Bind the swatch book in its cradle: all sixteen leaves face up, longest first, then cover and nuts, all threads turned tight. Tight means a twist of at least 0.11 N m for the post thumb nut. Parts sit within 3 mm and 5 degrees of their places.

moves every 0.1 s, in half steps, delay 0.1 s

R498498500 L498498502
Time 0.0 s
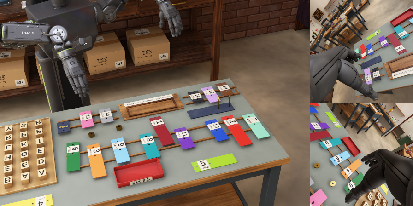C537 R421718567500600500553500415081t513490603i518589604m503590605r489590602l476588586e333666585 L504699637500600500446500584081t513510603i518411604m503410605r489410602l476412586e492664733

B502503498
B506510493
R500500502 B513520486
B520531479
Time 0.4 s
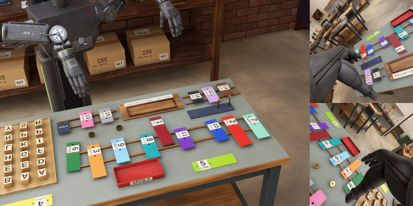C537 R422717566500600500552500414081t513490603i518589604m503590605r489590602l476588586e335666585 L507698635500600500448500585081t513510603i518411604m503410605r489410602l476412586e497664730

L508504501 B526540473
B531547469
B535552465
B537556462
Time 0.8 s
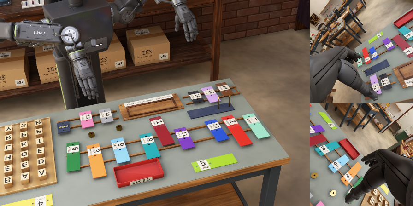C537 R435718562500600500544500410081t513490603i518589604m503590605r489590602l476588586e348666589 L525699623500600500456500590081t513510603i518411604m503410605r489410602l476412586e522664719

B538557461
B538556461
B536553463
B532549466
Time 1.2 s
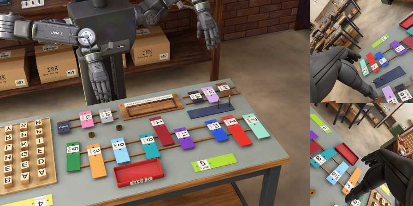C537 R446718556500600500535500406081t513490603i518589604m503590605r489590602l476588586e361666591 L542699608500600500465500594081t513510603i518411604m503410605r489410602l476412586e545664706

B528543471
B523535477
B516525483
B509514490
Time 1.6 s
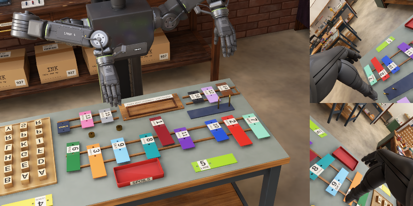C537 R456718550500600500527500404081t513490603i518589604m503590605r489590602l476588586e375666592 L556699594500600500473500596081t513510603i518411604m503410605r489410602l476412586e570664689

hold
hold
hold
hold
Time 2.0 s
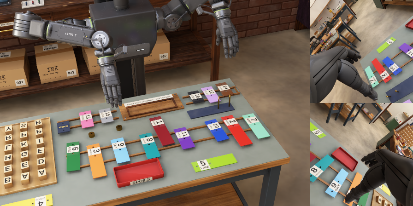C537 R455717550500600500527500404081t513490603i518589604m503590605r489590602l476588586e376666593 L555699593500600500473500596081t513510603i518411604m503410605r489410602l476412586e571664688

hold
hold
hold
hold
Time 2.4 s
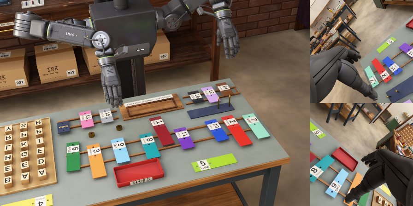C537 R456718550500600500527500404081t513490603i518589604m503590605r489590602l476588586e376666592 L556699593500600500473500596081t513510603i518411604m503410605r489410602l476412586e571664688

hold
hold
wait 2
L503498506
L512500512e501504508
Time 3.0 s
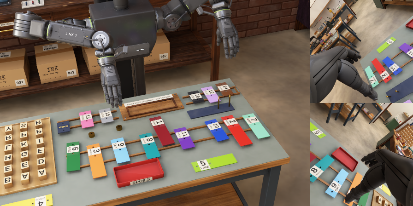C537 R456718550500600500527500404081t513490603i518589604m503590605r489590602l476588586e376666592 L556699593500600500473500596081t513510603i518411604m503410605r489410602l476412586e571664688

L527502520502500500500e503508518
L541508528e504514528
L552512539502500502500e506522538
L562518547503502504500e509532545
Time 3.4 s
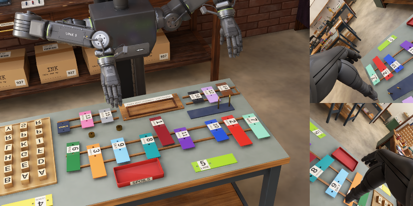C537 R456718550500600500527500404081t513490603i518589604m503590605r489590602l476588586e376666592 L562700597500600501473499596081t513510603i518411604m503410605r489410602l476412586e572666692

L567526555505504505500e510540551
L568534558505510507500e512548551
L564546559506514511500e513558549
L557558556504520514500e517568544
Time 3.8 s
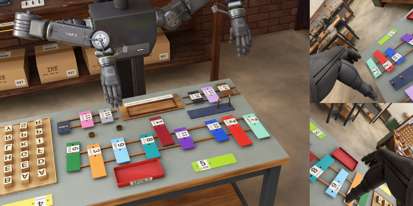C537 R456718550500600500527500404081t513490603i518589604m503590605r489590602l476588586e376666592 L572705606495600503477496597081t513510603i518411604m503410605r489410602l476412586e574674701

L544570550502526516500e518578538
L528580538500534516500e520584525
L510586525498542516500e522588509
L489588510496552515500e523590492
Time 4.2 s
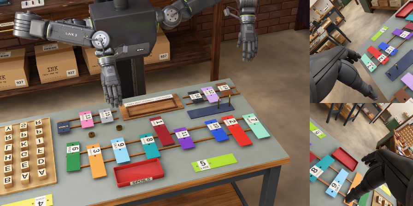C537 R456718550500600500527500404081t513490603i518589604m503590605r489590602l476588586e376666592 L578717612487599505494495600081t513510603i518411604m503410605r489410602l476412586e577687706

L473586496494558513500e523586480
L457582482492564511500e525578462
L445574472491568507500e525566450
L438564467488570504500e523552440
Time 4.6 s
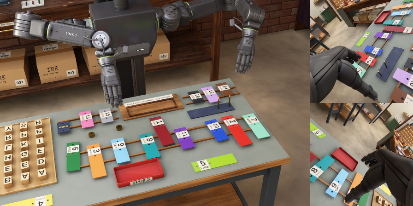C537 R456718550500600500527500404081t513490603i518589604m503590605r489590602l476588586e376666592 L573730611481598506527499596081t513510603i518411604m503410605r489410602l476412586e580699702

L436554463488570500500
L436542463487570496500
Re500500500 L440534467487566492500e512510433
L447526470486562490500e507498438
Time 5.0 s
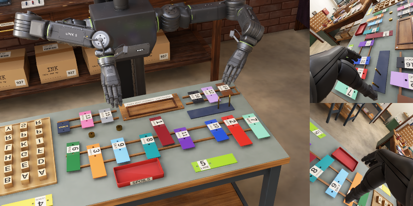C537 R456718550500600500527500404081t513490603i518589604m503590605r489590602l476588586e376666592 L565738605484599506558504581081t513510603i518411604m503410605r489410602l476412586e582704695

Re502500498 L454518475486558488500e505480443
L462514479488556486500e502472445
L474508486490546485500e499468456
L484504490492538487500e499468466
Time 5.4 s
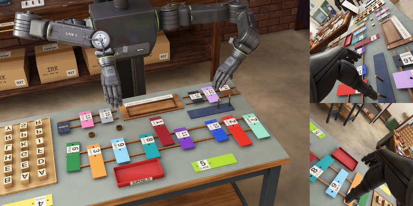C537 R456718550500600500527500404081t513490603i518589604m503590605r489590602l476588586e376666592 L558741601492600503581505559081t513510603i518411604m503410605r489410602l476412586e584703686

L489502496494530489500e498470474
L494500499497524490500
L496500499497516492500
L498498500497510494500
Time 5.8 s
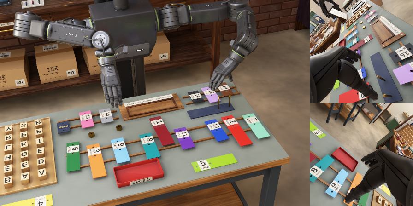C537 R456718550500600500527500404081t513490603i518589604m503590605r489590602l476588586e376666592 L557742600498600501590501544081t513510603i518411604m503410605r489410602l476412586e584699681

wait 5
L496498503
hold
hold
L496498503
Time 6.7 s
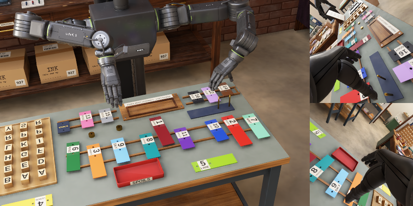C537 R456718550500600500527500404081t513490603i518589604m503590605r489590602l476588586e376666592 L557742600500600500591500542081t513510603i518411604m503410605r489410602l476412586e584698680

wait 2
R503494504500494500500t500503501i500497501m500497500r500497500l500498501 L503506504500504500500t500497501i500503501m500503500r500503500l500502501
R509488509500488500500t500509501i500491501m500491500r500491500l500494503 L509518507500508500500t500492501i500509501m500509500r500509500l500506503
R522492515500478500500t500512501i500488501m500488500r500488500l500492504 L516538512502514500500t500494501i500505501m500501500r500506500l500504502
R536500521498470500500t500512500i500488500m500488500r500488500 L520554513500518500500t500478503i500511502m500507500r500507500l500505503
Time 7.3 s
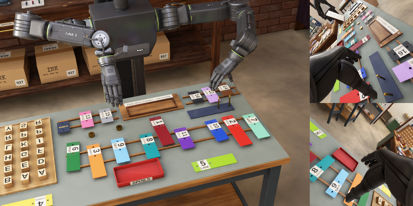C537 R457717550500600500529500404081t513493604i518585605m503586605r490586602l476585587e376666592 L557743600500600500592500540081t513507604i518415605m503414605r490414602l476415587e584698680

R546514525498462500500t500505501i500499500m500499500r500495500l501495502 L520562513500520500500t500497500i500502500m500503500r500502500l500499500
R553524528498456502500t501521499i500490500m500494500r500496500l501495502 L516560510500520500500t500498499i500503499m500505500r500504500l501500500
R553536530498454502500t500502500i500498500m500496500e523514480 L509546509500516500500t500505498m500503500l500502501e502498484
R553542528500452500500t501516499i500491500m500494500l500497501e523518478 L505530505t500490500i500505500m500505500l500504502
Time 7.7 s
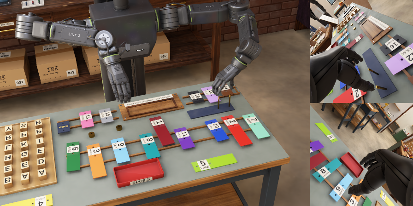C537 R463718553499600499546500411058t513506605i518576606m503578605r490576602l477578590e378667591 L561752602500600500595500531064t513497605i518422606m503419605r490419602l477417588e584700679

R549548529500452500500t500492500i500502500m500499500r500499500e523522476 L501514504500506500500t500501500i500499500m500502500
R547550527500450500500e520528475 Li500499500
R544554526498450500500e520532475
R542556524498450500500 L498500500
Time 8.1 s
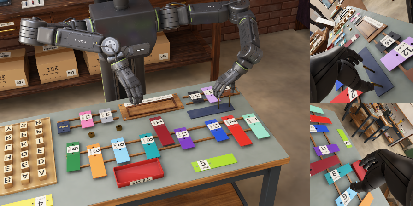C537 R473727558498600499570500429052t513508605i518572606m503573605r490574602l477575592e383671586 L561756602499600500597501526063t513498605i518422605m503422605r490421602l477421590e584699678

R540558522498452498500
R538560523498452498500
R538560523498452498500
R536562521498452500500
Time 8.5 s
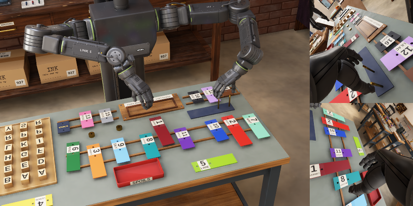C537 R480736562498600497587500450055t513505605i518573606m503573605r490574602l477575591e387678582 L562756602499600500597501526065t513499605i518422605m503422605r490421602l477421590e584699678

R533562519498452500500
R533564519498450500500e531544479 L498498502
R531564520498450498500
R529566520498452498500
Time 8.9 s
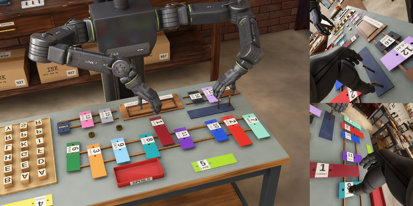C537 R485745564499600496596500472055t513505605i518573606m503573605r490574602l477575591e390683580 L562756602499600500597500526065t513499605i518422605m503422605r490421602l477421590e584699678

R527568518498452498500
R527568516498452498500
R524568514498452498500
R522566515498452498500
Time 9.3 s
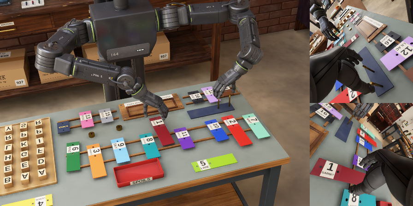C537 R490757567501600494600499502055t513505605i518573606m503573605r490574602l477575591e396695576 L562756602499600500597500526065t513499605i518422605m503422605r490421602l477421590e584699678

R518560511498458498500
R512550510498464498500e523554494
R507536507498474498500e518536497
R503522506
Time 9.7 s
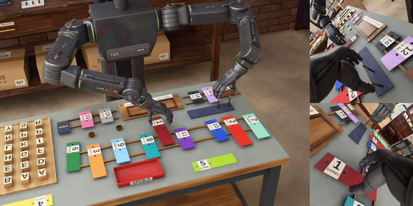C537 R493766569502600494597499524055t513505605i518573606m503573605r490574602l477575591e400704575 L562756602499600500597501526065t513499605i518422605m503422605r490421602l477421590e584699678

R500512502500492500500
hold
R496502501500498500500
hold
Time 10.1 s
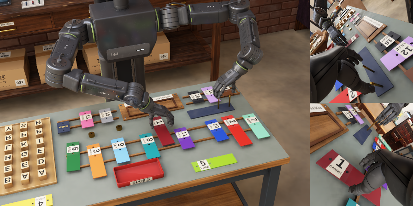C537 R494769569503600494596499529055t513505605i518573606m503573605r490574602l477575591e400705575 L562756602499600500597501526065t513499605i518422605m503422605r490421602l477421590e584699678

R496498503
hold
Lt500501500
Lt500503500i499497500m500511498r500506500l500501500
Lt500507500i497493500m500530485r500527492l502516503
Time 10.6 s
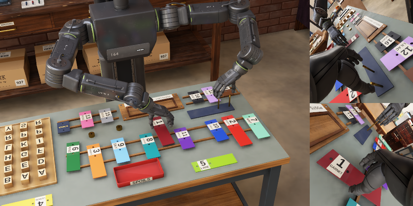C537 R494769569503600494596499530055t513505605i518573606m503573605r490574602l477575591e400705575 L562756602499600500597501526065t513500605i518422605m503422605r490421602l477421590e584699678

Lt500509499i496491499m501537469r501543472l505539493
Lt500508498i496493498m502529464r502537458l506545471
Lr502518463l503529460
Lr501503479l501509469
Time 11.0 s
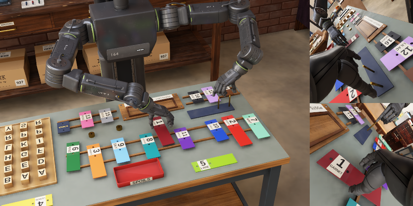C537 R494769569503600494596499530055t513505605i518573606m503573605r490574602l477575591e400705575 L562756602499600500597501526059t513509604i513412604m505462572r491466569l482466575e584699678

Lm500501494l500498487
Lm500500496r500500498l501500497
Lt500490502i500511502r500500499l500500497
L498500502t500485503i500515503m500500498r500500499l500500497
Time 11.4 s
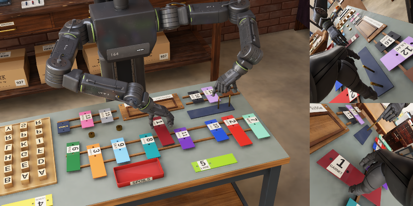C537 R494769569503600494596499530055t513505605i518573606m503573605r490574602l477575591e400705575 L562756602499600500597501526060t513510603i513411603m505464563r492466556l482468553e584699678

L498504502t500494501i500506501m500500499
L498506500t500497501i500504501
L498510500t501482500i501519500m500500498r500500498l500500498
L498514500500498498500t500499500i500500499m500500501r500500501l501500500
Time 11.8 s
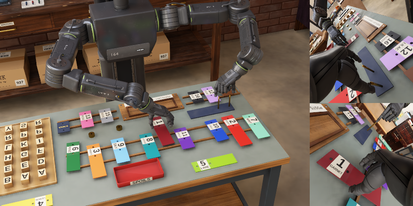C537 R494769569503600494596499530055t513505605i518573606m503573605r490574602l477575591e400705575 L562757602499600500597501526046t513501605i513422606m505464562r492466555l482467550e584699678

L498520500t500491500i500509500m500500499r500500499l500500499
L498530502t499508499i499489499m500500501r500500501l500500501
L498534502t500507498i500493499
L498530502t500508498i500492499
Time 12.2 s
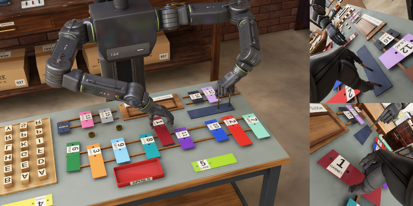C537 R494769569503600494596499530055t513505605i518573606m503573605r490574602l477575591e400705575 L562760602500600500596500527039t513496605i513426606m505464562r492466555l482467550e584700677

L498520500t500503499i500498499
L498514500t500499500
L498510500i500501500e501512496
Le500508500
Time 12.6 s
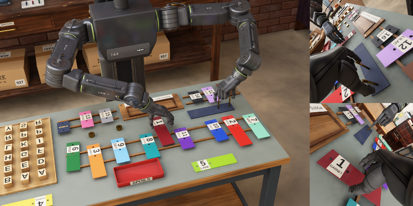C537 R494769569503600494596499530055t513505605i518573606m503573605r490574602l477575591e400705575 L562764602500600500596500527045t513500604i513422605m505464562r492466555l482467550e584701676

hold
hold
hold
Lt500495500i500506500
Lt500494500
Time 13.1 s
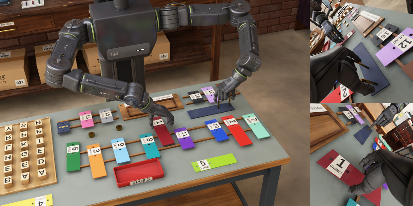C537 R494769569503600494596499530055t513505605i518573606m503573605r490574602l477575591e400705575 L562765602500600500596500527044t513499604i513422605m505464562r492466555l482467550e584702677

Lt500494500i500506500
Lt500495500i500506500
Lt500500501i500502500
L496498503t500496500i500506500m500500499r500500499l501500499
Lt501492500i501508500m500500497r500500497l501500498
hold
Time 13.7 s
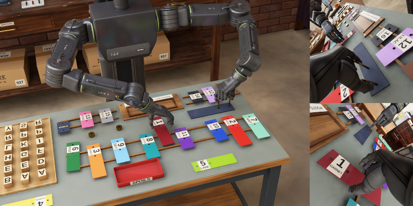C537 R494769569503600494596499530055t513505605i518573606m503573605r490574602l477575591e400705575 L562765602500600500596500527036t513494605i512429605m505463562r492466555l482467550e584702677

L498496502t501491500i501508500m500500497l501500498
L498490502t500491500m500500497r500500498l500500498
L494478501r500500498
L484462502m500500497r500500498l500500498
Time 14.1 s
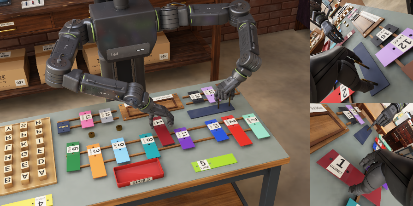C537 R494769569503600494596499530055t513505605i518573606m503573605r490574602l477575591e400705575 L562764602500600500596500527035t513493605i513429605m505463558r492466552l482467547e584702677

L462450506
L427452511t500492500m500500498r500499498l500499498
L395458514
L371468518
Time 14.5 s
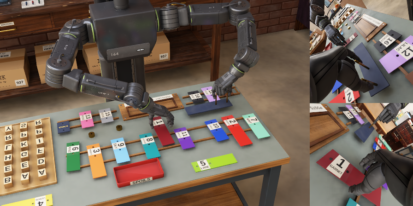C537 R494769569503600494596499530055t513505605i518573606m503573605r490574602l477575591e400705575 L555758603501600500596499527035t513493605i513429605m505463555r492466550l482467545e584701679

L361476519
L357482520m500499499r500499499l500499499e498484474
L355488520e496474460
L355490520
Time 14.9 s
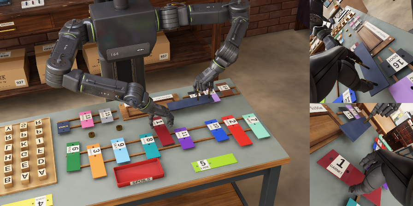C537 R494769569503600494596499530055t513505605i518573606m503573605r490574602l477575591e400705575 L537754605501600500596499527035t513493605i513429605m505463555r492465549l482466544e584700677

R498498500 L355496520
L357502520
L365510519
L385518517
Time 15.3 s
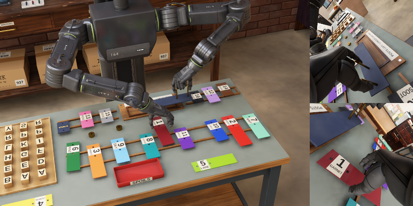C537 R494769569503600494596499530055t513505605i518573606m503573605r490574602l477575591e400705575 L515754607501600500596499527035t512493605i513429605m505462554r492465548l482465544e582695667

L413526513e474482425
L445526510
L471522507
L488514504
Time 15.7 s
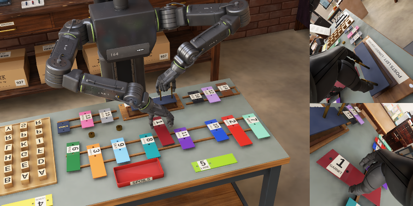C537 R494769569503600494596499530055t513505605i518573606m503573605r490574602l477575591e400705575 L499757609501600500596499527035t512493605i513429605m505462554r492464548l482465544e578692654

L496506503500500502500
L498502502
Lt502492500
hold
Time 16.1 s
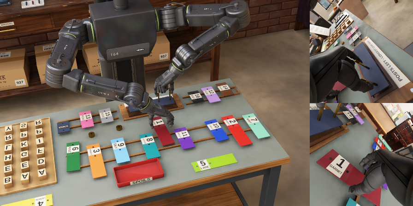C537 R494769569503600494596499530055t513505605i518573606m503573605r490574602l477575591e400705575 L498759609500600501596500527035t512493605i513429605m505462554r492464548l482465544e578692654

hold
L498504500500498502500
L500510500498496502500
L500514500498496502500
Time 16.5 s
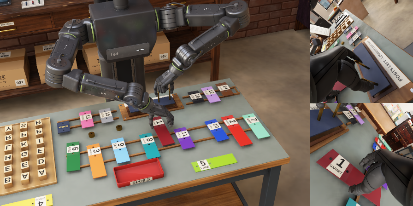C537 R494769569503600494596499530055t513505605i518573606m503573605r490574602l477575591e400705575 L498759609500600501596500527035t514494605i513429605m505462554r492464548l482465544e578692654

L500514500
L498510500t499492500i500508500
L498510500
L498508502
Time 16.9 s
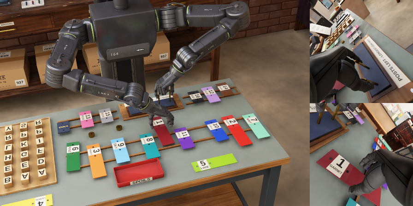C537 R494769569503600494596499530055t513505605i518573606m503573605r490574602l477575591e400705575 L498762609499600500596501528035t514493605i513429605m505462554r492464548l482465544e579694654

L498508502
hold
hold
hold
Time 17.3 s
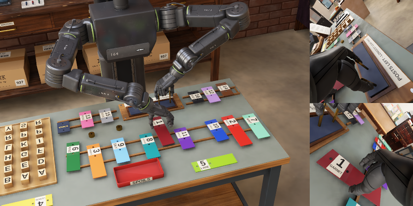C537 R494769569503600494596499530055t513505605i518573606m503573605r490574602l477575591e400705575 L498763609499600500596501529035t513493605i513429605m505462554r492464548l482465544e579694654

L500498500504500501500
L498494500510500502500
L498492500515500504500
L498492500515502504500
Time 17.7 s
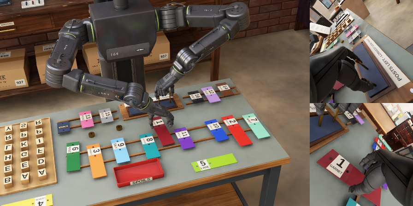C537 R494769569503600494596499530055t513505605i518573606m503573605r490574602l477575591e400705575 L498762609498600503596501529035t513493605i513429606m505462554r492464548l482465544e578694653

hold
hold
L498498502502500502500
hold
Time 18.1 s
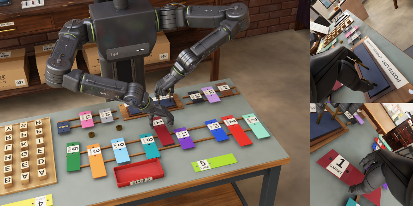C537 R494769569503600494596499530055t513505605i518573606m503573605r490574602l477575591e400705575 L498762609496600508596501528035t513493605i513429606m505462554r492464548l482465544e578695652

hold
L498498500
hold
hold
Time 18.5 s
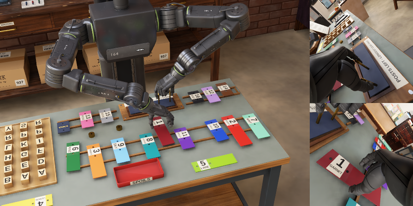C537 R494769569503600494596499530055t513505605i518573606m503573605r490574602l477575591e400705575 L498762609496600509596501528035t513493605i513429606m505462554r492464548l482465544e578695652

L498498498
L497498496
L498500498
L498502500
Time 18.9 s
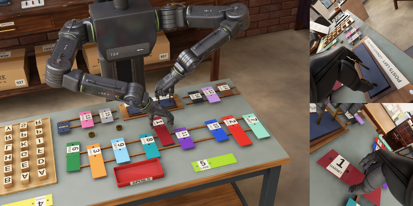C537 R494769569503600494596499530055t513505605i518573606m503573605r490574602l477575591e400705575 L498761608496600509596501528035t513493605i513429606m505462554r492464548l482465544e578695652

L498504502
L498504502498500500500
L499506504494500499500
L499504506492500499500
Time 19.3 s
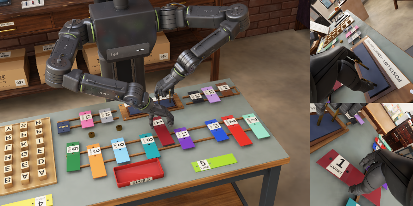C537 R494769569503600494596499530055t513505605i518573606m503573605r490574602l477575591e400705575 L498762608496600508596502528035t513494605i513429606m505462554r492464548l482465544e578695652

hold
L499500504
hold
hold
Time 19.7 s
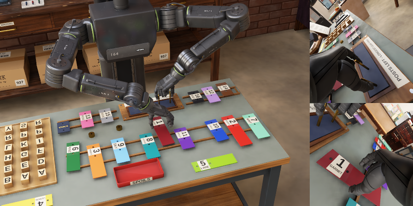C537 R494769569503600494596499530055t513505605i518573606m503573605r490574602l477575591e400705575 L498763609496600505596502528035t513494605i513429606m505462554r492464548l482465544e578695653

hold
Ri500501500m500499500
Rt500496500i499505500m500489497r500494499l500499500
Rt500491500i497511500m501471483r500479492l502486501
Rt500486499i496514499m501467467r501464474l505464491
Rt500488498i496510498m501476465r502467462l506458470
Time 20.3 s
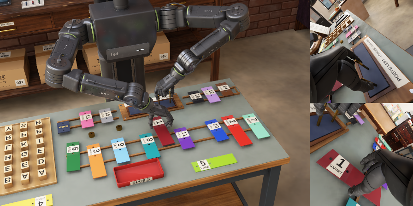C537 R494769569503600494596499530056t513497605i515584606m504546589r490552593l479559592e400705575 L498763609496600505596502528035t513494605i513429606m505462554r492464548l482465544e578695653

Ri498505498r502481463l503474460
Rr501495478l500492469
Rm501499495l499502486
Rm500500496l500501496
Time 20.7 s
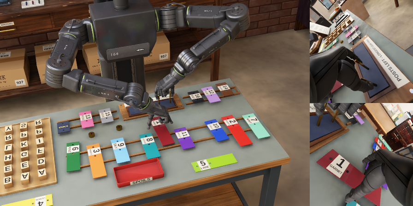C537 R494769569503600494596499530059t513490603i513587605m505537566r492534558l482532553e400705575 L498763609496600505596502528035t513494605i513429606m505462554r492465548l482465544e578695653

R498500502t500508501i500495501m500500497r500500499l501501498
R498502502t500512497i499490495r500500499
R498504502t500514491i500489491
R498506500t500506494i500492489
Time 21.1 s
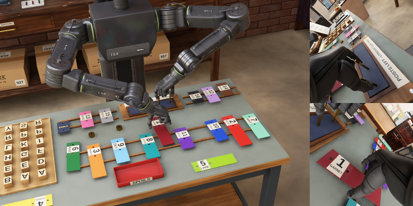C537 R494769569503600494596499530045t513499603i513577605m505537563r492534556l482533551e400705575 L498763609496600505596502528035t513494605i513429606m505462554r492465548l482465544e578695653

R498510500t500503494i500499494
R498516500t500506498i500497500m500500499r500500499l500500499
R500522500500502502500t499502497i500500499
R500526500
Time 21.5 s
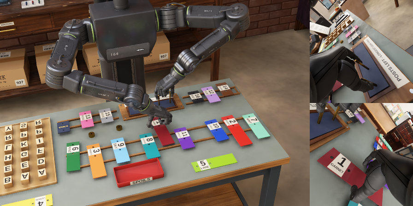C537 R494771569503600494596499529034t513507596i513572597m505537562r492534555l482533550e401707575 L498763609496600505596502528035t513494605i513429606m505462554r492464548l482465544e578695653

R500526500t500498499
R498522500r500500501
R498516500m500500501
hold
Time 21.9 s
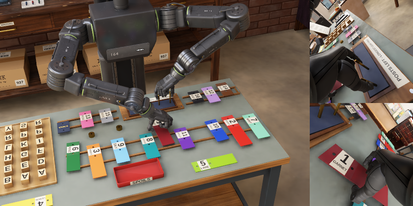C537 R494775568502600494596500529036t513506595i513573595m505536562r492534556l482533550e402709575 L498763609496600505596502528035t513494605i513429606m505462554r492464548l482465544e578695653

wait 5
R498498502
hold
hold
R496498503t500503497i500496496 Lt500495500i500505500
Rt501510496i501490496 Lt500499500i500501500
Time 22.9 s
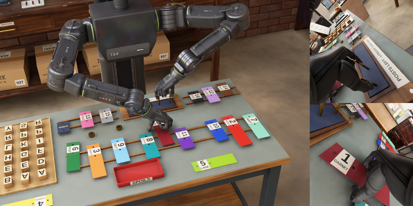C537 R494776568502600494596500529036t513506595i513573595m505536563r492534556l482533550e402709575 L498763609496600505596502528035t513494605i513429606m505462554r492464548l482465544e578695653

Rt500503500i500498500m500500499r500500499 Lt500501500i500499500
R498498502t500504499i500497499m500500498r500500498l500500499 Lt500502500i500498500
Rm500500497l500500498 Lt500502500i500498500
Rt500503499i500497498r500500498 Lt500503500i500497500
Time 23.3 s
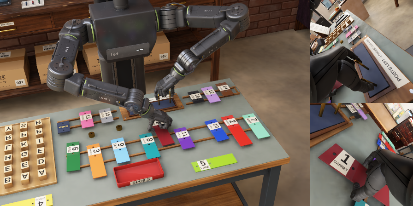C537 R494776569502600494596500529030t513510593i513568593m505537562r492534555l482533549e401709575 L498763609496600505596502528038t513495605i512428606m505462554r492464548l482465544e578695653

Rt500504498i500496498m500500498r500500498l500500498 Lt500504500i500495500m500501502r500500502l500500501
Rm500500498 Lm500500505r500502503l500501503
Rt500506499i501494499r500501498 Li500497500m500500505r500503503
Lm500500505r500502503
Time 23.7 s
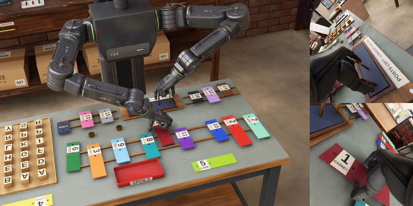C537 R494776569502600494596500529028t513511591i513568591m505537558r492534552l482533547e402709575 L498763609496600505596502528044t512499605i512422606m505463558r492466551l482466546e578695653

R498496502t500506499i501492499m500500499l500500499 L498496502m500501504r500500502l500500501
R498490502m500500498r500501499 L498490502r500499504l501501503e495490497
R498480502500502500500t500508498i501492498r500501498l500501499 L498478502
R498472502500510500500 L498458500r500500502l500500501
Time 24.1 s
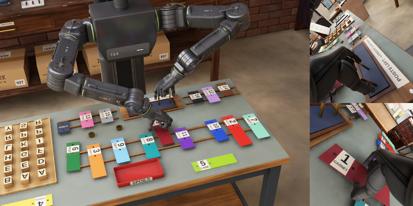C537 R494775569502600494596500529028t513511591i513567592m505537557r492535551l482533546e401709575 L498762609496600505596502528044t513500605i512422606m505464562r492466554l482467548e579695653

R499464504500522500500t500509498i501490497m500501498r500500498l501501498 L508440499l500500501
R499456508502534500500e494444501 L536426495
R498450514504544499500t500510498i502488497r500500498e499426504 L569430485498500498500
R497446523504548499500e499420506 L599450473e520510566
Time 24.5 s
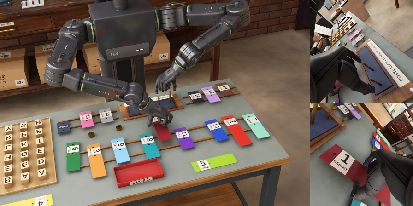C537 R494768569501600495599500514028t514512591i513568592m505538555r492535549l482534544e400701575 L503752608497600505596502528044t513500605i512422606m505464562r492467555l482467550e580692659

R496448529504550499500t500511497i502487496m500500498r500501499l500501499e500426510 L618474462498500498500e516520554
R495448533506552499500e500436510 L626490450498500498500e510516537
R493454535506552499500 L629504442
R492456540506552499500 L628510434
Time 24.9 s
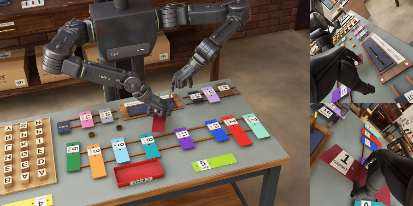C537 R493761574500600497599500486028t514512592i513568592m505538553r492536548l482535543e400690576 L522749601497600503596502528044t513500605i512422606m505464562r492467555l482467550e582695667

R492460544506552499500 L625516430497500496500
R491462546504552497500 L620522425
R491464548504552497500 L617526421497498494500
R489468550504552497500 L615532420e485506440
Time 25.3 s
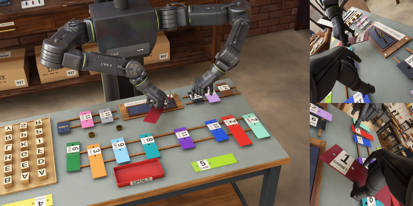C537 R492755580500600499593500462028t514512592i513568592m505538553r492536548l482535543e400687577 L539751591497600503596502528044t513500605i512422606m505464562r492467555l482467550e582697665

R489472550506554497500 L611536418497498494500e479506430
R488476554506552497500 L607544417
R488478554504552497500 L595548421495500497500
R488482556504552497500e548466509 L577554434495500497500
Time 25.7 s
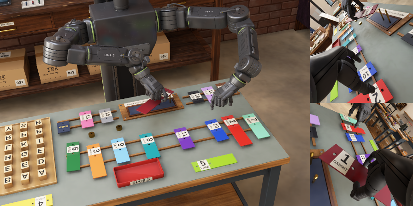C537 R490751589501600502576500435028t514512592i513568592m505538553r492536548l482535543e404684578 L559758576498600502596501529044t513500605i512422606m505464562r492467555l482467550e578699652

R489486558504552497500e562444519 L555552449
R487490559503552495500e571426530 L532544469
R485494559501552496500e579422539 L516530485
R484502557501552496500e584424548 L505516495
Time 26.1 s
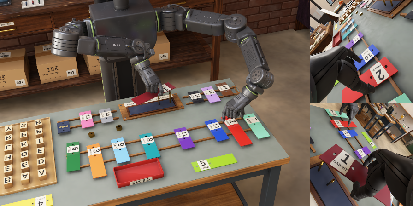C537 R489749597504600503557500418028t514512592i513568592m505538553r492536548l482535543e411678580 L567764570498600501596501529044t513500605i512422606m505464562r492467555l482467550e575703644

R486508553502548498500e585432552
R488516542502542498500t499511497r499500499e579446551 L498502500
R490518530502534498500e565460545 L498500500500500498500
R495520517502522498500e548474533
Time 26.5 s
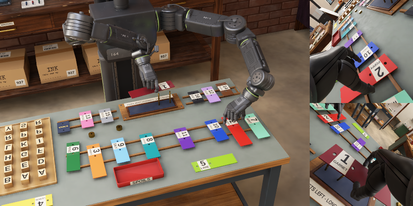C537 R487750605506600502535500406028t514512592i513568592m505538553r491536547l482535543e424666588 L567766570499600500596501529044t513500605i512422606m505464562r492467555l482467550e575704643

R495516507500514500500e532484523
R496510503500506500500e516492512
hold
hold
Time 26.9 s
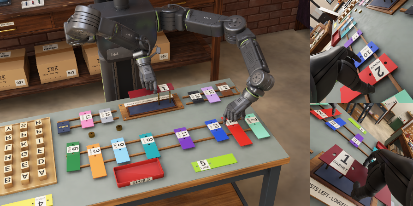C537 R487753606507600502527500404028t513512592i513568592m505538553r491536547l482535543e430663592 L567766569500600500596500529044t513500605i512422606m505464562r492467555l482467550e575704643

hold
R500518502e506526485
R500532502500502500500e512548474
R500536502e512552472
R500528500e509536480
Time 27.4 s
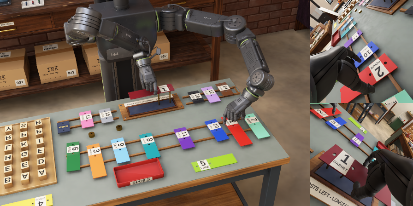C537 R487756606506600502526500404028t513512592i513568592m505538553r491536547l482535543e432668590 L567766569500600500596500529044t513500605i512422606m505464562r492467555l482467550e575704643

hold
hold
R496502503
hold
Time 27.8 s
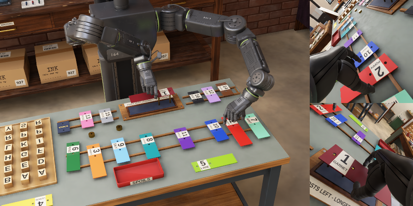C537 R487759606507600502526500403028t513512592i513568592m505538553r491536547l482535543e432670589 L567766569500600500596500529044t513500605i512422606m505464562r492467555l482467550e575704643

hold
hold
R498500502e497508494
R498502502e494516489
R498508500
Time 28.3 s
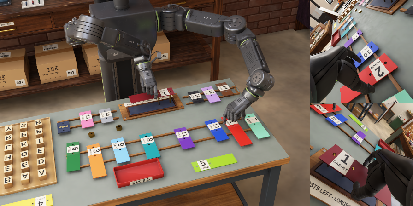C537 R487759606507600502526500403028t513512592i513568592m505538553r491536547l482535543e432670589 L567766569500600500596500529044t513500605i512422606m505464562r492467555l482467550e575704643

R498512500
R498514500e502520490
R498512502e500524488
hold
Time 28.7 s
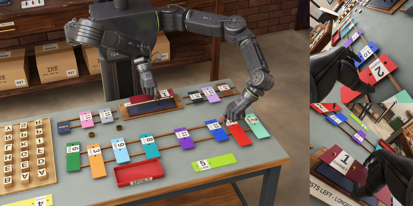C537 R487761606507600502526500403028t513512592i513568592m505538553r491536547l482535543e433674587 L567766569500600500596500529044t513500605i512422606m505464562r492467555l482467550e575704643

hold
hold
hold
R496502501
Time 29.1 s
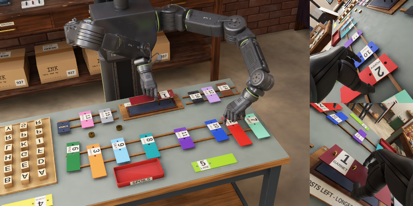C537 R487762606507600502526500403028t513512592i513568592m505538553r491536547l482535543e432675586 L567766569500600500596500529044t513500605i512422606m505464562r492467555l482467550e575704643

R496504501500498500500t498511497
R496510501
R498514502
R498520502e505524491
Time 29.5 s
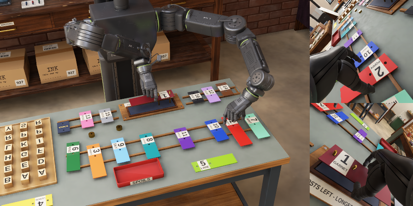C537 R487763606506600502527500404028t513512592i513568592m505538553r491536547l482535543e432676586 L567766569500600500596500529044t513500605i512422606m505464562r492467555l482467550e575704643

R498522502e502534486
R496524503e500540484
R496526501e500542484
R496526501
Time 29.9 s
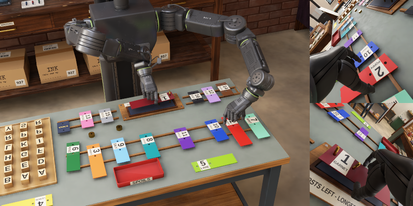C537 R487767606506600502527500404028t513512592i513568592m505538553r491536547l482535543e433682584 L567766569500600500596500529044t513500605i512422606m505464562r492467555l482467550e575704643

R498526500
R498526502
R496526503
hold
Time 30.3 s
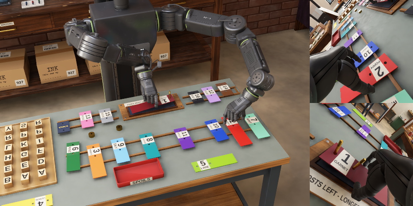C537 R487771606506600502527500404028t512512592i513568592m505538553r491536547l482535543e434685583 L567766569500600500596500529044t513500605i512422606m505464562r492467555l482467550e575704643

hold
hold
R498500500
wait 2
Lt500501500i501499500m500500501
Lt500503500i502496500m500499510
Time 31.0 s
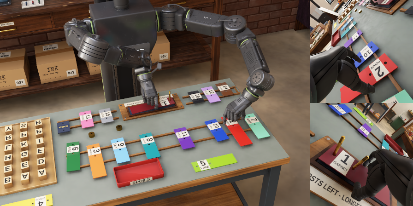C537 R487772606506600502527500404028t512512592i513568592m505538553r491536547l482535543e435687583 L567766569500600500596500529045t513500605i512422606m505464562r492467555l482467550e575704643

Lt500506500i505493500m499490528
Lt500509499i506491499m499465540
Lt500508499i505493499m500453533
Lm501457516
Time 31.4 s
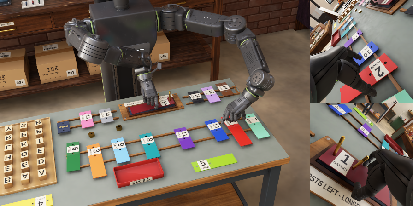C537 R487772606506600502527500404028t512512592i513568592m505538553r491536547l482535543e435687583 L567766569500600500596500529072t512509604i519412605m504436603r492467555l482467550e575704643

Lm501474502
Rt501511497
hold
Lt500492502i501505501m500505500
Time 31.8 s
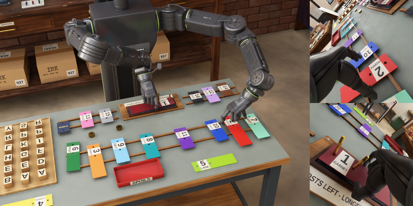C537 R487772606506600502527500404028t512512592i513568592m505538553r491536547l482535543e435687583 L567766569500600500596500529081t513510603i519412605m505411605r492467555l482467550e575704643

L496500503t500491501i501510500m500511500
L498504502i500511500m500512500
L498506502t500495500i500507499m500505500
L498510502t500495500i500501499m500505500
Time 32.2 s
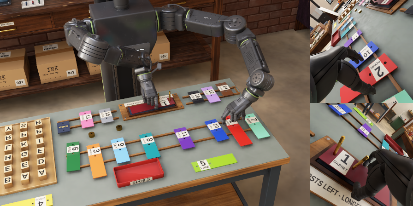C537 R487772606506600502527500404028t513512592i513568592m505538553r491536547l482535543e434687583 L567767569500600500596500529067t513502604i520424606m505421605r492467555l482467550e575704643

L498514500t500497500m500502500
L498520500498500498500t500492501i500503500m500505500r500500499l500500499
L498522500t500499500i500501500m501500500r499500500l500500501
L498522502t500499500m500501500
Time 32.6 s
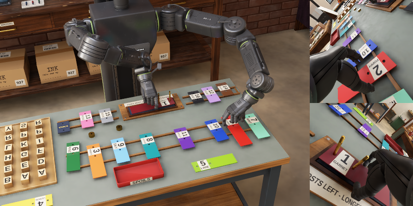C537 R487772606506600502527500404028t513512592i513568592m505538553r491536547l482535543e435687583 L567770569500600500596500529057t513495605i520426605m505425605r492467555l482467549e574706642

L496520503i500499500r500500501l500500501
L496516503
hold
hold
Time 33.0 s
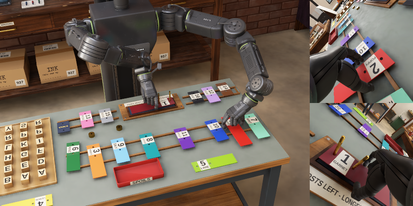C537 R487772606506600502527500404028t513512592i513568592m505538553r491536547l482535543e435687583 L567773569500600499596500529059t513496605i520425605m505425605r492467556l482467550e574707642

hold
L498498502
hold
R498500502t500509498i502489497 Lt500499500i500502500m500502500
Rt500504499i501495499 Lt500494500i500507500m500507500
Rt500499500i500501500 Lt500496500i500503500m500504500
R498500502t499499500 Lt500491500i500504500m500504500r500500499l500500499
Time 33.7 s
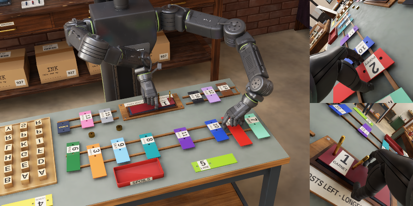C537 R487772606506600502527500404029t513511591i514568592m505538553r491536547l482535543e435687583 L567773569500600499596500529050t513493605i520430605m505430605r492467556l482467550e574707642

Rt499498500i499503500 Lt500499500i500503500m500503500
Rt500495503i499505504m500499502r500500501l500500501 Lt500497500i500505500m500505500
Rt500492506i499507507m500500505r500499504l501498503 Lt500496500i500502500m500502500
Ri500505506m500500505r500499503l500499503 Lt501484498i500505500m500505499r500499499l501500499
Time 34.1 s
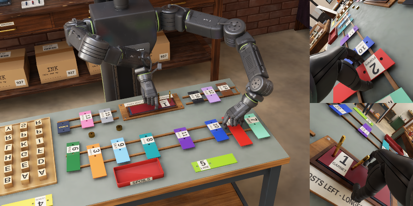C537 R487773606506600502527500404034t512508593i512572594m505537554r491536548l482535544e435687583 L567773569500600499596500529048t513492605i520432605m505432605r492467555l482467550e574707642

Rm500500505r500499505l501498504 Lt502474495i499509499m500509497r500500497l501500498
Rm500500504r500500503l500499503 Lt502473494i499512498m500511497
Rm500499504r500501503l500499503 Lt501474494i499515498m500514497r500500498l501500498
R496496503r500500502 L496492503r500500498l500500498
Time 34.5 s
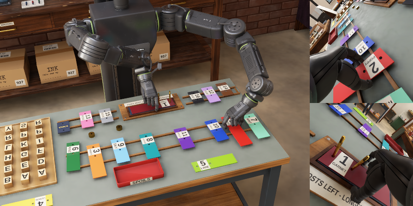C537 R487772606506600502527500404040t512504597i513576599m505537560r491535553l482533548e435687583 L567773569500600499596500529045t513488604i520431605m505431605r492467552l483467548e574707642

R496488503 L496484503r500500498
R498466500l501500501e491472505 L493470507500506500500t502474494r500500498l500500498
R498442500r500499501e491434520 L486460516500514500500
R498414500500498500500e480396531 L471454533500526500500i499513498r500500498l500499498
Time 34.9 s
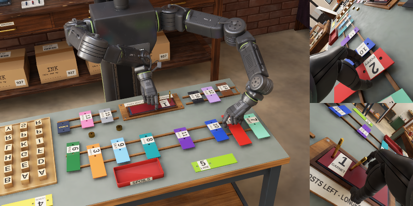C537 R487769606507600502527500404040t512503598i513576599m505536562r491534554l482533550e434683583 L567770570500600499596500526044t513489605i520432605m505432605r492467550l482467545e575706643

R494392499500494500500e459388535 L453456552500538500500
R479404479500482500500e420410516 L437460564500546500500
R460430451500468500500e380444498 L428464572502550500500t502475495m500513497r499499499l500499499
R442464428500456502500 L424466570502552500500
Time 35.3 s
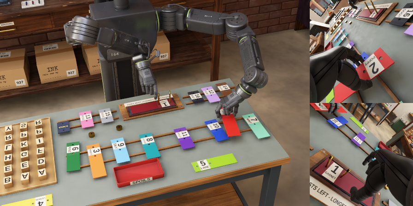C537 R485754603506600502534500406040t512503598i513576599m505536562r491534555l482533550e424668587 L559763579500600499600500504044t513489605i520432605m505432605r492466549l482466544e577702648

R433484417498450502500 L422468571502552500500
R430494414498448502500 L419470569502552502500t502476495i498512498m499512497r500499499l500499499e504480514
R428500416498448500500 L417470569502552502500t503477495e501478508
R430502416498448500500e352524510 L416472570502554502500r500499499e498472500
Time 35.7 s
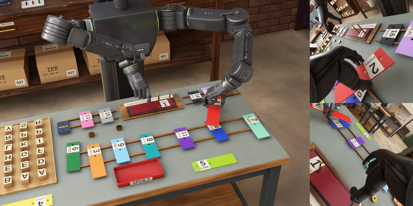C537 R476752591504600504556501417040t512503598i513576599m505536562r491534555l482533550e405667585 L548759588501600499598499480045t513489605i520432605m505432605r491465548l482465543e578700652

R428504414498448500500e360540513 L415472566500554502500t502476495r500499499e493468493
R428508414496448503500e373548517 L412474562500554502500t501474494i499513498m500513497e490464485
R428510412496446503500e390550519 L410474558502552500500e482464476
R430510414496446503500e408546522 L407476557502552500500e481466467
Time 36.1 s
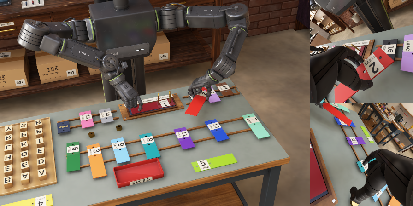C537 R464753576502600504579501439040t512503598i513576599m505536562r491534555l482533550e377674587 L533755599500600499586499449044t514489605i519432605m505432605r492464547l482465543e577693651

R432510413496448501500e424550518 L405476553502552500500e474468460
R432510413496448499500e433566512 L402478549502554502500e464460449
R432512411496448499500e443578509 L401480543502554502500e456454440
R430514412496446501500 L398482536502552502500e445456430
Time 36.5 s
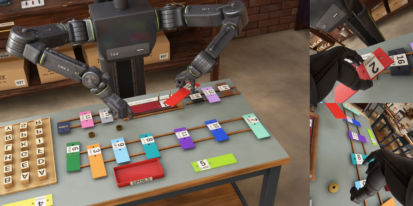C537 R453755561501600503593501463040t512503598i513576599m505536562r491534555l482533550e365683590 L518751606500600500568500427044t514489605i519432605m505432605r492464547l482465543e573687644

R430516414496446501500 L397484528500552500500
R433518417496446499500 L396490518500552500500
R433520419496446499500 L396496510500552502500e411474410
R435524419496446499500 L409508500500546502500t500475494m500512497e410478417
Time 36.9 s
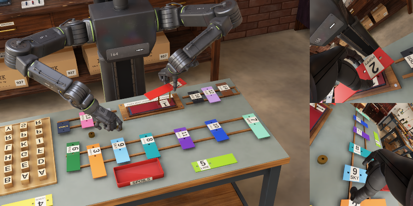C537 R443758547500600502600500491040t512503598i513576599m505536562r491534555l482533550e362695589 L501749609501600500544500410044t514489605i519432605m505432605r492464547l482465543e562682631

R435528421496446499500 L426518493500538502500e418488429
R445530432498452498500 L454524491500526502500
R457530446498460498500 L477524495500516502500
R472526464498470500500
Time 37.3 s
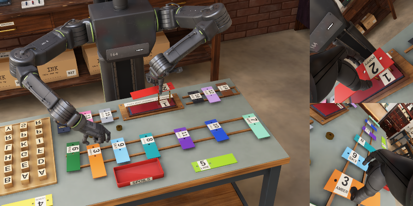C537 R434762536500600501599499516040t512503598i513576599m505536562r491534555l482533550e365701586 L492752608500600500529500404044t512489604i519432605m505432605r492464547l482465543e553680623

R485520480496480501500 L500508502t502476495i500512499
R493514493
R498506498
hold
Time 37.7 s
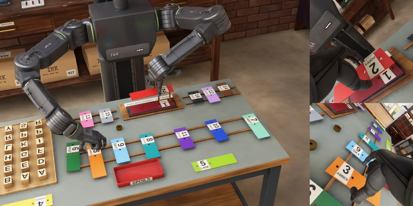C537 R431766532500600500596500527040t512503598i513576599m505536562r491534555l482533550e370705583 L491754608500600500527500404045t512489604i520432605m505432605r492464547l482465543e551682621

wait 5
R503498504 L503500504
hold
hold
hold
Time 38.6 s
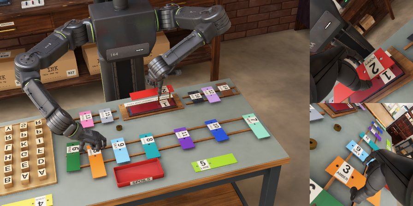C537 R431766532500600500596500527040t512503598i513576599m505536562r491534555l482533550e370705583 L492754608500600500527500404045t512489604i520432605m505432605r492464547l482465543e552682622

L502498502
Lt503476495
hold
L502504502
L504512499
L504516499500498500500
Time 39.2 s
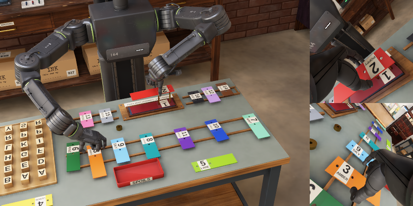C537 R431766532500600500596500527040t512503598i513576599m505536562r491534555l482533550e370705583 L492754608500600500527500404045t514489604i520432605m505432605r492464547l482465543e552682622

L504516499
L502512502
hold
hold
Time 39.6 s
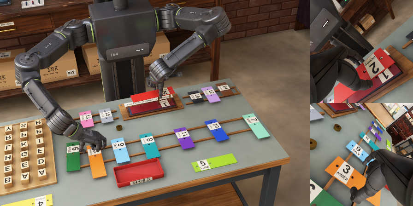C537 R431766532500600500596500527040t512503598i513576599m505536562r491534555l482533550e370705583 L492756607500600500528500404045t514489604i520432605m505432605r492464547l482465543e552683621

hold
hold
L500502502498502502500
L498504502498504502500
L499510504
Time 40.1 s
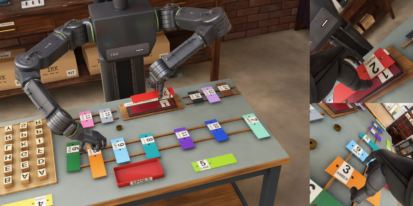C537 R431766532500600500596500527040t512503598i513576599m505536562r491534555l482533550e370705583 L492757607500600500527500404045t514489604i520432605m505432605r492464547l482465543e552684621

L501512504
L500514502e495504495
L500512502
L500508502
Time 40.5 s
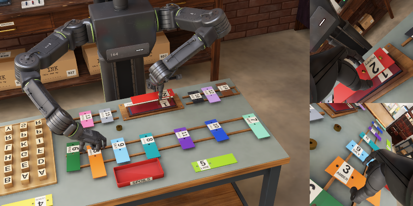C537 R431766532500600500596500527040t512503598i513576599m505536562r491534555l482533550e370705583 L492759607499600500526500403045t514489604i520432605m505432605r492464547l482465543e552685621

hold
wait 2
L500500502
L502504502
L502508502
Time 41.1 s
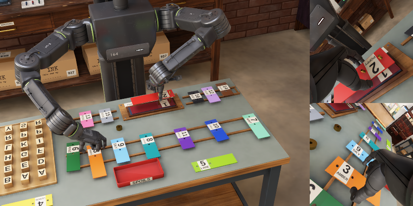C537 R431766532500600500596500527040t512503598i513576599m505536562r491534555l482533550e370705583 L492760607499600500526500403045t514489604i520432605m505432605r492464547l482465543e551685620

L500514502
L500520502
L501524504
L501526504
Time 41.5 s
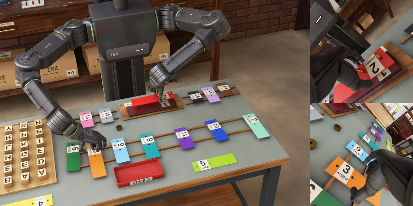C537 R431766532500600500596500527040t512503598i513576599m505536562r491534555l482533550e370705583 L492762607499600500526500403045t514489604i520432605m505432605r492464547l482465543e551686620

L503524504
L500524502
L500526502e491510491
L500526502e491510491
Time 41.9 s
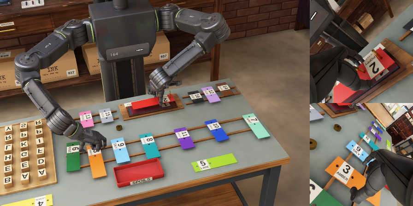C537 R431766532500600500596500527040t512503598i513576599m505536562r491534555l482533550e370705583 L492767607499600500526500403045t514489604i520432605m505432605r492464547l482465543e551689619

L502524502
L502516502
hold
hold
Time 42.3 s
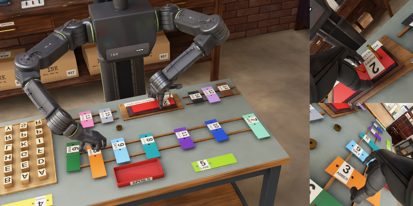C537 R431766532500600500596500527040t512503598i513576599m505536562r491534555l482533550e370705583 L492770607499600500526500403045t514489604i520432605m505432605r492464547l482465543e550690618

Lt501475495
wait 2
Ri500501501m500500501
Rt501497503i501504504m500501510
Rt501492506i504509506m499511529
Rt501489506i505511505m499537540
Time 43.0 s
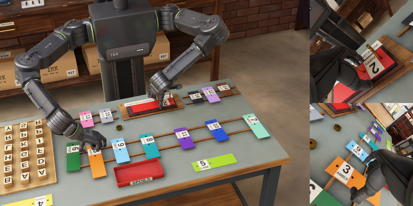C537 R431766532500600500596500527044t513501599i513579601m505536568r491534555l482533550e370705583 L492770607499600500526500403045t513489604i520432605m505432605r492464547l482465543e550690618

Rt501491503i505508502m500549532
Rt500496500i504504500m501539515
Rt499497499m501524502
Rm501510499
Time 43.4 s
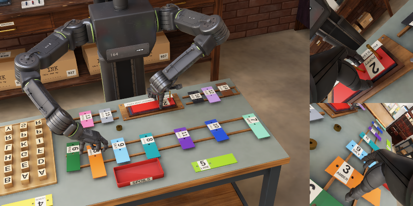C537 R431766532500600500596500527081t514491604i519589604m505583606r491534555l482533550e370705583 L492770607499600500526500403045t513489604i520432605m505432605r492464547l482465543e550690618

hold
Rt500509501i500496501m500495499
R500500502t500510501i500490501m500488500
R500504502t500509501i500488501m500488500
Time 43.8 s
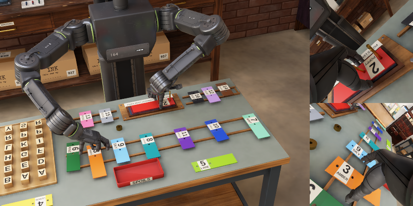C537 R431766532500600500596500527080t513494604i520587605m505586605r491534555l482533550e370705583 L492770607499600500526500403045t513489604i520432605m505432605r492464547l482465543e550690618

R502506502t500507500i500495500m500494500
R502510502i500496500m500496500
R502516502t500507501i500499500
R500520502502500502500t500501500i501500500m500499500
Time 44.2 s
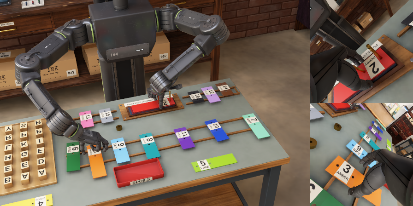C537 R431767532500600500596500527063t513502604i520578606m505577605r491534555l482533550e370705583 L492770607499600500526500403045t513489604i520432605m505432605r492464547l482465543e550690618

R500524502i500499500
R500524502
R500522502t500499500
R500516502i500499500
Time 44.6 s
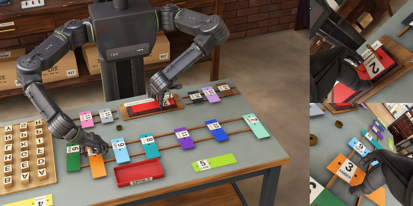C537 R431771532500600501596500527060t513503604i520577606m505576605r491534555l482533550e371707583 L492770607499600500526500403045t513489604i520432605m505432605r492464547l482465543e550690618

hold
hold
R501500504
hold
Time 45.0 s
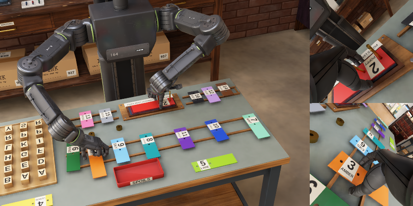C537 R431773532500600501596500527060t513503604i520576605m505576605r491534555l482533550e372708583 L492770607499600500526500403045t513489604i520432605m505432605r492464547l482465543e550690618

hold
Rt500502500i500499500m500498500 L500500502t500479496i499511498m500510498
Rt500508500i500493500m500493500 Lt500491499i499504499m500504499
R502498502m500492500 Lt500501500i500499500m500499500
Rt500507500i500497500m500497500 L500500502m500499500
Rt500501500i500499500m500499500 Lt500502500i500498500m500498500
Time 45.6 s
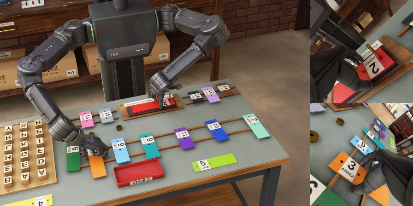C537 R431773532500600501596500527049t513509604i520570606m505570605r491534555l482533550e372708583 L492770607499600500526500403048t513491604i520431605m505431605r492464547l482465543e550690618

Rt500499500i500495500 Lt500502500i500498500m500498500
Ri500495500 Lt500504500i500496500m500496500
Rt500502500i500500499 Lt500506500i500495500m500495500r500502502l500501501
Rt501514499i500498500m500495500r500500499l500500499 Lt500504500i500497500m500497500r500501505l501502504
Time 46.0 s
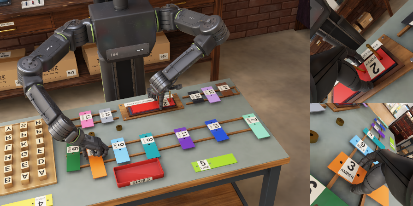C537 R431773532500600501596500527049t513508604i520568606m505570605r491534555l482533550e372708583 L492771607499600500526500403052t513493604i520428605m505429605r492464547l482465543e550691618

Rt502524496i499493499m500490498r500500497l500500498 Lr500501504l500501503
Rt502527495i499488499m500488498 Lt499500500r500500503l501501505
R500492502t501524495i499487499m500487497l501500498 L500494502r500499503
R501484504t501525494i499484498m500485496r500500498l501500498 L500486502l500501503
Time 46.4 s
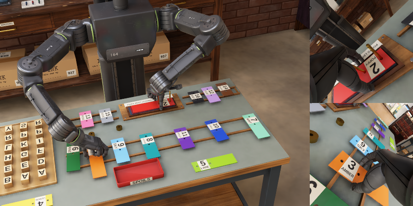C537 R431773532500600501596500527045t513512604i520570605m505570605r491534553l482533548e372708583 L492771607499600500526500403059t513497604i520425605m505426605r492466551l482466546e550691618

R505470509498506500500i499485498r500500498e492478501 L500466502t500499500r500500503
R513458518500514500500r500500498l500500498 L501446504l500500501
R528450536500526500500 L503422504500496500500
R543448556500538500500t502526494m499486497r500500498l500500498 L503408504500490500500e514454526
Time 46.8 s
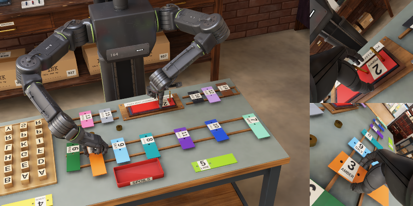C537 R432770533500600500597500524044t513511604i520568605m506569605r492534551l483533546e370706583 L492767607499600500526500403058t512496604i520425605m505426605r492466554l482467549e551688619

R560450572500544500500 L510416500500478500500r500501501l500500501e523456533
R567456583500548500500 L520434497500466500500e532466540
R570460586500550498500i499487498m500487497r500501498l500501499 L532454495502456500500e541480544
R572464590500552498500 L539468492502450500500e546488548
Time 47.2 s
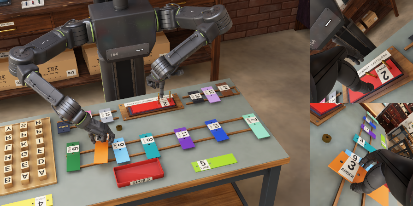C537 R440762542499600500600501502044t513511604i520568605m505568605r492534549l482533544e364698587 L493753607499600499535500406058t512496604i520425605m505426605r492466555l482467550e554682624

R572464590500552498500e507444507 L543476491500448500500
R573466592502552498500e514458500 L543478491500448500500
R573470592502552498500t502525494r500501499l500501499e525468492 L545482491500448500500
R575472592502550498500 L545482491500450500500
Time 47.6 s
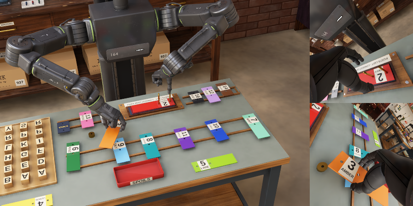C537 R452756558499600500596501471044t513511604i520568605m506568605r492534548l482534544e365688589 L500749605499600500562500422058t512496604i520425605m505426605r492467556l482467550e564679634

R574474590500552498500 L547484491500450500500
R574476590500552498500 L547486491500450498500
R574476590500552498500 L547486491500450498500e541520554
R574478590499552496500t502524495i499488498m499488497r500501500 L545488491500448498500
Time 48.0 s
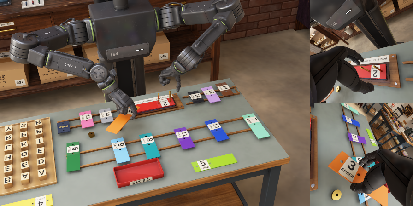C537 R463753572498600500584502446044t513511604i520568605m506568605r492535547l482535543e374684585 L508746604499600500581500442058t512496604i520425605m505426605r492467556l482467550e570680643

R574482590499552496500e624472467 L545488489500448500500e539532557
R574484590499552496500e644462474 L547490489500448500500e535530559
R573488592500552498500e665446491 L547490489500450500500
R573490592500552500500e678432513 L547492491500450500500
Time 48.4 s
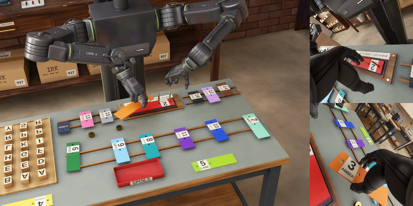C537 R474750584500600500568500427044t513511604i520568605m505568605r492536547l482535543e389680581 L514745602500600500593500464058t512496604i520425605m505426605r492467556l482467550e575684650

R573496592500552500500e686426536 L547492491500450500500e524524553
R570502588500552500500e685430559 L545494491500448500500e524528553
R560510578500546500500e659454559 L547494489500448498500
R548518565500538500500e626492542 L545496489500448498500
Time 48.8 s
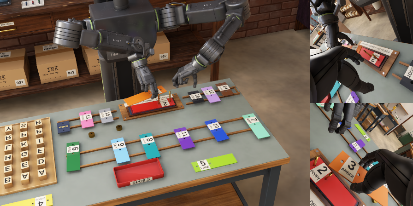C537 R487749600500600500542500409044t513511604i520568605m505568605r492536547l482535543e424667587 L523743600500600500600500494058t512496604i520425605m505426605r492467556l482467550e580689661

R531522544500526500500e581524516 L545498489500450498500
R516522524500516498500e546538497 L545500487500450500500
R504518512e521532493 L543506489500450500500
L541510490500450500500
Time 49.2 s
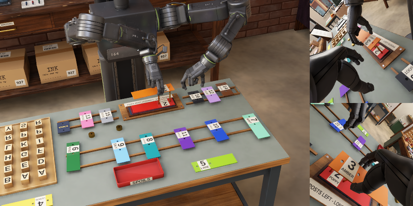C537 R492752607500600500529500404044t513511604i520568605m505568605r492536547l482535543e434670590 L530743598500600500598500519058t512496604i520425605m505426605r492467556l482467550e581690667

L535514493500456500500e510528537
R498498502500500500500 L526516496500462498500e509528531
R498498500 L516516498500472498500e505520519
L506514499500482498500
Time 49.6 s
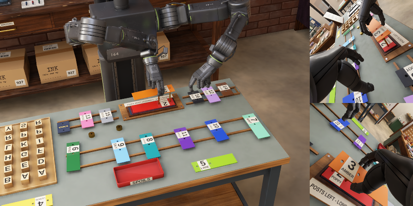C537 R492754607500600500527500404044t513511604i520568605m505568605r492536547l482535543e435672589 L536745597500600501590500543058t512496604i520425605m505426605r492467556l482467550e583694673

L502508500498490500500
L498502500
hold
hold
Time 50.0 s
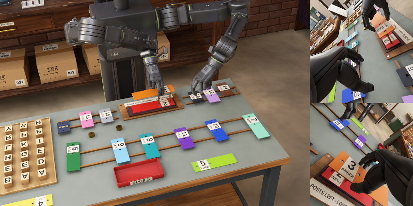C537 R492754607500600500527500404044t513511604i520568605m505568605r492536547l482535543e435672589 L537747596500600500586500551058t512496604i520425605m505426605r492467556l482467550e583696675

hold
hold
R496500501 L496498501
R494500501 L494498501
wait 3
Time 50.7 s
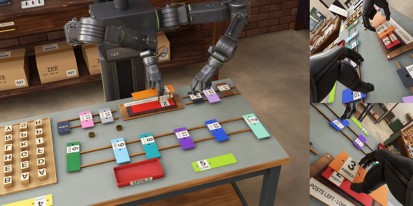C537 R492754607500600500527500404044t513511604i520568605m505568605r492536547l482535543e434672589 L537747596500600500586500550058t512496604i520425605m505426605r492467556l482467550e583696675

hold
R498506502500502500500
R500514502498504502500
R500518502
R500518502
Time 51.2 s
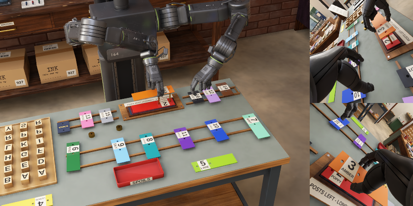C537 R492755607499600500526500403044t513511604i520568605m505568605r492536547l482535543e436673589 L537747596500600500586500550058t512496604i520425605m505426605r492467556l482467550e583696675

R498512502500500500500
hold
hold
hold
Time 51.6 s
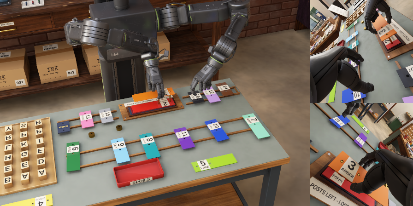C537 R492757607499600500526500403044t513511604i520568605m505568605r492536547l482535543e437674589 L537747596500600500586500550058t512496604i520425605m505426605r492467556l482467550e583696675

R496500501
R496504501
R496508501
R498512500
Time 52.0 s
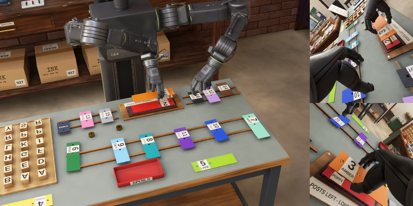C537 R492757607499600500526500403044t513511604i520568605m505568605r492536547l482535543e437674589 L537747596500600500586500550058t512496604i520425605m505426605r492467556l482467550e583696675

R498512502
R498512502
hold
hold
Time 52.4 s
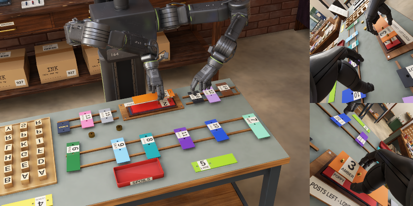C537 R492760607499600500526500403044t513511604i520568605m505568605r492536547l482535543e438676588 L537747596500600500586500550058t512496604i520425605m505426605r492467556l482467550e583696675

hold
R496500501
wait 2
R498500502
R498502502500498500500
R498508502
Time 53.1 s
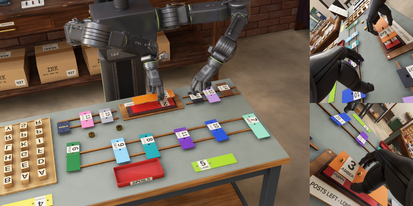C537 R492760607499600500526500403044t513511604i520568605m505568605r492536547l482535543e438676588 L537747596500600500586500551058t512496604i520425605m505426605r492467556l482467550e583696675

R498514500
R498520500
R498522500
R498524500
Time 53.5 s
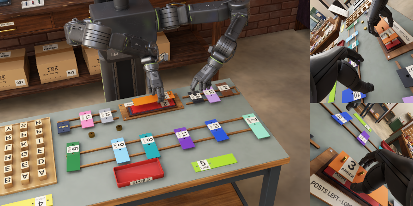C537 R492763607499600500527500404044t513511604i520568605m505568605r492536547l482535543e439678588 L537747596500600500586500550058t512496604i520425605m505426605r492467556l482467550e583696675

R498524500
R498524502
R498524502e507526493
R498524502
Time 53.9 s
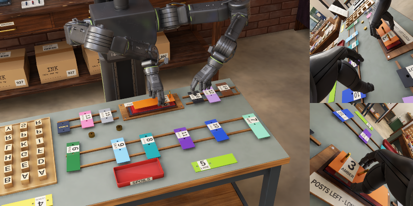C537 R492766607499600500527500404044t513511604i520568605m505568605r492536547l482535543e440680588 L537747596500600500586500550058t512496604i520425605m505426605r492467556l482467550e583696675

R498524500
R496516501
hold
R496502503
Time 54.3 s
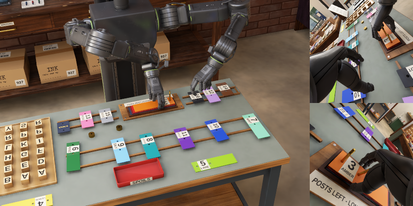C537 R492770607499600500527500404044t513511604i520568605m505568605r492536547l482535543e441684587 L537747596500600500586500550058t512496604i520425605m505426605r492467556l482467550e583695675

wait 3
R498500500t502518497i498491499m500491498
Rt500506500i499497500m500497500
Rt500499500i500501500m500501500
R498500502t500499500i501501500
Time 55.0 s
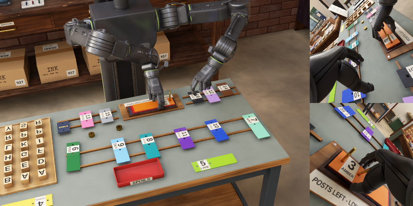C537 R492770607499600500527500404046t513510605i519569605m505569605r492536547l482535543e441684587 L537747596500600500586500550058t512496604i520425605m505426605r492467556l482467550e583695675

Rt500499500i501502500m500502500
R498500502t500498500i500502500m500502500
Rt500494500i500506500m500506500r500499501l500500501
Rm500506500
Rt500496500i500503500m500503500r500498505l501498504
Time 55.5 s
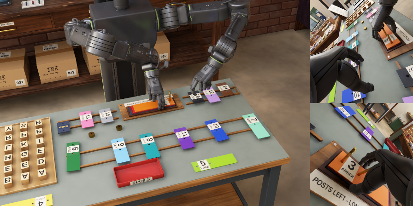C537 R492770607499600500527500404055t513506605i520573605m505573605r492536547l481535543e441684587 L537747596500600500586500550058t512496604i520425605m505426605r492467556l482467550e583695675

Rt500499500r500499504l500499503
Rl501499505
R498492500r500501503
R498482500l501499503
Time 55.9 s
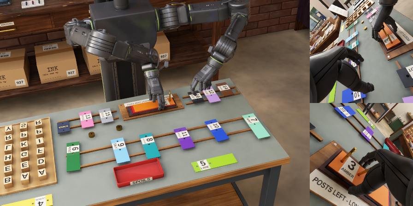C537 R492770607499600500527500404059t513503605i520575605m505575605r492534552l482533548e441684587 L537747596500600500586500550058t512496604i520425605m505426605r492467556l482467550e583695675

R498462500r500500502l500500501e488472504
R496440503r500500502l500500501e479454505
R498414502e469436511
R498396502500500498500r500499501e462426514
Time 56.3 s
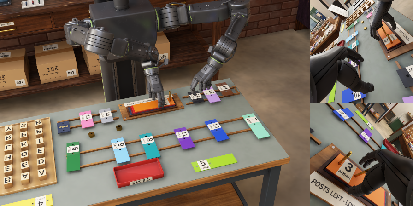C537 R492766607499600500527500404059t513503605i520575605m505575605r492535554l482533550e440681587 L537747596500600500586500550058t512496604i520425605m505426605r492467556l482467550e583695675

R498400502e462432516
R496418503e466446513
R496448503e477468508
Re488484504
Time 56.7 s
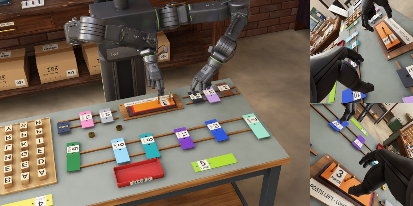C537 R492750607500600500527500404059t513503605i520575605m505575605r492534555l482533550e433669590 L537747596500600500586500550058t512496604i520425605m505426605r492467556l482467550e583695675

R498490500
hold
hold
hold
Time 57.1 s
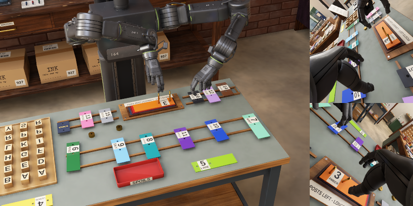C537 R492747607500600500527500404059t513503605i520575605m505575605r492534555l482533550e432668590 L537747596500600500586500550058t512496604i520425605m505426605r492467556l482467550e583695675

B499496505
B496486519
B494472538
B492462551
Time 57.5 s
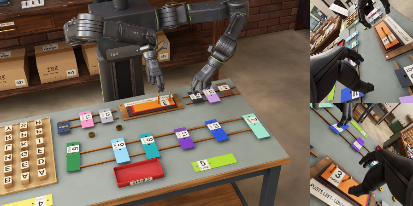C537 R492748608499600500530500405059t513503605i520575605m505575605r492534555l482533550e432668590 L537748599499600500585501553058t512496604i520425605m505426605r492467556l482467550e581695678

B492461552
B493469542
B496483523
hold
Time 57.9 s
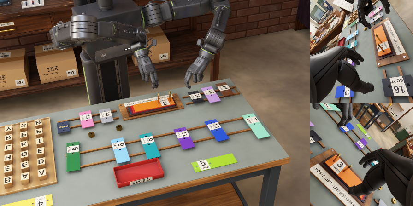C537 R484747613500600500543500410059t513503605i520575605m505575605r492534555l482533550e430668586 L530747610500600500576500565058t512496604i520425605m505426605r492467556l482467550e564695696

hold
hold
hold
hold
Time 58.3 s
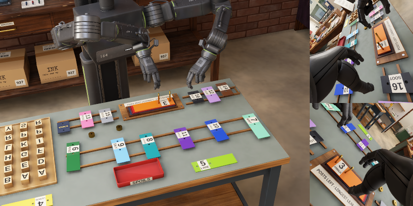C537 R487748613499600500543500410059t513503605i520575605m505575605r492534555l482533550e430668586 L533748610499600500577501564058t512496604i520425605m505426605r492467556l482467550e564695695

hold
hold
hold
hold
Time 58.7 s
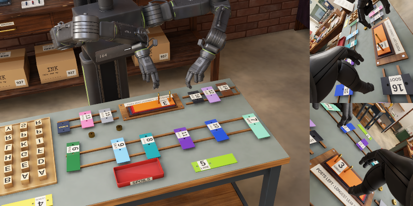C537 R486748613500600500543500410059t513503605i520575605m505575605r492534555l482533550e430668586 L532747610500600500577500564058t512496604i520425605m505426605r492467556l482467550e564695695

hold
R486494490t500501500i500498500m500499500e486482502
R476488475t500504500i500497500m500498500e469464507
R458486452500502500500t500512500i499493501m500494500r500500499l500500499e445444508
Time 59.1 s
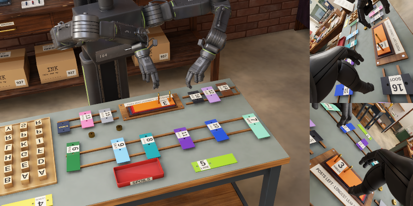C537 R485747613500600500543500410058t513504605i520574605m505575605r492534555l482533550e430667586 L532747610500600500577500564058t512496604i520425605m505426605r492467556l482467550e564695695

R441488430t500503500i500498500m500498500r499500500l500499500e422440506
R426492410500504500500t499498500i500501500m501500500r500500501e401454491
R415496396500504500500m500502500r500500501l500500501e383476475
R408500389500506500500e371496465
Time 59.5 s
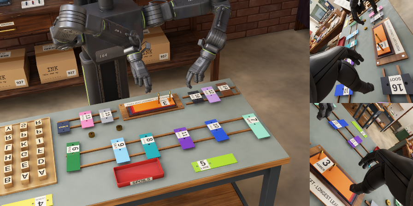C537 R475746599500600500542500409053t513507605i520572605m506572605r492534555l482532550e414658586 L532747610500600500577501564058t512496604i520425605m505426605r492467556l482467550e564695695

R406504385t500499500e365510464
R404506385498506500500e364518470
R406508387e358538471
R406508387498504500500e348568469
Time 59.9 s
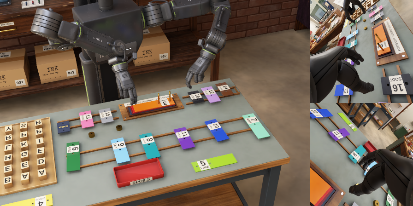C537 R461746581500600500539500408055t512506605i520573605m505573605r492534556l482533550e392660580 L532747610500600500577501564058t512496604i520425605m505426605r492467556l482467550e564695696

R406510385500504500500e344588475
R404512385500506500500e346602485
R403516383e356610498
R404516385498506502500e372608509
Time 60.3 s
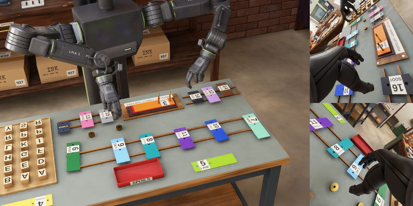C537 R447748562501600501537500407055t512506605i520573605m505573605r492534556l482533550e367675577 L532747610500600500577500564058t512496604i520425605m505426605r492467556l482467550e564695696

R404516385e390598521
R404518385498506502500e407578528
R406518385e424568530
R406518385498504500500
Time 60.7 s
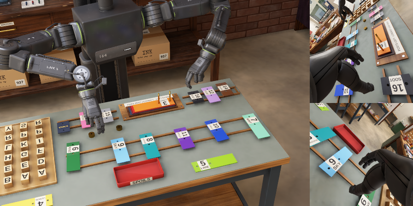C537 R434751546500600501535501406055t512506605i520573605m505573605r492534556l482533550e354686579 L532747610500600500577500564058t512496604i520425605m505426605r492467556l482467550e564696696

R406520385498504500500
R408520387498506500500
R408522387
R410522386498506500500
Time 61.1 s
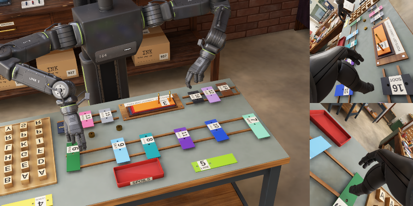C537 R418755525500600501533501405055t512506605i520573605m505573605r492534556l482533550e345695583 L532747610500600500577500564058t512496604i520425605m505426605r492467556l482467550e564695696

R410524386
R410524386498504498500e516506485
R412526386498504498500
R412526386
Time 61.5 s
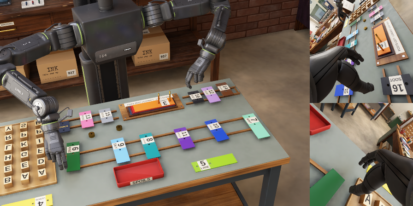C537 R405759509500600501531501405055t512506605i520573605m505573605r492534556l482533550e345697583 L532747610500600500577500564058t512496604i520425605m505426605r492467556l482467550e564695696

R412528386498506500500
R414532388
R419534391496506501500
R431536405
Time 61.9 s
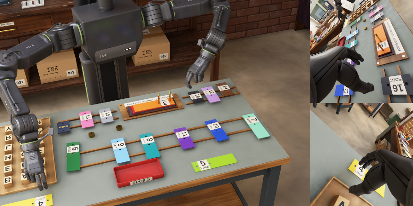C537 R389765489500600502528502404055t512506605i520573605m505573605r492534556l482533550e353701577 L532747610500600500577500564058t512496604i520425605m505426605r492467556l482467550e564695696

R444534424
R464530449
R481524470498502500500
R496514486
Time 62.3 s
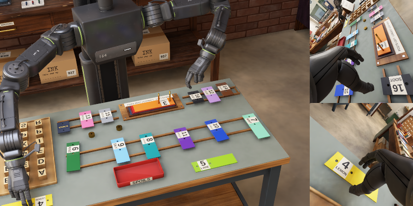C537 R381769479500600501527501404055t512506605i520573605m505573605r492534556l482533550e361707573 L532747610500600500577500564058t512496604i520425605m505426605r492467556l482467550e564695696

hold
hold
hold
R502498502
hold
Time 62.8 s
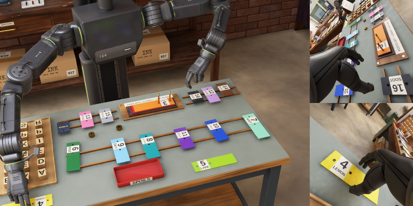C537 R381771477500600500526500404055t512506605i520573605m505573605r492534556l482533550e364710571 L532747610500600500577500564058t512496604i520425605m505426605r492467556l482467550e564695696

hold
Rt500499500i500501500
Rt500496500i498505500m499491498
Rt500490500i496510500m499472483
Rt500487499i495511500m500466467
Rt501488498i495511498m501475464
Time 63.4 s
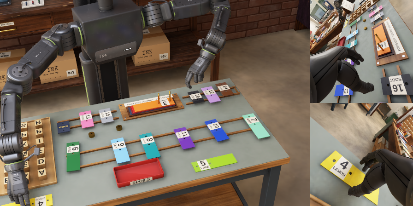C537 R381771477500600500526500404055t512497605i516583606m504547589r492534556l482533550e364710571 L532747610500600500577500564058t512496604i520425605m505426605r492467556l482467550e564695696

hold
Rt500496499i498503499
Rm500499495
Rm500500496
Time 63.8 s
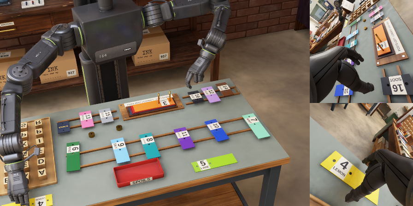C537 R381771477500600500526500404060t513489603i513588604m505537565r492534556l482533550e364710571 L532747610500600500577500564058t512496604i520425605m505426605r492467556l482467550e564695696

Rt500508501i499494501
R500500502t500513497i499488496m500500499
R500502502t500515491i500489494
R500506502t500506494i500495494
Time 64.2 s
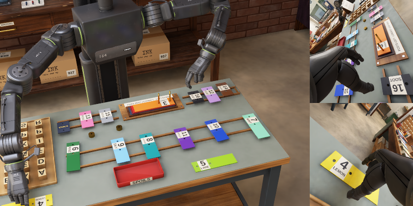C537 R381771477500600500526500404042t513502601i512576602m505537562r492534556l482533550e364710571 L532747610500600500577500564058t512496604i520425605m505426605r492467556l482467550e564695696

R503508504t500503494i500497494
R503514504t500503499i500496499l500500499
R503520504t500501498i500499499
R501524504500500498500t500504499i500497500
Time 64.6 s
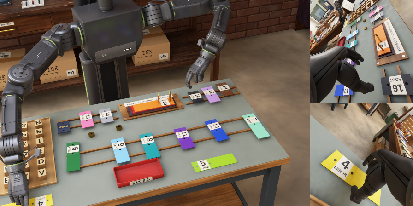C537 R381773477500600500526500404037t513506596i512573598m505537563r492534556l482533550e365711571 L532747610500600500577500564058t512496604i520425605m505426605r492467556l482467550e564695696

R501524504t500509499i501491499m500500497r500500498l501500498
R498520502t501515498i502485497
R500516502t500498501i500502500m500500501r499500500l500500501
Rt500493500i499507499m500500502r500500501
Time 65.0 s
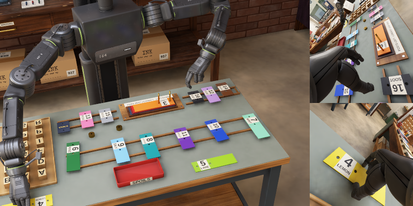C537 R381776477501600500526500404027t513512595i513566596m505537560r492534554l482533548e366713571 L532747610500600500577500564058t512496604i520425605m505426605r492467556l482467550e564695696

Rt500492500i499509499
Rt500492499i499508498
hold
Rt501493500i500504500
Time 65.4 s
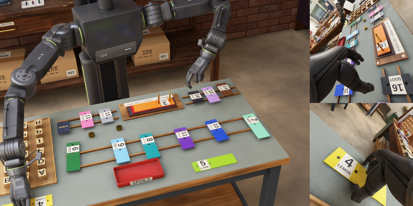C537 R382777477501600500526500404036t512507593i512575594m505537562r492534555l482533550e367714571 L532747610500600500577500564058t512496604i520425605m505426605r492467556l482467550e564695696

R497506505t501497499i500498498
Rt501505497i501493497
Rt501507497i501492497
Ri501493499
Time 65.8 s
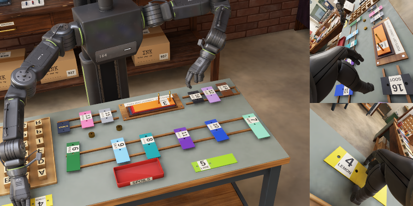C537 R381777477501600500526500404031t513509591i513570591m505537562r492534555l482533550e367714571 L532747610500600500577500564058t512496604i520425605m505426605r492467556l482467550e564695696

Rt500505499i500495500
Rt500502500i500498500
Rt500504500i500495499m500500498r500500499l501500499
Rm500500497r500500498l501500498
hold
Rt500505499m500500498r500500498l500500498
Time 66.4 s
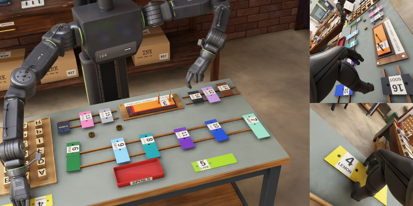C537 R381777477501600500526500404028t513512591i513568591m505537560r492534554l483533549e367714571 L532747610500600500577500564058t512496604i520425605m505426605r492467556l482467550e564695696

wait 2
R500498502
R500492502t500504499i501494499m500500499r500501499l500501499
R500486502
R501480504
R501474504t500505499i501493499m500500499r500501499l500500499
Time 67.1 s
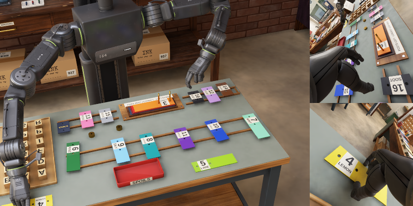C537 R381777477501600500526500404028t513512591i513569591m505537558r492534552l482534547e366714571 L532747610500600500577500564058t512496604i520425605m505426605r492467556l482467550e564695696

R501468506t499506499i501492498m500500498
R513462520e473460508
R530456538t499508499i501490498m500500498r499500498l500501499
R555454567
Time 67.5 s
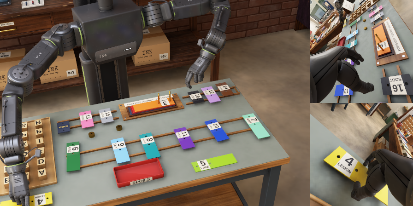C537 R382772478501600500526500404028t513512591i513568591m505537556r492535551l482534546e364710571 L532747610500600500577500564058t512496604i520425605m505426605r492467556l482467550e564695696

R573456592t500510498i501489497m500501498r500500498l500501498
R588458610502500498500e433456541
R595460617t501512497i501488497m500501498r500501498
R597462617
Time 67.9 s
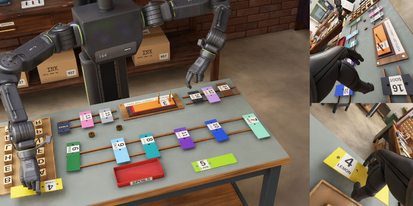C537 R392766489500600500526500404028t512512591i513568591m505538554r492535549l482535544e353700577 L532747610500600500577500564058t512496604i520425605m505426605r492467556l482467550e564695696

R599464616
R599468616501500496500
R599470616e489488510
R597470617e500484502
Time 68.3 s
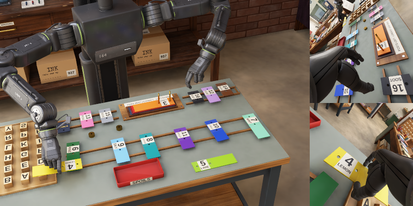C537 R409760510502600500526500403028t513512591i513568592m505538553r491536548l482535544e346697582 L532747610500600500577500564058t512496604i520425605m505426605r492467556l482467550e564695696

R597472617e515482492
R599474616502498498500e526482484
R599476618e535478478
R599478618e544474473
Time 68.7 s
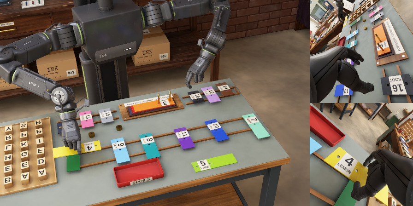C537 R424756528503600500526499404028t513512591i513568592m505538553r491536548l482535544e349694580 L532747610500600500577500564058t512496604i520425605m505426605r492467556l482467550e564695696

R599478618e560470467
R599480616502500498500e573466463
R599480616e591460462
R597482619e604450464
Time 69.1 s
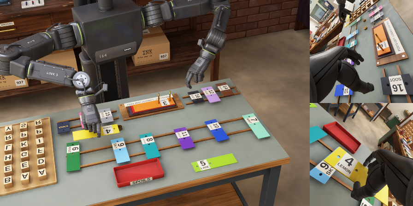C537 R440752547504600500526499404028t513512591i513568592m505538553r491536548l482535544e359689575 L532747610500600500577500564058t512496604i520425605m505426605r492467556l482467550e564695696

R597484619502498498500e623432473
R597486619e644410486
R597488619e658400502
R597490619e664408515
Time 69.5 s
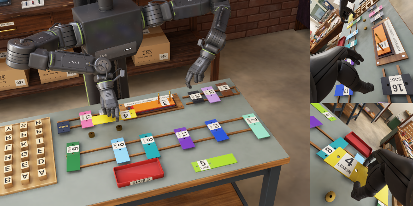C537 R455750565505600501527499404028t513512591i513568592m505538553r491536548l482535544e380677572 L532747610500600500577500564058t512496604i520425605m505426605r492467556l482467550e564695696

R595492617502500498500e661434524
R595494617e654460527
R595496617e648482530
R595500617502500498500e645496537
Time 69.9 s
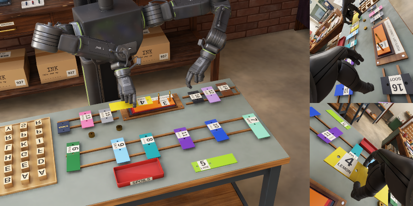C537 R469749582505600501527499404028t513512591i513568592m505538553r491536548l482535544e400669575 L532747610500600500577500564058t512496604i520425605m505426605r492467556l482467550e564695696

R592506613e638506542
R582510601e622514542
R565516581e597520536
R541520554e566526520
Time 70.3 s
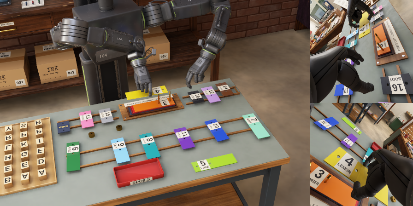C537 R484750599506600501527499404028t513512591i513568592m505538553r491536548l482535544e423668582 L532747610500600500577500564058t512496604i520425605m505426605r492467556l482467550e564695696

R521520529e537528504
R506514513
R501508504
hold
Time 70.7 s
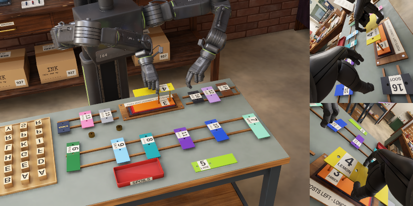C537 R489753606506600501527500404028t513512591i513568592m505538553r491536548l482535544e431673584 L532747610500600500577500564058t512496604i520425605m505426605r492467556l482467550e564695695

hold
hold
R496516503500498498500
R496530503500496498500
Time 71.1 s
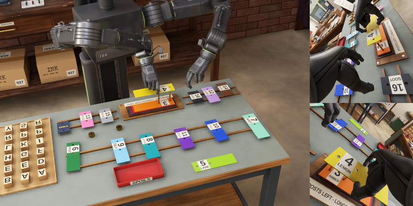C537 R489754606506600502527500404028t513512591i513568592m505538553r491536548l482535544e431673584 L532747610500600500577500564058t512496604i520425605m505426605r492467556l482467550e564695696

R497534505
R496526503
R498514502
hold
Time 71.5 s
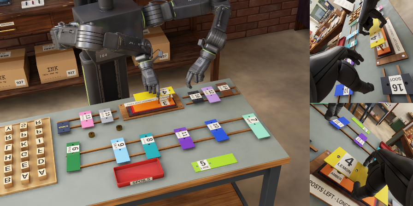C537 R489758607507600502529500404028t513512591i513568592m505538553r491536548l482535544e433676584 L532747610500600500577500564058t512496604i520425605m505426605r492467556l482467550e564695695

hold
hold
R496502501
R496506501500502500500
R496510501
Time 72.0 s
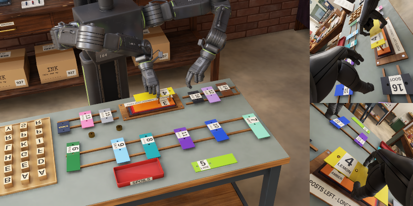C537 R489759607507600502529500404028t513512591i513568592m505538553r491536548l482535544e433676584 L532747610500600500577500564058t512496604i520425605m505426605r492467556l482467550e564695695

R498514500
R498514500
R498512500
Rt499511497i502487496l500500499
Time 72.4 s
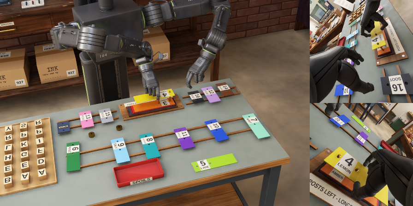C537 R489761607507600502528500404028t513512591i513568592m505538553r491536548l482535544e434678583 L532747610500600500577500564058t512496604i520425605m505426605r492467556l482467550e564695695

hold
hold
hold
R496500501
R496504501
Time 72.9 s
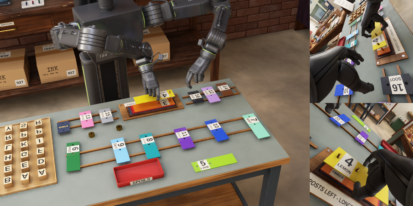C537 R489762607507600502528500404028t513512591i513568592m505538553r491536547l481535543e434678583 L532747610500600500577500564058t512496604i520425605m505426605r492467556l482467550e564695695

R496510501
R498516500e503520493
R498522500
R498526500
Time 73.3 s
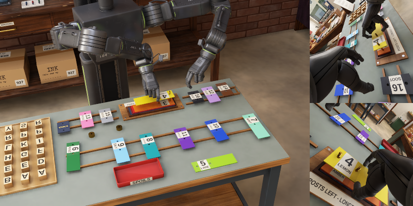C537 R489763607507600502528500404028t513512591i513568592m505538553r491536547l481535543e435679583 L532747610500600500577500564058t512496604i520425605m505426605r492467556l482467550e564695695

R498528500
R498528502
R496528503
R496526503
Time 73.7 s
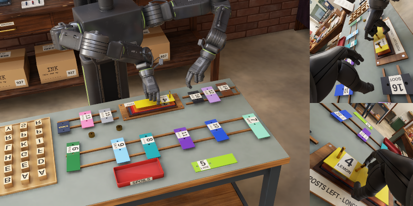C537 R489769607507600502528500404028t513512591i513568592m505538553r491536547l481535543e436684582 L532747610500600500577500564058t512496604i520425605m505426605r492467556l482467550e564695696

R496520501
hold
hold
hold
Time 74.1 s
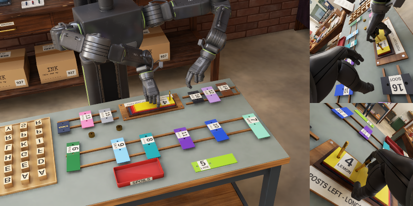C537 R489771607507600502528500404028t513512591i513568592m505538553r491536547l481535543e437686582 L532747610500600500577500564058t512496604i520425605m505426605r492467556l482467550e564695696

hold
Rt500506499i501493499
R498500500t499500500i500499500
Rt500499500i500501500
R498500502t499498500i500502500
Rt500497501i500503502
Rt500496502i500504503
Rt500494505i500505506m500499503r500500501l500499503
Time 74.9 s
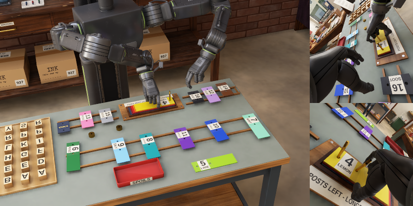C537 R489771607507600502528500404032t512510592i513571593m505538553r491536547l481535543e437686582 L532747610500600500577500564058t512496604i520425605m505426605r492467556l482467550e564695695

Ri500504504m500500505r500497503
Ri500502502m500500505r500498505l501499505
Rm500500505r500499503
R498496500m500499504r500500502l500500502
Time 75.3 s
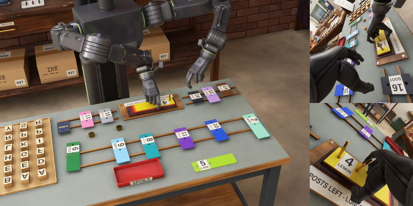C537 R489771607507600502528500404039t512504596i513575597m505538559r492534552l482534547e437686582 L532747610500600500577500564058t512496604i520425605m505426605r492467556l482467550e564695695

R498492500m500499503r500500502l500500501
R498480500l500500501
R496466501m500500501r500500502
R496446501r500500502e482460503
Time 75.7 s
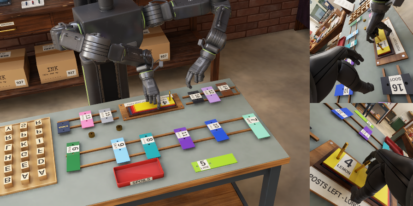C537 R489769607507600502528500404039t512504597i513575597m505537562r492534554l482533549e436685582 L532747610500600500577500564058t512496604i520425605m505426605r492467556l482467550e564695696

R496426503l501500501e477444506
R498412502500500502500e474432512
R498408502499500506500r500500501e477426520
R498416502498500510500l500499501e484432525
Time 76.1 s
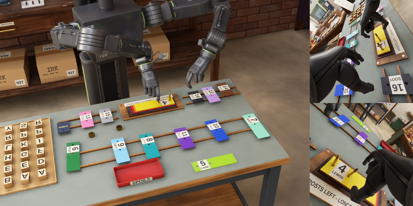C537 R489757607506600502528500404039t512504597i513575597m505537562r492534555l482533550e433675584 L532747610500600500577500564058t512496604i520425605m505426605r492467556l482467550e564695696

R500432502498500510500e490442526
R500452502497500509500e493460521
R498472500
hold
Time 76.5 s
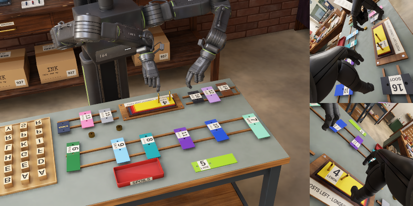C537 R489748607501600500528500404039t512504597i513575597m505537562r492534556l482533550e431667587 L532747610500600500577500564058t512496604i520425605m505426605r492467556l482467550e564695695

hold
hold
hold
B500503497
R498500502 B501513488
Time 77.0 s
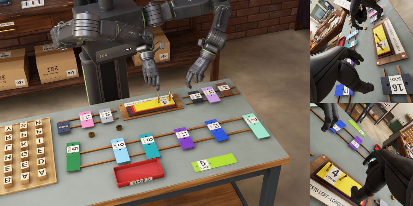C537 R489747607501600500528500404039t512504597i513575597m505537562r492534556l482533550e431667588 L532747610500600500577500564058t512496604i520425605m505426605r492467556l482467550e564695695

B503527475
R505500503500500502500 B505540463
B507549455
B508554451
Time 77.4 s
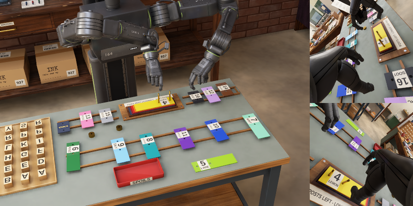C537 R494747606501600500520500402039t512504597i513575597m505537562r492534556l482533550e434667591 L537747606500600500581500558058t512496604i520425605m505426605r492467556l482467550e574695690

B507553451
B506548456
B505538465
B503525476
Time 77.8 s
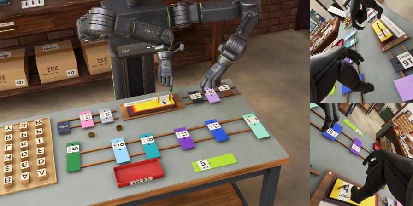C537 R506747605500600500506500400039t512504597i513575597m505537562r492534556l482533550e444667599 L548747598499600500589501546058t512496604i520425605m505426605r492467556l482467550e598695674

B501511489
hold
hold
hold
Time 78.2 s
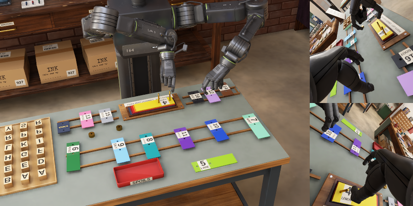C537 R506747604500600500504500400039t512504597i513575597m505537562r492534556l482533550e445667599 L548747597500600500590500544058t512496604i520425605m505426605r492467556l482467550e601695672

hold
hold
hold
hold
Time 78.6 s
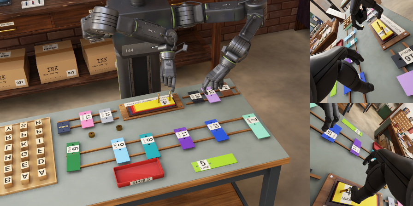C537 R507747604500600500504500400039t512504597i513575597m505537562r492534556l482533550e446667599 L549747597499600500590501544058t512496604i520425605m505426605r492467556l482467550e601695672

hold
R487494494500494500500t501502500i500497500e487484506 L495492493500494500500t500497500i500502500m500501500
R476488486500488500500t500506500i500493500m500500499r500500499l500500499e470466513 L493486483500488500500t500491500i499504500m500504500r500499498l501500499
R453486469500476500500t500502500i500497500m500500501e439454513 L488486461500478500500t500497500i500502500m500502500r500499500
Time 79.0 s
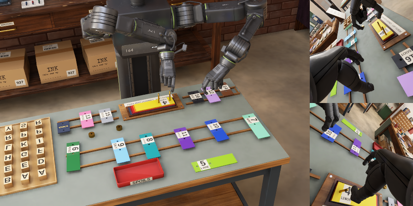C537 R506747603500600500506500400036t513506597i513572597m505537562r492534556l482533550e444665600 L549747596499600500589501546054t513493604i520427605m505427605r492466555l482467550e601695672

R432486454500468500500t500506500i500494500m500500499r500500498l500501498e405464502 L481490442500468500500t500501500i500499500m500501500l501500500
R412492441500460500500t501509499i501491498m500500497r500500497l501500498e371482489 L478500422500460500500i500499500m500499500r500500501
R401498432500454500500t501511499i501489498m500500497l501501498e346502485 L478510408500454498500i500499500
R394504427500450500500i501493498m500500497r500500498l501501498e333516491 L479516402498452498500e472480423
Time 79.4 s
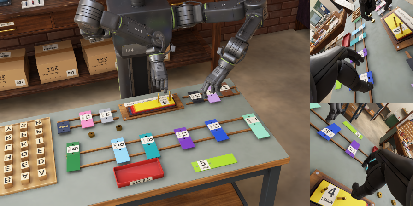C537 R494745594500600500526500403022t513515596i514562596m505537559r492533553l482533548e426661599 L546746585500600501578500562054t512494605i520427605m505427605r492466556l483467550e598691663

R392506427500448500500t500490499i499511500m500500503r500500502l500500502e328526502 L481520400498450498500e470486420
R392508427500448500500t499488499i499513500r500500502l500500501e324546511 L483522399498448500500e463486419
R392510427498448500500e319574518 L483524399498448500500e458484413
R392514426498448500500r500500502l500500501e324598525 L485526399498448500500e455494416
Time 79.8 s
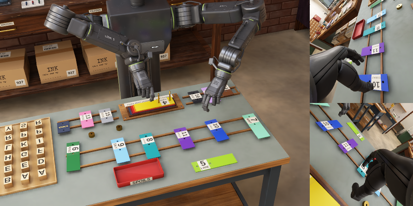C537 R480746584500600501549501413033t513508595i513571596m505537562r492533554l482533549e405664599 L544749571500600501561499579054t512494604i520427605m505427605r492466556l483467550e595689654

R389516424498448500500e337610535 L485528399498448498500e451502414
R389518424498448500500e359608546 L487530399498448498500e445504415
R391518424498448500500e386598550 L489532401498448498500e438504414
R391520424498448500500e414584547 L491534400498448498500e432508415
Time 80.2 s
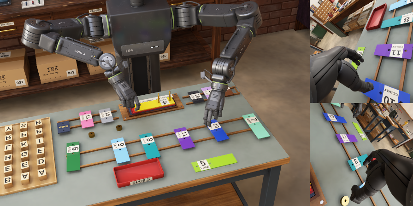C537 R463749572500600501571501430037t512506595i513573595m505537562r492533556l482533550e379679604 L542754555500600501537499593054t512494604i520427605m505427605r492466556l483467550e587688640

R391522424498448500500 L493534400496448501500e424512414
R392524426498446500500 L495536400496448501500
R394524425498446500500 L495538402496448499500
R396526427498446500500 L495542404498448498500
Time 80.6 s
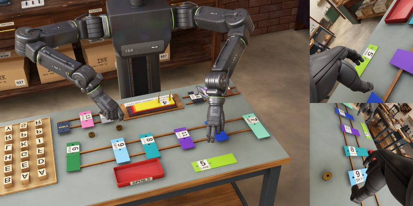C537 R446753559500600501588501453037t512506595i513573595m505537562r492533556l482533550e366691610 L541760539500600501509499600054t512494604i520427605m505427605r492466556l483467550e576689627

R396528427498446498500 L496544410498450498500
R398530429498446498500 L498542421498456498500
R398532429498446498500 L499540439498462498500
R400536430498446500500 L498532462498472500500
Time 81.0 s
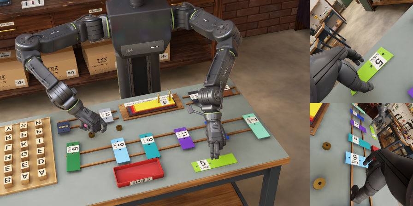C537 R429758547500600501598500480037t512506595i513573595m505537562r492533556l482533550e365699610 L541766525500600500484500599054t512494604i520427605m505427605r492466556l483467550e563696616

R405540432498448500500e562532442 L501524480498482500500
R418540442498454500500 L501514492
R436538455498462502500
R459532472498474502500
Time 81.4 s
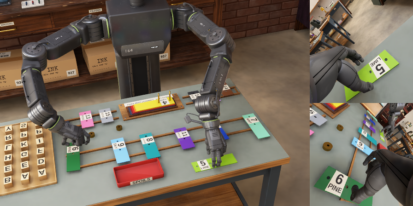C537 R413765535501600500600499509037t512506595i513573595m505537562r492533556l482533550e375706601 L540770520500600500474500596054t512494604i520427605m505427605r492466556l483467550e556701612

R478524485498482502500
R491514493
hold
hold
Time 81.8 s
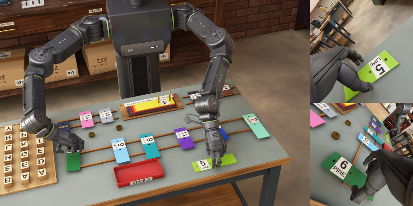C537 R410768532501600500599499517037t512506595i513573595m505537562r492533556l482533550e380708597 L540771520500600500474500596054t512494604i520427605m505427605r492466556l483467550e556701612

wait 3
L503498504
R505496505 L505498505
hold
hold
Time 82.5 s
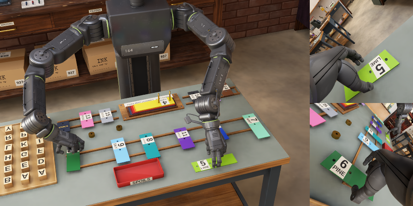C537 R410768532500600500599500517037t512506595i513573595m505537562r492533556l482533550e380708597 L541770520500600500474500596054t512494604i520427605m505427605r492466556l483467550e556701612

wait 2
Lt500501500i500499500
Lt500504500i498496500m499509497
Lt500509500i496490500m499525486
Lt500513499i495487499m499533470
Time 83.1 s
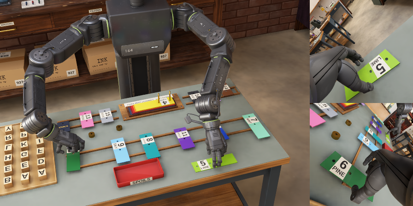C537 R410768532500600500599500517037t512506595i513573595m505537562r492533556l482533550e380708597 L541770520500600500474500596055t512496605i519424605m505432604r492466556l483467550e556701612

Lt500513499i495491499m500526462
Li496494499m501512472
Li498497499
Lm501501496
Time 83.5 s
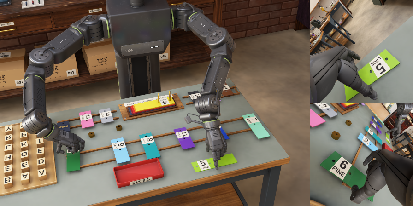C537 R410768532500600500599500517037t512506595i513573595m505537562r492533556l482533550e380708597 L541770520500600500474500596060t512510603i513412604m505463564r492466556l483467550e556701612

Lm500500498
L503500504t500493501i499504501m500500499
L503502504t500489498i499508497
L503504504t500486492i500512491
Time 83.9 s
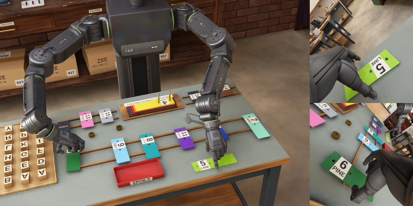C537 R410768532500600500599500517037t512506595i513573595m505537562r492533556l482533550e380708597 L541771520500600500474500596051t512504604i512418606m505463563r492466556l483467550e556701612

L501506504t500492493i500509490
L500510502i500502494
L500516502502498500500t500497498i500501500
L502520502t500499498i500500499
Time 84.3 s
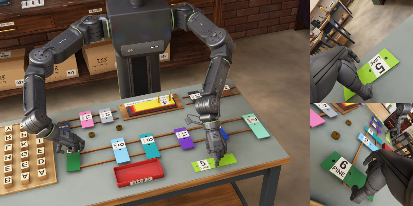C537 R410768532500600500599500517037t512506595i513573595m505537562r492533556l482533550e380708597 L541772520500600500474500596039t513496597i512426597m505463563r492466556l483467550e556702612

L503524504t500496499i500504499m500500499
L501526504t500492499i501509498m500500497r500500498l500500498
L501524504t500501499i500499499m500500499r500501500l500500499
L501518504m500500501l499500500
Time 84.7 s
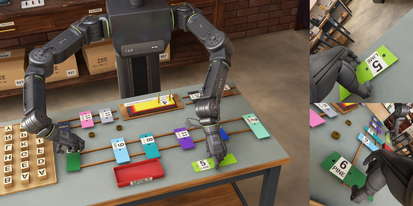C537 R410768532500600500599500517037t512506595i513573595m505537562r492533556l482533550e380708597 L541776520500600501473499596030t513490596i513432596m505463561r492466555l483467549e555705611

Lr500500501l500500501
Li500495500
Lt501505500
Li500495501
Lt501505500
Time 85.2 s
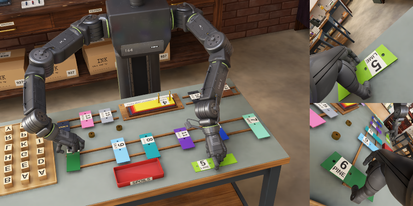C537 R410768533500600500599500517037t512506595i513573595m505537562r492533556l482533550e380708597 L541777520500600500473500596035t512493594i513428594m505463562r492466556l482467550e554706611

Lt501503499i500498499
Lt501496497i500504497
Lt500494497
Lt500493498i500506498
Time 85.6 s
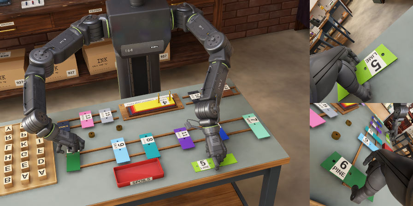C537 R410768533500600500599500517037t512506595i513573595m505537562r492533556l482533550e380708597 L541777520500600500473500596034t513493592i513429592m505463562r492466556l482467550e554706611

Lt500495499i500505500
Lt500498500i500501500
Lt501495499i501505499m500500499r500500499l500500499
Lm500500498r500500498l500500498
Lm500500497r500500497
Ll500500498
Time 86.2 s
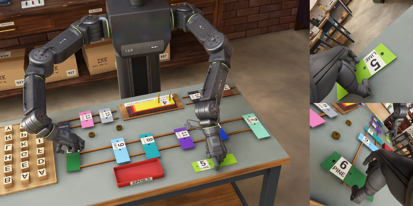C537 R410768533500600500599500517037t512506595i513573595m505537562r492533556l482533550e380708597 L541777520500600500473500596028t514488591i513431591m505463561r492466554l482467548e554706611

Lt499496499m500500498
Lm500500498r500499498
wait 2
L502498502
L502494502
L503488504
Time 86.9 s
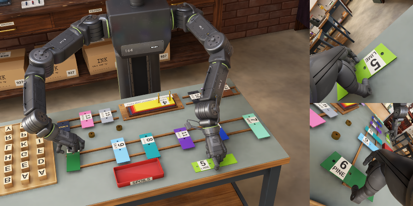C537 R410768532500600500599500517037t512506595i513573595m505537562r492533556l482533550e380708597 L541777520500600501473500596028t513487591i513431591m505463558r492465551l482467547e554706611

L501480504
L501474506
L501470506500502500500t500495499i500507499m500500499l500499499
L499468508500510500500
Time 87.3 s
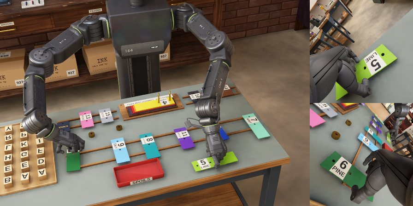C537 R410768532500600500599500517037t512506595i513573595m505537562r492533556l482533550e380708597 L541774520500600501473500596028t513487591i513431591m505463558r492465551l482467547e555704612

L496470513500522500500t500494499i501509498m500500498r499500498l500499498
L490470526500534502500
L486470539498542502500t500492499i501510498m500500498r500499498
L481472547500548502500t500491498i501511498l500500499
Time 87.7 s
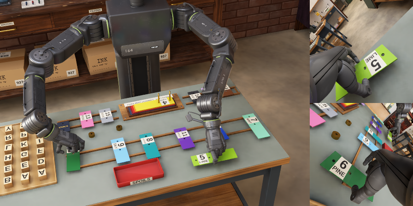C537 R410768532500600500599500517037t512506595i513573595m505537562r492533556l482533550e380708597 L540769523500600501488499599028t513488591i513432591m505463556r491465549l482466545e561701614

L478474552500550502500
L476476554500552502500t501488497i502512497m500499498r500499498l500499498
L476478554500552502500
L476480554500552502500
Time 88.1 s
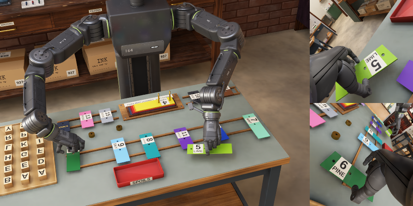C537 R410768532500600500599500517037t512506595i513573595m505537562r492533556l482533550e380708597 L536766531500600500515500599028t514488591i513432592m505462554r492464548l482465543e569699620

L476480554500550502500
L476480554502550502500
L474480557502552502500
L474482557502552502500
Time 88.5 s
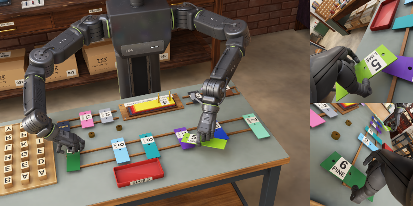C537 R410768532500600500599500517037t512506595i513573595m505537562r492533556l482533550e380708597 L532763538500600501538500592028t514487591i513432592m505462553r492464547l481465543e574699623

L474482555502552502500e521508519
Re507494495 L474482555503552504500
L472482555503552504500
L474484555502552502500
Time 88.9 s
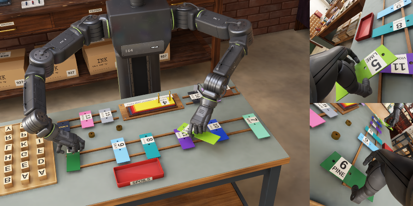C537 R410768532500600500599500517037t512506595i513573595m505537562r492533556l482533550e380707597 L527760547499600502565499576028t514487591i513432592m505462553r492464547l481465543e579701627

L474484555500552502500
L474484555502552502500
L472484553502552502500
L472486553502552502500
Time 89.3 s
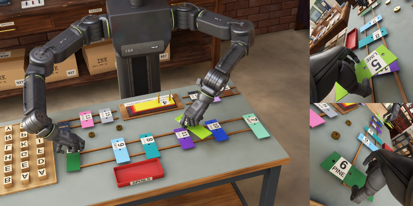C537 R410768533500600500599500517037t512506595i513573595m505537562r492533556l482533550e380707597 L524758554499600502582499557028t514487591i513432592m505462553r492464547l481465543e580702629

L472486553502552502500
L472484553502550502500e495502497
L472484555502550502500
L472486555502550500500
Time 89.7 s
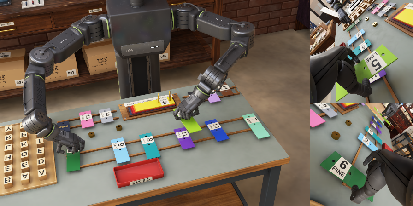C537 R410768532500600500599500517037t512506595i513573595m505537562r492533556l482533550e380707597 L518755563500600503596500529028t514487591i513432592m505462553r492464547l481465543e581704629

L472486555502552500500
L472486553502552500500
L472486553502552502500
L470488553502552502500
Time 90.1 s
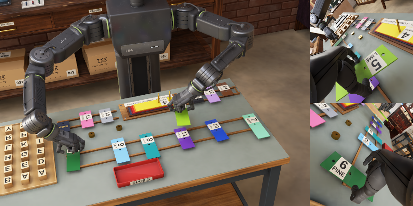C537 R410768532500600500599500517037t512506595i513573595m505537562r492533556l482533550e380707597 L514754571501600504600499504028t514487591i513432592m505462553r492464547l481465543e580704628

L470488553502550500500
Re505502495 L470488553502550500500t499489497e479490481
L470488553502550500500e474474478
L470488553502552500500e472460478
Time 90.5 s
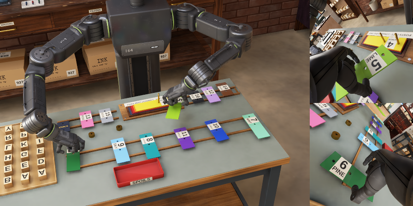C537 R410768532500600500599500517037t512506595i513573595m505537562r492533556l482533550e380707597 L509752579502600504597499477028t514487591i513432592m505462553r492464547l481465543e578704626

L469488551502552500500e470460478
L470490553502552500500e468460479
L470490553502550500500e466462479
L470492553502550500500e464462479
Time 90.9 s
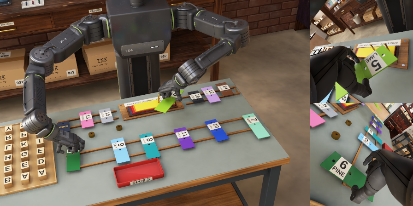C537 R410768532500600500599500517037t512506595i513573595m505537562r492533556l482533550e380707597 L504750587503600504587499450028t513487591i513432592m505462553r492464547l481465543e574698623

L470492553502550500500e460464478
L469494551502550500500e456460478
L467494552502550500500e454464479
L467496552502552500500e448462478
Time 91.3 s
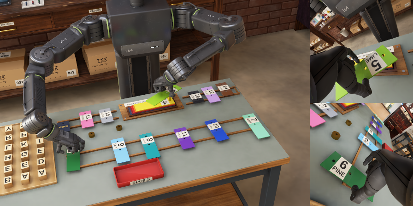C537 R410768532500600500599500517037t512506595i513573595m505537562r492533556l482533550e380707597 L499749596505600504567500426028t513487591i513432592m505462553r492464547l481465543e566690619

L467500552502552500500e446466478
L467504552500550500500e444468478
L467508550500548500500e444472480
L474512540500544500500e449482482
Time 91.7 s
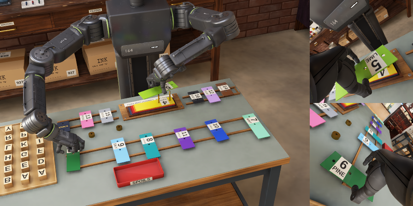C537 R410768532500600500599500517037t512506595i513573595m505537562r492533556l482533550e380707597 L494749602506600503547500412028t513487591i513432592m505462553r492464547l481465543e560686617

L480518531502536498500
L489520518502526500500
L496518511e476504489
L499512504500506500500e487498496
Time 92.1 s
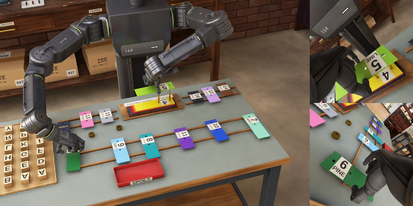C537 R410768532500600500599500517037t512506595i513573595m505537562r492533556l482533550e380707597 L490753607507600503528500404028t513487591i513432592m505462553r492464547l481465543e553684614

L501506504
hold
hold
hold
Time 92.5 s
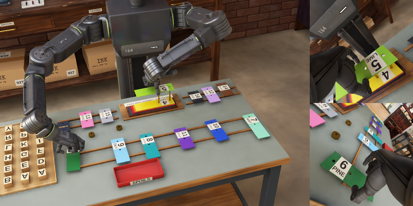C537 R410768532500600500599500517037t512506595i513573595m505537562r492533556l482533550e380707597 L490754607507600502527500404028t513487591i513432592m505462553r492464547l481465543e552683614

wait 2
L504514499
L504528497500498500500
L504532497
L502526500
hold
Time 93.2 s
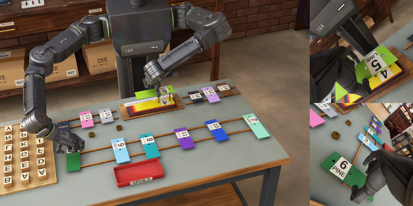C537 R410768532500600500599500517037t512506595i513573595m505537562r492533556l482533550e380707597 L490757606507600503528500404028t513487591i513432592m505462553r492464547l481465543e551686613

hold
hold
L502500502
hold
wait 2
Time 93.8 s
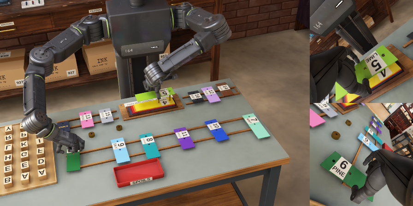C537 R410768532500600500599500517037t512506595i513573595m505537562r492533556l482533550e380707597 L490759606507600502528500404028t513487591i513431592m505462553r492464547l481465543e551687612

L501502504498498500500
L501506504
L501510504
L500512502
L500514502e495506497
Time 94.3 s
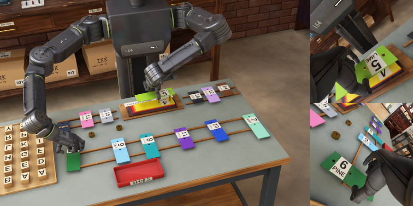C537 R410768532500600500599500517037t512506595i513573595m505537562r492533556l482533550e380707597 L490760606507600502529500404028t513487591i513432592m505462553r492464547l481465543e552687612

L500512502e493504497
hold
hold
hold
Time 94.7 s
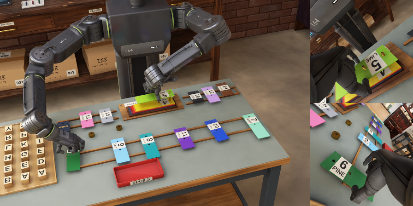C537 R410768532500600500599500517037t512506595i513573595m505537562r492533556l482533550e380707597 L490762606507600502529500404028t513487591i513432592m505462553r492464547l481465543e551688612

hold
R502512502 L502500502
R502524502500500502500 L502502502
R502532502 L502510502
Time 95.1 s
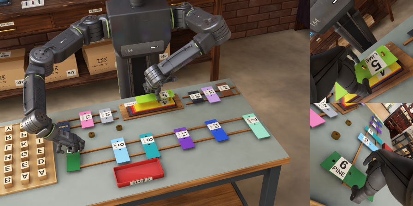C537 R410768532500600500599500517037t512506595i513573595m505537562r492533556l482533550e380707597 L490762606507600502529500404028t513487591i513432592m505462553r492464547l481465543e551688612

R502532502 L502516502
R502526502 L502520502
R503518504 L502524502
R501510504 L503526504
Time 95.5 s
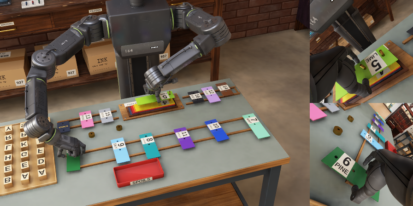C537 R410774532500600500599500517037t512506595i513573595m505537562r492533556l482533550e382710596 L490764606507600502529500404028t513487591i513432592m505462553r492464547l481465543e551689612

L501526504
L500526502
L500524502e489512494
L502518502
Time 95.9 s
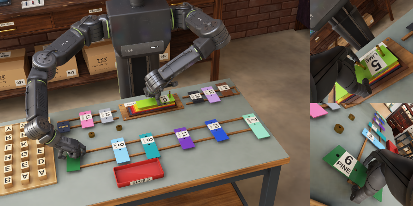C537 R410775532500600500599500517037t512506595i513573595m505537562r492533556l482533550e382711596 L490768606507600502529500404028t513487591i513432592m505462553r492464547l481465543e550692611

hold
hold
hold
hold
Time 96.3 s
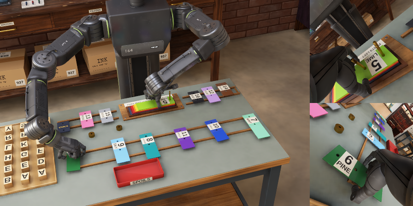C537 R410775532500600500599500517037t512506595i513573595m505537562r492533556l482533550e382711596 L490770606507600502529500404028t513487591i513432592m505462553r492464547l481465543e550693611

Rt500505496i500494496 Lt500494499i500506499
Rt501510496i501490496 L500500502t501500500i500501500
Rt500503500i500497500r500500499 Lt500501500i500499500
Rt500503500i500497500m500500498r500500498l500500499 Lt499502500i500498501
Rm500500497l500500498 Lt499503501i500497502
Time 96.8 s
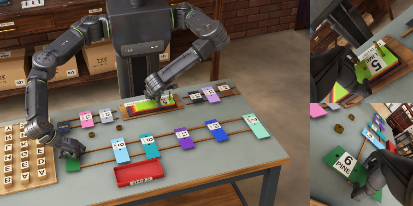C537 R410775532500600500599500517029t513510592i513568593m505537562r492533555l482533550e382711596 L490770606507600502529500404029t513488591i513431592m505462553r492464547l481465543e550693611

Ri500497498r500500498 Lt500504502i500496503
Rm500500497r500500498l500500498 Lt500508507i500494507m500501503r500502502l500502502
Rr500501498 Lt500506506i500496505m500501506r500501503l500501502
Rt500505498i500496498 Lm500501506r500502506l501502505
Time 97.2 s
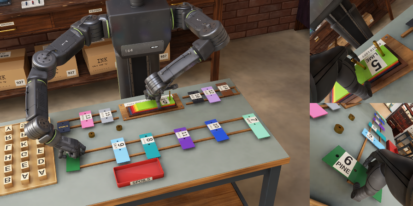C537 R410775532499600500599501517029t513511592i513567592m505537558r492534552l482533547e382711596 L490771606507600502529500404039t513496597i513424599m505463556r492465549l481466544e550693610

Lm500500505l500500503
R503496504 L503496504t500501500m500500504r500500503l500500502
R503488504 L503490504r500500502l500500501
R509474507500504500500t500505499i501494499m500500499r500501499l501501499 L503474504r500500502l501501503
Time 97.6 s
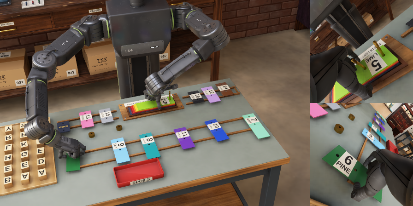C537 R410775532499600500599500517028t513511591i513568591m505537558r492534552l482533547e382711596 L490770606507600502529500404040t513497598i513424599m505463561r492466553l481466547e550693610

R521458515500514500500t500507499i501492499r500501498 L500452502
R543448530502526500500 L502424502500498500500e514460514
R568442548502536500500t500509498i501491498m500500498r500500498l500500499 L509400503500492500500e521446521
R589442565502544500500i501490497l500500498 L529396502500482502500e544444534
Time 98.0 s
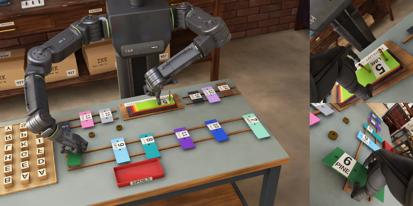C537 R414769534499600501600501509028t513511591i513567592m505537557r492535550l482534546e378707599 L490763606507600502530499404041t513497598i513424599m505463562r492466555l482467550e551690612

R603444577502550498500t501510498i502489497m500500498 L564416498500470502500e576454549
R610448584502552498500t501511498i502488497m500501498r499501498 L596444493500458502500e601472564
R610452586501552496500 L618468488500452502500e610488572
R611456590503552495500t500512497m500501498l500501499 L625482483500450502500e609502576
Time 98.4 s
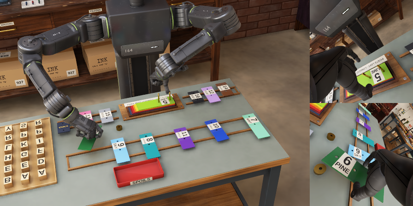C537 R431760547499600502598501479028t514511592i513567592m505538554r491536548l482534544e367698608 L503749605505600503548500412041t513497598i513424599m505463562r492466555l482467550e566681622

R607460593503552495500e491462518 L626492479498450502500e599508578
R606464595503552495500e501464506 L626498475498450500500e586512576
R604468597503552495500e509474495 L625502473498450500500e576516573
R604470597501552496500e524476482 L625506469498450500500e565518569
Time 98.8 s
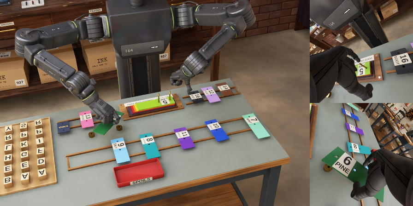C537 R448755562500600503588501452028t513512592i513568592m505538553r491536548l482535543e366692610 L522748601503600503570500429041t513497598i513424599m505463562r492466555l482467550e581682634

R604472597501554496500 L622508465498450500500e556522562
R602474600501554496500 L622510461498450500500e545522554
R600478600501554496500 L621512459498448500500e537524547
R599482602501554496500 L619514456498448500500e530524538
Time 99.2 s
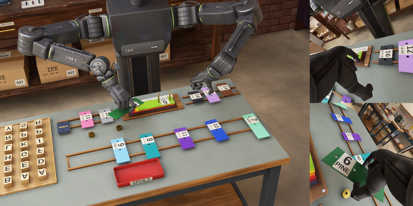C537 R462751576502600503573501432028t513512592i513568592m505538553r491536548l482535543e371688607 L539750596501600503585500448041t513497598i513424599m505463562r492466555l482467550e588685642

R597486603501554496500 L618516454498448498500e523522529
R595490605501552496500e657456429 L616518452498450498500e515524520
R593496607501552494500e688438443 L614520450496450499500e510526511
R584504600501548496500e699424468 L612524449496450499500e509536503
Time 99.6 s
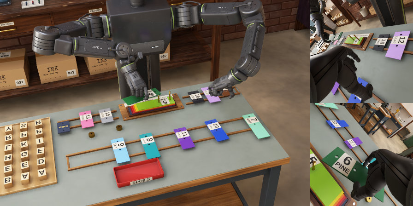C537 R479749594504600503548500412028t513512592i513568592m505538553r491536548l482535543e396680594 L560753588500600503597501477041t513497598i513424599m505463562r492466555l482467550e593690649

R570514586501542496500e691424495 L611526447496450499500
R548520563502532498500e651440511 L609532443496450499500
R526524539500522498500e603462515 L602536442496450499500
R509520519e558480509 L589540446497452496500e490546471
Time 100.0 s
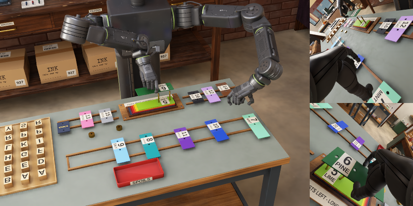C537 R488751605506600502531500405028t513512592i513568592m505538553r491536548l482535543e419671593 L576757581499600502600501501041t513497598i513424599m505463562r492466555l482467550e593694649

L570542453497460496500
L549540466497468496500
L527534480498478498500
L511522490
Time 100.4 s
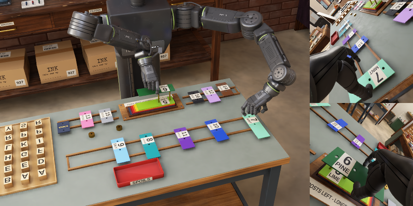C537 R489753606507600502527500404028t513512592i513568592m505538553r491536548l482535543e426669594 L588764574500600501597500523041t513497598i513424599m505463562r492466555l482467550e592700645

hold
L498504500
hold
hold
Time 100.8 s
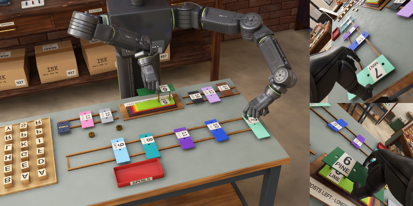C537 R489753607507600502527500404028t513512592i513568592m505538553r491536548l482535543e426669594 L589766573500600500596500527041t513497598i513424599m505463562r492466555l482467550e592702644

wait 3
R496500501 L496496501
R494500501 L494496501
hold
L494498501
hold
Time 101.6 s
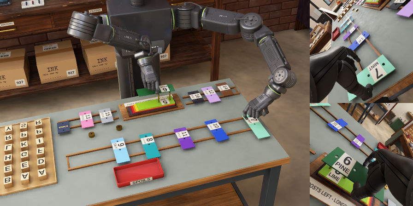C537 R489753606507600502528500404028t513512592i513568592m505538553r491536548l482535543e426669594 L589766572500600500596500526041t513497598i513424599m505463562r492466555l482467550e592702644

hold
R498514500500500498500
R496528501501498496500
R496532501
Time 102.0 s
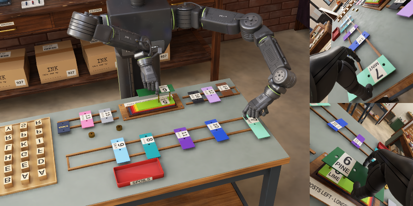C537 R489755606507600502528500404028t513512592i513568592m505538553r491536548l482535543e426670593 L589766572500600500596500526041t513497598i513424599m505463562r492466555l482467550e592702644

R496524501t499511497i502487496r500501499
R496514503500500498500
hold
hold
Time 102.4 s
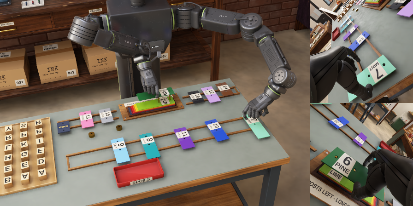C537 R488758606509600502528500404028t513512592i514568592m505538553r491537547l482535543e426673592 L588766572500600500596500526041t513497598i513424599m505463562r492466555l482467550e592702644

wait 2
R498500502
R498504502500502500500
R498510502
R498514502
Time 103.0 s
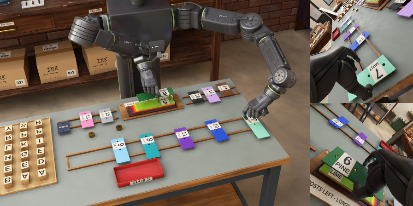C537 R488759606509600502528500404028t513512592i514568592m505538553r491537547l482535543e427674592 L588766572500600500596500526041t513497598i513424599m505463562r492466555l482467550e592702644

R498514502
R498510500
hold
hold
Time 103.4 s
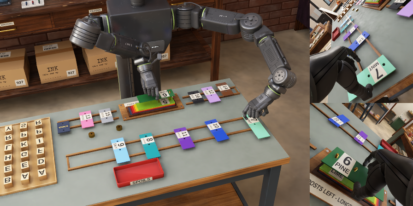C537 R488761606509600502527500404028t513512592i514568592m505538553r491537547l482535543e428676591 L589766572500600500596500526041t513497598i513424599m505463562r492466555l482467550e592702644

hold
R498500502
hold
hold
R498500502500502500500
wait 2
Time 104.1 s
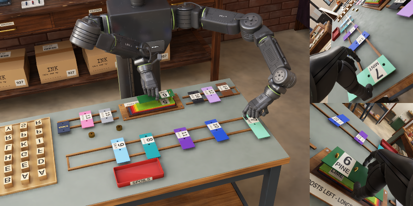C537 R488761606509600502527500404028t513512592i514568592m505538553r491537547l482535543e428676591 L588766572500600500596500526041t513497598i513424599m505463562r492466555l482467550e592702644

R498498500500502498500
hold
hold
hold
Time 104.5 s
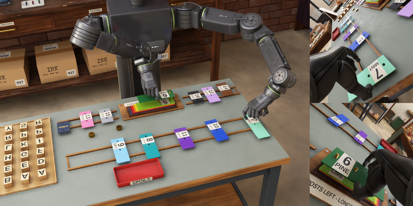C537 R489761606509600502526500403028t513512592i514568592m505538553r491537547l482535543e428676591 L589766572500600500596500526041t513497598i513424599m505463562r492466555l482467550e592702644

R498502502
R496504503
R496508503t501511497
R496512503
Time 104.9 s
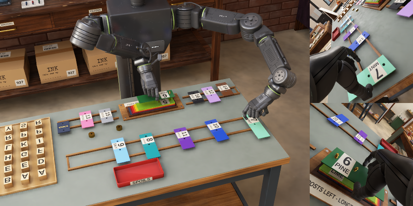C537 R488762606509600502526500403028t513512592i514568592m505538553r491537547l482535543e428677591 L589766572500600500596500526041t513497598i513424599m505463562r492466555l482467550e592702644

R498518502e512510498
R498522502
R498524502
R498522502
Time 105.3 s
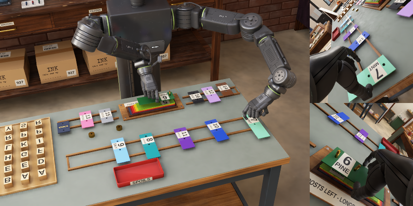C537 R488765606509600502526500403028t513512592i514568592m505538553r491537547l482535543e430678590 L589766572500600500596500526041t513497598i513424599m505463562r492466555l482467550e592702644

R498524502
R498522500
R498516500
hold
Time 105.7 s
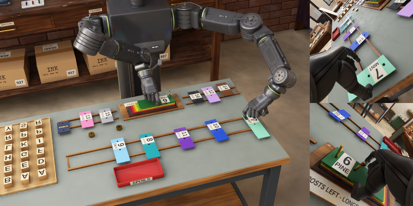C537 R488769606509600502526500403028t513512592i514568592m505538553r491537547l482535543e431681589 L588766572500600500596500526041t513497598i513424599m505463562r492466555l482467550e592702644

hold
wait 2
Lt500501501i500498502m500500504
Lt500505504i502494505m499496519
Lt501509506i504491506m499477537
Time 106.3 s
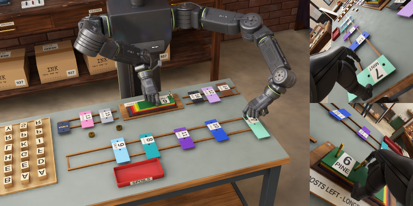C537 R488769606509600502526500403028t513512592i514568592m505538553r491537547l482535543e431682589 L589766572500600500596500526042t513498599i513423600m505464564r492466555l482467550e592702644

Lt500511504i505490503m500456538
Lt501508501i505495501m501453523
Lt500504500i503497500
Lm501484500
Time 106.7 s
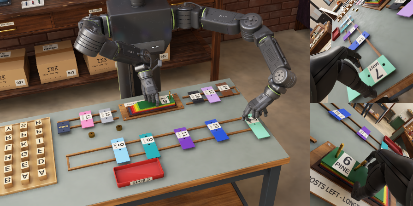C537 R488769606509600502526500403028t513512592i514568592m505538553r491537547l482535543e431682589 L588766572500600500596500526077t513509604i518412604m505426605r492466555l482467550e592702644

Li501499500
Lt500494501i501505501m500503500
L498500502t500489501i500510501m500511500
L498502502t500492501i500512501m500512500
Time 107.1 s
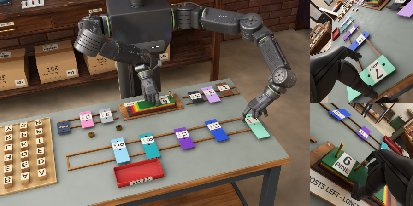C537 R488769606509600502526500403028t513512592i514568592m505538553r491537547l482535543e431682589 L588766572500600500596500526081t513509604i520412605m506412605r492466555l482467550e592702644

L498504502t499494500i500505500m500505500
L498506502t499496500i500504500m500504500
L498512502t500495500i500501500m500502500
L498518502498498498500t500499500
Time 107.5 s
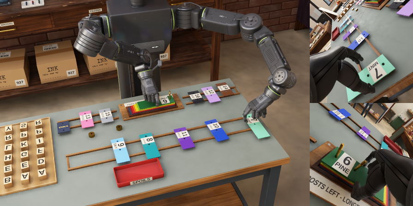C537 R488769606509600502526500403028t513512592i514568592m505538553r491537547l482535543e431682589 L589767572500600500596500526063t512499605i520423606m505423605r492466555l482467550e592703644

L498524502t500496500i500501500m500502500
L498526502t499500500m500501500
L498522502t500500499
L498516500t500501500
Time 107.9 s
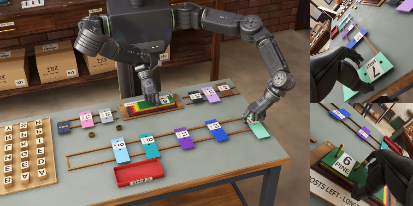C537 R488769606509600502526500403028t513512592i514568592m505538553r491537547l482535543e431682589 L589770572500600500596500527059t512496605i520424606m505425605r492466555l482467550e592705644

L498510500
hold
hold
L496498503
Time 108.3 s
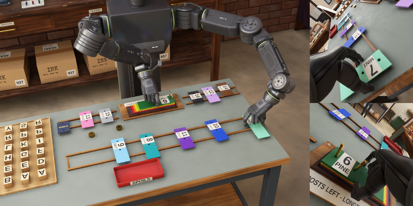C537 R488769606509600502526500403028t513512592i514568592m505538553r491537547l482535543e431682589 L589773572500600499596500527060t512497604i520424606m505425605r492466555l482467550e591706643

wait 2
L498498502
R498500502t501506499i500493498 Lt500495500i500504500m500505500
Rt500501500i500499500 Lt500490500i500510500
Rt500499500i500501500 Lt500495500m500505500
Rt499498500i500502500 Lt500496500i500504500m500505500
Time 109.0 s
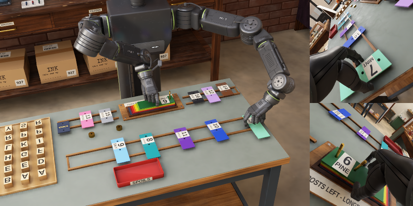C537 R488769606509600502526500403029t513511592i514568592m505538553r491537547l482535543e431682589 L589773572500600499596500527049t512491605i520430606m505429605r492466555l482467550e591706643

Rt499497501i500503501 Lt501500500i500500499m500501500
Rt500493505i500507505m500499503r500498502l500499502 Lt501490499i500504499m500504499l500500499
Ri499506505m500498506r500499503 Lt501480497i499509499m500508498r500500497l500500498
Rt500496503m500498506r500498505l501498505 Lt502473495i499513499m500512497
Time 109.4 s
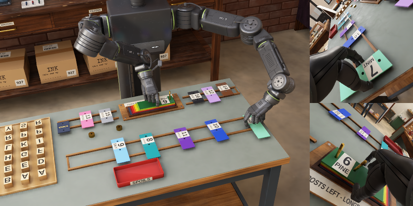C537 R488769606509600502526500403036t513507595i514573595m505537554r491535548l482535544e431682589 L589773572501600499596500527047t513490604i520431605m505431605r492466555l482467550e591706643

R498496500i499500501m500500506l500499503 L496494503l501500498
R498490502r500500502l500500503 L496488503t502474494i499515498m499514497r500500498l501499498
R498476502m500501503r500500502l500500501 L492476503500504500500r500500498
R496456503l500500501 L483462509500512500500m499513497r500500498l500500498
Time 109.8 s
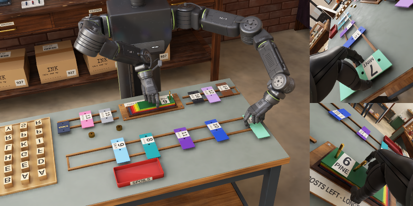C537 R489769606509600502526500403039t513504596i513575597m505537561r491535552l482533548e431681589 L589772572501600499596500527044t513489604i520432605m505432605r492466552l483467547e592705644

R496432499500496500500m500500501r500500502l500500501e469442521 L464454516500522500500t501475495i499514498r500500498l500500498
R495408495500490502500r500500502e453414536 L437450526500534500500t501477495i499513498m500511497r500500498
R489402479498480502500l501500501e428408543 L414450533500544500500t501480496i499512498m500510498r500500498l500500498
R477412453498470502500e391428543 L399454540500548500500t501482497i499510499m500509498l500499498
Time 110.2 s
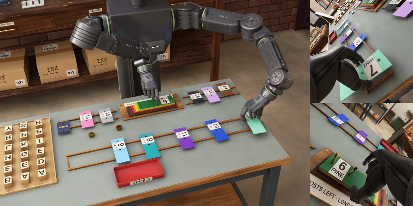C537 R488760606509600502527500404039t513504596i513574597m505537562r491534554l481533549e427674592 L585767574500600499598500518045t512489604i520432605m505432605r492466550l482467545e592703645

R465430428498460502500r500499501e364456539 L393458543502550500500t501484498i499509499m500508499r499499498
R454448412498454502500e356480538 L389462543502550502500t501484498i499508499m500507499
R445458407498452502500 L387464543502552502500l500499499
R439466408498450502500e368514538 L388468545500552502500t501482497i500509499m500508498r500499499
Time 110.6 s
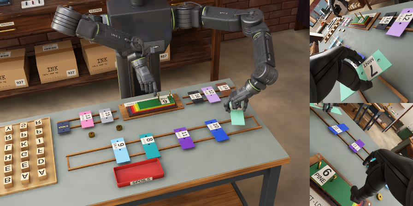C537 R483747595506600504548500412039t513504596i513574597m505537562r491534556l482533549e403664600 L566759580501600499599499488045t512490604i520432605m505432605r491465547l482466543e593697646

R434468411498450502500e374536535 L388470545500552500500t501478496i500511499m500510498
R426472414496450503500e379558531 L388472545500552500500t502476496i499512499r500499500
R417476420496450503500e385570532 L386474546502552502500t502475495m500511497
R410480427494450503500e396578532 L384476546502552502500t502476495e467472458
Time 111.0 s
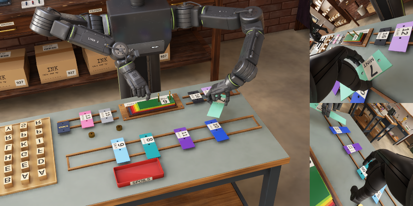C537 R473742581504600505570501428039t513504596i513574597m505537562r491533556l482533549e383671605 L549755587501600499592499461045t512489604i520432605m506432605r492464547l482465543e590694643

R404484438494450501500 L385478544502552502500t502477496i499512498m499511498e460470451
R397486449494450501500 L386480546500552500500t502478496m499510498e456470448
R391490464496448501500 L386482546500550500500e449476443
R388496481496448503500 L386484546500550500500t502479496i499511498m500509498e445480442
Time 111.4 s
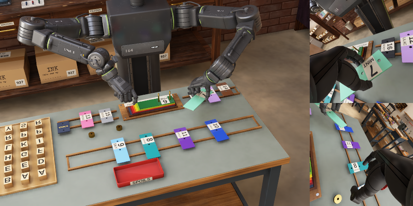C537 R460740571502600503584500446039t513504596i513574597m505537562r491533556l482533549e371680610 L533752593500600500579499439045t512490604i520433605m505432605r492464547l482465543e586690638

R388504497496448503500 L386486546502550502500t502480497i499510499e432466440
R391514515494450503500 L388490545502552502500t502481497e424468437
R403526525496452501500 L388494547502550502500m500508498e415472436
R424534530496458503500 L390500547500550500500t501481497
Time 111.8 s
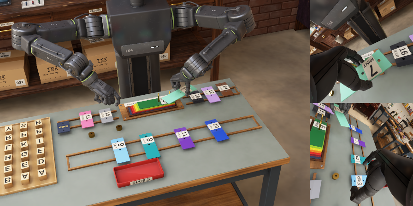C537 R442740568501600502596500471039t513504596i513574597m505537562r491533556l482533549e361690618 L515749599501600500559499419045t512490605i520432605m505432605r492464547l482465543e576686629

R449538526498468502500 L397508544500546500500t501480497
R472532518498478502500 L415516537500542502500t501479496i499511498m500510498
R487522510498486502500 L437522528500532502500t501478496i499512498
L462522518500520502500
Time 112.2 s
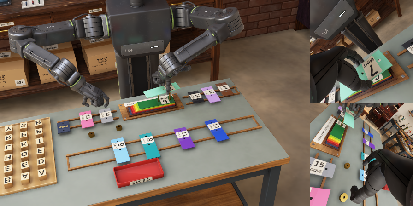C537 R432746572501600500600499490039t513504596i513574597m505537562r491533556l482533549e356696623 L498750606501600500536499407045t512489604i520432605m505432605r492464547l482465543e563684619

R501504504 L483518509e476508486
hold
L500506502
hold
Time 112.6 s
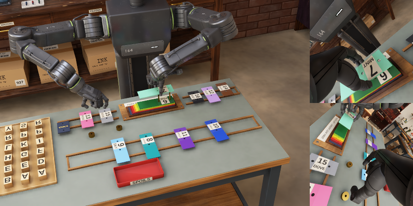C537 R431748572500600500600500493039t513504596i512574597m505537562r491533556l482533549e356696624 L493754608500600500528500404045t512489604i520432605m506432605r492464547l482465543e558686616

hold
hold
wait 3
R505498503 L507500503t502479496i500511499
hold
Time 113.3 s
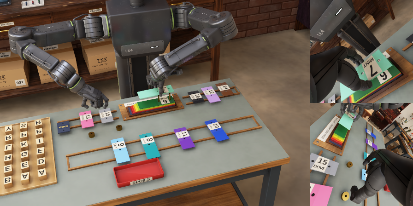C537 R431748572500600500600500493039t513504596i512574597m505537562r491533556l482533549e356696624 L493754608500600500528500404045t512489604i520432605m506432605r492464547l482465543e558686616

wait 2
R502498502
hold
Lt502480497m499509498
L500502502
L500508502500498502500t502481497i499510499
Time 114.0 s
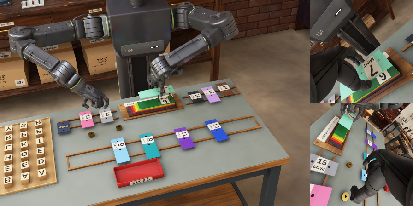C537 R431747572500600500600500493039t513504596i512574597m505537562r491533556l482533549e356696623 L493754608500600500528500404045t512489604i521432605m505432605r492464547l482465543e559686616

L500512502500496502500
L502514502
L502512502t502480497i499511499
hold
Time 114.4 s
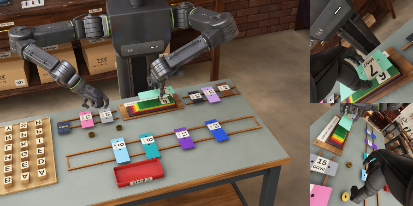C537 R432747572500600500600500493039t513504596i512574597m505537562r491533556l482533549e356696623 L493756608500600500529500404045t513489604i520432605m505432605r492464547l482465543e559687616

Lt502479496m500510498
L500500502498500500500
hold
Lt501479496
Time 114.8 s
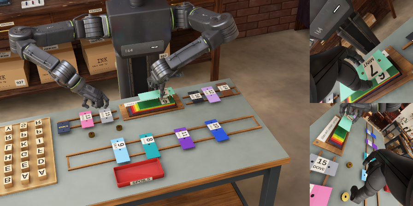C537 R431747572500600500600500493039t513504596i513574597m505537562r491533556l482533549e356696623 L493757608500600500530500404045t513489604i520432606m505432605r492464547l482465543e559688616

hold
L502502502500502500500
L502506502
L502510502
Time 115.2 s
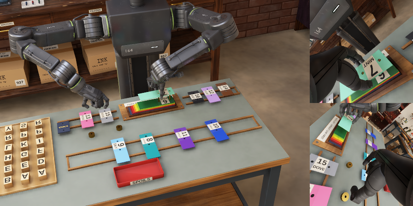C537 R431747572500600500600500493039t513504596i512574597m505537562r491533556l482533549e356696623 L493757608500600500529500404045t513489604i520432606m505432605r492464547l482465543e559688616

L502514502
L500514502
L501512504
hold
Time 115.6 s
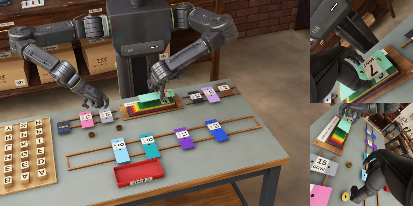C537 R432747572500600500600500493039t513504596i512574597m505537562r491533556l482533549e356696623 L493759607500600500529500404045t513489604i520432606m505432605r492464547l482465543e559689615

hold
L502500502
L502500502
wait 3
L500500502
L500506502
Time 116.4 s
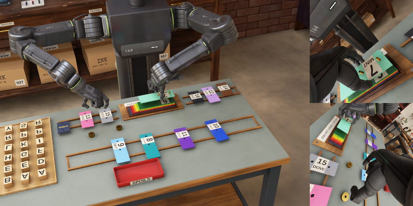C537 R431747572500600500600500493039t513504596i512574597m505537562r491533556l482533549e356696623 L493760608500600500529500404045t513489604i520432606m505432605r492464547l482465543e559690615

L502514502e495504497
L502520502e493508495
L502524502e493510495
L501528504
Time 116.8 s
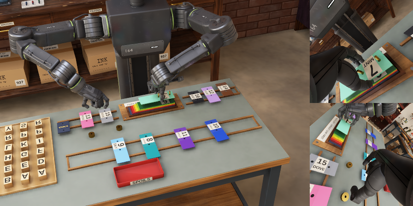C537 R431747572500600500600500493039t513504596i512574597m505537562r491533556l482533549e356696623 L493763608500600500529500404045t513489604i520432606m506432605r492464547l482465543e558691614

L503528504
L503522504
L502514502
hold
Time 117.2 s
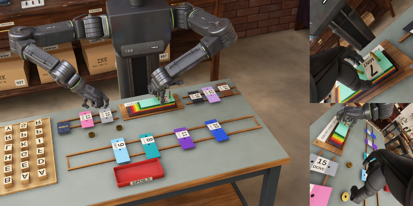C537 R432747572500600500600500493039t513504596i512574597m505537562r491533556l482533549e356696623 L493766608500600500529500404045t513489604i520432606m506432605r492464547l482465543e558692614

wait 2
Lt501485498i499508499m500507499
Lt500496500i500502500m500502500
Lt500501500i500499500m500499500
L500500502t500501500i500499500m500499500
Lt500501500i500498500m500498500
Lt500502500i500497500m500498500
Lt500507500i500494500m500494500r500500501l500500501
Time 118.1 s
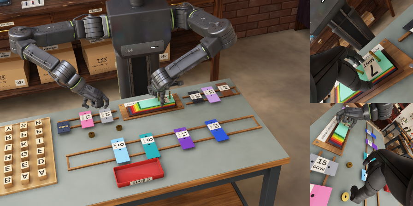C537 R432747572500600500600500493039t513504596i512574597m505537562r491533556l482533549e356696623 L493767608500600500529500404049t513492604i520430606m506430605r492464547l482465543e558693614

Lt500506500l500501503
Lt500504500r500502505l500502505
Lr500501503l500501503
L502498502r500502504
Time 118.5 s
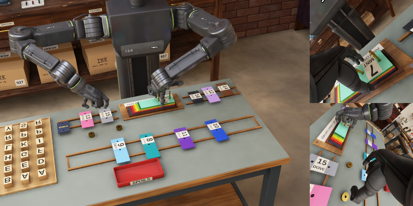C537 R432747572500600500600500493039t513504596i512574597m505537562r491533556l482533549e356696623 L493767608500600500529500404060t513497605i520424606m506424605r492466550l482467546e558693614

L502492502r500501503l500500501
L502482502
L502462502r500500502
L500442502500498500500r500499502l501501503e505468509
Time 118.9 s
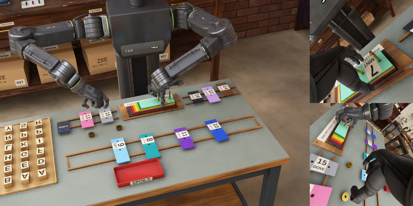C537 R432747572500600500600500493039t513504596i512574597m505537562r491533556l482533549e356696623 L493766607500600500529500404061t513498605i520424606m506424605r492467554l481467547e558692614

L500424498500490500500e510458515
L498418490500480500500r500500501l501500501e513454518
L496428472500468500500l500500501e510466515
L493446453500458500500e505478509
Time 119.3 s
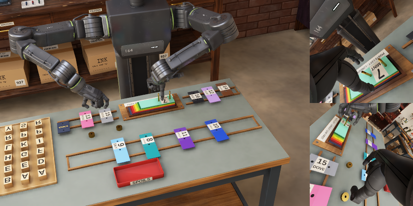C537 R431747572500600500600500493039t513504596i512574597m505537562r491533556l482533549e356696623 L493756607500600500533500406061t513498605i520424606m506424605r492466555l482468550e559687616

L490466437500452500500e498490502
L487480427500450500500
L486490423500450500500
L486496423500450500500
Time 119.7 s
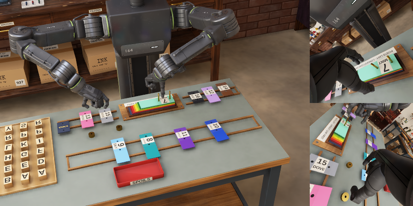C537 R432748572500600500600500493039t513504596i512574597m505537562r491533556l482533549e356696623 L491749596500600500557500418061t513498605i520424606m506424605r492466555l482468550e559684617

L487500425498452500500e486510490
L487504425498452500500e482508489
L487506425498452500500e484516488
L486510423498450500500e486528486
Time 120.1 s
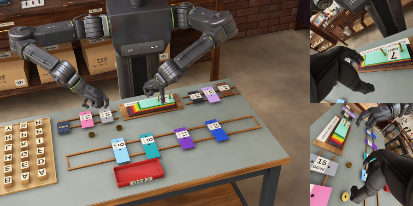C537 R432747572500600500600500493039t513504596i512574597m505537562r491533556l482533549e356696623 L489749584500600500577500436061t513498605i520424606m506424605r492466555l482468550e557686615

L488512423498450500500e488536486
L487514425498450500500e488542486
L487516425498450500500
L487518427498450500500
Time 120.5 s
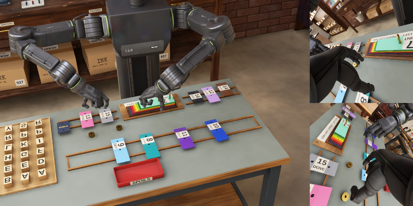C537 R432747572500600500600500493039t513504596i512574597m505537562r491533556l482533549e356696623 L487751572500600500591500459061t513498605i520424606m506424605r492466555l482468550e555692613

L487522427498450500500e478534485
L487524427498450500500
L489530429498450500500
L487532431498450500500e474540488
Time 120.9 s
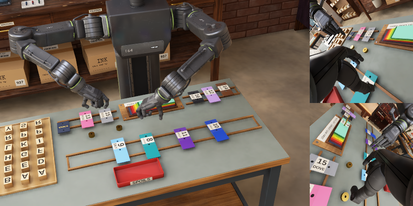C537 R431747572500600500600500493039t513504596i512574597m505537562r491533556l482533549e356696623 L485754559500600500599500486061t513498605i520424606m506424605r492466555l482468550e551696610

L488540435498450500500
L489544443498452500500
L493546457498458500500
L496542472498466500500
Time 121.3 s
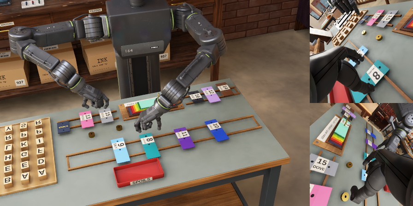C537 R431747572500600500600500493039t513504596i513574597m505537562r491533556l482533549e356696623 L483760549500600501599500512061t513498605i520424606m506424605r492466555l482468550e547702609

L498532486498476500500
L499522494498484500500
hold
hold
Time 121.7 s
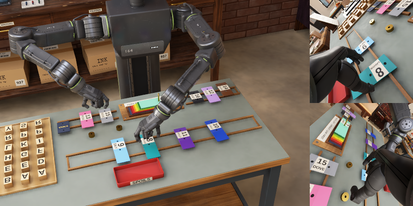C537 R432747572500600500600500493039t513504596i512574597m505537562r491533556l482533549e356696623 L482765546500600500597500526061t513498605i520424606m506424605r492466555l482468550e547703608

hold
hold
L503502504
L503512504
L503526504
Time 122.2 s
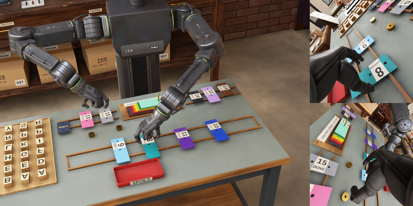C537 R431747572500600500600500493039t513504596i512574597m505537562r491533556l482533549e356696623 L482766546500600500596500527061t513498605i520424606m506424605r492466555l482468550e547703608

L503532504
L501532504
L501526504
L501518504
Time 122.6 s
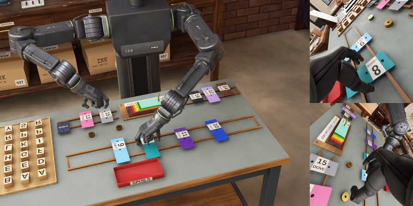C537 R432747572500600500600500493039t513504596i512574597m505537562r491533556l482533549e356696623 L483771546500600500596500527061t513498605i520424606m506424605r492466555l482468550e546706608

L502510502
Le494500499
hold
hold
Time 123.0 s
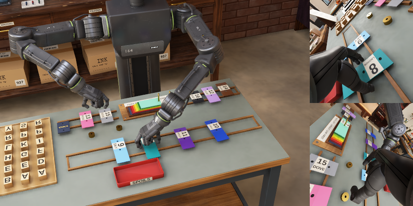C537 R432747572500600500600500493039t513504596i512574597m505537562r491533556l482533549e356696623 L483773546500600500596500527061t513498605i520424606m506424605r492466555l482468550e546707608

hold
L501498504
Lt500495500i499505500m500506500
Lt500490500i499510500m500510500
Lt500494500i499502500m500503500l500500499
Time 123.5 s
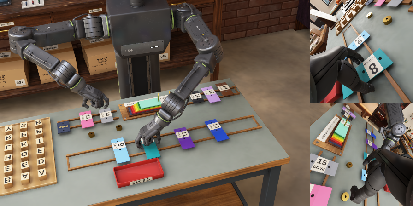C537 R431747572500600500600500493039t513504596i512574597m505537562r491533556l482533549e356696623 L482773546500600500596500527059t513497605i520425606m506425605r492466555l482468550e546707608

Lt500499500i500500499m500501500
Lt500496500i500502500m500503500
Lt501486498i500509499m499509498r500499498l501499499
Lt501476496i499513499m499513497r500500497l501500498
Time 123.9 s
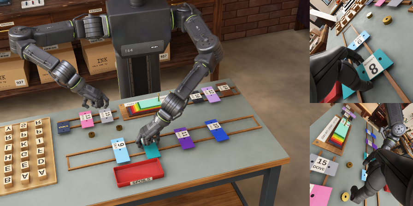C537 R432747572500600500600500493039t513504596i512574597m505537562r491533556l482533549e356696623 L482773546500600500596500527049t513491605i520430605m506430605r492467555l482468550e546707608

Lt502475495i499512499m499513497
L500494502t501474494i499514498m500514497r500500498l500500498
L500486502r500500498l501500498
L501478506498504500500m500514497r500500498
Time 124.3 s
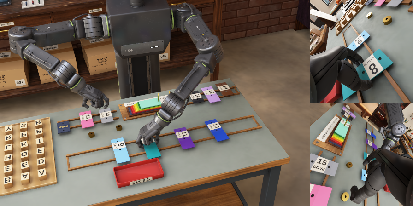C537 R432747572500600500600500493039t513504596i513574597m505537562r491533556l482533549e356696623 L483773546500600500596500527045t513489604i519432605m505432605r492466553l482467548e546707608

L502468512500512500500r500500498l500500498
L504462526500524500500t502477495i499512498m500513497r500500498l500500498
L504460542500536502500t501480497i499510499m500511498r500500498
L505462558500544502500t501483498i499509499m500510498r500500498l500499498
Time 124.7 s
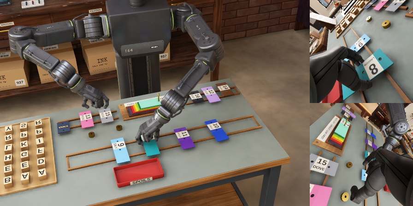C537 R431747572500600500600500493039t513504596i512574597m505537562r491533556l482533549e356696623 L483768548500600500598500519045t512490604i520432605m506432605r492467550l482467545e548705609

L506462568500548500500t501485498i500508499m499509498r500499498e523486507
L507464572500550500500t501486498i500507499m499508498e524482509
L508466576500552500500m499507499l500499499
L508468576502552500500t501481497i499508499m500509498r499499499
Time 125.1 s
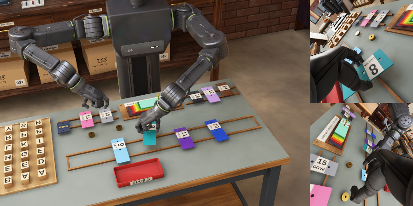C537 R432747572500600500600500493039t513504596i512574597m505537562r491533556l482533549e356696623 L483763558500600499600500494045t512490604i520433605m505433605r492466548l482466543e552702610

L508472578502552500500t502477496i499510499m500511498
L509472575502552500500t502475496i499511499m500512497l500499500
L512472577502552500500r500499500e515486508
L512472577500552500500
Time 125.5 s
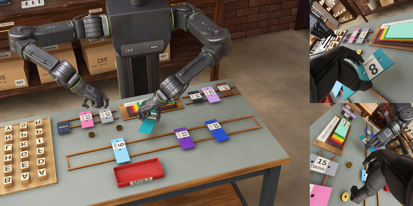C537 R431747572500600500600500493039t513504596i513574597m505537562r491533556l482533549e356696623 L484759568500600499595500469045t513490604i520433605m506433605r491465547l482465543e555701612

L512474577500550500500t502478496
L512474579502550500500t502480497i499510499m499511498
L514476579502552500500m500510498
L516478578502552500500t501481497i499509499e507480505
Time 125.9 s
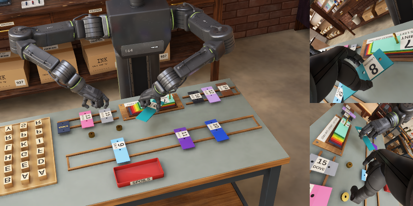C537 R431747572500600500600500493039t513504596i512574597m505537562r491533556l482533549e356696623 L486754581500600499581500442045t513490605i520432605m505433605r492464547l482465543e559698613

L516478577502552500500e503466506
L518480576502552500500e499454506
L520482578502550500500e499452508
L522488578502550500500e499458508
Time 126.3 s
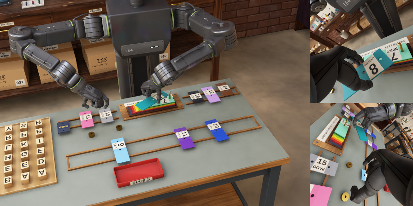C537 R432747572500600500600500493039t513504596i512574597m505537562r491533556l482533549e356696623 L487751592500600499564500423045t513490605i519432605m506432605r492464547l482465543e559694614

L524494577500550500500e500458510
L525504569500548500500e495464507
L522514553500542498500e488468504
L518522536502530498500e484478498
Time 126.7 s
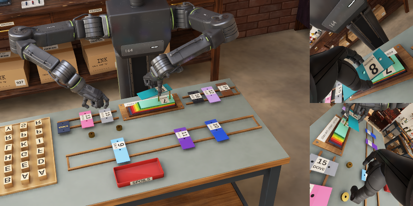C537 R432747572500600500600500493039t513504596i512574597m505537562r491533556l482533549e356696623 L491750603499600499541499409045t513490605i519432605m506432605r492464547l482465543e560687616

L511524519502520500500
L505518509
hold
hold
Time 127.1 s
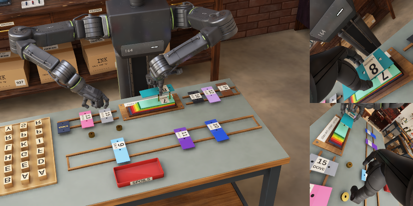C537 R431747572500600500600500493039t513504596i512574597m505537562r491533556l482533549e356696623 L493754608500600500527500404045t513490605i519432605m506432605r492464547l482465543e558685616

hold
hold
L500506502
L502514502500502500500
L502518502
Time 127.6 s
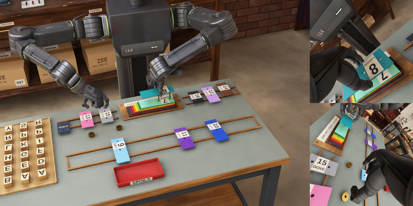C537 R431747572500600500600500493039t513504596i512574597m505537562r491533556l482533549e356696623 L493754608500600500527500404045t513490605i519432605m506432605r492464547l482465543e558685616

L502516502
hold
hold
L500502502t500480497
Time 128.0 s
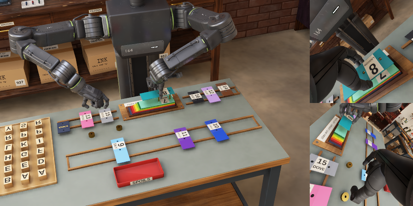C537 R432747572500600500600500493039t513504596i512574597m505537562r491533556l482533549e356696623 L493757608500600500526500404045t513490605i519432605m506432605r492464547l482465543e557687615

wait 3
L502500502
L502502502
L502508502
L502512502
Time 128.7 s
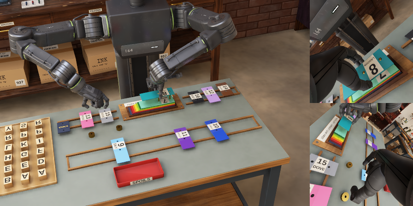C537 R431747572500600500600500493039t513504596i512574597m505537562r491533556l482533549e356696623 L493757607500600500526500404045t512490605i519432605m506432605r492464547l482465543e557687615

L501514504
L501512504
L501508504
L502504502
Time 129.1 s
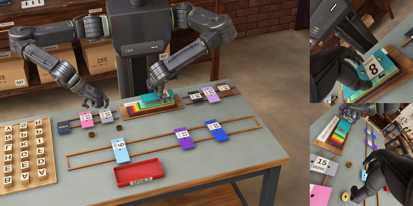C537 R432747572500600500600500493039t513504596i512574597m505537562r491533556l482533549e356696623 L493759608500600500526500404045t512490605i519432605m506432605r492464547l482465543e557689614

hold
L502500502
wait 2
L500500502
L500502502500498500500e496496499
L500508502
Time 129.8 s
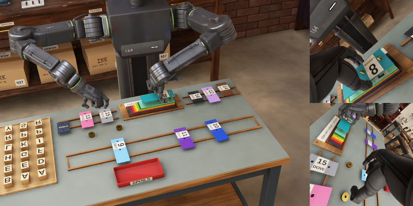C537 R431747572500600500600500493039t513504596i513574597m505537562r491533556l482533549e356696623 L493760608500600500526500404045t512490605i519432605m506432605r492464547l482465543e557689614

L502514502
L502520502
L502524502
L500524502498500500500
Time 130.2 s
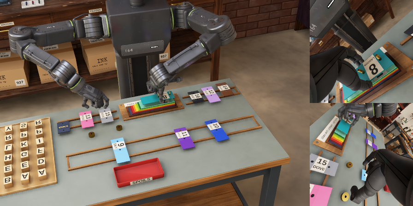C537 R431747572500600500600500493039t513504596i512574597m505537562r491533556l482533549e356696623 L493763607500600500527500404045t512490605i519432605m506432606r492464547l482465543e557690614

L501524504
L501516504
hold
hold
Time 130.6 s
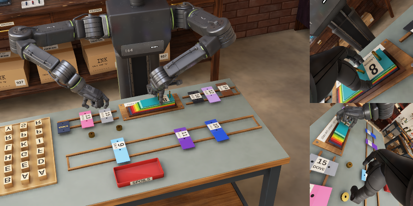C537 R432747572500600500600500493039t513504596i512574597m505537562r491533556l482533549e356696623 L492766608500600500527500404045t512490605i519432605m506432606r492464547l482465543e556692613

L502500502
L502500502
hold
R506494501500498500500t500499501i500501501 Lt501490499i500505500m499505499
R514486500500496500500 Lt501500500i500501500m500501500
R528488488500492500500t500499501 L502498502t500501500i500499500m500499500
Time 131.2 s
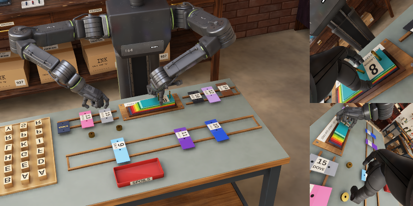C537 R432747572500600500600500494040t513504597i512575598m505537562r491533556l482533549e356696623 L493766608500600500527500404046t513491605i520432605m506432606r492464547l482465543e556692613

R546498471500486500500 L502492502t500501500i500498500m500498500
R559516449500482500500 L502474502t500501500i500497500m500497500
R566532429500478500500 L500452502t500502500i500497500m500497500e501470508
R566542415500478500500 L504432499500494500500t500506500i500494500m500494500r500500501l500502502e510460515
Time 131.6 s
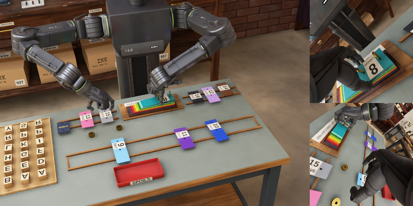C537 R440748565500600501600500503040t513503597i512576598m505537562r491533556l482533549e364693613 L493763607500600500527500404051t513493605i520429605m506429606r492464547l482465543e557690614

R563548409498476498500 L509418495500482500500t500505500r500502505l500501502e522454523
R559552408498476498500 L524422484500470500500i500497500l500502505e537460531
R555556407498476498500 L542440471500460500500t500501500r500501503l500500503e552474537
R548558416498478500500 L557460461500454500500r500500502e556486538
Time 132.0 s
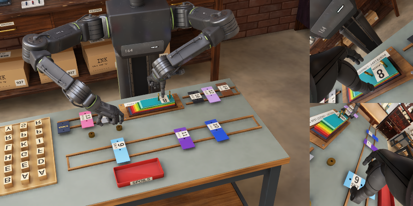C537 R449756551500600501599500516040t513503597i512576598m505537562r491533556l482533549e379696598 L495751605500600499539499408060t513497605i520425605m506424606r492466552l481467547e562683618

R540556429498480500500 L568476453500450500500r500500502l501500501e558498538
R529546449498484500500 L571488451500448500500e554502536
R516534469 L571494449500448500500r500500502l500500501e550506535
R506522487498494500500 L571498449500450500500r500500502l500500501e546508534
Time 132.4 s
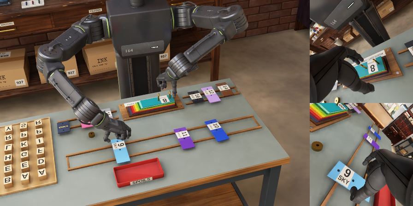C537 R454764541500600501597500525040t513503597i512576598m505537562r491533556l482533549e390701592 L505749598500600500560500420061t512497605i520425605m506424606r492466554l482467548e569683623

R501512496 L569500449500450500500l500500501e541512530
R500504500 L571504449500450500500e537512529
L571508447500448500500l500500501e532512525
L571510447500448500500
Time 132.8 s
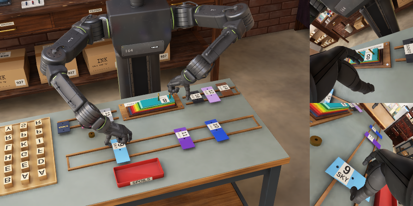C537 R455766540500600501596500527040t513503597i512576598m505537562r491533556l482533549e393703590 L517749589500600500582500443061t512497605i520425605m506424606r492466555l482467549e577685630

L569510449500450500500
L569514449498450498500e530528522
L569516449498450498500e527530520
L569518449498448498500l501501500
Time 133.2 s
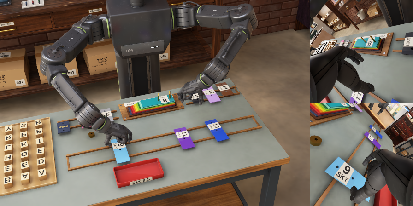C537 R455766540500600500596500527040t513503597i512576598m505537562r491533556l482533549e393703590 L527751581500600500593500465061t512497605i520425605m506424606r492466555l482467550e581687633

L569520449500448500500e520534513
L567524451500448500500e518534511
L565528452500450500500e516536512
L564534454498450498500e513534508
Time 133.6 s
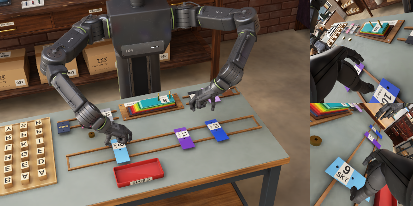C537 R455766540500600500596500527040t513503597i512576598m505537562r491533556l482533549e393703590 L538754573500600500600500492061t512497605i520425605m506424606r492466555l482467550e585692636

L560540454498450498500e511540504
L551544462498454498500
L538546472500460500500
L526540482500468500500
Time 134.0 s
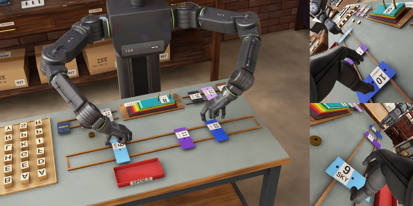C537 R455766540500600500596500527040t513503597i512576598m505537562r491533556l482533549e393703590 L547761566500600500598500519061t512497605i520425605m506424606r492466555l482468550e587697637

L513530492498478500500
L506518499498486500500
hold
hold
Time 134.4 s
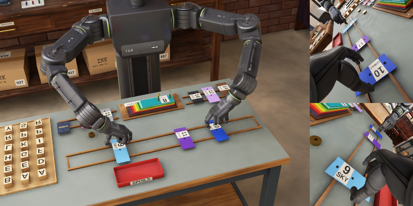C537 R455766540500600500596500527040t513503597i512576598m505537562r491533556l482533549e393703590 L550766564500600500595500531061t512497605i520425605m506424606r492466555l482468550e588700638

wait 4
R498498502 L496498501
hold
hold
hold
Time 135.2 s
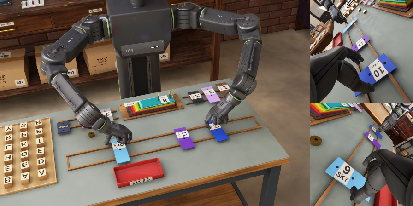C537 R455766540500600500596500527040t513503597i512576598m505537562r491533556l482533549e393703590 L550766564500600500595500532061t512497605i520425605m506424606r492466555l482468550e588700638

R498500502 L498498502
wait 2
R498498502i500501501m500500501
Rt500497504i502504504m500500510
Rt501492506i504509506m499509527
Rt501489505i505511504m499533539
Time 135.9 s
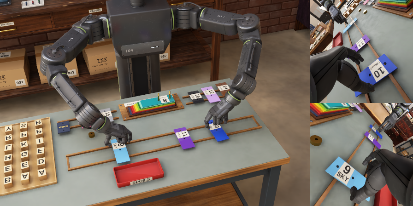C537 R455766540500600500596500527043t513501599i513579601m505536568r491533556l482533549e393703590 L550766564500600500595500532061t512497605i520425605m506424606r492466555l482468550e588700638

Rt502491503i505508502m500550532
Rt500494501i504504501m501540516
Rt499497500m501525502
Rm501510499
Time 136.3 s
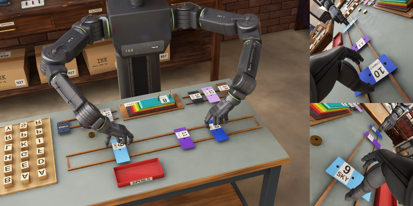C537 R455766540500600500596500527081t514491604i519589604m505579606r491533556l482533549e393703590 L550766564500600500595500532061t512497605i520425605m506424606r492466555l482468550e588700638

hold
R500500502t499509501i500496500m500493500
R500502502t500512501i500490500m500487500
R498504502t500508501i500490500
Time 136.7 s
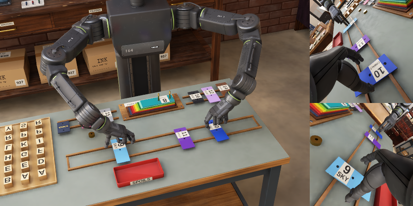C537 R455766540500600500596500527078t513494604i520584606m505585605r491533556l482533549e393703590 L550766564500600500595500532061t512497605i520425605m506424606r492466555l482468550e588700638

R498506502t500505500m500495500
R498510502t500504500i500504499m500498500
R498516502t500513500i500500501m500494500r500501498l500500499
R498522502t500501500i501500500m500499500r500501500l500499501
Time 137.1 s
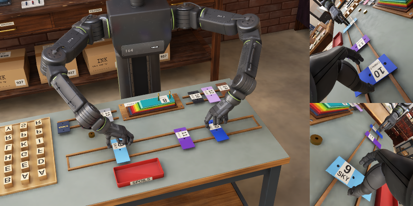C537 R454767540500600500596500527063t513501605i520577605m505577605r491533556l482533549e393704590 L550766564500600500595500532061t512497605i520425605m506424606r492466555l482468550e588700638

R498526502498500500500t500508500i500492500m500496500r500500499l500499500
R498526502t500495500i500498499m500503500r500500501l500500501
R498522502
R500514502
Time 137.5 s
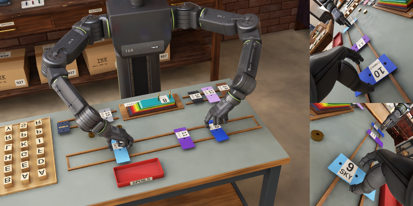C537 R454772540500600500596500527055t513507605i520574605m505574605r492534555l482533550e394707590 L550766564500600500595500532061t512497605i520425605m506424606r492466555l482468550e588700638

Rm500501500
R500502502
hold
hold
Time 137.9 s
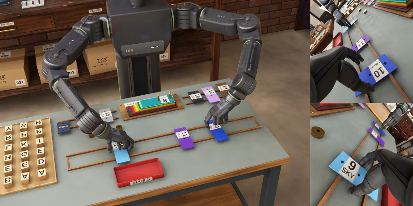C537 R454773540500600500596500527060t513503605i520575605m505576605r491534556l482533550e394707590 L550766564500600500595500532061t512497605i520425605m506424606r492466555l482468550e588700638

Rt500504500i500494500m500495500
Rt500509500
Rt500510500i500494500m500495500
Rt500503499i500495500m500495500
Rt500498499i500499500m500495500
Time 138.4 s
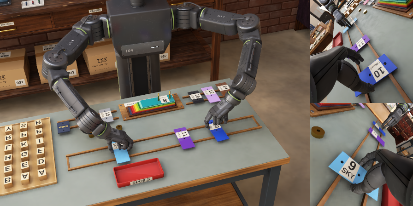C537 R454773540500600500596500527048t513510605i520570605m505571605r491534556l482533550e394707590 L550766564500600500595500532061t512497605i520425605m506424606r492466555l482468550e588700638

Rt500502500i500498500m500499500
Rt501515499i500495500m500497499r500500498l501500499
Rt502526496i499489499m500493498l501500498
R498496502t502527495i499487499m500489498r500500497
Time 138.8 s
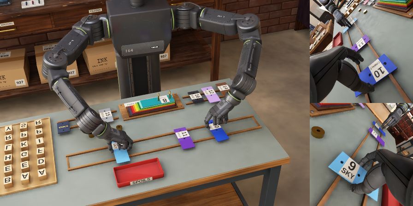C537 R454773540500600500596500527046t513511604i520569605m505569605r491534555l482533550e394707590 L550766564500600500595500532061t512497605i520425605m506424606r492466555l482468550e588700638

R498488502t502526494i499484498m500487497l501500498
R501478506500504500500m499486497r500500498l500500498e496484501
R506466511500512498500r500500498e487474506
R512458524500524500500m499488498r500500498l500500498
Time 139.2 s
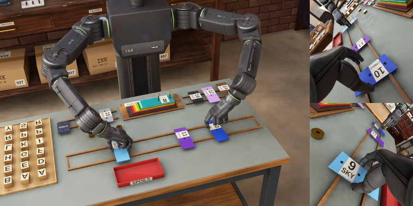C537 R455771540500600500597500525044t513512605i520568605m505569605r492534552l482533547e393705591 L550766564500600500595500532061t512497605i520425605m506424606r492466555l482468550e588700638

R522454541500534500500t501524495i499486498m500489498r500500498
R531454558500542500500t501521496i499487498m500490498r500500498l500501498
R539454569500548498500t501519496i499489498m500491498r500500498
R542458577500550498500t501517497i499490499m500492499r500501498l500501498e470432527
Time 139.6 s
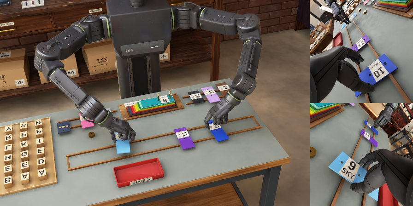C537 R459764547499600499600501504045t513511605i520568605m505569605r492534550l482534545e386697594 L550766564500600500595500532061t512497605i520425605m506424606r492466555l482468550e588700638

R542460579502550498500t501516498r500501498e482426525
R545464580502550498500e493426521
R545466580502550498500t501519497r500501499l500501499e505430517
R545468582502550498500t502521496i499490499m500492498e514434514
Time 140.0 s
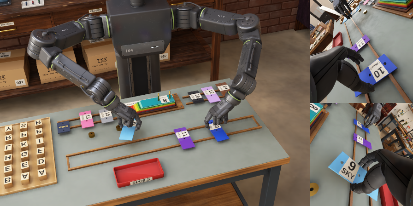C537 R465758559499600499597500477045t512510605i520568605m505568605r492535548l482535543e384685598 L550766564500600500595500532061t512497605i520425605m506424606r492466555l482468550e588700638

R545470584502550500500t502522496i499489499m500491498e520444509
R545472584502550500500t502523496r500501499e525456504
R547474584502552500500t502523495i499487498m499490497
R549476582500552498500
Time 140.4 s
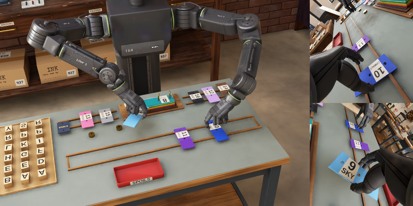C537 R472754571499600500589501455045t512511605i520568605m506569605r492536547l482535543e386678599 L550766564500600500595500532061t512497605i520425605m506424606r492466555l482468550e588700638

R549478580499552496500
R547480580499552496500t502523496m500490498
R547482580499552496500
R547484582500552498500t502521496i499489498m500491498
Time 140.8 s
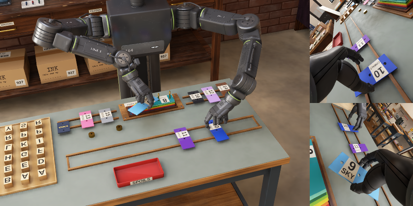C537 R480751585500600500570500429045t512511604i520568605m505568605r492536547l482535543e394676596 L550766564500600500595500532061t512497605i520425605m506424606r492466555l482468550e588700638

R547488584500552498500t502520497i499490499m500492499e611480475
R547494584500552500500t502518497m500493499e631468484
R547500584500550500500i499491499e650452499
R542508577500548500500e652444517
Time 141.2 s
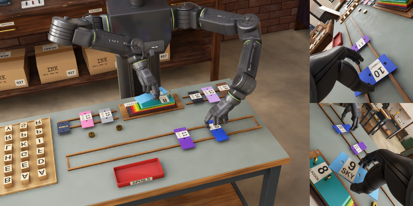C537 R488749598500600500548500412045t513511604i520568605m506569605r492536547l482535543e413671593 L550766564500600500595500532061t512497605i520425605m506424606r492466555l482468550e588700638

R534516566500542500500t502520497i498489499m499491499e640450527
R523520547500532500500t502522496i498488498m499490498e612464529
R512522526500520500500e576478523
R504518512e543486516
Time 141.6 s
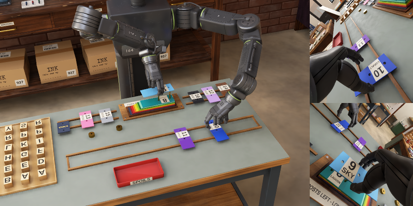C537 R493752607500600500530500405045t513511604i519568605m505568605r492536547l482535543e433664598 L550766564500600500595501532061t512497605i520425605m506424606r492466555l482468550e588700638

R499512504502504498500
hold
R498500502500502500500
hold
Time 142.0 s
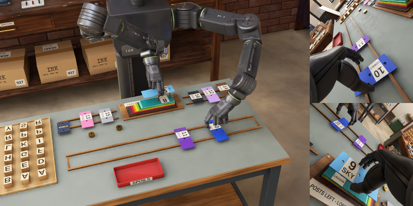C537 R493754607500600500528500404045t513511604i519568605m505568605r492536547l482535543e435663599 L550766564500600500595500532061t512497605i520425605m506424606r492466555l482468550e588700638

hold
hold
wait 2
R496500501
Rt501521496i500488499m500491498
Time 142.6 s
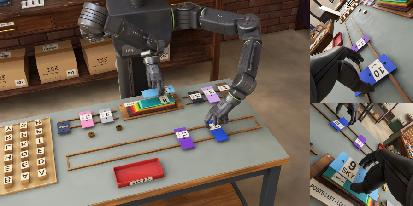C537 R493754607500600500527500404045t513511604i519568605m505568605r492536547l482535543e436663599 L550766564500600500595500532061t512497605i520425605m506424606r492466555l482468550e588700638

hold
hold
R496506503
R497512505
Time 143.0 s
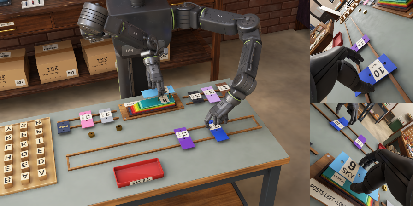C537 R493754607500600500527500404045t513511604i520568605m505568605r492536547l482535543e436663599 L550766564500600500595500532061t512497605i520425605m506424606r492466555l482468550e588700638

R497516505
R498514502
R498510502
hold
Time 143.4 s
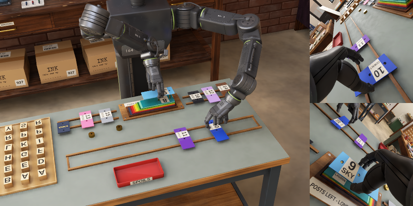C537 R492756607500600500527500404045t513511604i520568605m505568605r492536547l482535543e437665598 L550766564500600500595500532061t512497605i520425605m506424606r492466555l482468550e588700638

hold
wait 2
R498502500
R498504500500500498500t500521496
R496508501
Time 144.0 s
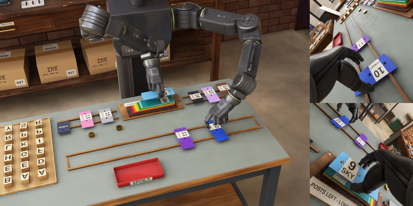C537 R492757607500600500527500404045t513511604i520568605m505568605r492536547l482535543e437665598 L550766564500600500595501532061t512497605i520425605m506424606r492466555l482468550e588700638

R496512503
R496514503
R498514502
hold
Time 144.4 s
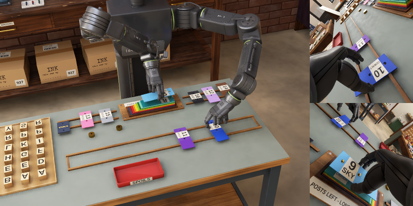C537 R492759607500600500527500404045t512511604i520568605m505568605r492536547l482535543e438667597 L550766564500600500595500532061t512497605i520425605m506424606r492466555l482468550e588700638

hold
hold
hold
R498498502500502500500
hold
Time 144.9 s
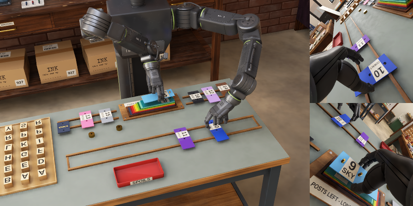C537 R492760607500600500527500404045t512511604i520568605m505568605r492536547l482535543e439668597 L550766564500600500595500532061t512497605i520425605m506424606r492466555l482468550e588700638

hold
R498500500500502500500t502520497
hold
hold
hold
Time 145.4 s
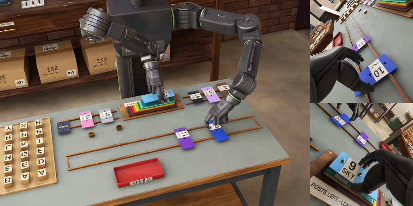C537 R492760607500600500526500403045t512511604i520568605m505568605r492536547l482535543e439668597 L550766564500600500595500532061t512497605i520425605m506424606r492466555l482468550e588700638

R498500502 L498512502500500498500
R498502502 L498524502
R498506502 L498532502
R498512500 L498532502
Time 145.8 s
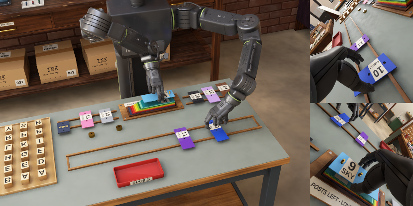C537 R492760607500600500526500403045t512510605i520568605m505568605r492536547l482535543e439668597 L550768564500600500595500532061t512497605i520425605m506424606r492466555l482468550e588702638

R498516500t502522496i499489498 L498526502
R498520502 L498518502
R498522502e516512498 L498510500
R496520503e514514498 L498504500500502500500
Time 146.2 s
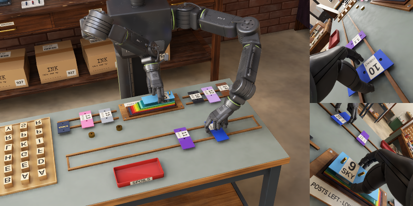C537 R493762607500600500526500403045t512511604i520568605m505568605r492536547l482535543e440670596 L550772564500600500595500531061t512497605i520425605m506424606r492466555l482468550e587704637

R496514503
hold
hold
hold
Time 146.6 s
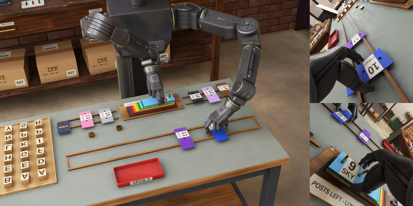C537 R492765607500600500526500403045t512511604i520568605m505568605r492536547l482535543e442671596 L550773564500600500595500531061t512497605i520425605m506424606r492466555l482468550e587704637

hold
R498500500t501511499i499494500m500495499 Lt500495500i500505500m500505500
Rt500499500i500499500m500499500 Lt500490500i500510500m500510500
Ri500501500m500501500 Lt500494500i500502500m500503499
R498500502t500499500i500502500m500502500 Lt500500499i500501500m500501500
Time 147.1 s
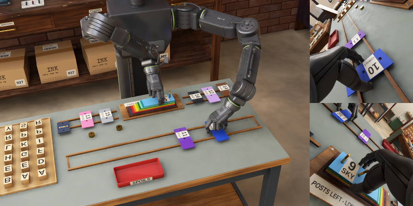C537 R492765607500600500526500403048t512508605i520568605m505569605r492536547l482535543e442671596 L550773564500600500595500531048t513492605i520431606m506431606r492466555l482468550e587704637

R498500502t500499500i500503500m500503500 Lt500498500i500502500m500503500
Rt500498500i500503500m500503500 Lt501487499i500508499m499509499r500500498l500499499
Rt500495500i500505500m500505500r500499503l500499503 Lt501477496i499513498m499513497l500500498
Rt500496500m500503500l500499502 Lt502474495i499513498m499513496r500500497
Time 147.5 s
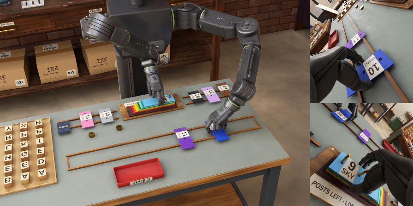C537 R493765607500600500526500403054t512506605i520572605m505573605r492536547l482535543e442671596 L550773564500600500595500531045t513490604i520432605m505432605r492466554l482467549e587704637

Ri500502500m500502500r500498506l501498505 Lt502473494i499514498m500514496l501500498
Rl500500503 Lm500514497r500500498l501500498
R498496502r500500503 L496492503r500500498
R498488502r500500502l500500501 L496486503t501476495i499513498m500513497r500500498l500500498
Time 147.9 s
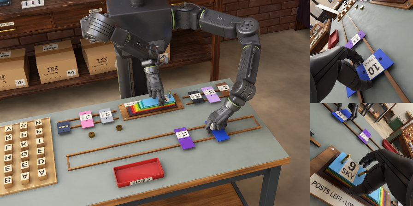C537 R493765607500600500526500403058t512504605i520574605m505574605r492534553l482534547e442671596 L550773564500600500595500531044t513490604i520433605m505433605r492466552l483467547e587704637

R498472502r500500502l501499503 L495476505500504500500t501478496i499512498m500512497r500500498
R496450501 L491466507500512500500t500481497i499510499m500510498r500500498l500500498e495482495
R495426493498494500500l500500501 L478458517500524500500t500484498i499509499m499509498r500500498l500499498
R489404479498482500500r500500501e413434523 L464454528500536498500t500485498i499508499m499508498r500499498
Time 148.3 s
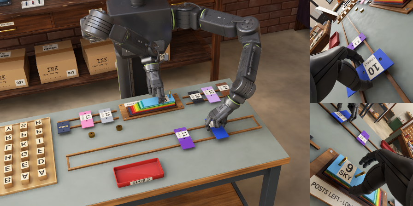C537 R492759607500600500526500404058t512504605i520574605m505574605r492534555l482533550e438667597 L549769565500600500597500526045t512490604i520433605m506433605r492467549l482467544e587702637

R477398457500466500500e375436527 L449454540500546498500t501486499i499507500m499507499
R461404431500456500500l500499500 L440456546500550500500t501484498i500508500m500508499l500499499
R446420411500450498500 L435458550500552500500t502479497i500510499m500510498r500499499
R434434399500448498500 L433462551502552500500t502476495i499512498m500512497
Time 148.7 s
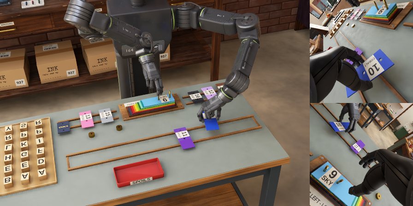C537 R489746600500600500542500409058t512504605i520574605m505574605r492534556l482533550e423659600 L542763570501600499600499504045t512491605i520433606m505433606r492466548l482466543e587699636

R425446396500446498500 L433464553502552500500t502477496i499511498
R416454400498446500500e339548531 L433466553502552500500t502478496m500511497r499499499
R407460405498446500500e344576528 L433468555500554500500t502479497i499510499
R396468413498446500500e357588532 L432472555502554500500t502480497m499510498
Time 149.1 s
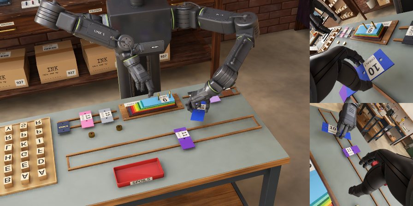C537 R476736582500600501569500428058t512504605i520574605m505574605r492534556l482532550e389664605 L530756579501600499596499472045t512490605i520433605m506433605r491465547l482465543e584696634

R385478422498446500500 L432474555502552500500t501481497i499509499m499509498r500499500e474484474
R377484436498446500500 L431474553502552502500e469482470
R372494455498446500500 L432476555500552502500t501482497
R367504474498446500500 L432480557500552502500
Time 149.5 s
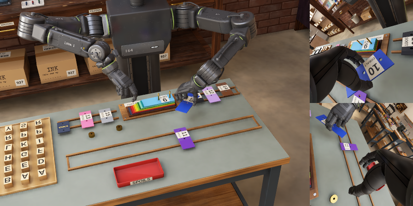C537 R457733570500600501587500450058t512504605i520574605m505574605r492534556l482532550e370678612 L519752587500600499584499446045t513491605i520433606m505433605r491464547l482465543e580693630

R368522496498446500500 L432482557500552500500t501480497e458480466
R375540515498446500500 L432484557502552500500t501479497i499510499m500510498e450470463
R395554526498450500500 L432486555502552500500t501478496e444466462
R423564528500456502500 L432490557502552500500e442472462
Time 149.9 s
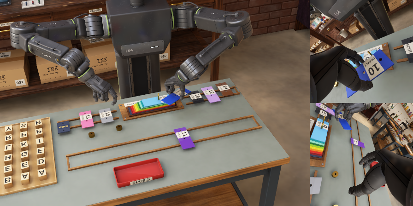C537 R439737569501600500596499473058t512504605i520574605m505574605r492534556l482532550e360689619 L509750595500600499568499426045t513490604i520433606m505433605r491464547l482465543e576691626

R453560523500466502500 L432494557500552500500e436470463
R478548515500476502500 L434502557500552500500e431476462
R491530507498486502500 L439510550500548502500t501480497e436484465
L450516542502540502500e445500468
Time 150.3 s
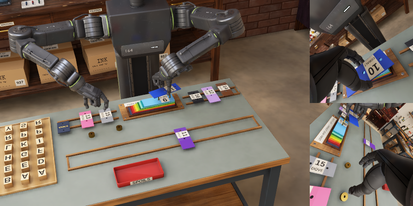C537 R431747572501600500600499492058t512504605i520574605m505574605r492534556l482532550e356696624 L497750604501600499541499409045t513490604i520433606m505433606r491464547l482465543e563685619

L466520531502530502500t501482497
L483522519500520500500i499509499m500509498
L493518509t501483498
hold
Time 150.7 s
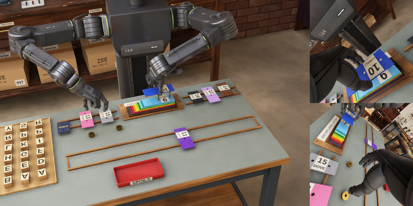C537 R431748572500600500600500493058t512504605i520574605m505574605r492534556l482532550e356696624 L492753608501600500528500404045t513490604i519433606m506433606r491464547l482465543e558686615

Lt501482498
Lt501480497i500510499m500510498
Lt501479496
Li499511498
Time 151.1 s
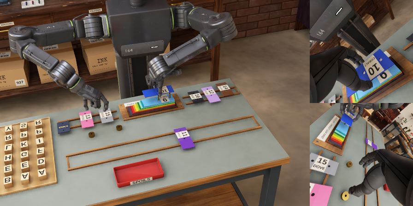C537 R431748572500600500600500493058t512504605i520574605m505574605r492534556l482532550e356696624 L492754608501600500527500404045t512490604i520433606m506433606r491464547l482465543e558687615

hold
Lt501480497i499510498
R505498503 L503500504
L505500503t501482498
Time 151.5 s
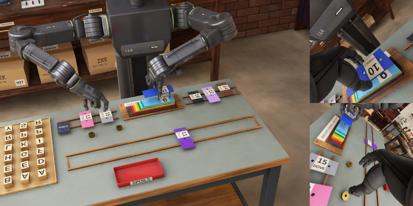C537 R431748572500600500600500493058t512504605i520574605m505574605r492534556l482532550e356696624 L492754608500600500527500404045t512490604i520433605m506433606r491464547l482465543e558687615

R507498503 Li499509499m499509498
R505498503
Lt502480497
Lt502479496i499510499m500510497
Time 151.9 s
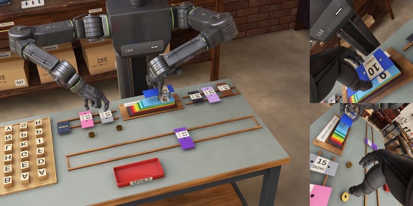C537 R432748572500600500600500493058t512504605i520574605m505574605r492534556l482532550e356696623 L492754608500600500527500404045t512491604i519433605m505433606r491464547l482465543e558687615

Lt502478496
hold
L502504502500500502500
L502512502499500504500
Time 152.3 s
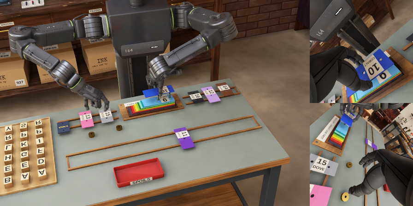C537 R431748572500600500600500493058t512504605i520574605m505574605r492534556l482532550e356696623 L492754608500600500527500404045t513490604i519433605m506433605r491464547l482465543e558687615

L502516502499500506500
L502516502
Lt501480497
hold
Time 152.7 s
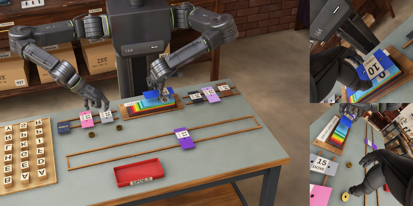C537 R432748572500600500600500493058t512504605i520574605m505574605r492534556l482532550e356696623 L493757608498600499527500404045t513490604i519433605m506433605r491464547l482465543e559689615

hold
hold
L500502502500500498500
L500506502501500496500
L500510502
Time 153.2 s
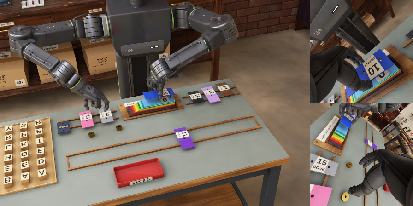C537 R432748572500600500600500493058t512504605i520574605m505574605r492534556l482532550e356696623 L492757608499600500527500404045t512490604i519433605m506433605r491464547l482465543e559689615

L500514502
L503514504
L503512504
hold
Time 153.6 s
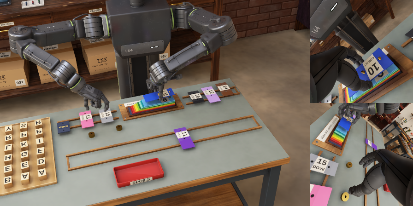C537 R431748572500600500600500493058t512504605i520574605m505574605r492534556l482532550e356696623 L492759608500600500527500404045t512490604i519433605m506433605r491464547l482465543e558690615

hold
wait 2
L502502502
L500504502
L500510502
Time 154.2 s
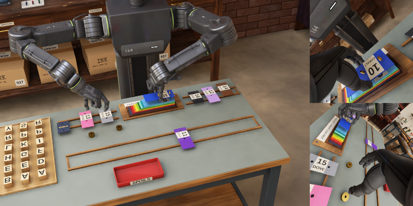C537 R431748572500600500600500493058t512504605i520574605m505574605r492534556l482532550e356696623 L493760608500600500527500404045t512490604i519433605m506433605r491464547l482465543e558691614

L500516502e495504497
L502522502e495508497
L502524502e493510495
L502518502
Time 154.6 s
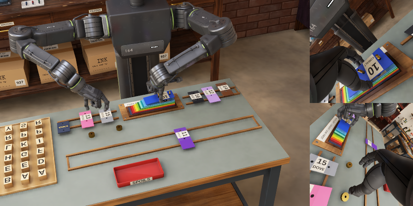C537 R431748572500600500600500493058t512504605i520574605m505574605r492534556l482532550e356696623 L492763608500600500527500404045t512490604i519433605m506433605r491464547l482465543e557692614

L500510502
hold
hold
hold
R514492500500498500500i500501500m500501500 L502500502t500490499i500505499m500505499
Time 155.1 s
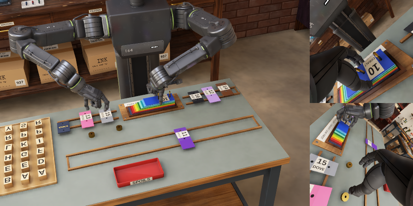C537 R431748572500600500600500493058t512504605i520574605m505574605r492534556l482532550e356696623 L492765608500600500527500404045t512490604i519433605m506433605r491464547l482465543e557693614

R532486495500496500500 Lt499500500i500500501m500501500
R563484488500492500500 L502494502t500501500i500499500m500499500
R590488480500490500500e558462428 L502486502t500501500i500498500m500498500
R616496476500488500500e579460411 L502464502t500501500i500498500m500498500
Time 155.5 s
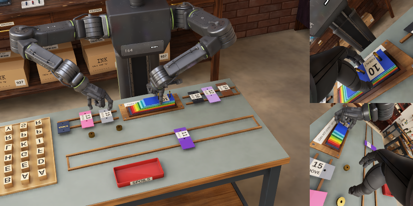C537 R437746571500600500600500495059t512504605i520575605m505575605r492534556l482532550e358694620 L492764608500600500527500404048t512493604i520432606m506432605r491464547l482465543e557693614

R631504472500486500500e598462402 L503444504500498500500t500502500i500497500m500497500
R639510471500484500500e609472403 L509430505500486500500t500505500i500495500m500495500r500502502l500500502
R643514470500484498500e619486405 L517428507500474500500t500504500r500502503l500501502
R645518470500484498500e624500412 L534440513500462500500t500502500r500502506l500502505
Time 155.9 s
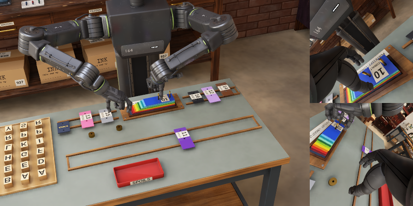C537 R457747566499600500600501503059t512504605i520575605m505575605r492534556l482532550e372688606 L493756608500600500531500405055t512495605i520427606m506427605r492465548l482465544e559689615

R647522469498486498500e631510419 L551454516500456500500l500501503
R647528471498484498500e635520429 L566470520500454500500m499499500
R647530469498484498500e640528438 L570482522500452500500r500500502l501500501
R645534470498484498500e644542448 L572492523500452500500r500500502l501500501
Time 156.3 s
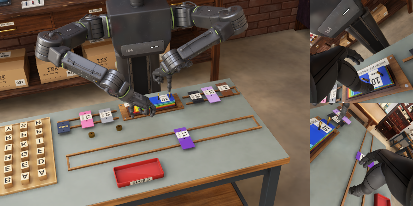C537 R482751561500600501599500513059t512504605i520575605m505575605r492534556l482532550e397689591 L502749610500600499555500416058t512497604i520426605m505425605r492466553l482467547e573683626

R641538470498486498500e646546460 L572496523500450500500
R637544471498486498500e647556471 L574502523500450500500l500500501
R631548472498486498500e649562483 L572504523500452500500r500500501l500500501
R614550477498486498500 L572506523500452500500l500500501
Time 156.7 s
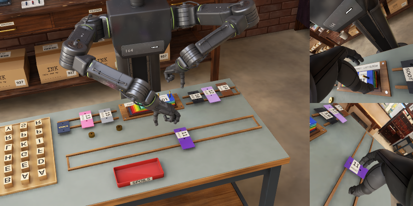C537 R504758556500600500598500521059t512504605i520575605m505575605r492534556l482532550e421696585 L514749614500600499575500434058t512497604i520426605m505425605r492466555l482467549e585684640

R590548482498490498500 L572508523502452500500l500500501
R559542489500492498500 L570510522502452500500l500500501e561542598
R531532493 L570514522502452500500
R512520498 L568516522500452500500
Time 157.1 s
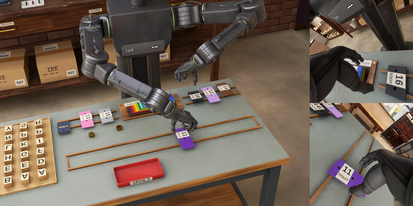C537 R516764553500600501597500526059t512504605i520575605m505575605r492534556l482532550e434703586 L524750617499600500588500453058t512497604i520426605m505425605r492466556l482467550e593687652

L568518522500452498500
R498502502498500500500 L566520522500452498500
R498498500 L566524522502452498500
L566528522502450500500
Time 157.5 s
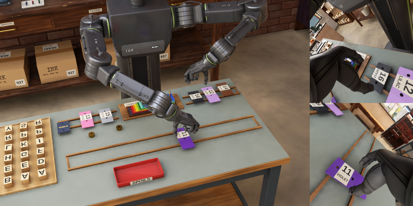C537 R517766553500600500596500527059t512504605i520575605m505575605r492534556l482532550e436706586 L536753620500600499598500478058t512497604i520426605m505425605r492466556l482467550e600695669

L564532521500450500500
L560538519500452500500
L551542518500454498500
L541544514500458498500
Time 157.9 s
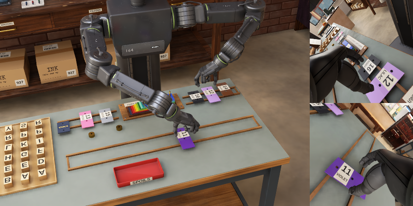C537 R518766553500600500596500527059t512504605i520575605m505575605r492534556l482532550e437706586 L547760623499600500600501509058t512497604i520426605m505425605r492466556l482467550e602706689

L528540510500464498500
L515530506500476498500
L507520503500484500500
L500512502
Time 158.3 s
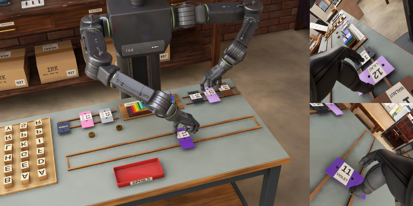C537 R517766553500600500596500527059t512504605i520575605m505575605r492534556l482532550e437706586 L551765625500600500597500525058t512497604i520426605m505425605r492466556l482467550e601709695

L498504500500496500500
hold
hold
hold
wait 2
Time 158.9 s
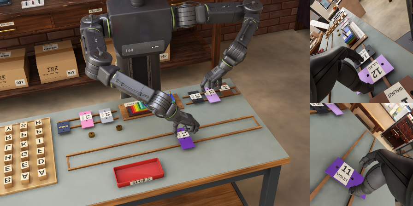C537 R517766553500600500596500527059t512504605i520575605m505575605r492534556l482532550e437706586 L551766624500600500596500526058t512497604i520426605m505425605r492466556l482467550e601709696

R494498503 L496498501
L494498501
hold
hold
hold
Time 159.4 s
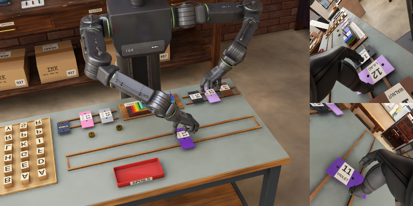C537 R517766553500600500596500527059t512504605i520575605m505575605r492534556l482532550e436706586 L550766624500600500596500526058t512497604i520426605m505425605r492466556l482467550e601709695

hold
R496512501
R496526499
R496534499
R496534501
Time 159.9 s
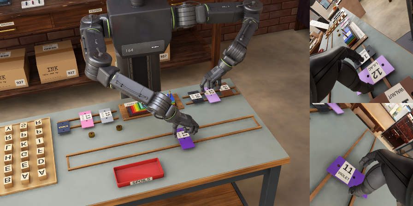C537 R517768553500600500596500527059t512504605i520575605m505575605r492534556l482532550e436707586 L550766624500600500596500526058t512497604i520426605m505425605r492466556l482467550e601709695

R498526502
R498518502
R498510502
hold
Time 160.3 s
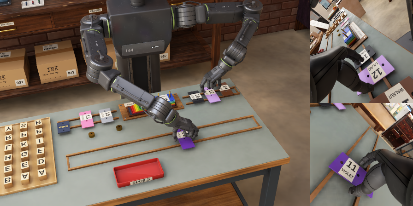C537 R517773553500600500596500527059t512504605i520575605m505575605r492534556l482532550e437710587 L550766624500600500596500526058t512497604i520426605m505425605r492466556l482467550e601709695

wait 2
Rt500502500i500497500m500497500
Rt500505500i500495500m500495500
Ri500495500m500495500
Rt500504500i500495500m500495500
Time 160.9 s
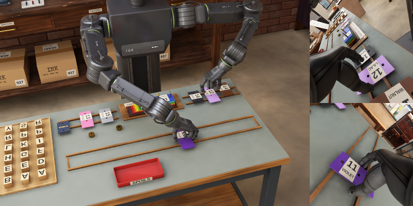C537 R517773553500600500596500527053t512506605i520572605m505572605r492534556l482532550e437711587 L550766624500600500596500526058t512497604i520426605m505425605r492466556l482467550e601709695

Rt500504500i500495500m500495500
Rt500504500
Rt500505500i500498500m500498500
Rt501515499i499494500m500495499r500500498l501501499
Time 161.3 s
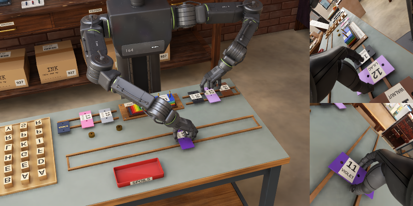C537 R517773553500600500596500527047t512508605i520568605m505568605r492534556l482532550e437711587 L550766624500600500596500526058t512497604i520426605m505425605r492466556l482467550e601709695

Rt502525496i499489499m500490498l501500498
Rt502526495i499488498m500488497r500500497
Rt502526494i499486498m499486497l500500498
R498492502t502526494i499485497r500500498l500500498
R496484503500502500500r500500498
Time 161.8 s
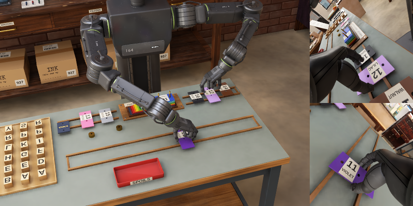C537 R517773553500600500596500527044t513511605i520568605m505568605r492534552l482533547e437711587 L550766624500600500596500526058t512497604i520426605m505425605r492466556l482467550e601709695

R495474507500510500500t502525495i499486498r500500498l501501498
R492468513500518500500t501524495i499488498m500489497r500500498e473458494
R488462530500530500500t501521496i499490499m500490498r500500498l500501498
R483460545500540500500t501519497i500491499m500491498r500500498l500500498
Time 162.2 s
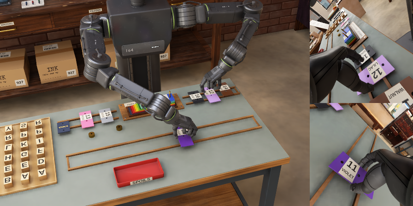C537 R517769554500600500598500521045t513510605i520567605m505567605r492534550l483534545e435708586 L550766624500600500596500526058t512497604i520426605m505425605r492466556l482467550e601709695

R478462558500546500500t501517497i500492499m500492498r499500498
R475464564500550500500t500516498m500493498r499501498l500501499e455400511
R474466567502550498500e472396518
R474468569502550498500t501518497i499491499m500491498e495382531
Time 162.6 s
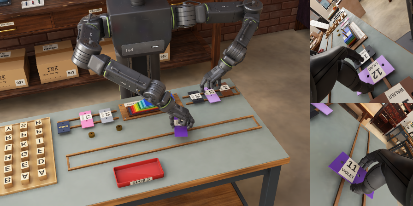C537 R513763563499600499600501493045t512510604i520567605m505567605r491535548l482535543e426689587 L550766624500600500596500526058t512497604i520426605m505425605r492466556l482467550e601709695

R476468570502550498500t502522496i499490499m500490498r500501499e532358552
R474470571502550500500t502524496i499489499m500489498e575340580
R471474563504546501500t502524495i499488498r500501499e571366580
R472480557504540501500m500488497e532420552
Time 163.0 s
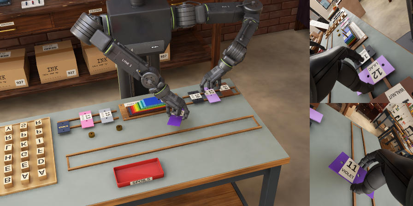C537 R509758573500600499594500467045t512510604i520567605m505568605r491535547l482535543e434665597 L550766624500600500596500526058t512497604i520426605m505425605r492466556l482467550e601709695

R475482550504536499500t502523496m500489497e473482508
R476482552502538498500t502521496i499489498e443516482
R474478555500542498500t502520497i499490499m499490498e438526477
R475474562500548498500t502519497i499491499m499491498e449526482
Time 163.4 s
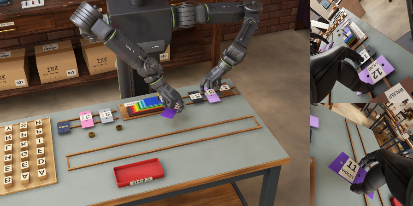C537 R505756581500600501585501448045t512510604i520567605m506567605r491536547l482535543e427664597 L550766624500600500596500526058t512497604i520426605m505425605r492466556l482467550e601709695

R474474567500550500500t501518497e468514491
R472474567500550500500i500491499m500492498
R468476568500550500500
R466478568500550500500t501520497i500490499m500491498e523470519
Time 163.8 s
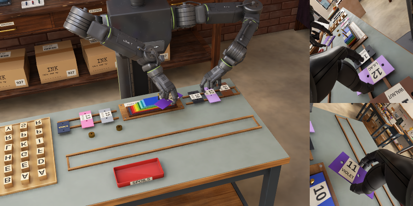C537 R502752590500600500570500429045t512510604i520567605m505567605r491536547l482535543e423666596 L550766624500600500596500526058t512497604i520426605m505425605r492466556l482467550e601709695

R466482568500550500500t501522497m500490498e534464525
R464488566500550500500e542466526
R463496564500550500500
R466508554500546502500
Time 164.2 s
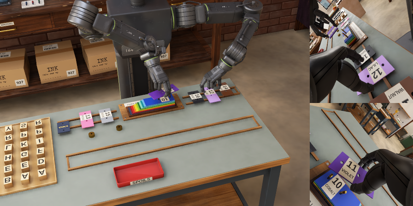C537 R497749601501600500548500412045t512510605i520567605m506568605r491536547l482535543e427661599 L550766624500600500596500526058t512497604i520426605m505425605r492466556l482467550e601709695

R473518538500538502500
R481524523500528502500
R490522512
R495516507500508500500
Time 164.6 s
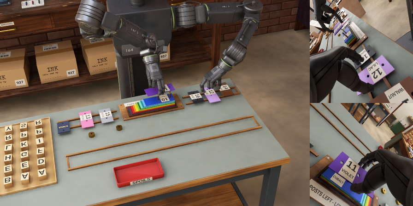C537 R493752607500600500529500404045t512510605i520567605m506568605r491536547l482535543e435661600 L550766624500600500596500526058t512497604i520426605m505425605r492466556l482467550e601709695

Rt503521496i498489498
hold
hold
hold
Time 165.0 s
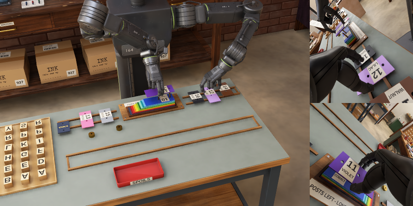C537 R492754607500600500527500404045t513510605i519567605m506567605r491536547l482535543e436661600 L550766624500600500596500526058t512497604i520426605m505425605r492466556l482467550e601709695

R498508500
R498514502500500502500
R498518502
R498516502t500520497i500489499
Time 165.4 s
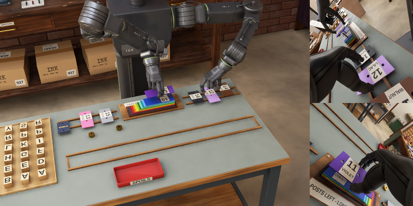C537 R493755607500600500528500404045t514510604i519568605m506567605r491536547l482535543e437663599 L550766624500600500596500526058t512497604i520426605m505425605r492466556l482467550e601709695

R498512500
hold
hold
hold
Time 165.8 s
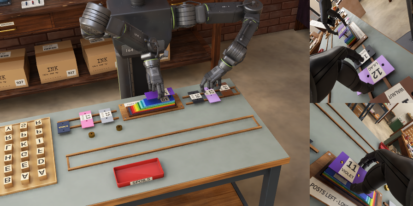C537 R493757607499600500527500404045t512510605i520567605m506567605r491536547l482535543e438664599 L550766624500600500596500526058t512497604i520426605m505425605r492466556l482467550e601709695

Rt501520497i499491499
hold
R498502502
R496508503
R496514503
R498514502
R498512500
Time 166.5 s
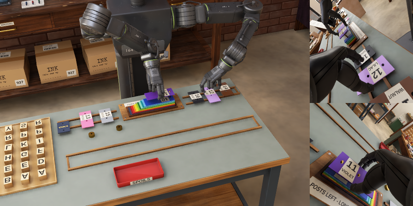C537 R492758607499600500528500404045t512510605i520567605m506567605r491536547l482535543e439665598 L550766624500600500596500526058t512497604i520426605m505425605r492466556l482467550e601709695

hold
hold
hold
hold
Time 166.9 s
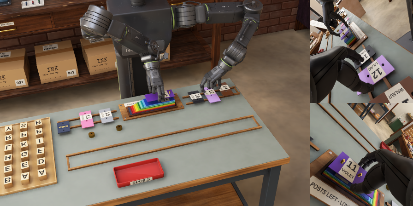C537 R492760607499600500527500404045t512510605i520567605m506567605r491536547l482535543e439666598 L550766624500600500596500526058t512497604i520426605m505425605r492466556l482467550e601709695

R498500502500502500500 L500512502
R498502502t502520497i499490499e509498505 L500526502
R498508502 L500534502500500498500
R498512502 L500532502
R498518502 L498526502
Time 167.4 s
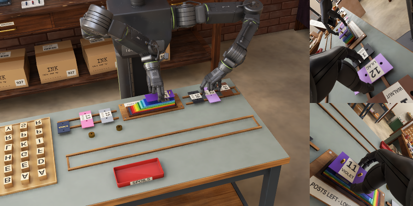C537 R493760607499600500527500404045t513510605i520567605m506567605r491536547l482535543e440666598 L551770624500600500596500526058t512497604i520426605m505425605r492466556l482467550e601709694

R498520502 L498518502
hold
R496510501 L498504500
hold
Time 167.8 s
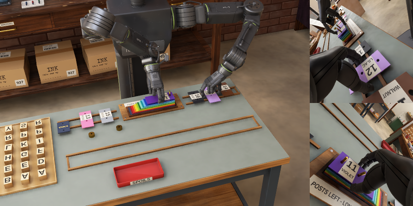C537 R493763607499600500527501404045t513510605i520567605m506567605r491536547l482535543e442668597 L551773624500600500596500526058t512497604i520426605m505425605r492466556l482467550e601709693

hold
R498498502
R498498502
Rt501510499i500495500m499495499 Lt500495500i500504500m500505500
R498500502t499500500i500499500m500499500
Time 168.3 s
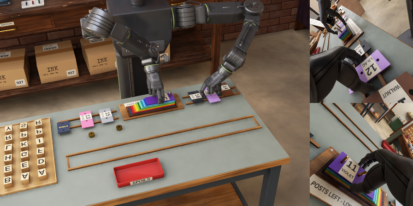C537 R493764607499600500527500404045t513510605i520568605m506567605r491536547l482535543e442668597 L551773624500600500596500526057t512496605i520426606m505426605r492466556l482467550e601709693

Rt500499500i500501500m500501500 Li500504500m500505500
Rt500499500i500502500m500502500 Lt500496500i500504500m500505500
Rt500499500i500503500m500503500 L498498502t500496500i500505500m500505500
Rt500498500i500503500m500503500 Lt501500500i500501500m500501500
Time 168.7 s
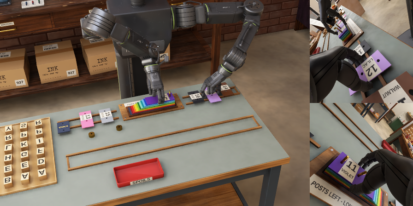C537 R493764607499600500527500404050t513507605i520570605m505570605r491536547l482535543e442668597 L551773624500600500596500526048t512492605i520431606m505432605r492466556l482467550e601709693

Rt500494500i500506500m500506500r500500502l500499501 Lt501490499i500503499m500503499r500500499
Rt500495500r500499503l500498505 Lt501480497i499507499m500508498r500500497l501500498
Rt500497500r500499506 Lt502473495i499512499m500512497
Rr500499505l500499502 Lt501475495i499512499
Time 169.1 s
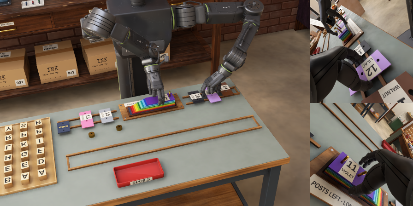C537 R493764607499600500527501404060t512503605i520575606m506575605r492535549l482533546e442668597 L551773624500600500596500526045t513490604i520432605m505432605r492466554l482467549e601709693

R498496500r500500503l500500501 L498494500t501474494i499515498m500515496r500500498l500500498
R498490500r500500502l501500501 L498488502r500500498
R498474500r500500502 L496478501500504500500t502475495i499514498r500500498l500500498
R496454503l500500501 L490470502500514500500t502476495i499513498m500513497r500500498l501499498
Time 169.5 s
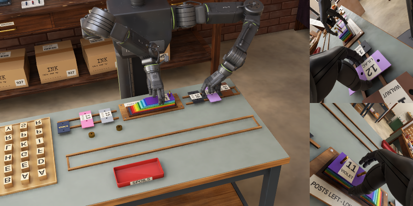C537 R493762607499600500527501404060t512503605i520576605m506576605r492534554l482533548e441667598 L551772624501600500597500526044t512489604i520432605m505432605r492466551l482467546e601709694

R493434495498494500500l500500502 L479462497500524500500t502478496i499511498m500512497r500500498
R489418479500480498500r500499501e418444521 L465456493500536500500t501481497i500509499m499510498r500500498l500499498
R477418455500466498500 L452454489500544500500t501483497i500508499m499509498r500499498e505474428
R463430433500456500500 L441456485500548500500t501485498i500507499m499508498l500500498e503472413
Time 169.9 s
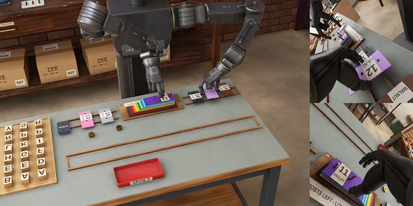C537 R492751604499600500534500406060t512503605i520576605m506576605r492534556l482533550e430660600 L547766623500600500599500510045t512490604i520432605m505432605r492466549l482466544e602706687

R449446417500452500500 L437458483500550500500m500508499l500499499e498472405
R439458408500452500500 L435462484500550500500t501484498i499508499r500499499
R431470407500452498500e346524513 L433464484500550502500t502480497i499509499m500510498
R424480410498450498500e342556512 L431468484500550502500t502478496i499511499m500511497
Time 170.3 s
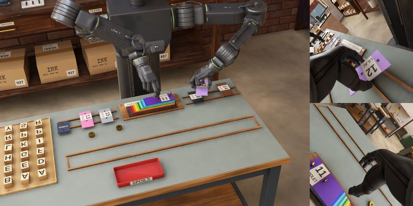C537 R485744592499600501555501416060t512503605i520576605m506576605r492533556l482533550e412658602 L538760621501600500599499486045t512490604i520432605m505432605r492465548l482465543e602702676

R415488418498450498500e342586512 L431468484500550502500t502477496r499499499
R406494425498450500500e347600519 L429470485500552500500
R397500435498450500500e357610530 L431472482500552500500e457462391
R390504444498450500500e375606541 L431474482500550500500e449464392
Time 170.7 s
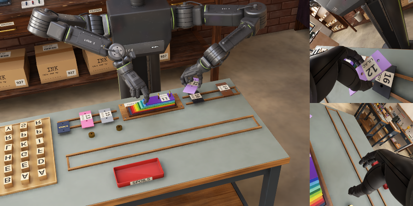C537 R472742579500600500575500434060t512503605i520576605m505576605r492533556l482533550e387669604 L528755618500600500591500459045t512490604i520433605m505433605r491464547l482465543e598698660

R386510459498450500500 L431476482500550500500e444470397
R385514473500450500500 L429478483500550500500t502479497i499510499e438476400
R383518490498450500500 L429482483500550500500e433484403
R385522503498450500500 L427484483500550500500e427484408
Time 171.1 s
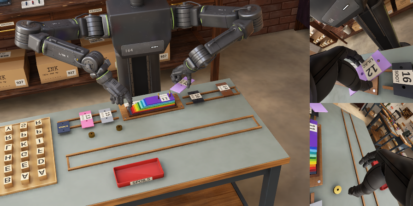C537 R454744572500600500590500456060t512503605i520576605m505576605r492533556l482533550e368684611 L516751614500600500576500435045t513490604i520433605m505433605r491464547l482465543e590692643

R385528517498450500500 L427488483500550500500e424492412
R389532529500450500500 L427490483500550500500e417486418
R395538540500450500500 L429494483500550502500e409482423
R400542548500448502500 L429500483500550502500e402474430
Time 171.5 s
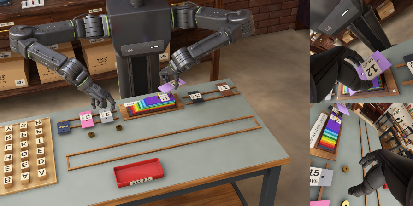C537 R436749574501600500598499481060t512503605i520576605m505576605r492533556l482533550e357694622 L505750611501600500556500417045t513490605i520433605m505433605r491464547l482465543e578690629

R409550554500448502500 L437508485500546500500e404472440
R416558559500450502500 L450516489498540500500e416474454
R432562555500454502500 L467522495498530500500e437482469
R450562546500460502500 L484522498498518500500e459494480
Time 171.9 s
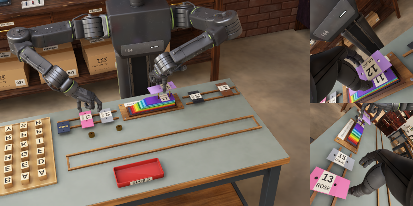C537 R419758583501600500599499511060t512503605i520576605m505576605r492533556l482533550e350703634 L494752608501600500532500405045t513490605i520433605m505433605r491464547l482465543e561685617

R471552533500468502500 L494516501498510500500e478500489
R485540519500478502500 L500510500
R494524511500486502500
hold
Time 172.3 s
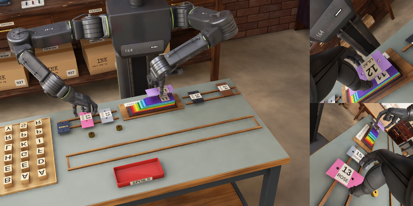C537 R415766586501600500597499525060t512503605i520576605m505576605r492533556l482533550e350705635 L493754608500600500527500404045t513490605i520433605m505433605r491464547l482465543e558685616

R501504504
Lt500478496m499510498
hold
hold
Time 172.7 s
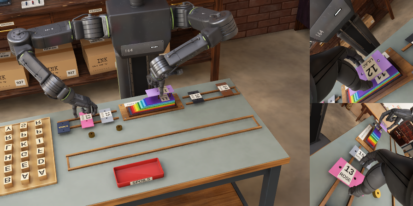C537 R415766587500600500596500527060t512503605i520576605m505576605r492533556l482533550e350705634 L493754608500600500527499404045t512490604i520433605m505433605r491464547l482465543e558685616

hold
hold
R504498501 L505498503
Lt502479497
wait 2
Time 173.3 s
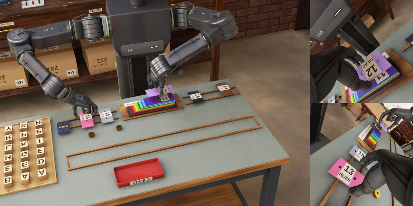C537 R416766586500600500596500527060t512503605i520576605m505576605r492533556l482533550e350704634 L494754608500600500527499404045t512490604i520433605m505433605r491464547l482465543e559685616

hold
L502506502
L504514501
L504518501
L502516502
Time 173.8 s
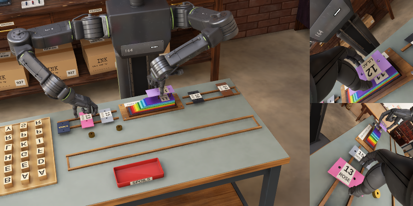C537 R416766586500600500596500527060t512503605i520576605m505576605r492533556l482533550e350704634 L494755608501600500527499404045t512490605i520433605m505433605r491464547l482465543e559686616

hold
hold
hold
hold
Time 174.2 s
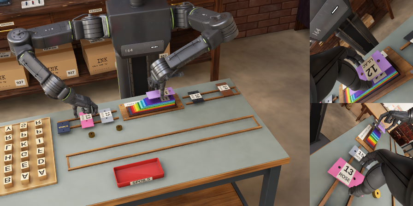C537 R416766586500600500596500527060t512503605i520576605m505576605r492533556l482533550e350704634 L494757608501600500527499404045t512490605i520433605m505433605r491464547l482465543e559687616

L502502502500502500500
L502506502
L502510502
L500514502
L500514502
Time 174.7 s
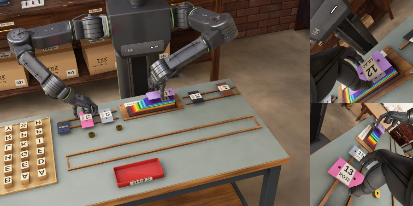C537 R416766586500600500596500527060t512503605i520576605m505576605r492533556l482533550e350704634 L494758608501600500527500404045t512490605i520433605m505433605r491464547l482465543e559688615

L500512502
L503508504
L503504504
hold
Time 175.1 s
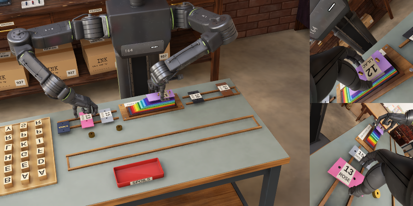C537 R416766586500600500596500527060t512503605i520576605m505576605r492533556l482533550e350704634 L494760608501600500527500404045t512490605i520433605m505433605r491464547l482465543e558689615

hold
R503512504 L500500502
R503524504 L500502502
R503532504 L500506502
R503530504 L502510502e498502498
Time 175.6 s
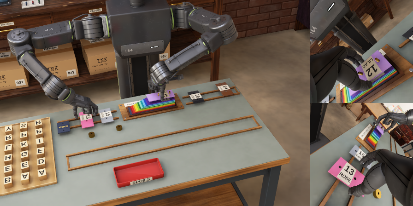C537 R416768587500600500596500527060t512503605i520576605m505576605r492533556l482533550e350705634 L494760608501600500527500404045t512490605i520433605m505433605r491464547l482465543e558689615

R500524502 L502514502e495504497
R500518502 L502514502e495504497
Re501506494 L502512502
hold
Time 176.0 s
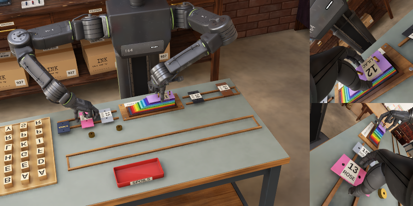C537 R416773587500600500596500527060t512503605i520576605m505576605r492533556l482533550e351705632 L494762608501600500527500404045t512490605i520433605m505433605r491464547l482465543e558690614

hold
hold
hold
Rt500502500i500498500m500497500 Lt502484498i499508500m500508499
Rt500508500i500492500m500495500 Lt500495500i500503500m500503500
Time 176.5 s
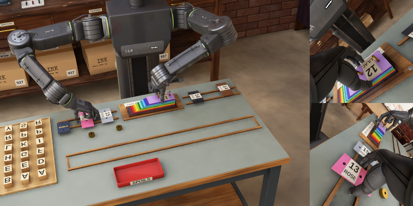C537 R416773587500600500596500527060t512503605i520576605m505576605r492533556l482533550e351706632 L494763608501600500527500404045t512490605i520433605m505433605r491464547l482465543e558690614

Rt500510500i500490500m500495500 Lt500501500i500499500m500499500
R503500504t500504500i500496500m500495500 L501500504t500501500m500499500
Rt500499500m500495500 Lt500501500i500498500m500498500
Rt500503500i499498500m500498500 Lt500502500i500498500m500498500
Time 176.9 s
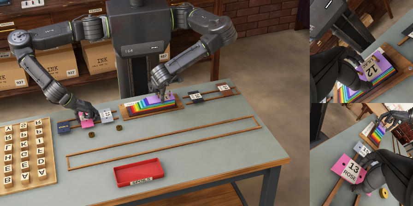C537 R416773587500600500596500527048t512508605i520569606m505570605r492533556l482533550e351706632 L494763608501600500527500404049t512492605i520431606m505431606r491464547l482465543e558691614

Rt501514499i499493499m500495499r500500498l500500498 Lt500505500i500495500m500495500r500501501l500501501
R500498502t502525496i499488499m500491498l501500498 Lt500506500i500494500m500494500r500502503l500500502
Rt502527494i499487498m500489497r500500497 Lt500504500r500501505l500502504
Rt502527494i499485498m499487497l501501498 Lr500501503l500501502
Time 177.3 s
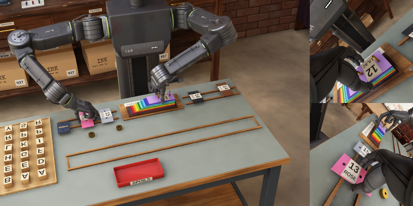C537 R416773587500600500596500527045t512511605i520568605m506568605r492533554l482533548e351706633 L494763608501600500527500404059t512497605i520425606m505426606r491466549l482465544e558691614

Rr500500498 L502498502m501499500r500500502l501502503
R500492502r500500498l500500498 L502492502t500499500r500500502l501501503
R502482502500502502500t502524495m500488497r500500498l500500498 L502482502
R512470496500508502500t502522496i499487498m500489498r500500498 L500462502r500500502e503478506
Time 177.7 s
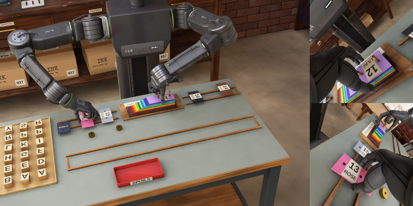C537 R416773587500600500596500527044t512511605i520568605m505568605r492533552l482533546e351706633 L494763608501600500527500404061t512497605i520424606m505424606r491466553l482467548e558690615

R523462488500518500500t501519497i499489499m500490498r500500498l500500498 L505444503500496502500r500500502l500500501e508468511
R545456479500530500500t501517497i499490499m500492498r500500498 L519434507500482502500l500500501
R566456472500540500500t501516498r500501498l500501498 L540434512500468500500r500500502
R584456469500546500500t501515498m500493499e518484459 L564448521500456500500
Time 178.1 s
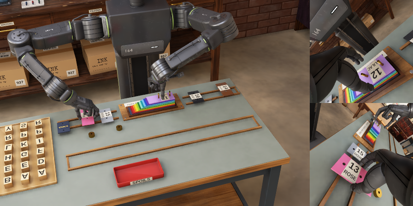C537 R420767584500600501599500516045t512510605i520568606m505568605r492533549l482533544e351704631 L495754608500600500531500405060t512497605i520424606m506424606r491466555l482467550e562685618

R594456467498550500500t501519497i499489498m500491498e521484454 L583464526500450500500
R599458475498550498500t501522496i499488498r500501499l500501499e525480452 L591480529502448500500
R603460482498552498500t501523496m499490498 L596490530502446500500
R603462488498552498500 L596496532502446500500e595508603
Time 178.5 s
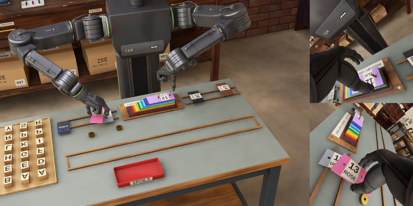C537 R432761580499600501600501493045t512510605i520567605m506568605r492534548l482534543e354701626 L506749611500600499552499415060t512497605i520424606m506424606r491466556l482467550e574682628

R605464496500552498500t502522496r499501499 L598500532500446500500e590510614
R606468504500550498500 L598504530500448500500
R605470514500550498500 L598506530500448500500
R605472522500550498500 L596510530500448500500
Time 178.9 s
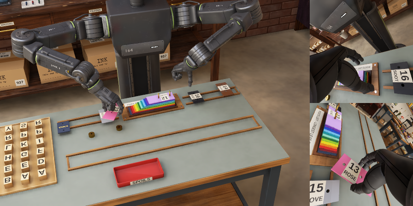C537 R450755579499600501593501463045t512510605i520567605m505568605r491536547l482535542e363694613 L523749616500600500577500436060t512497605i520424606m506424606r491466556l482467550e592685650

R604474529498552498500 L594512530500448500500
R603476537498552498500e595464423 L594514530500448500500
R600478543498552498500e608466423 L594518530502448500500
R597482552499552496500e620470427 L594520530502448498500
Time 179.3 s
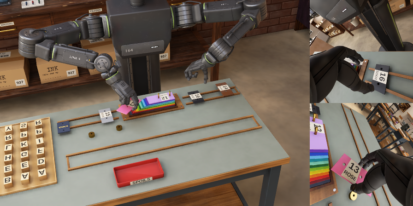C537 R464752582498600500581502442045t512510605i520567605m505568605r491536547l482535542e373690604 L536751620499600500591500458060t512497605i520424606m506424606r491466556l482467550e599692666

R592486559499552496500e631474431 L592524531502448498500
R587490566499552496500e647468441 L591526529500448498500
R582492572500552498500e665450457 L589530529500448500500e493566610
R577498577500552498500e679436477 L587538527500448500500e487550601
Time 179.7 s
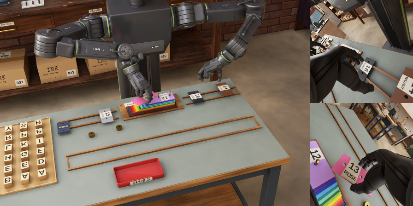C537 R481750592500600500559501419045t512510605i520567605m505568605r491536547l482535542e400683591 L553755626499600500599501489060t512497605i520424606m506424606r491466556l482467550e602706691

R569504579500550498500e682428499 L581544526502448498500
R555514570500544498500e666436515 L566546522501454496500
R541520558500536500500e639450523 L547544517500462498500
R522522539500524500500e596468522 L526536510500472498500
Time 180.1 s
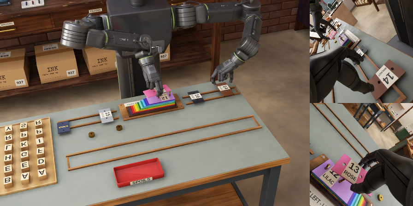C537 R492751604500600500536500407045t512510605i520567605m505568605r491536547l482535542e427673592 L566762629499600500599500517060t512497605i520424606m506424606r491466556l482467550e599711704

R509520521500514500500e561480517 L513526504500482498500
R501514508 L502514502
hold
R498502502
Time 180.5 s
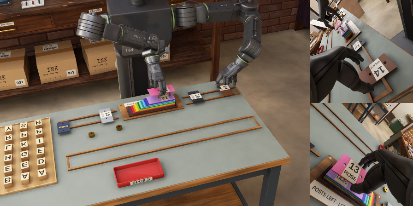C537 R494754608500600500528500404045t512510605i520567605m505568605r491536547l482535542e434670594 L568766630500600500596500526060t512497605i520424606m506424606r491466556l482467550e598711706

hold
hold
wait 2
R494500501 L494498501
hold
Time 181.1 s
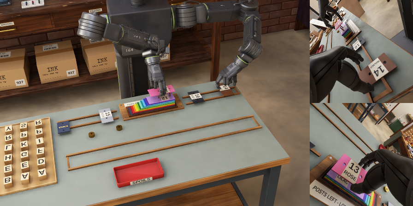C537 R494754608500600500528500404045t512510605i520567605m505568605r491536547l482535542e434670594 L568766630500600500596500527060t512497605i520424606m506424606r491466556l482467550e598712706

hold
R496498501500502500500
hold
hold
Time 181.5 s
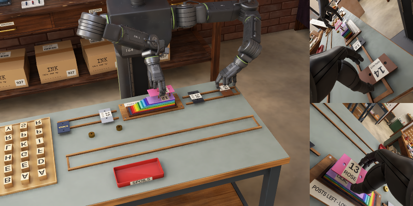C537 R494754608500600500527500404045t512510605i520567605m505568605r491536547l482535542e434670594 L568766630500600500596500526060t512497605i520424606m506424606r491466556l482467550e598711706

R498500502
R498502502
R500508502500502500500e515496506
R500514502500504500500e522492509
R500516502e524488513
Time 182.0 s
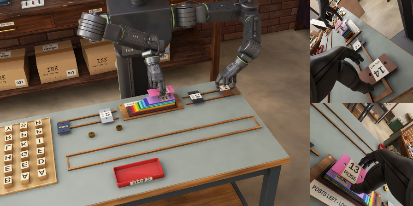C537 R494755608500600500527500404045t512510605i520567605m505568605r491536547l482535542e435670595 L568766630500600500596500526060t512497605i520424606m506424606r491466556l482467550e598711706

R500512502e520490511
Re511492508
hold
hold
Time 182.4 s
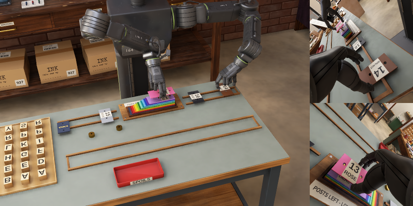C537 R494756608500600500525500403045t512510605i520567605m505568605r491536547l482535542e438668596 L568766630500600500596500526060t512497605i520424606m506424606r491466556l482467550e598712706

R498502500 L498498500
Rt503521496m500491498r500501500
hold
R498502502e507496503
R498506502500502500500e513490508
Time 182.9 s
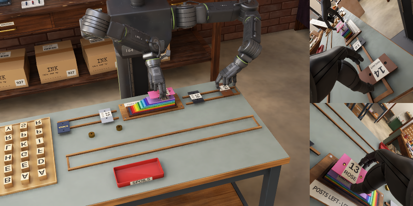C537 R494757607500600500526500403045t512510604i520567605m505568605r491536547l482535542e438668596 L568766630500600500596500526060t512497605i520424606m506424606r491466556l482467550e598712706

R498510502e518488511
R498514502e520490511
R498514502e517496507
R498512500t502520497i499489499m500492499
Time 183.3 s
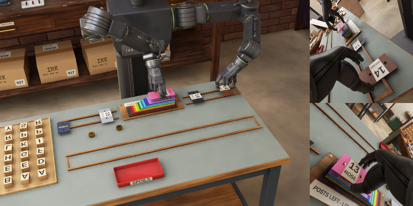C537 R494759608500600500525500403045t512510604i520567605m505568605r491536547l482535542e441667598 L568766630500600500596500526060t512497605i520424606m506424606r491466556l482467550e598712706

R498508500
hold
hold
R496502501500498500500
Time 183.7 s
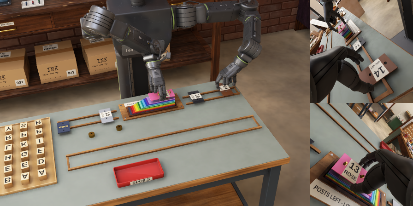C537 R494760608500600500525500403045t512510604i520567605m505568605r491536547l482535542e441667598 L568766630500600500596500526060t512497605i520424606m506424606r491466556l482467550e598712706

hold
hold
hold
R494502501500498500500
R494502501500496500500
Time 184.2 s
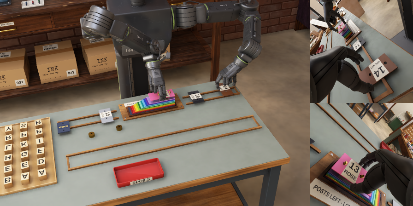C537 R494760608500600500525500403045t513510604i520567605m505568605r491536547l482535542e441667598 L568766630500600500596500526060t512497605i520424606m506424606r491466556l482467550e598712706

hold
hold
hold
R496508503 L498512502
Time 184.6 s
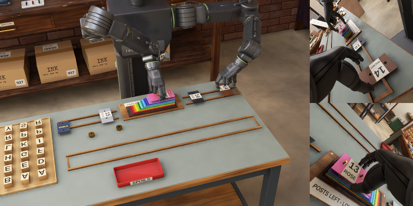C537 R494760607500600500527500404045t513510604i520568606m505568605r491536547l482535542e440667598 L568766630500600500596500526060t512497605i520424606m506424606r491466556l482467550e598712706

R498514502 L498524502498500500500
R498516502 L498532502
Rt500520497m500491498 L498532502
L498524500
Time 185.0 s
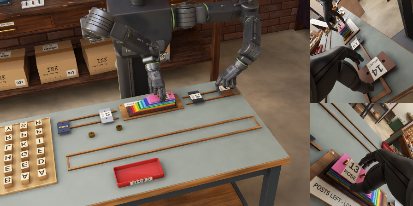C537 R494762608499600500527500404045t513510604i520568606m505568605r491536547l482535542e441668597 L568770630500600500596500526060t512497605i520424606m506424606r491466556l482467550e598712705

L498518502
L498510500
hold
hold
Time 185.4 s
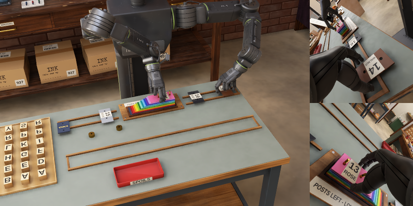C537 R494762608500600500527500404045t512510605i520568606m506568605r491536547l482535542e442669597 L568773630500600499596500526060t512497605i520424606m506424606r491466556l482467550e599711705

hold
Rt500515498i499492499m500494499 Lt500498500i500501500m500503500
Rt500505500i500497500m500498500 Lt500493500i500507500m500508500
Rt500499500i500501500m500501500 Lt501500500i500499500m500501500
Rt500499500i500501500m500501500 Lt501493500i500503500m500503499r500500499l500500499
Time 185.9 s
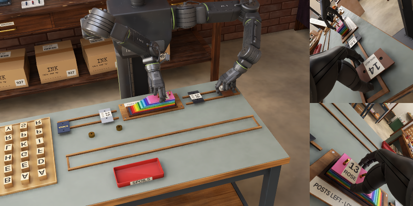C537 R494762608500600500527500404047t512509605i520568606m506569606r491536547l482535542e442669597 L568773630500600499596500526052t512493605i520428606m506429606r491466556l482467550e599711705

Rt500499500i500502500m500502500 Lt500499500m500503500l501500500
Rt500498500i500502500m500502500 Lt500497500i500506500m500505500
Rt500494500i500506500m500505500r500499501l500500501 Lt500496500i500503500m500505500l500500501
Rm500506500r500500503 Lt500501500i500504500m500499500r500500501
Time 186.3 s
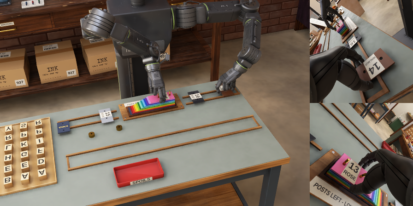C537 R494762608500600500527500404051t512507605i520570606m506571606r491536547l482535542e442669597 L568773630500600499596500526049t513492605i520430606m506431606r491466555l482467550e599711705

Rt500496500m500504500r500498505l500499503 Lt500497500i500501500m500502500
Rt500499500r500499503l501498505 Lt500487498i500506499m500507498r500500499l500499498
Rr500498504 Lt501477496i499510499m499512497r500500497l501500498
Rl500500502 Lt502474495i499512498m499513497
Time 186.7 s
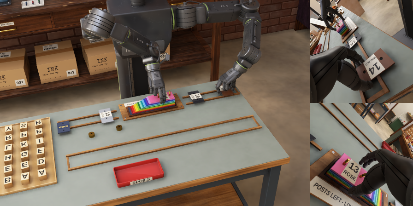C537 R494762608500600500527500404060t512503605i520575606m506575606r491534552l482533547e442669597 L568773630500600499596500526045t513490604i520432605m506432605r491466554l482467549e599711705

Rr500499503l500500501 L498498502t502473494i499514498m499515497r500500498l501499498
R498494500l500500501 L498492502r500500498l501500498
R498484500r500500502 L496484503r500500498
R498464502500498498500l500500501 L490472500500508500500t501475495i499513498r500500498l500500498
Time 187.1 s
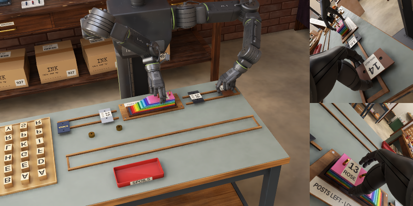C537 R494762607500600500527500404060t512503605i520575606m506575606r491533555l482533549e441668597 L568772630500600499596500526044t513489605i520432605m505433605r492466552l483467547e598711705

R496446499500494498500l500500501 L479462497500518500500t501478496i499511499m500513497r500500498l500500498
R487438484500480500500e435456514 L460454490500532500500t501481497i499510499m500511498r500500498
R478440465500466500500e399472501 L441452485500540500500t500484498i499508499m500509498r500499498l500500498
R465452445500456500500e367498490 L426454479500546500500t500486498i500507499m500508498r500499498
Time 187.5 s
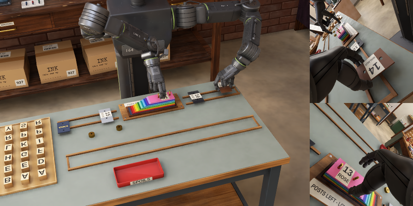C537 R493754606500600500532500405060t512503605i520575606m506575606r491533556l482533549e436664598 L565767629500600499599500516045t513490605i520432605m505433606r492466550l482467545e599711703

R456466434500450500500 L418458478500548500500t500487498i500506499l500499499
R445480430500448500500 L412460477500550500500t501484498i500507499m500509498r500499498l500499499
R439488430498448498500 L412462477500552500500t501480497i499509499m500510498
R433494435498448498500 L410466477500552500500t501476496i499510499m500512497r500499499l500499499
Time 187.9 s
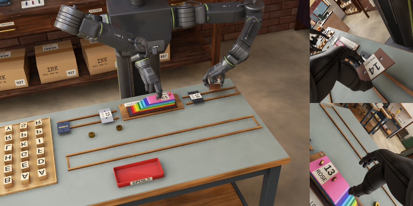C537 R487749596499600501556501417060t512503605i520575606m506575606r491533556l482533549e415664597 L552760625500600499599500490045t513491604i520433605m505433605r492465548l482466543e602706690

R428498442498448498500e366536526 L410468477500552500500t501475495i499511499r500499499e491456378
R421502449500446500500e369550530 L408470478500550500500e479456376
R416506456500446500500e372560534 L410472477500550500500t502477496e471456375
R412510467500446500500e380566538 L408474478500550500500e461460375
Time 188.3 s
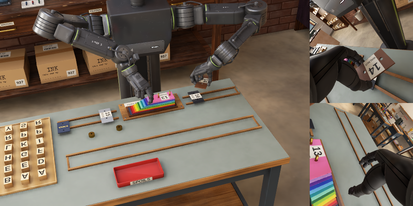C537 R476749586500600501578501437060t512503605i520575606m506575606r491533556l482533549e393669601 L538755621500600500593500462045t512490604i520433605m506433605r492464547l482465542e601700671

R409512475498448500500e389570543 L407476476500550502500t502479497i499510499e450464374
R411516487498448498500e396580548 L407478476500550502500t501481497i499509499m499510498
R411520497498448500500e403590551 L407480476500550502500t501482497i499508499
R413524511498446500500e415596553 L408482478500550500500t501483498m499509498
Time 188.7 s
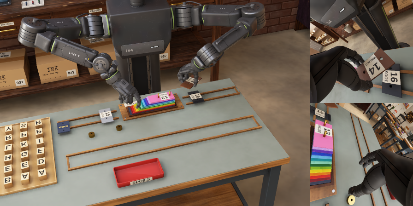C537 R462751582500600500592500461060t512503605i520575606m506575606r491533556l482533549e374679607 L523752617500600500579500438045t513490604i520433605m505433605r492464547l482465542e594693651

R412526520500446500500e424592558 L408484478500550500500m500509498
R415530529500444500500 L408488478500550500500t501481497m500510498e407482395
R418532535500446500500 L407492476500550500500t501479497i499509499e398476402
R425536542498446500500 L407498476500550502500t501478497m500511498e387468410
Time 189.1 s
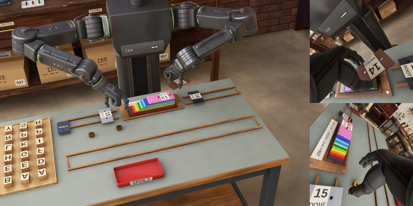C537 R446756585500600500600500493060t512503605i520575606m506575606r491533556l482533549e359696618 L507749612500600500556500417045t513491604i519433605m505433605r492464547l482465542e578689629

R434542542500448500500 L412504477498548502500t501478496m500511497e383468421
R447544540500452500500 L424512481498544502500e395480437
R462542532500460502500 L441518485498536500500
R479534521500472502500 L464522491498524500500
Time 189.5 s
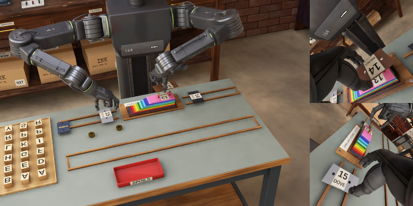C537 R437763591501600500598499519060t512503605i520575606m506575606r491533556l482533549e355701624 L494751608500600500533500406045t513490604i519433605m506433605r492464547l482465542e561685617

R492524511500482502500 L483522496500514500500t501480497e467502483
hold
hold
L500502502498500500500
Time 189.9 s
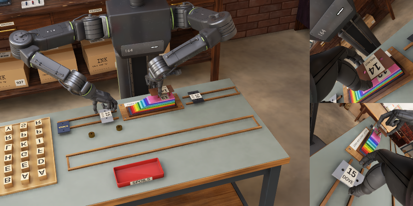C537 R436766592500600500596500526060t512503605i520575606m506575606r491533556l482533549e355702624 L492754607500600501527500404045t513490605i519433605m506433605r492464547l482465542e557686615

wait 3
L503498504
hold
R505498503
hold
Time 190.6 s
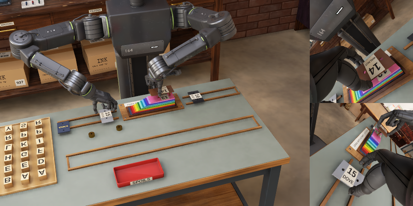C537 R435766592500600500596500527060t512503605i520575606m506575606r491533556l482533549e355702623 L492754607500600500527500404045t513490605i519433605m506433605r492464547l482465542e557685615

hold
hold
hold
L502506502500502500500
L505514503
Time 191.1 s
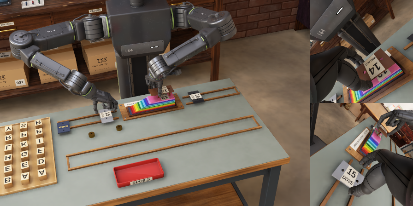C537 R436766593500600500596500527060t512503605i520575606m506575606r491533556l482533549e355702623 L492754607500600500527500404045t513490605i519433605m506433605r492464547l482465542e557685615

L507518503500504500500
L505516503
hold
hold
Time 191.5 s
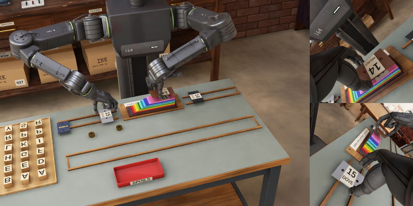C537 R436766592500600500596500527060t512503605i520575606m506575606r491533556l482533549e355702623 L492756607500600500526500403045t513490605i519433605m506433605r492464547l482465542e557687615

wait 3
L502500502
L505500503
hold
L505500503t500481497i500508499m499510498
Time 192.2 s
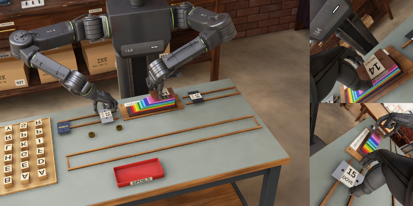C537 R436766593500600500596500527060t512503605i520575606m506575606r491533556l482533549e355702623 L492757608500600500526500403045t513490605i519433605m506433605r492464547l482465542e557687615

hold
hold
L502502502500498500500
L500504502
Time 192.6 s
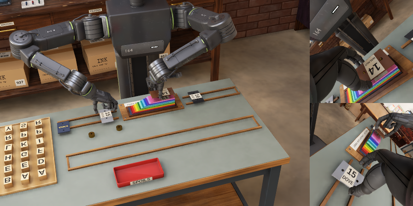C537 R436766593500600500596500527060t512503605i520575606m506575606r491533556l482533549e355702623 L492757608500600500526500403045t512490604i520433605m505433605r492464547l482465542e557687615

L500510502
L500512502
L500514502
L502512502
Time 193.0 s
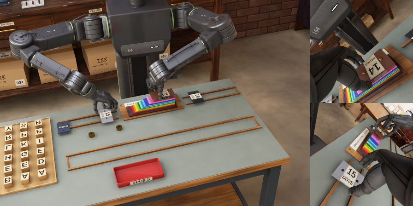C537 R436766593500600500596500527060t512503605i520575606m506575606r491533556l482533549e355702623 L492758608500600500527500404045t512490604i520433605m505433605r492464547l482465542e557688615

hold
L502504502
hold
hold
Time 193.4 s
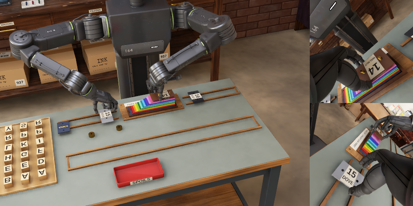C537 R436766593500600500596500527060t512503605i520575606m506575606r491533556l482533549e355702623 L492760607500600500527500404045t512490604i520433605m505433605r492464547l482465542e557689614

hold
L501500504t502481497
L499500504
Le496496499
hold
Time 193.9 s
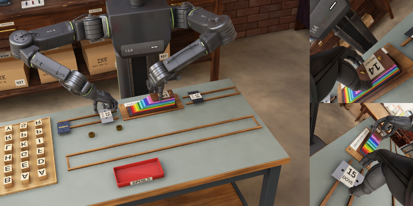C537 R436766593500600500596500527060t512503605i520575606m506575606r491533556l482533549e355702623 L492760608500600500527500404045t512490604i520433605m505433605r492464547l482465542e557689614

hold
Lt501480497i499509499m500511497
hold
hold
R502512502 L502504502
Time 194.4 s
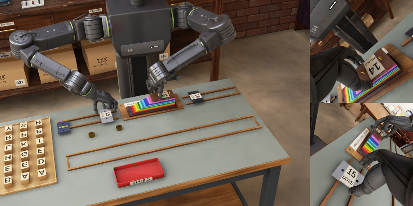C537 R436766593500600500596500527060t512503605i520575606m506575606r491533556l482533549e355701623 L492760608500600500526500404045t512490604i519433605m505433605r492464547l482465542e556688614

R502524502 L502508502
R500532502 L502510502
R500532502
R500526502
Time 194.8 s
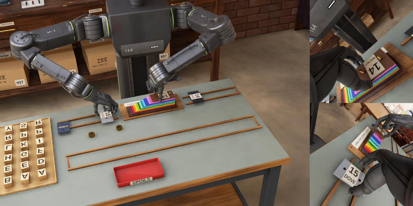C537 R436770592500600500596500527060t512503605i520575606m506575606r491533556l482533549e356702622 L492761608500600500526500404045t513490605i519433605m505433605r492464547l482465542e556689614

R500518502
R500510502
R502504502
hold
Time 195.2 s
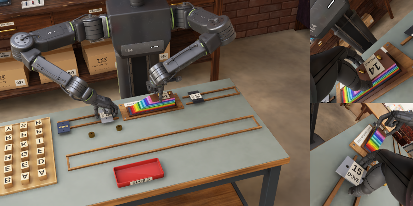C537 R436773592500600500596500527060t512503605i520575606m506575606r491533556l482533549e356703621 L492761608500600500526500404045t513490604i519433605m505433605r492464547l482465542e556689614

hold
hold
Rt500505500i500496500m500495500 Lt500489499i500505500m500506499
Rt500510500i500490500 Lt500501500i500501500m500501500
Rm500495500 Li500499500m500499500
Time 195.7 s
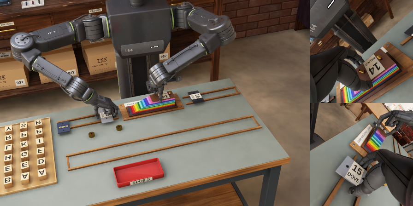C537 R436773592500600500596500527052t512507605i520571606m506572606r491533556l482533549e356703621 L492761608500600500526500404046t512491605i520432606m505433605r492464547l482465542e556689614

Rt500504500i500496500m500495500 Lt500501500i500498500m500498500
Rt501502500m500498500 Lt500501500i500497500m500497500
Rt501513498i499494499m499494498r500501498l501500499 Lt500502500i500497500m500497500
Rt502523496i499489498m499491497r500500497l501500498 Lt500505500i500494500m500494500r500501503l500501503
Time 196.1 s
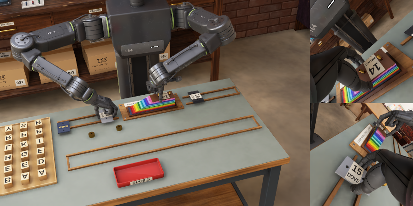C537 R436773592500600500596500527047t513509605i520568606m506569606r491534555l482533549e356703621 L492761608500600500526500404051t512493605i520430606m505430605r492464547l482465542e556689614

Rt502526495i499487498m499489497
Rt502526494i499485497m500487497r500500498l501500498 Lt500503500m500496500r500502506l501502505
Rr500500498l500500498 Lr500500504l500501502
R500496502i499485498r500500498 L502496502r500500502
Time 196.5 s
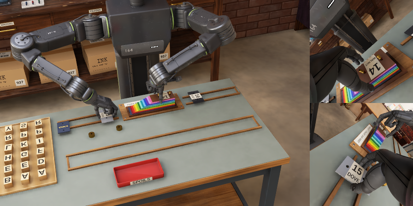C537 R436773592500600500596500527044t513511604i520568605m505568605r492534553l483533547e356703621 L492761608500600500526500404060t512497605i520425606m505425605r492466551l482467546e556689614

R500488502r500500498l500500498 L502490502r500500502l500500501
R504478499500504500500t501524495i499487498m500489498r500500498 L500476502500498500500
R511468494500512500500t501521496i499488498m500490498r500500498l500501498 L500458502500494500500
R524462486498524500500t501519497i499489499m500491499r500501498 L505446503500484500500t500499500r500500502l501500501e517472516
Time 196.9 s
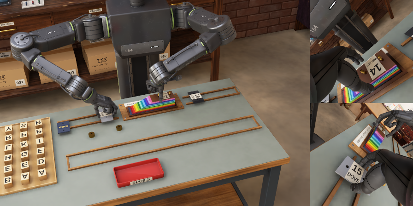C537 R436771592500600500597500526045t512511604i520568605m506568605r492533550l482533545e356703622 L492759608500600500527500404060t512498605i520425606m505425605r492466554l482467548e557689614

R540458474498536500500t501517498i499490499m500492499r500501498 L513442506500472500500l500500501e534466527
R556456467500544500500t501516498i499491499m500493499l500501499 L528450510500460502500l500500501e550466539
R567456463500548500500t501515498r500501499 L543462514500452502500l500500502
R574458466500550498500t501516498 L553474516500448502500
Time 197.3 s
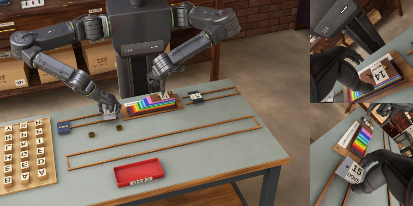C537 R442765588500600500600500507045t512510604i520568605m506568605r492534548l482535543e357701620 L494751608500600500541500409060t512497605i520425606m505425605r492466555l482467549e561684618

R579460472500550498500t501520497i499490499m499491498r500501499e547454448 L558484520500448500500
R582462477500552498500t501522496i499488499m499490498e552454445 L560492519500448500500
R583464485500552498500t502523496r500501499e558452445 L560498519500448500500
R584466493500552500500 L562502519500448500500e578518573
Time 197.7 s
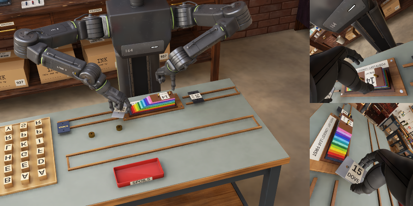C537 R456758583499600500597501476045t512510604i520567606m505568605r492535547l482535543e366693610 L504749611500600500568500427060t512497605i520425606m505425605r492466555l482467550e577681630

R587466501498550498500 L562506519502448500500e577526577
R587468511500552498500t502522496 L562510521502448500500
R586470519500552498500 L560514519500448500500
R585472527500552498500 L558516520500448500500e562536586
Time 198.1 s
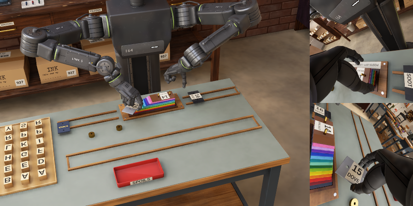C537 R469753584499600500587501451045t512510604i520567606m505568605r492536547l482535543e378687602 L514750614500600500586500449060t512497605i520425606m505425605r492466555l482467550e588685643

R582476536498552498500t502521496i499489498m500491498 L558518520500448500500e556540589
R580480545498552498500 L558522520500448500500
R575484551500552498500t502520497 L555526518500448500500
R570488560500552498500e630470462 L551528518500448500500e538548589
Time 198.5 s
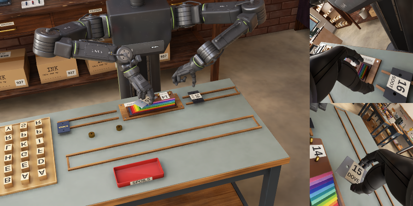C537 R482750590499600500570500428045t512510604i520567605m505568605r492536547l482535543e394684593 L523754617500600500597500476060t512497605i520425606m505425605r492466555l482467550e597691658

R565492565500552498500e644448478 L549532517500448500500e532550588
R559496570500550498500e657430496 L545536515500448500500e523552585
R554504573500550498500e660424514 L541542514500450498500e518550578
R543510568500546500500e650430528 L532544511500454498500
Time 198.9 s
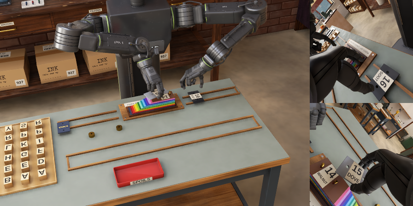C537 R491749599500600500550500414045t512510604i519567605m505568605r492536547l482535543e412678590 L530758619499600500600501501060t512497605i520425606m505425605r492466555l482467550e600697669

R533516560500540500500e633446534 L522542509500460498500
R521520543500532500500e602460533 L511532506500468500500
R510522525e569476526 L503522504500478500500
R502518512500512500500e541486516 L498512502500486500500
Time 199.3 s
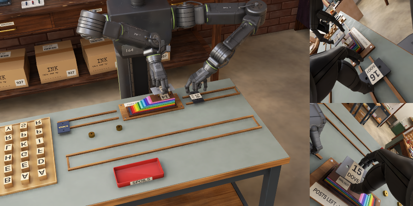C537 R497752608500600500531500405045t512510604i519567605m505568605r492536547l482535543e434668595 L534765620500600500597500523060t512497605i520425606m505425605r492466555l482467550e602703678

hold
L498502500
hold
hold
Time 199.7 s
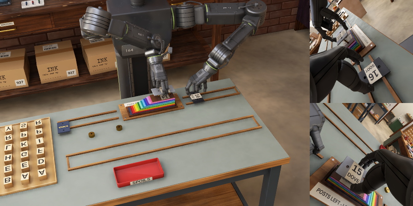C537 R497754608500600500527500404045t512510604i519567605m505568605r492536547l482535543e439667597 L534766620500600500596500527060t512497605i520425606m505425605r492466555l482467550e602704679

hold
hold
R496498501 L496498501
R494500501
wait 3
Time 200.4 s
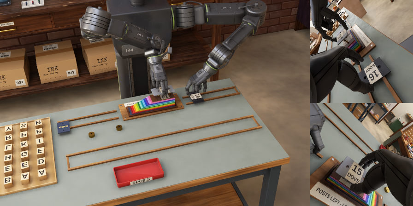C537 R497754608500600500527500404045t512510604i519567605m505568605r492536547l482535543e438667597 L534766620500600500596500527060t512497605i520425606m505425605r492466555l482467550e602704679

hold
R498504500500502500500e507496503
R496510501e513494508
R496514501e518490511
R496514503500502498500e518490511 L496500503
R498510502e514492510
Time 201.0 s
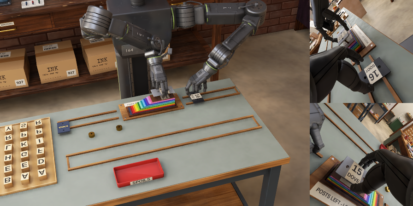C537 R496756608500600500527500404045t512510604i519567605m505568605r492536547l482535543e440665599 L534766620500600500596500527060t512497605i520425606m505425605r492466555l482467550e602704679

Re509496505
hold
L498498500
hold
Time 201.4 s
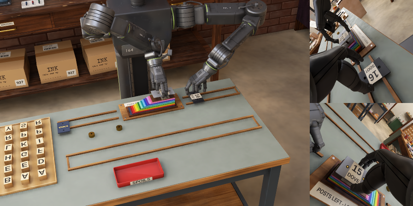C537 R497757608500600500526500403045t512510604i519567605m505568605r492536547l482535543e442665599 L534766620500600500596500527060t512497605i520425606m505425605r492466555l482467550e602703679

hold
R498502500
R496504501
R496510501
R498512502t501521497i500489499
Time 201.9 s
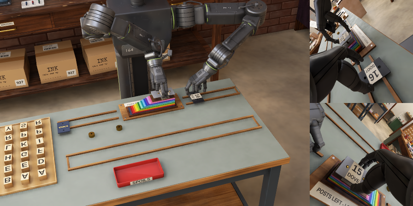C537 R496757608500600500526500403045t512510604i519567605m505568605r492536547l482535543e442665599 L534766620500600500596500527060t512497605i520425606m505425605r492466555l482467550e602703679

R498514502
R498512500
hold
hold
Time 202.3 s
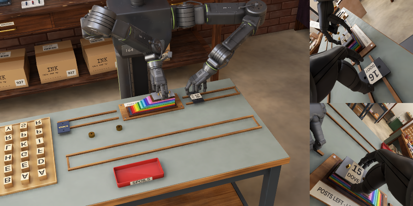C537 R496760608500600500526500403045t512510605i520567605m506568605r492536547l482535543e443667598 L534766620500600500596500527060t512497605i520425606m505425605r492466555l482467550e602703679

hold
R498500502
hold
hold
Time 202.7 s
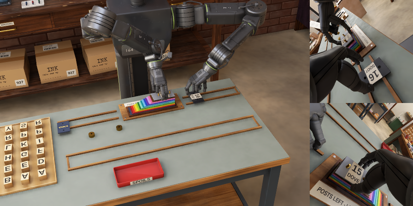C537 R496760608500600500526500403045t512510605i520567605m506568605r492536547l482535543e443667598 L534766620500600500596500527060t512497605i520425606m505425605r492466555l482467550e602703679

R498502502500502500500 L498512500
R498504502500504500500e501516492 L498524500498500498500
R498506502e500518490 L498532500
Re499514492 L498530502e499512492
L496524503e499512492
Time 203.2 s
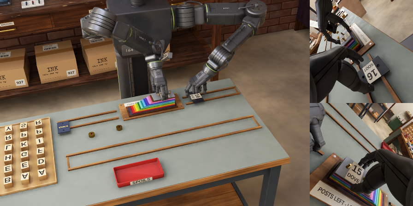C537 R497760608500600500524500403045t512510605i520567605m506568605r492536547l482535543e443668598 L534769620500600500596500527060t512497605i520425606m505425605r492466555l482467550e602704678

L496518503e499510494
Rt503520496i498489498 Le499506494
hold
hold
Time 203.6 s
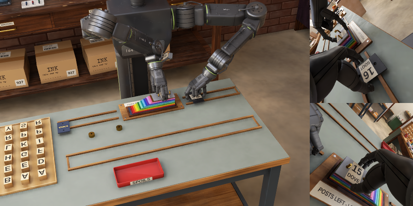C537 R497761608500600500524500403045t512510604i520567605m506568605r492536547l482535543e443669597 L534773620500600499596500527060t512497605i520425606m505425605r492466555l482467550e602705677

Rt502522496
hold
hold
Rt501511499i500494499m500495499 L498500502t500495500i500504500m500505500
Rt500499500i500499500m500499500 Lt500490500i500510500
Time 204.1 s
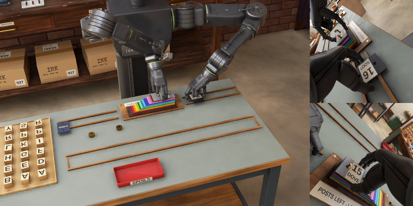C537 R497761608500600500524500403045t513510604i519567605m505568605r492536547l482535543e443669597 L534773620500600499596500527058t512496605i520425606m505425605r492466555l482467550e602706677

Ri500501500m500501500 Lt500495500m500505500
Rt500499500i500502500m500502500 L498500500t500496500i500504500m500505500
Rt500499500i500502500m500503500 Lt500501500i500499500m500505500
Rt500498500i500503500m500503500 Lt501490499i500504499m500504499r500500499l500500499
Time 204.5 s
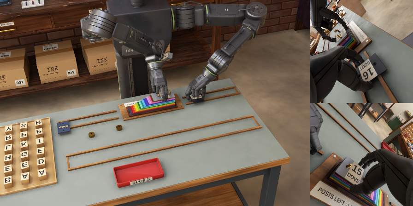C537 R497761608500600500524500403049t512508604i520569605m506570605r492536547l482535543e443669597 L534773620500600499596500527048t512492605i520432606m505431606r492466555l482467550e602706677

Rt500495500i500505500m500505500r500500502l500499502 Lt501480497i499509499m500507498r500500497l500500498
Rt500496500r500499503 Lt502472494i499513498m500510497l501500498
Rr500498506l501498505 Lt502474495l501500498
Rl500500503 Lt502473494i499515498m500513497r500500498l501499498
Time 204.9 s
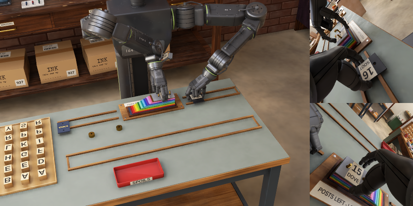C537 R497761608500600500524500403058t512504604i520574605m506574605r492535549l482534545e443669597 L534773620500600499596500527045t512489604i520432605m505432605r492466553l482467548e602706677

R496496501r500500503l500500503 L498494502r500500498
R496490501r500500502l500500501e501484508 L498488502t502475495r500500498l500500498
R496474499498498500500t500501500r500500502l500500501e492470513 L498478502500506500500t502477495i499513498m499511497r500500498l500500498
R493456495498494500500l500500501e476458518 L496470501500514500500t502479496i499512498m499510498r500500498
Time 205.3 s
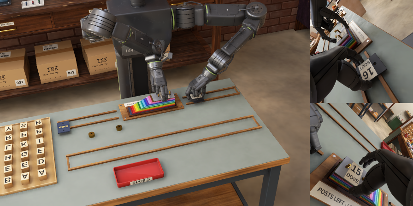C537 R496760608500600500524500403059t512503604i520574605m506575605r492534554l482534548e443669597 L534772620500600499596500527045t512489604i520433605m506432605r492466551l482467546e602705677

R479450479498484502500 L493462497500526500500t502481497i499510499m500509499r500500498l500500498
R454458450500470502500r500500501l501499501 L486454490500536500500t501482498m500508499r500499498
R430472424501458504500l501499501e346494485 L479450485500544500500t501483498i500509499m500507499l500499498
R409486411499452504500e323508491 L473448480502548500500t501484498
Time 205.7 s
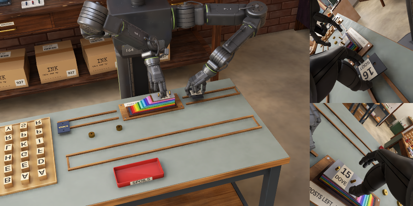C537 R493753604499600500534500406058t512504604i520574605m506575605r492534555l482533549e435663599 L533766619500600499599500513045t512490605i520432605m505432605r492465548l482467544e602704675

R399494410496450503500 L466450477502550500500r499499499
R394500415496448503500e308540515 L464452477500550500500t501481497i499510499m500508498
R389502422496446503500e302566526 L460454478500550500500t501480497i499511499m500509498l500499500
R383504425496446503500e304584542 L458456478500550500500t501479497
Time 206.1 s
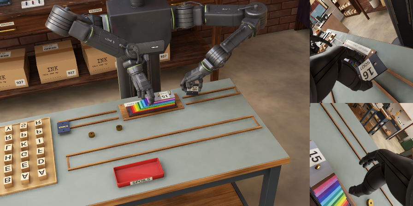C537 R478752589498600498558500419058t512504604i520574605m506575605r492534555l482533550e407665598 L528759615500600500599500486045t512490605i520433605m505432605r491464547l482465543e600700664

R378508430496446503500e319592558 L454458479500550500500
R375510434496448503500e339590573 L452462479500550500500
R374512442494448503500e364592579 L451464481500550500500t502479496
R373512451494448503500e385594582 L449468484500550500500
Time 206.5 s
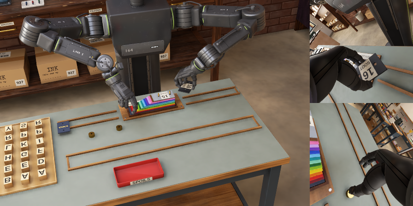C537 R456754576497600496581500442058t512504604i520574605m506575605r492534555l482533550e371682609 L520752611500600500590500456045t512490605i520433606m505432605r491464547l482465543e593695648

R372512457494446503500e400600584 L447470486500552500500
R369514465494446501500e418596583 L444472488500552500500
R365516474494444501500 L442478491500552500500
R364518482494444501500 L439482495500550500500e432482427
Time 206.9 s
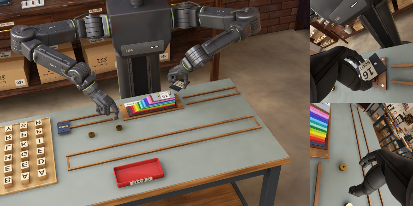C537 R436756569498600493594500467058t512504604i520574605m506575605r492534555l482533550e356697622 L512747608500600500574500433045t512490604i520432606m505432605r491464547l482465543e584692635

R363520491494444501500 L439490497500550500500t502481497e429476432
R366524500494446501500 L439496501500550500500e421468435
R368526508494446501500 L442508505500550500500e420468441
R369530516496446503500 L449520508500550500500i499510498e421474447
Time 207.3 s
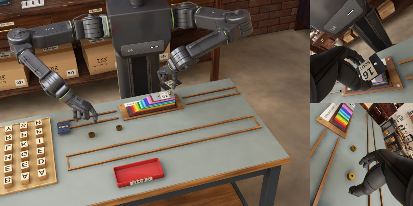C537 R417759568500600490600499492058t512504604i520574605m506575605r492534555l482533550e352702630 L503746608500600500555500417045t513490604i520432606m505432605r491464547l482465543e576689627

R382532522496448503500 L459530508500546502500e427476457
R403532525496456503500 L473534508500538502500e436478467
R431530523496466503500 L487532506500528500500e452484477
R458526517498476502500 L497528505498518500500e469494484
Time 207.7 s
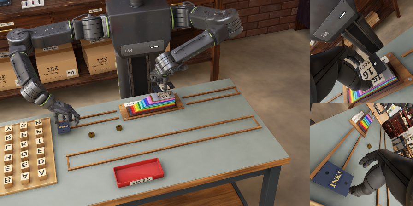C537 R398765570503599488598499518058t512504604i520574605m506575605r492534555l482533550e349705636 L496751609500600500533500406045t513490604i520432605m505432605r491464547l482465543e564685619

R477518512500484502500 L500518502498510500500t502479497i499511499
L502510502
L502504502500502500500
Li498512499m499510498
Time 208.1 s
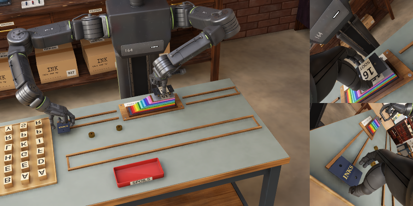C537 R394768572504599488596499527058t512504604i520574605m506575605r492534555l482533550e349705636 L496754609500600500528500404045t513490605i520432605m505432605r491464547l482465543e561684617

Lt502478496
hold
Lt501477495i499513498
Lm500511497
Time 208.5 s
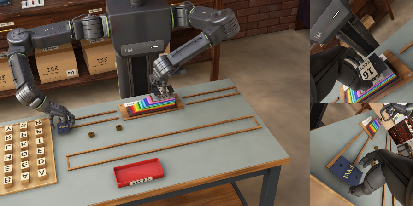C537 R394768572504599488596500527058t512504604i520574605m506575605r492534555l482533550e349705636 L496754609500600500527500404045t513489605i519432606m505432605r491464547l482465543e560684617

R504498501 L503500504
L505500503
R504498501 Lt501478496i500512498m500510498
Lt501479496i500511498m500509498
Lt500480497
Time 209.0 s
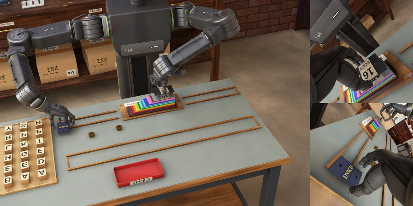C537 R394768572504599488596500527058t512504604i520574605m506575605r492534555l482533550e349705636 L496754609500600500527500404045t513490604i520433605m505433605r491464547l482465543e561684617

Lt500482497i499510499m500508498
Li499509499m500507498
Lt501483498m500507499
L502504502t501482498i499510499
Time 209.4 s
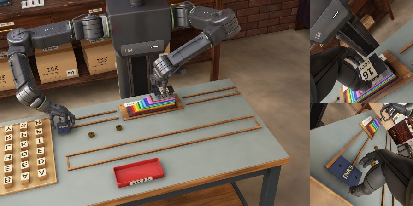C537 R394768572504599488596500527058t512504604i520574605m506575605r492534555l482533550e349705636 L496754609500600500527500404045t512490604i520432605m505432605r491464547l482465543e561684617

L502510502t501480497i499511499m500509499
L500516502t502477496i499512499m500510498
L500516502m500511497
Li499512498
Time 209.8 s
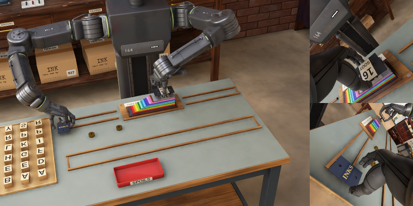C537 R394768572504599488596500527058t512504604i520574605m506575605r492534555l482533550e349705636 L496755609500600500527500404045t512490604i520433605m505432605r491464547l482465543e561685617

Lt502478496m500510498
hold
hold
L502502502
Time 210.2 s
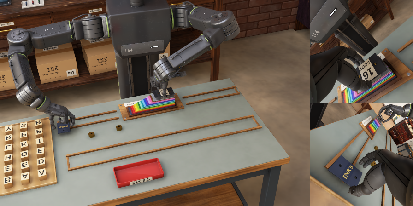C537 R394768572504599488596500527058t512504604i520574605m506575605r492534555l482533550e349705636 L496757609500600500527500404045t512490605i520433605m506432605r491464547l482465543e560686617

L502506502500498500500
L502510502
L501514504t502479497i499511499m499509498
L501514504
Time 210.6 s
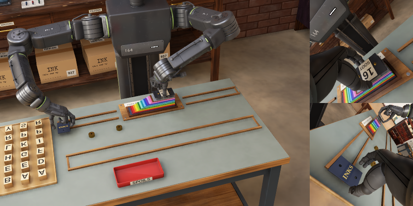C537 R394768572504599488596500527058t512504604i520574605m506575605r492534555l482533550e349705636 L496758609500600500528500404045t512490605i520433605m506432605r491464547l482465543e561687617

L501512504
L502508502
hold
hold
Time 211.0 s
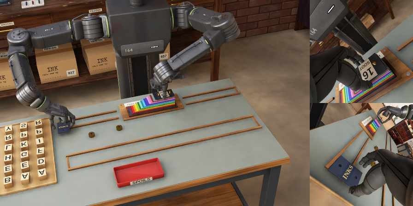C537 R394768572504599488596500527058t512504604i520574605m506575605r492534555l482533550e349705636 L496759609500600500528500404045t512490605i520433606m505432605r491464547l482465543e560688616

hold
R502498502 L504502499
hold
hold
hold
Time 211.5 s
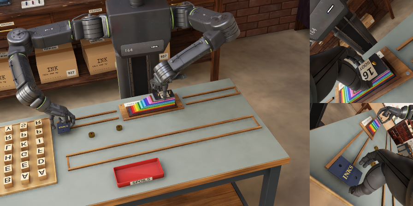C537 R394768572504599488596500527058t512504604i520574605m506575605r492534555l482533550e349705636 L497760609500600500528500404045t512490605i520433606m505432605r491464547l482465543e561688616

hold
hold
Rt500497501i499504501m499491498
Rt500492500i496509500m499477489
Rt500488499i494512499m499465470
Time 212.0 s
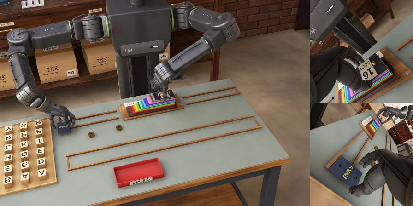C537 R394768572504599488596500527059t512502605i519577606m505570604r492534555l482533550e349705636 L497760608500600500528500404045t512490605i520432606m505432605r491464547l482465543e561688616

Rt500489498i494510498m500473464
Rt500492499m501485472
Rm501496488
Rm500498494
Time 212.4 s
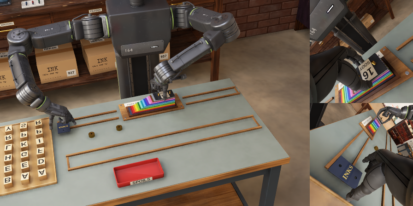C537 R394768572504599488596500527061t512490603i513589604m505538567r492534555l482533550e349705636 L497760608500600500528500404045t512490605i520432606m505432605r491464547l482465543e561688616

Rm500499496
Rt500504501i500496501
R502500502t500508501i500491500
R502504502t501511497i500488496
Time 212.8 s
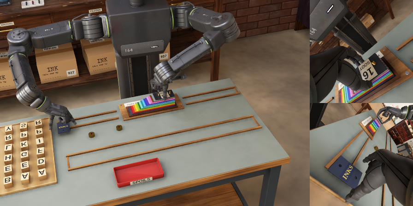C537 R394768572504599488596500527057t512491604i513586605m505536563r492534555l482533550e349705636 L497760608500600500528500404045t512490605i520432606m505432605r491464547l482465543e561688616

R500506502t500512491i500490493
R500510502t500506494i500496494
R500514502500502500500t500503494i500497494
R500520502t500503499i500497499
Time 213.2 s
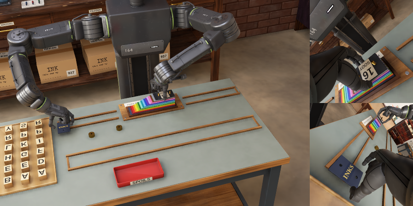C537 R394769572504599488596500527039t513504598i513574599m505536563r492534555l482533550e350705635 L497760608500600500528500404045t512490605i520432606m505432605r491464547l482465543e561688616

R502524500t500501498i500500499
R502524500t500501498i500500499
R502520500498500502500
R502514502
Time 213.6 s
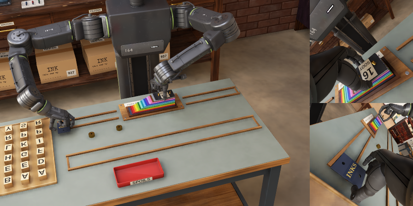C537 R394773571504599488597499526036t513506595i513573596m505536563r492534555l482533550e350706634 L497760608500600500528500404045t512490605i520432606m505432605r491464547l482465543e561688616

R502508502
R502502502500500500500
hold
hold
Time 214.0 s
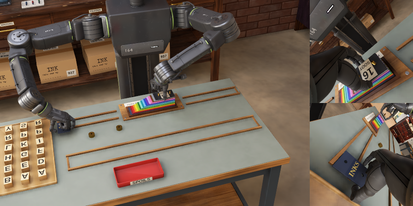C537 R394775571503599488597500526036t513506595i513573595m505536563r492534555l482533550e350706634 L497760608500600500528500404045t512490605i520432606m505432605r491464547l482465543e561688616

hold
Rt500503497i500496496 Lt500488498i500507499m500505499
Rt501509496i501490496 Lt500498500i500501500m500501500
Rt500502500i500498500 L502500502t500501500i500499500m500499500
Rt500504500i500496500m500500498r500500498l500500499 Lt500501500i500498500m500499500
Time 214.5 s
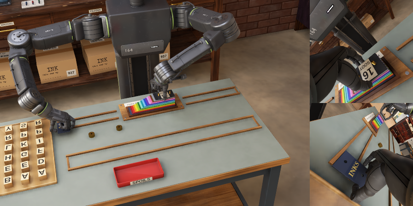C537 R394775571503599488597500526028t513511592i513567592m505536563r492534555l482533550e350706634 L497760608500600500528500404047t512491605i520432606m505431605r491464547l482465543e561688616

Rt500507498i501494498m500500497l500500498 Lt500502500i500498500m500498500
Rt500509496i501492496r500500497 Lt500502500i500498500m500498500
Rm500500497l500500498 Lt500505500i500495500m500494500r500500501l500501502
Ri501492497m500500497r500500498l500500498 L501500504m500496500r500503503
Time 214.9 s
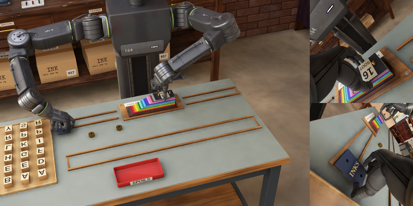C537 R394775571503599488597500526028t513511592i513567592m505536560r492534553l482533548e350706634 L497760608500600500528500404051t512493605i520430606m505429605r491464547l482465543e561688616

Rt501508498i502490497r500500498 Lt500503500r500502505l501502505
Rt501508498i502488497m500500497r500500498l501501498 Lr500501503l500501503
R500496502 L502498502r500500502l500500503
R500490502t500510498i501487496m500500498r500500498l500501498 L502490502r500500502l500500501
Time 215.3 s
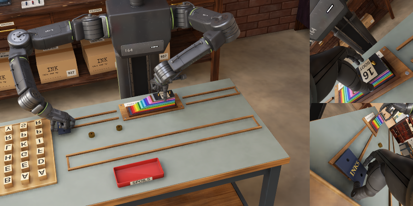C537 R394775571503599488597500526027t513513591i514568592m505536557r492534551l482533546e350706634 L497760609500600500528500404059t512496605i520425606m505425605r491466552l482467547e561688616

R506478499500504500500 L502480502500498500500l500500501
R521466491500512500500t500511497i501486496m500501498r499501498 L502466502500494500500r500500502l500500501e505478509
R543456479502522502500 L506456501500486500500r500500502e513472516
R574450466504534501500t501512497i502487496l500501499 L520454499500472500500l501500501e531472528
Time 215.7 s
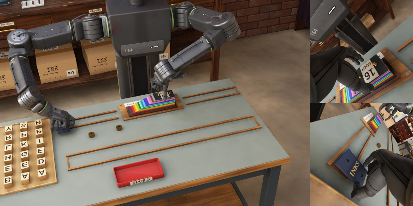C537 R395772571503599488597500524027t513512591i513568592m505536555r492534549l482534544e350705634 L497758608500600500529500404059t512497605i520425606m505425605r491466554l481466548e561687617

R599450459506542501500 L534458495500460500500e548478537
R619450458506546499500m500501499r500501499l500501499 L547466491500452500500e560484546
R628452464506550499500 L553472490500448500500l500501501e564488551
R634454476504550497500 L557476487500448500500e563492553
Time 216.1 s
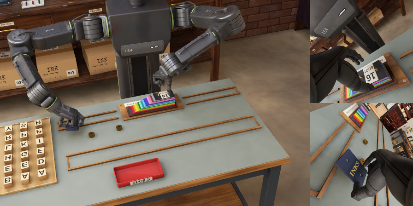C537 R408765565500600491600501504028t513512592i513568592m505537554r491535548l482535543e352703629 L501751608500600500546500411059t512497605i520425606m505425605r491467555l482466549e567682622

R636458487504552497500e534472444 L557480487500448500500e561494555
R637460499503550495500 L559482487500448500500e559496558
R639462511505550495500 L559484489500448500500e556498560
R639464521505550495500 L561484489500448500500e558510562
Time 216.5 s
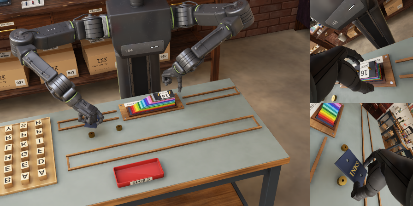C537 R431758561498600495596501473028t513512592i513568592m505538553r491536548l482535543e359696618 L511747605500600500572500431059t512497605i520425606m505425605r491467555l482467550e580681634

R639466533505550495500 L561486489500448500500e556518562
R635470546503550495500 L561486487500448500500
R630472559503552495500 L561488487498448500500
R624476570503552493500 L561490487498448500500e546530562
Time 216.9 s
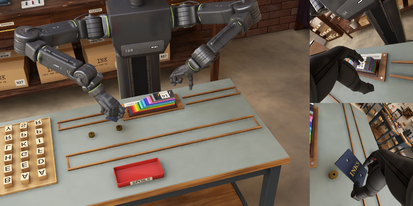C537 R453753567498600498586501448028t513512592i513568592m505538553r491536548l482535543e370688608 L520745603500600501589500454059t512497605i520425606m505425605r491467555l482467550e588683644

R617480577505552493500 L559490489500448500500
R612484586505552491500 L559492487500446500500
R607488591505552491500 L559492487500446500500
R600490600503552491500 L561494487500446498500
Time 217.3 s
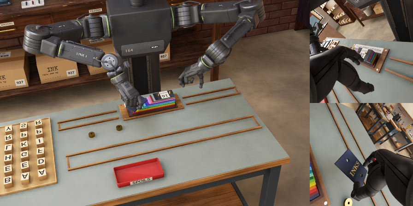C537 R472750579500600501568501427028t513512592i513568592m505538553r491536548l482535543e385683598 L530744600500600500598501481059t512497605i520425606m505425605r491467555l482467550e595688654

R595494607503550491500e652472447 L561496487500448498500
R588500612503550491500e677446467 L559498487500448500500
R577506610503548493500e689426491 L559502487500448500500
R561514596503542493500e678424513 L559506487498448500500e516526550
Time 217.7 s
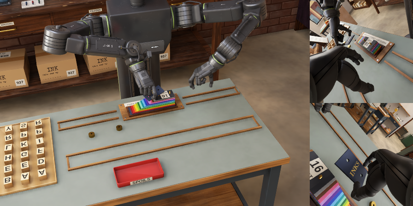C537 R485749593504600502549500413028t513512592i513568592m505538553r491536548l482535543e404680592 L538743598500600500600500507059t512497605i520425606m505425605r491467555l482467550e597690661

R542520577501534496500e648436526 L553510490498450498500e515528544
R521522547501522496500e599458527 L541516492500456498500
R508520525e560476519 L527518494500466498500
Re528490510 L514516496500476500500
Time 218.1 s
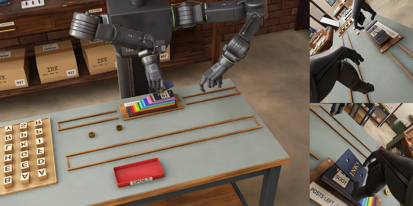C537 R494752607506600502530500405028t513512592i513568592m505538553r491536548l482535543e429669594 L548745597500600500594500534059t512497605i520425606m505425605r491467555l482467550e600693669

R499506504500502500500 L506512497
L500506500500492500500
L500502502
hold
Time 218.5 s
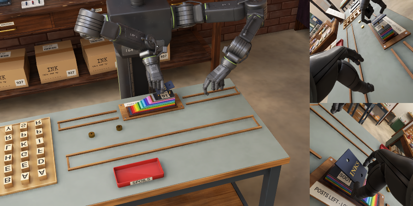C537 R494753608507600502528500404028t513512592i513568592m505538553r491536548l482535543e433667596 L550747596500600500590500544059t512497605i520425606m505425605r491467555l482467550e601695671

hold
hold
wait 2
R494500501 L494498501
hold
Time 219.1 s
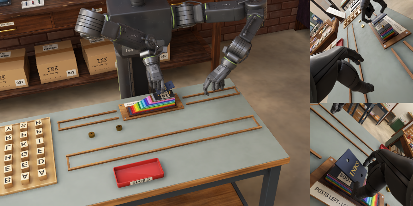C537 R494753608507600502528500404028t513512592i513568592m505538553r491536548l482535543e433667596 L550748596500600500590500544059t512497605i520425606m505425605r491467555l482467550e601695671

hold
hold
hold
R495494497500498500500
R490492489500494500500
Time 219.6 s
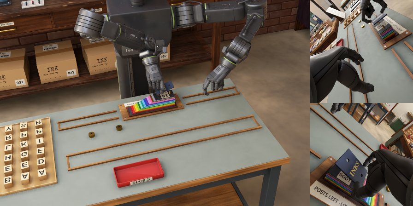C537 R494753608507600502528500404028t513512592i513568592m505538553r491536548l482535543e432667596 L549747596500600500590500544059t512497605i520425606m505425605r491467555l482467550e601695671

R482488472500488502500
R471488454498480502500
R455488430499470504500
R438490412497462505500
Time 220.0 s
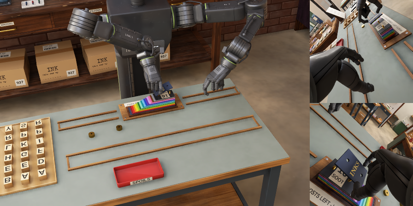C537 R490752601505600502537500407028t513512592i513568592m505538553r491536548l482535543e422666595 L549747596500600500590500544059t512497605i520425606m505425605r491467555l482467550e601695671

R424492402497456505500e353506520
R416496400497452505500e346520527 L496498503
R411498404497452505500e345546530
R405500409494450503500e345568534
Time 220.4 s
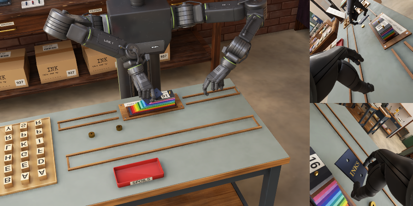C537 R480751587502600502556500417028t513512592i513568592m505538553r491536548l482535543e404667597 L549747596500600500590500544059t512497605i520425606m505425605r491467555l482467550e601695671

R398502414494452503500e354578540
R392504417492452503500e369586546
R388506426493452505500e383588552
R383508435493450505500e397590556
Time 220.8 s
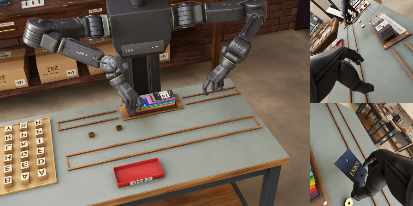C537 R465752573500600500575500434028t513512592i513568592m505538553r491536548l482535543e380678603 L549747596500600500590500544059t512497605i520425606m505425605r491467555l482467550e601695671

R378510446493450505500e410584560
R374510455492450503500
R371512465492450503500
R369514477494450503500
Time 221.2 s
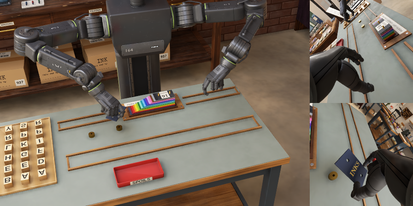C537 R445753564499600497590500456028t513512592i513568592m505538553r491536548l482535543e365692612 L549747596500600500590500544059t512497605i520425606m505425605r491467555l482467550e601695671

R369516490494450503500
R368516500494450501500
R370518510492448501500
R372520522492448501500
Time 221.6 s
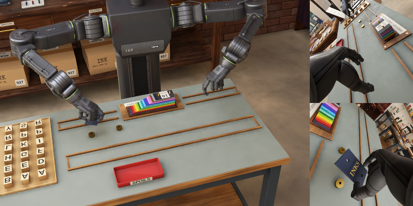C537 R425756561499600493598499482028t513512592i513568592m505538553r491536548l482535543e356699622 L549747596500600500590500544059t512497605i520425606m505425605r491467555l482467550e601695671

R374524533492448501500
R377528543494450503500
R388540547494452501500
R404552549496456501500
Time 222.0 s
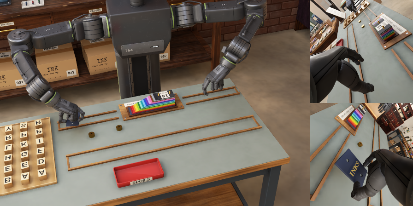C537 R402761567502599489599499512028t513512592i513568592m505538553r491536548l482535543e350705633 L549747596500600500590500544059t512497605i520425606m505425605r491467555l482467550e601695671

R437566536496468503500
R467572521
R489560510
R499544504
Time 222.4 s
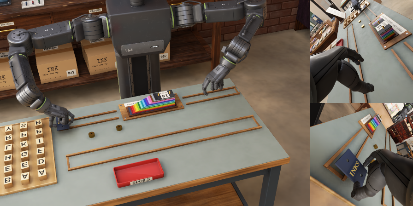C537 R394770571504599488597500525028t513512592i513568592m505538553r491536548l482535543e350706635 L549747596500600500590500544059t512497605i520425606m505425605r491467555l482467550e601695671

R501524504500498500500
hold
hold
hold
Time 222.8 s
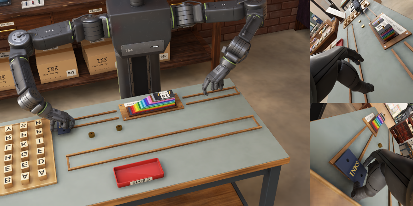C537 R394775571504599488596500526028t513512592i513568592m505538553r491536548l482535543e350707634 L549747596500600500590500544059t512497605i520425606m505425605r491467555l482467550e601695671

hold
hold
hold
R502498502
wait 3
Rt500509498i502490497
R500498502t500503499i501496499
Rt500499500i500501500
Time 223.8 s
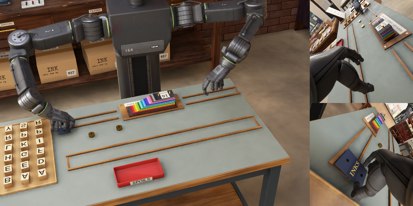C537 R395774571504599488596500526028t513512592i513568592m505538553r491536548l482535543e350707634 L549747596500600500590500544059t512497605i520425606m505425605r491467555l482467550e601695671

Rt499499500i499502500
Rt500498500i499503500
Rt500496502i499505503m500499502r500500501l500500501
Rt500495504i500504504m500499505l500498502
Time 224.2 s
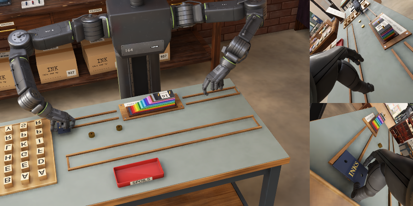C537 R395774571504599488596500526031t512511591i513570592m505538553r491536548l482535543e350707634 L549747596500600500590500544059t512497605i520425606m505425605r491467555l482467550e601695671

Rt500496503m500498506r500498505l501498505
R500498502m500499506r500500504l500499503
R500494502m500500505r500499502l500500502
R500486502r500500502l500500501
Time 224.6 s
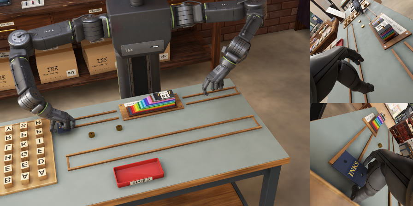C537 R395774571504599488596500526036t512506595i513573596m505536560r492535552l482533547e350707634 L549747596500600500590500544059t512497605i520425606m505425605r491467555l482467550e601695671

R501472504
R499462506l500500501
R499462508r500500502l500500501
R499472508l501500501
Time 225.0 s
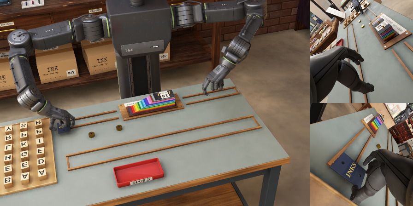C537 R394770571504599488597500526036t512506595i513573596m505537562r492534553l481533548e349706636 L549747596500600500590500544059t512497605i520425606m505425605r491467555l482467550e601695671

Rl501500501
R499492504r500500501
R500496502l500500501
hold
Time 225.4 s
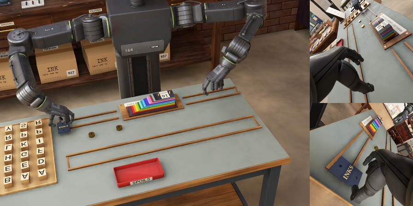C537 R394768572504599488596500526036t512506595i513573596m505537562r492534555l482533549e349706636 L549747596500600500590500544059t512497605i520425606m505425605r491467555l482467550e601695671

hold
R502512498502500502500
R501524494502498502500
R503532493
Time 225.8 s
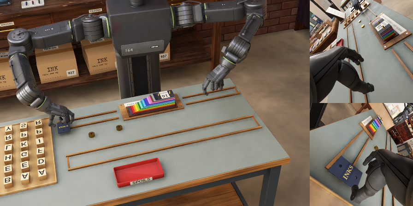C537 R394769572503599488596500526036t512506595i513573596m505537562r492534555l482533550e350706635 L549747596500600500590500544059t512497605i520425606m505425605r491467555l482467550e601695671

R501532496
R502526498
R500518500
R500510502
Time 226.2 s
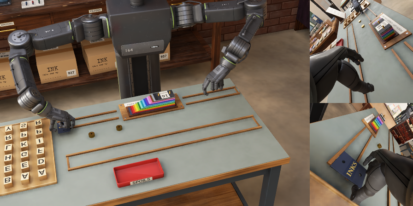C537 R395774571503599489596500527036t512506595i513573596m505537562r492534555l482533550e351707633 L549747596500600500590500544059t512497605i520425606m505425605r491467555l482467550e601695671

R500504502
hold
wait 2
Rt500505496i500495496
Rt501510496i501490496
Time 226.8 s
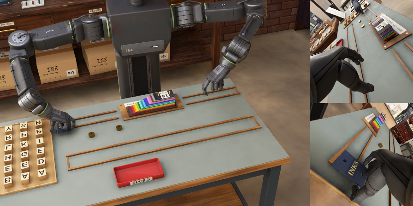C537 R395775571503599489596500527036t512506595i513573596m505537562r492534555l482533550e351707633 L549747596500600500590500544059t512497605i520425606m505425605r491467555l482467550e601695671

Rt500502500i500497500
Rt500505500i500495499m500500498r500500498l500500498
Rt500507500i501493499m500500497l501500498
Rt500509496i501492495r500500498
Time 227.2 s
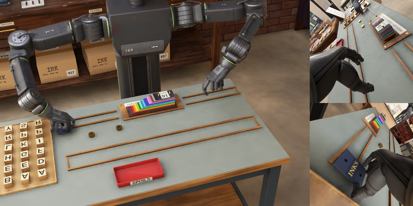C537 R395775571503599489596500527028t513511593i513567593m505537561r492534554l482533549e351707633 L549747596500600500590500544059t512497605i520425606m505425605r491467555l482467550e601695671

R500496502i502492496m500500497r500500498l501500498
R500488502t501510497i502491496r500500498
R510476497500504500500t501510497i501491497m500500497r500500498l500500498
R523464488502514500500t501507498i500494499r500500498l500500498
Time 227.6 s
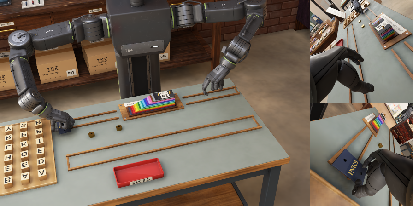C537 R395774571503599489596500527016t513520590i515559589m505537558r492534552l482533547e350707633 L549747596500600500590500544059t512497605i520425606m505425605r491467555l482467550e601695671

R545456477502524502500t500495501i499505503m500500505r500500502l500500502
R543466479502522502500m500500505
Rm500500505
R513490494r500500502
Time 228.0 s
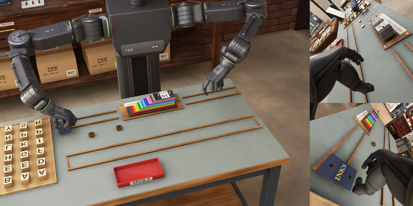C537 R400769568501599490598501518017t513519590i514560591m505537560r492534553l482533548e351706632 L549747596500600500590500544059t512497605i520425606m505425605r491467555l482467550e601695671

R504496499500502498500r500500502l500500502
hold
hold
hold
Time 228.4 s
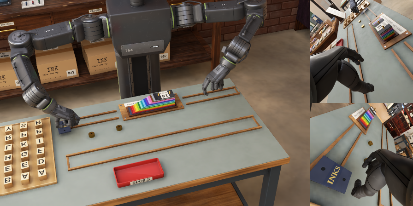C537 R401768567501599490599500516021t513516590i514563592m505537562r492534555l482533550e351706631 L549747596500600500590500544059t512497605i520425606m505425605r491467555l482467550e601695671

R500492502502500500500t500496500i499504499
R500486502504500501500t500491502i499509502
R500478500506500501500t499490504i499510504
R500472500508500501500
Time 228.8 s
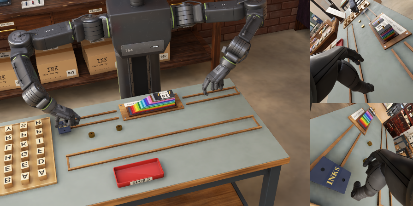C537 R401766567501600492599500515032t513509592i513570594m505537562r492534555l482533550e351705631 L549747596500600500590500544059t512497605i520425606m505425605r491467555l482467550e601695671

R500468500510500500500
R500466502510500502500t500499501
R500468502510500502500
R500470502509500503500
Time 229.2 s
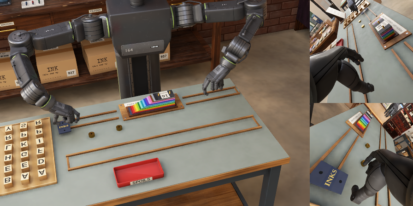C537 R401761567500600497599500515037t512506595i512573596m505537562r492534555l482533550e352705630 L549747596500600500590500544059t512497605i520425606m505425605r491467555l482467550e601695671

R500480500
hold
hold
R500498502
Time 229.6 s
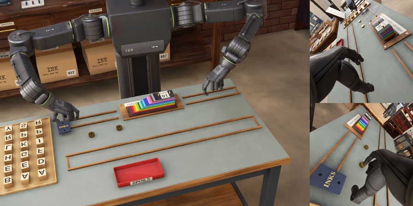C537 R401759567500600500599500515037t512505595i512573596m505537562r492534555l482533550e352704629 L549747596500600500590500544059t512497605i520425606m505425605r491467555l482467550e601695671

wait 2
R494496513t500497503i500502503
R484498527500498500500
R471506547500492500500t500498502
R461520563500482500500
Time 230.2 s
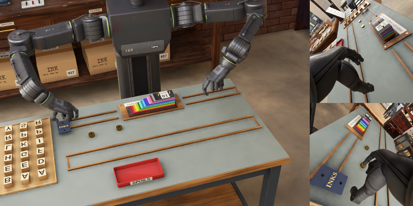C537 R399759570500600499599501517041t512503597i512576598m505537562r492534555l482533550e351705632 L549747596500600500590500544059t512497605i520425606m505425605r491467555l482467550e601695671

R457530565502476500500
R462536558502474500500
R474532540502480500500
R486526524500486500500
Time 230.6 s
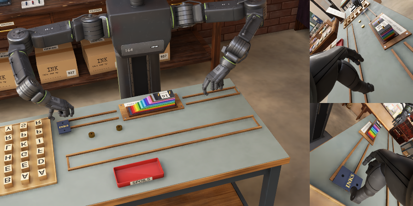C537 R393764579500600500596500529040t512503597i512576599m505537562r492534555l482533550e349706638 L549747596500600500590500544059t512497605i520425606m505425605r491467555l482467550e601695671

R494516511500492500500
hold
hold
hold
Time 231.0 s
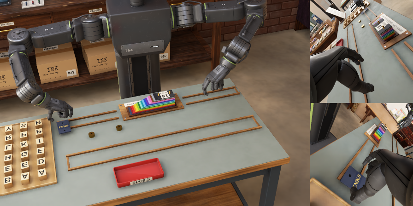C537 R392766580500600500595500532040t512503597i512576599m505537562r492534555l482533550e349706638 L549747596500600500590500544059t512497605i520425606m505425605r491467555l482467550e601695671

R500498502
hold
Rt500500501i500501501m500500501
Rt500497503i502504503m500501510
Rt501492506i504509506m499511529
Rt501489505i505511505m499537540
Rt502490503i505509502m500549532
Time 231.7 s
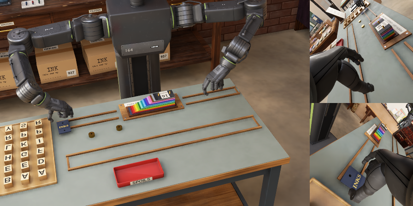C537 R392766580500600500595500532058t513496603i516586604m504546591r492534555l482533550e349706638 L549747596500600500590500544059t512497605i520425606m505425605r491467555l482467550e601695671

Rt500495501i504504500m501541515
Rt499497500m501523502
Rm501509499
hold
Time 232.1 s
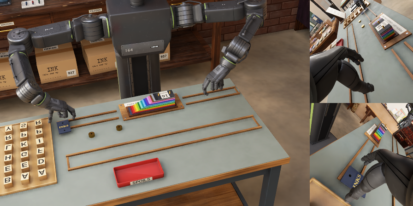C537 R392766580500600500595500532081t513490603i520590604m505587606r492534555l482533550e349706638 L549747596500600500590500544059t512497605i520425606m505425605r491467555l482467550e601695671

R500500502t500506501i500494501m500494500
R500502502t500511501i500489501m500488500
R500504502t500509501i500488501m500488500
R500506502t500506500i500495500m500495500
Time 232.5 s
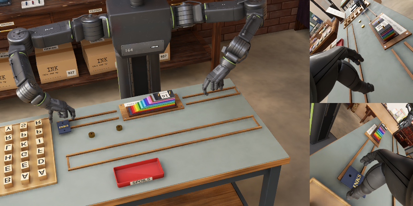C537 R392766580500600500595500532071t513497604i520581605m505581605r492534555l482533550e349706638 L549747596500600500590500544059t512497605i520425606m505425605r491467555l482467550e601695671

R500510502t500501500
R500516502t500507501i500497500m500497500r500500499l500500499
R500522502t500503500i500498500m500498500r500499500l500499500
R500526500t500506500m500498500r500500499
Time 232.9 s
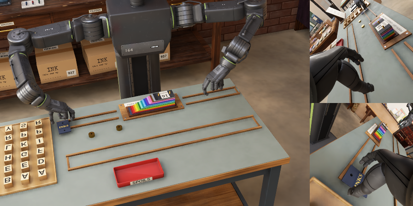C537 R392769580500600500595500532060t513504605i520576605m505576605r492534555l482533550e349707638 L549747596500600500590500544059t512497605i520425606m505425605r491467555l482467550e601695671

R500524500t500511500i500495501m500495500r500500498l500500499
R500520502t500499500i501500500m500499500r500500501l501500500
R500514502m500501500r500500501
Rl500500501
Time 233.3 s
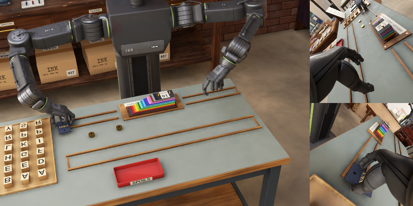C537 R392772580500600500595500532053t513508605i520574606m505573605r492534555l482533549e349707637 L549747596500600500590500544059t512497605i520425606m505425605r491467555l482467550e601695671

Ri500501500
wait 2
Rt500504500i500495500m500494500
Rt500509500i500490500m500490500
Rt500506500i499498500m500497500
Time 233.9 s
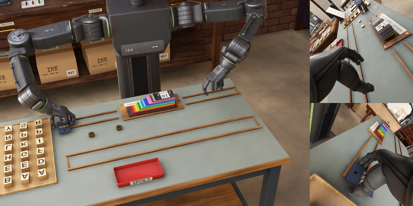C537 R392773580500600500595500532055t513505605i520573606m505573605r492534555l482533550e349707636 L549747596500600500590500544059t512497605i520425606m505425605r491467555l482467550e601695671

Rt499500500i499500500m500499500
Rt500502500i500498500m500498500
Rt500512498i500492499m500491498r500500498l501500498
Rt501523496i499487498m500487497
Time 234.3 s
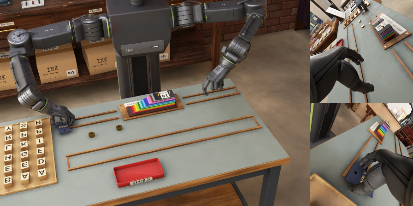C537 R392773580500600500595500532048t513509605i520570606m505569605r492534555l482533550e349707636 L549747596500600500590500544059t512497605i520425606m505425605r491467555l482467550e601695671

Rt502525495i499488498m500487497r500500497
R500494502t502527494i499486498m500486497l501500498
R500488502m499486497r500500498
R508476499500504500500r500500498l500500498
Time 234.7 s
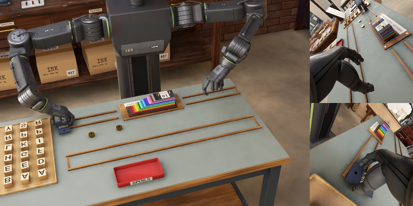C537 R392773580500600500595500532044t513510604i520567605m506568605r492534553l483533548e349707637 L549747596500600500590500544059t512497605i520425606m505425605r491467555l482467550e601695671

R523462494500512500500t502525495i499487498r500500498l500500498
R549454487500524500500t501523496i499488499m500487497r500500498
R580450478500536500500t501520497i499490499m500489498r500500498l500500498
R607452474500544500500t501517497i499491499m500490498r500500498
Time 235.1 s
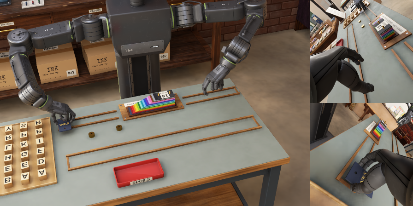C537 R395768579500600500596500527044t513510605i520567605m505567605r492533551l482533546e349707637 L549747596500600500590500544059t512497605i520425606m505425605r491467555l482467550e601695671

R626456475500550498500t501515498i499493499m500492498l500501498
R635458481500552498500t501514498r500501498
R638460489500554498500t501516498i500492499m500491498e518484459 Le500500500
R641462497498554498500t501520497i500490499m500490498l500501499e521480452
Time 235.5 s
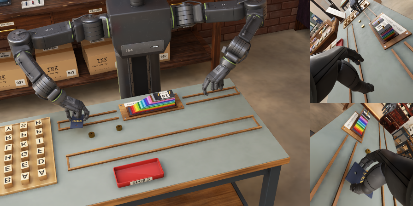C537 R413761575499600501600501502045t513510604i520567605m505567605r492534548l482533544e351706633 L549747596500600500590500544059t512497605i520425606m505425605r491467555l482467550e601695671

R640466505498554498500t501523496i499489499m500488498r499501499e528478443
R642468513498554498500e536474434
R641470521497552496500r499501500l500501500e545468426
R640472529499552496500t501521496m499489497r500501500e556468417
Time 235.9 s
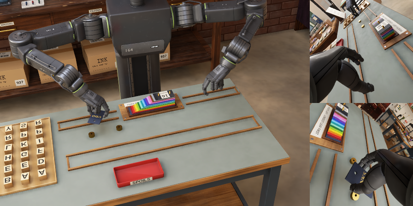C537 R437755575498600500595502469045t513510604i520567605m506567606r491535547l482534543e356701622 L549747596500600500590500544059t512497605i520425606m505425605r491467555l482467550e601695671

R639474535499552496500t501520497i500491499m499490497e575468406
R638476544499554496500t501519497e588468400
R635480550498554498500m500491498e611468392
R632482557497554496500t501518498i499492499e631472393
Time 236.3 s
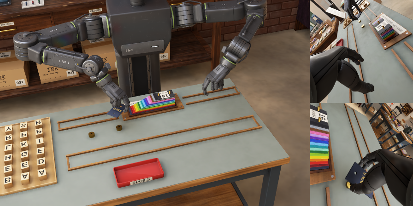C537 R459752581499600501583501444045t513510604i520567605m505567605r492536547l482535543e369696606 L549747596500600500590500544059t512497605i520425606m505425605r491467555l482467550e601695671

R629484563497554496500e652476396
R626486570499554496500e676462408
R623490578499554496500t501520497e702436429
R618494583500554498500t501522496i499490498m500489497e720412456
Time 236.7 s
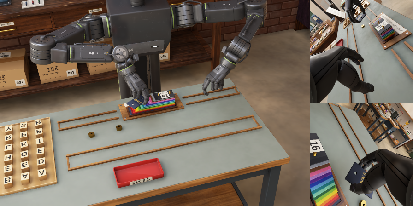C537 R477750589499600500566501425045t513509605i520567605m505567605r492536547l482535543e388692594 L549747596500600500590500544059t512497605i520425606m505425605r491467555l482467550e601695671

R611500590500552498500t501523496e731400491
R598508586498548498500e720404521
R579516577498542498500t501522496i500490499e692418541
R553522559500532500500e645442547
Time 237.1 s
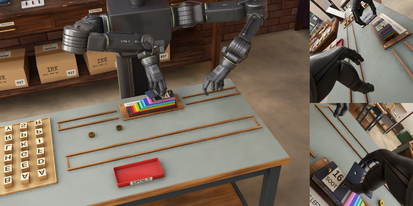C537 R495749602500600500542500409045t513510605i519567605m506567605r492536547l482535543e423678590 L549747596500600500590500544059t512497605i520425606m505425605r491467555l482467550e601695671

R528522536500522500500e593464536
R511518519e550482523
Re524492513
Rt501520497i499491499m499490498
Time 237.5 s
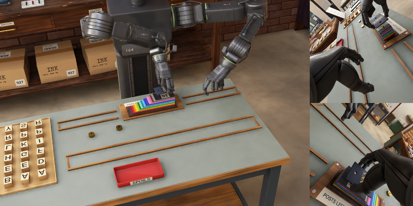C537 R502753610500600500528500404045t513510604i520567605m506567605r492536547l482535543e442670596 L549747596500600500590500544059t512497605i520425606m505425605r491467555l482467550e601695671

hold
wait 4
R496500501
hold
hold
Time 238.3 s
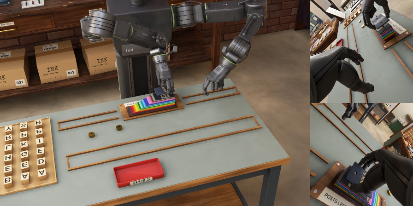C537 R502754610500600500528500404045t513510605i520567605m505567605r492536547l482535543e443669597 L549747596500600500590500544059t512497605i520425606m505425605r491467555l482467550e601695671

hold
R498506502499502504500e508510497
R498512502499502506500e513520494
R498516502499502506500e513528490
R498514502e508528489
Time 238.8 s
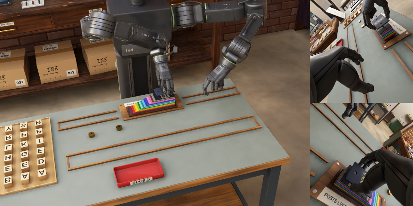C537 R502754610498600499527500404045t513510605i520567605m505567605r492536547l482535543e444671596 L549747596500600500590500544059t512497605i520425606m505425605r491467555l482467550e601695671

R498510500e505520493
Re501512496
hold
hold
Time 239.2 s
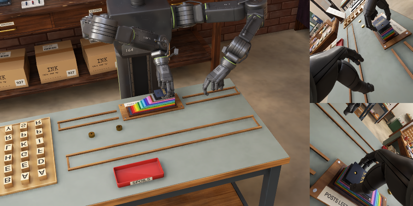C537 R502757610497600499527500404045t513510605i520567605m505567605r492536547l482535543e444674595 L549747596500600500590500544059t512497605i520425606m505425605r491467555l482467550e601695671

hold
R498508502
R498514502498500500500
R498514502
hold
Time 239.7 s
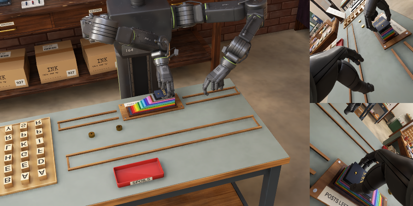C537 R502758610497600499527500404045t513510605i520567605m505567605r492536547l482535543e445675595 L549747596500600500590500544059t512497605i520425606m505425605r491467555l482467550e601695671

hold
hold
hold
Rt500510499i499495500m500495499 Lt501495500i500504500m500505500
R498500502t500499500i500499500m500499500 Lt501490500i500509500
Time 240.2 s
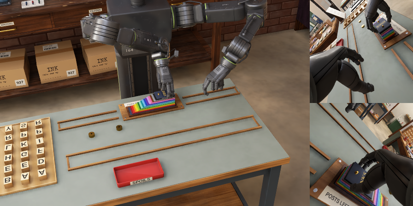C537 R502759610496600498527499404045t513510605i520567605m505567605r492536547l482535543e446675595 L549747596500600500590500544059t512497605i520425606m505426605r491467555l482467550e601695671

Ri500501500m500501500 Lt500496500i500504500m500505500
Rt500499500i500502500m500502500 Lt500496500i500504500m500505500
R496500501t500499500i500503500m500502500 Lt500499500i500501500m500501500
Rt500498500i500503500m500503500 Lt500493499i500504499m500503499r500500499l501500499
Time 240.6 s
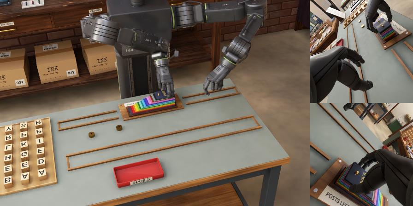C537 R502759610496600498527499404050t513507605i520570605m505569606r492536547l482535543e446676595 L549747596500600500590500544045t513490605i520432606m505432605r491467555l482467550e601695671

Rt500495500i500505500m500505500r500500502l500498502 Lt500497500i500502500m500502500r500500501l501500500
R498500502t500497500r500499503l500499502 Lt500494499i500503499m500505499r500499500
Rr500498504l501498505 Lt500501500i500500501m500501500r500500501
Rr500499505l500500503 Li500500501
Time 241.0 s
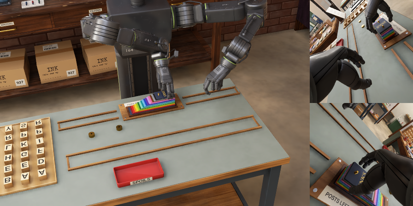C537 R502759610496600498527499404058t513504605i520574605m505574606r492535550l482534545e446676595 L549747596500600500590500544037t513484604i520435605m505436605r492466555l482467550e601695671

R498494502l500500502 Li500499500
R498488500r500500503l500500501
R493474497500496500500l500500501e484478504 L490494500500498500500
R489456492500492500500r500500502l500500501e470452515 L475488498500492500500
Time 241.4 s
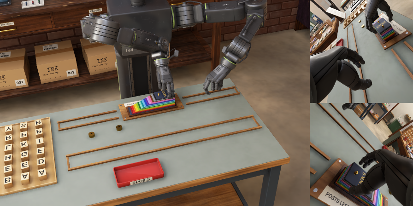C537 R502758610496600498527499404058t512504605i520574605m505574606r492534554l482533548e445675595 L549747596500600500590500545040t513487604i520434605m505435605r492467556l482467550e601695671

R470442476500484500500l500500501e439426522 L452484493500484500500
R444438452500476500500r500500501e389428517 L425486487500474500500
R417442432502468500500l501499502e342446510 L396492481500466500500
R394450417502464498500l501500501e309474509 L373498475500458500500e470460420
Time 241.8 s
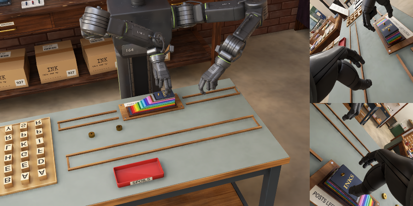C537 R496749604496600498537500407058t513504605i520574605m505574606r492534555l482533549e431664597 L540746594500600501584500555040t513487604i520434605m505435605r492467556l482467550e599691666

R384460415502462498500e294496517 L360504471498454500500
R376468418500462498500e293512534 L352508470498452500500
R373472422500462498500e297530551 L352512472498452500500
R371474427500462498500e297562561 L352516474498452500500
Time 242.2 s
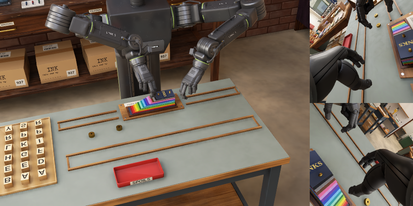C537 R477743589498600499556500417058t513504605i520574605m505574606r492534555l482533550e398664601 L518747588501600501567498574040t513487604i520434605m505435605r492467556l482467550e591682649

R366478431500462498500e304596570 L352518472498450502500
R363482436500462500500e322622578 L350522472496450503500
R357488441500462500500e350624588 L350524470496450503500
R356492445500460500500e377608596 L352526470496450503500
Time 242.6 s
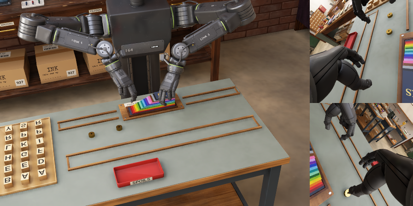C537 R456740579499600499572500430058t513504605i520574605m505574606r492534555l482533550e368681613 L495750583501600501545498589040t513487604i520434605m505435605r492467556l482467550e572679627

R355496453500460500500e403590596 L354530472496450503500
R354498460500460500500e428576588 L356532471496450501500
R353504468500460500500e444568581 L358538473496450501500
R355512476500460500500 L360542473498450500500
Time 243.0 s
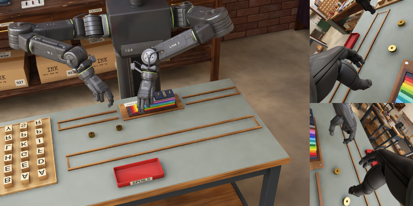C537 R433740571500600500585500447058t513504605i520574605m505574606r492534555l482533550e354694627 L472756578500600501519499598040t513487604i520434605m505435605r492467556l482467550e547682612

R368522486500462500500 L373546477498454500500e348582456
R392532494500468500500 L394546480498460500500e380600470
R423536500500474502500 L425542487498468500500e418598482
R456534503 L456534492498478500500e450580491
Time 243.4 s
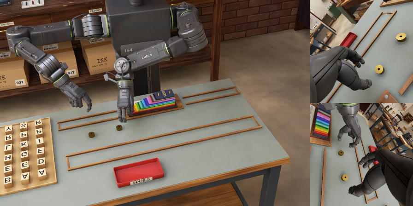C537 R414744569501600500593499463058t513504605i520574605m505574606r492534555l482533550e350702636 L454763574500600500497500600040t513487604i520434605m505435605r492467556l482467550e526695606

R480524503498490502500 L479524497498486500500e471556496
hold
hold
R500500502500498502500
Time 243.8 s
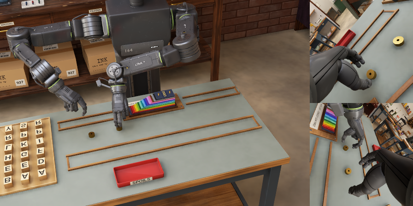C537 R411747568501600500595499467058t513504605i520574605m505574606r492534555l482533550e349703637 L451766573500600500491500600040t513487604i520434605m505435605r492467556l482467550e522702605

hold
hold
hold
hold
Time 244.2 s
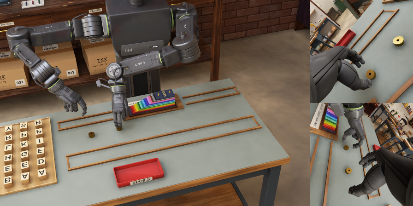C537 R411747568500600500595500468058t513504605i520574605m505574606r492534555l482533550e349702636 L451766573500600500490500600040t513487604i520434605m505435605r492467556l482467550e522702605

R505498503
R507498505 L505498503
hold
hold
hold
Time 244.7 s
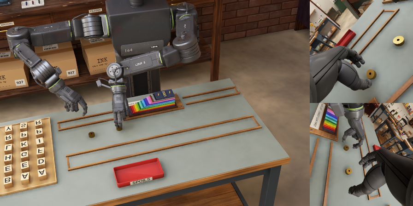C537 R412747569500600500595500468058t513504605i520574605m505574606r492534555l482533550e349702636 L451766574500600500491500600040t513487604i520434605m505435605r492467556l482467550e523702605

hold
L500514500500500502500
Re500500498 L500528500e500532500
L500536500e500542500
L500534502e498542500
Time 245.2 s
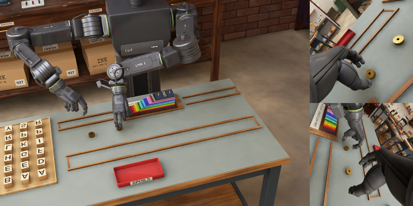C537 R412747569500600500595500468058t513504605i520574605m505574606r492534555l482533550e349703636 L451768573500600500490500600040t513487604i520434605m505435605r492467556l482467550e523706605

L500526502e496530501
L500520502e500522502
hold
hold
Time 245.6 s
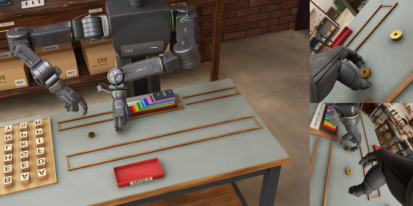C537 R412747569500600500595500468058t513504605i520574605m505574606r492534555l482533550e349703636 L451773573500600500491500600040t513487604i520434605m505435605r492467556l482467550e523709605

hold
hold
hold
Lt500495500i500505500m500505500
Lt500489500i500511500m500511500
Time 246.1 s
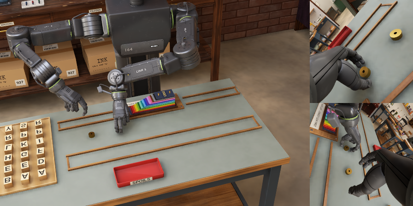C537 R412747569500600500595500468058t513504605i520574605m505574606r492534555l482533550e349702636 L451773573500600500491500600040t513487604i520434605m505435605r492467556l482467550e523710606

Lt500488500i500512500m500511500
Lt500495500i500506500m500505500
Lt500495499i500502499m500502499r500500499l500500499
Lt501488497i499504499m500505498r500500498l500500498
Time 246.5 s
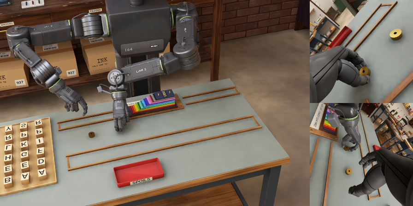C537 R412747569500600500595500468058t513504605i520574605m505574606r492534555l482533550e349702636 L451773573500600500491500600021t513478604i520445605m505444605r492467556l482467550e523710606

Lt502481493i499508497m500509496r500500497
Ll501500498
L500496502t501483494i499510497m500511496r500500498l501500498
L500488502r500500498
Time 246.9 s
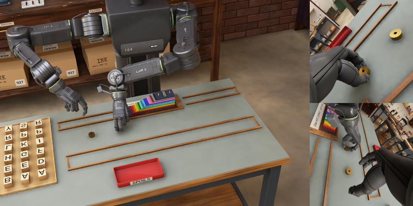C537 R412747569500600500595500468058t513504605i520574605m505574606r492534555l482533550e349702636 L451773573500600500491500600017t513474603i520445605m505445605r492467553l482467548e523710606

L500476502r500500498l500500498e496482499
L501460504r500500498l500500498e500464498
L503444504e502446500
L503426504t501482494r500500498l500500498e502432502
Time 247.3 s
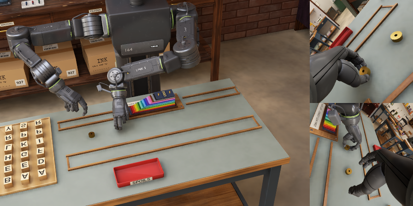C537 R412748569500600500595500468058t513504605i520574605m505574606r492534555l482533550e349702636 L451770573500600500491500600017t513475604i520446605m505445605r492467551l482467546e523705605

L502414502e499424504
L502408502e503422508
L500412502e503428510
L501422504i498508498r500499499l500499499e502440510
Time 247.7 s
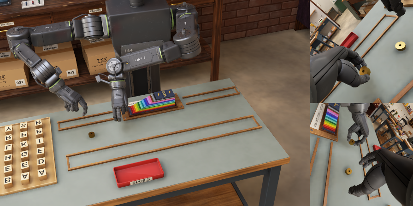C537 R412747569500600500595500468058t513504605i520574605m505574606r492534555l482533550e349703636 L451759573499600500490500600017t513475604i520446605m505445605r492467549l482467544e523696606

L501440504e499456508
Le501472506
L502482502
Lr500499499l500499500
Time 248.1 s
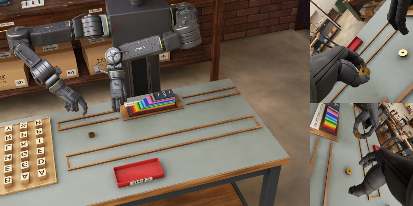C537 R412747569500600500595500468058t513504605i520574605m505574606r492534555l482533550e349702636 L451748573499600500491500600017t513475604i520446605m505445605r492466548l482466543e523687607

hold
hold
B499500501
Lr499499499 B490501507
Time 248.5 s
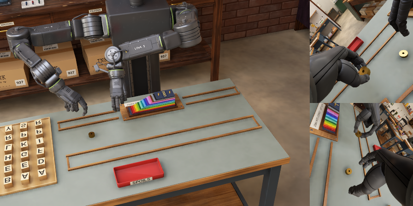C537 R412747569500600500595500468058t513504605i520574605m505574606r492534555l482533550e349702636 L451747573500600500490500600017t513475604i520446605m505445605r492465547l482465543e523687608

B476502517
B465502525
B464502526
B473502518
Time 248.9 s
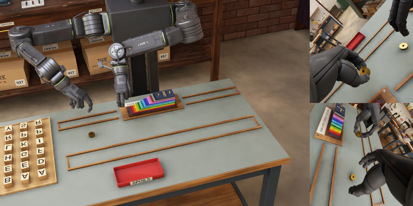C537 R418747578500600500597500474058t513504605i520574605m505574606r492534555l482533550e351703641 L457747585500600500485500599017t513475604i520446605m505445605r491464547l482465543e527687623

hold
hold
hold
hold
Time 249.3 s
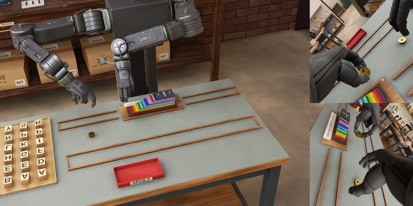C537 R419748579500600500597500475058t513504605i520574605m505574606r492534555l482533550e351702642 L457748586500600500483500599017t513475604i520446605m505445605r491464547l482465543e527687626

hold
hold
hold
hold
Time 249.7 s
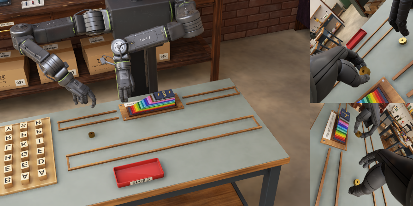C537 R419747580500600500597500475058t513504605i520574605m505574606r492534555l482533550e351703642 L457747587500600500483500599017t513475604i520446605m505445605r491464547l482465543e527687626

L513492504
L524482514500502500500
L551478529e548468513
L575482541500504500500e564444525
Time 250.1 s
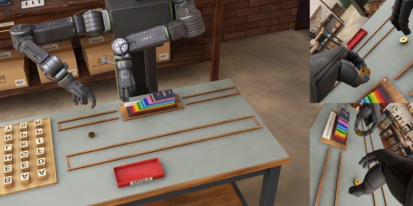C537 R419748579500600500597500475058t513504605i520574605m505574606r492534555l482533550e351702642 L459746588500600500484500599017t513475604i520446605m505445605r491464547l482465543e529687626

L601488551500504500500e579418541
L621494561500504500500e587406555
L631500565502504500500e596418562
L636506568502504500500e598428570
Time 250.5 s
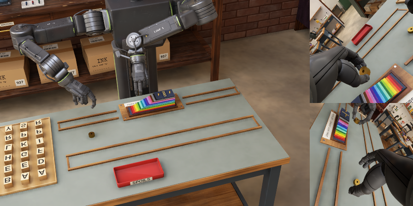C537 R419747579500600500597500475058t513504605i520574605m505574606r492534555l482533550e351702642 L475745595499600499486501599017t513475604i520446605m505445605r491464547l482465543e540676632

L636512570502506500500t500483494r500499500e604452573
L630518567
L610528560502504498500
L586534548502504498500e583528538
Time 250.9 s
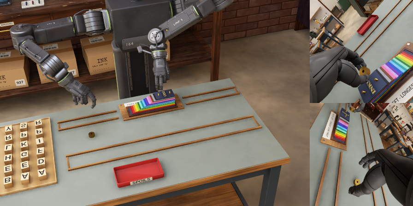C537 R419747580500600500597500475058t513504605i520574605m505574606r492534555l482533550e351702642 L495747606499600499489501599017t513475604i520446605m505445605r491464547l482465543e557667643

L555534530
R500498502 L531530516
hold
L505510505502500500500
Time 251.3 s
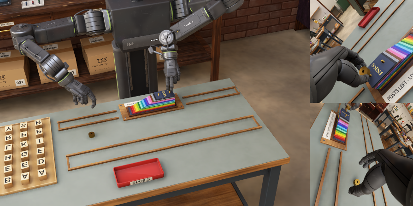C537 R419747580500600500597500475058t513504605i520574605m505574606r492534555l482533550e351703642 L504752610500600500491500600017t513475604i520446605m505445605r491464547l482465543e567672648

hold
hold
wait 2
L500502502
L500506502t500485496i500507498m499509497
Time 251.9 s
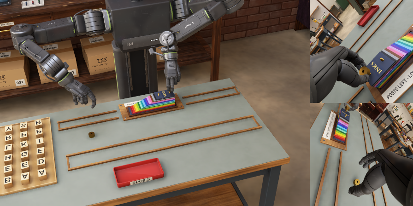C537 R419747580500600500597500475058t513504605i520574605m505574606r492534555l482533550e351703642 L504753611500600500491500600017t513475604i520446605m505445605r491464547l482465543e568672648

L500510502
L500512502t500486496
L501512504i499506498
L501512504t501488496i499504498m501507497
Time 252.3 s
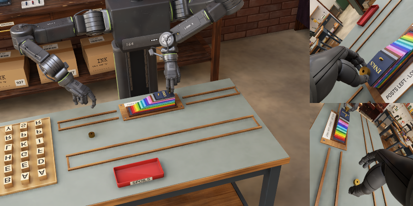C537 R419747580500600500597500475058t513504605i520574605m505574606r492534555l482533550e351703642 L504754611500600500491500600017t512475604i521446605m504446605r491464547l482465543e567673646

L501508504498508500500t501491497i499503499m501505498
L500504502498518500500i499504499
L500500502500538500500t502491498i499503500
L502500502500556500500t502489497i499504499m500507497e537500533
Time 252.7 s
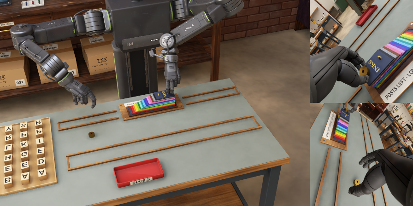C537 R419747580500600500597500475058t513504605i520574605m505574606r492534555l482533550e351703642 L504756611500600500494500600017t512475604i521446605m505445605r491464547l482465543e568674647

L503502504500580500500t502487497i499505499
L503502504500598500500t502486496i499506498m500508497e558510550
L503502504500610500500e558524548
L503502504500616502500e548528539
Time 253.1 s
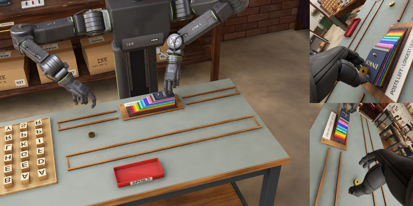C537 R419747580500600500597500475058t513504605i520574605m505574606r492534555l482533550e351703642 L504756611501600500531499595017t513475604i520446605m505445604r491464547l482465543e575674653

L503500504500612502500e532526523
L502500500499606504500e530544512
L502500500499604504500
L502500500499608504500
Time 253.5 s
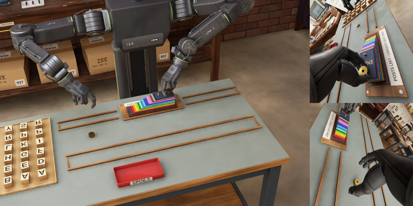C537 R419747580500600500597500475058t513504605i520574605m505574606r492534555l482533550e351702642 L505756611502600501584498555017t513475604i521446605m505445605r491464547l482465543e582681657

L500500502501614504500
L500500502503618504500t499487496
L501500504503620504500e468564446
L501500504503620504500
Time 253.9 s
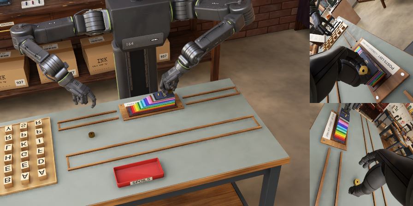C537 R419747580500600500597500475058t513504605i520574605m505574606r492534555l482533550e351702642 L505756610501600499600498497017t515475604i521445605m505445604r491464547l482465543e582695652

L501500504502620502500e437524433
L500500502502618502500e425502431
L500498502502596502500e430486442
L500498502502562502500
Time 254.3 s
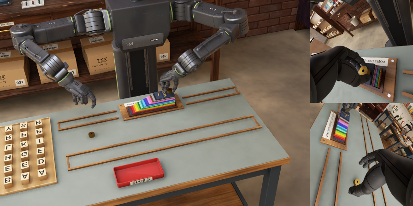C537 R419747580500600500597500475058t513504605i520574605m505574606r492534555l482533550e351702642 L505756610500600499583499444017t514475604i521445605m505445605r491464547l482465543e575697645

L501498504t498487496
hold
hold
hold
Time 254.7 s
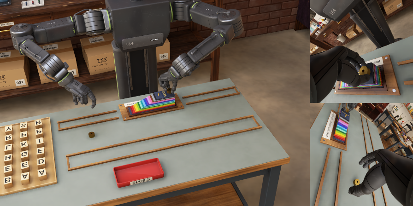C537 R419747580500600500597500475058t513504605i520574605m505574606r492534555l482533550e351702642 L505756610499600500565501424017t513475604i521446605m505445605r491464547l482465543e570695640

hold
Lt499488496m500507497
L501500504500490500500t499494498i499503499m500504499
L501500504500476500500t500499500i500499500m500500501
L503500504500446500500t500501500m500499500e530492526
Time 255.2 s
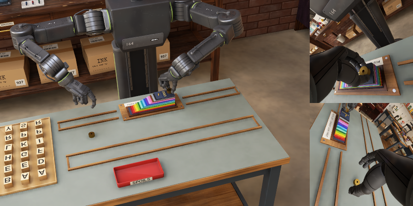C537 R419747580500600500597500475058t513504605i520574605m505574606r492534555l482533550e351702642 L505756611500600500567501425018t513476604i521446605m505445605r491464547l482465543e570695641

L503500504500418500500t500501500i500498500m500498500
L503500504500394500500t500502500i500498500m500497499e555472556
L503498504500384500500t501503500i500496500m500496500
L501498504500382500500t501503500
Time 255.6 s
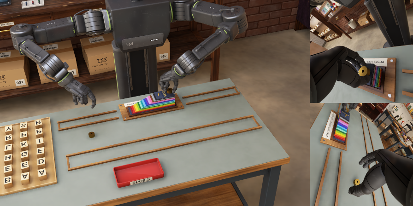C537 R419747580500600500597500475058t513504605i520574605m505574606r492534555l482533550e351703642 L505756611501600500592500461023t513478604i521443605m505442605r491464547l482465543e578692649

L501498504498382502500t500503500r500500501l500500501e527430555
L501498504498386502500i500498500m500499500r500500503l500501503
L498498502498392502500t499502500i499499500r500501503e470382527
L498496502498404502500r500502506l501501504e437368512
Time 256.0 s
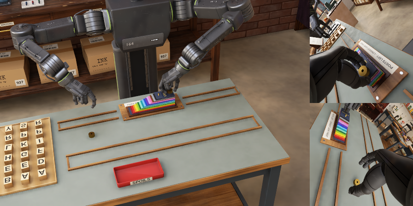C537 R419747580500600500597500475058t513504605i520574605m505574606r492534555l482533550e351703642 L505756611501600500597499524029t513481604i521440605m505440605r491464549l481466545e580679656

L499496504500422502500m500499500e438396503
L497496509501434504500r500500503l500500502e481464505
L497496509501442504500r500500502l500500501e523530505
L501498504500432502500l500500501
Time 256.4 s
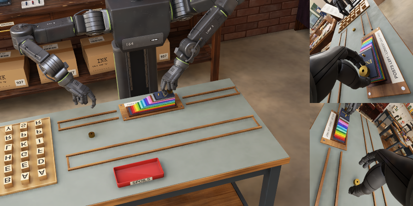C537 R418747580500600500597500475058t513504605i520574605m505574606r492534555l482533550e351702642 L505756611501600501581499559030t513482604i520439605m505439605r491466554l482467548e573667656

L502498498498414500500
L502496498498396500500l500500501
L497496496496384501500e474536449
L498494498496396501500
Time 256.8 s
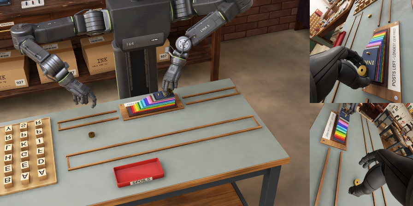C537 R419747580500600500597500475058t513504605i520574605m505574606r492534555l482533550e351702642 L505756611501600502542498591030t512482604i520439605m505439605r491466555l482467549e578678653

L498496500496430501500l501500501
L500498502
hold
hold
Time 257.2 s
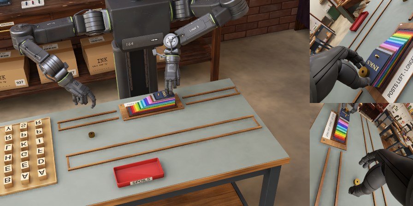C537 R419747579500600500597500475058t513504605i520574605m505574606r492534555l482533550e351702642 L504756611500600500506500600030t512482604i520439605m505439605r491466555l482467550e573679649

hold
Lt500498500i500501500m500502500
Lt500496500i500507500m500507500
Lt500496500i500509500
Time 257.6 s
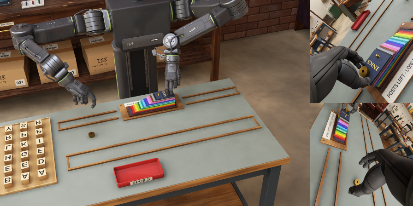C537 R419747580500600500597500475058t513504605i520574605m505574606r492534555l482533550e351702642 L504756611500600500505500600030t513482604i520440605m505439605r491466555l482467550e573679648

Lt500496500i500504500
Lt500496500i500499500m501500500
hold
Lt500501500i499500500m500501500
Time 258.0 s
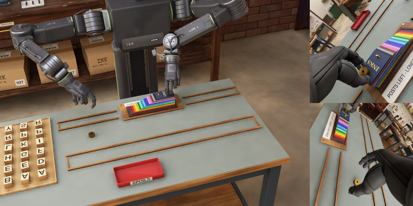C537 R419747580500600500597500475058t513504605i520574605m505574606r492534555l482533550e351702642 L504756611500600500505500600021t513477604i520444605m505443605r491466555l482467550e573679648

Lt500496499i500504500m500505499l500500499
Lt501489497i499507499m499507498r500500498l500500498
Lt501485496i499509498m500509497
Li499507498r500500498l501500498
L503500504500510500500t501485496i499508498m500509497r500500498l501500498
L503500504500524500500r500500498
L503500504500554500500t501485495r500500498l500500498
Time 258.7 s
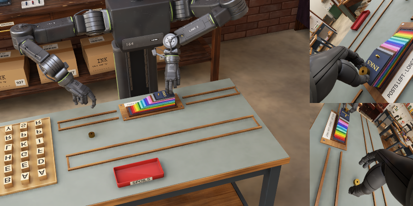C537 R419747580500600500597500475058t513504605i520574605m505574606r492534555l482533550e351702642 L504756611500600500506500600017t513475604i520446605m506445605r492466553l483467548e573679648

L503500504500582500500r500500498l500500498e539492545
L503500504500604500500e540492549
L503500504500614502500i499508497r500500498l500500498e533498542
L503500504500612502500e518494528
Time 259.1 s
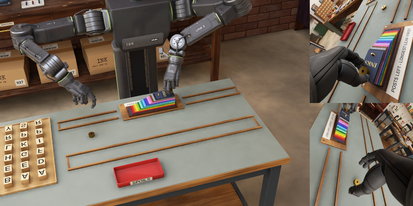C537 R419747580500600500597500475058t513504605i520574605m505574606r492534555l482533550e351702642 L504756611501600501541499591016t513475604i520446606m505445605r492466550l482467545e578678654

L504500499499604504500e518518513
L504500497498602502500t500487496r500499498l500499499e524562500
L502500498499606504500
L502498502501614504500
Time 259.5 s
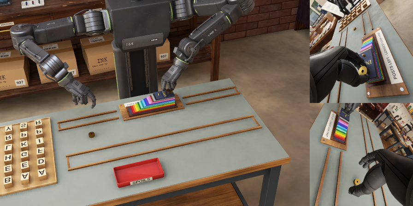C537 R419747580500600500597500475058t513504605i520574605m505574606r492534555l482533550e351703642 L505756611502600500588498547016t514475604i520446605m505445605r492466548l482466544e583685657

L500498502501620504500
L500498502503622504500e472566450
L498498502503622504500e454544440
L498498502503622504500e439528432
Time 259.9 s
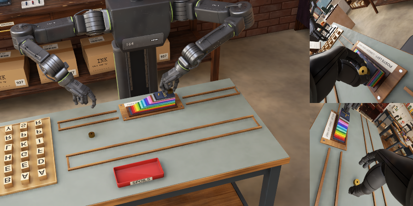C537 R419747580500600500597500475058t513504605i520574605m505574606r492534555l482533550e351703642 L505756611502600499600498494017t514475604i520446605m505445605r492465547l482466543e582695653

L498498502503620504500e427502430
L498498502502604502500e426480438
L498498502500570502500
L498498502500536500500
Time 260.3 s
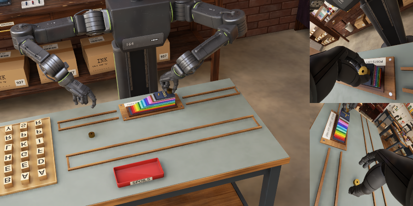C537 R419747579500600500597500475058t513504605i520574605m505574606r492534555l482533550e351702642 L505756611500600500576500435017t514475604i520447605m505446605r492465547l482466543e573697643

L501498504500514500500t498485495r500499499l500499499
hold
hold
L500498502500490500500t499488496i499506498m500507497
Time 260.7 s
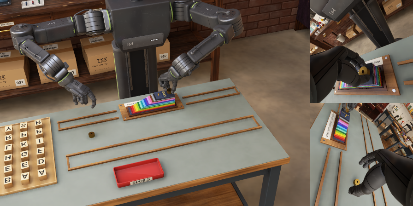C537 R419747580500600500597500475058t513504605i520574605m505574606r492534555l482533550e351703642 L505756611500600500565500424017t513475604i520447605m505446605r492464547l482465543e569695640

L500498502500476500500t500495499i500502500m500503499
L501498504500446500500t501500500i500499500m500499500e530490526
L503498504500418500500t501501500i500498500m500499500
L503498504500394500500t501501500i500498500m500498500e555472556
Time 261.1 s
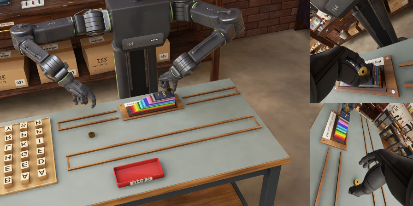C537 R419747580500600500597500475058t513504605i520574605m505574606r492534555l482533550e351702642 L505756611500600500573500432018t513477604i520447605m506445606r492464547l482465542e571695642

L503498504500384500500t500502500i500497500m500498500
L501498504500380500500t500505500i500495500m500495500r500501501l500501501
L501498504498382502500i499495500r500502503l501502502e524430553
L501498504498386502500r500500504l500501503e502410542
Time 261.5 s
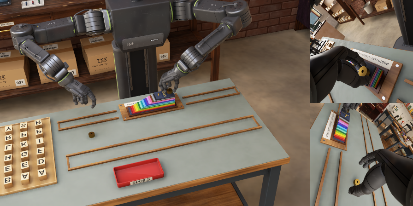C537 R419747580500600500597500475058t513504605i520574605m505574606r492534555l482533550e351703642 L505756611502600500600498493027t513480604i520442605m506440606r492465547l481465543e581687653

L498498502498390502500r500501503l501502504e461374524
L496496503499408504500r500500505l500501505
L499494506501430504500e403364501
L499494508501450504500r500500504e436418502
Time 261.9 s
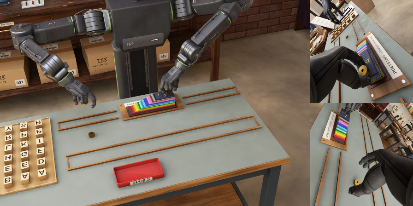C537 R419747580500600500597500475058t513504605i520574605m505574606r492534555l482533550e351702642 L505756610501600499588499548031t513483604i520439605m506438606r492466552l482467548e572666656

L501496508502460502500l500500501e497492505
L501500504500462502500e539542504
L502500500500462502500l501500501
L502500500498454500500
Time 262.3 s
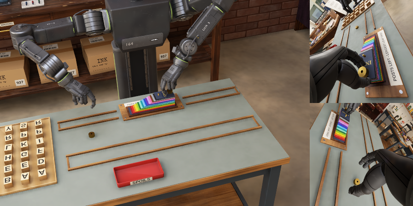C537 R419747580500600500597500475058t513504605i520574605m505574606r492534555l482533550e351702642 L504756611500600501576499565031t513483604i520439605m506438606r492466555l482467549e571664656

L500498500498432500500
L498498502498408498500e514558474
L500496500498390500500
L500496500496392501500
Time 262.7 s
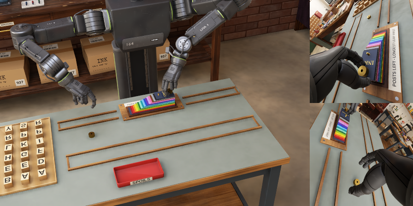C537 R419747580500600500597500475058t513504605i520574605m505574606r492534555l482533550e351702642 L504756611501600501551499586031t513483604i520439605m506438606r492466555l483467550e577674655

L500496500496424501500e463510457
L500498502498458500500
hold
hold
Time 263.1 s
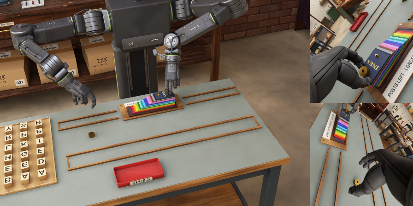C537 R419747579500600500597500475058t513504605i520574605m505574606r492534555l482533550e351702642 L504756611500600500507500600031t513483604i520439605m506438606r492466555l483467550e573677649

hold
Lt500499500i500501500m500502499
Lt500495500i500504500m500506499
hold
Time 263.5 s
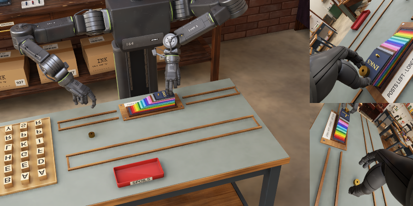C537 R419747580500600500597500475058t513504605i520574605m505574606r492534555l482533550e351702642 L504756611500600500505500600029t513481604i520440605m506440605r492466555l483467550e572677648

Li500505500m500505500
Lt499496500i500505500m500499500
Lt499496500i500505500
Li500499500
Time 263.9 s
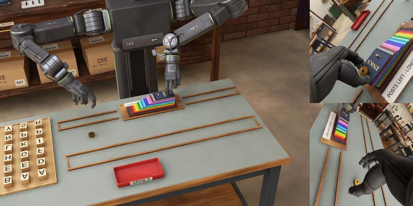C537 R419747580500600500597500475058t513504605i520574605m505574606r492534555l482533550e351702642 L504756611500600500505500600021t513477604i520444606m506443605r492466555l483467550e572677648

Lt500499500i500502500m500501500
Lt501494498i499506498m499505499r500500499l500500499
Lt501488496i499510497m499508498r500500497l500500498
Lt501486495i499510497
L500498502500508500500t501491497i499506498m500504498l501500498
L500498502500520500500r500500498l501500498
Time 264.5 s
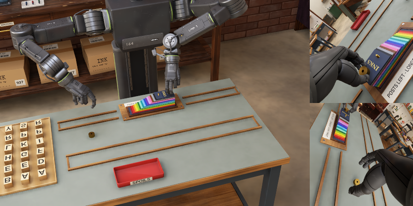C537 R419747580500600500597500475058t513504605i520574605m505574606r492534555l482533550e351702642 L504756611500600500505500600017t513475604i520446605m505444605r492466553l482467548e572677648

L502500502500548500500m500504499r500500498
L502500502500578500500m500503499r500500498l500500498e537492543
L503500504500600500500e544498550
L503500504500612502500t500489497i499506498m500504499r499500498l500500498e541508544
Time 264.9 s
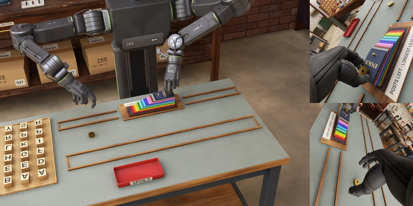C537 R419747580500600500597500475058t513504605i520574605m505574606r492534555l482533550e351702642 L504756611501600501539499592018t513475604i520445605m505444604r492466551l483467546e577677654

L502498502500612502500t500488497i499508498r499500498e533512531
L502498500498606502500t500487496i499509498m500506498r500500498e527528516
L502498498499602504500r500499498l500499499e529564504
L502498498499606504500
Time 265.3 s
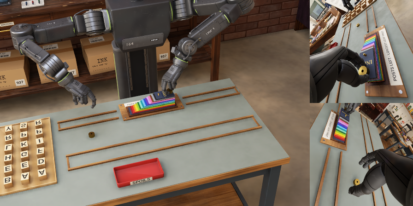C537 R419747580500600500597500475058t513504605i520574605m505574606r492534555l482533550e351702642 L505756611502600501580498561017t513474604i520446605m505444605r492466549l482467544e581678657

L502498500501612504500
L500498502501618504500
L500498502501622504500
L498498502501622504500e454550438
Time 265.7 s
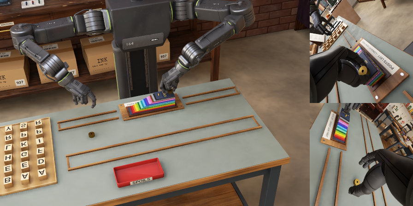C537 R419747580500600500597500475058t513504605i520574605m505574606r492534555l482533550e351702642 L505756610501600500600499497017t513475604i520446605m505445604r492465548l482466544e583695653

L498498502501622504500e441528434
L498498502500622502500e427500430
L498498502500610502500e423482435
L498498502502578500500
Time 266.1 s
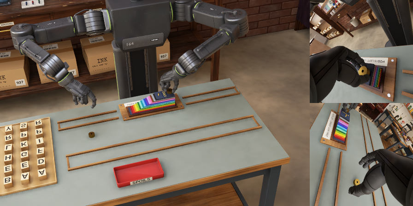C537 R419747580500600500597500475058t513504605i520574605m505574606r492534555l482533550e351702642 L505756610500600499582500443017t513475604i520446605m505445604r492465548l482466544e576698646

hold
hold
L501498504500506498500t499486495r500499499l500499499
hold
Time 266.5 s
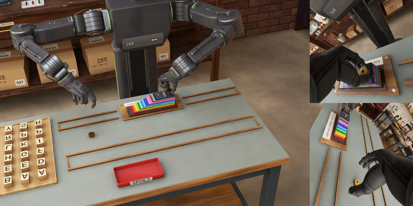C537 R419747580500600500597500475058t513504605i520574605m505574606r492534555l482533550e351702642 L505756610499600500565501424017t513475604i520446605m505445604r492465548l482466543e569695640

Lt498490497i499506498m500503499
L501498504500494500500t499495499i500503499m500502499
L501498504500484500500t501500500i500499500m500499500r500501501l500501501
L501498504500456500500t501501500e526490522
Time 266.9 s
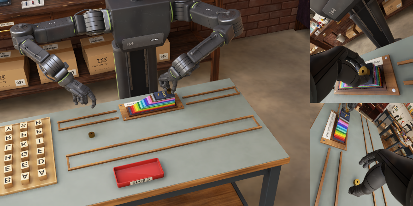C537 R419747580500600500597500475058t513504605i520574605m505574606r492534555l482533550e351702642 L505756610500600500567500426019t513476604i520446605m505444605r492465547l482465543e570695641

L501498504500424500500t501501500i500498500m500498500
L503498504500398500500t500501500i500497500m500498500
L503498504500386500500t500503500i500496500m500496500e558468562
L503498504500382500500t500504500m500498500
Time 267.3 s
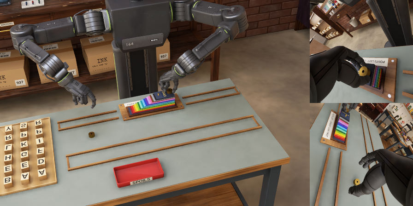C537 R419747580500600500597500475058t513504605i520574605m505574606r492534555l482533550e351703642 L505756611501600500590500457023t513478604i520443605m505442605r492466548l482466544e575694645

L501498504498382502500t500503500i500497500e531432556
L499498504498384502500i500498500m500499500r500501502l500500502
L498498502498388502500t500501500r500501505e474384530
L498496502498400502500r500500504e433358514
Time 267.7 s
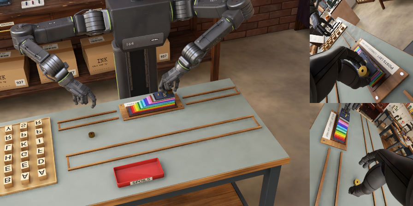C537 R419747580500600500597500475058t513504605i520574605m505574606r492534555l482533550e351702642 L505756611501600500596499527029t513481604i520440605m505440605r492467550l482466545e580679655

L501494504500420502500m500499501r500500503l501501504e418370504
L499494508501438504500r500500502
L499496508503448504500t500501500
L499498504500450502500r500500502
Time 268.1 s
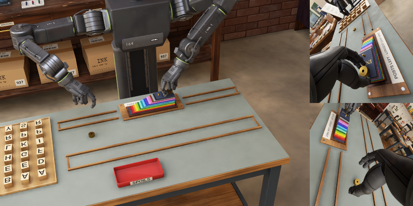C537 R418747580500600500597500475058t513504605i520574605m505574606r492534555l482533550e351702642 L504756611501600501578499562030t513482604i520439605m505439606r492467554l482467549e572665656

L502500500498442500500l500500501
L502498498498422500500l500500501e530566487
L500498498498402500500r500500501
L498496498496388501500
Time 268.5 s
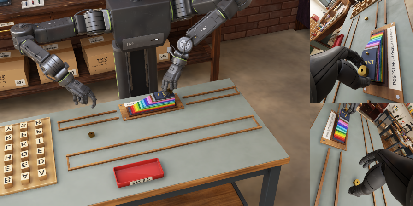C537 R419747580500600500597500475058t513504605i520574605m505574606r492534555l482533550e351702642 L505756611501600502550498587031t513482604i520439605m505439606r492467555l482467550e577675655

L498496500496394501500e459524446
L498496502496426501500
hold
hold
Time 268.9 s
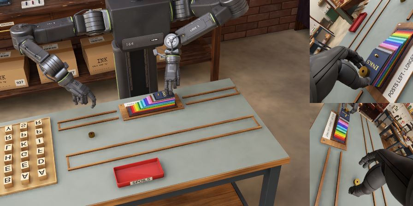C537 R419747579500600500597500475058t513504605i520574605m505574606r492534555l482533550e351702642 L504756611500600500508500600031t513482604i520439605m505439606r492467555l482467550e573678649

hold
L502500502
Lt500499501i500502500m500502500
Lt500494501i500505500m500506500
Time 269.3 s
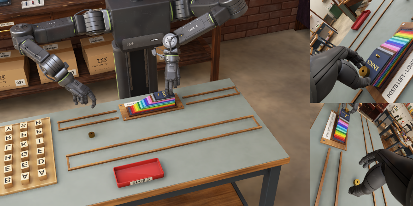C537 R419747580500600500597500475058t513504605i520574605m505574606r492534555l482533550e351702642 L504756611500600500504500600030t513482604i520440605m505439606r492467555l482467550e572678648

Lt500493500i500505500
Li500505500m500506500
hold
Lt500495498i499502499m500503498
Lt501489497i499505498m500506497r500500498l500500498
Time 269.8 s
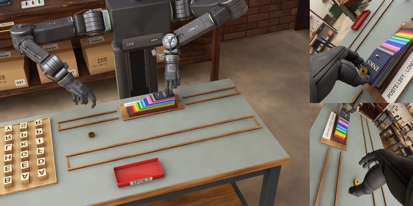C537 R419747580500600500597500475058t513504605i520574605m505574606r492534555l482533550e351702642 L504756611500600500504500600018t513476604i520445605m505444605r492467555l482467550e572678648

Lt501484495i499507498m500508496
Lt501487496i499506498m500507497r500500497l501500498
L503498504500510500500t500490497i499504499m500506498l501499498
L503500504500522500500r500500498
L503500504500550500500r500500498l500500498e533496531
L503500504500580502500r500500498l500500498
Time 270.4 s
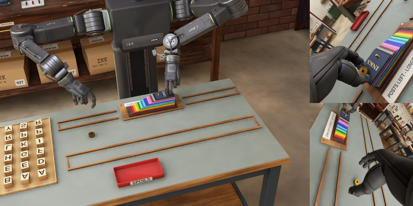C537 R419747580500600500597500475058t513504605i520574605m505574606r492534555l482533550e351702642 L504756611500600500511500599017t514475604i520445605m505445605r492467552l483466547e574678650

L505500503502602502500e544500550
L505500503502614502500t500489497i499506499m499507498r500500498l500500498e543512544
L504500501500614502500t500488496i499507498m499508497r500500498e531514530
L504500499498608502500t500487496i499508498m500509497l500499498e527532516
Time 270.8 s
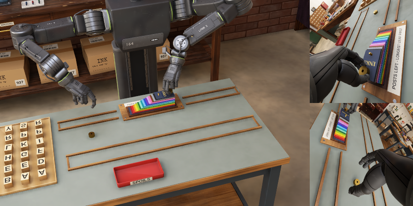C537 R419747580500600500597500475058t513504605i520574605m505574606r492534555l482533550e351702642 L504756611501600502553498585017t514474604i520445605m505444605r492467550l482467545e579678656

L502500498497606505500r499499499e529570504
L502500498497608505500t499487496
L502498500499614504500
L500498502501620504500
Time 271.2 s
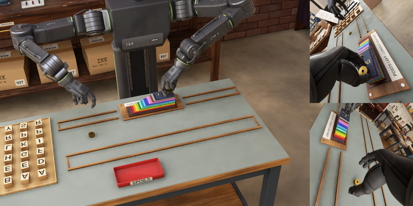C537 R419747580500600500597500475058t513504605i520574605m505574606r492534555l482533550e351703642 L505756611502600500591498541017t514474604i520445605m505445605r492466548l482466543e584686657

L498498502503622504500r500499499l500499500
L498500502503622504500e450544435
L498500502503622504500
L498498502502622502500e422496427
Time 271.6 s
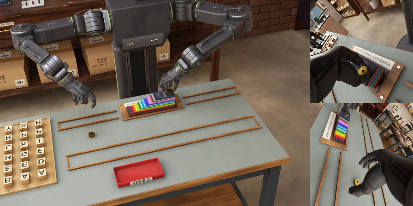C537 R419747580500600500597500475058t513504605i520574605m505574606r492534555l482533550e351703642 L505756610501600500597499478017t514475604i520446605m506445605r491465548l482465543e581698651

L498498502502606502500e426478438
L498498502502570502500
hold
L501498504500514500500t498486495m499507497r500499499
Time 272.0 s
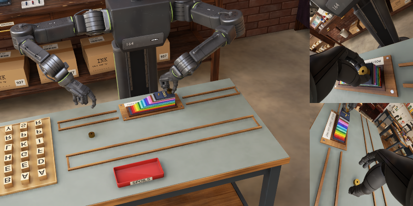C537 R419747579500600500597500475058t513504605i520574605m505574606r492534555l482533550e351702642 L505756610500600500569500428017t514475604i520446605m506445605r492465547l482465543e571696641

L501498504t497488496i500506498
Lt497491497i500504499m500505498
L500498502500500500500t498493498i500503499m500504499
L500498502500492500500t500497500i499501500m500502500
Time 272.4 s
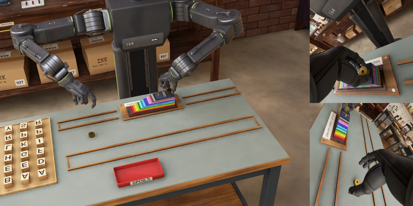C537 R419747580500600500597500475058t513504605i520574605m505574606r492534555l482533550e351702642 L505756610500600500565500424017t513476604i520446605m505445605r492464547l482465543e569695640

L500498502500478500500t501500500i499499500m499500500
L501498504500450500500t501501500i499498500m500499500e530492526
L501500504500420500500t500501500i500498500m500498500
L503500504500396500500t500502500i500497500m500497500e557476556
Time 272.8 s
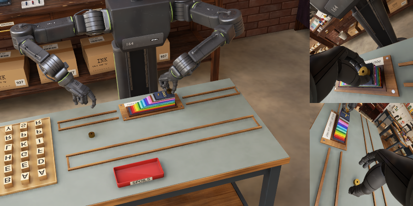C537 R419747580500600500597500475058t513504605i520574605m505574606r492534555l482533550e351703642 L505756610500600500576500435021t513477604i520444605m505444606r492464547l482465543e573695643

L503498504500384500500t500504500i500495500m500496500r500501501l500500501
L503498504500380500500t500504500r500502503l500502502e546450562
L501498504498382502500r500501505l501503503
L501498504498386502500r500501504l500501503
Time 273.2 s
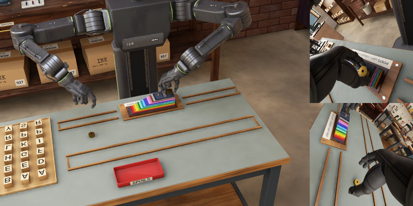C537 R419747580500600500597500475058t513504605i520574605m505574606r492534555l482533550e351703642 L505756611501600500600499491029t513481604i520440605m505440606r492466549l482466544e581688653

L498498502498392502500t500501500m501499500l500500502
L498496502498404502500r500500502l500500502e435362512
L499496504500420502500e430382503
L499496508501434504500r500500502
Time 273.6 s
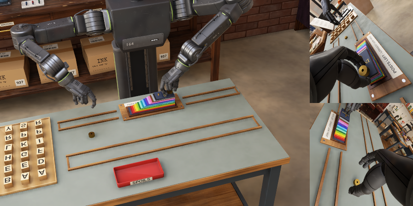C537 R419747580500600500597500475058t513504605i520574605m505574606r492534555l482533550e351703642 L505757610502600500588499547030t513482604i520439605m505439606r492466552l482467547e574669656

L499496508501442504500r500500502l500500501
L501498504500440502500l500500501
L502498500498422500500r500500502l500500501
L500498498498402500500l501500501e512560474
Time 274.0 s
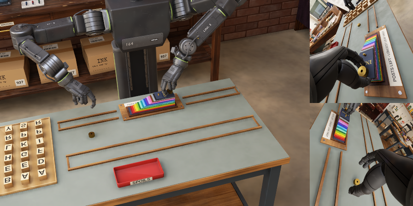C537 R419747580500600500597500475058t513504605i520574605m505574606r492534555l482533550e351702642 L505756611501600501568499573031t513482604i520439605m506439606r492466554l482467549e577673656

L498496498496388501500l501500501
L498494498496390501500e461524445
L498496500496420501500l500500501
hold
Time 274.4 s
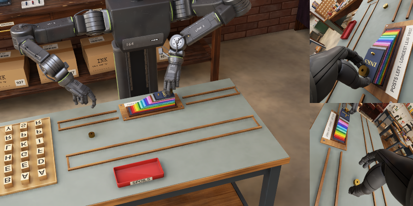C537 R419747580500600500597500475058t513504605i520574605m505574606r492534555l482533550e351702642 L504756611500600501518499598031t513482604i520439605m506439606r492466556l482467550e574678650

L500500502498482500500
hold
hold
hold
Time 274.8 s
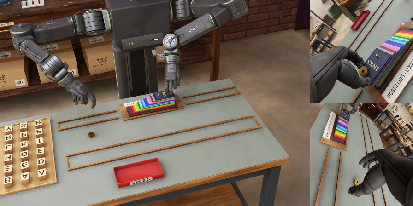C537 R419747580500600500597500475058t513504605i520574605m505574606r492534555l482533550e351702642 L504756611500600500505500600031t513482604i520439605m506439606r492466556l482467550e573679648

Lm500502499
Lt500495500i500504500m500506499
hold
Li500504500m500505500
Lt500496500i500504500m500502500
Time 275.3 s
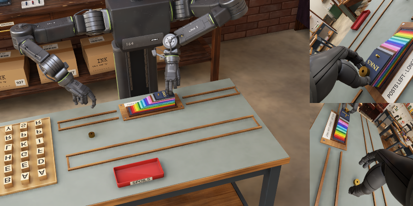C537 R419747580500600500597500475058t513504605i520574605m505574606r492534555l482533550e351702642 L504756611500600500505500600023t513478604i520442605m506443605r492466556l482467550e573679648

Lt500496500i500504500m500499500
Li500505500
Lt500497499i500501499m499503499
Lt501491497i499504498m499506498r500500498l500500498
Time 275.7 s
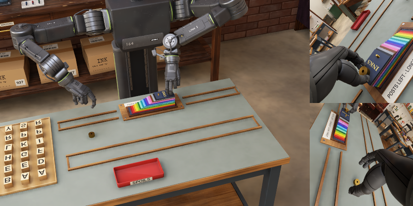C537 R419747580500600500597500475058t513504605i520574605m505574606r492534555l482533550e351702642 L504756611500600500505500600018t513475604i520445605m505444605r492466555l482467549e573679648

Lt500492498l501500498
Lt500491498i499505499m500505499r500500497
L503498504500508500500t500491497l501500498
L503500504500518500500t501490497i500505499m500505499r500500498
L503500504500544500500i500506499m500506498r500500498l500500498e527496528
L503500504500574500500t500490497r500500498l500500498
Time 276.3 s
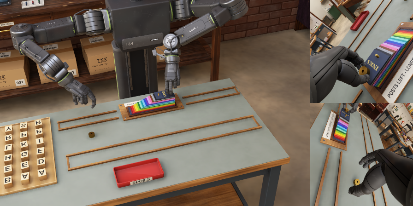C537 R419747580500600500597500475058t513504605i520574605m505574606r492534555l482533550e351702642 L504756611500600500510500599017t513475604i520445605m505444605r492466552l483467547e574679650

L503500504500598500500
L503500504502612502500t499489497i499506498m500507498r500500498l500500498e537494545
L503500504500612502500t500487496i498507498r500500498e519486530
L502498502499604504500t500486495i498508497m500508497r500500498l500499498e511496517
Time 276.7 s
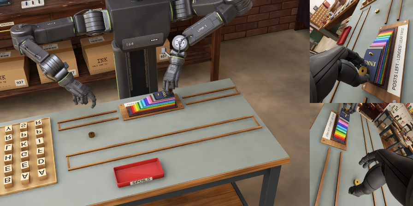C537 R419747580500600500597500475058t513504605i520574605m505574606r492534555l482533550e351703642 L504756611502600502558498582017t513474604i520446605m505444605r492466550l482467545e579677656

L502498498497596505500r500499498e521536505
L502498498498598502500t500486496e529588493
L502498500498606502500l500499499
L502498502501616504500
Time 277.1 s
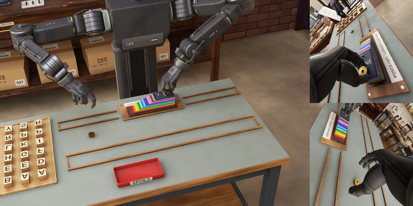C537 R419747580500600500597500475058t513504605i520574605m505574606r492534555l482533550e351702642 L505756611502600500591498540017t513475604i520446605m505445605r492466548l482466543e583686657

L500498502501620504500i499507498r499499499e483582456
L500498502503622504500
L498498502503622504500e446534435
L498498502502622502500e435518433
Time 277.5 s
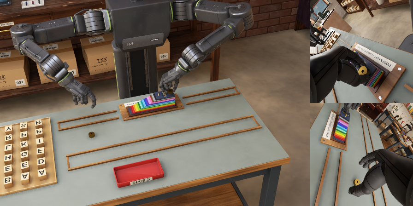C537 R419747580500600500597500475058t513504605i520574605m505574606r492534555l482533550e351702642 L505756611501600500599499486017t513475604i520446605m505445605r491465547l482465543e582695652

L498498502500618502500e423496431
L498498502500588502500e438486449
L498498502
L500498502500522500500
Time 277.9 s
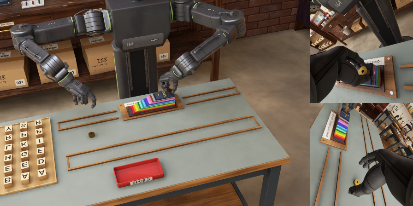C537 R419747579500600500597500475058t513504605i520574605m505574606r492534555l482533550e351703642 L505756610499600500569500428017t514475604i520446605m505445605r491465547l482465543e570696641

hold
hold
hold
L500498502500490498500t499492498i500504499m500504499
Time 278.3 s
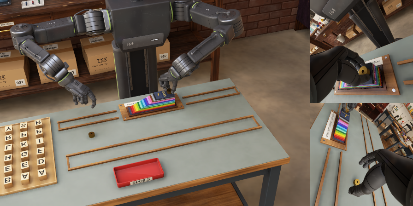C537 R419747580500600500597500475058t513504605i520574605m505574606r492534555l482533550e351702642 L505756610499600500565500424017t514475604i520446605m505445605r491465547l482465543e570695640

L500498502500476500500t500499500i500501500m500501500
L501498504500446500500t500501500i500499500m500499500
L501498504500418500500t500501500i499498500m500498500e547484543
L503498504500396500500t500502500i499498500m500498500
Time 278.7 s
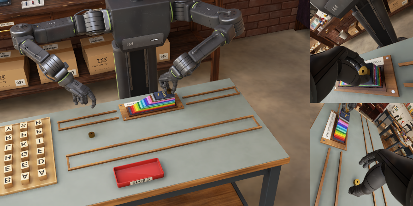C537 R419747580500600500597500475058t513504605i520574605m505574606r492534555l482533550e351702642 L505756610500600500573500431019t514476605i520445605m505444605r491465547l482465543e571695642

L503498504500384500500t500502500i500497500m500497500
L503498504500382502500t500505500i500495500m500496500r500501502l500501502e546450562
L501498504500382502500m500497500r500501505l500501504
L501498504500386502500i500498500
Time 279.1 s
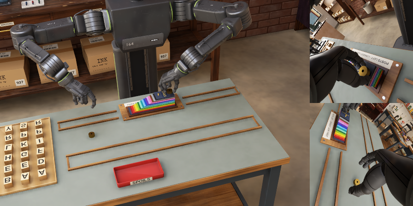C537 R419747580500600500597500475058t513504605i520574605m505574606r492534555l482533550e351703642 L505756611501600500600499492027t513480605i520440605m505440605r491465548l482466543e581687653

L498498502498392502500e472386527
L498496502498404502500r500500502l501501503e441370513
L499496506498420502500t499500500e444398506
L497496509501432504500r500500502
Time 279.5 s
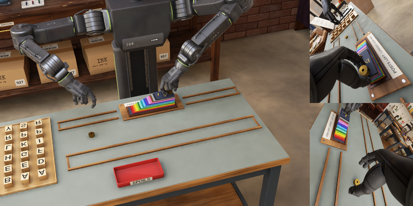C537 R419747580500600500597500475058t513504605i520574605m505574606r492534555l482533550e351703642 L505757610502600500588499548030t513482605i520439605m505439605r491466553l482467548e575669656

L497498507501438504500r500500502l500500502e525532504
L498498502500428502500
L502498498498410500500
L502496498496392501500r500500501
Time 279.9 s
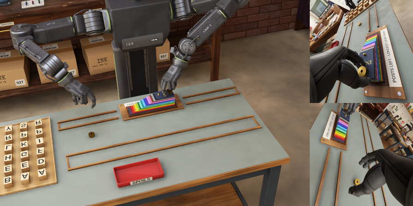C537 R419747580500600500597500475058t513504605i520574605m505574606r492534555l482533550e351703642 L505757612501600502565498576030t512482605i520439605m505439605r491466555l482467550e578675656

L498494498496384501500e472536448
L498494500496402503500
L498496500496438501500
L500498502498470500500
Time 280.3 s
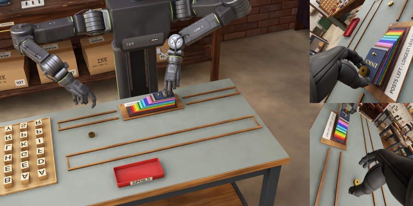C537 R419747580500600500597500475058t513504605i520574605m505574606r492534555l482533550e351702642 L504756611500600501513499599030t512482605i520439605m505439605r491466555l482467550e575680649

hold
hold
hold
L500500502t500496500i500503500m500503500
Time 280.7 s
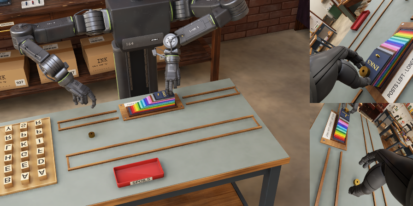C537 R419747580500600500597500475058t513504605i520574605m505574606r492534555l482533550e351702642 L504756611500600500505500600030t512482605i520439605m505439605r491466555l482467550e574680648

Lt500494500i500504500m500505500
Li500504500m500505500
Lt500495500i500505500m500505500
Lt500496500i500505500m500505500
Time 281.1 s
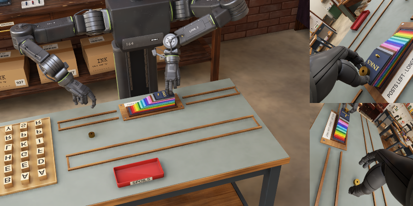C537 R419747580500600500597500475058t513504605i520574605m505574606r492534555l482533550e351702642 L504756611500600500505500600021t512477605i520444605m505444606r491466555l482467550e573680648

Lt500501500i500505500m500500499
Lt501493498i500502499m500503498r500500499
Lt501487496i499504498m500506497r500500497l501500498
L503500504500502500500t501484495i499505498m500507498
L502500502500512500500t501489497i499504499m500506499
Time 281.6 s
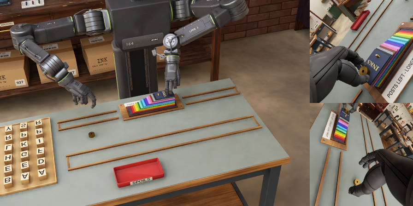C537 R419747580500600500597500475058t513504605i520574605m505574606r492534555l482533550e351702642 L504756611500600500505500600018t513475604i520445605m505444605r491466554l482467549e573680648

L502500502500530500500i499505499r500500498l501500498
L502502502500560500500m499506498r500500498e532496536
L503502504500588500500t500489497r500500498l500500498
L503502504500606500500e540492549
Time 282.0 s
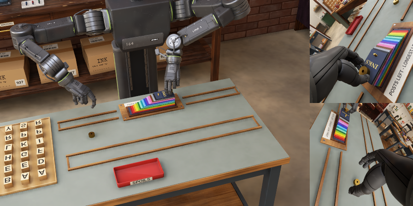C537 R419747580500600500597500475058t513504605i520574605m505574606r492534555l482533550e351703642 L504756611501600501531499595017t514475604i519445605m505445605r492466551l483467547e577680652

L503502504500614502500t499487496i500506498m500506498r500500498l500500498e530496538
L504500501500610502500t499486496i500507498m500507498r500500498e515494522
L504500499499604504500t500485495i499508498m500508497l500499498e518524509
L502500498499602504500m500509497r500499498e524568498
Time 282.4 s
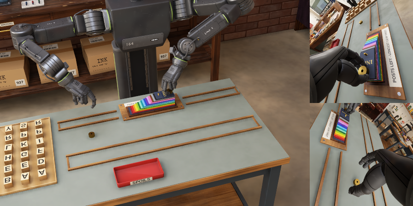C537 R419747580500600500597500475058t513504605i520574605m505574606r492534555l482533550e351702642 L505756611502600502575498566017t513474604i520445605m504444605r492466549l482467545e581679657

L502500498499606504500
L502500500501614504500l500499499
L500498500501620504500
L498498502501622504500e465566445
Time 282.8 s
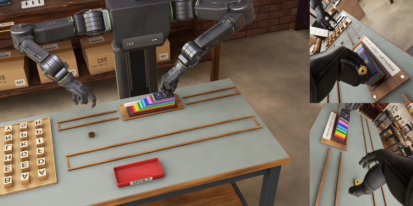C537 R419747580500600500597500475058t513504605i520574605m505574606r492534555l482533550e351702642 L505756611502600500599498515017t514474604i520445605m504445605r492465548l482466543e584690656

L498498502501622504500t498486495r500499499l500499499e448540435
L498500502503622504500e437522433
L498500502502620502500e422496429
L498498502502598502500e428478442
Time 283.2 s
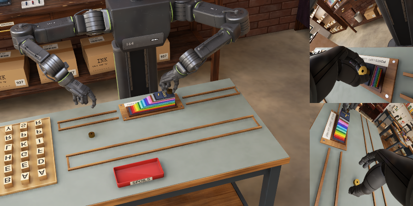C537 R419747580500600500597500475058t513504605i520574605m505574606r492534555l482533550e351702642 L505756610500600499587499451017t513475604i520446605m504445605r492465547l481465543e578698647

L498498502502562500500
hold
L499498504500512500500
L499498504500504500500
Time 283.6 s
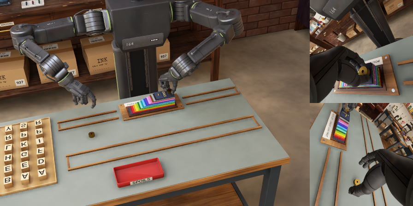C537 R419747580500600500597500475058t513504605i520574605m505574606r492534555l482533550e351703642 L505756610500600500565500424017t513475604i520446605m504446605r492464547l481465542e569695640

Lt498484495i499506498m501507498r500499500
L498498502500498500500t499489497i499504499m501505499
L500498502500490500500t500497499i500501499m500501499r499500500
L501498504500474500500t500501500i500499500m499500500r500501500
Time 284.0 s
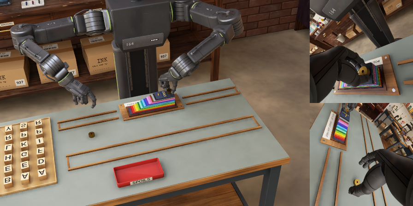C537 R419747580500600500597500475058t513504605i520574605m505574606r492534555l482533550e351703642 L505756610499600500565500424017t513475604i520446605m505445605r492464547l481465542e569695640

L501498504500444498500t500501500i500499500m499499500
L501498504500414498500t500502500i500498500m499498500e549484545
L503498504500394500500t500502500i500497500m500497500
L503498504500384502500t500505500i500495500m500495500r500500501l500500501e554460563
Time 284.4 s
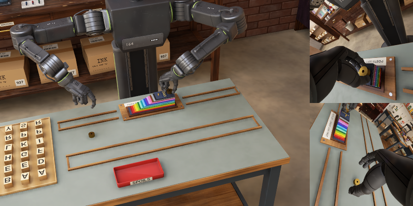C537 R419747580500600500597500475058t513504605i520574605m505574606r492534555l482533550e351703642 L505756610501600500589499455023t513478604i520443605m504443605r492465547l481465542e576693646

L501498504500382502500t500504500m501497500r500502503l500501503
L501498504500382502500m501498500r500501505l501502505
L501498504498386502500l500501503
L499498504498392502500r500500502l501501504e457372523
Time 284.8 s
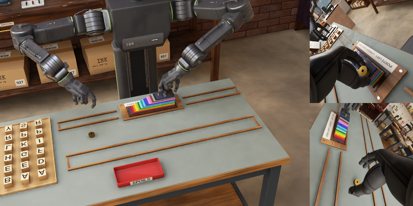C537 R419747580500600500597500475058t513504605i520574605m505574606r492534555l482533550e351703642 L505757610502600500599498510030t513482604i520439605m505440605r492466551l482466546e581687653

L497496505498410502500r500500502l500501503
L499494506501432504500e407368500
L499496506503450504500r500500502e445430500
L501498506503460504500r500500502e511506504
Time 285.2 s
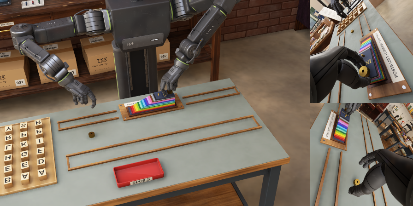C537 R418747580500600500597500475058t513504605i520574605m505574606r492534555l482533550e351702642 L504756611501600500582499557030t513482604i520439605m505439605r492466553l482467549e569663656

L501500504500462502500l501500501
L502498502498462500500r500500502
L502498500498450500500
L500498500498426500500e526562488
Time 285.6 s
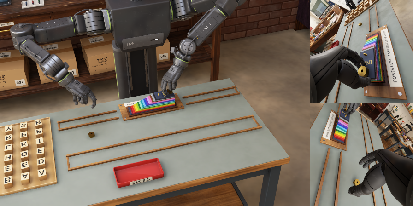C537 R419747580500600500597500475058t513504605i520574605m505574606r492534555l482533550e351702642 L505757611500600501571499571030t513482604i520439605m505439605r492466555l482467550e574668656

L500498500498404500500
L500496500498388500500
L500496500496398501500e464522449
L498496500496430501500
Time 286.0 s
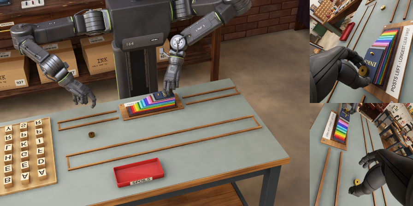C537 R419747580500600500597500475058t513504605i520574605m505574606r492534555l482533550e351702642 L504756611500600501521499598030t513482604i520439605m505439605r492466556l483467550e575678651

L500498502498464500500
hold
L503500504
hold
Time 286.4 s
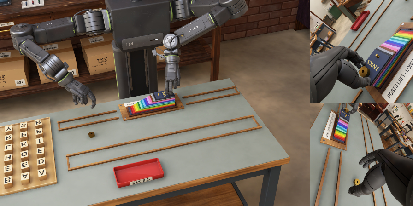C537 R419747580500600500597500475058t513504605i520574605m505574606r492534555l482533550e351702642 L504756611500600500505500600030t513482604i520439605m505439605r492466556l483467550e573678648

Lt500498500i500502500m500502500
Lt500495500i500505500m500505500
hold
Lt500496500i500505500m500505500
Lt500496500i500505500m500501500
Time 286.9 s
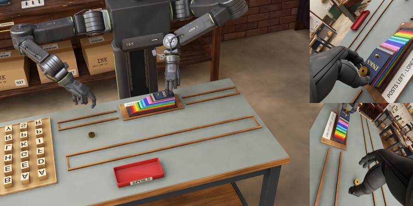C537 R419747580500600500597500475058t513504605i520574605m505574606r492534555l482533550e351702642 L504756611500600500505500600022t513478604i520443605m505443605r492466556l483467550e572678648

hold
Lt500499500i500501500m500502500
Lt500494498i499504499m500505498r500500499l500500499
Lt501490497i499506498m500507497r500500497l500500498
L501500504500510500500
L501502504500524500500t500490497i499507498m500507498l501500498
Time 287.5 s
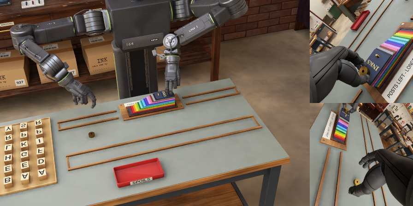C537 R419747580500600500597500475058t513504605i520574605m505574606r492534555l482533550e351702642 L504756611500600500506500600018t513476604i520446605m505445605r492466553l482467549e573678648

L503502504500554500500r500500498l501500498e529496530
L503500504500582500500r500500498
L503500504500604500500t501488497m499507498r500500498l500500498e544500548
L505502503500614500500t501486496i499507498m499508497r500500498l500500498e541512542
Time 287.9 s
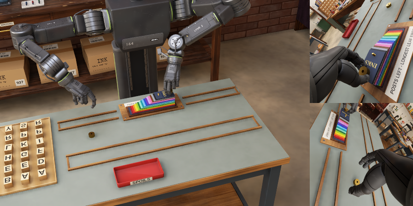C537 R419747580500600500597500475058t513504605i520574605m505574606r492534555l482533550e351702642 L504756611501600501541499591017t513475604i520446605m505445605r492466551l483467547e577677654

L505500503500612502500t501485496i499508498m499509497r500500498e529514528
L504500499498606502500r499500498l500500498e524532514
L502500498499602504500i499509497r499500498e529570502
L502500500499606504500r500499498l500499499
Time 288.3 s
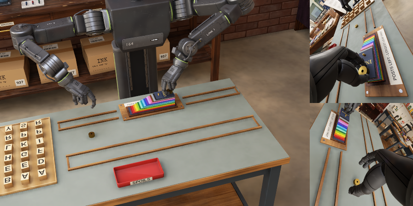C537 R419747580500600500597500475058t513504605i520574605m505574606r492534555l482533550e351703642 L505756611502600501585498552016t514475604i520446605m504445605r492467549l482467544e582681657

L502500500501614504500
L502500502501620504500
L500500502501622504500
L498500502503622504500t499485495m501508497r499499499l500499499e452544439
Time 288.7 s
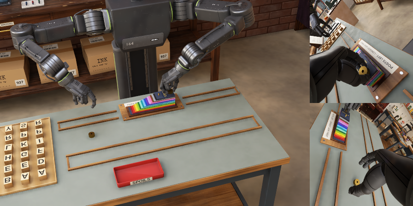C537 R419747580500600500597500475058t513504605i520574605m505574606r492534555l482533550e351702642 L505757611502600499600498493016t514475604i521446605m504446605r492466548l482466544e583696653

L498500502503620504500e439522434
L498498502502620502500e424498429
L498498502502604502500e428482440
L498498502502570502500
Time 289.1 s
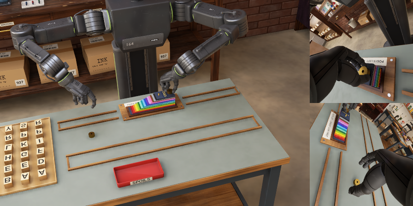C537 R419747580500600500597500475058t513504605i520574605m505574606r492534555l482533550e351703642 L505757610500600500581499441016t514475604i521447605m506446605r491465547l482465543e576698645

hold
L501498504500514500500
hold
hold
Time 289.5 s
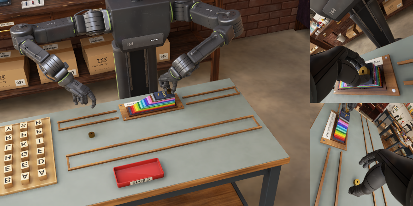C537 R419747580500600500597500475058t513504605i520574605m505574606r492534555l482533550e351703642 L505756610500600500565500424017t514475604i521447605m506446605r491465547l482465543e570696640

L501500504500492500500t499487496i498506498m499506498r500499500
L501498504500476500500t500495499i499502500m500502500e512492510
L501498504500446500500t500501500i500499500m500499500r500501500
L500498502500418500500r500501500
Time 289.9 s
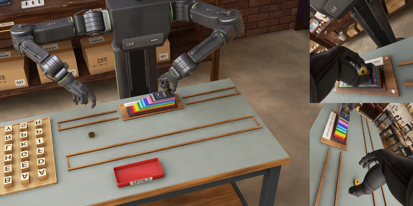C537 R419747580500600500597500475058t513504605i520574605m505574606r492534555l482533550e351703642 L505756611500600500570500428018t513476604i520446605m505445606r491464547l482465543e570695641

L503500504500396500500t501501500i501498500m500498500e557476556
L503500504500386500500t501502500i500497500m500498500
L503500504500382502500t501505500i500494500m500495500r500500501l500500501e544448560
L501498504498382502500t500505500i499494500m500495499r500501503l500500502
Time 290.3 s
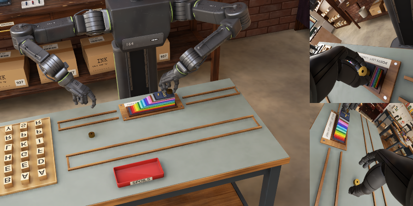C537 R419747580500600500597500475058t513504605i520574605m505574606r492534555l482533550e351702642 L505757611501600500599499483024t514479605i521443605m506442606r492465547l482465543e579690651

L501498504498386502500t499503500i499496500m500497500l500501502e507414543
L498496502498390502500r500501505l500502505e469384525
L498496502498406502500r500500504e435366510
L499496504501424504500l500500503e432388502
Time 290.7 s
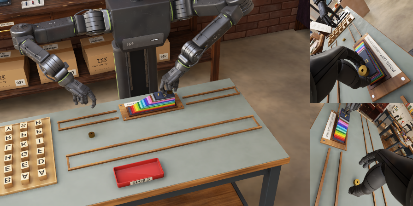C537 R419747580500600500597500475058t513504605i520574605m505574606r492534555l482533550e351702642 L505757610502600499590499543031t513482605i520439605m506439606r492467552l482467548e577674656

L497496509503438504500r500499503l501500501e474458504
L497498509503446504500r500500502l501500501e523528507
L501498504500442502500
L504498499498424500500l500500501
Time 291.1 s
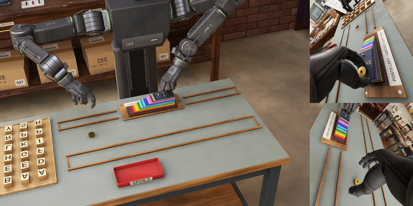C537 R419747580500600500597500475058t513504605i520574605m505574606r492534555l482533550e351703642 L504757612500600502572499569031t513482605i520439605m506439606r492466555l482467549e576671657

L502496498496404501500
L498496498496390501500e485546458
L498496498496390501500
L498496500496420501500
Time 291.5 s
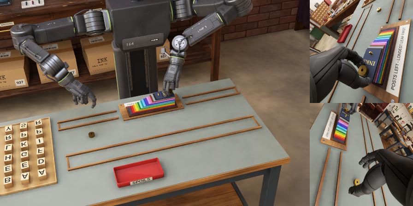C537 R419747580500600500597500475058t513504605i520574605m505574606r492534555l482533550e351703642 L504757611500600501526499596031t513482605i520439605m506439606r492466555l482467550e577680652

hold
hold
hold
hold
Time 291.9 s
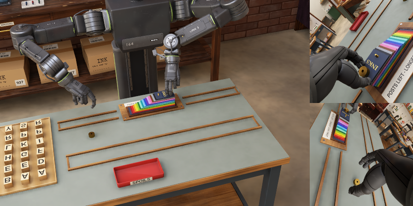C537 R419747580500600500597500475058t513504605i520574605m505574606r492534555l482533550e351703642 L504756611500600500507500600031t513482605i520439605m506439606r492466555l482467550e574680649

Lt500499500m500501500
Lt500495500i500506500m500506500
Li500510500
Lt500495500i500505500m500506500
Lt500495500i500503500m500501499
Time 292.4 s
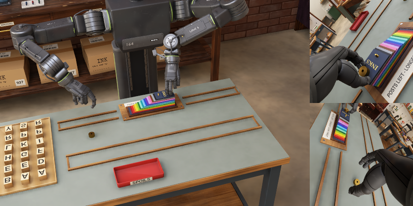C537 R419747580500600500597500475058t513504605i520574605m505574606r492534555l482533550e351703642 L504756611500600500507500600024t513479605i520443605m506442606r492466555l482467550e574680648

Li500499500
Lt500498499i500502499m499503498
Lt500493497i499506498m499507498r500500499l500500499
Lt500490497i499508498m499509498r500500497l501500498
L502500502500506500500m500507498
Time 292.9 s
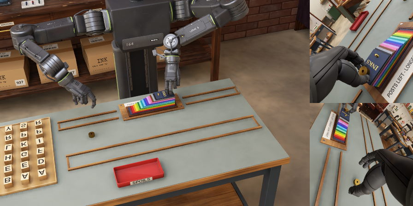C537 R419747579500600500597500475058t513504605i520574605m505574606r492534555l482533550e351703642 L504756611500600500507500600018t513476604i520446605m505445605r492466554l482467549e574680648

L502500502500518500500i499506499l501500498
L502500502500544500500r500500498l501500498
L502500502500574500500t500489497r500500498e537488541
L505500503502598500500t500487496i499506498m500507498r500500498l500500498e536484547
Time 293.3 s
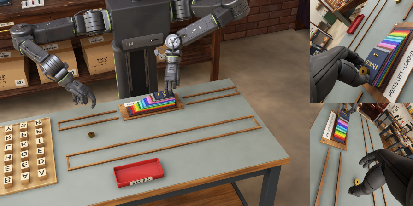C537 R419747580500600500597500475058t513504605i520574605m505574606r492534555l482533550e351703642 L504757611500600500520500598018t513476604i520446605m505446605r492466552l483467547e575680650

L505500503502612500500t500486496i499507498r500500498l500500498e535490543
L505500503500612502500t500486495i499508497m500508497r500500498e519488530
L504500499499606504500r500500498l500499498e517506516
L502498498497600505500t500487496r500499498e523550505
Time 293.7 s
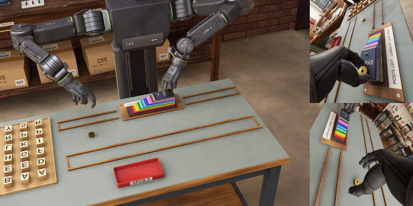C537 R419747579500600500597500475058t513504605i520574605m505574606r492534555l482533550e351702642 L504757611502600502576498565017t513475604i520446605m505445605r492467549l482467544e581678657

L502498498499604504500
L502498500499610504500
L502498502501618504500
L500498502501620504500
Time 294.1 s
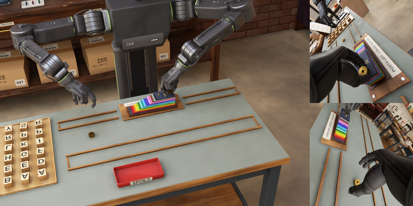C537 R419747580500600500597500475058t513504605i520574605m505574606r492534555l482533550e351703642 L505757611502600500599498514017t513475604i520446605m506445605r492466548l482466543e584691655

L500498502503620504500e456552440
L500498502503620504500r499499499l500499499e444526436
L498498502502620502500e429506430
L498498500500612502500e423484435
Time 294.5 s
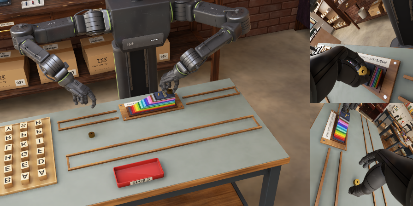C537 R419747580500600500597500475058t513504605i520574605m505574606r492534555l482533550e351703642 L505757611501600500591499459017t513476604i520447605m506446605r492465547l482465543e579697649

L498498502500580502500
hold
L500498502500518500500
L500498502
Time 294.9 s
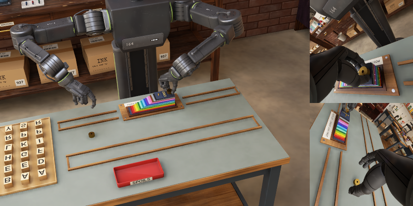C537 R419747579500600500597500475058t513504605i520574605m505574606r492534555l482533550e351703642 L505757610499600500566500425017t513476604i520447605m506446605r491465547l482465543e570696641

Lt499490497i499505499m500505499r500499500
Lt499491498
L500498502500494500500t499495499i500502499m500502499
L500498502500486500500t500499500i500500499m500500499r500501500e505492505
L501498504500460500500t500501500i500499500m500499500r500501500
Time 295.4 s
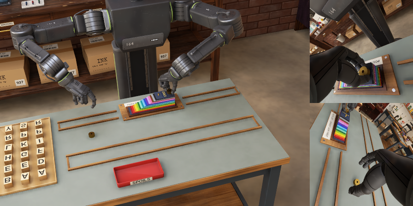C537 R419747580500600500597500475058t513504605i520574605m505574606r492534555l482533550e351703642 L505757610500600500565500424018t513476604i520446605m506445605r491464547l482465543e569696640

L501498504500430500500t500501500i500498500m500499500
L503498504500404500500t500502500i500498500m500498500e554482550
L503498504500388500500t500503500i500497500m500497500
L503498504500384500500t500504500i500497500m500496500e548456560
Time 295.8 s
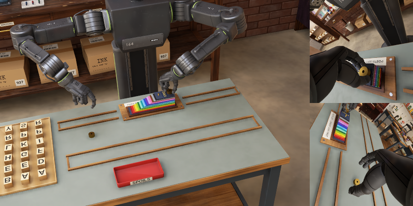C537 R419747579500600500597500475058t513504605i520574605m505574606r492534555l482533550e351703642 L504757610500600500585499448022t513478604i520444605m506444605r491465547l482465543e575694645

L501498504500382502500t500502500
L501498504498384502500t500502500i500498500r500501502l500501501
L499498504498384502500i500498500r500501505l500502504
L498496502498398502500m500499500r500501504l500501503
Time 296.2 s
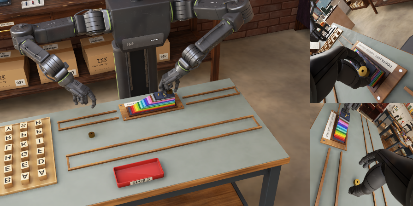C537 R419747580500600500597500475058t513504605i520574605m505574606r492534555l482533550e351703642 L505757610502600500599498517029t513481604i520441605m506440605r492466548l482466543e580681655

L499494504499420504500e413358503
L499494508501440504500r500500502l500499503e442416503
L499496508503452504500l500500503
L501500506502456502500i500499501r500500502
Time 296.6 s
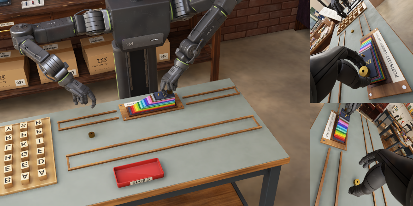C537 R418747580500600500597500475058t513504605i520574605m505574606r492534555l482533550e351702642 L504756611501600500584499555030t513482604i520440605m506439605r492466552l482466546e571665656

L502500502500454502500r500500502
L502500500498436500500l501500501
L500498500498414500500r500500502
L500496500498394500500
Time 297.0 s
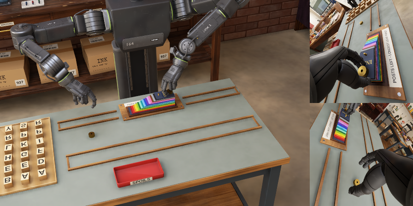C537 R419747580500600500597500475058t513504605i520574605m505574606r492534555l482533550e351702642 L505757611500600501563499578031t513482604i520439606m506439605r492466554l482466549e578675656

L500494498496388501500l500501501e470532450
L500496498496414501500
L498496500496448501500
hold
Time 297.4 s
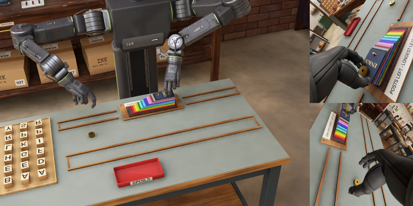C537 R419747580500600500597500475058t513504605i520574605m505574606r492534555l482533550e351702642 L504756611500600501518499598031t513482604i520439606m506439605r492467555l482467550e575679650

hold
L503500504
hold
Lt500495500i500507500m499505500
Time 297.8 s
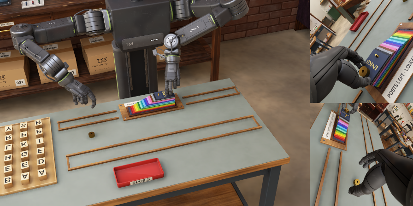C537 R419747580500600500597500475058t513504605i520574605m505574606r492534555l482533550e351702642 L504756611500600500508500600031t513482604i520439606m506439605r492467555l482467550e574679649

hold
Li500507500m500505500
Lt499496500i500505499m500505500
Lt499496500i499502499m500501500
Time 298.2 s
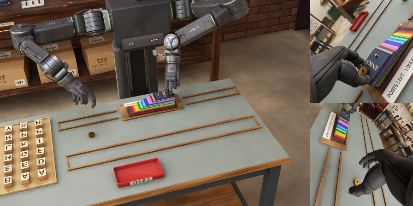C537 R419747580500600500597500475058t513504605i520574605m505574606r492534555l482533550e351702642 L504756611500600500508500600021t513478604i520445606m505443606r492467555l482467550e574680649

Lt500499500
Lt500495499i499505499m500503499
Lt501489497i499509498m500507497r500500498l501500498
Lt501485495i499511497m500510496
Lt501485495r500500497
L502500502500506500500t501484495i498510497l501500498
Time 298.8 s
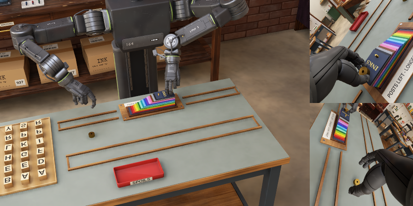C537 R419747579500600500597500475058t513504605i520574605m505574606r492534555l482533550e351703642 L504756611500600500508500600017t513476604i520447605m505445605r492467554l482467549e574680649

L502500502500516500500i498510497r500500498
L502502502500538500500r500500498l500500498
L505502503500568500500r500500498l500500498e532494538
L505502503500594500500
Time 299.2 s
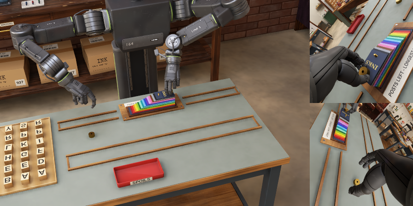C537 R419747580500600500597500475058t513504605i520574605m505574606r492534555l482533550e351702642 L504757611500600500524500597017t513476604i520447605m505446605r492467551l482467546e576680651

L505502503502608500500r500500498l500500498e535490543
L505502503500612502500e519488530
L504500501500604502500e513496516
L504500497498598502500r500499498l500499499e521538505
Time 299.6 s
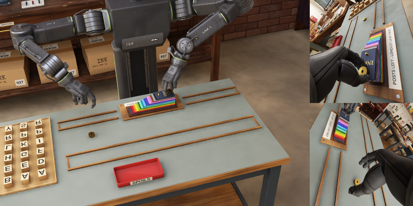C537 R419747580500600500597500475058t513504605i520574605m505574606r492534555l482533550e351702642 L504757611501600502574498567016t513475604i520447605m505445605r492467549l482467544e580677657

L504500497498598502500
L502500500499606504500
L502500500501614504500
L502500502501618506500
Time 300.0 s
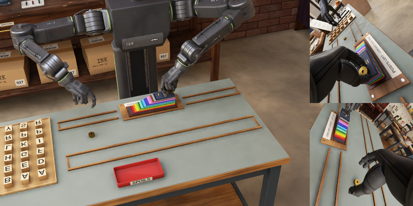C537 R419747580500600500597500475058t513504605i520574605m505574606r492534555l482533550e351702642 L505757611502600500597498526016t514475604i520447606m505446605r492466548l482466544e583686656

L500500502503620504500
L500500502503620504500t499485495m499508498r500499499l500499499e448538437
L500500502502620502500e433514431
L500500500500618502500e421484431
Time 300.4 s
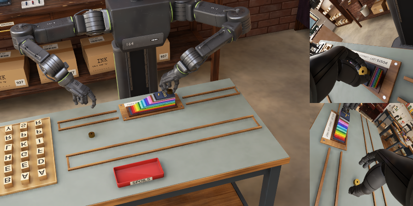C537 R419747580500600500597500475058t513504605i520574605m505574606r492534555l482533550e351702642 L505757611501600500590499455016t514475604i520447606m505446605r492465547l482465543e577697647

L498500500500590502500
L498500500500556502500t499484495r499499500e454480466
hold
L500500502
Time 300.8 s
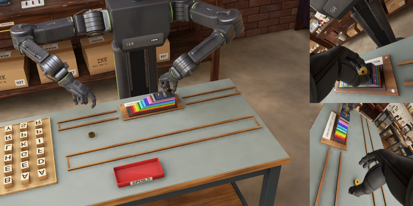C537 R419747580500600500597500475058t513504605i520574605m505574606r492534555l482533550e351702642 L505757610499600500566500425016t514476604i520447606m505446605r491465547l482465543e569695640

hold
hold
L500500502500490498500t499490497i499506498m500504498
L500500502500476498500t500498500i500501500m500501500
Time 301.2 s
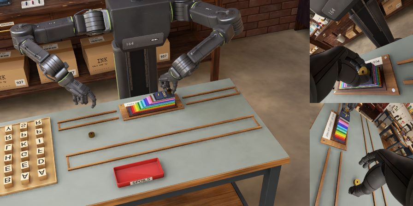C537 R419747580500600500597500475058t513504605i520574605m505574606r492534555l482533550e351702642 L505757610499600500565500424017t514476604i520447606m505446605r491464547l482465543e569694640

L500500502500446498500t500501500i500499500m500499500
L501500504500418500500t500501500i500498500m500499500e547488541
L503500504500398500500t500502500i500498500m500498500
L503498506500388502500t500502500i500498500m500498500e554466561
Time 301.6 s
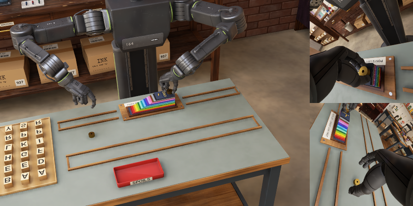C537 R419747579500600500597500475058t513504605i520574605m505574606r492534555l482533550e351702642 L505757610501600500588499453021t513478605i520445606m505444606r491464547l482465543e575693646

L503498504500384502500t500505500i499493500m500494500r500500501l500500501
L501498504500382502500i499493499m500495499r500501503l500501503e524428553
L500498502498382502500i499495500r501503504l501502504e500408542
L496498503498386502500i500498500m501499500r500501505l501501504
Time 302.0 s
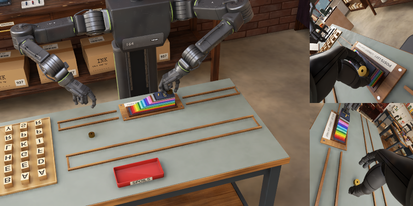C537 R419747580500600500597500475058t513504605i520574605m505574606r492534555l482533550e351703642 L505757611502600500599498515031t513482605i520438605m505438605r491466550l482466545e580683654

L497496505498408502500e418352508
L499496504501432504500i500499500r500499503l500500503e417378501
L499498506503450504500t499500500r500500502l500500501e464448501
L501498506502458502500r500500502l500500501
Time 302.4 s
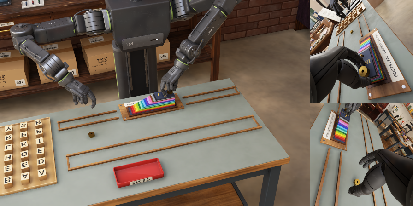C537 R418747579500600500597500475058t513504605i520574605m505574606r492534555l482533550e351702642 L504757611501600500583499556032t513483605i520438605m506438605r492466554l482467549e570664655

L503498504500460502500i500501500l500500501
L502498502498458500500r500500501
L502498500498438500500
L500498500498416500500
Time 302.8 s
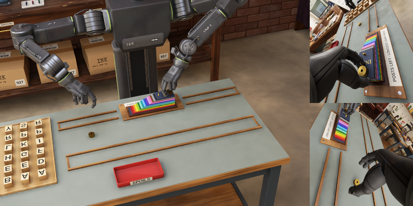C537 R419747580500600500597500475058t513504605i520574605m505574606r492534555l482533550e351702642 L505757611500600501568499574031t512483605i520439605m506438605r492466555l482467550e577672656

L500498498498396500500e499554466
L500496498496390501500
L500496500496414501500
hold
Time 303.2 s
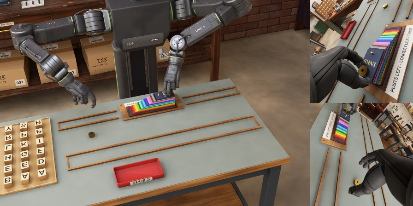C537 R419747580500600500597500475058t513504605i520574605m505574606r492534555l482533550e351702642 L505757611500600501519499598031t512483605i520439605m506438605r492466555l482467550e576679651

L500498502498478500500
hold
hold
hold
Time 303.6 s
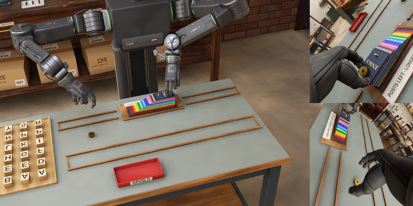C537 R419747580500600500597500475058t513504605i520574605m505574606r492534555l482533550e351702642 L504756611500600500510500600031t512483605i520439605m506438605r492466555l482467550e574680649

Lt500495500i500505500m500505500
hold
Lt500495500i500505500m500505500
Lt500495500i500505500m500505500
Lt500496500i500505500m500506500
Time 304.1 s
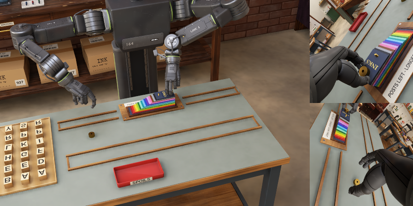C537 R419747580500600500597500475058t513504605i520574605m505574606r492534555l482533550e351702642 L504756611500600500510500600022t512478605i520444605m506443606r492466555l482467550e574680649

Lt501500500i500501500m500501500
L501500504t501494498i499503499m499503498
Lt501487496i499506498m499506497r500500498l501500498
Lt501483494i499508497m499508496
Lt501485495r500500497
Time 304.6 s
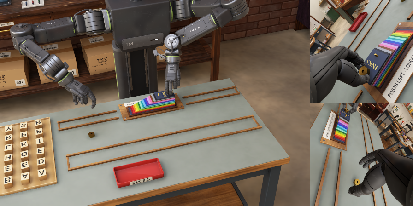C537 R419747580500600500597500475058t513504605i520574605m505574606r492534555l482533550e351702642 L504757611500600500510500600018t513475604i520445605m505445605r492466554l482467548e574680649

L503500504500506500500t501487497l501500498
L503500504500516500500t500490497i499506498m500506498r500500498
L503500504500538500500r500500498l500500498e520494523
L503500504500568500500i499507498r500500498l500500498
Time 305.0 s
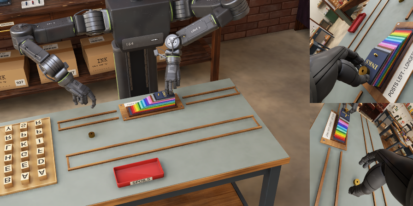C537 R419747580500600500597500475058t513504605i520574605m505574606r492534555l482533550e351702642 L504757611500600500517500599018t513475604i520445605m505445605r492466551l483467546e575680650

L503500504502592500500t500488496i499508498m500507497r500500498e535490543
L503500504502608500500t500486496m500508497r500500498l500500498e537500541
L503500504500612502500t500485496i499509498r500499498l500499498e529508530
L504500499498610502500e523524517
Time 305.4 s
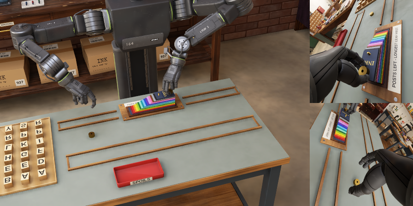C537 R419747580500600500597500475058t513504605i520574605m505574606r492534555l482533550e351702642 L505757611502600502565497576017t513475604i520445605m505445605r492466549l482467544e580679656

L504500497497606505500t500486496r500499499e523554505
L502500498499608504500
L502500498499612504500
L500500500501616504500r500499499l500499499
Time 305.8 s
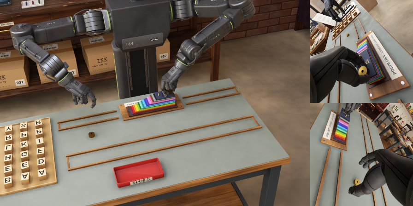C537 R419747580500600500597500475058t513504605i520574605m505574606r492534555l482533550e351702642 L505757611502600500596498528017t513475604i520446605m505445605r492465548l482466543e584688656

L498498502503618504500e474570451
L498498502503618504500
L498498502503618504500e444530436
L498500502503618504500e431504434
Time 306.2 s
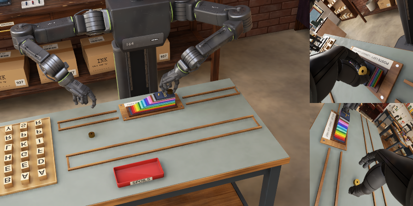C537 R419747580500600500597500475058t513504605i520574605m505574606r492534555l482533550e351702642 L505757611501600500596499473017t513475604i520446605m505445605r492464547l482465542e581696651

L498498502500612502500e423480435
L498498502500580502500
hold
L498498502502518500500
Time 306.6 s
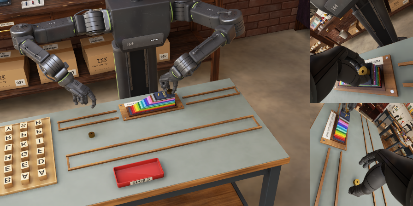C537 R419747579500600500597500475058t513504605i520574605m505574606r492534555l482533550e351702642 L505757610500600500568500427017t513475604i520447605m505445605r492464547l482465542e571696642

hold
Lt499487496i499507498m500506498
Lt499490497i499505499m501505499
L501498504500494500500t499495499i499502500m500502500e500492502
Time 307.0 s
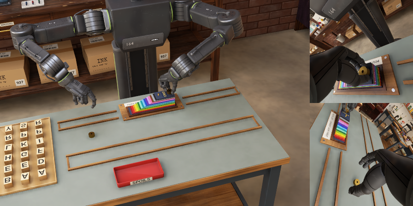C537 R419747580500600500597500475058t513504605i520574605m505574606r492534555l482533550e351702642 L505757610500600500565500424017t513476604i520446605m505445605r492464547l482465542e569695640

L501498504500484500500t501500500i499500500m499500500
L501500504498458500500t500501500i500499500m499499500
L500500502498424500500i500498500m500498500e545486540
L503500504498394500500t500501500i500497500m500497500
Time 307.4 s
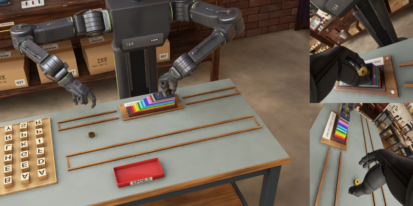C537 R419747579500600500597500475058t513504605i520574605m505574606r492534555l482533550e351703642 L504757610500600500578500437021t512478605i520445606m505444605r492464547l482465542e572694643

L503498504500378500500t500502500i500496500m500496500e561464566
L503498504500372502500t500505500i500494500m500495500r500501503l500501501
L501498504500370502500m500497500l500502504e527422557
L501498504501388504500r500502504e509420543
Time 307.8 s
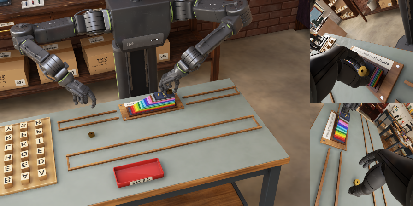C537 R419747580500600500597500475058t513504605i520574605m505574606r492534555l482533550e351703642 L505757611501600500600499491028t512481605i520441606m505440605r492465549l482465543e579689650

L499496504499416504500i500498500m501500500r500501505l501501505e494428527
L498496502498442502500
L498498502500456502500l500500503
L500498502500462500500r500500502
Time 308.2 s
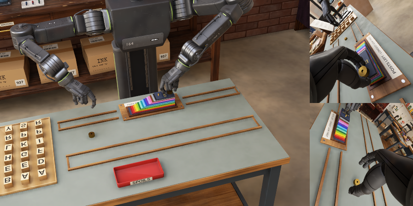C537 R419747580500600500597500475058t513504605i520574605m505574606r492534555l482533550e351702642 L505757611500600500593500537031t512483605i520438606m506439605r492466554l482467548e579678656

L500498502500464500500i500501500e428408493
L501498504500464500500e428416495
L499500508502458500500
L497502509502438500500l501500501
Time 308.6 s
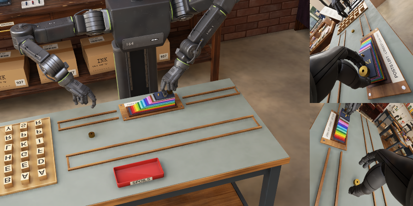C537 R419747580500600500597500475058t513504605i520574605m505574606r492534555l482533550e351702642 L505757611500600500583500555031t512483605i520439605m506439605r492466555l482467549e570665655

L501500504500416500500
L505498495496394501500
L507496493494382501500i500499500m499500500
L503496493494402501500
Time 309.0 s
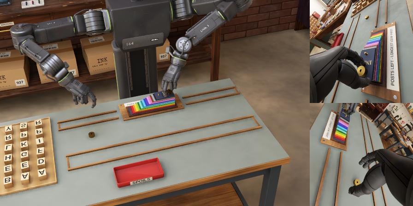C537 R419747580500600500597500475058t513504605i520574605m505574606r492534555l482533550e351702642 L505757612501600502545498589031t512483605i520440605m506438605r492466555l483467550e578678654

hold
hold
hold
hold
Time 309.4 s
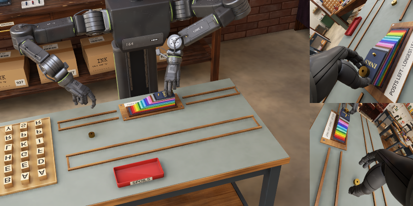C537 R419747580500600500597500475058t513504605i520574605m505574606r492534555l482533550e351702642 L504757611500600500521500598032t512483605i520439605m505438605r492466555l483467550e576680651

hold
Lt500495500i500505500m500504500
Lm500510500
Lt500495500i500505500m500505500
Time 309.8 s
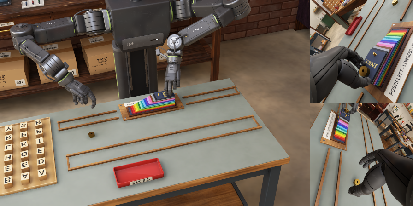C537 R419747580500600500597500475058t513504605i520574605m505574606r492534555l482533550e351702642 L504757611500600500520500598028t512481605i520441605m505440605r492466555l483467550e576681651

Lt500495500i500505500m500505500
Lt500496500i500505500m500499500
Lt500500499i500501500m500501500
Lt501495499i499503499m500504499l500500499
Lt501488497i499506498m500507498r500500498l500500498
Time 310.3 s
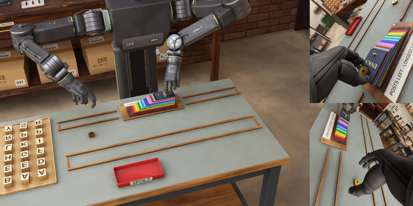C537 R419747580500600500597500475058t513504605i520574605m505574606r492534555l482533550e351702642 L504757611500600500520500598019t512477604i520445606m505445606r492466555l482467550e576681651

L500500502500504500500m500506497
L500500502500514500500t501488497i499507498m500507498r500500497l500500498
L500500502500532500500l500500498
L501500504500558500500r500500498
L501500504500580500500r500500498l501500498
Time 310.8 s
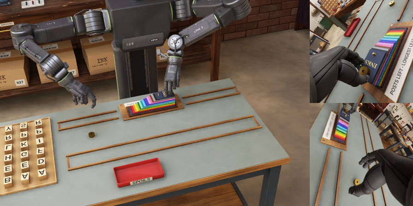C537 R419747580500600500597500475058t513504605i520574605m505574606r492534555l482533550e351702642 L504757611500600500530500596017t512476604i520446605m505446606r492467552l482467547e578680653

L503500504502596500500e525494533
L503500504500600502500t502487496i499508498m500507497r500500498l500500498e524512525
L502500502500602502500t502485496r499500498l500500498e528542514
L502500500499602504500t502484495i499510497m500508496r499500498
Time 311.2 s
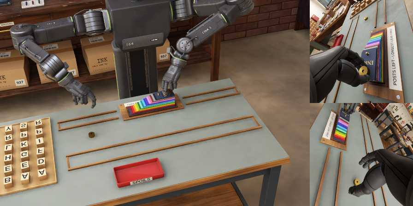C537 R419747580500600500597500475058t513504605i520574605m505574606r492534555l482533550e351702642 L504757611502600501567498574017t513476604i520445605m505446605r492467551l483467546e581679657

L502500500499604504500t501484495l500499498
L500500502501592504500m500508497r500499499
L501498504501564504500i498510497r500499499
hold
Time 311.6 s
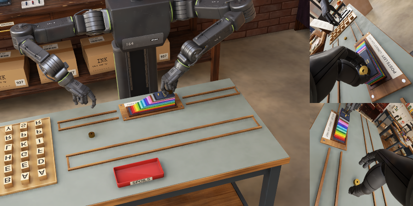C537 R419747580500600500597500475058t513504605i520574605m505574606r492534555l482533550e351702642 L505757610501600500597499523017t513475604i521446605m505447605r492466548l482466543e584691656

L501498504500514502500
hold
Lr500499499l500499500
hold
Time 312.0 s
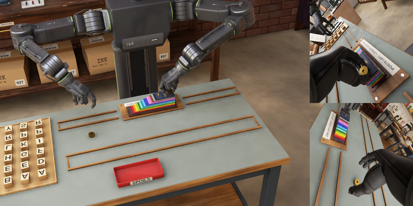C537 R419747580500600500597500475058t513504605i520574605m505574606r492534555l482533550e351702642 L505757611500600500599500514017t513475604i520445605m505447605r492466548l482466543e584693656

Lt500482494i498511497m500508497
L501500504500506500500t502472488i497516494m500514494r500499500
L501500504500514500500t504465482i497520492m499517491
L500500502500532500500
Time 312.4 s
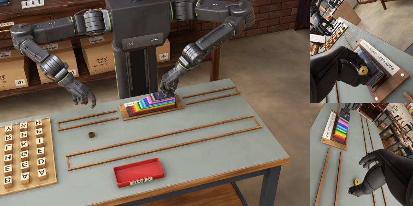C537 R419747580500600500597500475058t513504605i520574605m505574606r492534555l482533550e351702642 L505757611500600500599500512016t512475604i520446605m506447605r492465547l482465543e584693655

L502500500500548500500t505465482i497520492m499518491
L500500500500564500500e477528467
L500498500500572500500
L500498500500560500500t503465482i497522491m503514493
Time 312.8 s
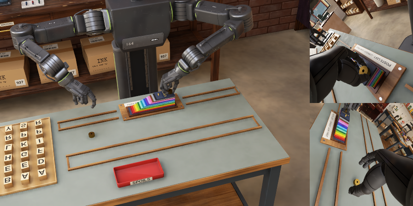C537 R419747580500600500597500475058t513504605i520574605m505574606r492534555l482533550e351702642 L505757610500600500598500481014t515474604i519445606m501451604r492464547l482465543e581697651

hold
Lt500465481m504512494
hold
Lt498465481
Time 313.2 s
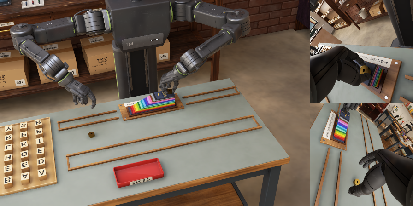C537 R419747579500600500597500475058t513504605i520574605m505574606r492534555l482533550e351702642 L504757610500600500594500466014t516474604i520445606m504450604r492464547l482465543e579699648

hold
hold
L503502504500528500500
L503502504500550500500t497466482m499512494e471508472
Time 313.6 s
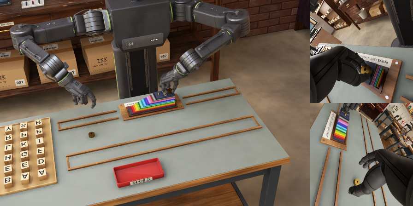C537 R419747580500600500597500475058t513504605i520574605m505574606r492534555l482533550e351702642 L504757610500600500593500464014t516474604i520445606m506450604r492464547l482465543e579699648

L502502502500550500500
hold
L503500504
hold
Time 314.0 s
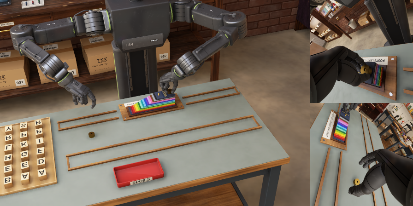C537 R419747579500600500597500475058t513504605i520574605m505574606r492534555l482533550e351703642 L504757610499600500584500446014t515474604i520444606m505450604r492464547l482465543e575700645

hold
hold
L503500504500512500500
L503500504500522500500e484494486
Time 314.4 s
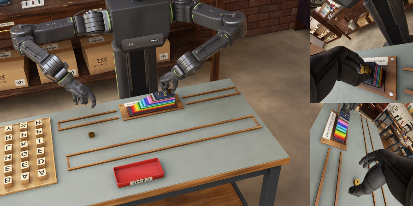C537 R419747580500600500597500475058t513504605i520574605m505574606r492534555l482533550e351703642 L504757610499600500583500444014t515474604i520444606m505450604r492464547l482465543e575700644

L503500504500522500500t496466482i497524490
L502500502500516498500
hold
hold
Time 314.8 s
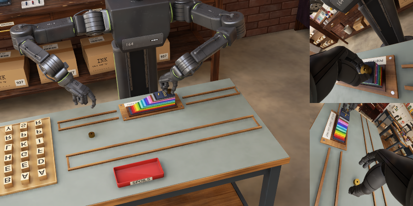C537 R419747580500600500597500475058t513504605i520574605m505574606r492534555l482533550e351703642 L504757610500600500577500436014t514474604i516444606m504450604r492464547l482465543e573699643

hold
L503500504500512500500e486488490
L503500504500522500500e480478487
Lt495466482i501525489m500511495
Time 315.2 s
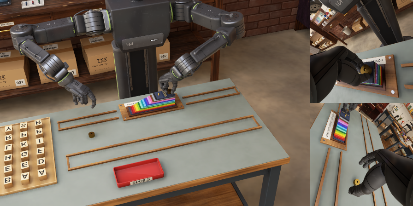C537 R419747580500600500597500475058t513504605i520574605m505574606r492534555l482533550e351703642 L504757610499600500574501433007t506469602i516446605m505452604r492464547l482465543e572698642

L503498504500514498500t504472486i500526488m500511495
Lt512484491i501512495m499513493
Lt512484491r500499499
Lt512483490m498514493
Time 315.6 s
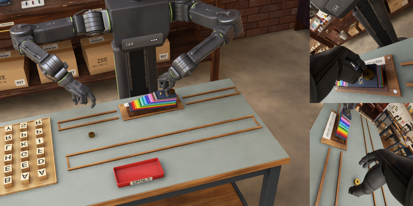C537 R418747580500600500597500475058t513504605i520574605m505574606r492534555l482533550e351703642 L504756610500600500569500428000t506456597i521458602m506453603r492464547l482465543e570696641

Lm498516492
L508508499500496500500t510484491i495508496m499515493
L508510499500486500500t508497499i497500500m500506497r500501501l501501502
L508510501500468498500t506517506i499488503m500493501r500502505l500501503
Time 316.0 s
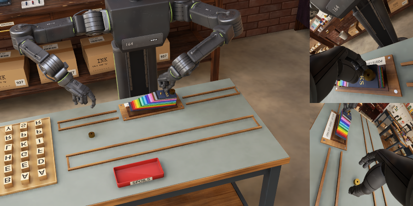C537 R418747580500600500597500475058t513504605i520574605m505574606r492534555l482533550e351703642 L503756610499600500570501429000t507455597i520458602m505452604r492464547l482465543e570696641

L509510503500440498500t504527506i502482503m500486502r500502508l500501504
L509508503500416498500t504528506i502482502m500486502l500501503e547486543
L508508501500400500500t505532507i501483501m499486502e553476553
L510510500500392500500t507535507i500486501m499488502l500500501e549468555
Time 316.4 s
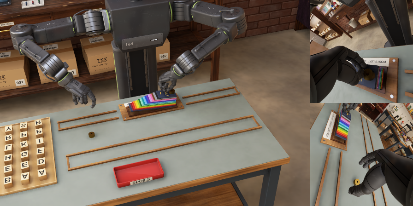C537 R418747580500600500597500475058t513504605i520574605m505574606r492534555l482533550e351702642 L503756610500600500592500460004t509460597i520444604m505443604r492466555l482467547e577694646

L510510498500390500500t508539507i499486501m499489502r500500501l500500501e541454554
L512508498500400502500t509542506l500500501e525446545
L512510498500430502500t511545505i499487502m500491503l500500501e512460528
Lt512546504m498491503l500501502e504478514
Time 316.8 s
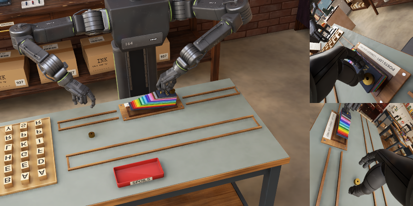C537 R418747580500600500597500475058t513504605i520574605m505574606r492534555l482533550e351702642 L502756611500600500600500506010t507463598i519440604m507440603r492466555l482467548e581689652

L516512498t514548503i500488502l500500501
Lt516550502m496490503l501500501
Li500487502
Lt515550501m495489503
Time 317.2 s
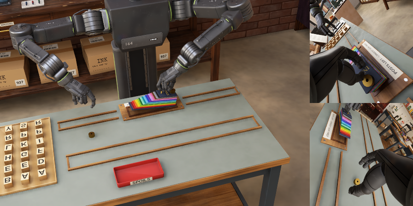C537 R418747580500600500597500475058t513504605i520574605m505574606r492534555l482533550e351702642 L502755611498600500599502515010t507464601i519441604m508441604r492466555l482467550e582686655

Lt515544503m495490504
Lt508517505i501499502m497500502
Lt507512504i501501501m498502501
Lt506508504i501502501m498504501
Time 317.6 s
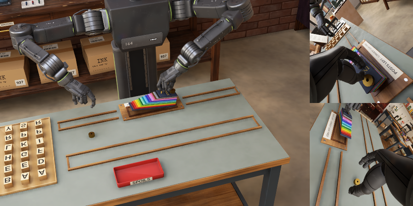C537 R418747580500600500597500475058t513504605i520574605m505574606r492534555l482533550e352702642 L503755611498600499599502516007t507461600i520440605m507442605r492466556l483467550e582686655

Lt505509504i500505500m498504500
Lt504510505m499504500
Lt502510505i499506500m500505500
Li500506500
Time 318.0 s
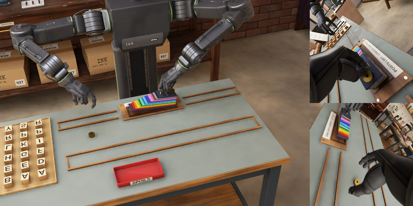C537 R419747580500600500597500475058t513504605i520574605m505574606r492534555l482533550e352702642 L504756610499600500598501518000t511455599i520443606m505447605r492466556l483467550e582686655

Lt501510505i500506500m500505500
Lt501509506i500506500m500506500
Lt501509505i500506499
Lt501509505i500506500m500507499
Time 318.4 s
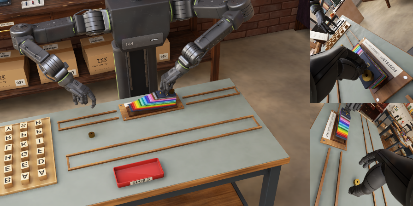C537 R419747580500600500597500475058t513504605i520574605m505574606r492534555l482533550e351702642 L504756610499600500598501518000t512454600i520449606m506449606r492466556l483467550e582686655

Li500507500m500508499
L511514504500506498500i499507500m500508499
L519518503500518498500t501505502i499505498m499506497
L523522503502538498500t502493496i497511495m499512494r500500498l500500499
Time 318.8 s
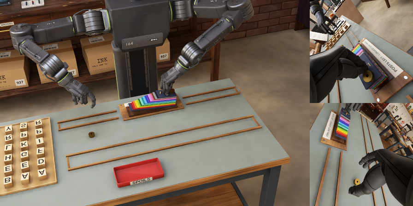C537 R418747580500600500597500475058t513504605i520574605m505574606r492534555l482533550e351702642 L504756610500600499599500515000t512455602i521453607m506452607r492466556l483467550e582686655

L520522501502560500500t504482489i496516492m498517491l500500498
L516520500502560500500t505474482i495520490m498522488r500500497e488542474
Lt504473483i494518491l500500498
Li493515493m498514492r500500498l500500498
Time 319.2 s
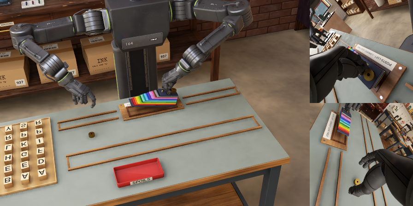C537 R418747580500600500597500475058t513504605i520574605m505574606r492534555l482533550e351702642 L505756610499600500599501486000t514446598i521457605m504466599r492466553l482467548e581692652

Lt503482488i495517492m499506497r500500498
Lr500500498l500500498
Lr500500498
Lm500504497
L510520497500492498500t502495496i497510495m500498500
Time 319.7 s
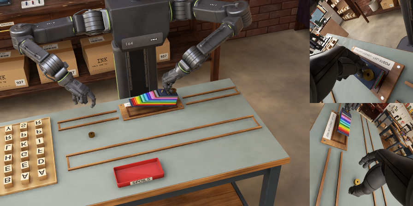C537 R418747580500600500597500475058t513504605i520574605m505574606r492534555l482533550e351702642 L505756610499600500599501483000t514443597i520457605m504467599r492466550l482467545e581692651

L510522497500480498500t500518505i499496499m501484504r500500503l500500502
L510522497500456498500t499532508i502485500m500474506l500501503
L510522498500436498500t498537509i500482500m500474506
L510518500500442500500t497536508i500482501m501473506r500500502
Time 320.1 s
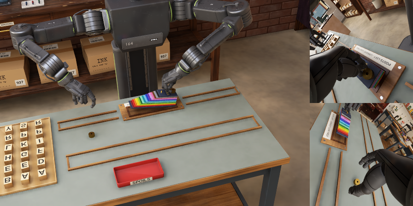C537 R418747580500600500597500475058t513504605i520574605m505574606r492534555l482533550e351702642 L505757610500600500600500496000t514448596i521450603m504454601r492466553l482467547e582690653

L510514502498462500500t497541509i499483502m501487502l500500502e504476514
Lt498548510i499482503m501488503r500500502
Lt498552508i499484502m501490503
L510520500t499553507i499483503m501490504
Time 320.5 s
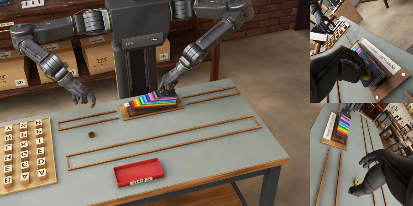C537 R418747580500600500597500475058t513504605i520574605m505574606r492534555l482533550e351702642 L505756610499600499599501517000t514455596i519444602m505442602r492466554l482468549e583687655

L510522502502498500500t499554506i500482503m501489504
Lt499554505i500482503m501488504
L513526504t501552504m502487505
Lt498525507i501494503m501499503
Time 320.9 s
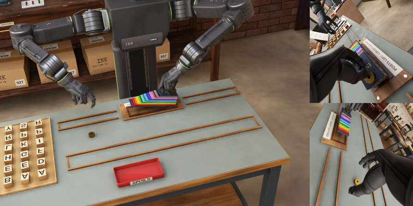C537 R418747580500600500597500475058t513504605i520574605m505574606r492534555l482533550e351702642 L505755609499600499598502518006t515462599i518444603m505443603r492466555l482468550e583686656

Lt497517505i502498502m501501502
Lt497513505i501499502m500502502
Lt497513505i501500501m500503501
Lt497512506m500503501
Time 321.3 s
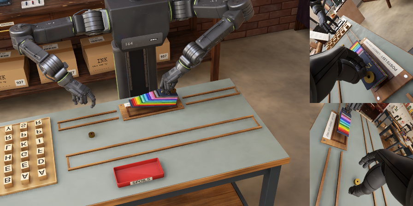C537 R418747580500600500597500475058t513504605i520574605m505574606r492534555l482533550e351702642 L505756609498600499598502518002t516459598i519443604m505445604r492466555l482468550e583687656

Lt497513507i501501501m500504501
Lt498514508m500504501
Lt498514508i500501501m500504500
Lt498514508i500502501m500505500
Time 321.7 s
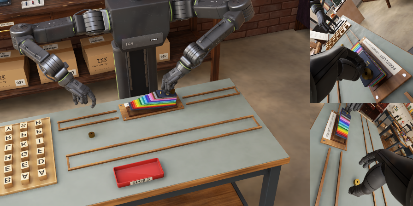C537 R419747580500600500597500475058t513504605i520574605m505574606r492534555l482533550e352702642 L505756610498600500598502518000t515451597i520445604m505450605r492466555l482468550e583687656

Lt497513508i500503501m500505500
Lt497514507i500504500m500506500
L511520504i500506500m500506500
L511522506502506498500i500508499m500506499
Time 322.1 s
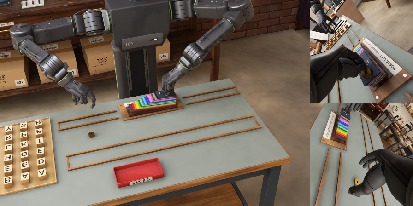C537 R418747580500600500597500475058t513504605i520574605m505574606r492534555l482533550e351702642 L505756609498600500598502518000t515448598i520444606m505452606r492466555l482468550e583687656

L512524510501516496500
L512528510501534496500i500508499
L511528508501556496500i500508499m500503499
L511528508502562498500e483542468
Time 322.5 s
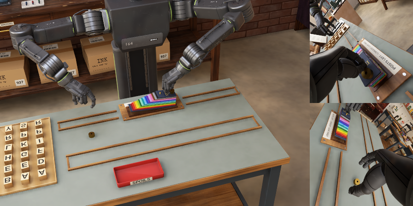C537 R418747580500600500597500475058t513504605i520574605m505574606r492534555l482533550e351702642 L505756610499600499599501511000t515449599i520446606m505455607r492466555l482468550e583688655

L511528506502546498500i499508499
Li499507499
Lt500504502i498507498m500507497
L513528506t502491494i497513494m499513492r499500498l501499498
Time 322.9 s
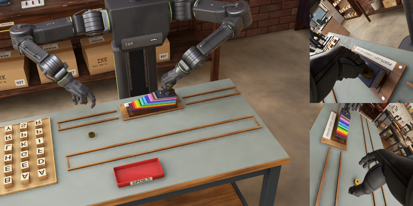C537 R418747580500600500597500475058t513504605i520574605m505574606r492534555l482533550e351702642 L505756610498600500599502484000t514450599i521451606m505456606r492466555l482468550e581693652

Lt504481486i495519491m498518488
Lr500500498
L513526504499492496500t502491494i496512495m499510493
L512524500500480498500t498517505i498495501m500489501r500500501l500500501
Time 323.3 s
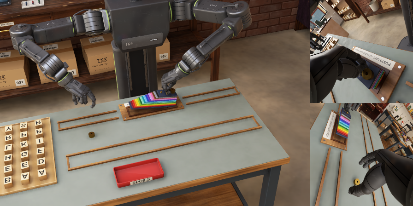C537 R418747580500600500597500475058t513504605i520574605m505574606r492534555l482533550e352702642 L505757611499600500599501484000t515443594i521461601m504465601r492466553l482467548e581693652

L512524498500456498500t498534510i500481504m501477504r500500502
L510524498500436498500t498534510i501478505
L508522501500442500500t498536510i500476506m501473506l500500501e509466521
L509520503500462500500i500476505m501481505r500500501e504476512
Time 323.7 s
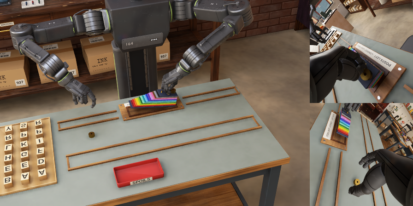C537 R418747580500600500597500475058t513504605i520574605m505574606r492534555l482533550e352702642 L505758610500600500600500506000t514449594i520454601m505453601r492466555l482467549e583689655

Lt499542511i499473505
L510520500t500549511i499472504m501486504
Lt501555510i499474503m501488504
Lt502560508i499473502m501487504
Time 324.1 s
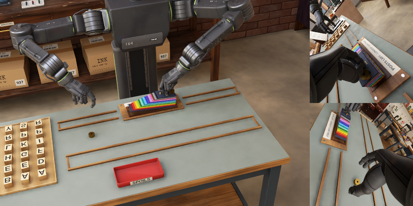C537 R418747580500600500597500475058t513504605i520574605m505574606r492534555l482533550e351702642 L505757610499600499598501517000t514453594i518446603m505443603r492466555l482467549e583687655

Li500472502
Lt499556506i500472501m501486504
Lt501557505i501473501
Lt502558504m501486504
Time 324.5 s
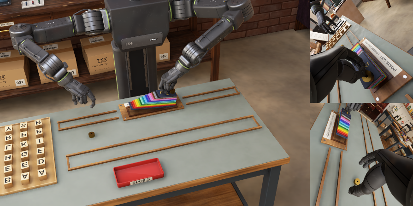C537 R418747580500600500597500475058t513504605i520574605m505574606r492534555l482533550e351702642 L504756610498600499598502518003t515457598i518440604m505442604r492466556l482467549e583687656

Lt503559503i501477500m501486503
Lt502559503i502480500
Li502483500m501487502
Lt501559502i502486500
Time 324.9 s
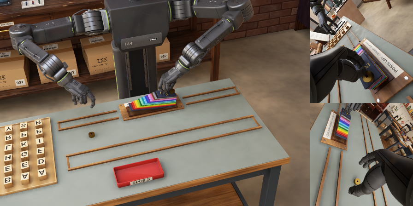C537 R418747580500600500597500475058t513504605i520574605m505574606r492534555l482533550e351702642 L504756610497600499598503518009t516457599i519432605m505438606r492466556l482467549e583687656

Li502490500
Lt500559502i502495500m500492501
Lt500558503i501500501m500493502
Lt499557503i500505501m500494502
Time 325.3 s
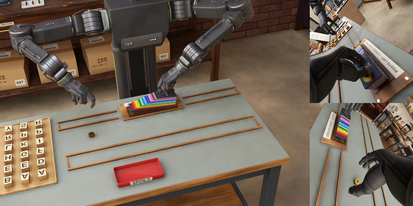C537 R418747580500600500597500475058t513504605i520574605m505574606r492534555l482533550e352702642 L504756610497600499598504518015t516457598i521422606m505435606r492466556l482467549e583687656

Lt499556503i500509501m500495502
Li499512500
Li499515500m500496502
Lt498554503i499518499m500496501
Lt498553503i498520499m501496501
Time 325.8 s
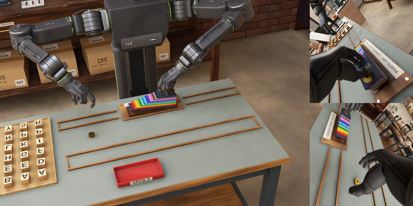C537 R418747580500600500597500475058t513504605i520574605m505574606r492534555l482533550e352702642 L503756610496600499598504518015t515458598i521424606m505437606r492466556l482467549e583688656

Lt498551503i498522498m501496501
Lt496549503i498524497
Lt497548504i497527497m501496501
Lt497546504i497529496
Lt497545504i497526495
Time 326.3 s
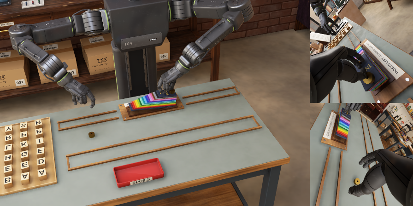C537 R418747580500600500597500475058t513504605i520574605m505574606r492534555l482533550e352702642 L503756610496600499598505518013t515460598i521431605m505439605r492466556l482467549e584688656

Lt498544504i497527495
Lt498542504i497528494
Lt498541505i497529494
Lt498541506i500499501
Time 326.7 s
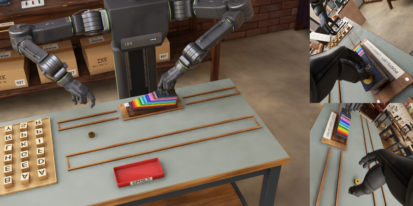C537 R418747580500600500597500475058t513504605i520574605m505574606r492534555l482533550e352702642 L504756610496600498598504519001t516460597i519453602m505439604r492466556l482467549e584687657

Lt498540506i501488503m502494503
Li501487503m502494504
L515532506i501490502m502494504
L511530506i501491501
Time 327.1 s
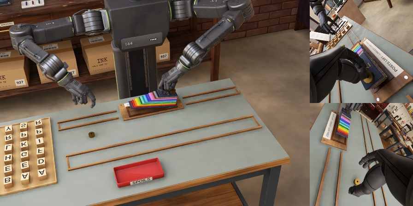C537 R418747580500600500597500475058t513504605i520574605m505574606r492534555l482533550e352702642 L504756610497600498598503519004t516460596i519447604m505439604r492466556l482467549e583687656

L509528507i501490502m502494505
L507528505t497540507i501489502
L505526505i501489502
L505526505i501488501
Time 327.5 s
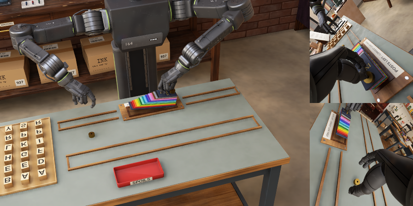C537 R418747580500600500597500475058t513504605i520574605m505574606r492534555l482533550e352702642 L503756609498600498598502519006t516461597i519444604m505440604r492466556l482467549e582686655

L505524505i501488501m503492504
L505522505i501489501m503491504
L505522505i501490501m502490504
L505520505
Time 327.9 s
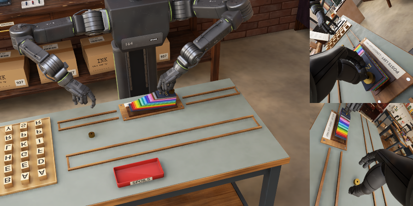C537 R418747580500600500597500475058t513504605i520574605m505574606r492534555l482533550e352702642 L502756609499600499598501518009t516462597i520439605m506441605r492466556l482467549e581686654

Lm502488503
L507518505i500495501
L507518505i500497501m502488503
L507516505i500498501m501487502
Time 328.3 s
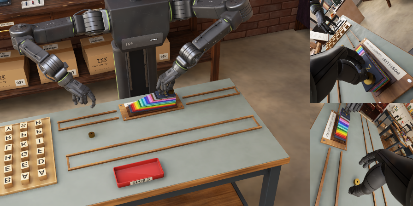C537 R418747580500600500597500475058t513504605i520574605m505574606r492534555l482533550e351702642 L501756609499600499598501518013t516463597i520434606m506441606r492466556l482467549e581686653

Li500499500m501487502
Lt498538505i500501500
L509516507
Li500502500m500486502
Li500503500
Li500504500
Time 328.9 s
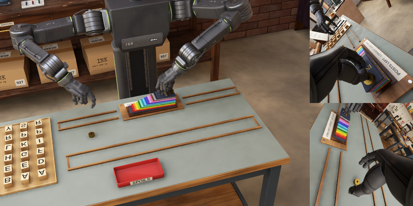C537 R418747580500600500597500475058t513504605i520574605m505574606r492534555l482533550e351702642 L501756609499600499598501518013t516463597i520435606m506441606r492466556l482467549e580686653

L509514505t497527508i500505500m500500501
L507514505t497516508i500507500m500505500
L505512503t497512507i500507499m500506499
L502512502t497511506i500507499m500506499
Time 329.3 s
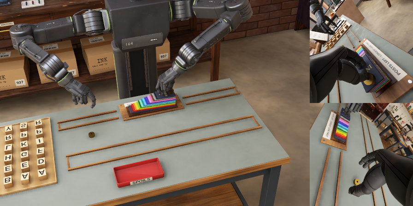C537 R418747580500600500597500475058t513504605i520574605m505574606r492534555l482533550e351702642 L501756609500600500598500518008t515462599i520442606m505442606r492466556l482467549e580685653

L500508498t498514505i499507499m500507498r500500499
L498504498t499503502i498512497m500511496r500500498l500500499
L498502498t501492496i498515495m499514494r500500497l500500498
L498500498t497516506i501497501m500497501r500500501l500501501
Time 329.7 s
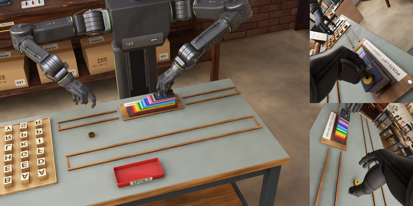C537 R419747580500600500597500475058t513504605i520574605m505574606r492534555l482533550e351702642 L501757609500600500598500518000t515460599i519452604m505453603r492466554l482467549e579685652

L496496499t497518506l500500501
L494492501t498516506r500500502
L496490501t497516504l500500501
L498486500t497515503
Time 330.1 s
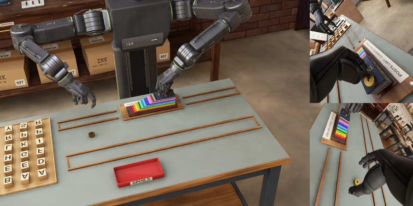C537 R418747580500600500597500475058t513504605i520574605m505574606r492534555l482533550e351702642 L499756609500600500598500518005t515466602i520448605m505448605r492466555l482467550e578685651

L500482500t497515503
L498476500t497513502e496484503
L498474500t497511501
L500480502t498510501
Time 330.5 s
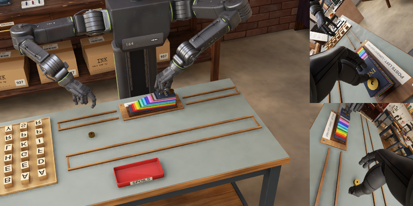C537 R419747580500600500597500475058t513504605i520574605m505574606r492534555l482533550e351702642 L499754608500600500598500518014t513474605i520447605m505448605r492466555l482467550e578684651

Lt501497500
Lt501492499
Lt502492499
Lt501495499
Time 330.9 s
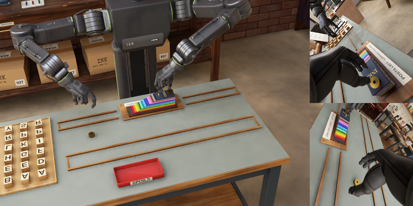C537 R419747580500600500597500475058t513504605i520574605m505574606r492534555l482533550e351703642 L499751608500600500598500518017t512477605i520447605m505448605r492466555l482467550e578682652

Rt500501500i500499500m500499500
R502498500500496500500t500505500i500495500m500495500 L509494503500498500500
R505496493500490500500 L519484505500496500500
R508498485500480500500t500505500i500495500m500495500 L540476508500492500500
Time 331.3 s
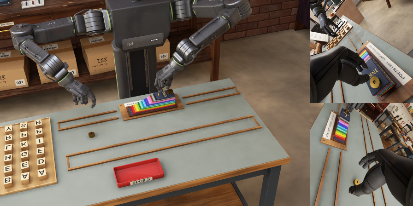C537 R419747579500600500597500477051t513507605i520571605m505571606r492534555l482533550e352702642 L500750608500600500598500519014t513474604i520447605m505448605r492466555l482467550e578682653

R511506476500472500500t500504500i500495500m500495500 L562470511500488500500
R511516468500462500500t500504500 L589472515500484500500e554500573
R513528464500456500500i500498500 L608474516500480500500e560506588
R514534461498450500500t500499500 L620478518500480500500e561514598
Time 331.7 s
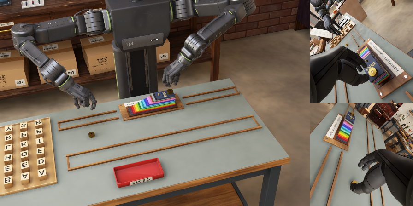C537 R420749575500600500600500491043t513511605i520566605m505566606r492534555l482533550e354699637 L509747610500600500597500525014t513474604i520447605m505448605r492466555l482467550e584682659

R515540463498450500500t500503500i500498500m500498500e550494428 L624480519500480500500e556522599
R513542466498448500500t501512498i499493499m500494498r500500498l500500499 L626484519500480500500e550528600
R511546468500448500500t500502500i500500499m500501500r500499500l500499500 L626488519500478500500e543532599
R510546470500448500500i500502500m500502500r500500501 L626494519500478500500e534536590
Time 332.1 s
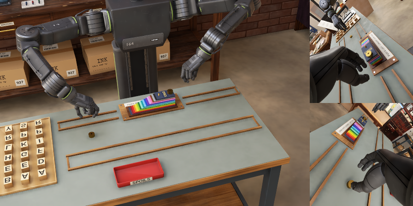C537 R422755569500600500598500519032t513517604i519562605m505562605r492534555l482533549e362697626 L528744612499600500593501536014t513474604i520447605m505448605r492466555l482467550e593684675

R510548472500450500500r500500501l500500501 L626502519502478498500
R509544478498454500500 L612510517502482498500
R508538485498460500500 L593518516502484498500
R505528491498470500500 L566522510500488498500
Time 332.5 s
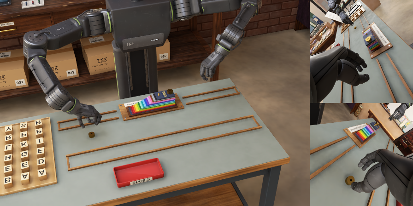C537 R424763565500600501589500545040t513513605i520566605m505566605r492534556l482533550e371699616 L547744615499600500589501546014t513474604i520447605m505448605r492466555l482467550e598690690

R501520496500480500500 L540522508500492498500
L519516503
hold
hold
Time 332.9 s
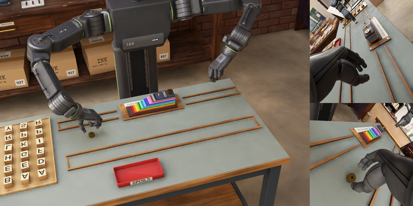C537 R424766564500600501584500555040t513513605i520566605m505566605r492534556l482533550e375701612 L554747616500600500587500550014t513474604i520447605m505448605r492466555l482467550e599694695

hold
R500500502
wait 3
R498500502 L496500503
R496500501
hold
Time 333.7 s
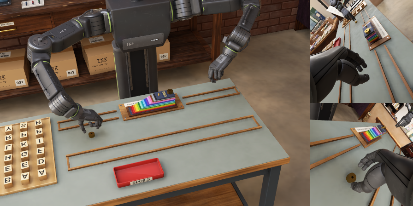C537 R424766563500600500584500555040t513513605i520566605m505566605r492534556l482533550e376701612 L554748616500600500587500550014t513474604i520447605m505448605r492466555l482467550e599694695

hold
hold
hold
R501512504
R501526504498500500500
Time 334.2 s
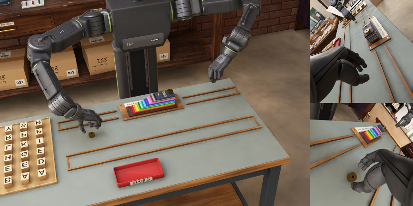C537 R424766563500600500584500555040t513513605i520566605m505566605r492534556l482533550e376701612 L554748616500600500587500550014t513474604i520447605m505448605r492466555l482467550e599694695

R501534504
R500532502
R500526502
R500518502
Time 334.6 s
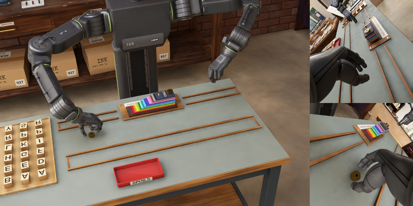C537 R424771563500600500584500555040t513513605i520566605m505566605r492534556l482533550e376703611 L554748616500600500587500550014t513474604i520447605m505448605r492466555l482467550e599694695

hold
R498504502
hold
hold
hold
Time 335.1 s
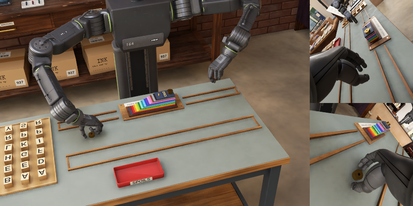C537 R424773563500600500584500555040t513513605i520566605m505566605r492534556l482533550e376704611 L554748616500600500587500550014t513474604i520447605m505448605r492466555l482467550e599694695

Rt500504500i500497500m500497500
Rt500509500i500492500m500492500
Rt500513500i500488500m500488500
Rt500508500m500491500
Rt500506499i500497499m500497499r500500499
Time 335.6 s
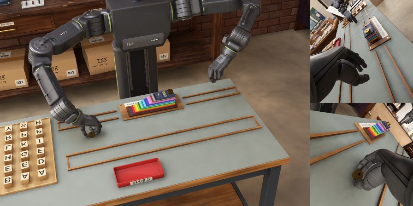C537 R424773563500600500584500555020t513523605i520556606m505556606r492534556l482533550e376704611 L554748616500600500587500550014t513474604i520447605m505448605r492466555l482467550e599694695

Rt501512496i499496498m500496497r500500498l500500498
Rt502520493i499493497m500492496r500500497
Ri499491498l501500498
Ri499490498m500490497r500500498l501500498
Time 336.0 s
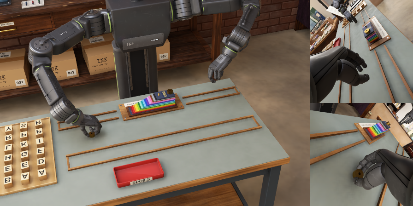C537 R424773563500600500584500555017t513526604i520556605m505556604r492534553l482533548e376704611 L554748616500600500587500550014t513474604i520447605m505448605r492466555l482467550e599694695

R500492502r500500498
R503484504500498500500r500500498l500500498e506486497
R512468510500494500500r500500498l500500498
R525454518500488500500
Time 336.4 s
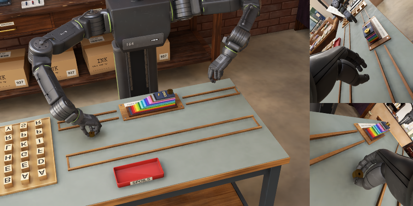C537 R424771564500600500583500556017t513526604i520555605m505556605r492534551l482533546e376703611 L554748616500600500587500550014t513474604i520447605m505448605r492466555l482467550e599694695

R550444533500482500500r500500498l500500498
R574440547500476500500
R592440559500472500500
R603442565500470500500r500501499l500501499e532468481
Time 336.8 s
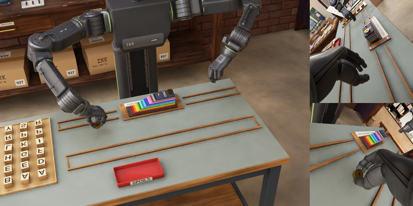C537 R434763570500600499576501565017t513526604i520555605m505556605r492533549l482533544e377699611 L554748616500600500587500550014t513474604i520447605m505448605r492466555l482467550e599694695

R606448569502468500500e539468478
R608452571502468500500e550468472
R610458572502468500500e554474471
R612462572502470500500r499501499l500501499e562476470 Le502508498
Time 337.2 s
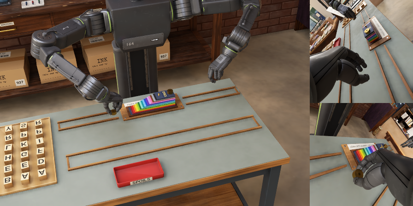C537 R449756579499600500565501576017t513526604i520555605m505556605r492534548l482534543e382695608 L554748616500600500587500550014t513474604i520447605m505448605r492466555l482467550e599694695

R612466572500470498500e568478469
R612470572500470498500e580480468
R612474574500468498500e586484469
R612480574502468500500e596488469
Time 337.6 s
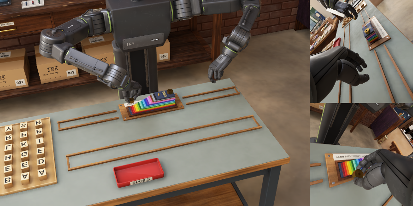C537 R466750590499600499552501585017t513526604i520555605m505556605r491535547l482535543e392691604 L554748616500600500587500550014t513474604i520447605m505448605r492466555l482467550e599695695

R612486574502470500500e603492472
R608496571502470500500e604494478
R594506562500474498500
R575518551500478498500
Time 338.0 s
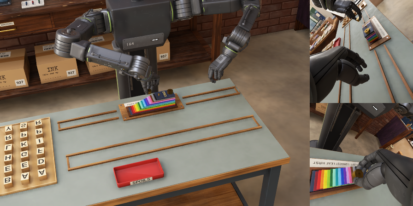C537 R486749603499600500535500594017t513526604i520555605m505556605r491535547l482535543e412688599 L554748616500600500587500550014t513474604i520447605m505448605r492466555l482467550e599695695

R548522533500486498500
R523522517
R507514507500496498500
hold
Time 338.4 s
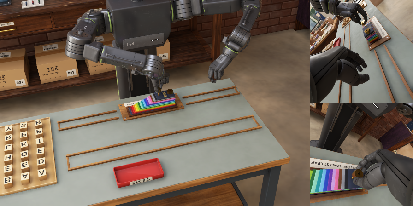C537 R492752607499600500529500596017t513526604i520555605m505556605r491535547l482535543e418691598 L554748616500600500587500550014t513474604i520447605m505448605r492466555l482467550e599695695

R498502502
hold
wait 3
R494498501
hold
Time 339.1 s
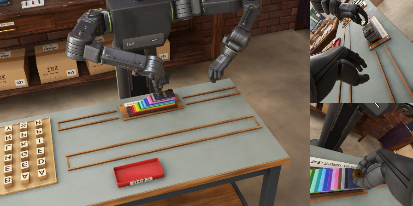C537 R493753607500600500528500596017t513526604i520555605m505556605r491535547l482535543e419691597 L554748616500600500587500550014t513474604i520447605m505448605r492466555l482467550e599695695

hold
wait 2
Rt501516494i499492497r500501499
Rt501515495m499492497e495532495
Re489550494
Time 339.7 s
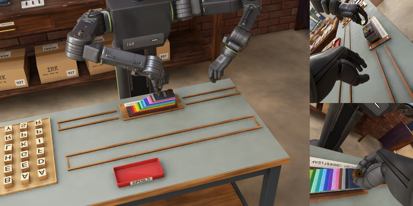C537 R492753607500600500528500596017t513526604i520555605m505555605r491536547l482535543e418692597 L554748616500600500587500550014t513474604i520447605m505448605r492466555l482467550e599695695

Rt501514495i498493498e491572491
R498504500m500493497
R498508498e498548498
R498512500t501514496i499493498e500534500 Le500504498
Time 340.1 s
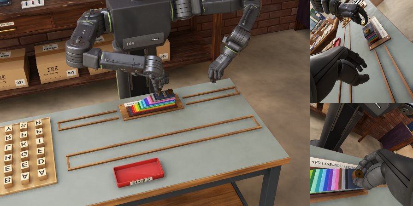C537 R492753607500600500528500596017t513525604i520555605m504555605r491536547l482535543e417701596 L554748616500600500587500550014t513474604i520447605m505448605r492466555l482467550e599694695

R500514500e500524500
R500512500
R498514500
R496510503500506500500
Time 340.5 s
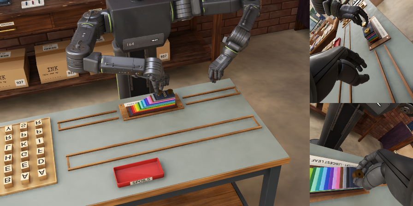C537 R492755607500600500528500596017t513525604i520555605m505555605r491536547l482535543e417704596 L554748616500600500587500550014t513474604i520447605m505448605r492466555l482467550e599696695

R496504503500516500500
R496502503500534500500
R496502503500552500500
R496502501500576500500e441488509
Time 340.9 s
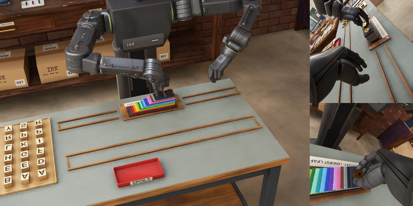C537 R492756607499600500538500592017t512525604i520554605m505555604r491536547l482535543e413704597 L554748616500600500587500550014t513474604i520447605m505448605r492466555l482467550e599696695

R496502503500594498500
R496502503500608498500
R496502503500614498500e434452520
R496502503500616498500
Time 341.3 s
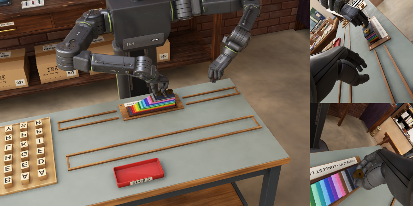C537 R492756607499600499578501563017t512525604i520554605m505555604r491536547l482535543e402700599 L554748616500600500587500550014t513474604i520447605m505448605r492466555l482467550e599695695

R496502503502616498500
R496502503502616498500
R497502505502614498500
R497502505500614498500
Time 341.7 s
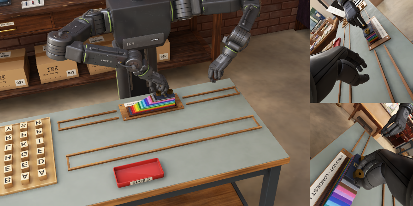C537 R492756607498600499599502512017t512526604i520555605m505555604r491536547l482535543e399691601 L554748616500600500587500550014t513474604i520447605m505448605r492466555l482467550e599695695

R499500504499616496500
R498500502497618496500e550514484
R500500502497620496500e574504481
R500500502497618496500e599466487
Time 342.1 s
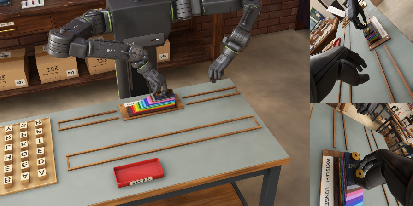C537 R492756607498600501584502445017t511526604i520555605m504556604r491536547l482535543e404690600 L554748616500600500587500550014t513474604i520447605m505448605r492466555l482467550e599695695

R500500502498616498500e623436499
R498500502496588499500t504512496e604434506
R498500500496554501500
hold
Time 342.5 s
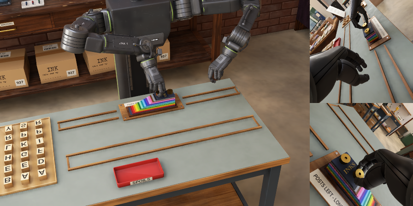C537 R492756608500600501545501411017t511526604i520555605m504556604r491536547l482535543e417683599 L554748616500600500587500550014t513474604i520447605m505448605r492466555l482467550e599695695

hold
hold
hold
R498500502500492500500t501508498i499496499m500496499e499486504
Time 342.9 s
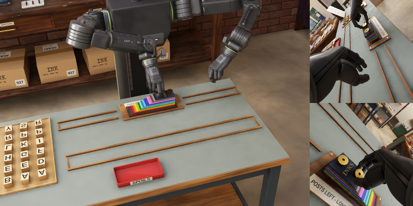C537 R492756607500600500535500406017t513526604i520555605m504555604r491536547l482535543e421680600 L554748616500600500587500550014t513474604i520447605m505448605r492466555l482467550e599695695

R498500502500476500500t500501500i500499500m500499500e485482506
R498500502500442500500t500499500i500501500m500501500
R496500503502408500500t500499500i500502500m500501500e421492510
R494500501502384500500t500498500i500502500m500502500
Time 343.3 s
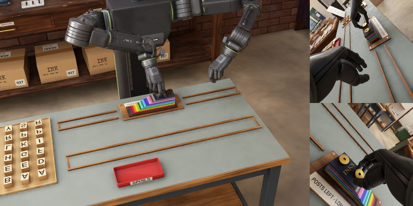C537 R493756608499600500551500414020t513524604i520556605m504557605r491536547l482535543e416678601 L554748616500600500587500550014t513474604i520447605m505448605r492466555l482467550e599695695

R494498501500374498500t500498500i500503500m500503500e418482521
R496498501500384498500t500497500i500503500m500504500
R498496500499402496500m500502500e479460521
R498496500502416498500e508448523
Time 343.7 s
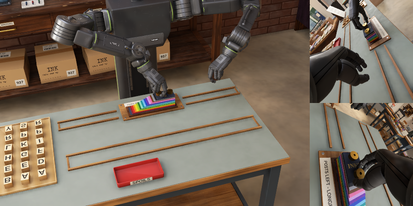C537 R492757608498600500592502462026t513522604i520559605m504560605r491536547l482535543e406674604 L554748616500600500587500550014t513474604i520447605m505448605r492466555l482467550e599695695

R500496498499424496500t500498500r500499502l500499502e508474511
R501496496499426496500t500497500m501500500r500499503l500499503e484530490
R501496496499426496500i500501500l501498504
R498498498500424498500r500499505l501499504
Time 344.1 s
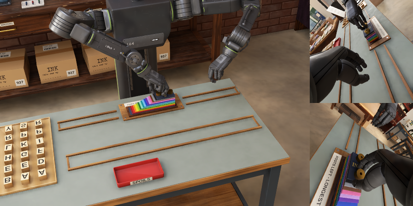C537 R492756607499600500600501503028t513519604i520560605m505560605r491535549l481534545e405675604 L554748616500600500587500550014t513474604i520447605m505448605r492466555l482467550e599695695

R496500503502410498500m500501500l500500503
R496500503502392500500r500500503l500500502e510608470
R498498502502376500500r500500502
R498498502502368498500r500500502l500500501e569566475
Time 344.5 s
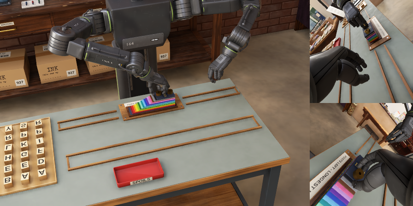C537 R492756607499600499590502543030t513518604i520561605m505561605r491534553l482533548e403689600 L554748616500600500587500550014t513474604i520447605m505448605r492466555l482467550e599695695

R500496502502366498500
R501498504502368498500l500500501e607510486
R500498502502398498500e592486494
R500498502500438500500
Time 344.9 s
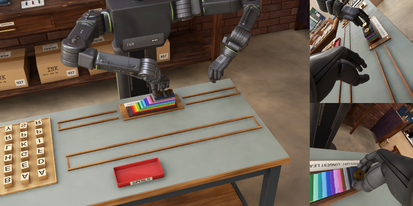C537 R492756607500600500532500595031t513518604i520561605m505561605r491534555l481533549e418697597 L554748616500600500587500550014t513474604i520447605m505448605r492466555l482467550e599695695

Rl501500501
hold
R496500501500498500500
hold
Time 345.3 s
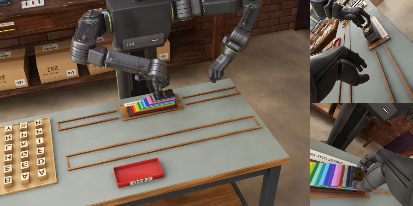C537 R492756607500600500514500599031t513518604i520561605m505561605r491534555l482533550e422695597 L554748616500600500587500550014t513474604i520447605m505448605r492466555l482467550e599696695

hold
R498498502
hold
Rt500501500i500499500m500499500
Rt500504500i500494500m500493500
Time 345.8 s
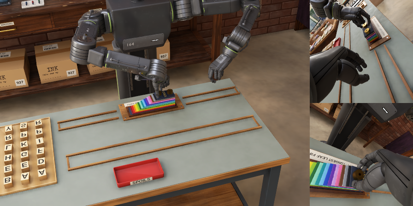C537 R492756607500600500514500599031t513518604i520561605m505561605r492534555l482533550e422695597 L554748616500600500587500550014t513474604i520447605m505448605r492466555l482467550e599696695

Ri500491500m500490500
Rt500504500i500496500m500496500
Rt500503500i499496500m500498500
Rt500503500i499501500m500501500
Rt500503499i499498499m500497499
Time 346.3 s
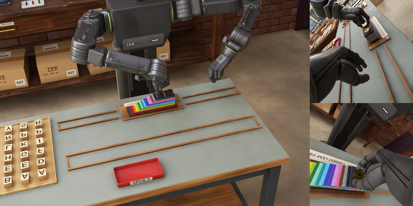C537 R492756607500600500514500599020t513522604i520555605m505555605r492534555l482533550e422695597 L554748616500600500587500550014t513474604i520447605m505448605r492466555l482467550e599696695

Rt501509498i499495499m500493498r500500498l500500498
Rt501514496i499491498m500491497
Ri499492498r500500498e498512498
Rt500515496i499492498m500491497r500500498l501500498e495526497
R498500500500502500500r500500498e491540495
R498500500500512500500r500500498l501500498 Le499498496
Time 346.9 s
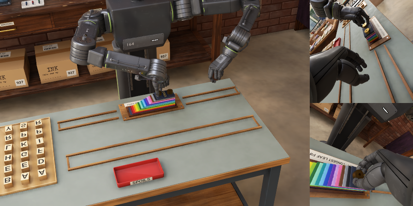C537 R492756607500600500514500599017t513524604i520553605m505554605r492534553l482533548e422696597 L554748616500600500587500550014t513474604i520447605m505448605r492466555l482467550e599695695

R496500503500528500500r500500498l500500498
R496500503498560500500e450502504
R496498503498592500500r500500498l500500498
R496498503498616500500e413466515
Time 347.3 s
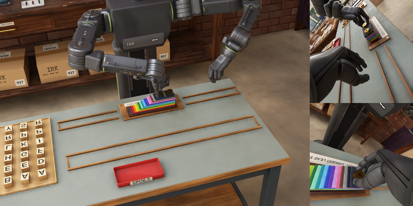C537 R492756607500600500526500596017t512524604i520553605m506554605r492534551l482533546e418700596 L554748616500600500587500550014t513474604i520447605m505448605r492466555l482467550e599695695

R496498503500628498500t502515495r500501498l500501498
R496498501500632498500e425434526
R498498500502632498500
R498498502501622496500e487384532
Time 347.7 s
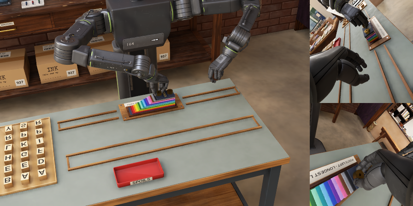C537 R492756607498600499580502561017t512524604i520553605m506554606r492535548l482534544e405694599 L554748616500600500587500550014t513474604i520447605m505448605r492466555l482467550e599695695

R496498503501608496500t503514496m499490496r500501499l500501499e511384533
R495500507502598498500e507436519
R495500507502604500500e500500500
R497500505500618498500
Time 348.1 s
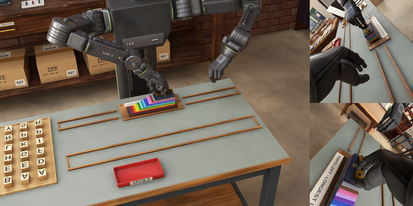C537 R492756607499600500600501502017t513524604i520553605m505554605r492535548l482535543e403678603 L554748616500600500587500550014t513474604i520447605m505448605r492466555l482467550e599695695

R498498500497630496500
R500498500495636497500e565526476
R500498500497636496500e607484488
R500498502496626499500e630442504
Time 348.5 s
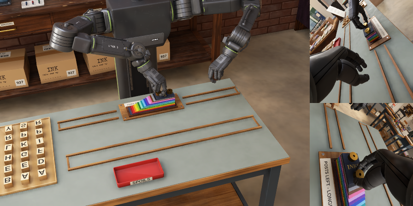C537 R492756608499600501575502434017t513525604i520553605m505555605r492536547l482535543e410683600 L554748616500600500587500550014t513474604i520447605m505448605r492466555l482467550e599695695

R498498502496590499500e607440512
hold
hold
R496498501
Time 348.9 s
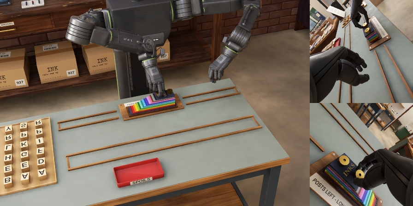C537 R493756608501600500538500407017t513524604i520553605m505554605r492536547l482535543e422676602 L554748616500600500587500550014t513474604i520447605m505448605r492466555l482467550e599695695

R496498501500502502500
hold
hold
Rt501513496
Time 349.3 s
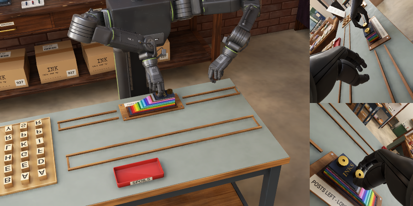C537 R493756608500600500535500406017t513524604i520553605m505554605r492536547l482535543e424675602 L554748616500600500587500550014t513474604i520447605m505448605r492466555l482467550e599695695

R496498503500492500500t500506498i500497499m500495498e497488507
R496498503500476500500t500499500i500501500m500501500e483486507
R496498503500442500500
R496498503500408500500t500499500i500502500m500502500e422494508
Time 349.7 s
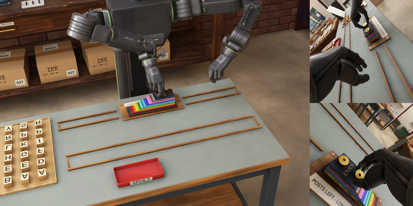C537 R493756608500600500541500409019t514523604i520554605m505555606r492536547l482535543e423674602 L554748616500600500587500550014t513474604i520447605m505448605r492466555l482467550e599695695

R496498501500384500500t500498500i500502500m500502500
R494498501500374500500t499497500i500503500m500503500
R496498501500388498500t499495500i500506500m500505500r500499503l500499501
R498496500499410496500t499496500i500505500l500498505e470480515
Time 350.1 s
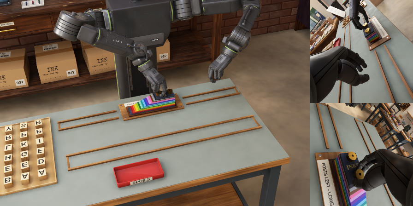C537 R492756608498600500586502448025t513521604i520557606m505558606r492536547l482535543e411673604 L554748616500600500587500550014t513474604i520447605m505448605r492466555l482467550e599695695

R498496500501426496500i500503500m500502500r500498504l500499503e498468516
R498498500502436498500r500499505l501499505e525452520
R499496496500440498500e516476510
R501496496498440498500l501499503
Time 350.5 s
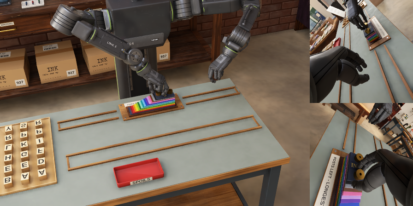C537 R492756608499600501600501492031t513517604i520561606m505561606r492534554l482533548e410666607 L554748616500600500587500550014t513474604i520447605m505448605r492466555l482467550e599695695

R502496498498440498500r500500502
R496498503502436498500l500500501
R494500503502428498500
R494500503502408500500
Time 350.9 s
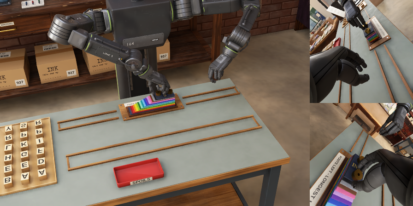C537 R492756607499600500598501521031t513517604i520561606m505561606r492534555l482533550e405677604 L554748616500600500587500550014t513474604i520447605m505448605r492466555l482467550e599695695

R496500501500388500500e524600470
R498498500502374500500
R500498502502368498500e581554475
R500498502502366498500e601526483
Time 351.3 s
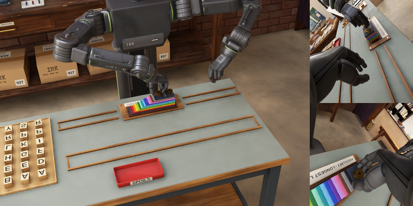C537 R492756607499600500563501578031t513517604i520561606m505561606r492534555l482533550e409695598 L554748616500600500587500550014t513474604i520447605m505448605r492466555l482467550e599695695

R500498502502380498500e602496491
R500498502502416500500
R500496502500456500500
hold
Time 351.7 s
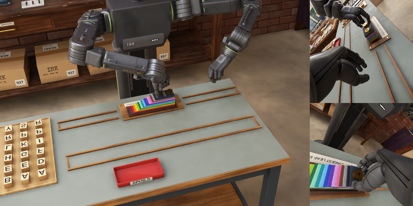C537 R493756607500600501517499599031t513517604i520561606m505561606r492534555l482533550e420696597 L554748616500600500587500550014t513474604i520447605m505448605r492466555l482467550e599695695

hold
R496500501
Rt500501500i500497500m500497500
Rt500507500i500494500m500494500
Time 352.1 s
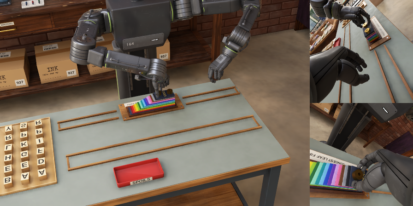C537 R492756607500600500513500599031t513517604i520561606m505561606r492534555l482533550e422695597 L554748616500600500587500550014t513474604i520447605m505448605r492466555l482467550e599695695

Rt500510500i500494500
Rt500504500i500494499m500494499
Rt500504500i500497499m500495499
Rt500503499i499496499m500497499
Rt501510497i499494499m500495498r500500498l500500498
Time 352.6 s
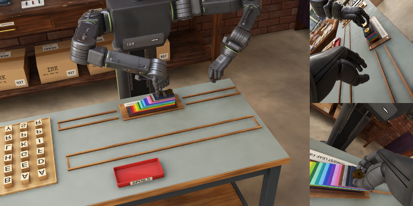C537 R492756607500600500514500599018t513524604i520555605m505554605r492534555l482533549e422695597 L554748616500600500587500550014t513474604i520447605m505448605r492466555l482467550e599695695

Rt502516495i499491498m500493497
Rr500500497
Rt502515495i498490497m499492497l501500498e500512498
Rr500500498e495526497
R496500503500502500500r500500498l501500498e493532497
R496500503500512500500r500500498l500500498e486528498
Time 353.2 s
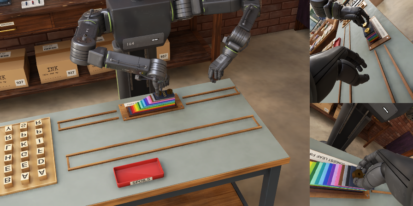C537 R492756607500600500514500599017t513525604i520555605m505554605r492534552l483533547e422696597 L554748616500600500587500550014t513474604i520447605m505448605r492466555l482467550e599695695

R496500503500528500500
R496502501500560500500r500500498l500500498
R496502501498592500500e426492507
R496500503498616500500e411472516
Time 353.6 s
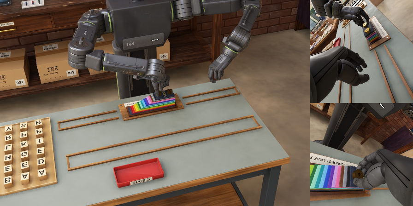C537 R492756607499600500526500596017t512525604i520554605m505553605r492533550l482533545e418700596 L554748616500600500587500550014t513474604i520447605m505448605r492466555l482467550e599695695

R496500503500628498500r499501498l500501499
R496500503500632498500e425436526
R496500503499632496500
R498500502499620496500e489380532
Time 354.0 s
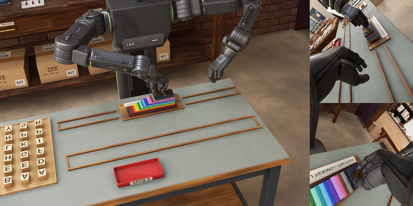C537 R492756607498600499585502553017t512525604i520554605m504553605r491534548l482534543e403690600 L554748616500600500587500550014t513474604i520447605m505448605r492466555l482467550e599695695

R497500505501606496500e513384532
R495500507502596498500e511436519
R495502507502602500500
R499500504500614498500
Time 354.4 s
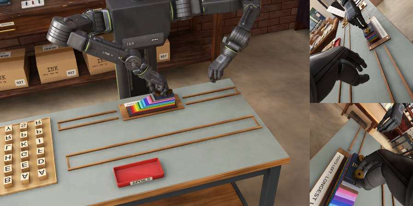C537 R492756607498600500600502497017t512525604i520554605m504554605r491534548l482534543e403678604 L554748616500600500587500550014t513474604i520447605m505448605r492466555l482467550e599695695

R500500502497628496500
R500500500497634496500e559536475
R500500502497636496500e601498485
R500500502498628498500e628452503
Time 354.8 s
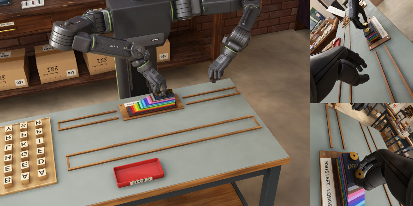C537 R492756608499600501576502435017t511525604i520554605m504554605r491534548l482534543e410683600 L554748616500600500587500550014t513474604i520447605m505448605r492466555l482467550e599695695

R500498502496594499500e611444511
hold
hold
hold
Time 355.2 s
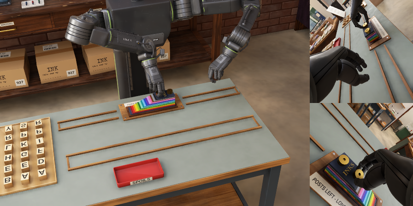C537 R493756608500600501538500408017t511525604i520554605m504554605r491534548l482534543e422676602 L554748616500600500587500550014t513474604i520447605m505448605r492466555l482467550e599695695

hold
hold
R498500502500492500500t502508498i499495499m500497499r500501500e499488506
R498500502500476500500t499500500i500499500m500501500r500500499e487486506
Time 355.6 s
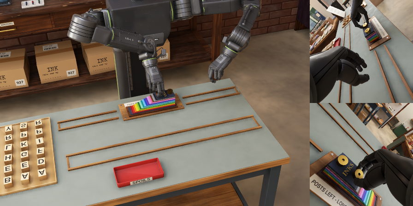C537 R493756608500600500535500407017t512525604i520554605m504553605r491534548l482534543e423675602 L554748616500600500587500550014t513474604i520447605m505448605r492466555l482467550e599695695

R496500503500442500500t500499500i500501500r500499500
R496500501500408500500t500499500i500502500m500502500r500499500e424494508
R494500501500384500500t500498500i500502500m500502500
R494498501500376500500t500497500i500502500m500503500r500501500
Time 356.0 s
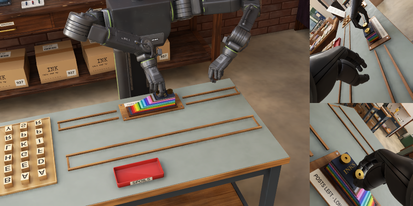C537 R493756608499600500557501418020t512523604i520556606m504555605r492534548l482534543e418674603 L554748616500600500587500550014t513474604i520447605m505448605r492466555l482467550e599695695

R496496501500394498500t500495500i500504500m500505500r500500502l500500502
R498496500500418498500m501504500r500501504l500499503e472484514
R500496500500438498500r500500504e487484510
R498498500502446498500t501499501r500500502l500499504
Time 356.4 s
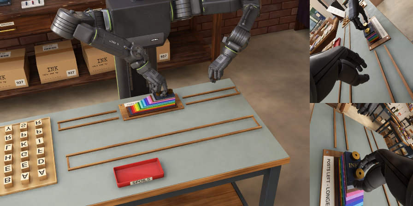C537 R492756608499600500595501469030t512518604i520561606m505561605r492534550l482533545e408671606 L554748616500600500587500550014t513474604i520447605m505448605r492466555l482467550e599695695

R497500505502448500500r500500502
R500498498500450498500l500500503e522476509
R504496497498446498500r500500502e470554478
R501496496498440498500r500500502
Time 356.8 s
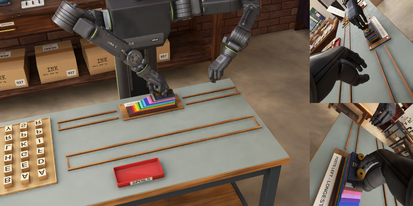C537 R492756608499600501600501493031t512518605i520561606m505561605r492534553l482533549e412664608 L554748616500600500587500550014t513474604i520447605m505448605r492466555l482467550e599695695

R494498499500432498500l501500501
R492500499502418498500r500500502
R494500503502398500500
R498500502502380500500e532604469
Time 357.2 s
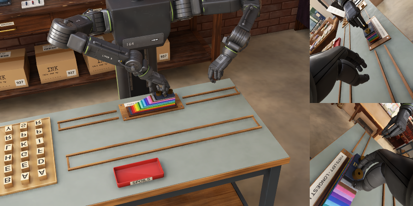C537 R492756607499600499596501527031t512518605i520561606m505561605r492534555l482533550e403682602 L554748616500600500587500550014t513474604i520447605m505448605r492466555l482467550e599695695

R498498502502370498500
R500498502502366498500e588544479
R500498502502366498500e607512486
R500498502502390498500e598488493
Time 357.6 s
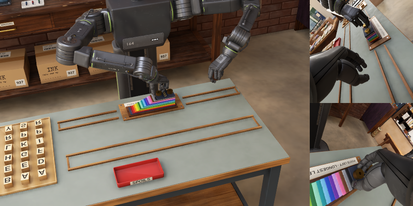C537 R492756607499600500551501586031t512518605i520561606m505561605r492534556l482533550e414697597 L554748616500600500587500550014t513474604i520447605m505448605r492466555l482467550e599695695

R500496502500430500500
R498496502500466500500
hold
hold
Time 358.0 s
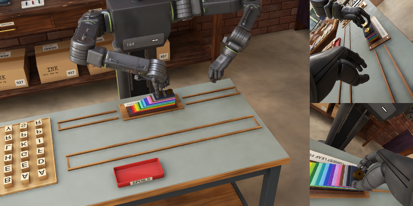C537 R493756607500600500515500599031t512518605i520561606m505561605r492534556l482533550e421695597 L554748616500600500587500550014t513474604i520447605m505448605r492466555l482467550e599695695

hold
Rt500505500i500495500m500496500
Rt500507500i500494500m500495500
Ri500494500m500495500
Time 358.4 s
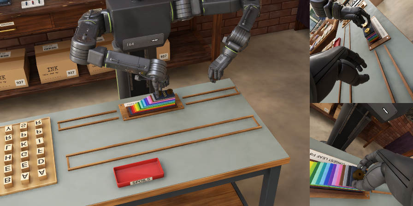C537 R492756607500600500513500599027t513520605i520559606m505559605r492534556l482533550e422695597 L554748616500600500587500550014t513474604i520447605m505448605r492466555l482467550e599695695

Rt500506500i500494500m500495500
Rt500502499i500497499m500499499
Rt501509497i499495498m500496498r500500499l500500499
Rt502515495i499493497m500494497r500500497l500500498
Rt502517494i499491497m500492497
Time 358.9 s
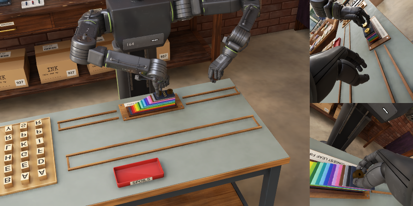C537 R492756607500600500513500599018t513525604i520555605m505557605r492534555l482533550e422695597 L554748616500600500587500550014t513474604i520447605m505448605r492466555l482467550e599695695

Rl501500498
Rt501515495r500500498l501500498e498514498
Rr500500498e495530497
R496500503500504500500r500500498l500500498e489540496
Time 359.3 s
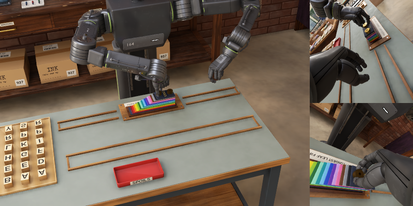C537 R492756607500600500513500599017t513526604i521555605m505556605r492534552l483533547e422697597 L554748616500600500587500550014t513474604i520447605m505448605r492466555l482467550e599695695

R498500502500516500500
R498500502500538500500t502515495r500500498l500500498
R498500502498572500500
R496500503498602500500e421486510
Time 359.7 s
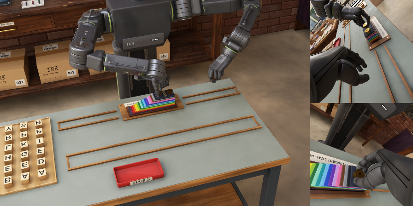C537 R492756607500600500524500597017t512526604i521554605m506556605r492534550l482533545e417700596 L554748616500600500587500550014t513474604i520447605m505448605r492466555l482467550e599695695

R496500503500620500500r500501498l500501499e411468516
R496500503500628498500
R496500503500632498500e433428526
R498500502500628498500e464400530
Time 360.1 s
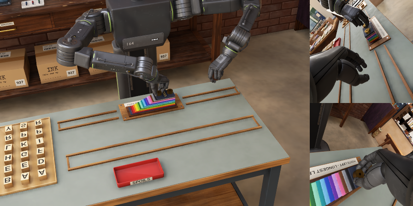C537 R492756607498600499577502563017t512526604i521554605m505556605r492534548l482534544e404693599 L554748616500600500587500550014t513474604i520447605m505448605r492466555l482467550e599695695

R498500502499616496500r499501499l500501499
R496500503501602496500e515396530
R497500505502596498500e504458514
R497500505502604500500
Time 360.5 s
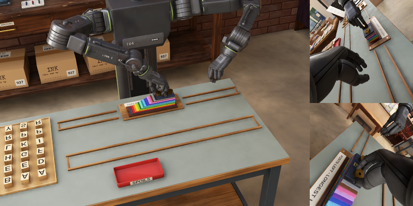C537 R492756607499600499600501505017t513526604i521555605m505556605r491535547l482535543e403677604 L554748616500600500587500550014t513474604i520447605m505448605r492466555l482467550e599695695

R498500502500620498500
R500498500497630496500
R502498500497636496500t505514496m500491497r500501500e573524477
R502498500497636496500e612480489
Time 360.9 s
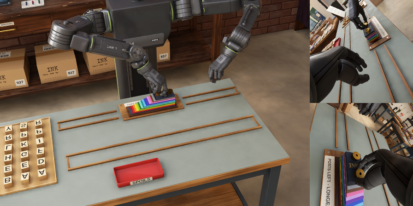C537 R492756608498600501589502454016t511527604i521555605m505557605r491535547l482535543e404682602 L554748616500600500587500550014t513474604i520447605m505448605r492466555l482467550e599695695

R500498500498620498500e628444507
R500498500496582501500
R498498500496544501500
hold
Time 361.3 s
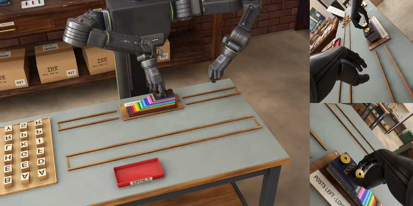C537 R493756608500600501542501409017t512526604i521554605m506556605r491536547l482535543e420678601 L554748616500600500587500550014t513474604i520447605m505448605r492466555l482467550e599695695

hold
Rt504513496i498493498m500494498
Rt502511497i498494499m500495499
R498498502500492500500t501505499i499497500m500498500e501486506
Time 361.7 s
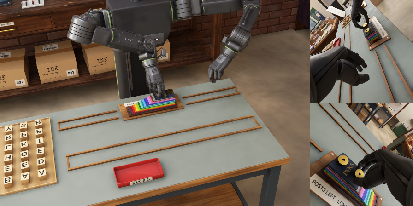C537 R493756608500600500535500406017t514525604i521554605m506555605r491536547l482535543e423676602 L554748616500600500587500550014t513474604i520447605m505448605r492466555l482467550e599695695

R498498500500482500500t499500500i501500500m500500499e491482507
R498498500500450500500t500499500i500501500m500501500
R496498501500416500500t500498499i500502499m500502499e429492509
R496498501500386500500t500498500i500503500m500502500
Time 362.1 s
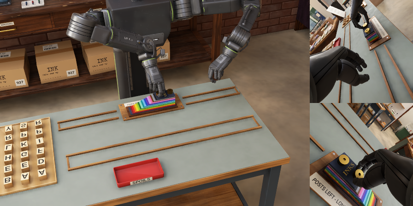C537 R493756608500600500544500410020t513524605i521555605m505557605r491536547l482535543e422674602 L554748616500600500587500550014t513474604i520447605m505448605r492466555l482467550e599695695

R494500501500374500500t499496500i500505500m500505500e420482518
R494498501500384498500t499495500m500503500r500500503l500499503e442480519
R496498501500404498500i499503500r500498505e464482514
R498496502500422498500r500499503l500498505
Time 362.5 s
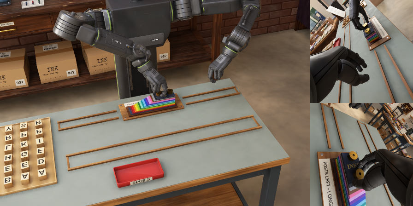C537 R492757608498600500591502459029t513519604i521560605m506561605r491536549l482534544e408671605 L554748616500600500587500550014t513474604i520447605m505448605r492466555l482467550e599695695

R498498500502432498500m500500501r500498503e526450522
R500496498500438498500r500498503l500500502e524464514
R502496498499442496500l501500501
R502496498497444496500r500500502l501500501
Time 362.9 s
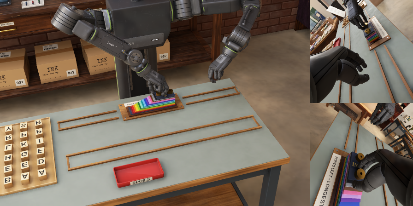C537 R492757608498600501600502492031t513518604i520561605m506561605r491534553l481533548e410666607 L554748616500600500587500550014t513474604i520447605m505448605r492466555l482467550e599695695

R498498500500442498500
R494500501502438498500r500501501l500500501
R496500501502420500500
R496500501500398500500
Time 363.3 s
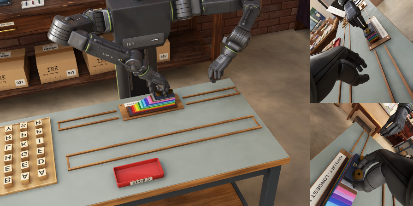C537 R492756607499600500596501527031t513518604i520561605m506561606r492534555l482533549e403684601 L554748616500600500587500550014t513474604i520447605m505448605r492466555l482467550e599695695

R498498500500378500500e542592471
R498498502502368498500e571564475
R500498502502366498500e594538480
R501498504502370498500e607504488
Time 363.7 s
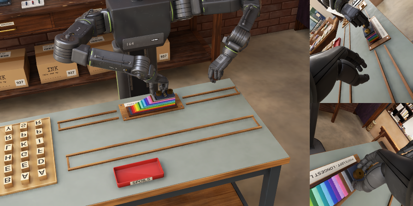C537 R492756607499600500561501579031t513518604i520561605m506561606r491534555l482533550e411696597 L554748616500600500587500550014t513474604i520447605m505448605r492466555l482467550e599695695

R500498502502402498500
R498498502500442500500
hold
hold
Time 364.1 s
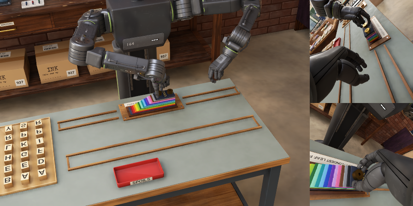C537 R493756607500600501515499599031t513518604i520561605m506561606r491534555l482533550e421696597 L554748616500600500587500550014t513474604i520447605m505448605r492466555l482467550e599695695

hold
R498500500
Rt500505500i500495500m500494500
Rt500509500
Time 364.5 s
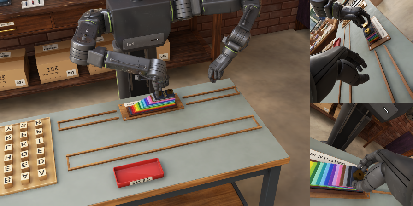C537 R492756607500600500514500599031t513518604i520561605m506561606r491534555l482533550e422696597 L554748616500600500587500550014t513474604i520447605m505448605r492466555l482467550e599695695

Rt500504500i500495500m500494499
Rt500504500i500495500
Rt500501500i500499500
Rt501507498i499497499m500495498r500500499l501500499
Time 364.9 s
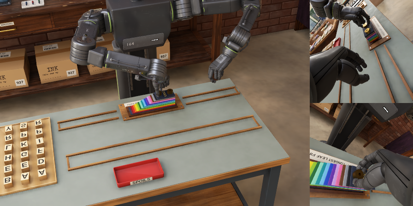C537 R492756607500600500514500599020t513523605i520555606m506556605r491534555l482533550e422696597 L554748616500600500587500550014t513474604i520447605m505448605r492466555l482467550e599695695

Rt501513496i499494498m499492497r500500497l501500498
Rt501515495i499493498m499491497
Rt501512496l501500498
Rt500509498i499495499m500493498r500500498l501500498e500516498
Rr500500498e495532497
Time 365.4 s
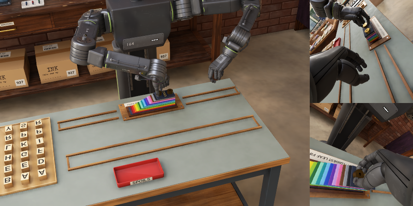C537 R492756607500600500514500599017t513525604i520554605m505555605r492534552l483533547e422696597 L554748616500600500587500550014t513474604i520447605m505448605r492466555l482467550e599695695

R498498500500508500500r500500498l500500498
R498500500500518500500r500500498l500500498
R498500500500546500500
R498500502500580500500r500501498l500501498
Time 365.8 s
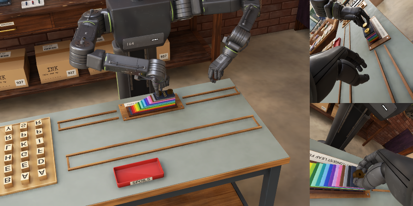C537 R492756607499600500519500598017t513524604i520554605m505555606r492533550l482533545e420699596 L554748616500600500587500550014t513474604i520447605m505448605r492466555l482467550e599695695

R498500502500610498500e413484511
R496500503500626498500t501512496i499495498
R496500503500630498500t501513496i499494498m500492497r500501499l500501499e423440524
R498500502500632498500t501515495i499493498m500491497
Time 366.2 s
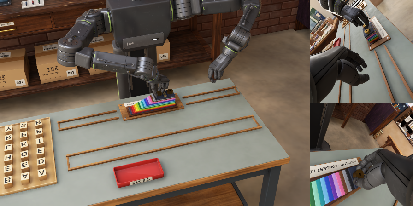C537 R492756607499600499569501572017t513525604i520554605m505555605r492534548l482534543e409697598 L554748616500600500587500550014t513474604i520447605m505448605r492466555l482467550e599695695

R498498502500624498500
R498498502502610498500r500501499
R497498505502596498500e518408526
R497500507502594500500e503474508
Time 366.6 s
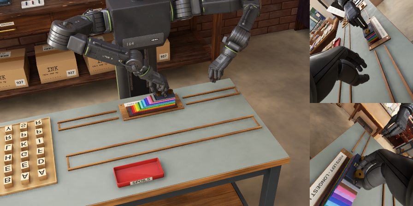C537 R492756607499600499600502508017t513525604i520554605m506555606r492536547l482535543e404678603 L554748616500600500587500550014t513474604i520447605m505448605r492466555l482467550e599695695

R497500505502606498500
R498498502499622496500
R500498498497632496500t504514496i499494498m499490496e541546476
R502498498495636497500e584516479
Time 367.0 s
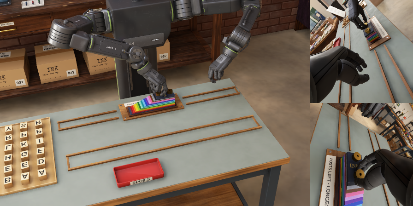C537 R492756608498600501587502451017t511526604i520554605m506556606r492536547l482535543e405682601 L554748616500600500587500550014t513474604i520447605m505448605r492466555l482467550e599695695

R502498500496636499500e622466493
R500498500496614499500e625442509
R500498500496574499500
hold
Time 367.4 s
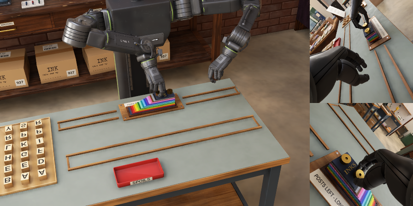C537 R493756608500600501541501409017t512525604i520553605m506555605r492536547l482535543e422677601 L554748616500600500587500550014t513474604i520447605m505448605r492466555l482467550e599695695

R498498500498514500500
R496498501t503512497i499496499m499492498
Rt503510497i499497499m499494498
Rt502510497
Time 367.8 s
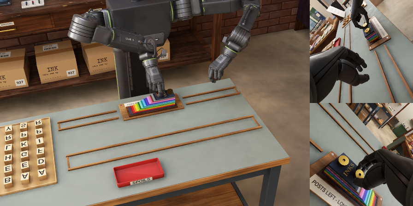C537 R493756608500600500535500406017t513525604i520554605m505555605r492536547l482535543e424676602 L554748616500600500587500550014t513474604i520447605m505448605r492466555l482467550e599695695

Rt501508498i500497499m500495498
R498498500500490500500t500503500i500499500m500498500
R498498500500476500500t500499500i501500500m500501500
R496498501500442500500t500499500i500501500e448496504
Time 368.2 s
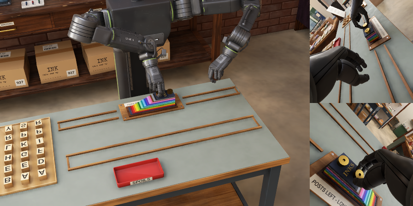C537 R493756608500600500537500407019t513523605i520554605m505555606r492536547l482535543e424676602 L554748616500600500587500550014t513474604i520447605m505448605r492466555l482467550e599695695

R496498501500410500500t500499500i500502500m500502500
R494500501500384500500t499498500i500503500m500503500e411488514
R494498501500376500500t499496500i500505500m500506500r500499501l500500501
R496498501500388498500t499495500m500504500r500498503l501498502e448480518
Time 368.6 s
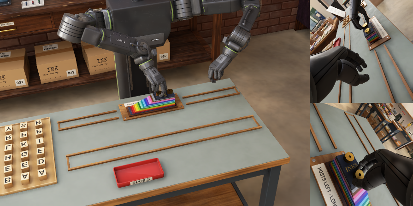C537 R493757608499600500575501434023t513521605i520557605m505558606r492536547l482535543e414675603 L554748616500600500587500550014t513474604i520447605m505448605r492466555l482467550e599695695

R498496500502406498500t500497500i500503500r500499505l500498504e472476516
R498496502502422498500i500502500r500499504l500499503
R498496500502432498500l500500502e532442525
R500496498499438496500r500500502l500500501
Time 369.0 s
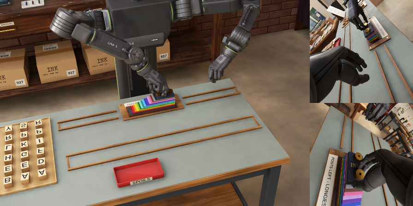C537 R492757608498600501598502481030t513518605i520561605m505561606r492534552l482533546e408671605 L554748616500600500587500550014t513474604i520447605m505448605r492466555l482467550e599695695

R501496496497442496500l500500501
R502498498497444496500r500500502l500500501
R496500501500444498500l500500501
R494500501502438500500r500500502l501500503
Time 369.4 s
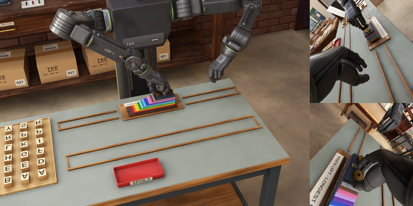C537 R493756607499600499599501512031t513518605i520561605m505561606r492534554l482533548e407672605 L554748616500600500587500550014t513474604i520447605m505448605r492466555l482467550e599695695

R496500501502418500500
R498498502500396500500e516602471
R498498502502378498500
R498498502502368498500e575558476
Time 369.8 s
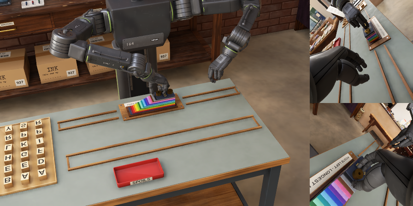C537 R492756607499600499579502561031t513518605i520561605m505561606r492534555l483533550e405692599 L554748616500600500587500550014t513474604i520447605m505448605r492466555l482467550e599695695

R500498502502366498500e596538479
R500498502502374498500e605502488
R500498502502410500500
R498498502500450500500
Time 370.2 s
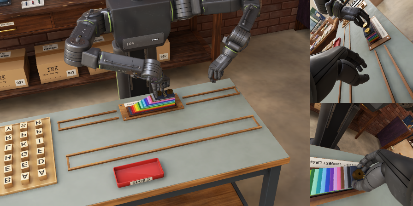C537 R493756607500600501523499597031t513518605i520561605m505561606r492534555l483533550e419696597 L554748616500600500587500550014t513474604i520447605m505448605r492466555l482467550e599695695

hold
R496500501
hold
Rt500501500m501499499
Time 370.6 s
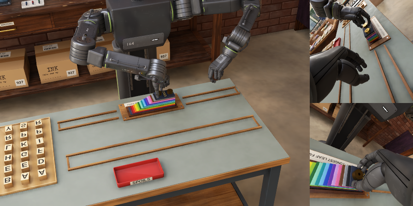C537 R493756607500600500515500599031t513518605i520561605m505561606r492534555l483533550e422695597 L554748616500600500587500550014t513474604i520447605m505448605r492466555l482467550e599695695

Rt500505500i500494500m501494499
Ri500490500
Rt500505500i500495500m500495500
Rt500505500i499500500m500496500
Ri499501500m500501500
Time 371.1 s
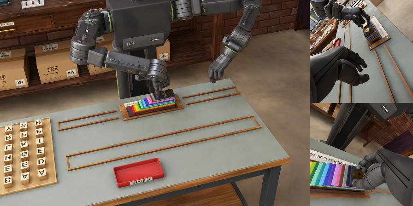C537 R493756607500600500515500599021t513522605i521555606m506556605r492534555l483533550e422695597 L554748616500600500587500550014t513474604i520447605m505448605r492466555l482467550e599695695

Rt500503499i499496499m500499499
Rt500508497i499492498m499495498r500500498l500500498
Rt501514495i499489497m499491497
R498500502500506500500t501512497i499491498m499493498r500500497
R498500500500518500500t501509498i499493499m500496499l500500498
R496500501500546500500r500500498e464488503
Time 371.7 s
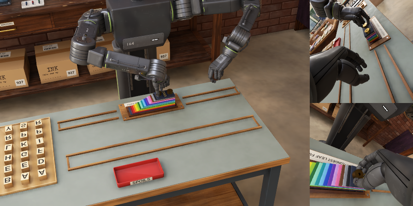C537 R493756607500600500518500598017t512524604i520554605m505554605r492534553l482533548e421695597 L554748616500600500587500550014t513474604i520447605m505448605r492466555l482467550e599695695

R496500501498580500500i499494498r500500498l501500498
R496500503498608500500t502510497i499493498m500496498r500500498l500500498e421464514
R496500503500624500500t502512497i499492498m500495498r499500498
R496500503500632498500t502514496i499492498m500494498r499500498l500500498e429434527
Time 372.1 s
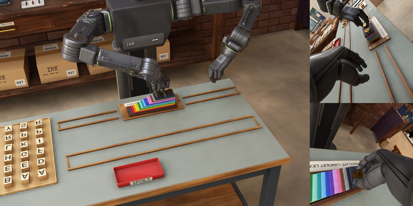C537 R492756607499600499562502578017t512524604i520554606m505554605r492534550l482533546e411691598 L554748616500600500587500550014t513474604i520447605m505448605r492466555l482467550e599695695

R496500503500634498500i499491497r500500498e459400537
R496498503501614496500t503514496r500501498l500501498
R496498503501580496500e509410531
R498498502501550496500
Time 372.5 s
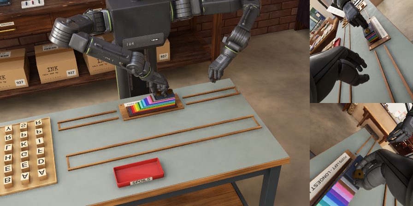C537 R492756607499600500597501525017t511524604i521554605m505554605r492534548l482534544e406676604 L554748616500600500587500550014t513474604i520447605m505448605r492466555l482467550e599695695

R498500502500534498500
R499500504500528500500t503509497i499494498m500496498r500501499l500501499
R499500504500526500500
R499500504500524500500
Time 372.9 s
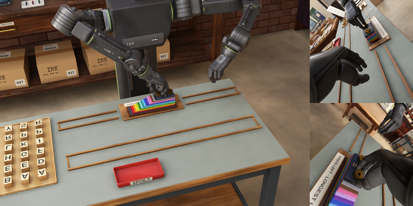C537 R492756607500600500600500510017t512524604i521554605m505554605r492535547l482535543e410668606 L554748616500600500587500550014t513474604i520447605m505448605r492466555l482467550e599695695

R496502513504520501500t504512497r500501500e527470516
R495500509502522502500t504514496i498494498m500495498e481518493
R496500503500526500500t504512497i498494499m500496499e450554475
R497500496496536501500t504514496
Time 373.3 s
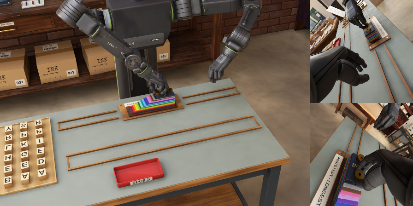C537 R492756609499600502600501496017t512524604i520554605m505554604r492536547l482535543e413664609 L554748616500600500587500550014t513474604i520447605m505448605r492466555l482467550e599695695

R497502494496564501500t505516496i499492498m500494499
R500500498496594501500t505515496
R500500498496618499500m499493498
R502498498495630497500t505514496e548552468
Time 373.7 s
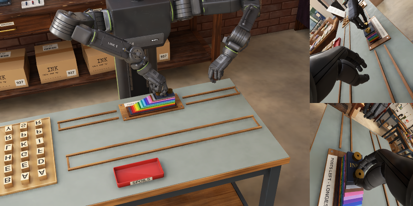C537 R492757608497600501593503464017t512525604i520554605m505555605r492536547l482535543e407672605 L554748616500600500587500550014t513474604i520447605m505448605r492466555l482467550e599695695

R502498498495634497500e588520479
R502498502495626497500e615476497
R500498502496590499500e596466508
hold
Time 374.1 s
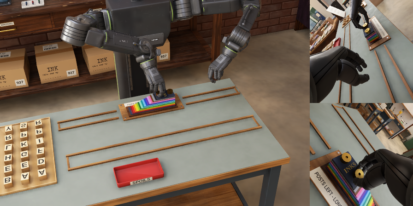C537 R492757608500600501548501412017t513525604i520555605m504554605r492536547l482535543e417677601 L554748616500600500587500550014t513474604i520447605m505448605r492466555l482467550e599695695

R498498502498520500500
hold
hold
Rt503513496
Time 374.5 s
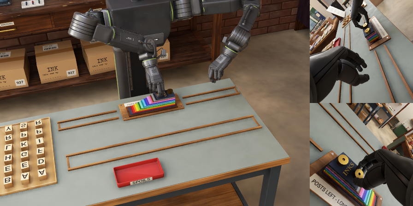C537 R492757608500600500535500406017t513525604i520555605m504554605r492536547l482535543e425674603 L554748616500600500587500550014t513474604i520447605m505448605r492466555l482467550e599695695

R498498502500492500500t501506499i499496499m500497499
R498498500500476500500t499500500i500501500m500501500
R498498500500442500500t500499500e448498502
R498498500500410500500t500499500i500502500m500502500
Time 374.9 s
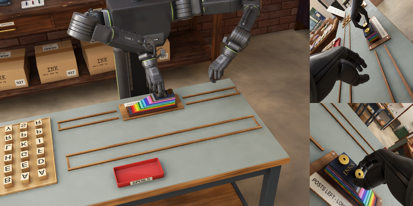C537 R493756608500600500541500409019t513523604i520556606m504555605r492536547l482535543e424674603 L554748616500600500587500550014t513474604i520447605m505448605r492466555l482467550e599695695

R496498501500384500500t500498500i500502500m500502500e413492511
R494498501500376498500t500497500i500503500m500503500
R494498501500386498500t500495500i500505500m500505500r500499503l500499501e446480518
R496496501500402498500t500496500i500503500m501504500l501498505e470482515
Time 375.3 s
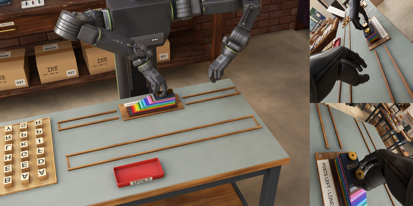C537 R492757608498600500589501455026t513520604i520559606m504558605r492536548l482535543e410672605 L554748616500600500587500550014t513474604i520447605m505448605r492466555l482467550e599695695

R498498500502414498500r500498506l500499503e503466518
R500496498500426498500l500499502e510474513
R501496496499432496500r500500503l501499502
R504496497497436496500r500500502l501499503e457582472
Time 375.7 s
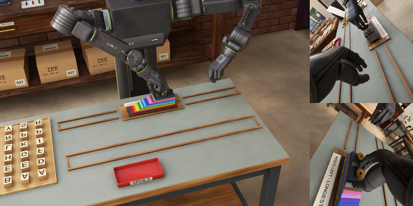C537 R492757608498600501600502493030t512518604i520561606m505561605r492534553l482533546e409668606 L554748616500600500587500550014t513474604i520447605m505448605r492466555l482467550e599695695

R500498500500438498500r500500502l501499502e444622462
R496498501502430498500l500500502
R494500499502412500500
R496498501502392500500e518602473
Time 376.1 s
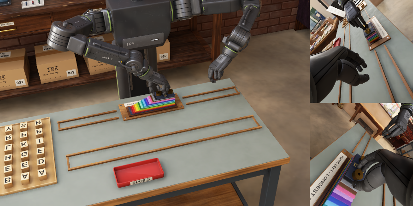C537 R492756607499600500594501534031t512518604i520561606m505561605r492534555l482532549e402687601 L554748616500600500587500550014t513474604i520447605m505448605r492466555l482467550e599695695

R498498502502376498500
R500498502502368498500e580552478
R500498502502366498500l500500501e596532481
R500498502502378498500e601498489
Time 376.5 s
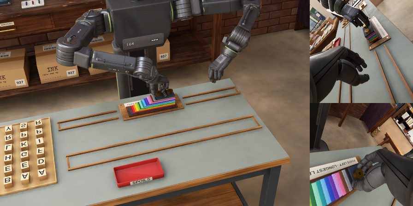C537 R492756607499600500552501586031t512518604i520561606m505561605r492534555l482532550e412698597 L554748616500600500587500550014t513474604i520447605m505448605r492466555l482467550e599695695

R501498504502414498500
R498498502
hold
hold
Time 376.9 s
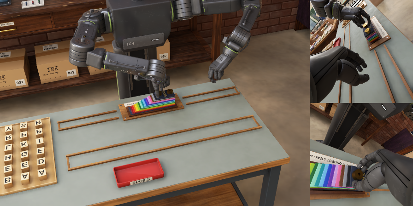C537 R493756607500600501517499599031t512518604i520561606m505561605r492534555l482532550e421697596 L554748616500600500587500550014t513474604i520447605m505448605r492466555l482467550e599695695

hold
Rt500501500i500498500m500499500
Rt500505500i500494500m500495500
Ri500494500
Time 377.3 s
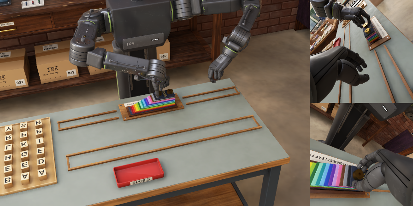C537 R493756607500600500517499599028t513519604i520559606m505560605r492534555l482532550e421697597 L554748616500600500587500550014t513474604i520447605m505448605r492466555l482467550e599695695

Rt500505500i500494500m500495500
Rt500504500i500499499
Rt500504500m500500499
Rt500501500
Rt500504499i499494499m500496499l500500499
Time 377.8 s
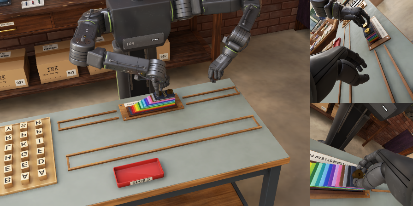C537 R493756607500600500517500599021t513524605i520557605m505558605r492534555l482532550e421697597 L554748616500600500587500550014t513474604i520447605m505448605r492466555l482467550e599695695

Rt501509497i499491498m500492498r500500498l500500498
Rt501514496i498489498m500490498l501500498
Rt501510497i499493499m500494498r500500497l501500498
Rl501501498
Rr500500498e500520498
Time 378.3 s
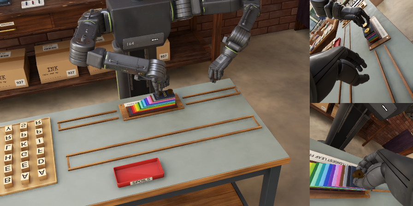C537 R493756607500600500517500599017t513524604i520554606m505555605r492534553l483532548e421697597 L554748616500600500587500550014t513474604i520447605m505448605r492466555l482467550e599695695

Rt501511497r500500498l500500498e496530499
R498500502500510500500r500500498l500500498 Le499500496
R498500502498522500500m500494498r500500498e480524499
R496502503498554500500t501512497i498493498r500500498l500500498
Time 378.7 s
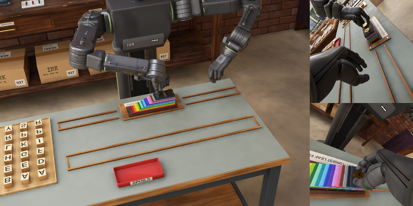C537 R493756607500600500519500598018t513524604i521554606m505555605r492534551l483533546e420700596 L554748616500600500587500550014t513474604i520447605m505448605r492466555l482467550e599696695

R496502503498586500500t501513496r500500498l500501498e430500507
R496502501500612500500
R496500501500626500500t502515495i499492497m499493497r499501499e412460520
R496500501500630498500l500501499
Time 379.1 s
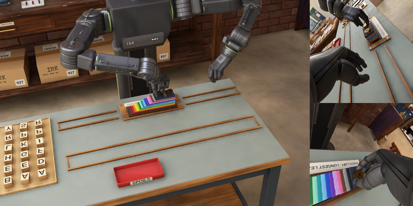C537 R492756607499600499560501580017t512525604i520554606m505555605r492534548l482534544e411700597 L554748616500600500587500550014t513474604i520447605m505448605r492466555l482467550e599694695

R498500502500630498500e452410528
R498500502499622496500t503514496r500501499
R498498502501610496500
R497500505502598498500e522402525
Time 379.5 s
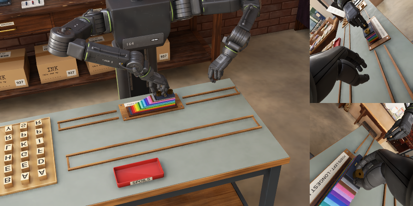C537 R492757607499600499599502516016t513525604i521554605m504555604r492535547l482535543e402683602 L554748616500600500587500550014t513474604i520447605m505448605r492466555l482467550e599695695

R497500507502600498500
R497500507502610498500
R499498504499622496500e523540480
R500498500497630496500
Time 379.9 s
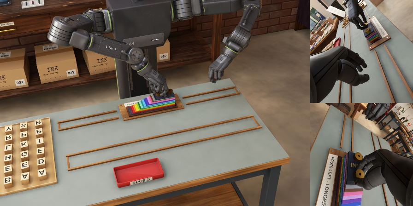C537 R492757608498600501595502468016t511526604i521554605m504556605r492535547l482535543e404678603 L554748616500600500587500550014t513474604i520447605m505448605r492466555l482467550e599695695

R502498500497632496500e588510480
R502498502498630498500e623466497
R500498502498600498500e613450509
R500498500496562501500
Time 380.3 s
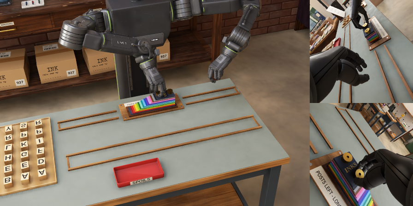C537 R493757608500600501546501411016t512526604i521554605m504555605r492535547l482535543e419678601 L554748616500600500587500550014t513474604i520447605m505448605r492466555l482467550e599695695

R498498500
hold
hold
hold
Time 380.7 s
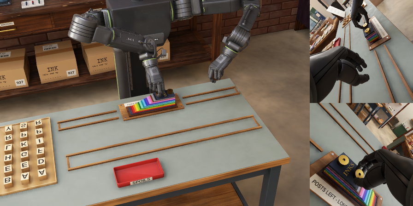C537 R493756608500600500535500406016t512525604i521554605m504555605r492535547l482535543e424676602 L554748616500600500587500550014t513474604i520447605m505448605r492466555l482467550e599695695

R498498500500490500500t502509498i498495499m501496499
R498498500500476500500t500502500i500499500m500499500
R496498501500442500500t500499500i500501500m500501500e446498502
R496500501500410500500t500499500i500501500m500502500
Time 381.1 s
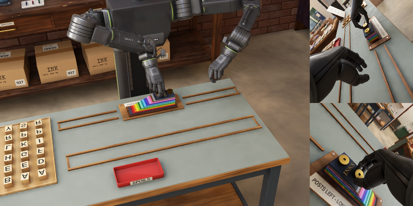C537 R493756608500600500545500411019t512524605i521555605m504555605r492535547l482535543e421676602 L554748616500600500587500550014t513474604i520447605m505448605r492466555l482467550e599695695

R496500503500386500500t500499500i500502500m500502500e413490513
R494500503500376500500t499498500i500503500m500503500
R494498501502382498500t499495500i500505500m500504500r500500501l500499501e442484519
R496496501502392498500t500495500r500499503l500499502e466482515
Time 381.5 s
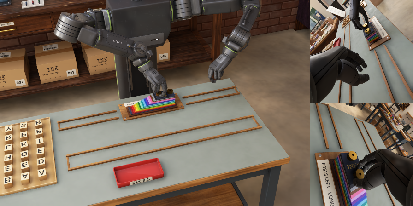C537 R492757608498600500589502455025t512521605i521558605m504559605r492535547l482535543e409673604 L554748616500600500587500550014t513474604i520447605m505448605r492466555l482467550e599695695

R498496500501402496500i499503500m501502500l500499505e494470515
R502496498499414496500r500499506l500499505e494500501
R503494495499424494500l500499503e473554484
R502496498499428496500
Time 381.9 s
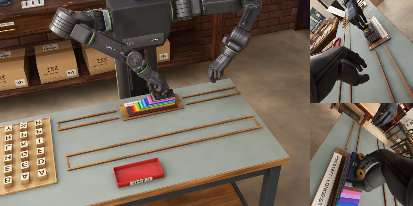C537 R492757608498600500600502498031t512518605i520561605m505561605r492534552l482533548e408671605 L554748616500600500587500550014t513474604i520447605m505448605r492466555l482467550e599695695

R498498500502422498500r500500502l501500501
R494500501502404500500
R496500501502386498500l501500501
R498498502502374498500l500500501e551584474
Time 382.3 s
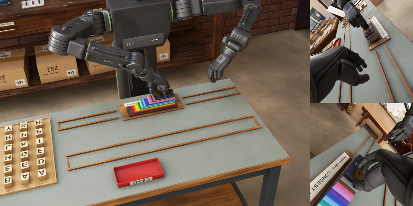C537 R492757607498600500588502548031t512517605i520561605m505561605r492534555l482533549e403691600 L554748616500600500587500550014t513474604i520447605m505448605r492466555l482467550e599695695

R500498502502368498500l500500501e578552478
R500498502502368498500e599524483
R501496504502382498500e599498489
R501496504502418498500
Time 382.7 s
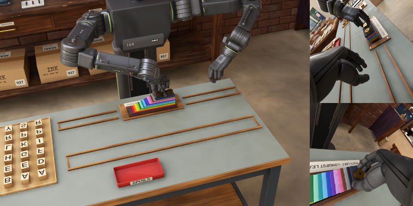C537 R492757607500600500543500590031t512517605i520561605m505561605r492534555l482533550e412697597 L554748616500600500587500550014t513474604i520447605m505448605r492466555l482467550e599696695

R498498502
hold
R496500501498496500500
hold
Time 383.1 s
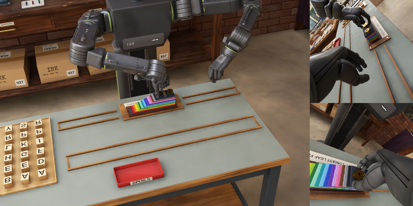C537 R493756607500600501517499599031t512517605i520561605m505561605r492534555l482533550e421696597 L554748616500600500587500550014t513474604i520447605m505448605r492466555l482467550e599695695

Rt500502500i500498500m500499500
Rt500506500i500495500m500495500
Ri500495500
Rt500505500i500494500m500495500
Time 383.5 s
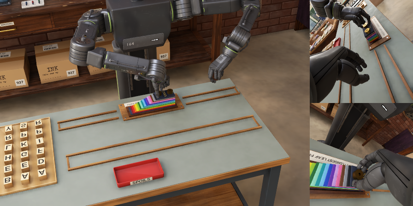C537 R493756607500600500517500599023t512522605i520557605m505557605r492534555l482533550e421696597 L554748616500600500587500550014t513474604i520447605m505448605r492466555l482467550e599695695

Rt500505500i500494500m500495500
Rt500502500i500499500m500499500
Rt501508498i499497499m500497499r500500499l500500499
Rt501514495i499494497m500494497r500500497l500500498
Rt502516494i499493497m499492496l501500498
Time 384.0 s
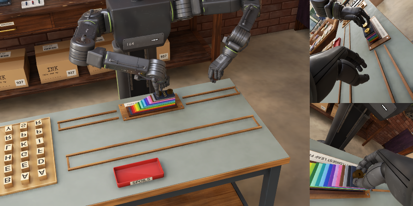C537 R493756607500600500517500599018t513525604i520555605m505556605r492534554l482533549e421696597 L554748616500600500587500550014t513474604i520447605m505448605r492466555l482467550e599695695

Rt501516495i499491498m499491497l501500498e500512498
Ri499491498r500500498l501501498e498522498
R498498502500502500500m500491497r500500498l500500498e493536497
R498500500500512500500r500500498l500500498
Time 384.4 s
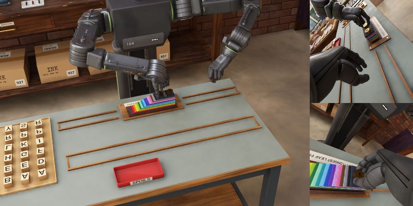C537 R492757607500600500517500598017t513525604i520553605m505555605r492534551l483533546e420699596 L554748616500600500587500550014t513474604i520447605m505448605r492466555l482467550e599695695

R498498500500528500500
R498500500500560500500r500500498l500500498
R496500501498592500500e427488509
R496500503500616500500
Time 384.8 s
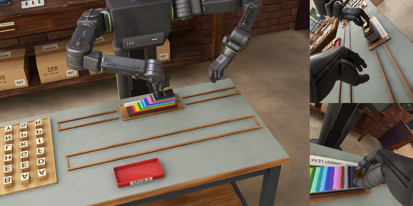C537 R493757607499600500535500594017t512525604i520553605m505555605r492534549l482533545e417701596 L554748616500600500587500550014t513474604i520447605m505448605r492466555l482467550e599695695

R496500503500626498500i498493498r500501499l500501499e416454521
R496498503500630498500
R498498500500628498500
R498498502500618498500
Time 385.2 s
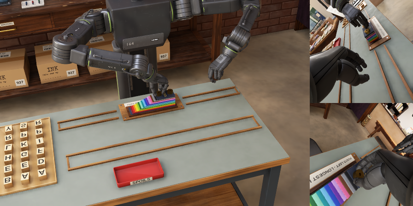C537 R492757607498600499590502543017t512525604i520554605m505555605r492534548l482534543e402691600 L554748616500600500587500550014t513474604i520447605m505448605r492466555l482467550e599695695

R498498502501604496500t502516495r499501499l500501499e521376531
R497500505502594498500
R495500507502600498500
R497500505502612498500
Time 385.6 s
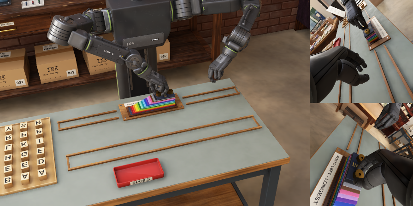C537 R492757607499600500600501495017t512525604i520554605m505555605r491535547l482535543e404678603 L554748616500600500587500550014t513474604i520447605m505448605r492466555l482467550e599695695

R500498502499626496500e527542480
R500498500497632496500
R502498500496634499500e599502483
R502498500496626499500e626460501
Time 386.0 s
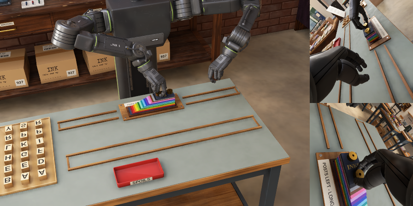C537 R492757608499600501576502435017t512525604i520554605m505556605r491535547l482535543e407681601 L554748616500600500587500550014t513474604i520447605m505448605r492466555l482467550e599695695

R500498500496594499500
Re569464512
R498498500498524500500
R496498501
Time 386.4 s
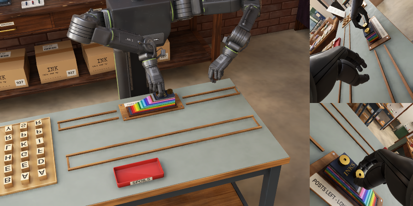C537 R493757608500600500536500407017t512525604i520553605m505555605r491535547l482535543e424675602 L554748616500600500587500550014t513474604i520447605m505448605r492466555l482467550e599695695

hold
hold
hold
R498498500500490500500t501508498i500496499m500495499
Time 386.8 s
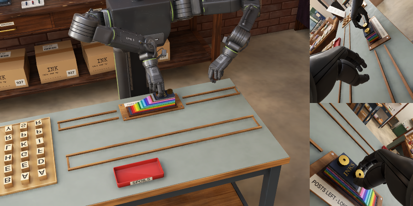C537 R493757608500600500535500406017t512525604i520553605m505555605r491535547l482535543e424675602 L554748616500600500587500550014t513474604i520447605m505448605r492466555l482467550e599695695

R498498500500476500500t501500500i500500501m500499500
R496498501500442500500t500499500i500501500m500501500
R496498501500410500500t500499500i500502500m500502500e422498506
R496500501500386500500t499499500i500502500m500503500
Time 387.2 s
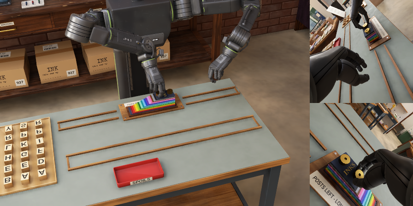C537 R493757608499600500556501417020t513523605i520555606m505556605r491535547l482535543e418675602 L554748616500600500587500550014t513474604i520447605m505448605r492466555l482467550e599695695

R494498501500376500500t499498500i500503500m500503500
R494498501502382498500t499495500i500506500m500504500r500500501l500499503e440486517
R496498503502392498500r500499505e468476517
R498498502502402498500t500497500l501498505e503462518
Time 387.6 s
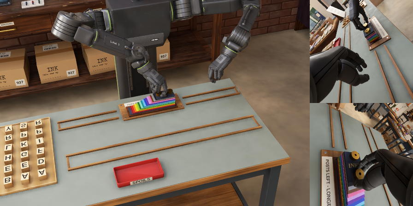C537 R492757608498600501595502468029t512519605i520560606m505560605r491535549l481534545e408673605 L554748616500600500587500550014t513474604i520447605m505448605r492466555l482467550e599695695

R502496498499416496500r500499503l500500503e501492504
R503496495499426494500r500500502l500500502e475550484
R503496495499432494500r500500502l500500501
R498498500502428498500l500500501
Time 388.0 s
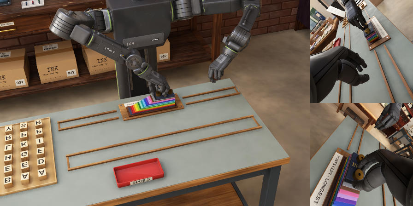C537 R493757607499600500600501506031t512518605i520562606m505561605r491534552l481534548e407672605 L554748616500600500587500550014t513474604i520447605m505448605r492466555l482467550e599695695

R494498501502410500500r500500502l500500501
R496498503500392500500
R498498502502376498500l501500501e542590473
R500498502502370498500r500500501
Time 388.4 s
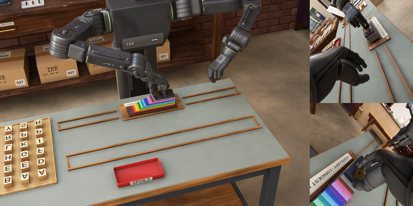C537 R492757607498600499580502559031t512518605i520562606m505561605r491534555l481534549e405693599 L554748616500600500587500550014t513474604i520447605m505448605r492466555l482467550e599695695

R500498502502368498500e592538480
R500498502502376498500l500499501e601502489
R498498502502412498500
R498500502500450500500
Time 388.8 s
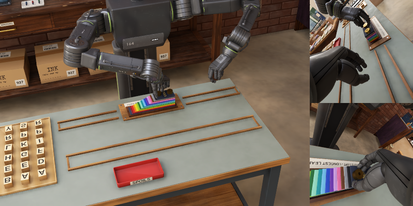C537 R493757607500600500526500596031t512518605i520562606m505561605r491534555l482533550e418697597 L554748616500600500587500550014t513474604i520447605m505448605r492466555l482467550e599695695

hold
hold
hold
Rt500501500i500498500m500499500
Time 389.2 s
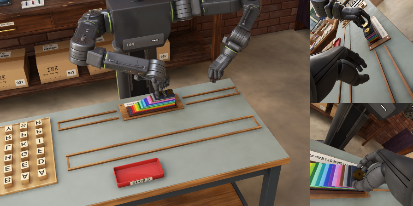C537 R492756607500600500518500598031t512518605i520562606m505561605r491534555l482533550e421696597 L554748616500600500587500550014t513474604i520447605m505448605r492466555l482467550e599696695

Rt500506500i500493500m500495500
R498498502
Rt500506500i500493500m500494500
Rt500505500i500495500m500494500
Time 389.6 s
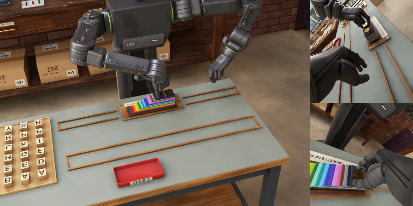C537 R493756607500600500518500598021t512522605i520556606m505557606r491534555l482533550e421696597 L554748616500600500587500550014t513474604i520447605m505448605r492466555l482467550e599696695

Rt501504499i499496499m500498499
Rt501511497i499494498m500496498r500500498l501501498
Rt502516494i498491496m500494496
Ri499491497m500494497r500500497
Rt502517495i499489497m500492497l500500498
Rr500500498e497524496
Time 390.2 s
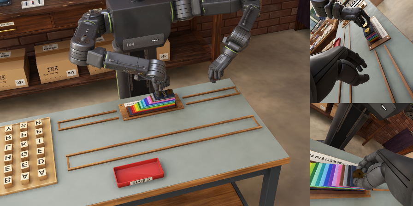C537 R493757607500600500518500598017t512524604i520554606m505555605r491534553l482534548e421696597 L554748616500600500587500550014t513474604i520447605m505448605r492466555l482467550e599696695

Ri498489497r500500498l500500498e493532497
R496498501500510500500r500500498l501500498
R496500501500524500500t502515495i498491497m499494498r500500498
R496500501500554500500t502512497i499492498m499495499r500500498l500501498e456498503
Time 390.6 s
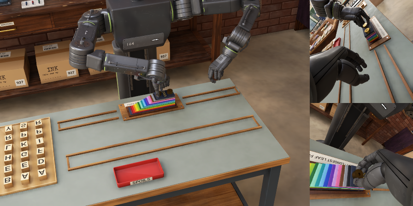C537 R493757607499600500522500597017t512524604i520554606m506554605r492534551l482533545e419700596 L554748616500600500587500550014t513474604i520447605m505448605r492466555l482467550e599695695

R496500503500586498500t503514496i498491497m499494498r500501498l500500498
R496500503500610498500r500501498l500500498
R496500503500624498500t503516495i498490497m500493497r500501498l500501499
R496500503500628498500t503517494m500492497e429442525
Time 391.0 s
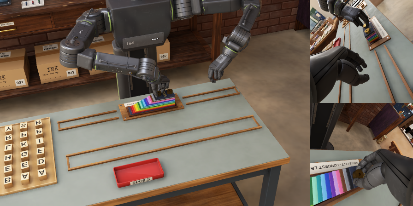C537 R492757607499600499568501574017t512524604i520554606m505554605r492535548l482534543e407697598 L554748616500600500587500550014t513474604i520447605m505448605r492466555l482467550e599694695

R498500502500630498500r500501499
R498500502500622498500
R497498505502610498500t503517495i498489497e508390529
R497498507502600498500
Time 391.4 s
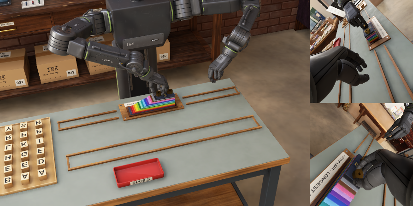C537 R492757607498600499599502515017t512524604i521554606m505554605r492536547l482535543e403682602 L554748616500600500587500550014t513474604i520447605m505448605r492466555l482467550e599695695

R497500507502604498500
R499500504500616498500
R500498502499626496500
R500498500497632496500e557536475
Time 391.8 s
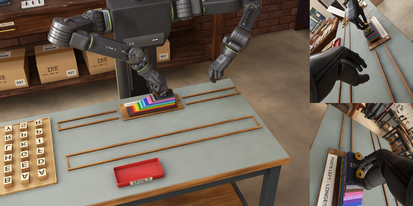C537 R492757608498600501590502457016t511525604i521553606m505555605r492536547l482535543e405681602 L554748616500600500587500550014t513474604i520447605m505448605r492466555l482467550e599695695

R500498500497632496500e595504484
R500498502496626499500e625460499
R500498502496592499500e606452508
R498498502496554501500
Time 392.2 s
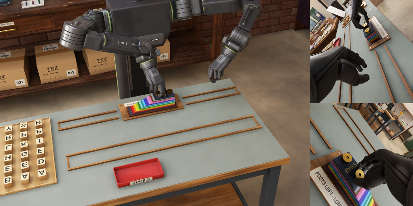C537 R493757608500600501550501413016t511525604i520553606m505555605r492536547l482535543e415681600 L554748616500600500587500550014t513474604i520447605m505448605r492466555l482467550e599695695

hold
R496498501
Rt505514496i498492497m500492497l500500499
Rt504512497i498493498m500494498
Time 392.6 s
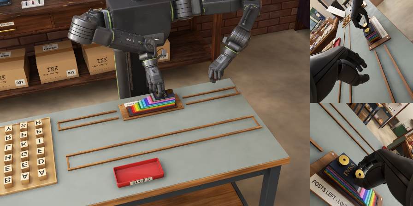C537 R493757608500600500535500406017t512524604i520553606m505555605r492536547l482535543e424677601 L554748616500600500587500550014t513474604i520447605m505448605r492466555l482467550e599695695

R498498502500496500500t502506499i499496499m500497499e501492504
R498498502500486500500t499500500i500499500m499500500l500500501e495484507
R496498503500464500500t499500500i500501500m500501500
R496498501500432500500t499499500i500501500m500502500
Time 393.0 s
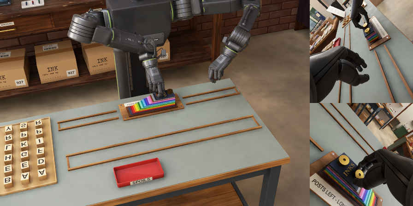C537 R493757608500600500539500408019t512523605i520554606m505555605r492536547l481535543e424676602 L554748616500600500587500550014t513474604i520447605m505448605r492466555l482467550e599695695

R496498501500404500500t499498500i500502500m500503500e418496508
R496500501500388500500i500502500m500503500
R494500501500382500500t500494499i500508499m500505500r500500501l501499502
R494500501502380500500t501496500i500506499m501503500r500498505l500499502e454474519
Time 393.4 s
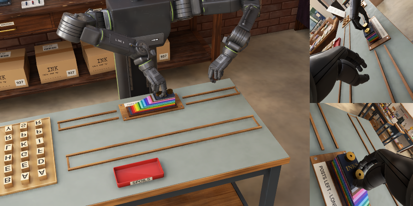C537 R492757608498600500583501444025t512520605i520557606m505559606r492536548l481535544e411674604 L554748616500600500587500550014t513474604i520447605m505448605r492466555l482467550e599695695

R496498501502386498500l501498504e480470517
R500496498501402496500i500502500r500499503l500500503e489486508
R503496495499416494500m500501500r500500502e474540488
R503496495499418494500i500499500r500500502l500500501
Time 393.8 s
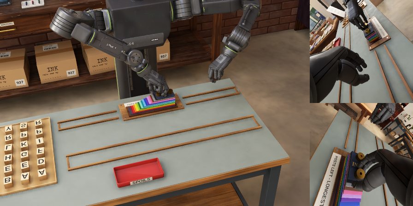C537 R492757608498600501600502492032t512517605i520562605m505561605r492534552l482534547e408670606 L554748616500600500587500550014t513474604i520447605m505448605r492466555l482467550e599695695

R500498500500406498500r500499502l500500501
R496498503502392498500r500500502l500500501
R496498503504382497500r500500502l500500501
R496496503504380497500l501499502e545584475
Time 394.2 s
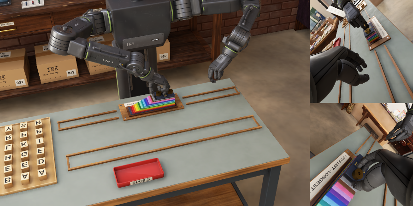C537 R492757607498600499587502549031t513517605i520561605m505561605r492534555l482534549e403691600 L554748616500600500587500550014t513474604i520447605m505448605r492466555l482467550e599695695

R498498502504378497500e570552479
R500498502502380498500
R501498504502378498500e599502489
R500498502500392498500e598480495
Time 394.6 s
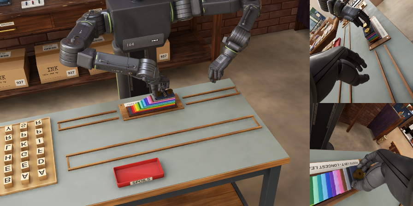C537 R492757607500600500547500588031t513517605i520561605m505561605r492534556l482533550e411697597 L554748616500600500587500550014t513474604i520447605m505448605r492466555l482467550e599696695

R498498502500426500500
hold
hold
hold
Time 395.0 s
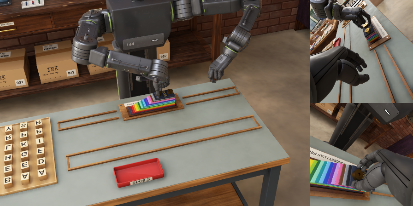C537 R493756607500600501509499600031t513517605i520561605m505561605r492534556l482533550e423695597 L554748616500600500587500550014t513474604i520447605m505448605r492466555l482467550e599695695

hold
Rt500503500i500499500m500498500
Rt500506500i500495500m500495500
Rt500506500
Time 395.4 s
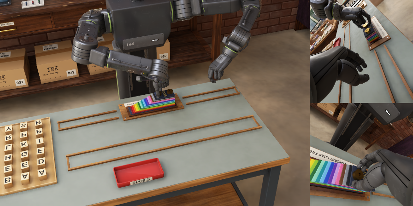C537 R493757607500600500508500600027t513520605i520560605m505559605r492534556l482533550e424695597 L554748616500600500587500550014t513474604i520447605m505448605r492466555l482467550e599695695

Rt500506500i500495500m500495500
Rt500505500i500495500m500495500
Rt500501500i500495500m500495500
Rt501506498i499498499m500498499l500500499
R498500500t501513495i499495498m500496497r500500498l500500498
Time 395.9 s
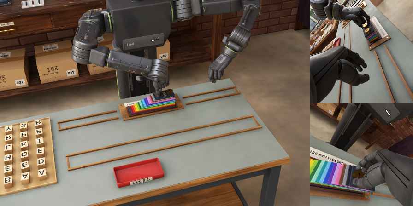C537 R493756607500600500508500600019t513523605i521555606m505555606r492534556l482533550e424695597 L554748616500600500587500550014t513474604i520447605m505448605r492466555l482467550e599695695

Rt502519493i498493497m500494496
R498500500500510500500t502517495m500493497r500500497l501500498
R498500502500522500500i499492498l501500498
R496500503500552500500r500500498e460490502
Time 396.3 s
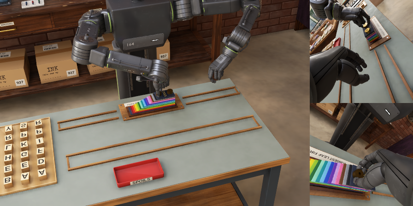C537 R493757607499600500510500599017t513526604i520556605m505555605r492534553l483533548e424695597 L554748616500600500587500550014t513474604i520447605m505448605r492466555l482467550e599695695

R496500503498582500500t502515495r500500498l500500498
R496500503498604500500
R496500503500616498500r500500498l500500498e418462517
R496498503500620498500
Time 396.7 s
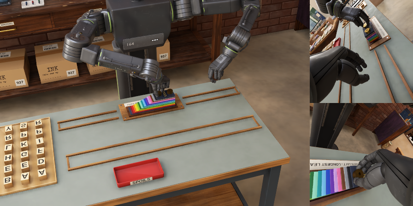C537 R492757607499600499550501586017t512526604i521555605m506555605r492533551l482533546e415693597 L554748616500600500587500550014t513474604i520447605m505448605r492466555l482467550e599695695

R498498502500622498500i498492498r500500498l500501498
R499500504500622498500e488384540
R501500506500620498500
R499498504501592496500t503516495r500501499l500501499
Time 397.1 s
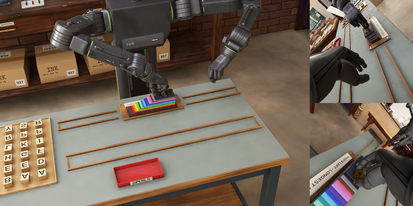C537 R492757607498600499596502529017t512525604i520554605m505554604r492533549l482534544e408675604 L554748616500600500587500550014t513474604i520447605m505448605r492466555l482467550e599695695

hold
R496498501
R496498501500508500500
Rt504517495i499493498r499501499
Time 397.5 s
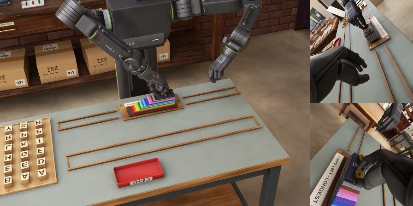C537 R492757607500600500600500506017t512525604i520555605m505554605r492534548l482535543e415663609 L554748616500600500587500550014t513474604i520447605m505448605r492466555l482467550e599695695

hold
hold
R498498502500490500500t502510498i499495499m500496499
R500498502500476500500t500502500i500499500m500499500
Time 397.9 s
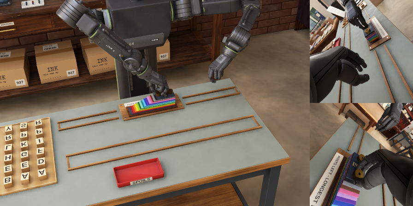C537 R492757607500600500600500505017t512525604i520555605m505555605r491535547l482535543e416662610 L554748616500600500587500550014t513474604i520447605m505448605r492466555l482467550e599695695

R500500502500444500500t500499500i500501500m500501500r501500500e431620448
R498500500500414500500i500502500m500502500
R496500499500392500500t500499499i500503500m500503500e470648450
R495498497502382498500t500499499i500503500m500503500
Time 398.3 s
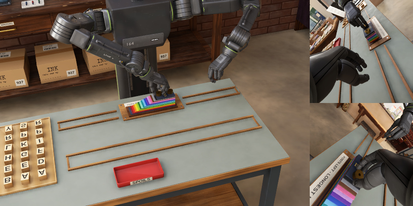C537 R493757608498600499594502535021t512522605i520556605m505556605r492535548l482535543e408676603 L554748616500600500587500550014t513474604i520447605m505448605r492466555l482467550e599695695

R496498499502378498500t500495500i500504500m500505500r499499501l500500501e546588471
R498498502502376498500t500495500m500503500r499499503l500499503
R498498502502374498500e590542482
R500498502502380500500r500500506l500499505e597524489
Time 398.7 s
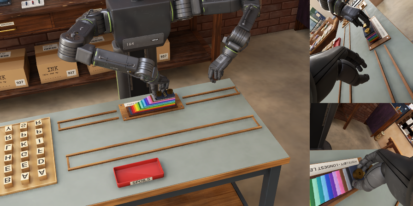C537 R492757607500600499545501589030t512518604i520561605m505561605r492534550l482534545e414694597 L554748616500600500587500550014t513474604i520447605m505448605r492466555l482467550e599695695

R500498502502412500500l500500503
hold
Rr500500502l500500501e522496501
hold
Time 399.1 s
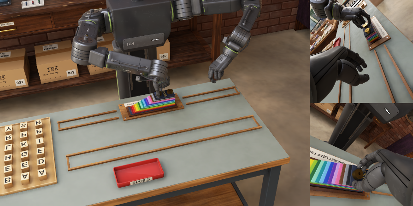C537 R493757607500600501509499600031t512518604i520561605m505561605r492534554l482534548e423696597 L554748616500600500587500550014t513474604i520447605m505448605r492466555l482467550e599695695

hold
Rl501500501
hold
Rt500504500i500495500m500495500l501499501
hold
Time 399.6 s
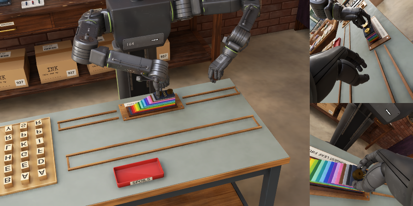C537 R493757607500600500508500600031t512518604i520561605m505561605r492534555l482533549e424695597 L554748616500600500587500550014t513474604i520447605m505448605r492466555l482467550e599695695

Rt500504500i500494500m500495500
Rt500504500i500494500m500495500
Rt500504500i500499500m500499500
Rm500501500
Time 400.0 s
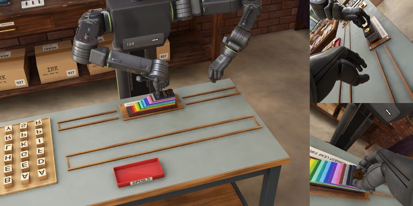C537 R493757607500600500508500600021t512522604i520556606m505556605r492534555l482533550e424695597 L554748616500600500587500550014t513474604i520447605m505448605r492466555l482467550e599695695

Ri499496499m500498499
Rt501508498i499492498m500493498r500500498l500501499
Rt502514496i498489497m499490497l500500498
Rt502515495r500500497
R496500501500506500500t502516495i498489497m499491497l501500498
R496500503500516500500r500500498l501500498
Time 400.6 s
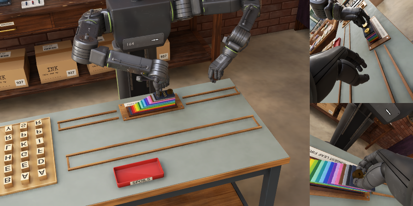C537 R493757607500600500508500600017t512524604i520554606m505554605r492534554l482533548e424695597 L554748616500600500587500550014t513474604i520447605m505448605r492466555l482467550e599695695

R496500503500534500500r500500498
R496500503500554500500i499490497r500500498l500500498e458490502
R496500503500556500500
R496500503500542500500t502516495r500500498l500500498
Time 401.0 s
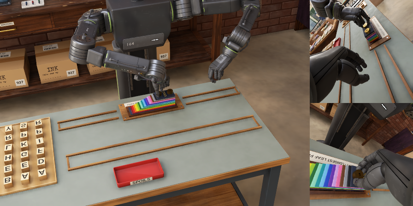C537 R492757607499600500527500596017t512524604i520553606m505554605r492534551l483533546e418693597 L554748616500600500587500550014t513474604i520447605m505448605r492466555l482467550e599695695

hold
R498500500t502514496i499493498m500493497r500500498l500501498
Rt502511497i499494498m500494498r500501498
hold
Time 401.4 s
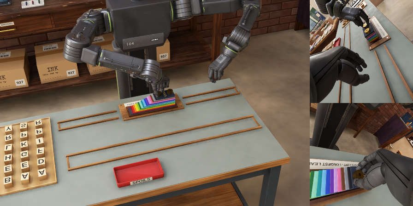C537 R492757607500600500540500592017t511524604i520553605m505554605r492533549l482533544e416693597 L554748616500600500587500550014t513474604i520447605m505448605r492466555l482467550e599695695

Rt502514496i498493498m500493497l500501499
R498500500500508500500t504522492i498488496m500489495r499501500l500501500
R496500501500518500500t504526490i498486495m500487494
R496500503498536500500t504527489m500486494r500501499
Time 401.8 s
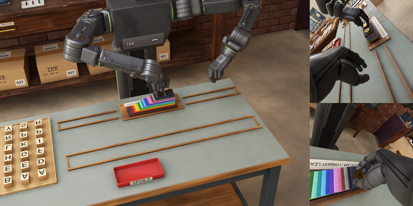C537 R492757607499600501542500591017t512524604i520552605m505554605r492535548l482535543e416693597 L554748616500600500587500550014t513474604i520447605m505448605r492466555l482467550e599695695

R496500503498552498500t505529487i497484494m499484493r500501499e461484508
R494500503500566498500t506532485i496483494m498482492r500501499l500500499
R494498503500570498500t507535482i496482493m498481491e456466515
R496498503500554500500t508535482
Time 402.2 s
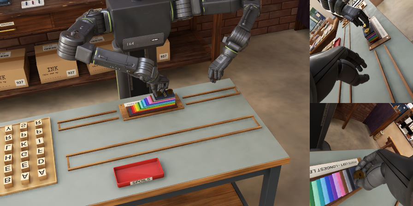C537 R492757608500600500569500573014t510525604i521550605m503554605r492536547l482535543e409690599 L554748616500600500587500550014t513474604i520447605m505448605r492466555l482467550e599695695

R498498500500532500500m501480490
Ri495486493
hold
Rt511535481
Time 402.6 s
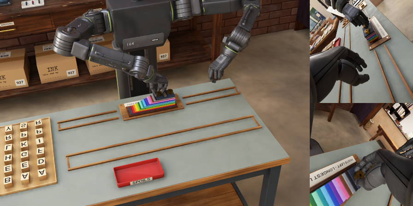C537 R492757608500600500578500563014t508525604i522548605m506555606r492536547l482535542e407687600 L554748616500600500587500550014t513474604i520447605m505448605r492466555l482467550e599695695

hold
R496500503500512500500
R496500503500530500500
R496500503500538500500
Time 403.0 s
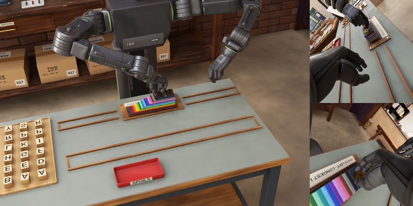C537 R492757608500600500579500561014t509526604i522549605m506555606r492536547l482535542e407687600 L554748616500600500587500550014t513474604i520447605m505448605r492466555l482467550e599695695

Rt512534482i495484493m498478489
R496498503500516500500
hold
hold
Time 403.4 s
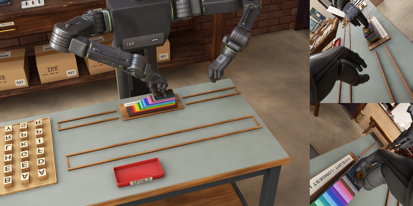C537 R492757608500600500587500548014t510526604i519550605m507555606r492536547l482535542e405684601 L554748616500600500587500550014t513474604i520447605m505448605r492466555l482467550e599695695

R498500500
R498500500500502500500
R498500500500514500500t513535481i499485493m496478488
R498500500500524500500e505468509
R498500500500524500500
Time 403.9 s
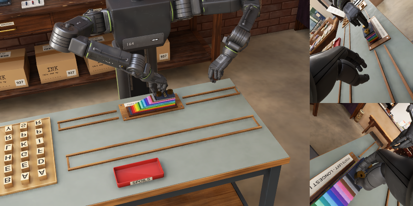C537 R492757608500600500588500547014t510526604i519550605m508555606r492536547l482535542e405683601 L554748616500600500587500550014t513474604i520447605m505448605r492466555l482467550e599695695

R496498501
hold
Ri497486494m495477488
hold
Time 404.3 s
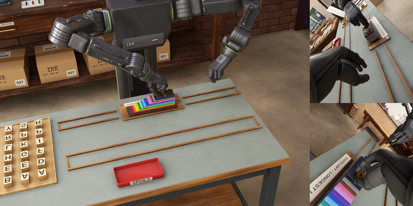C537 R492757608500600501593500538014t511526604i520549605m509555605r492536547l482535542e405679602 L554748616500600500587500550014t513474604i520447605m505448605r492466555l482467550e599695695

hold
R498498500498512500500
R498498500498522500500
R498498502500522500500
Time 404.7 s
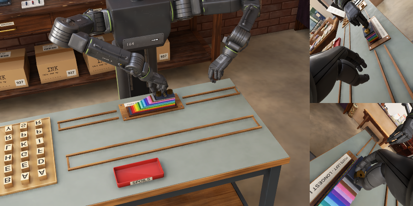C537 R492757608500600500593500537014t512526604i521549605m507555606r492536547l482535542e406679603 L554748616500600500587500550014t513474604i520447605m505448605r492466555l482467550e599695695

R496500503
hold
Rt512535481m497476487
hold
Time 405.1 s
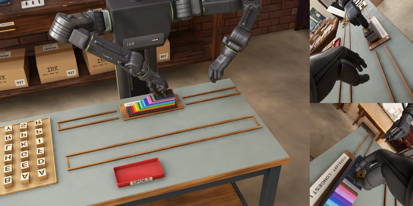C537 R492757608500600500596500529014t512526604i521549605m507555606r492536547l482535542e406675604 L554748616500600500587500550014t513474604i520447605m505448605r492466555l482467550e599695695

hold
Rt507519493i498493498m499487495
Rt491486505i501504501m501502501
Rt491482506i501504501m501506502
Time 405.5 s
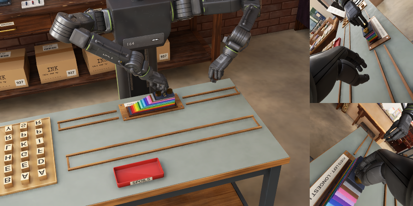C537 R493756608500600500596500528000t522542598i520546604m504550604r492536547l482535542e407675604 L555748616500600500587500550014t513474604i520447605m505448605r492466555l482467550e599695695

Rt491483505i501504500m501505501
Rt493485503i501504500m501504500
Rt495492501i501503500m501502500
Rt498489500i500511500m501507499r500500502l500499503
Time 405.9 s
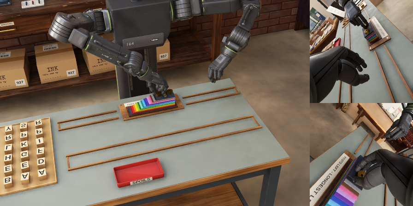C537 R491757608500600501596500528017t514525604i521551604m506559606r492536547l482535542e406675604 L554748616500600500587500550014t513474604i520447605m505448605r492466555l482467550e599695695

Ri500514501m500509499r500499503
R498498502t500493500i498510500m499506499r500498506l501499505
Ri499504500m499501500l500499503
R500496502t501499501i499500500r500500503
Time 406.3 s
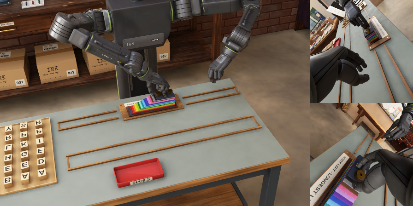C537 R492757608500600501596500528036t512515604i521564605m506565605r492535550l482534546e406675604 L554748616500600500587500550014t513474604i520447605m505448605r492466555l482467550e599695695

R500490502r500500502l500500501
R494478501498502500500r500500502l501500501
R485464496498504500500t500501500m500499500
R464454487500506500500l500500501
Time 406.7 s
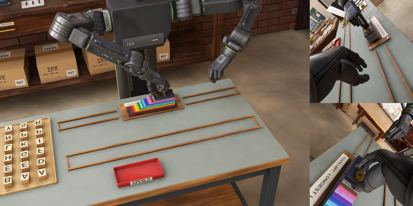C537 R492756608500600500596500528037t513514605i520564605m506565605r492534554l482533548e406674604 L554748616500600500587500550014t513474604i520447605m505448605r492466555l482467550e599695695

R436452475500510500500r500500501l500500501e415510523
R409456463500514500500l500500501e390524533
R392464458500516500500e375544539
R384472455500516500500l500500501
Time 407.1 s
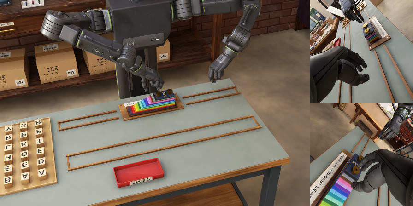C537 R482748604500600500598500522036t512515604i520564605m506564605r492534555l482533549e390676609 L554748616500600500587500550014t513474604i520447605m505448605r492466555l482467550e599695695

R379476452500516500500e383564552
R377482452500516502500
R377486452500516502500
R377492452500516502500
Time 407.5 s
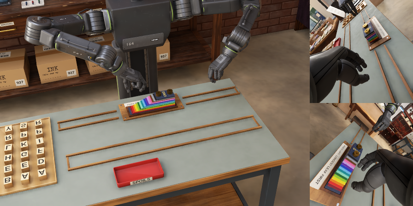C537 R466744597501600500599499514036t512515604i520564605m506564605r492534555l482533550e375683616 L554748616500600500587500550014t513474604i520447605m505448605r492466555l482467550e599695695

R379498452500516502500
R388506454500516500500
R405516462500514502500
R429520472500510502500
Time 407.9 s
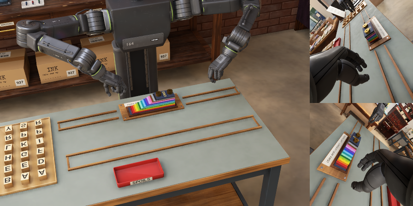C537 R447744589501600500600499505036t512515604i520564605m506564605r492534555l482533550e363691626 L554748616500600500587500550014t513474604i520447605m505448605r492466555l482467550e599695695

R457522484
R479518493
hold
R496504501498502500500
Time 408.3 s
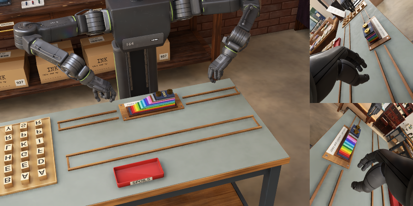C537 R438747585500600501600500501036t512515604i520564605m506564605r492534555l482533550e359695630 L554748616500600500587500550014t513474604i520447605m505448605r492466555l482467550e599695695

hold
hold
R500498502500500500500
Rt500497500i500503500m500503500 Lt500503500i500497500m500497500
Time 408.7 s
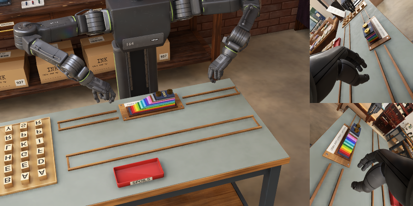C537 R438748585500600500600500500036t512515604i520564605m506564605r492534555l482533550e359695630 L554748616500600500587500550014t513474604i520447605m505448605r492466555l482467550e599695695

Rt500491500i500508500m500509500 Lt500509500i500492500m500491500
Rt500488500i500511500m500512500 Lt500514500i500486500m500486500
Lt500517500i500483500m500483500
Lt500516500i500485500m500485500
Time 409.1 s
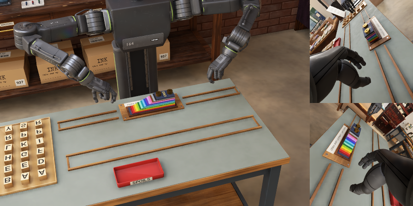C537 R438747585500600500600500500057t512505605i520574605m506574605r492534555l482533550e359695630 L554748616500600500587500550040t513487605i520434606m505434605r492466555l482467550e599695695

Lm500490500
hold
hold
hold
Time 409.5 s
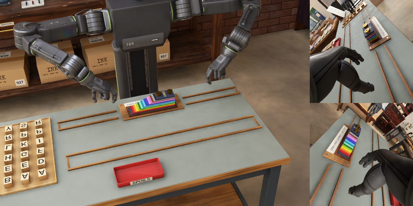C537 R438747585500600500600500501060t512503604i520575605m506576605r492534555l482533550e359695630 L554748616500600500587500550060t512497605i520425606m505425605r492466555l482467550e599695695

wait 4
R502500502
hold
hold
R500498502
hold
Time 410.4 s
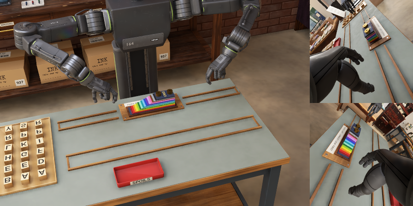C537 R438748585500600500600500500060t512503604i520575605m506576605r492534555l482533550e359695630 L554748616500600500587500550060t512498605i520425606m505425605r492466555l482467550e599695695

hold
hold
hold
hold
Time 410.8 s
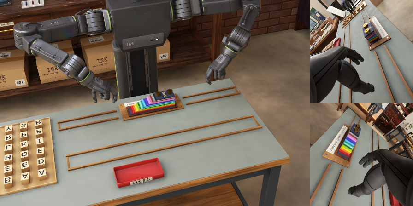C537 R438747585500600500600500500060t512503604i520575605m506576605r492534555l482533550e359695630 L554748616500600500587500550060t512498605i520425606m505425605r492466555l482467550e599695695

hold
hold
hold
hold
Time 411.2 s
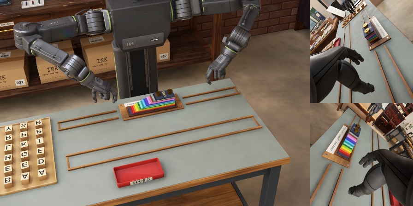C537 R438747585500600500600500500060t512503604i520575605m506576605r492534555l482533550e359695630 L554748616500600500587500550060t512498605i520425606m505425605r492466555l482467550e599695695

done
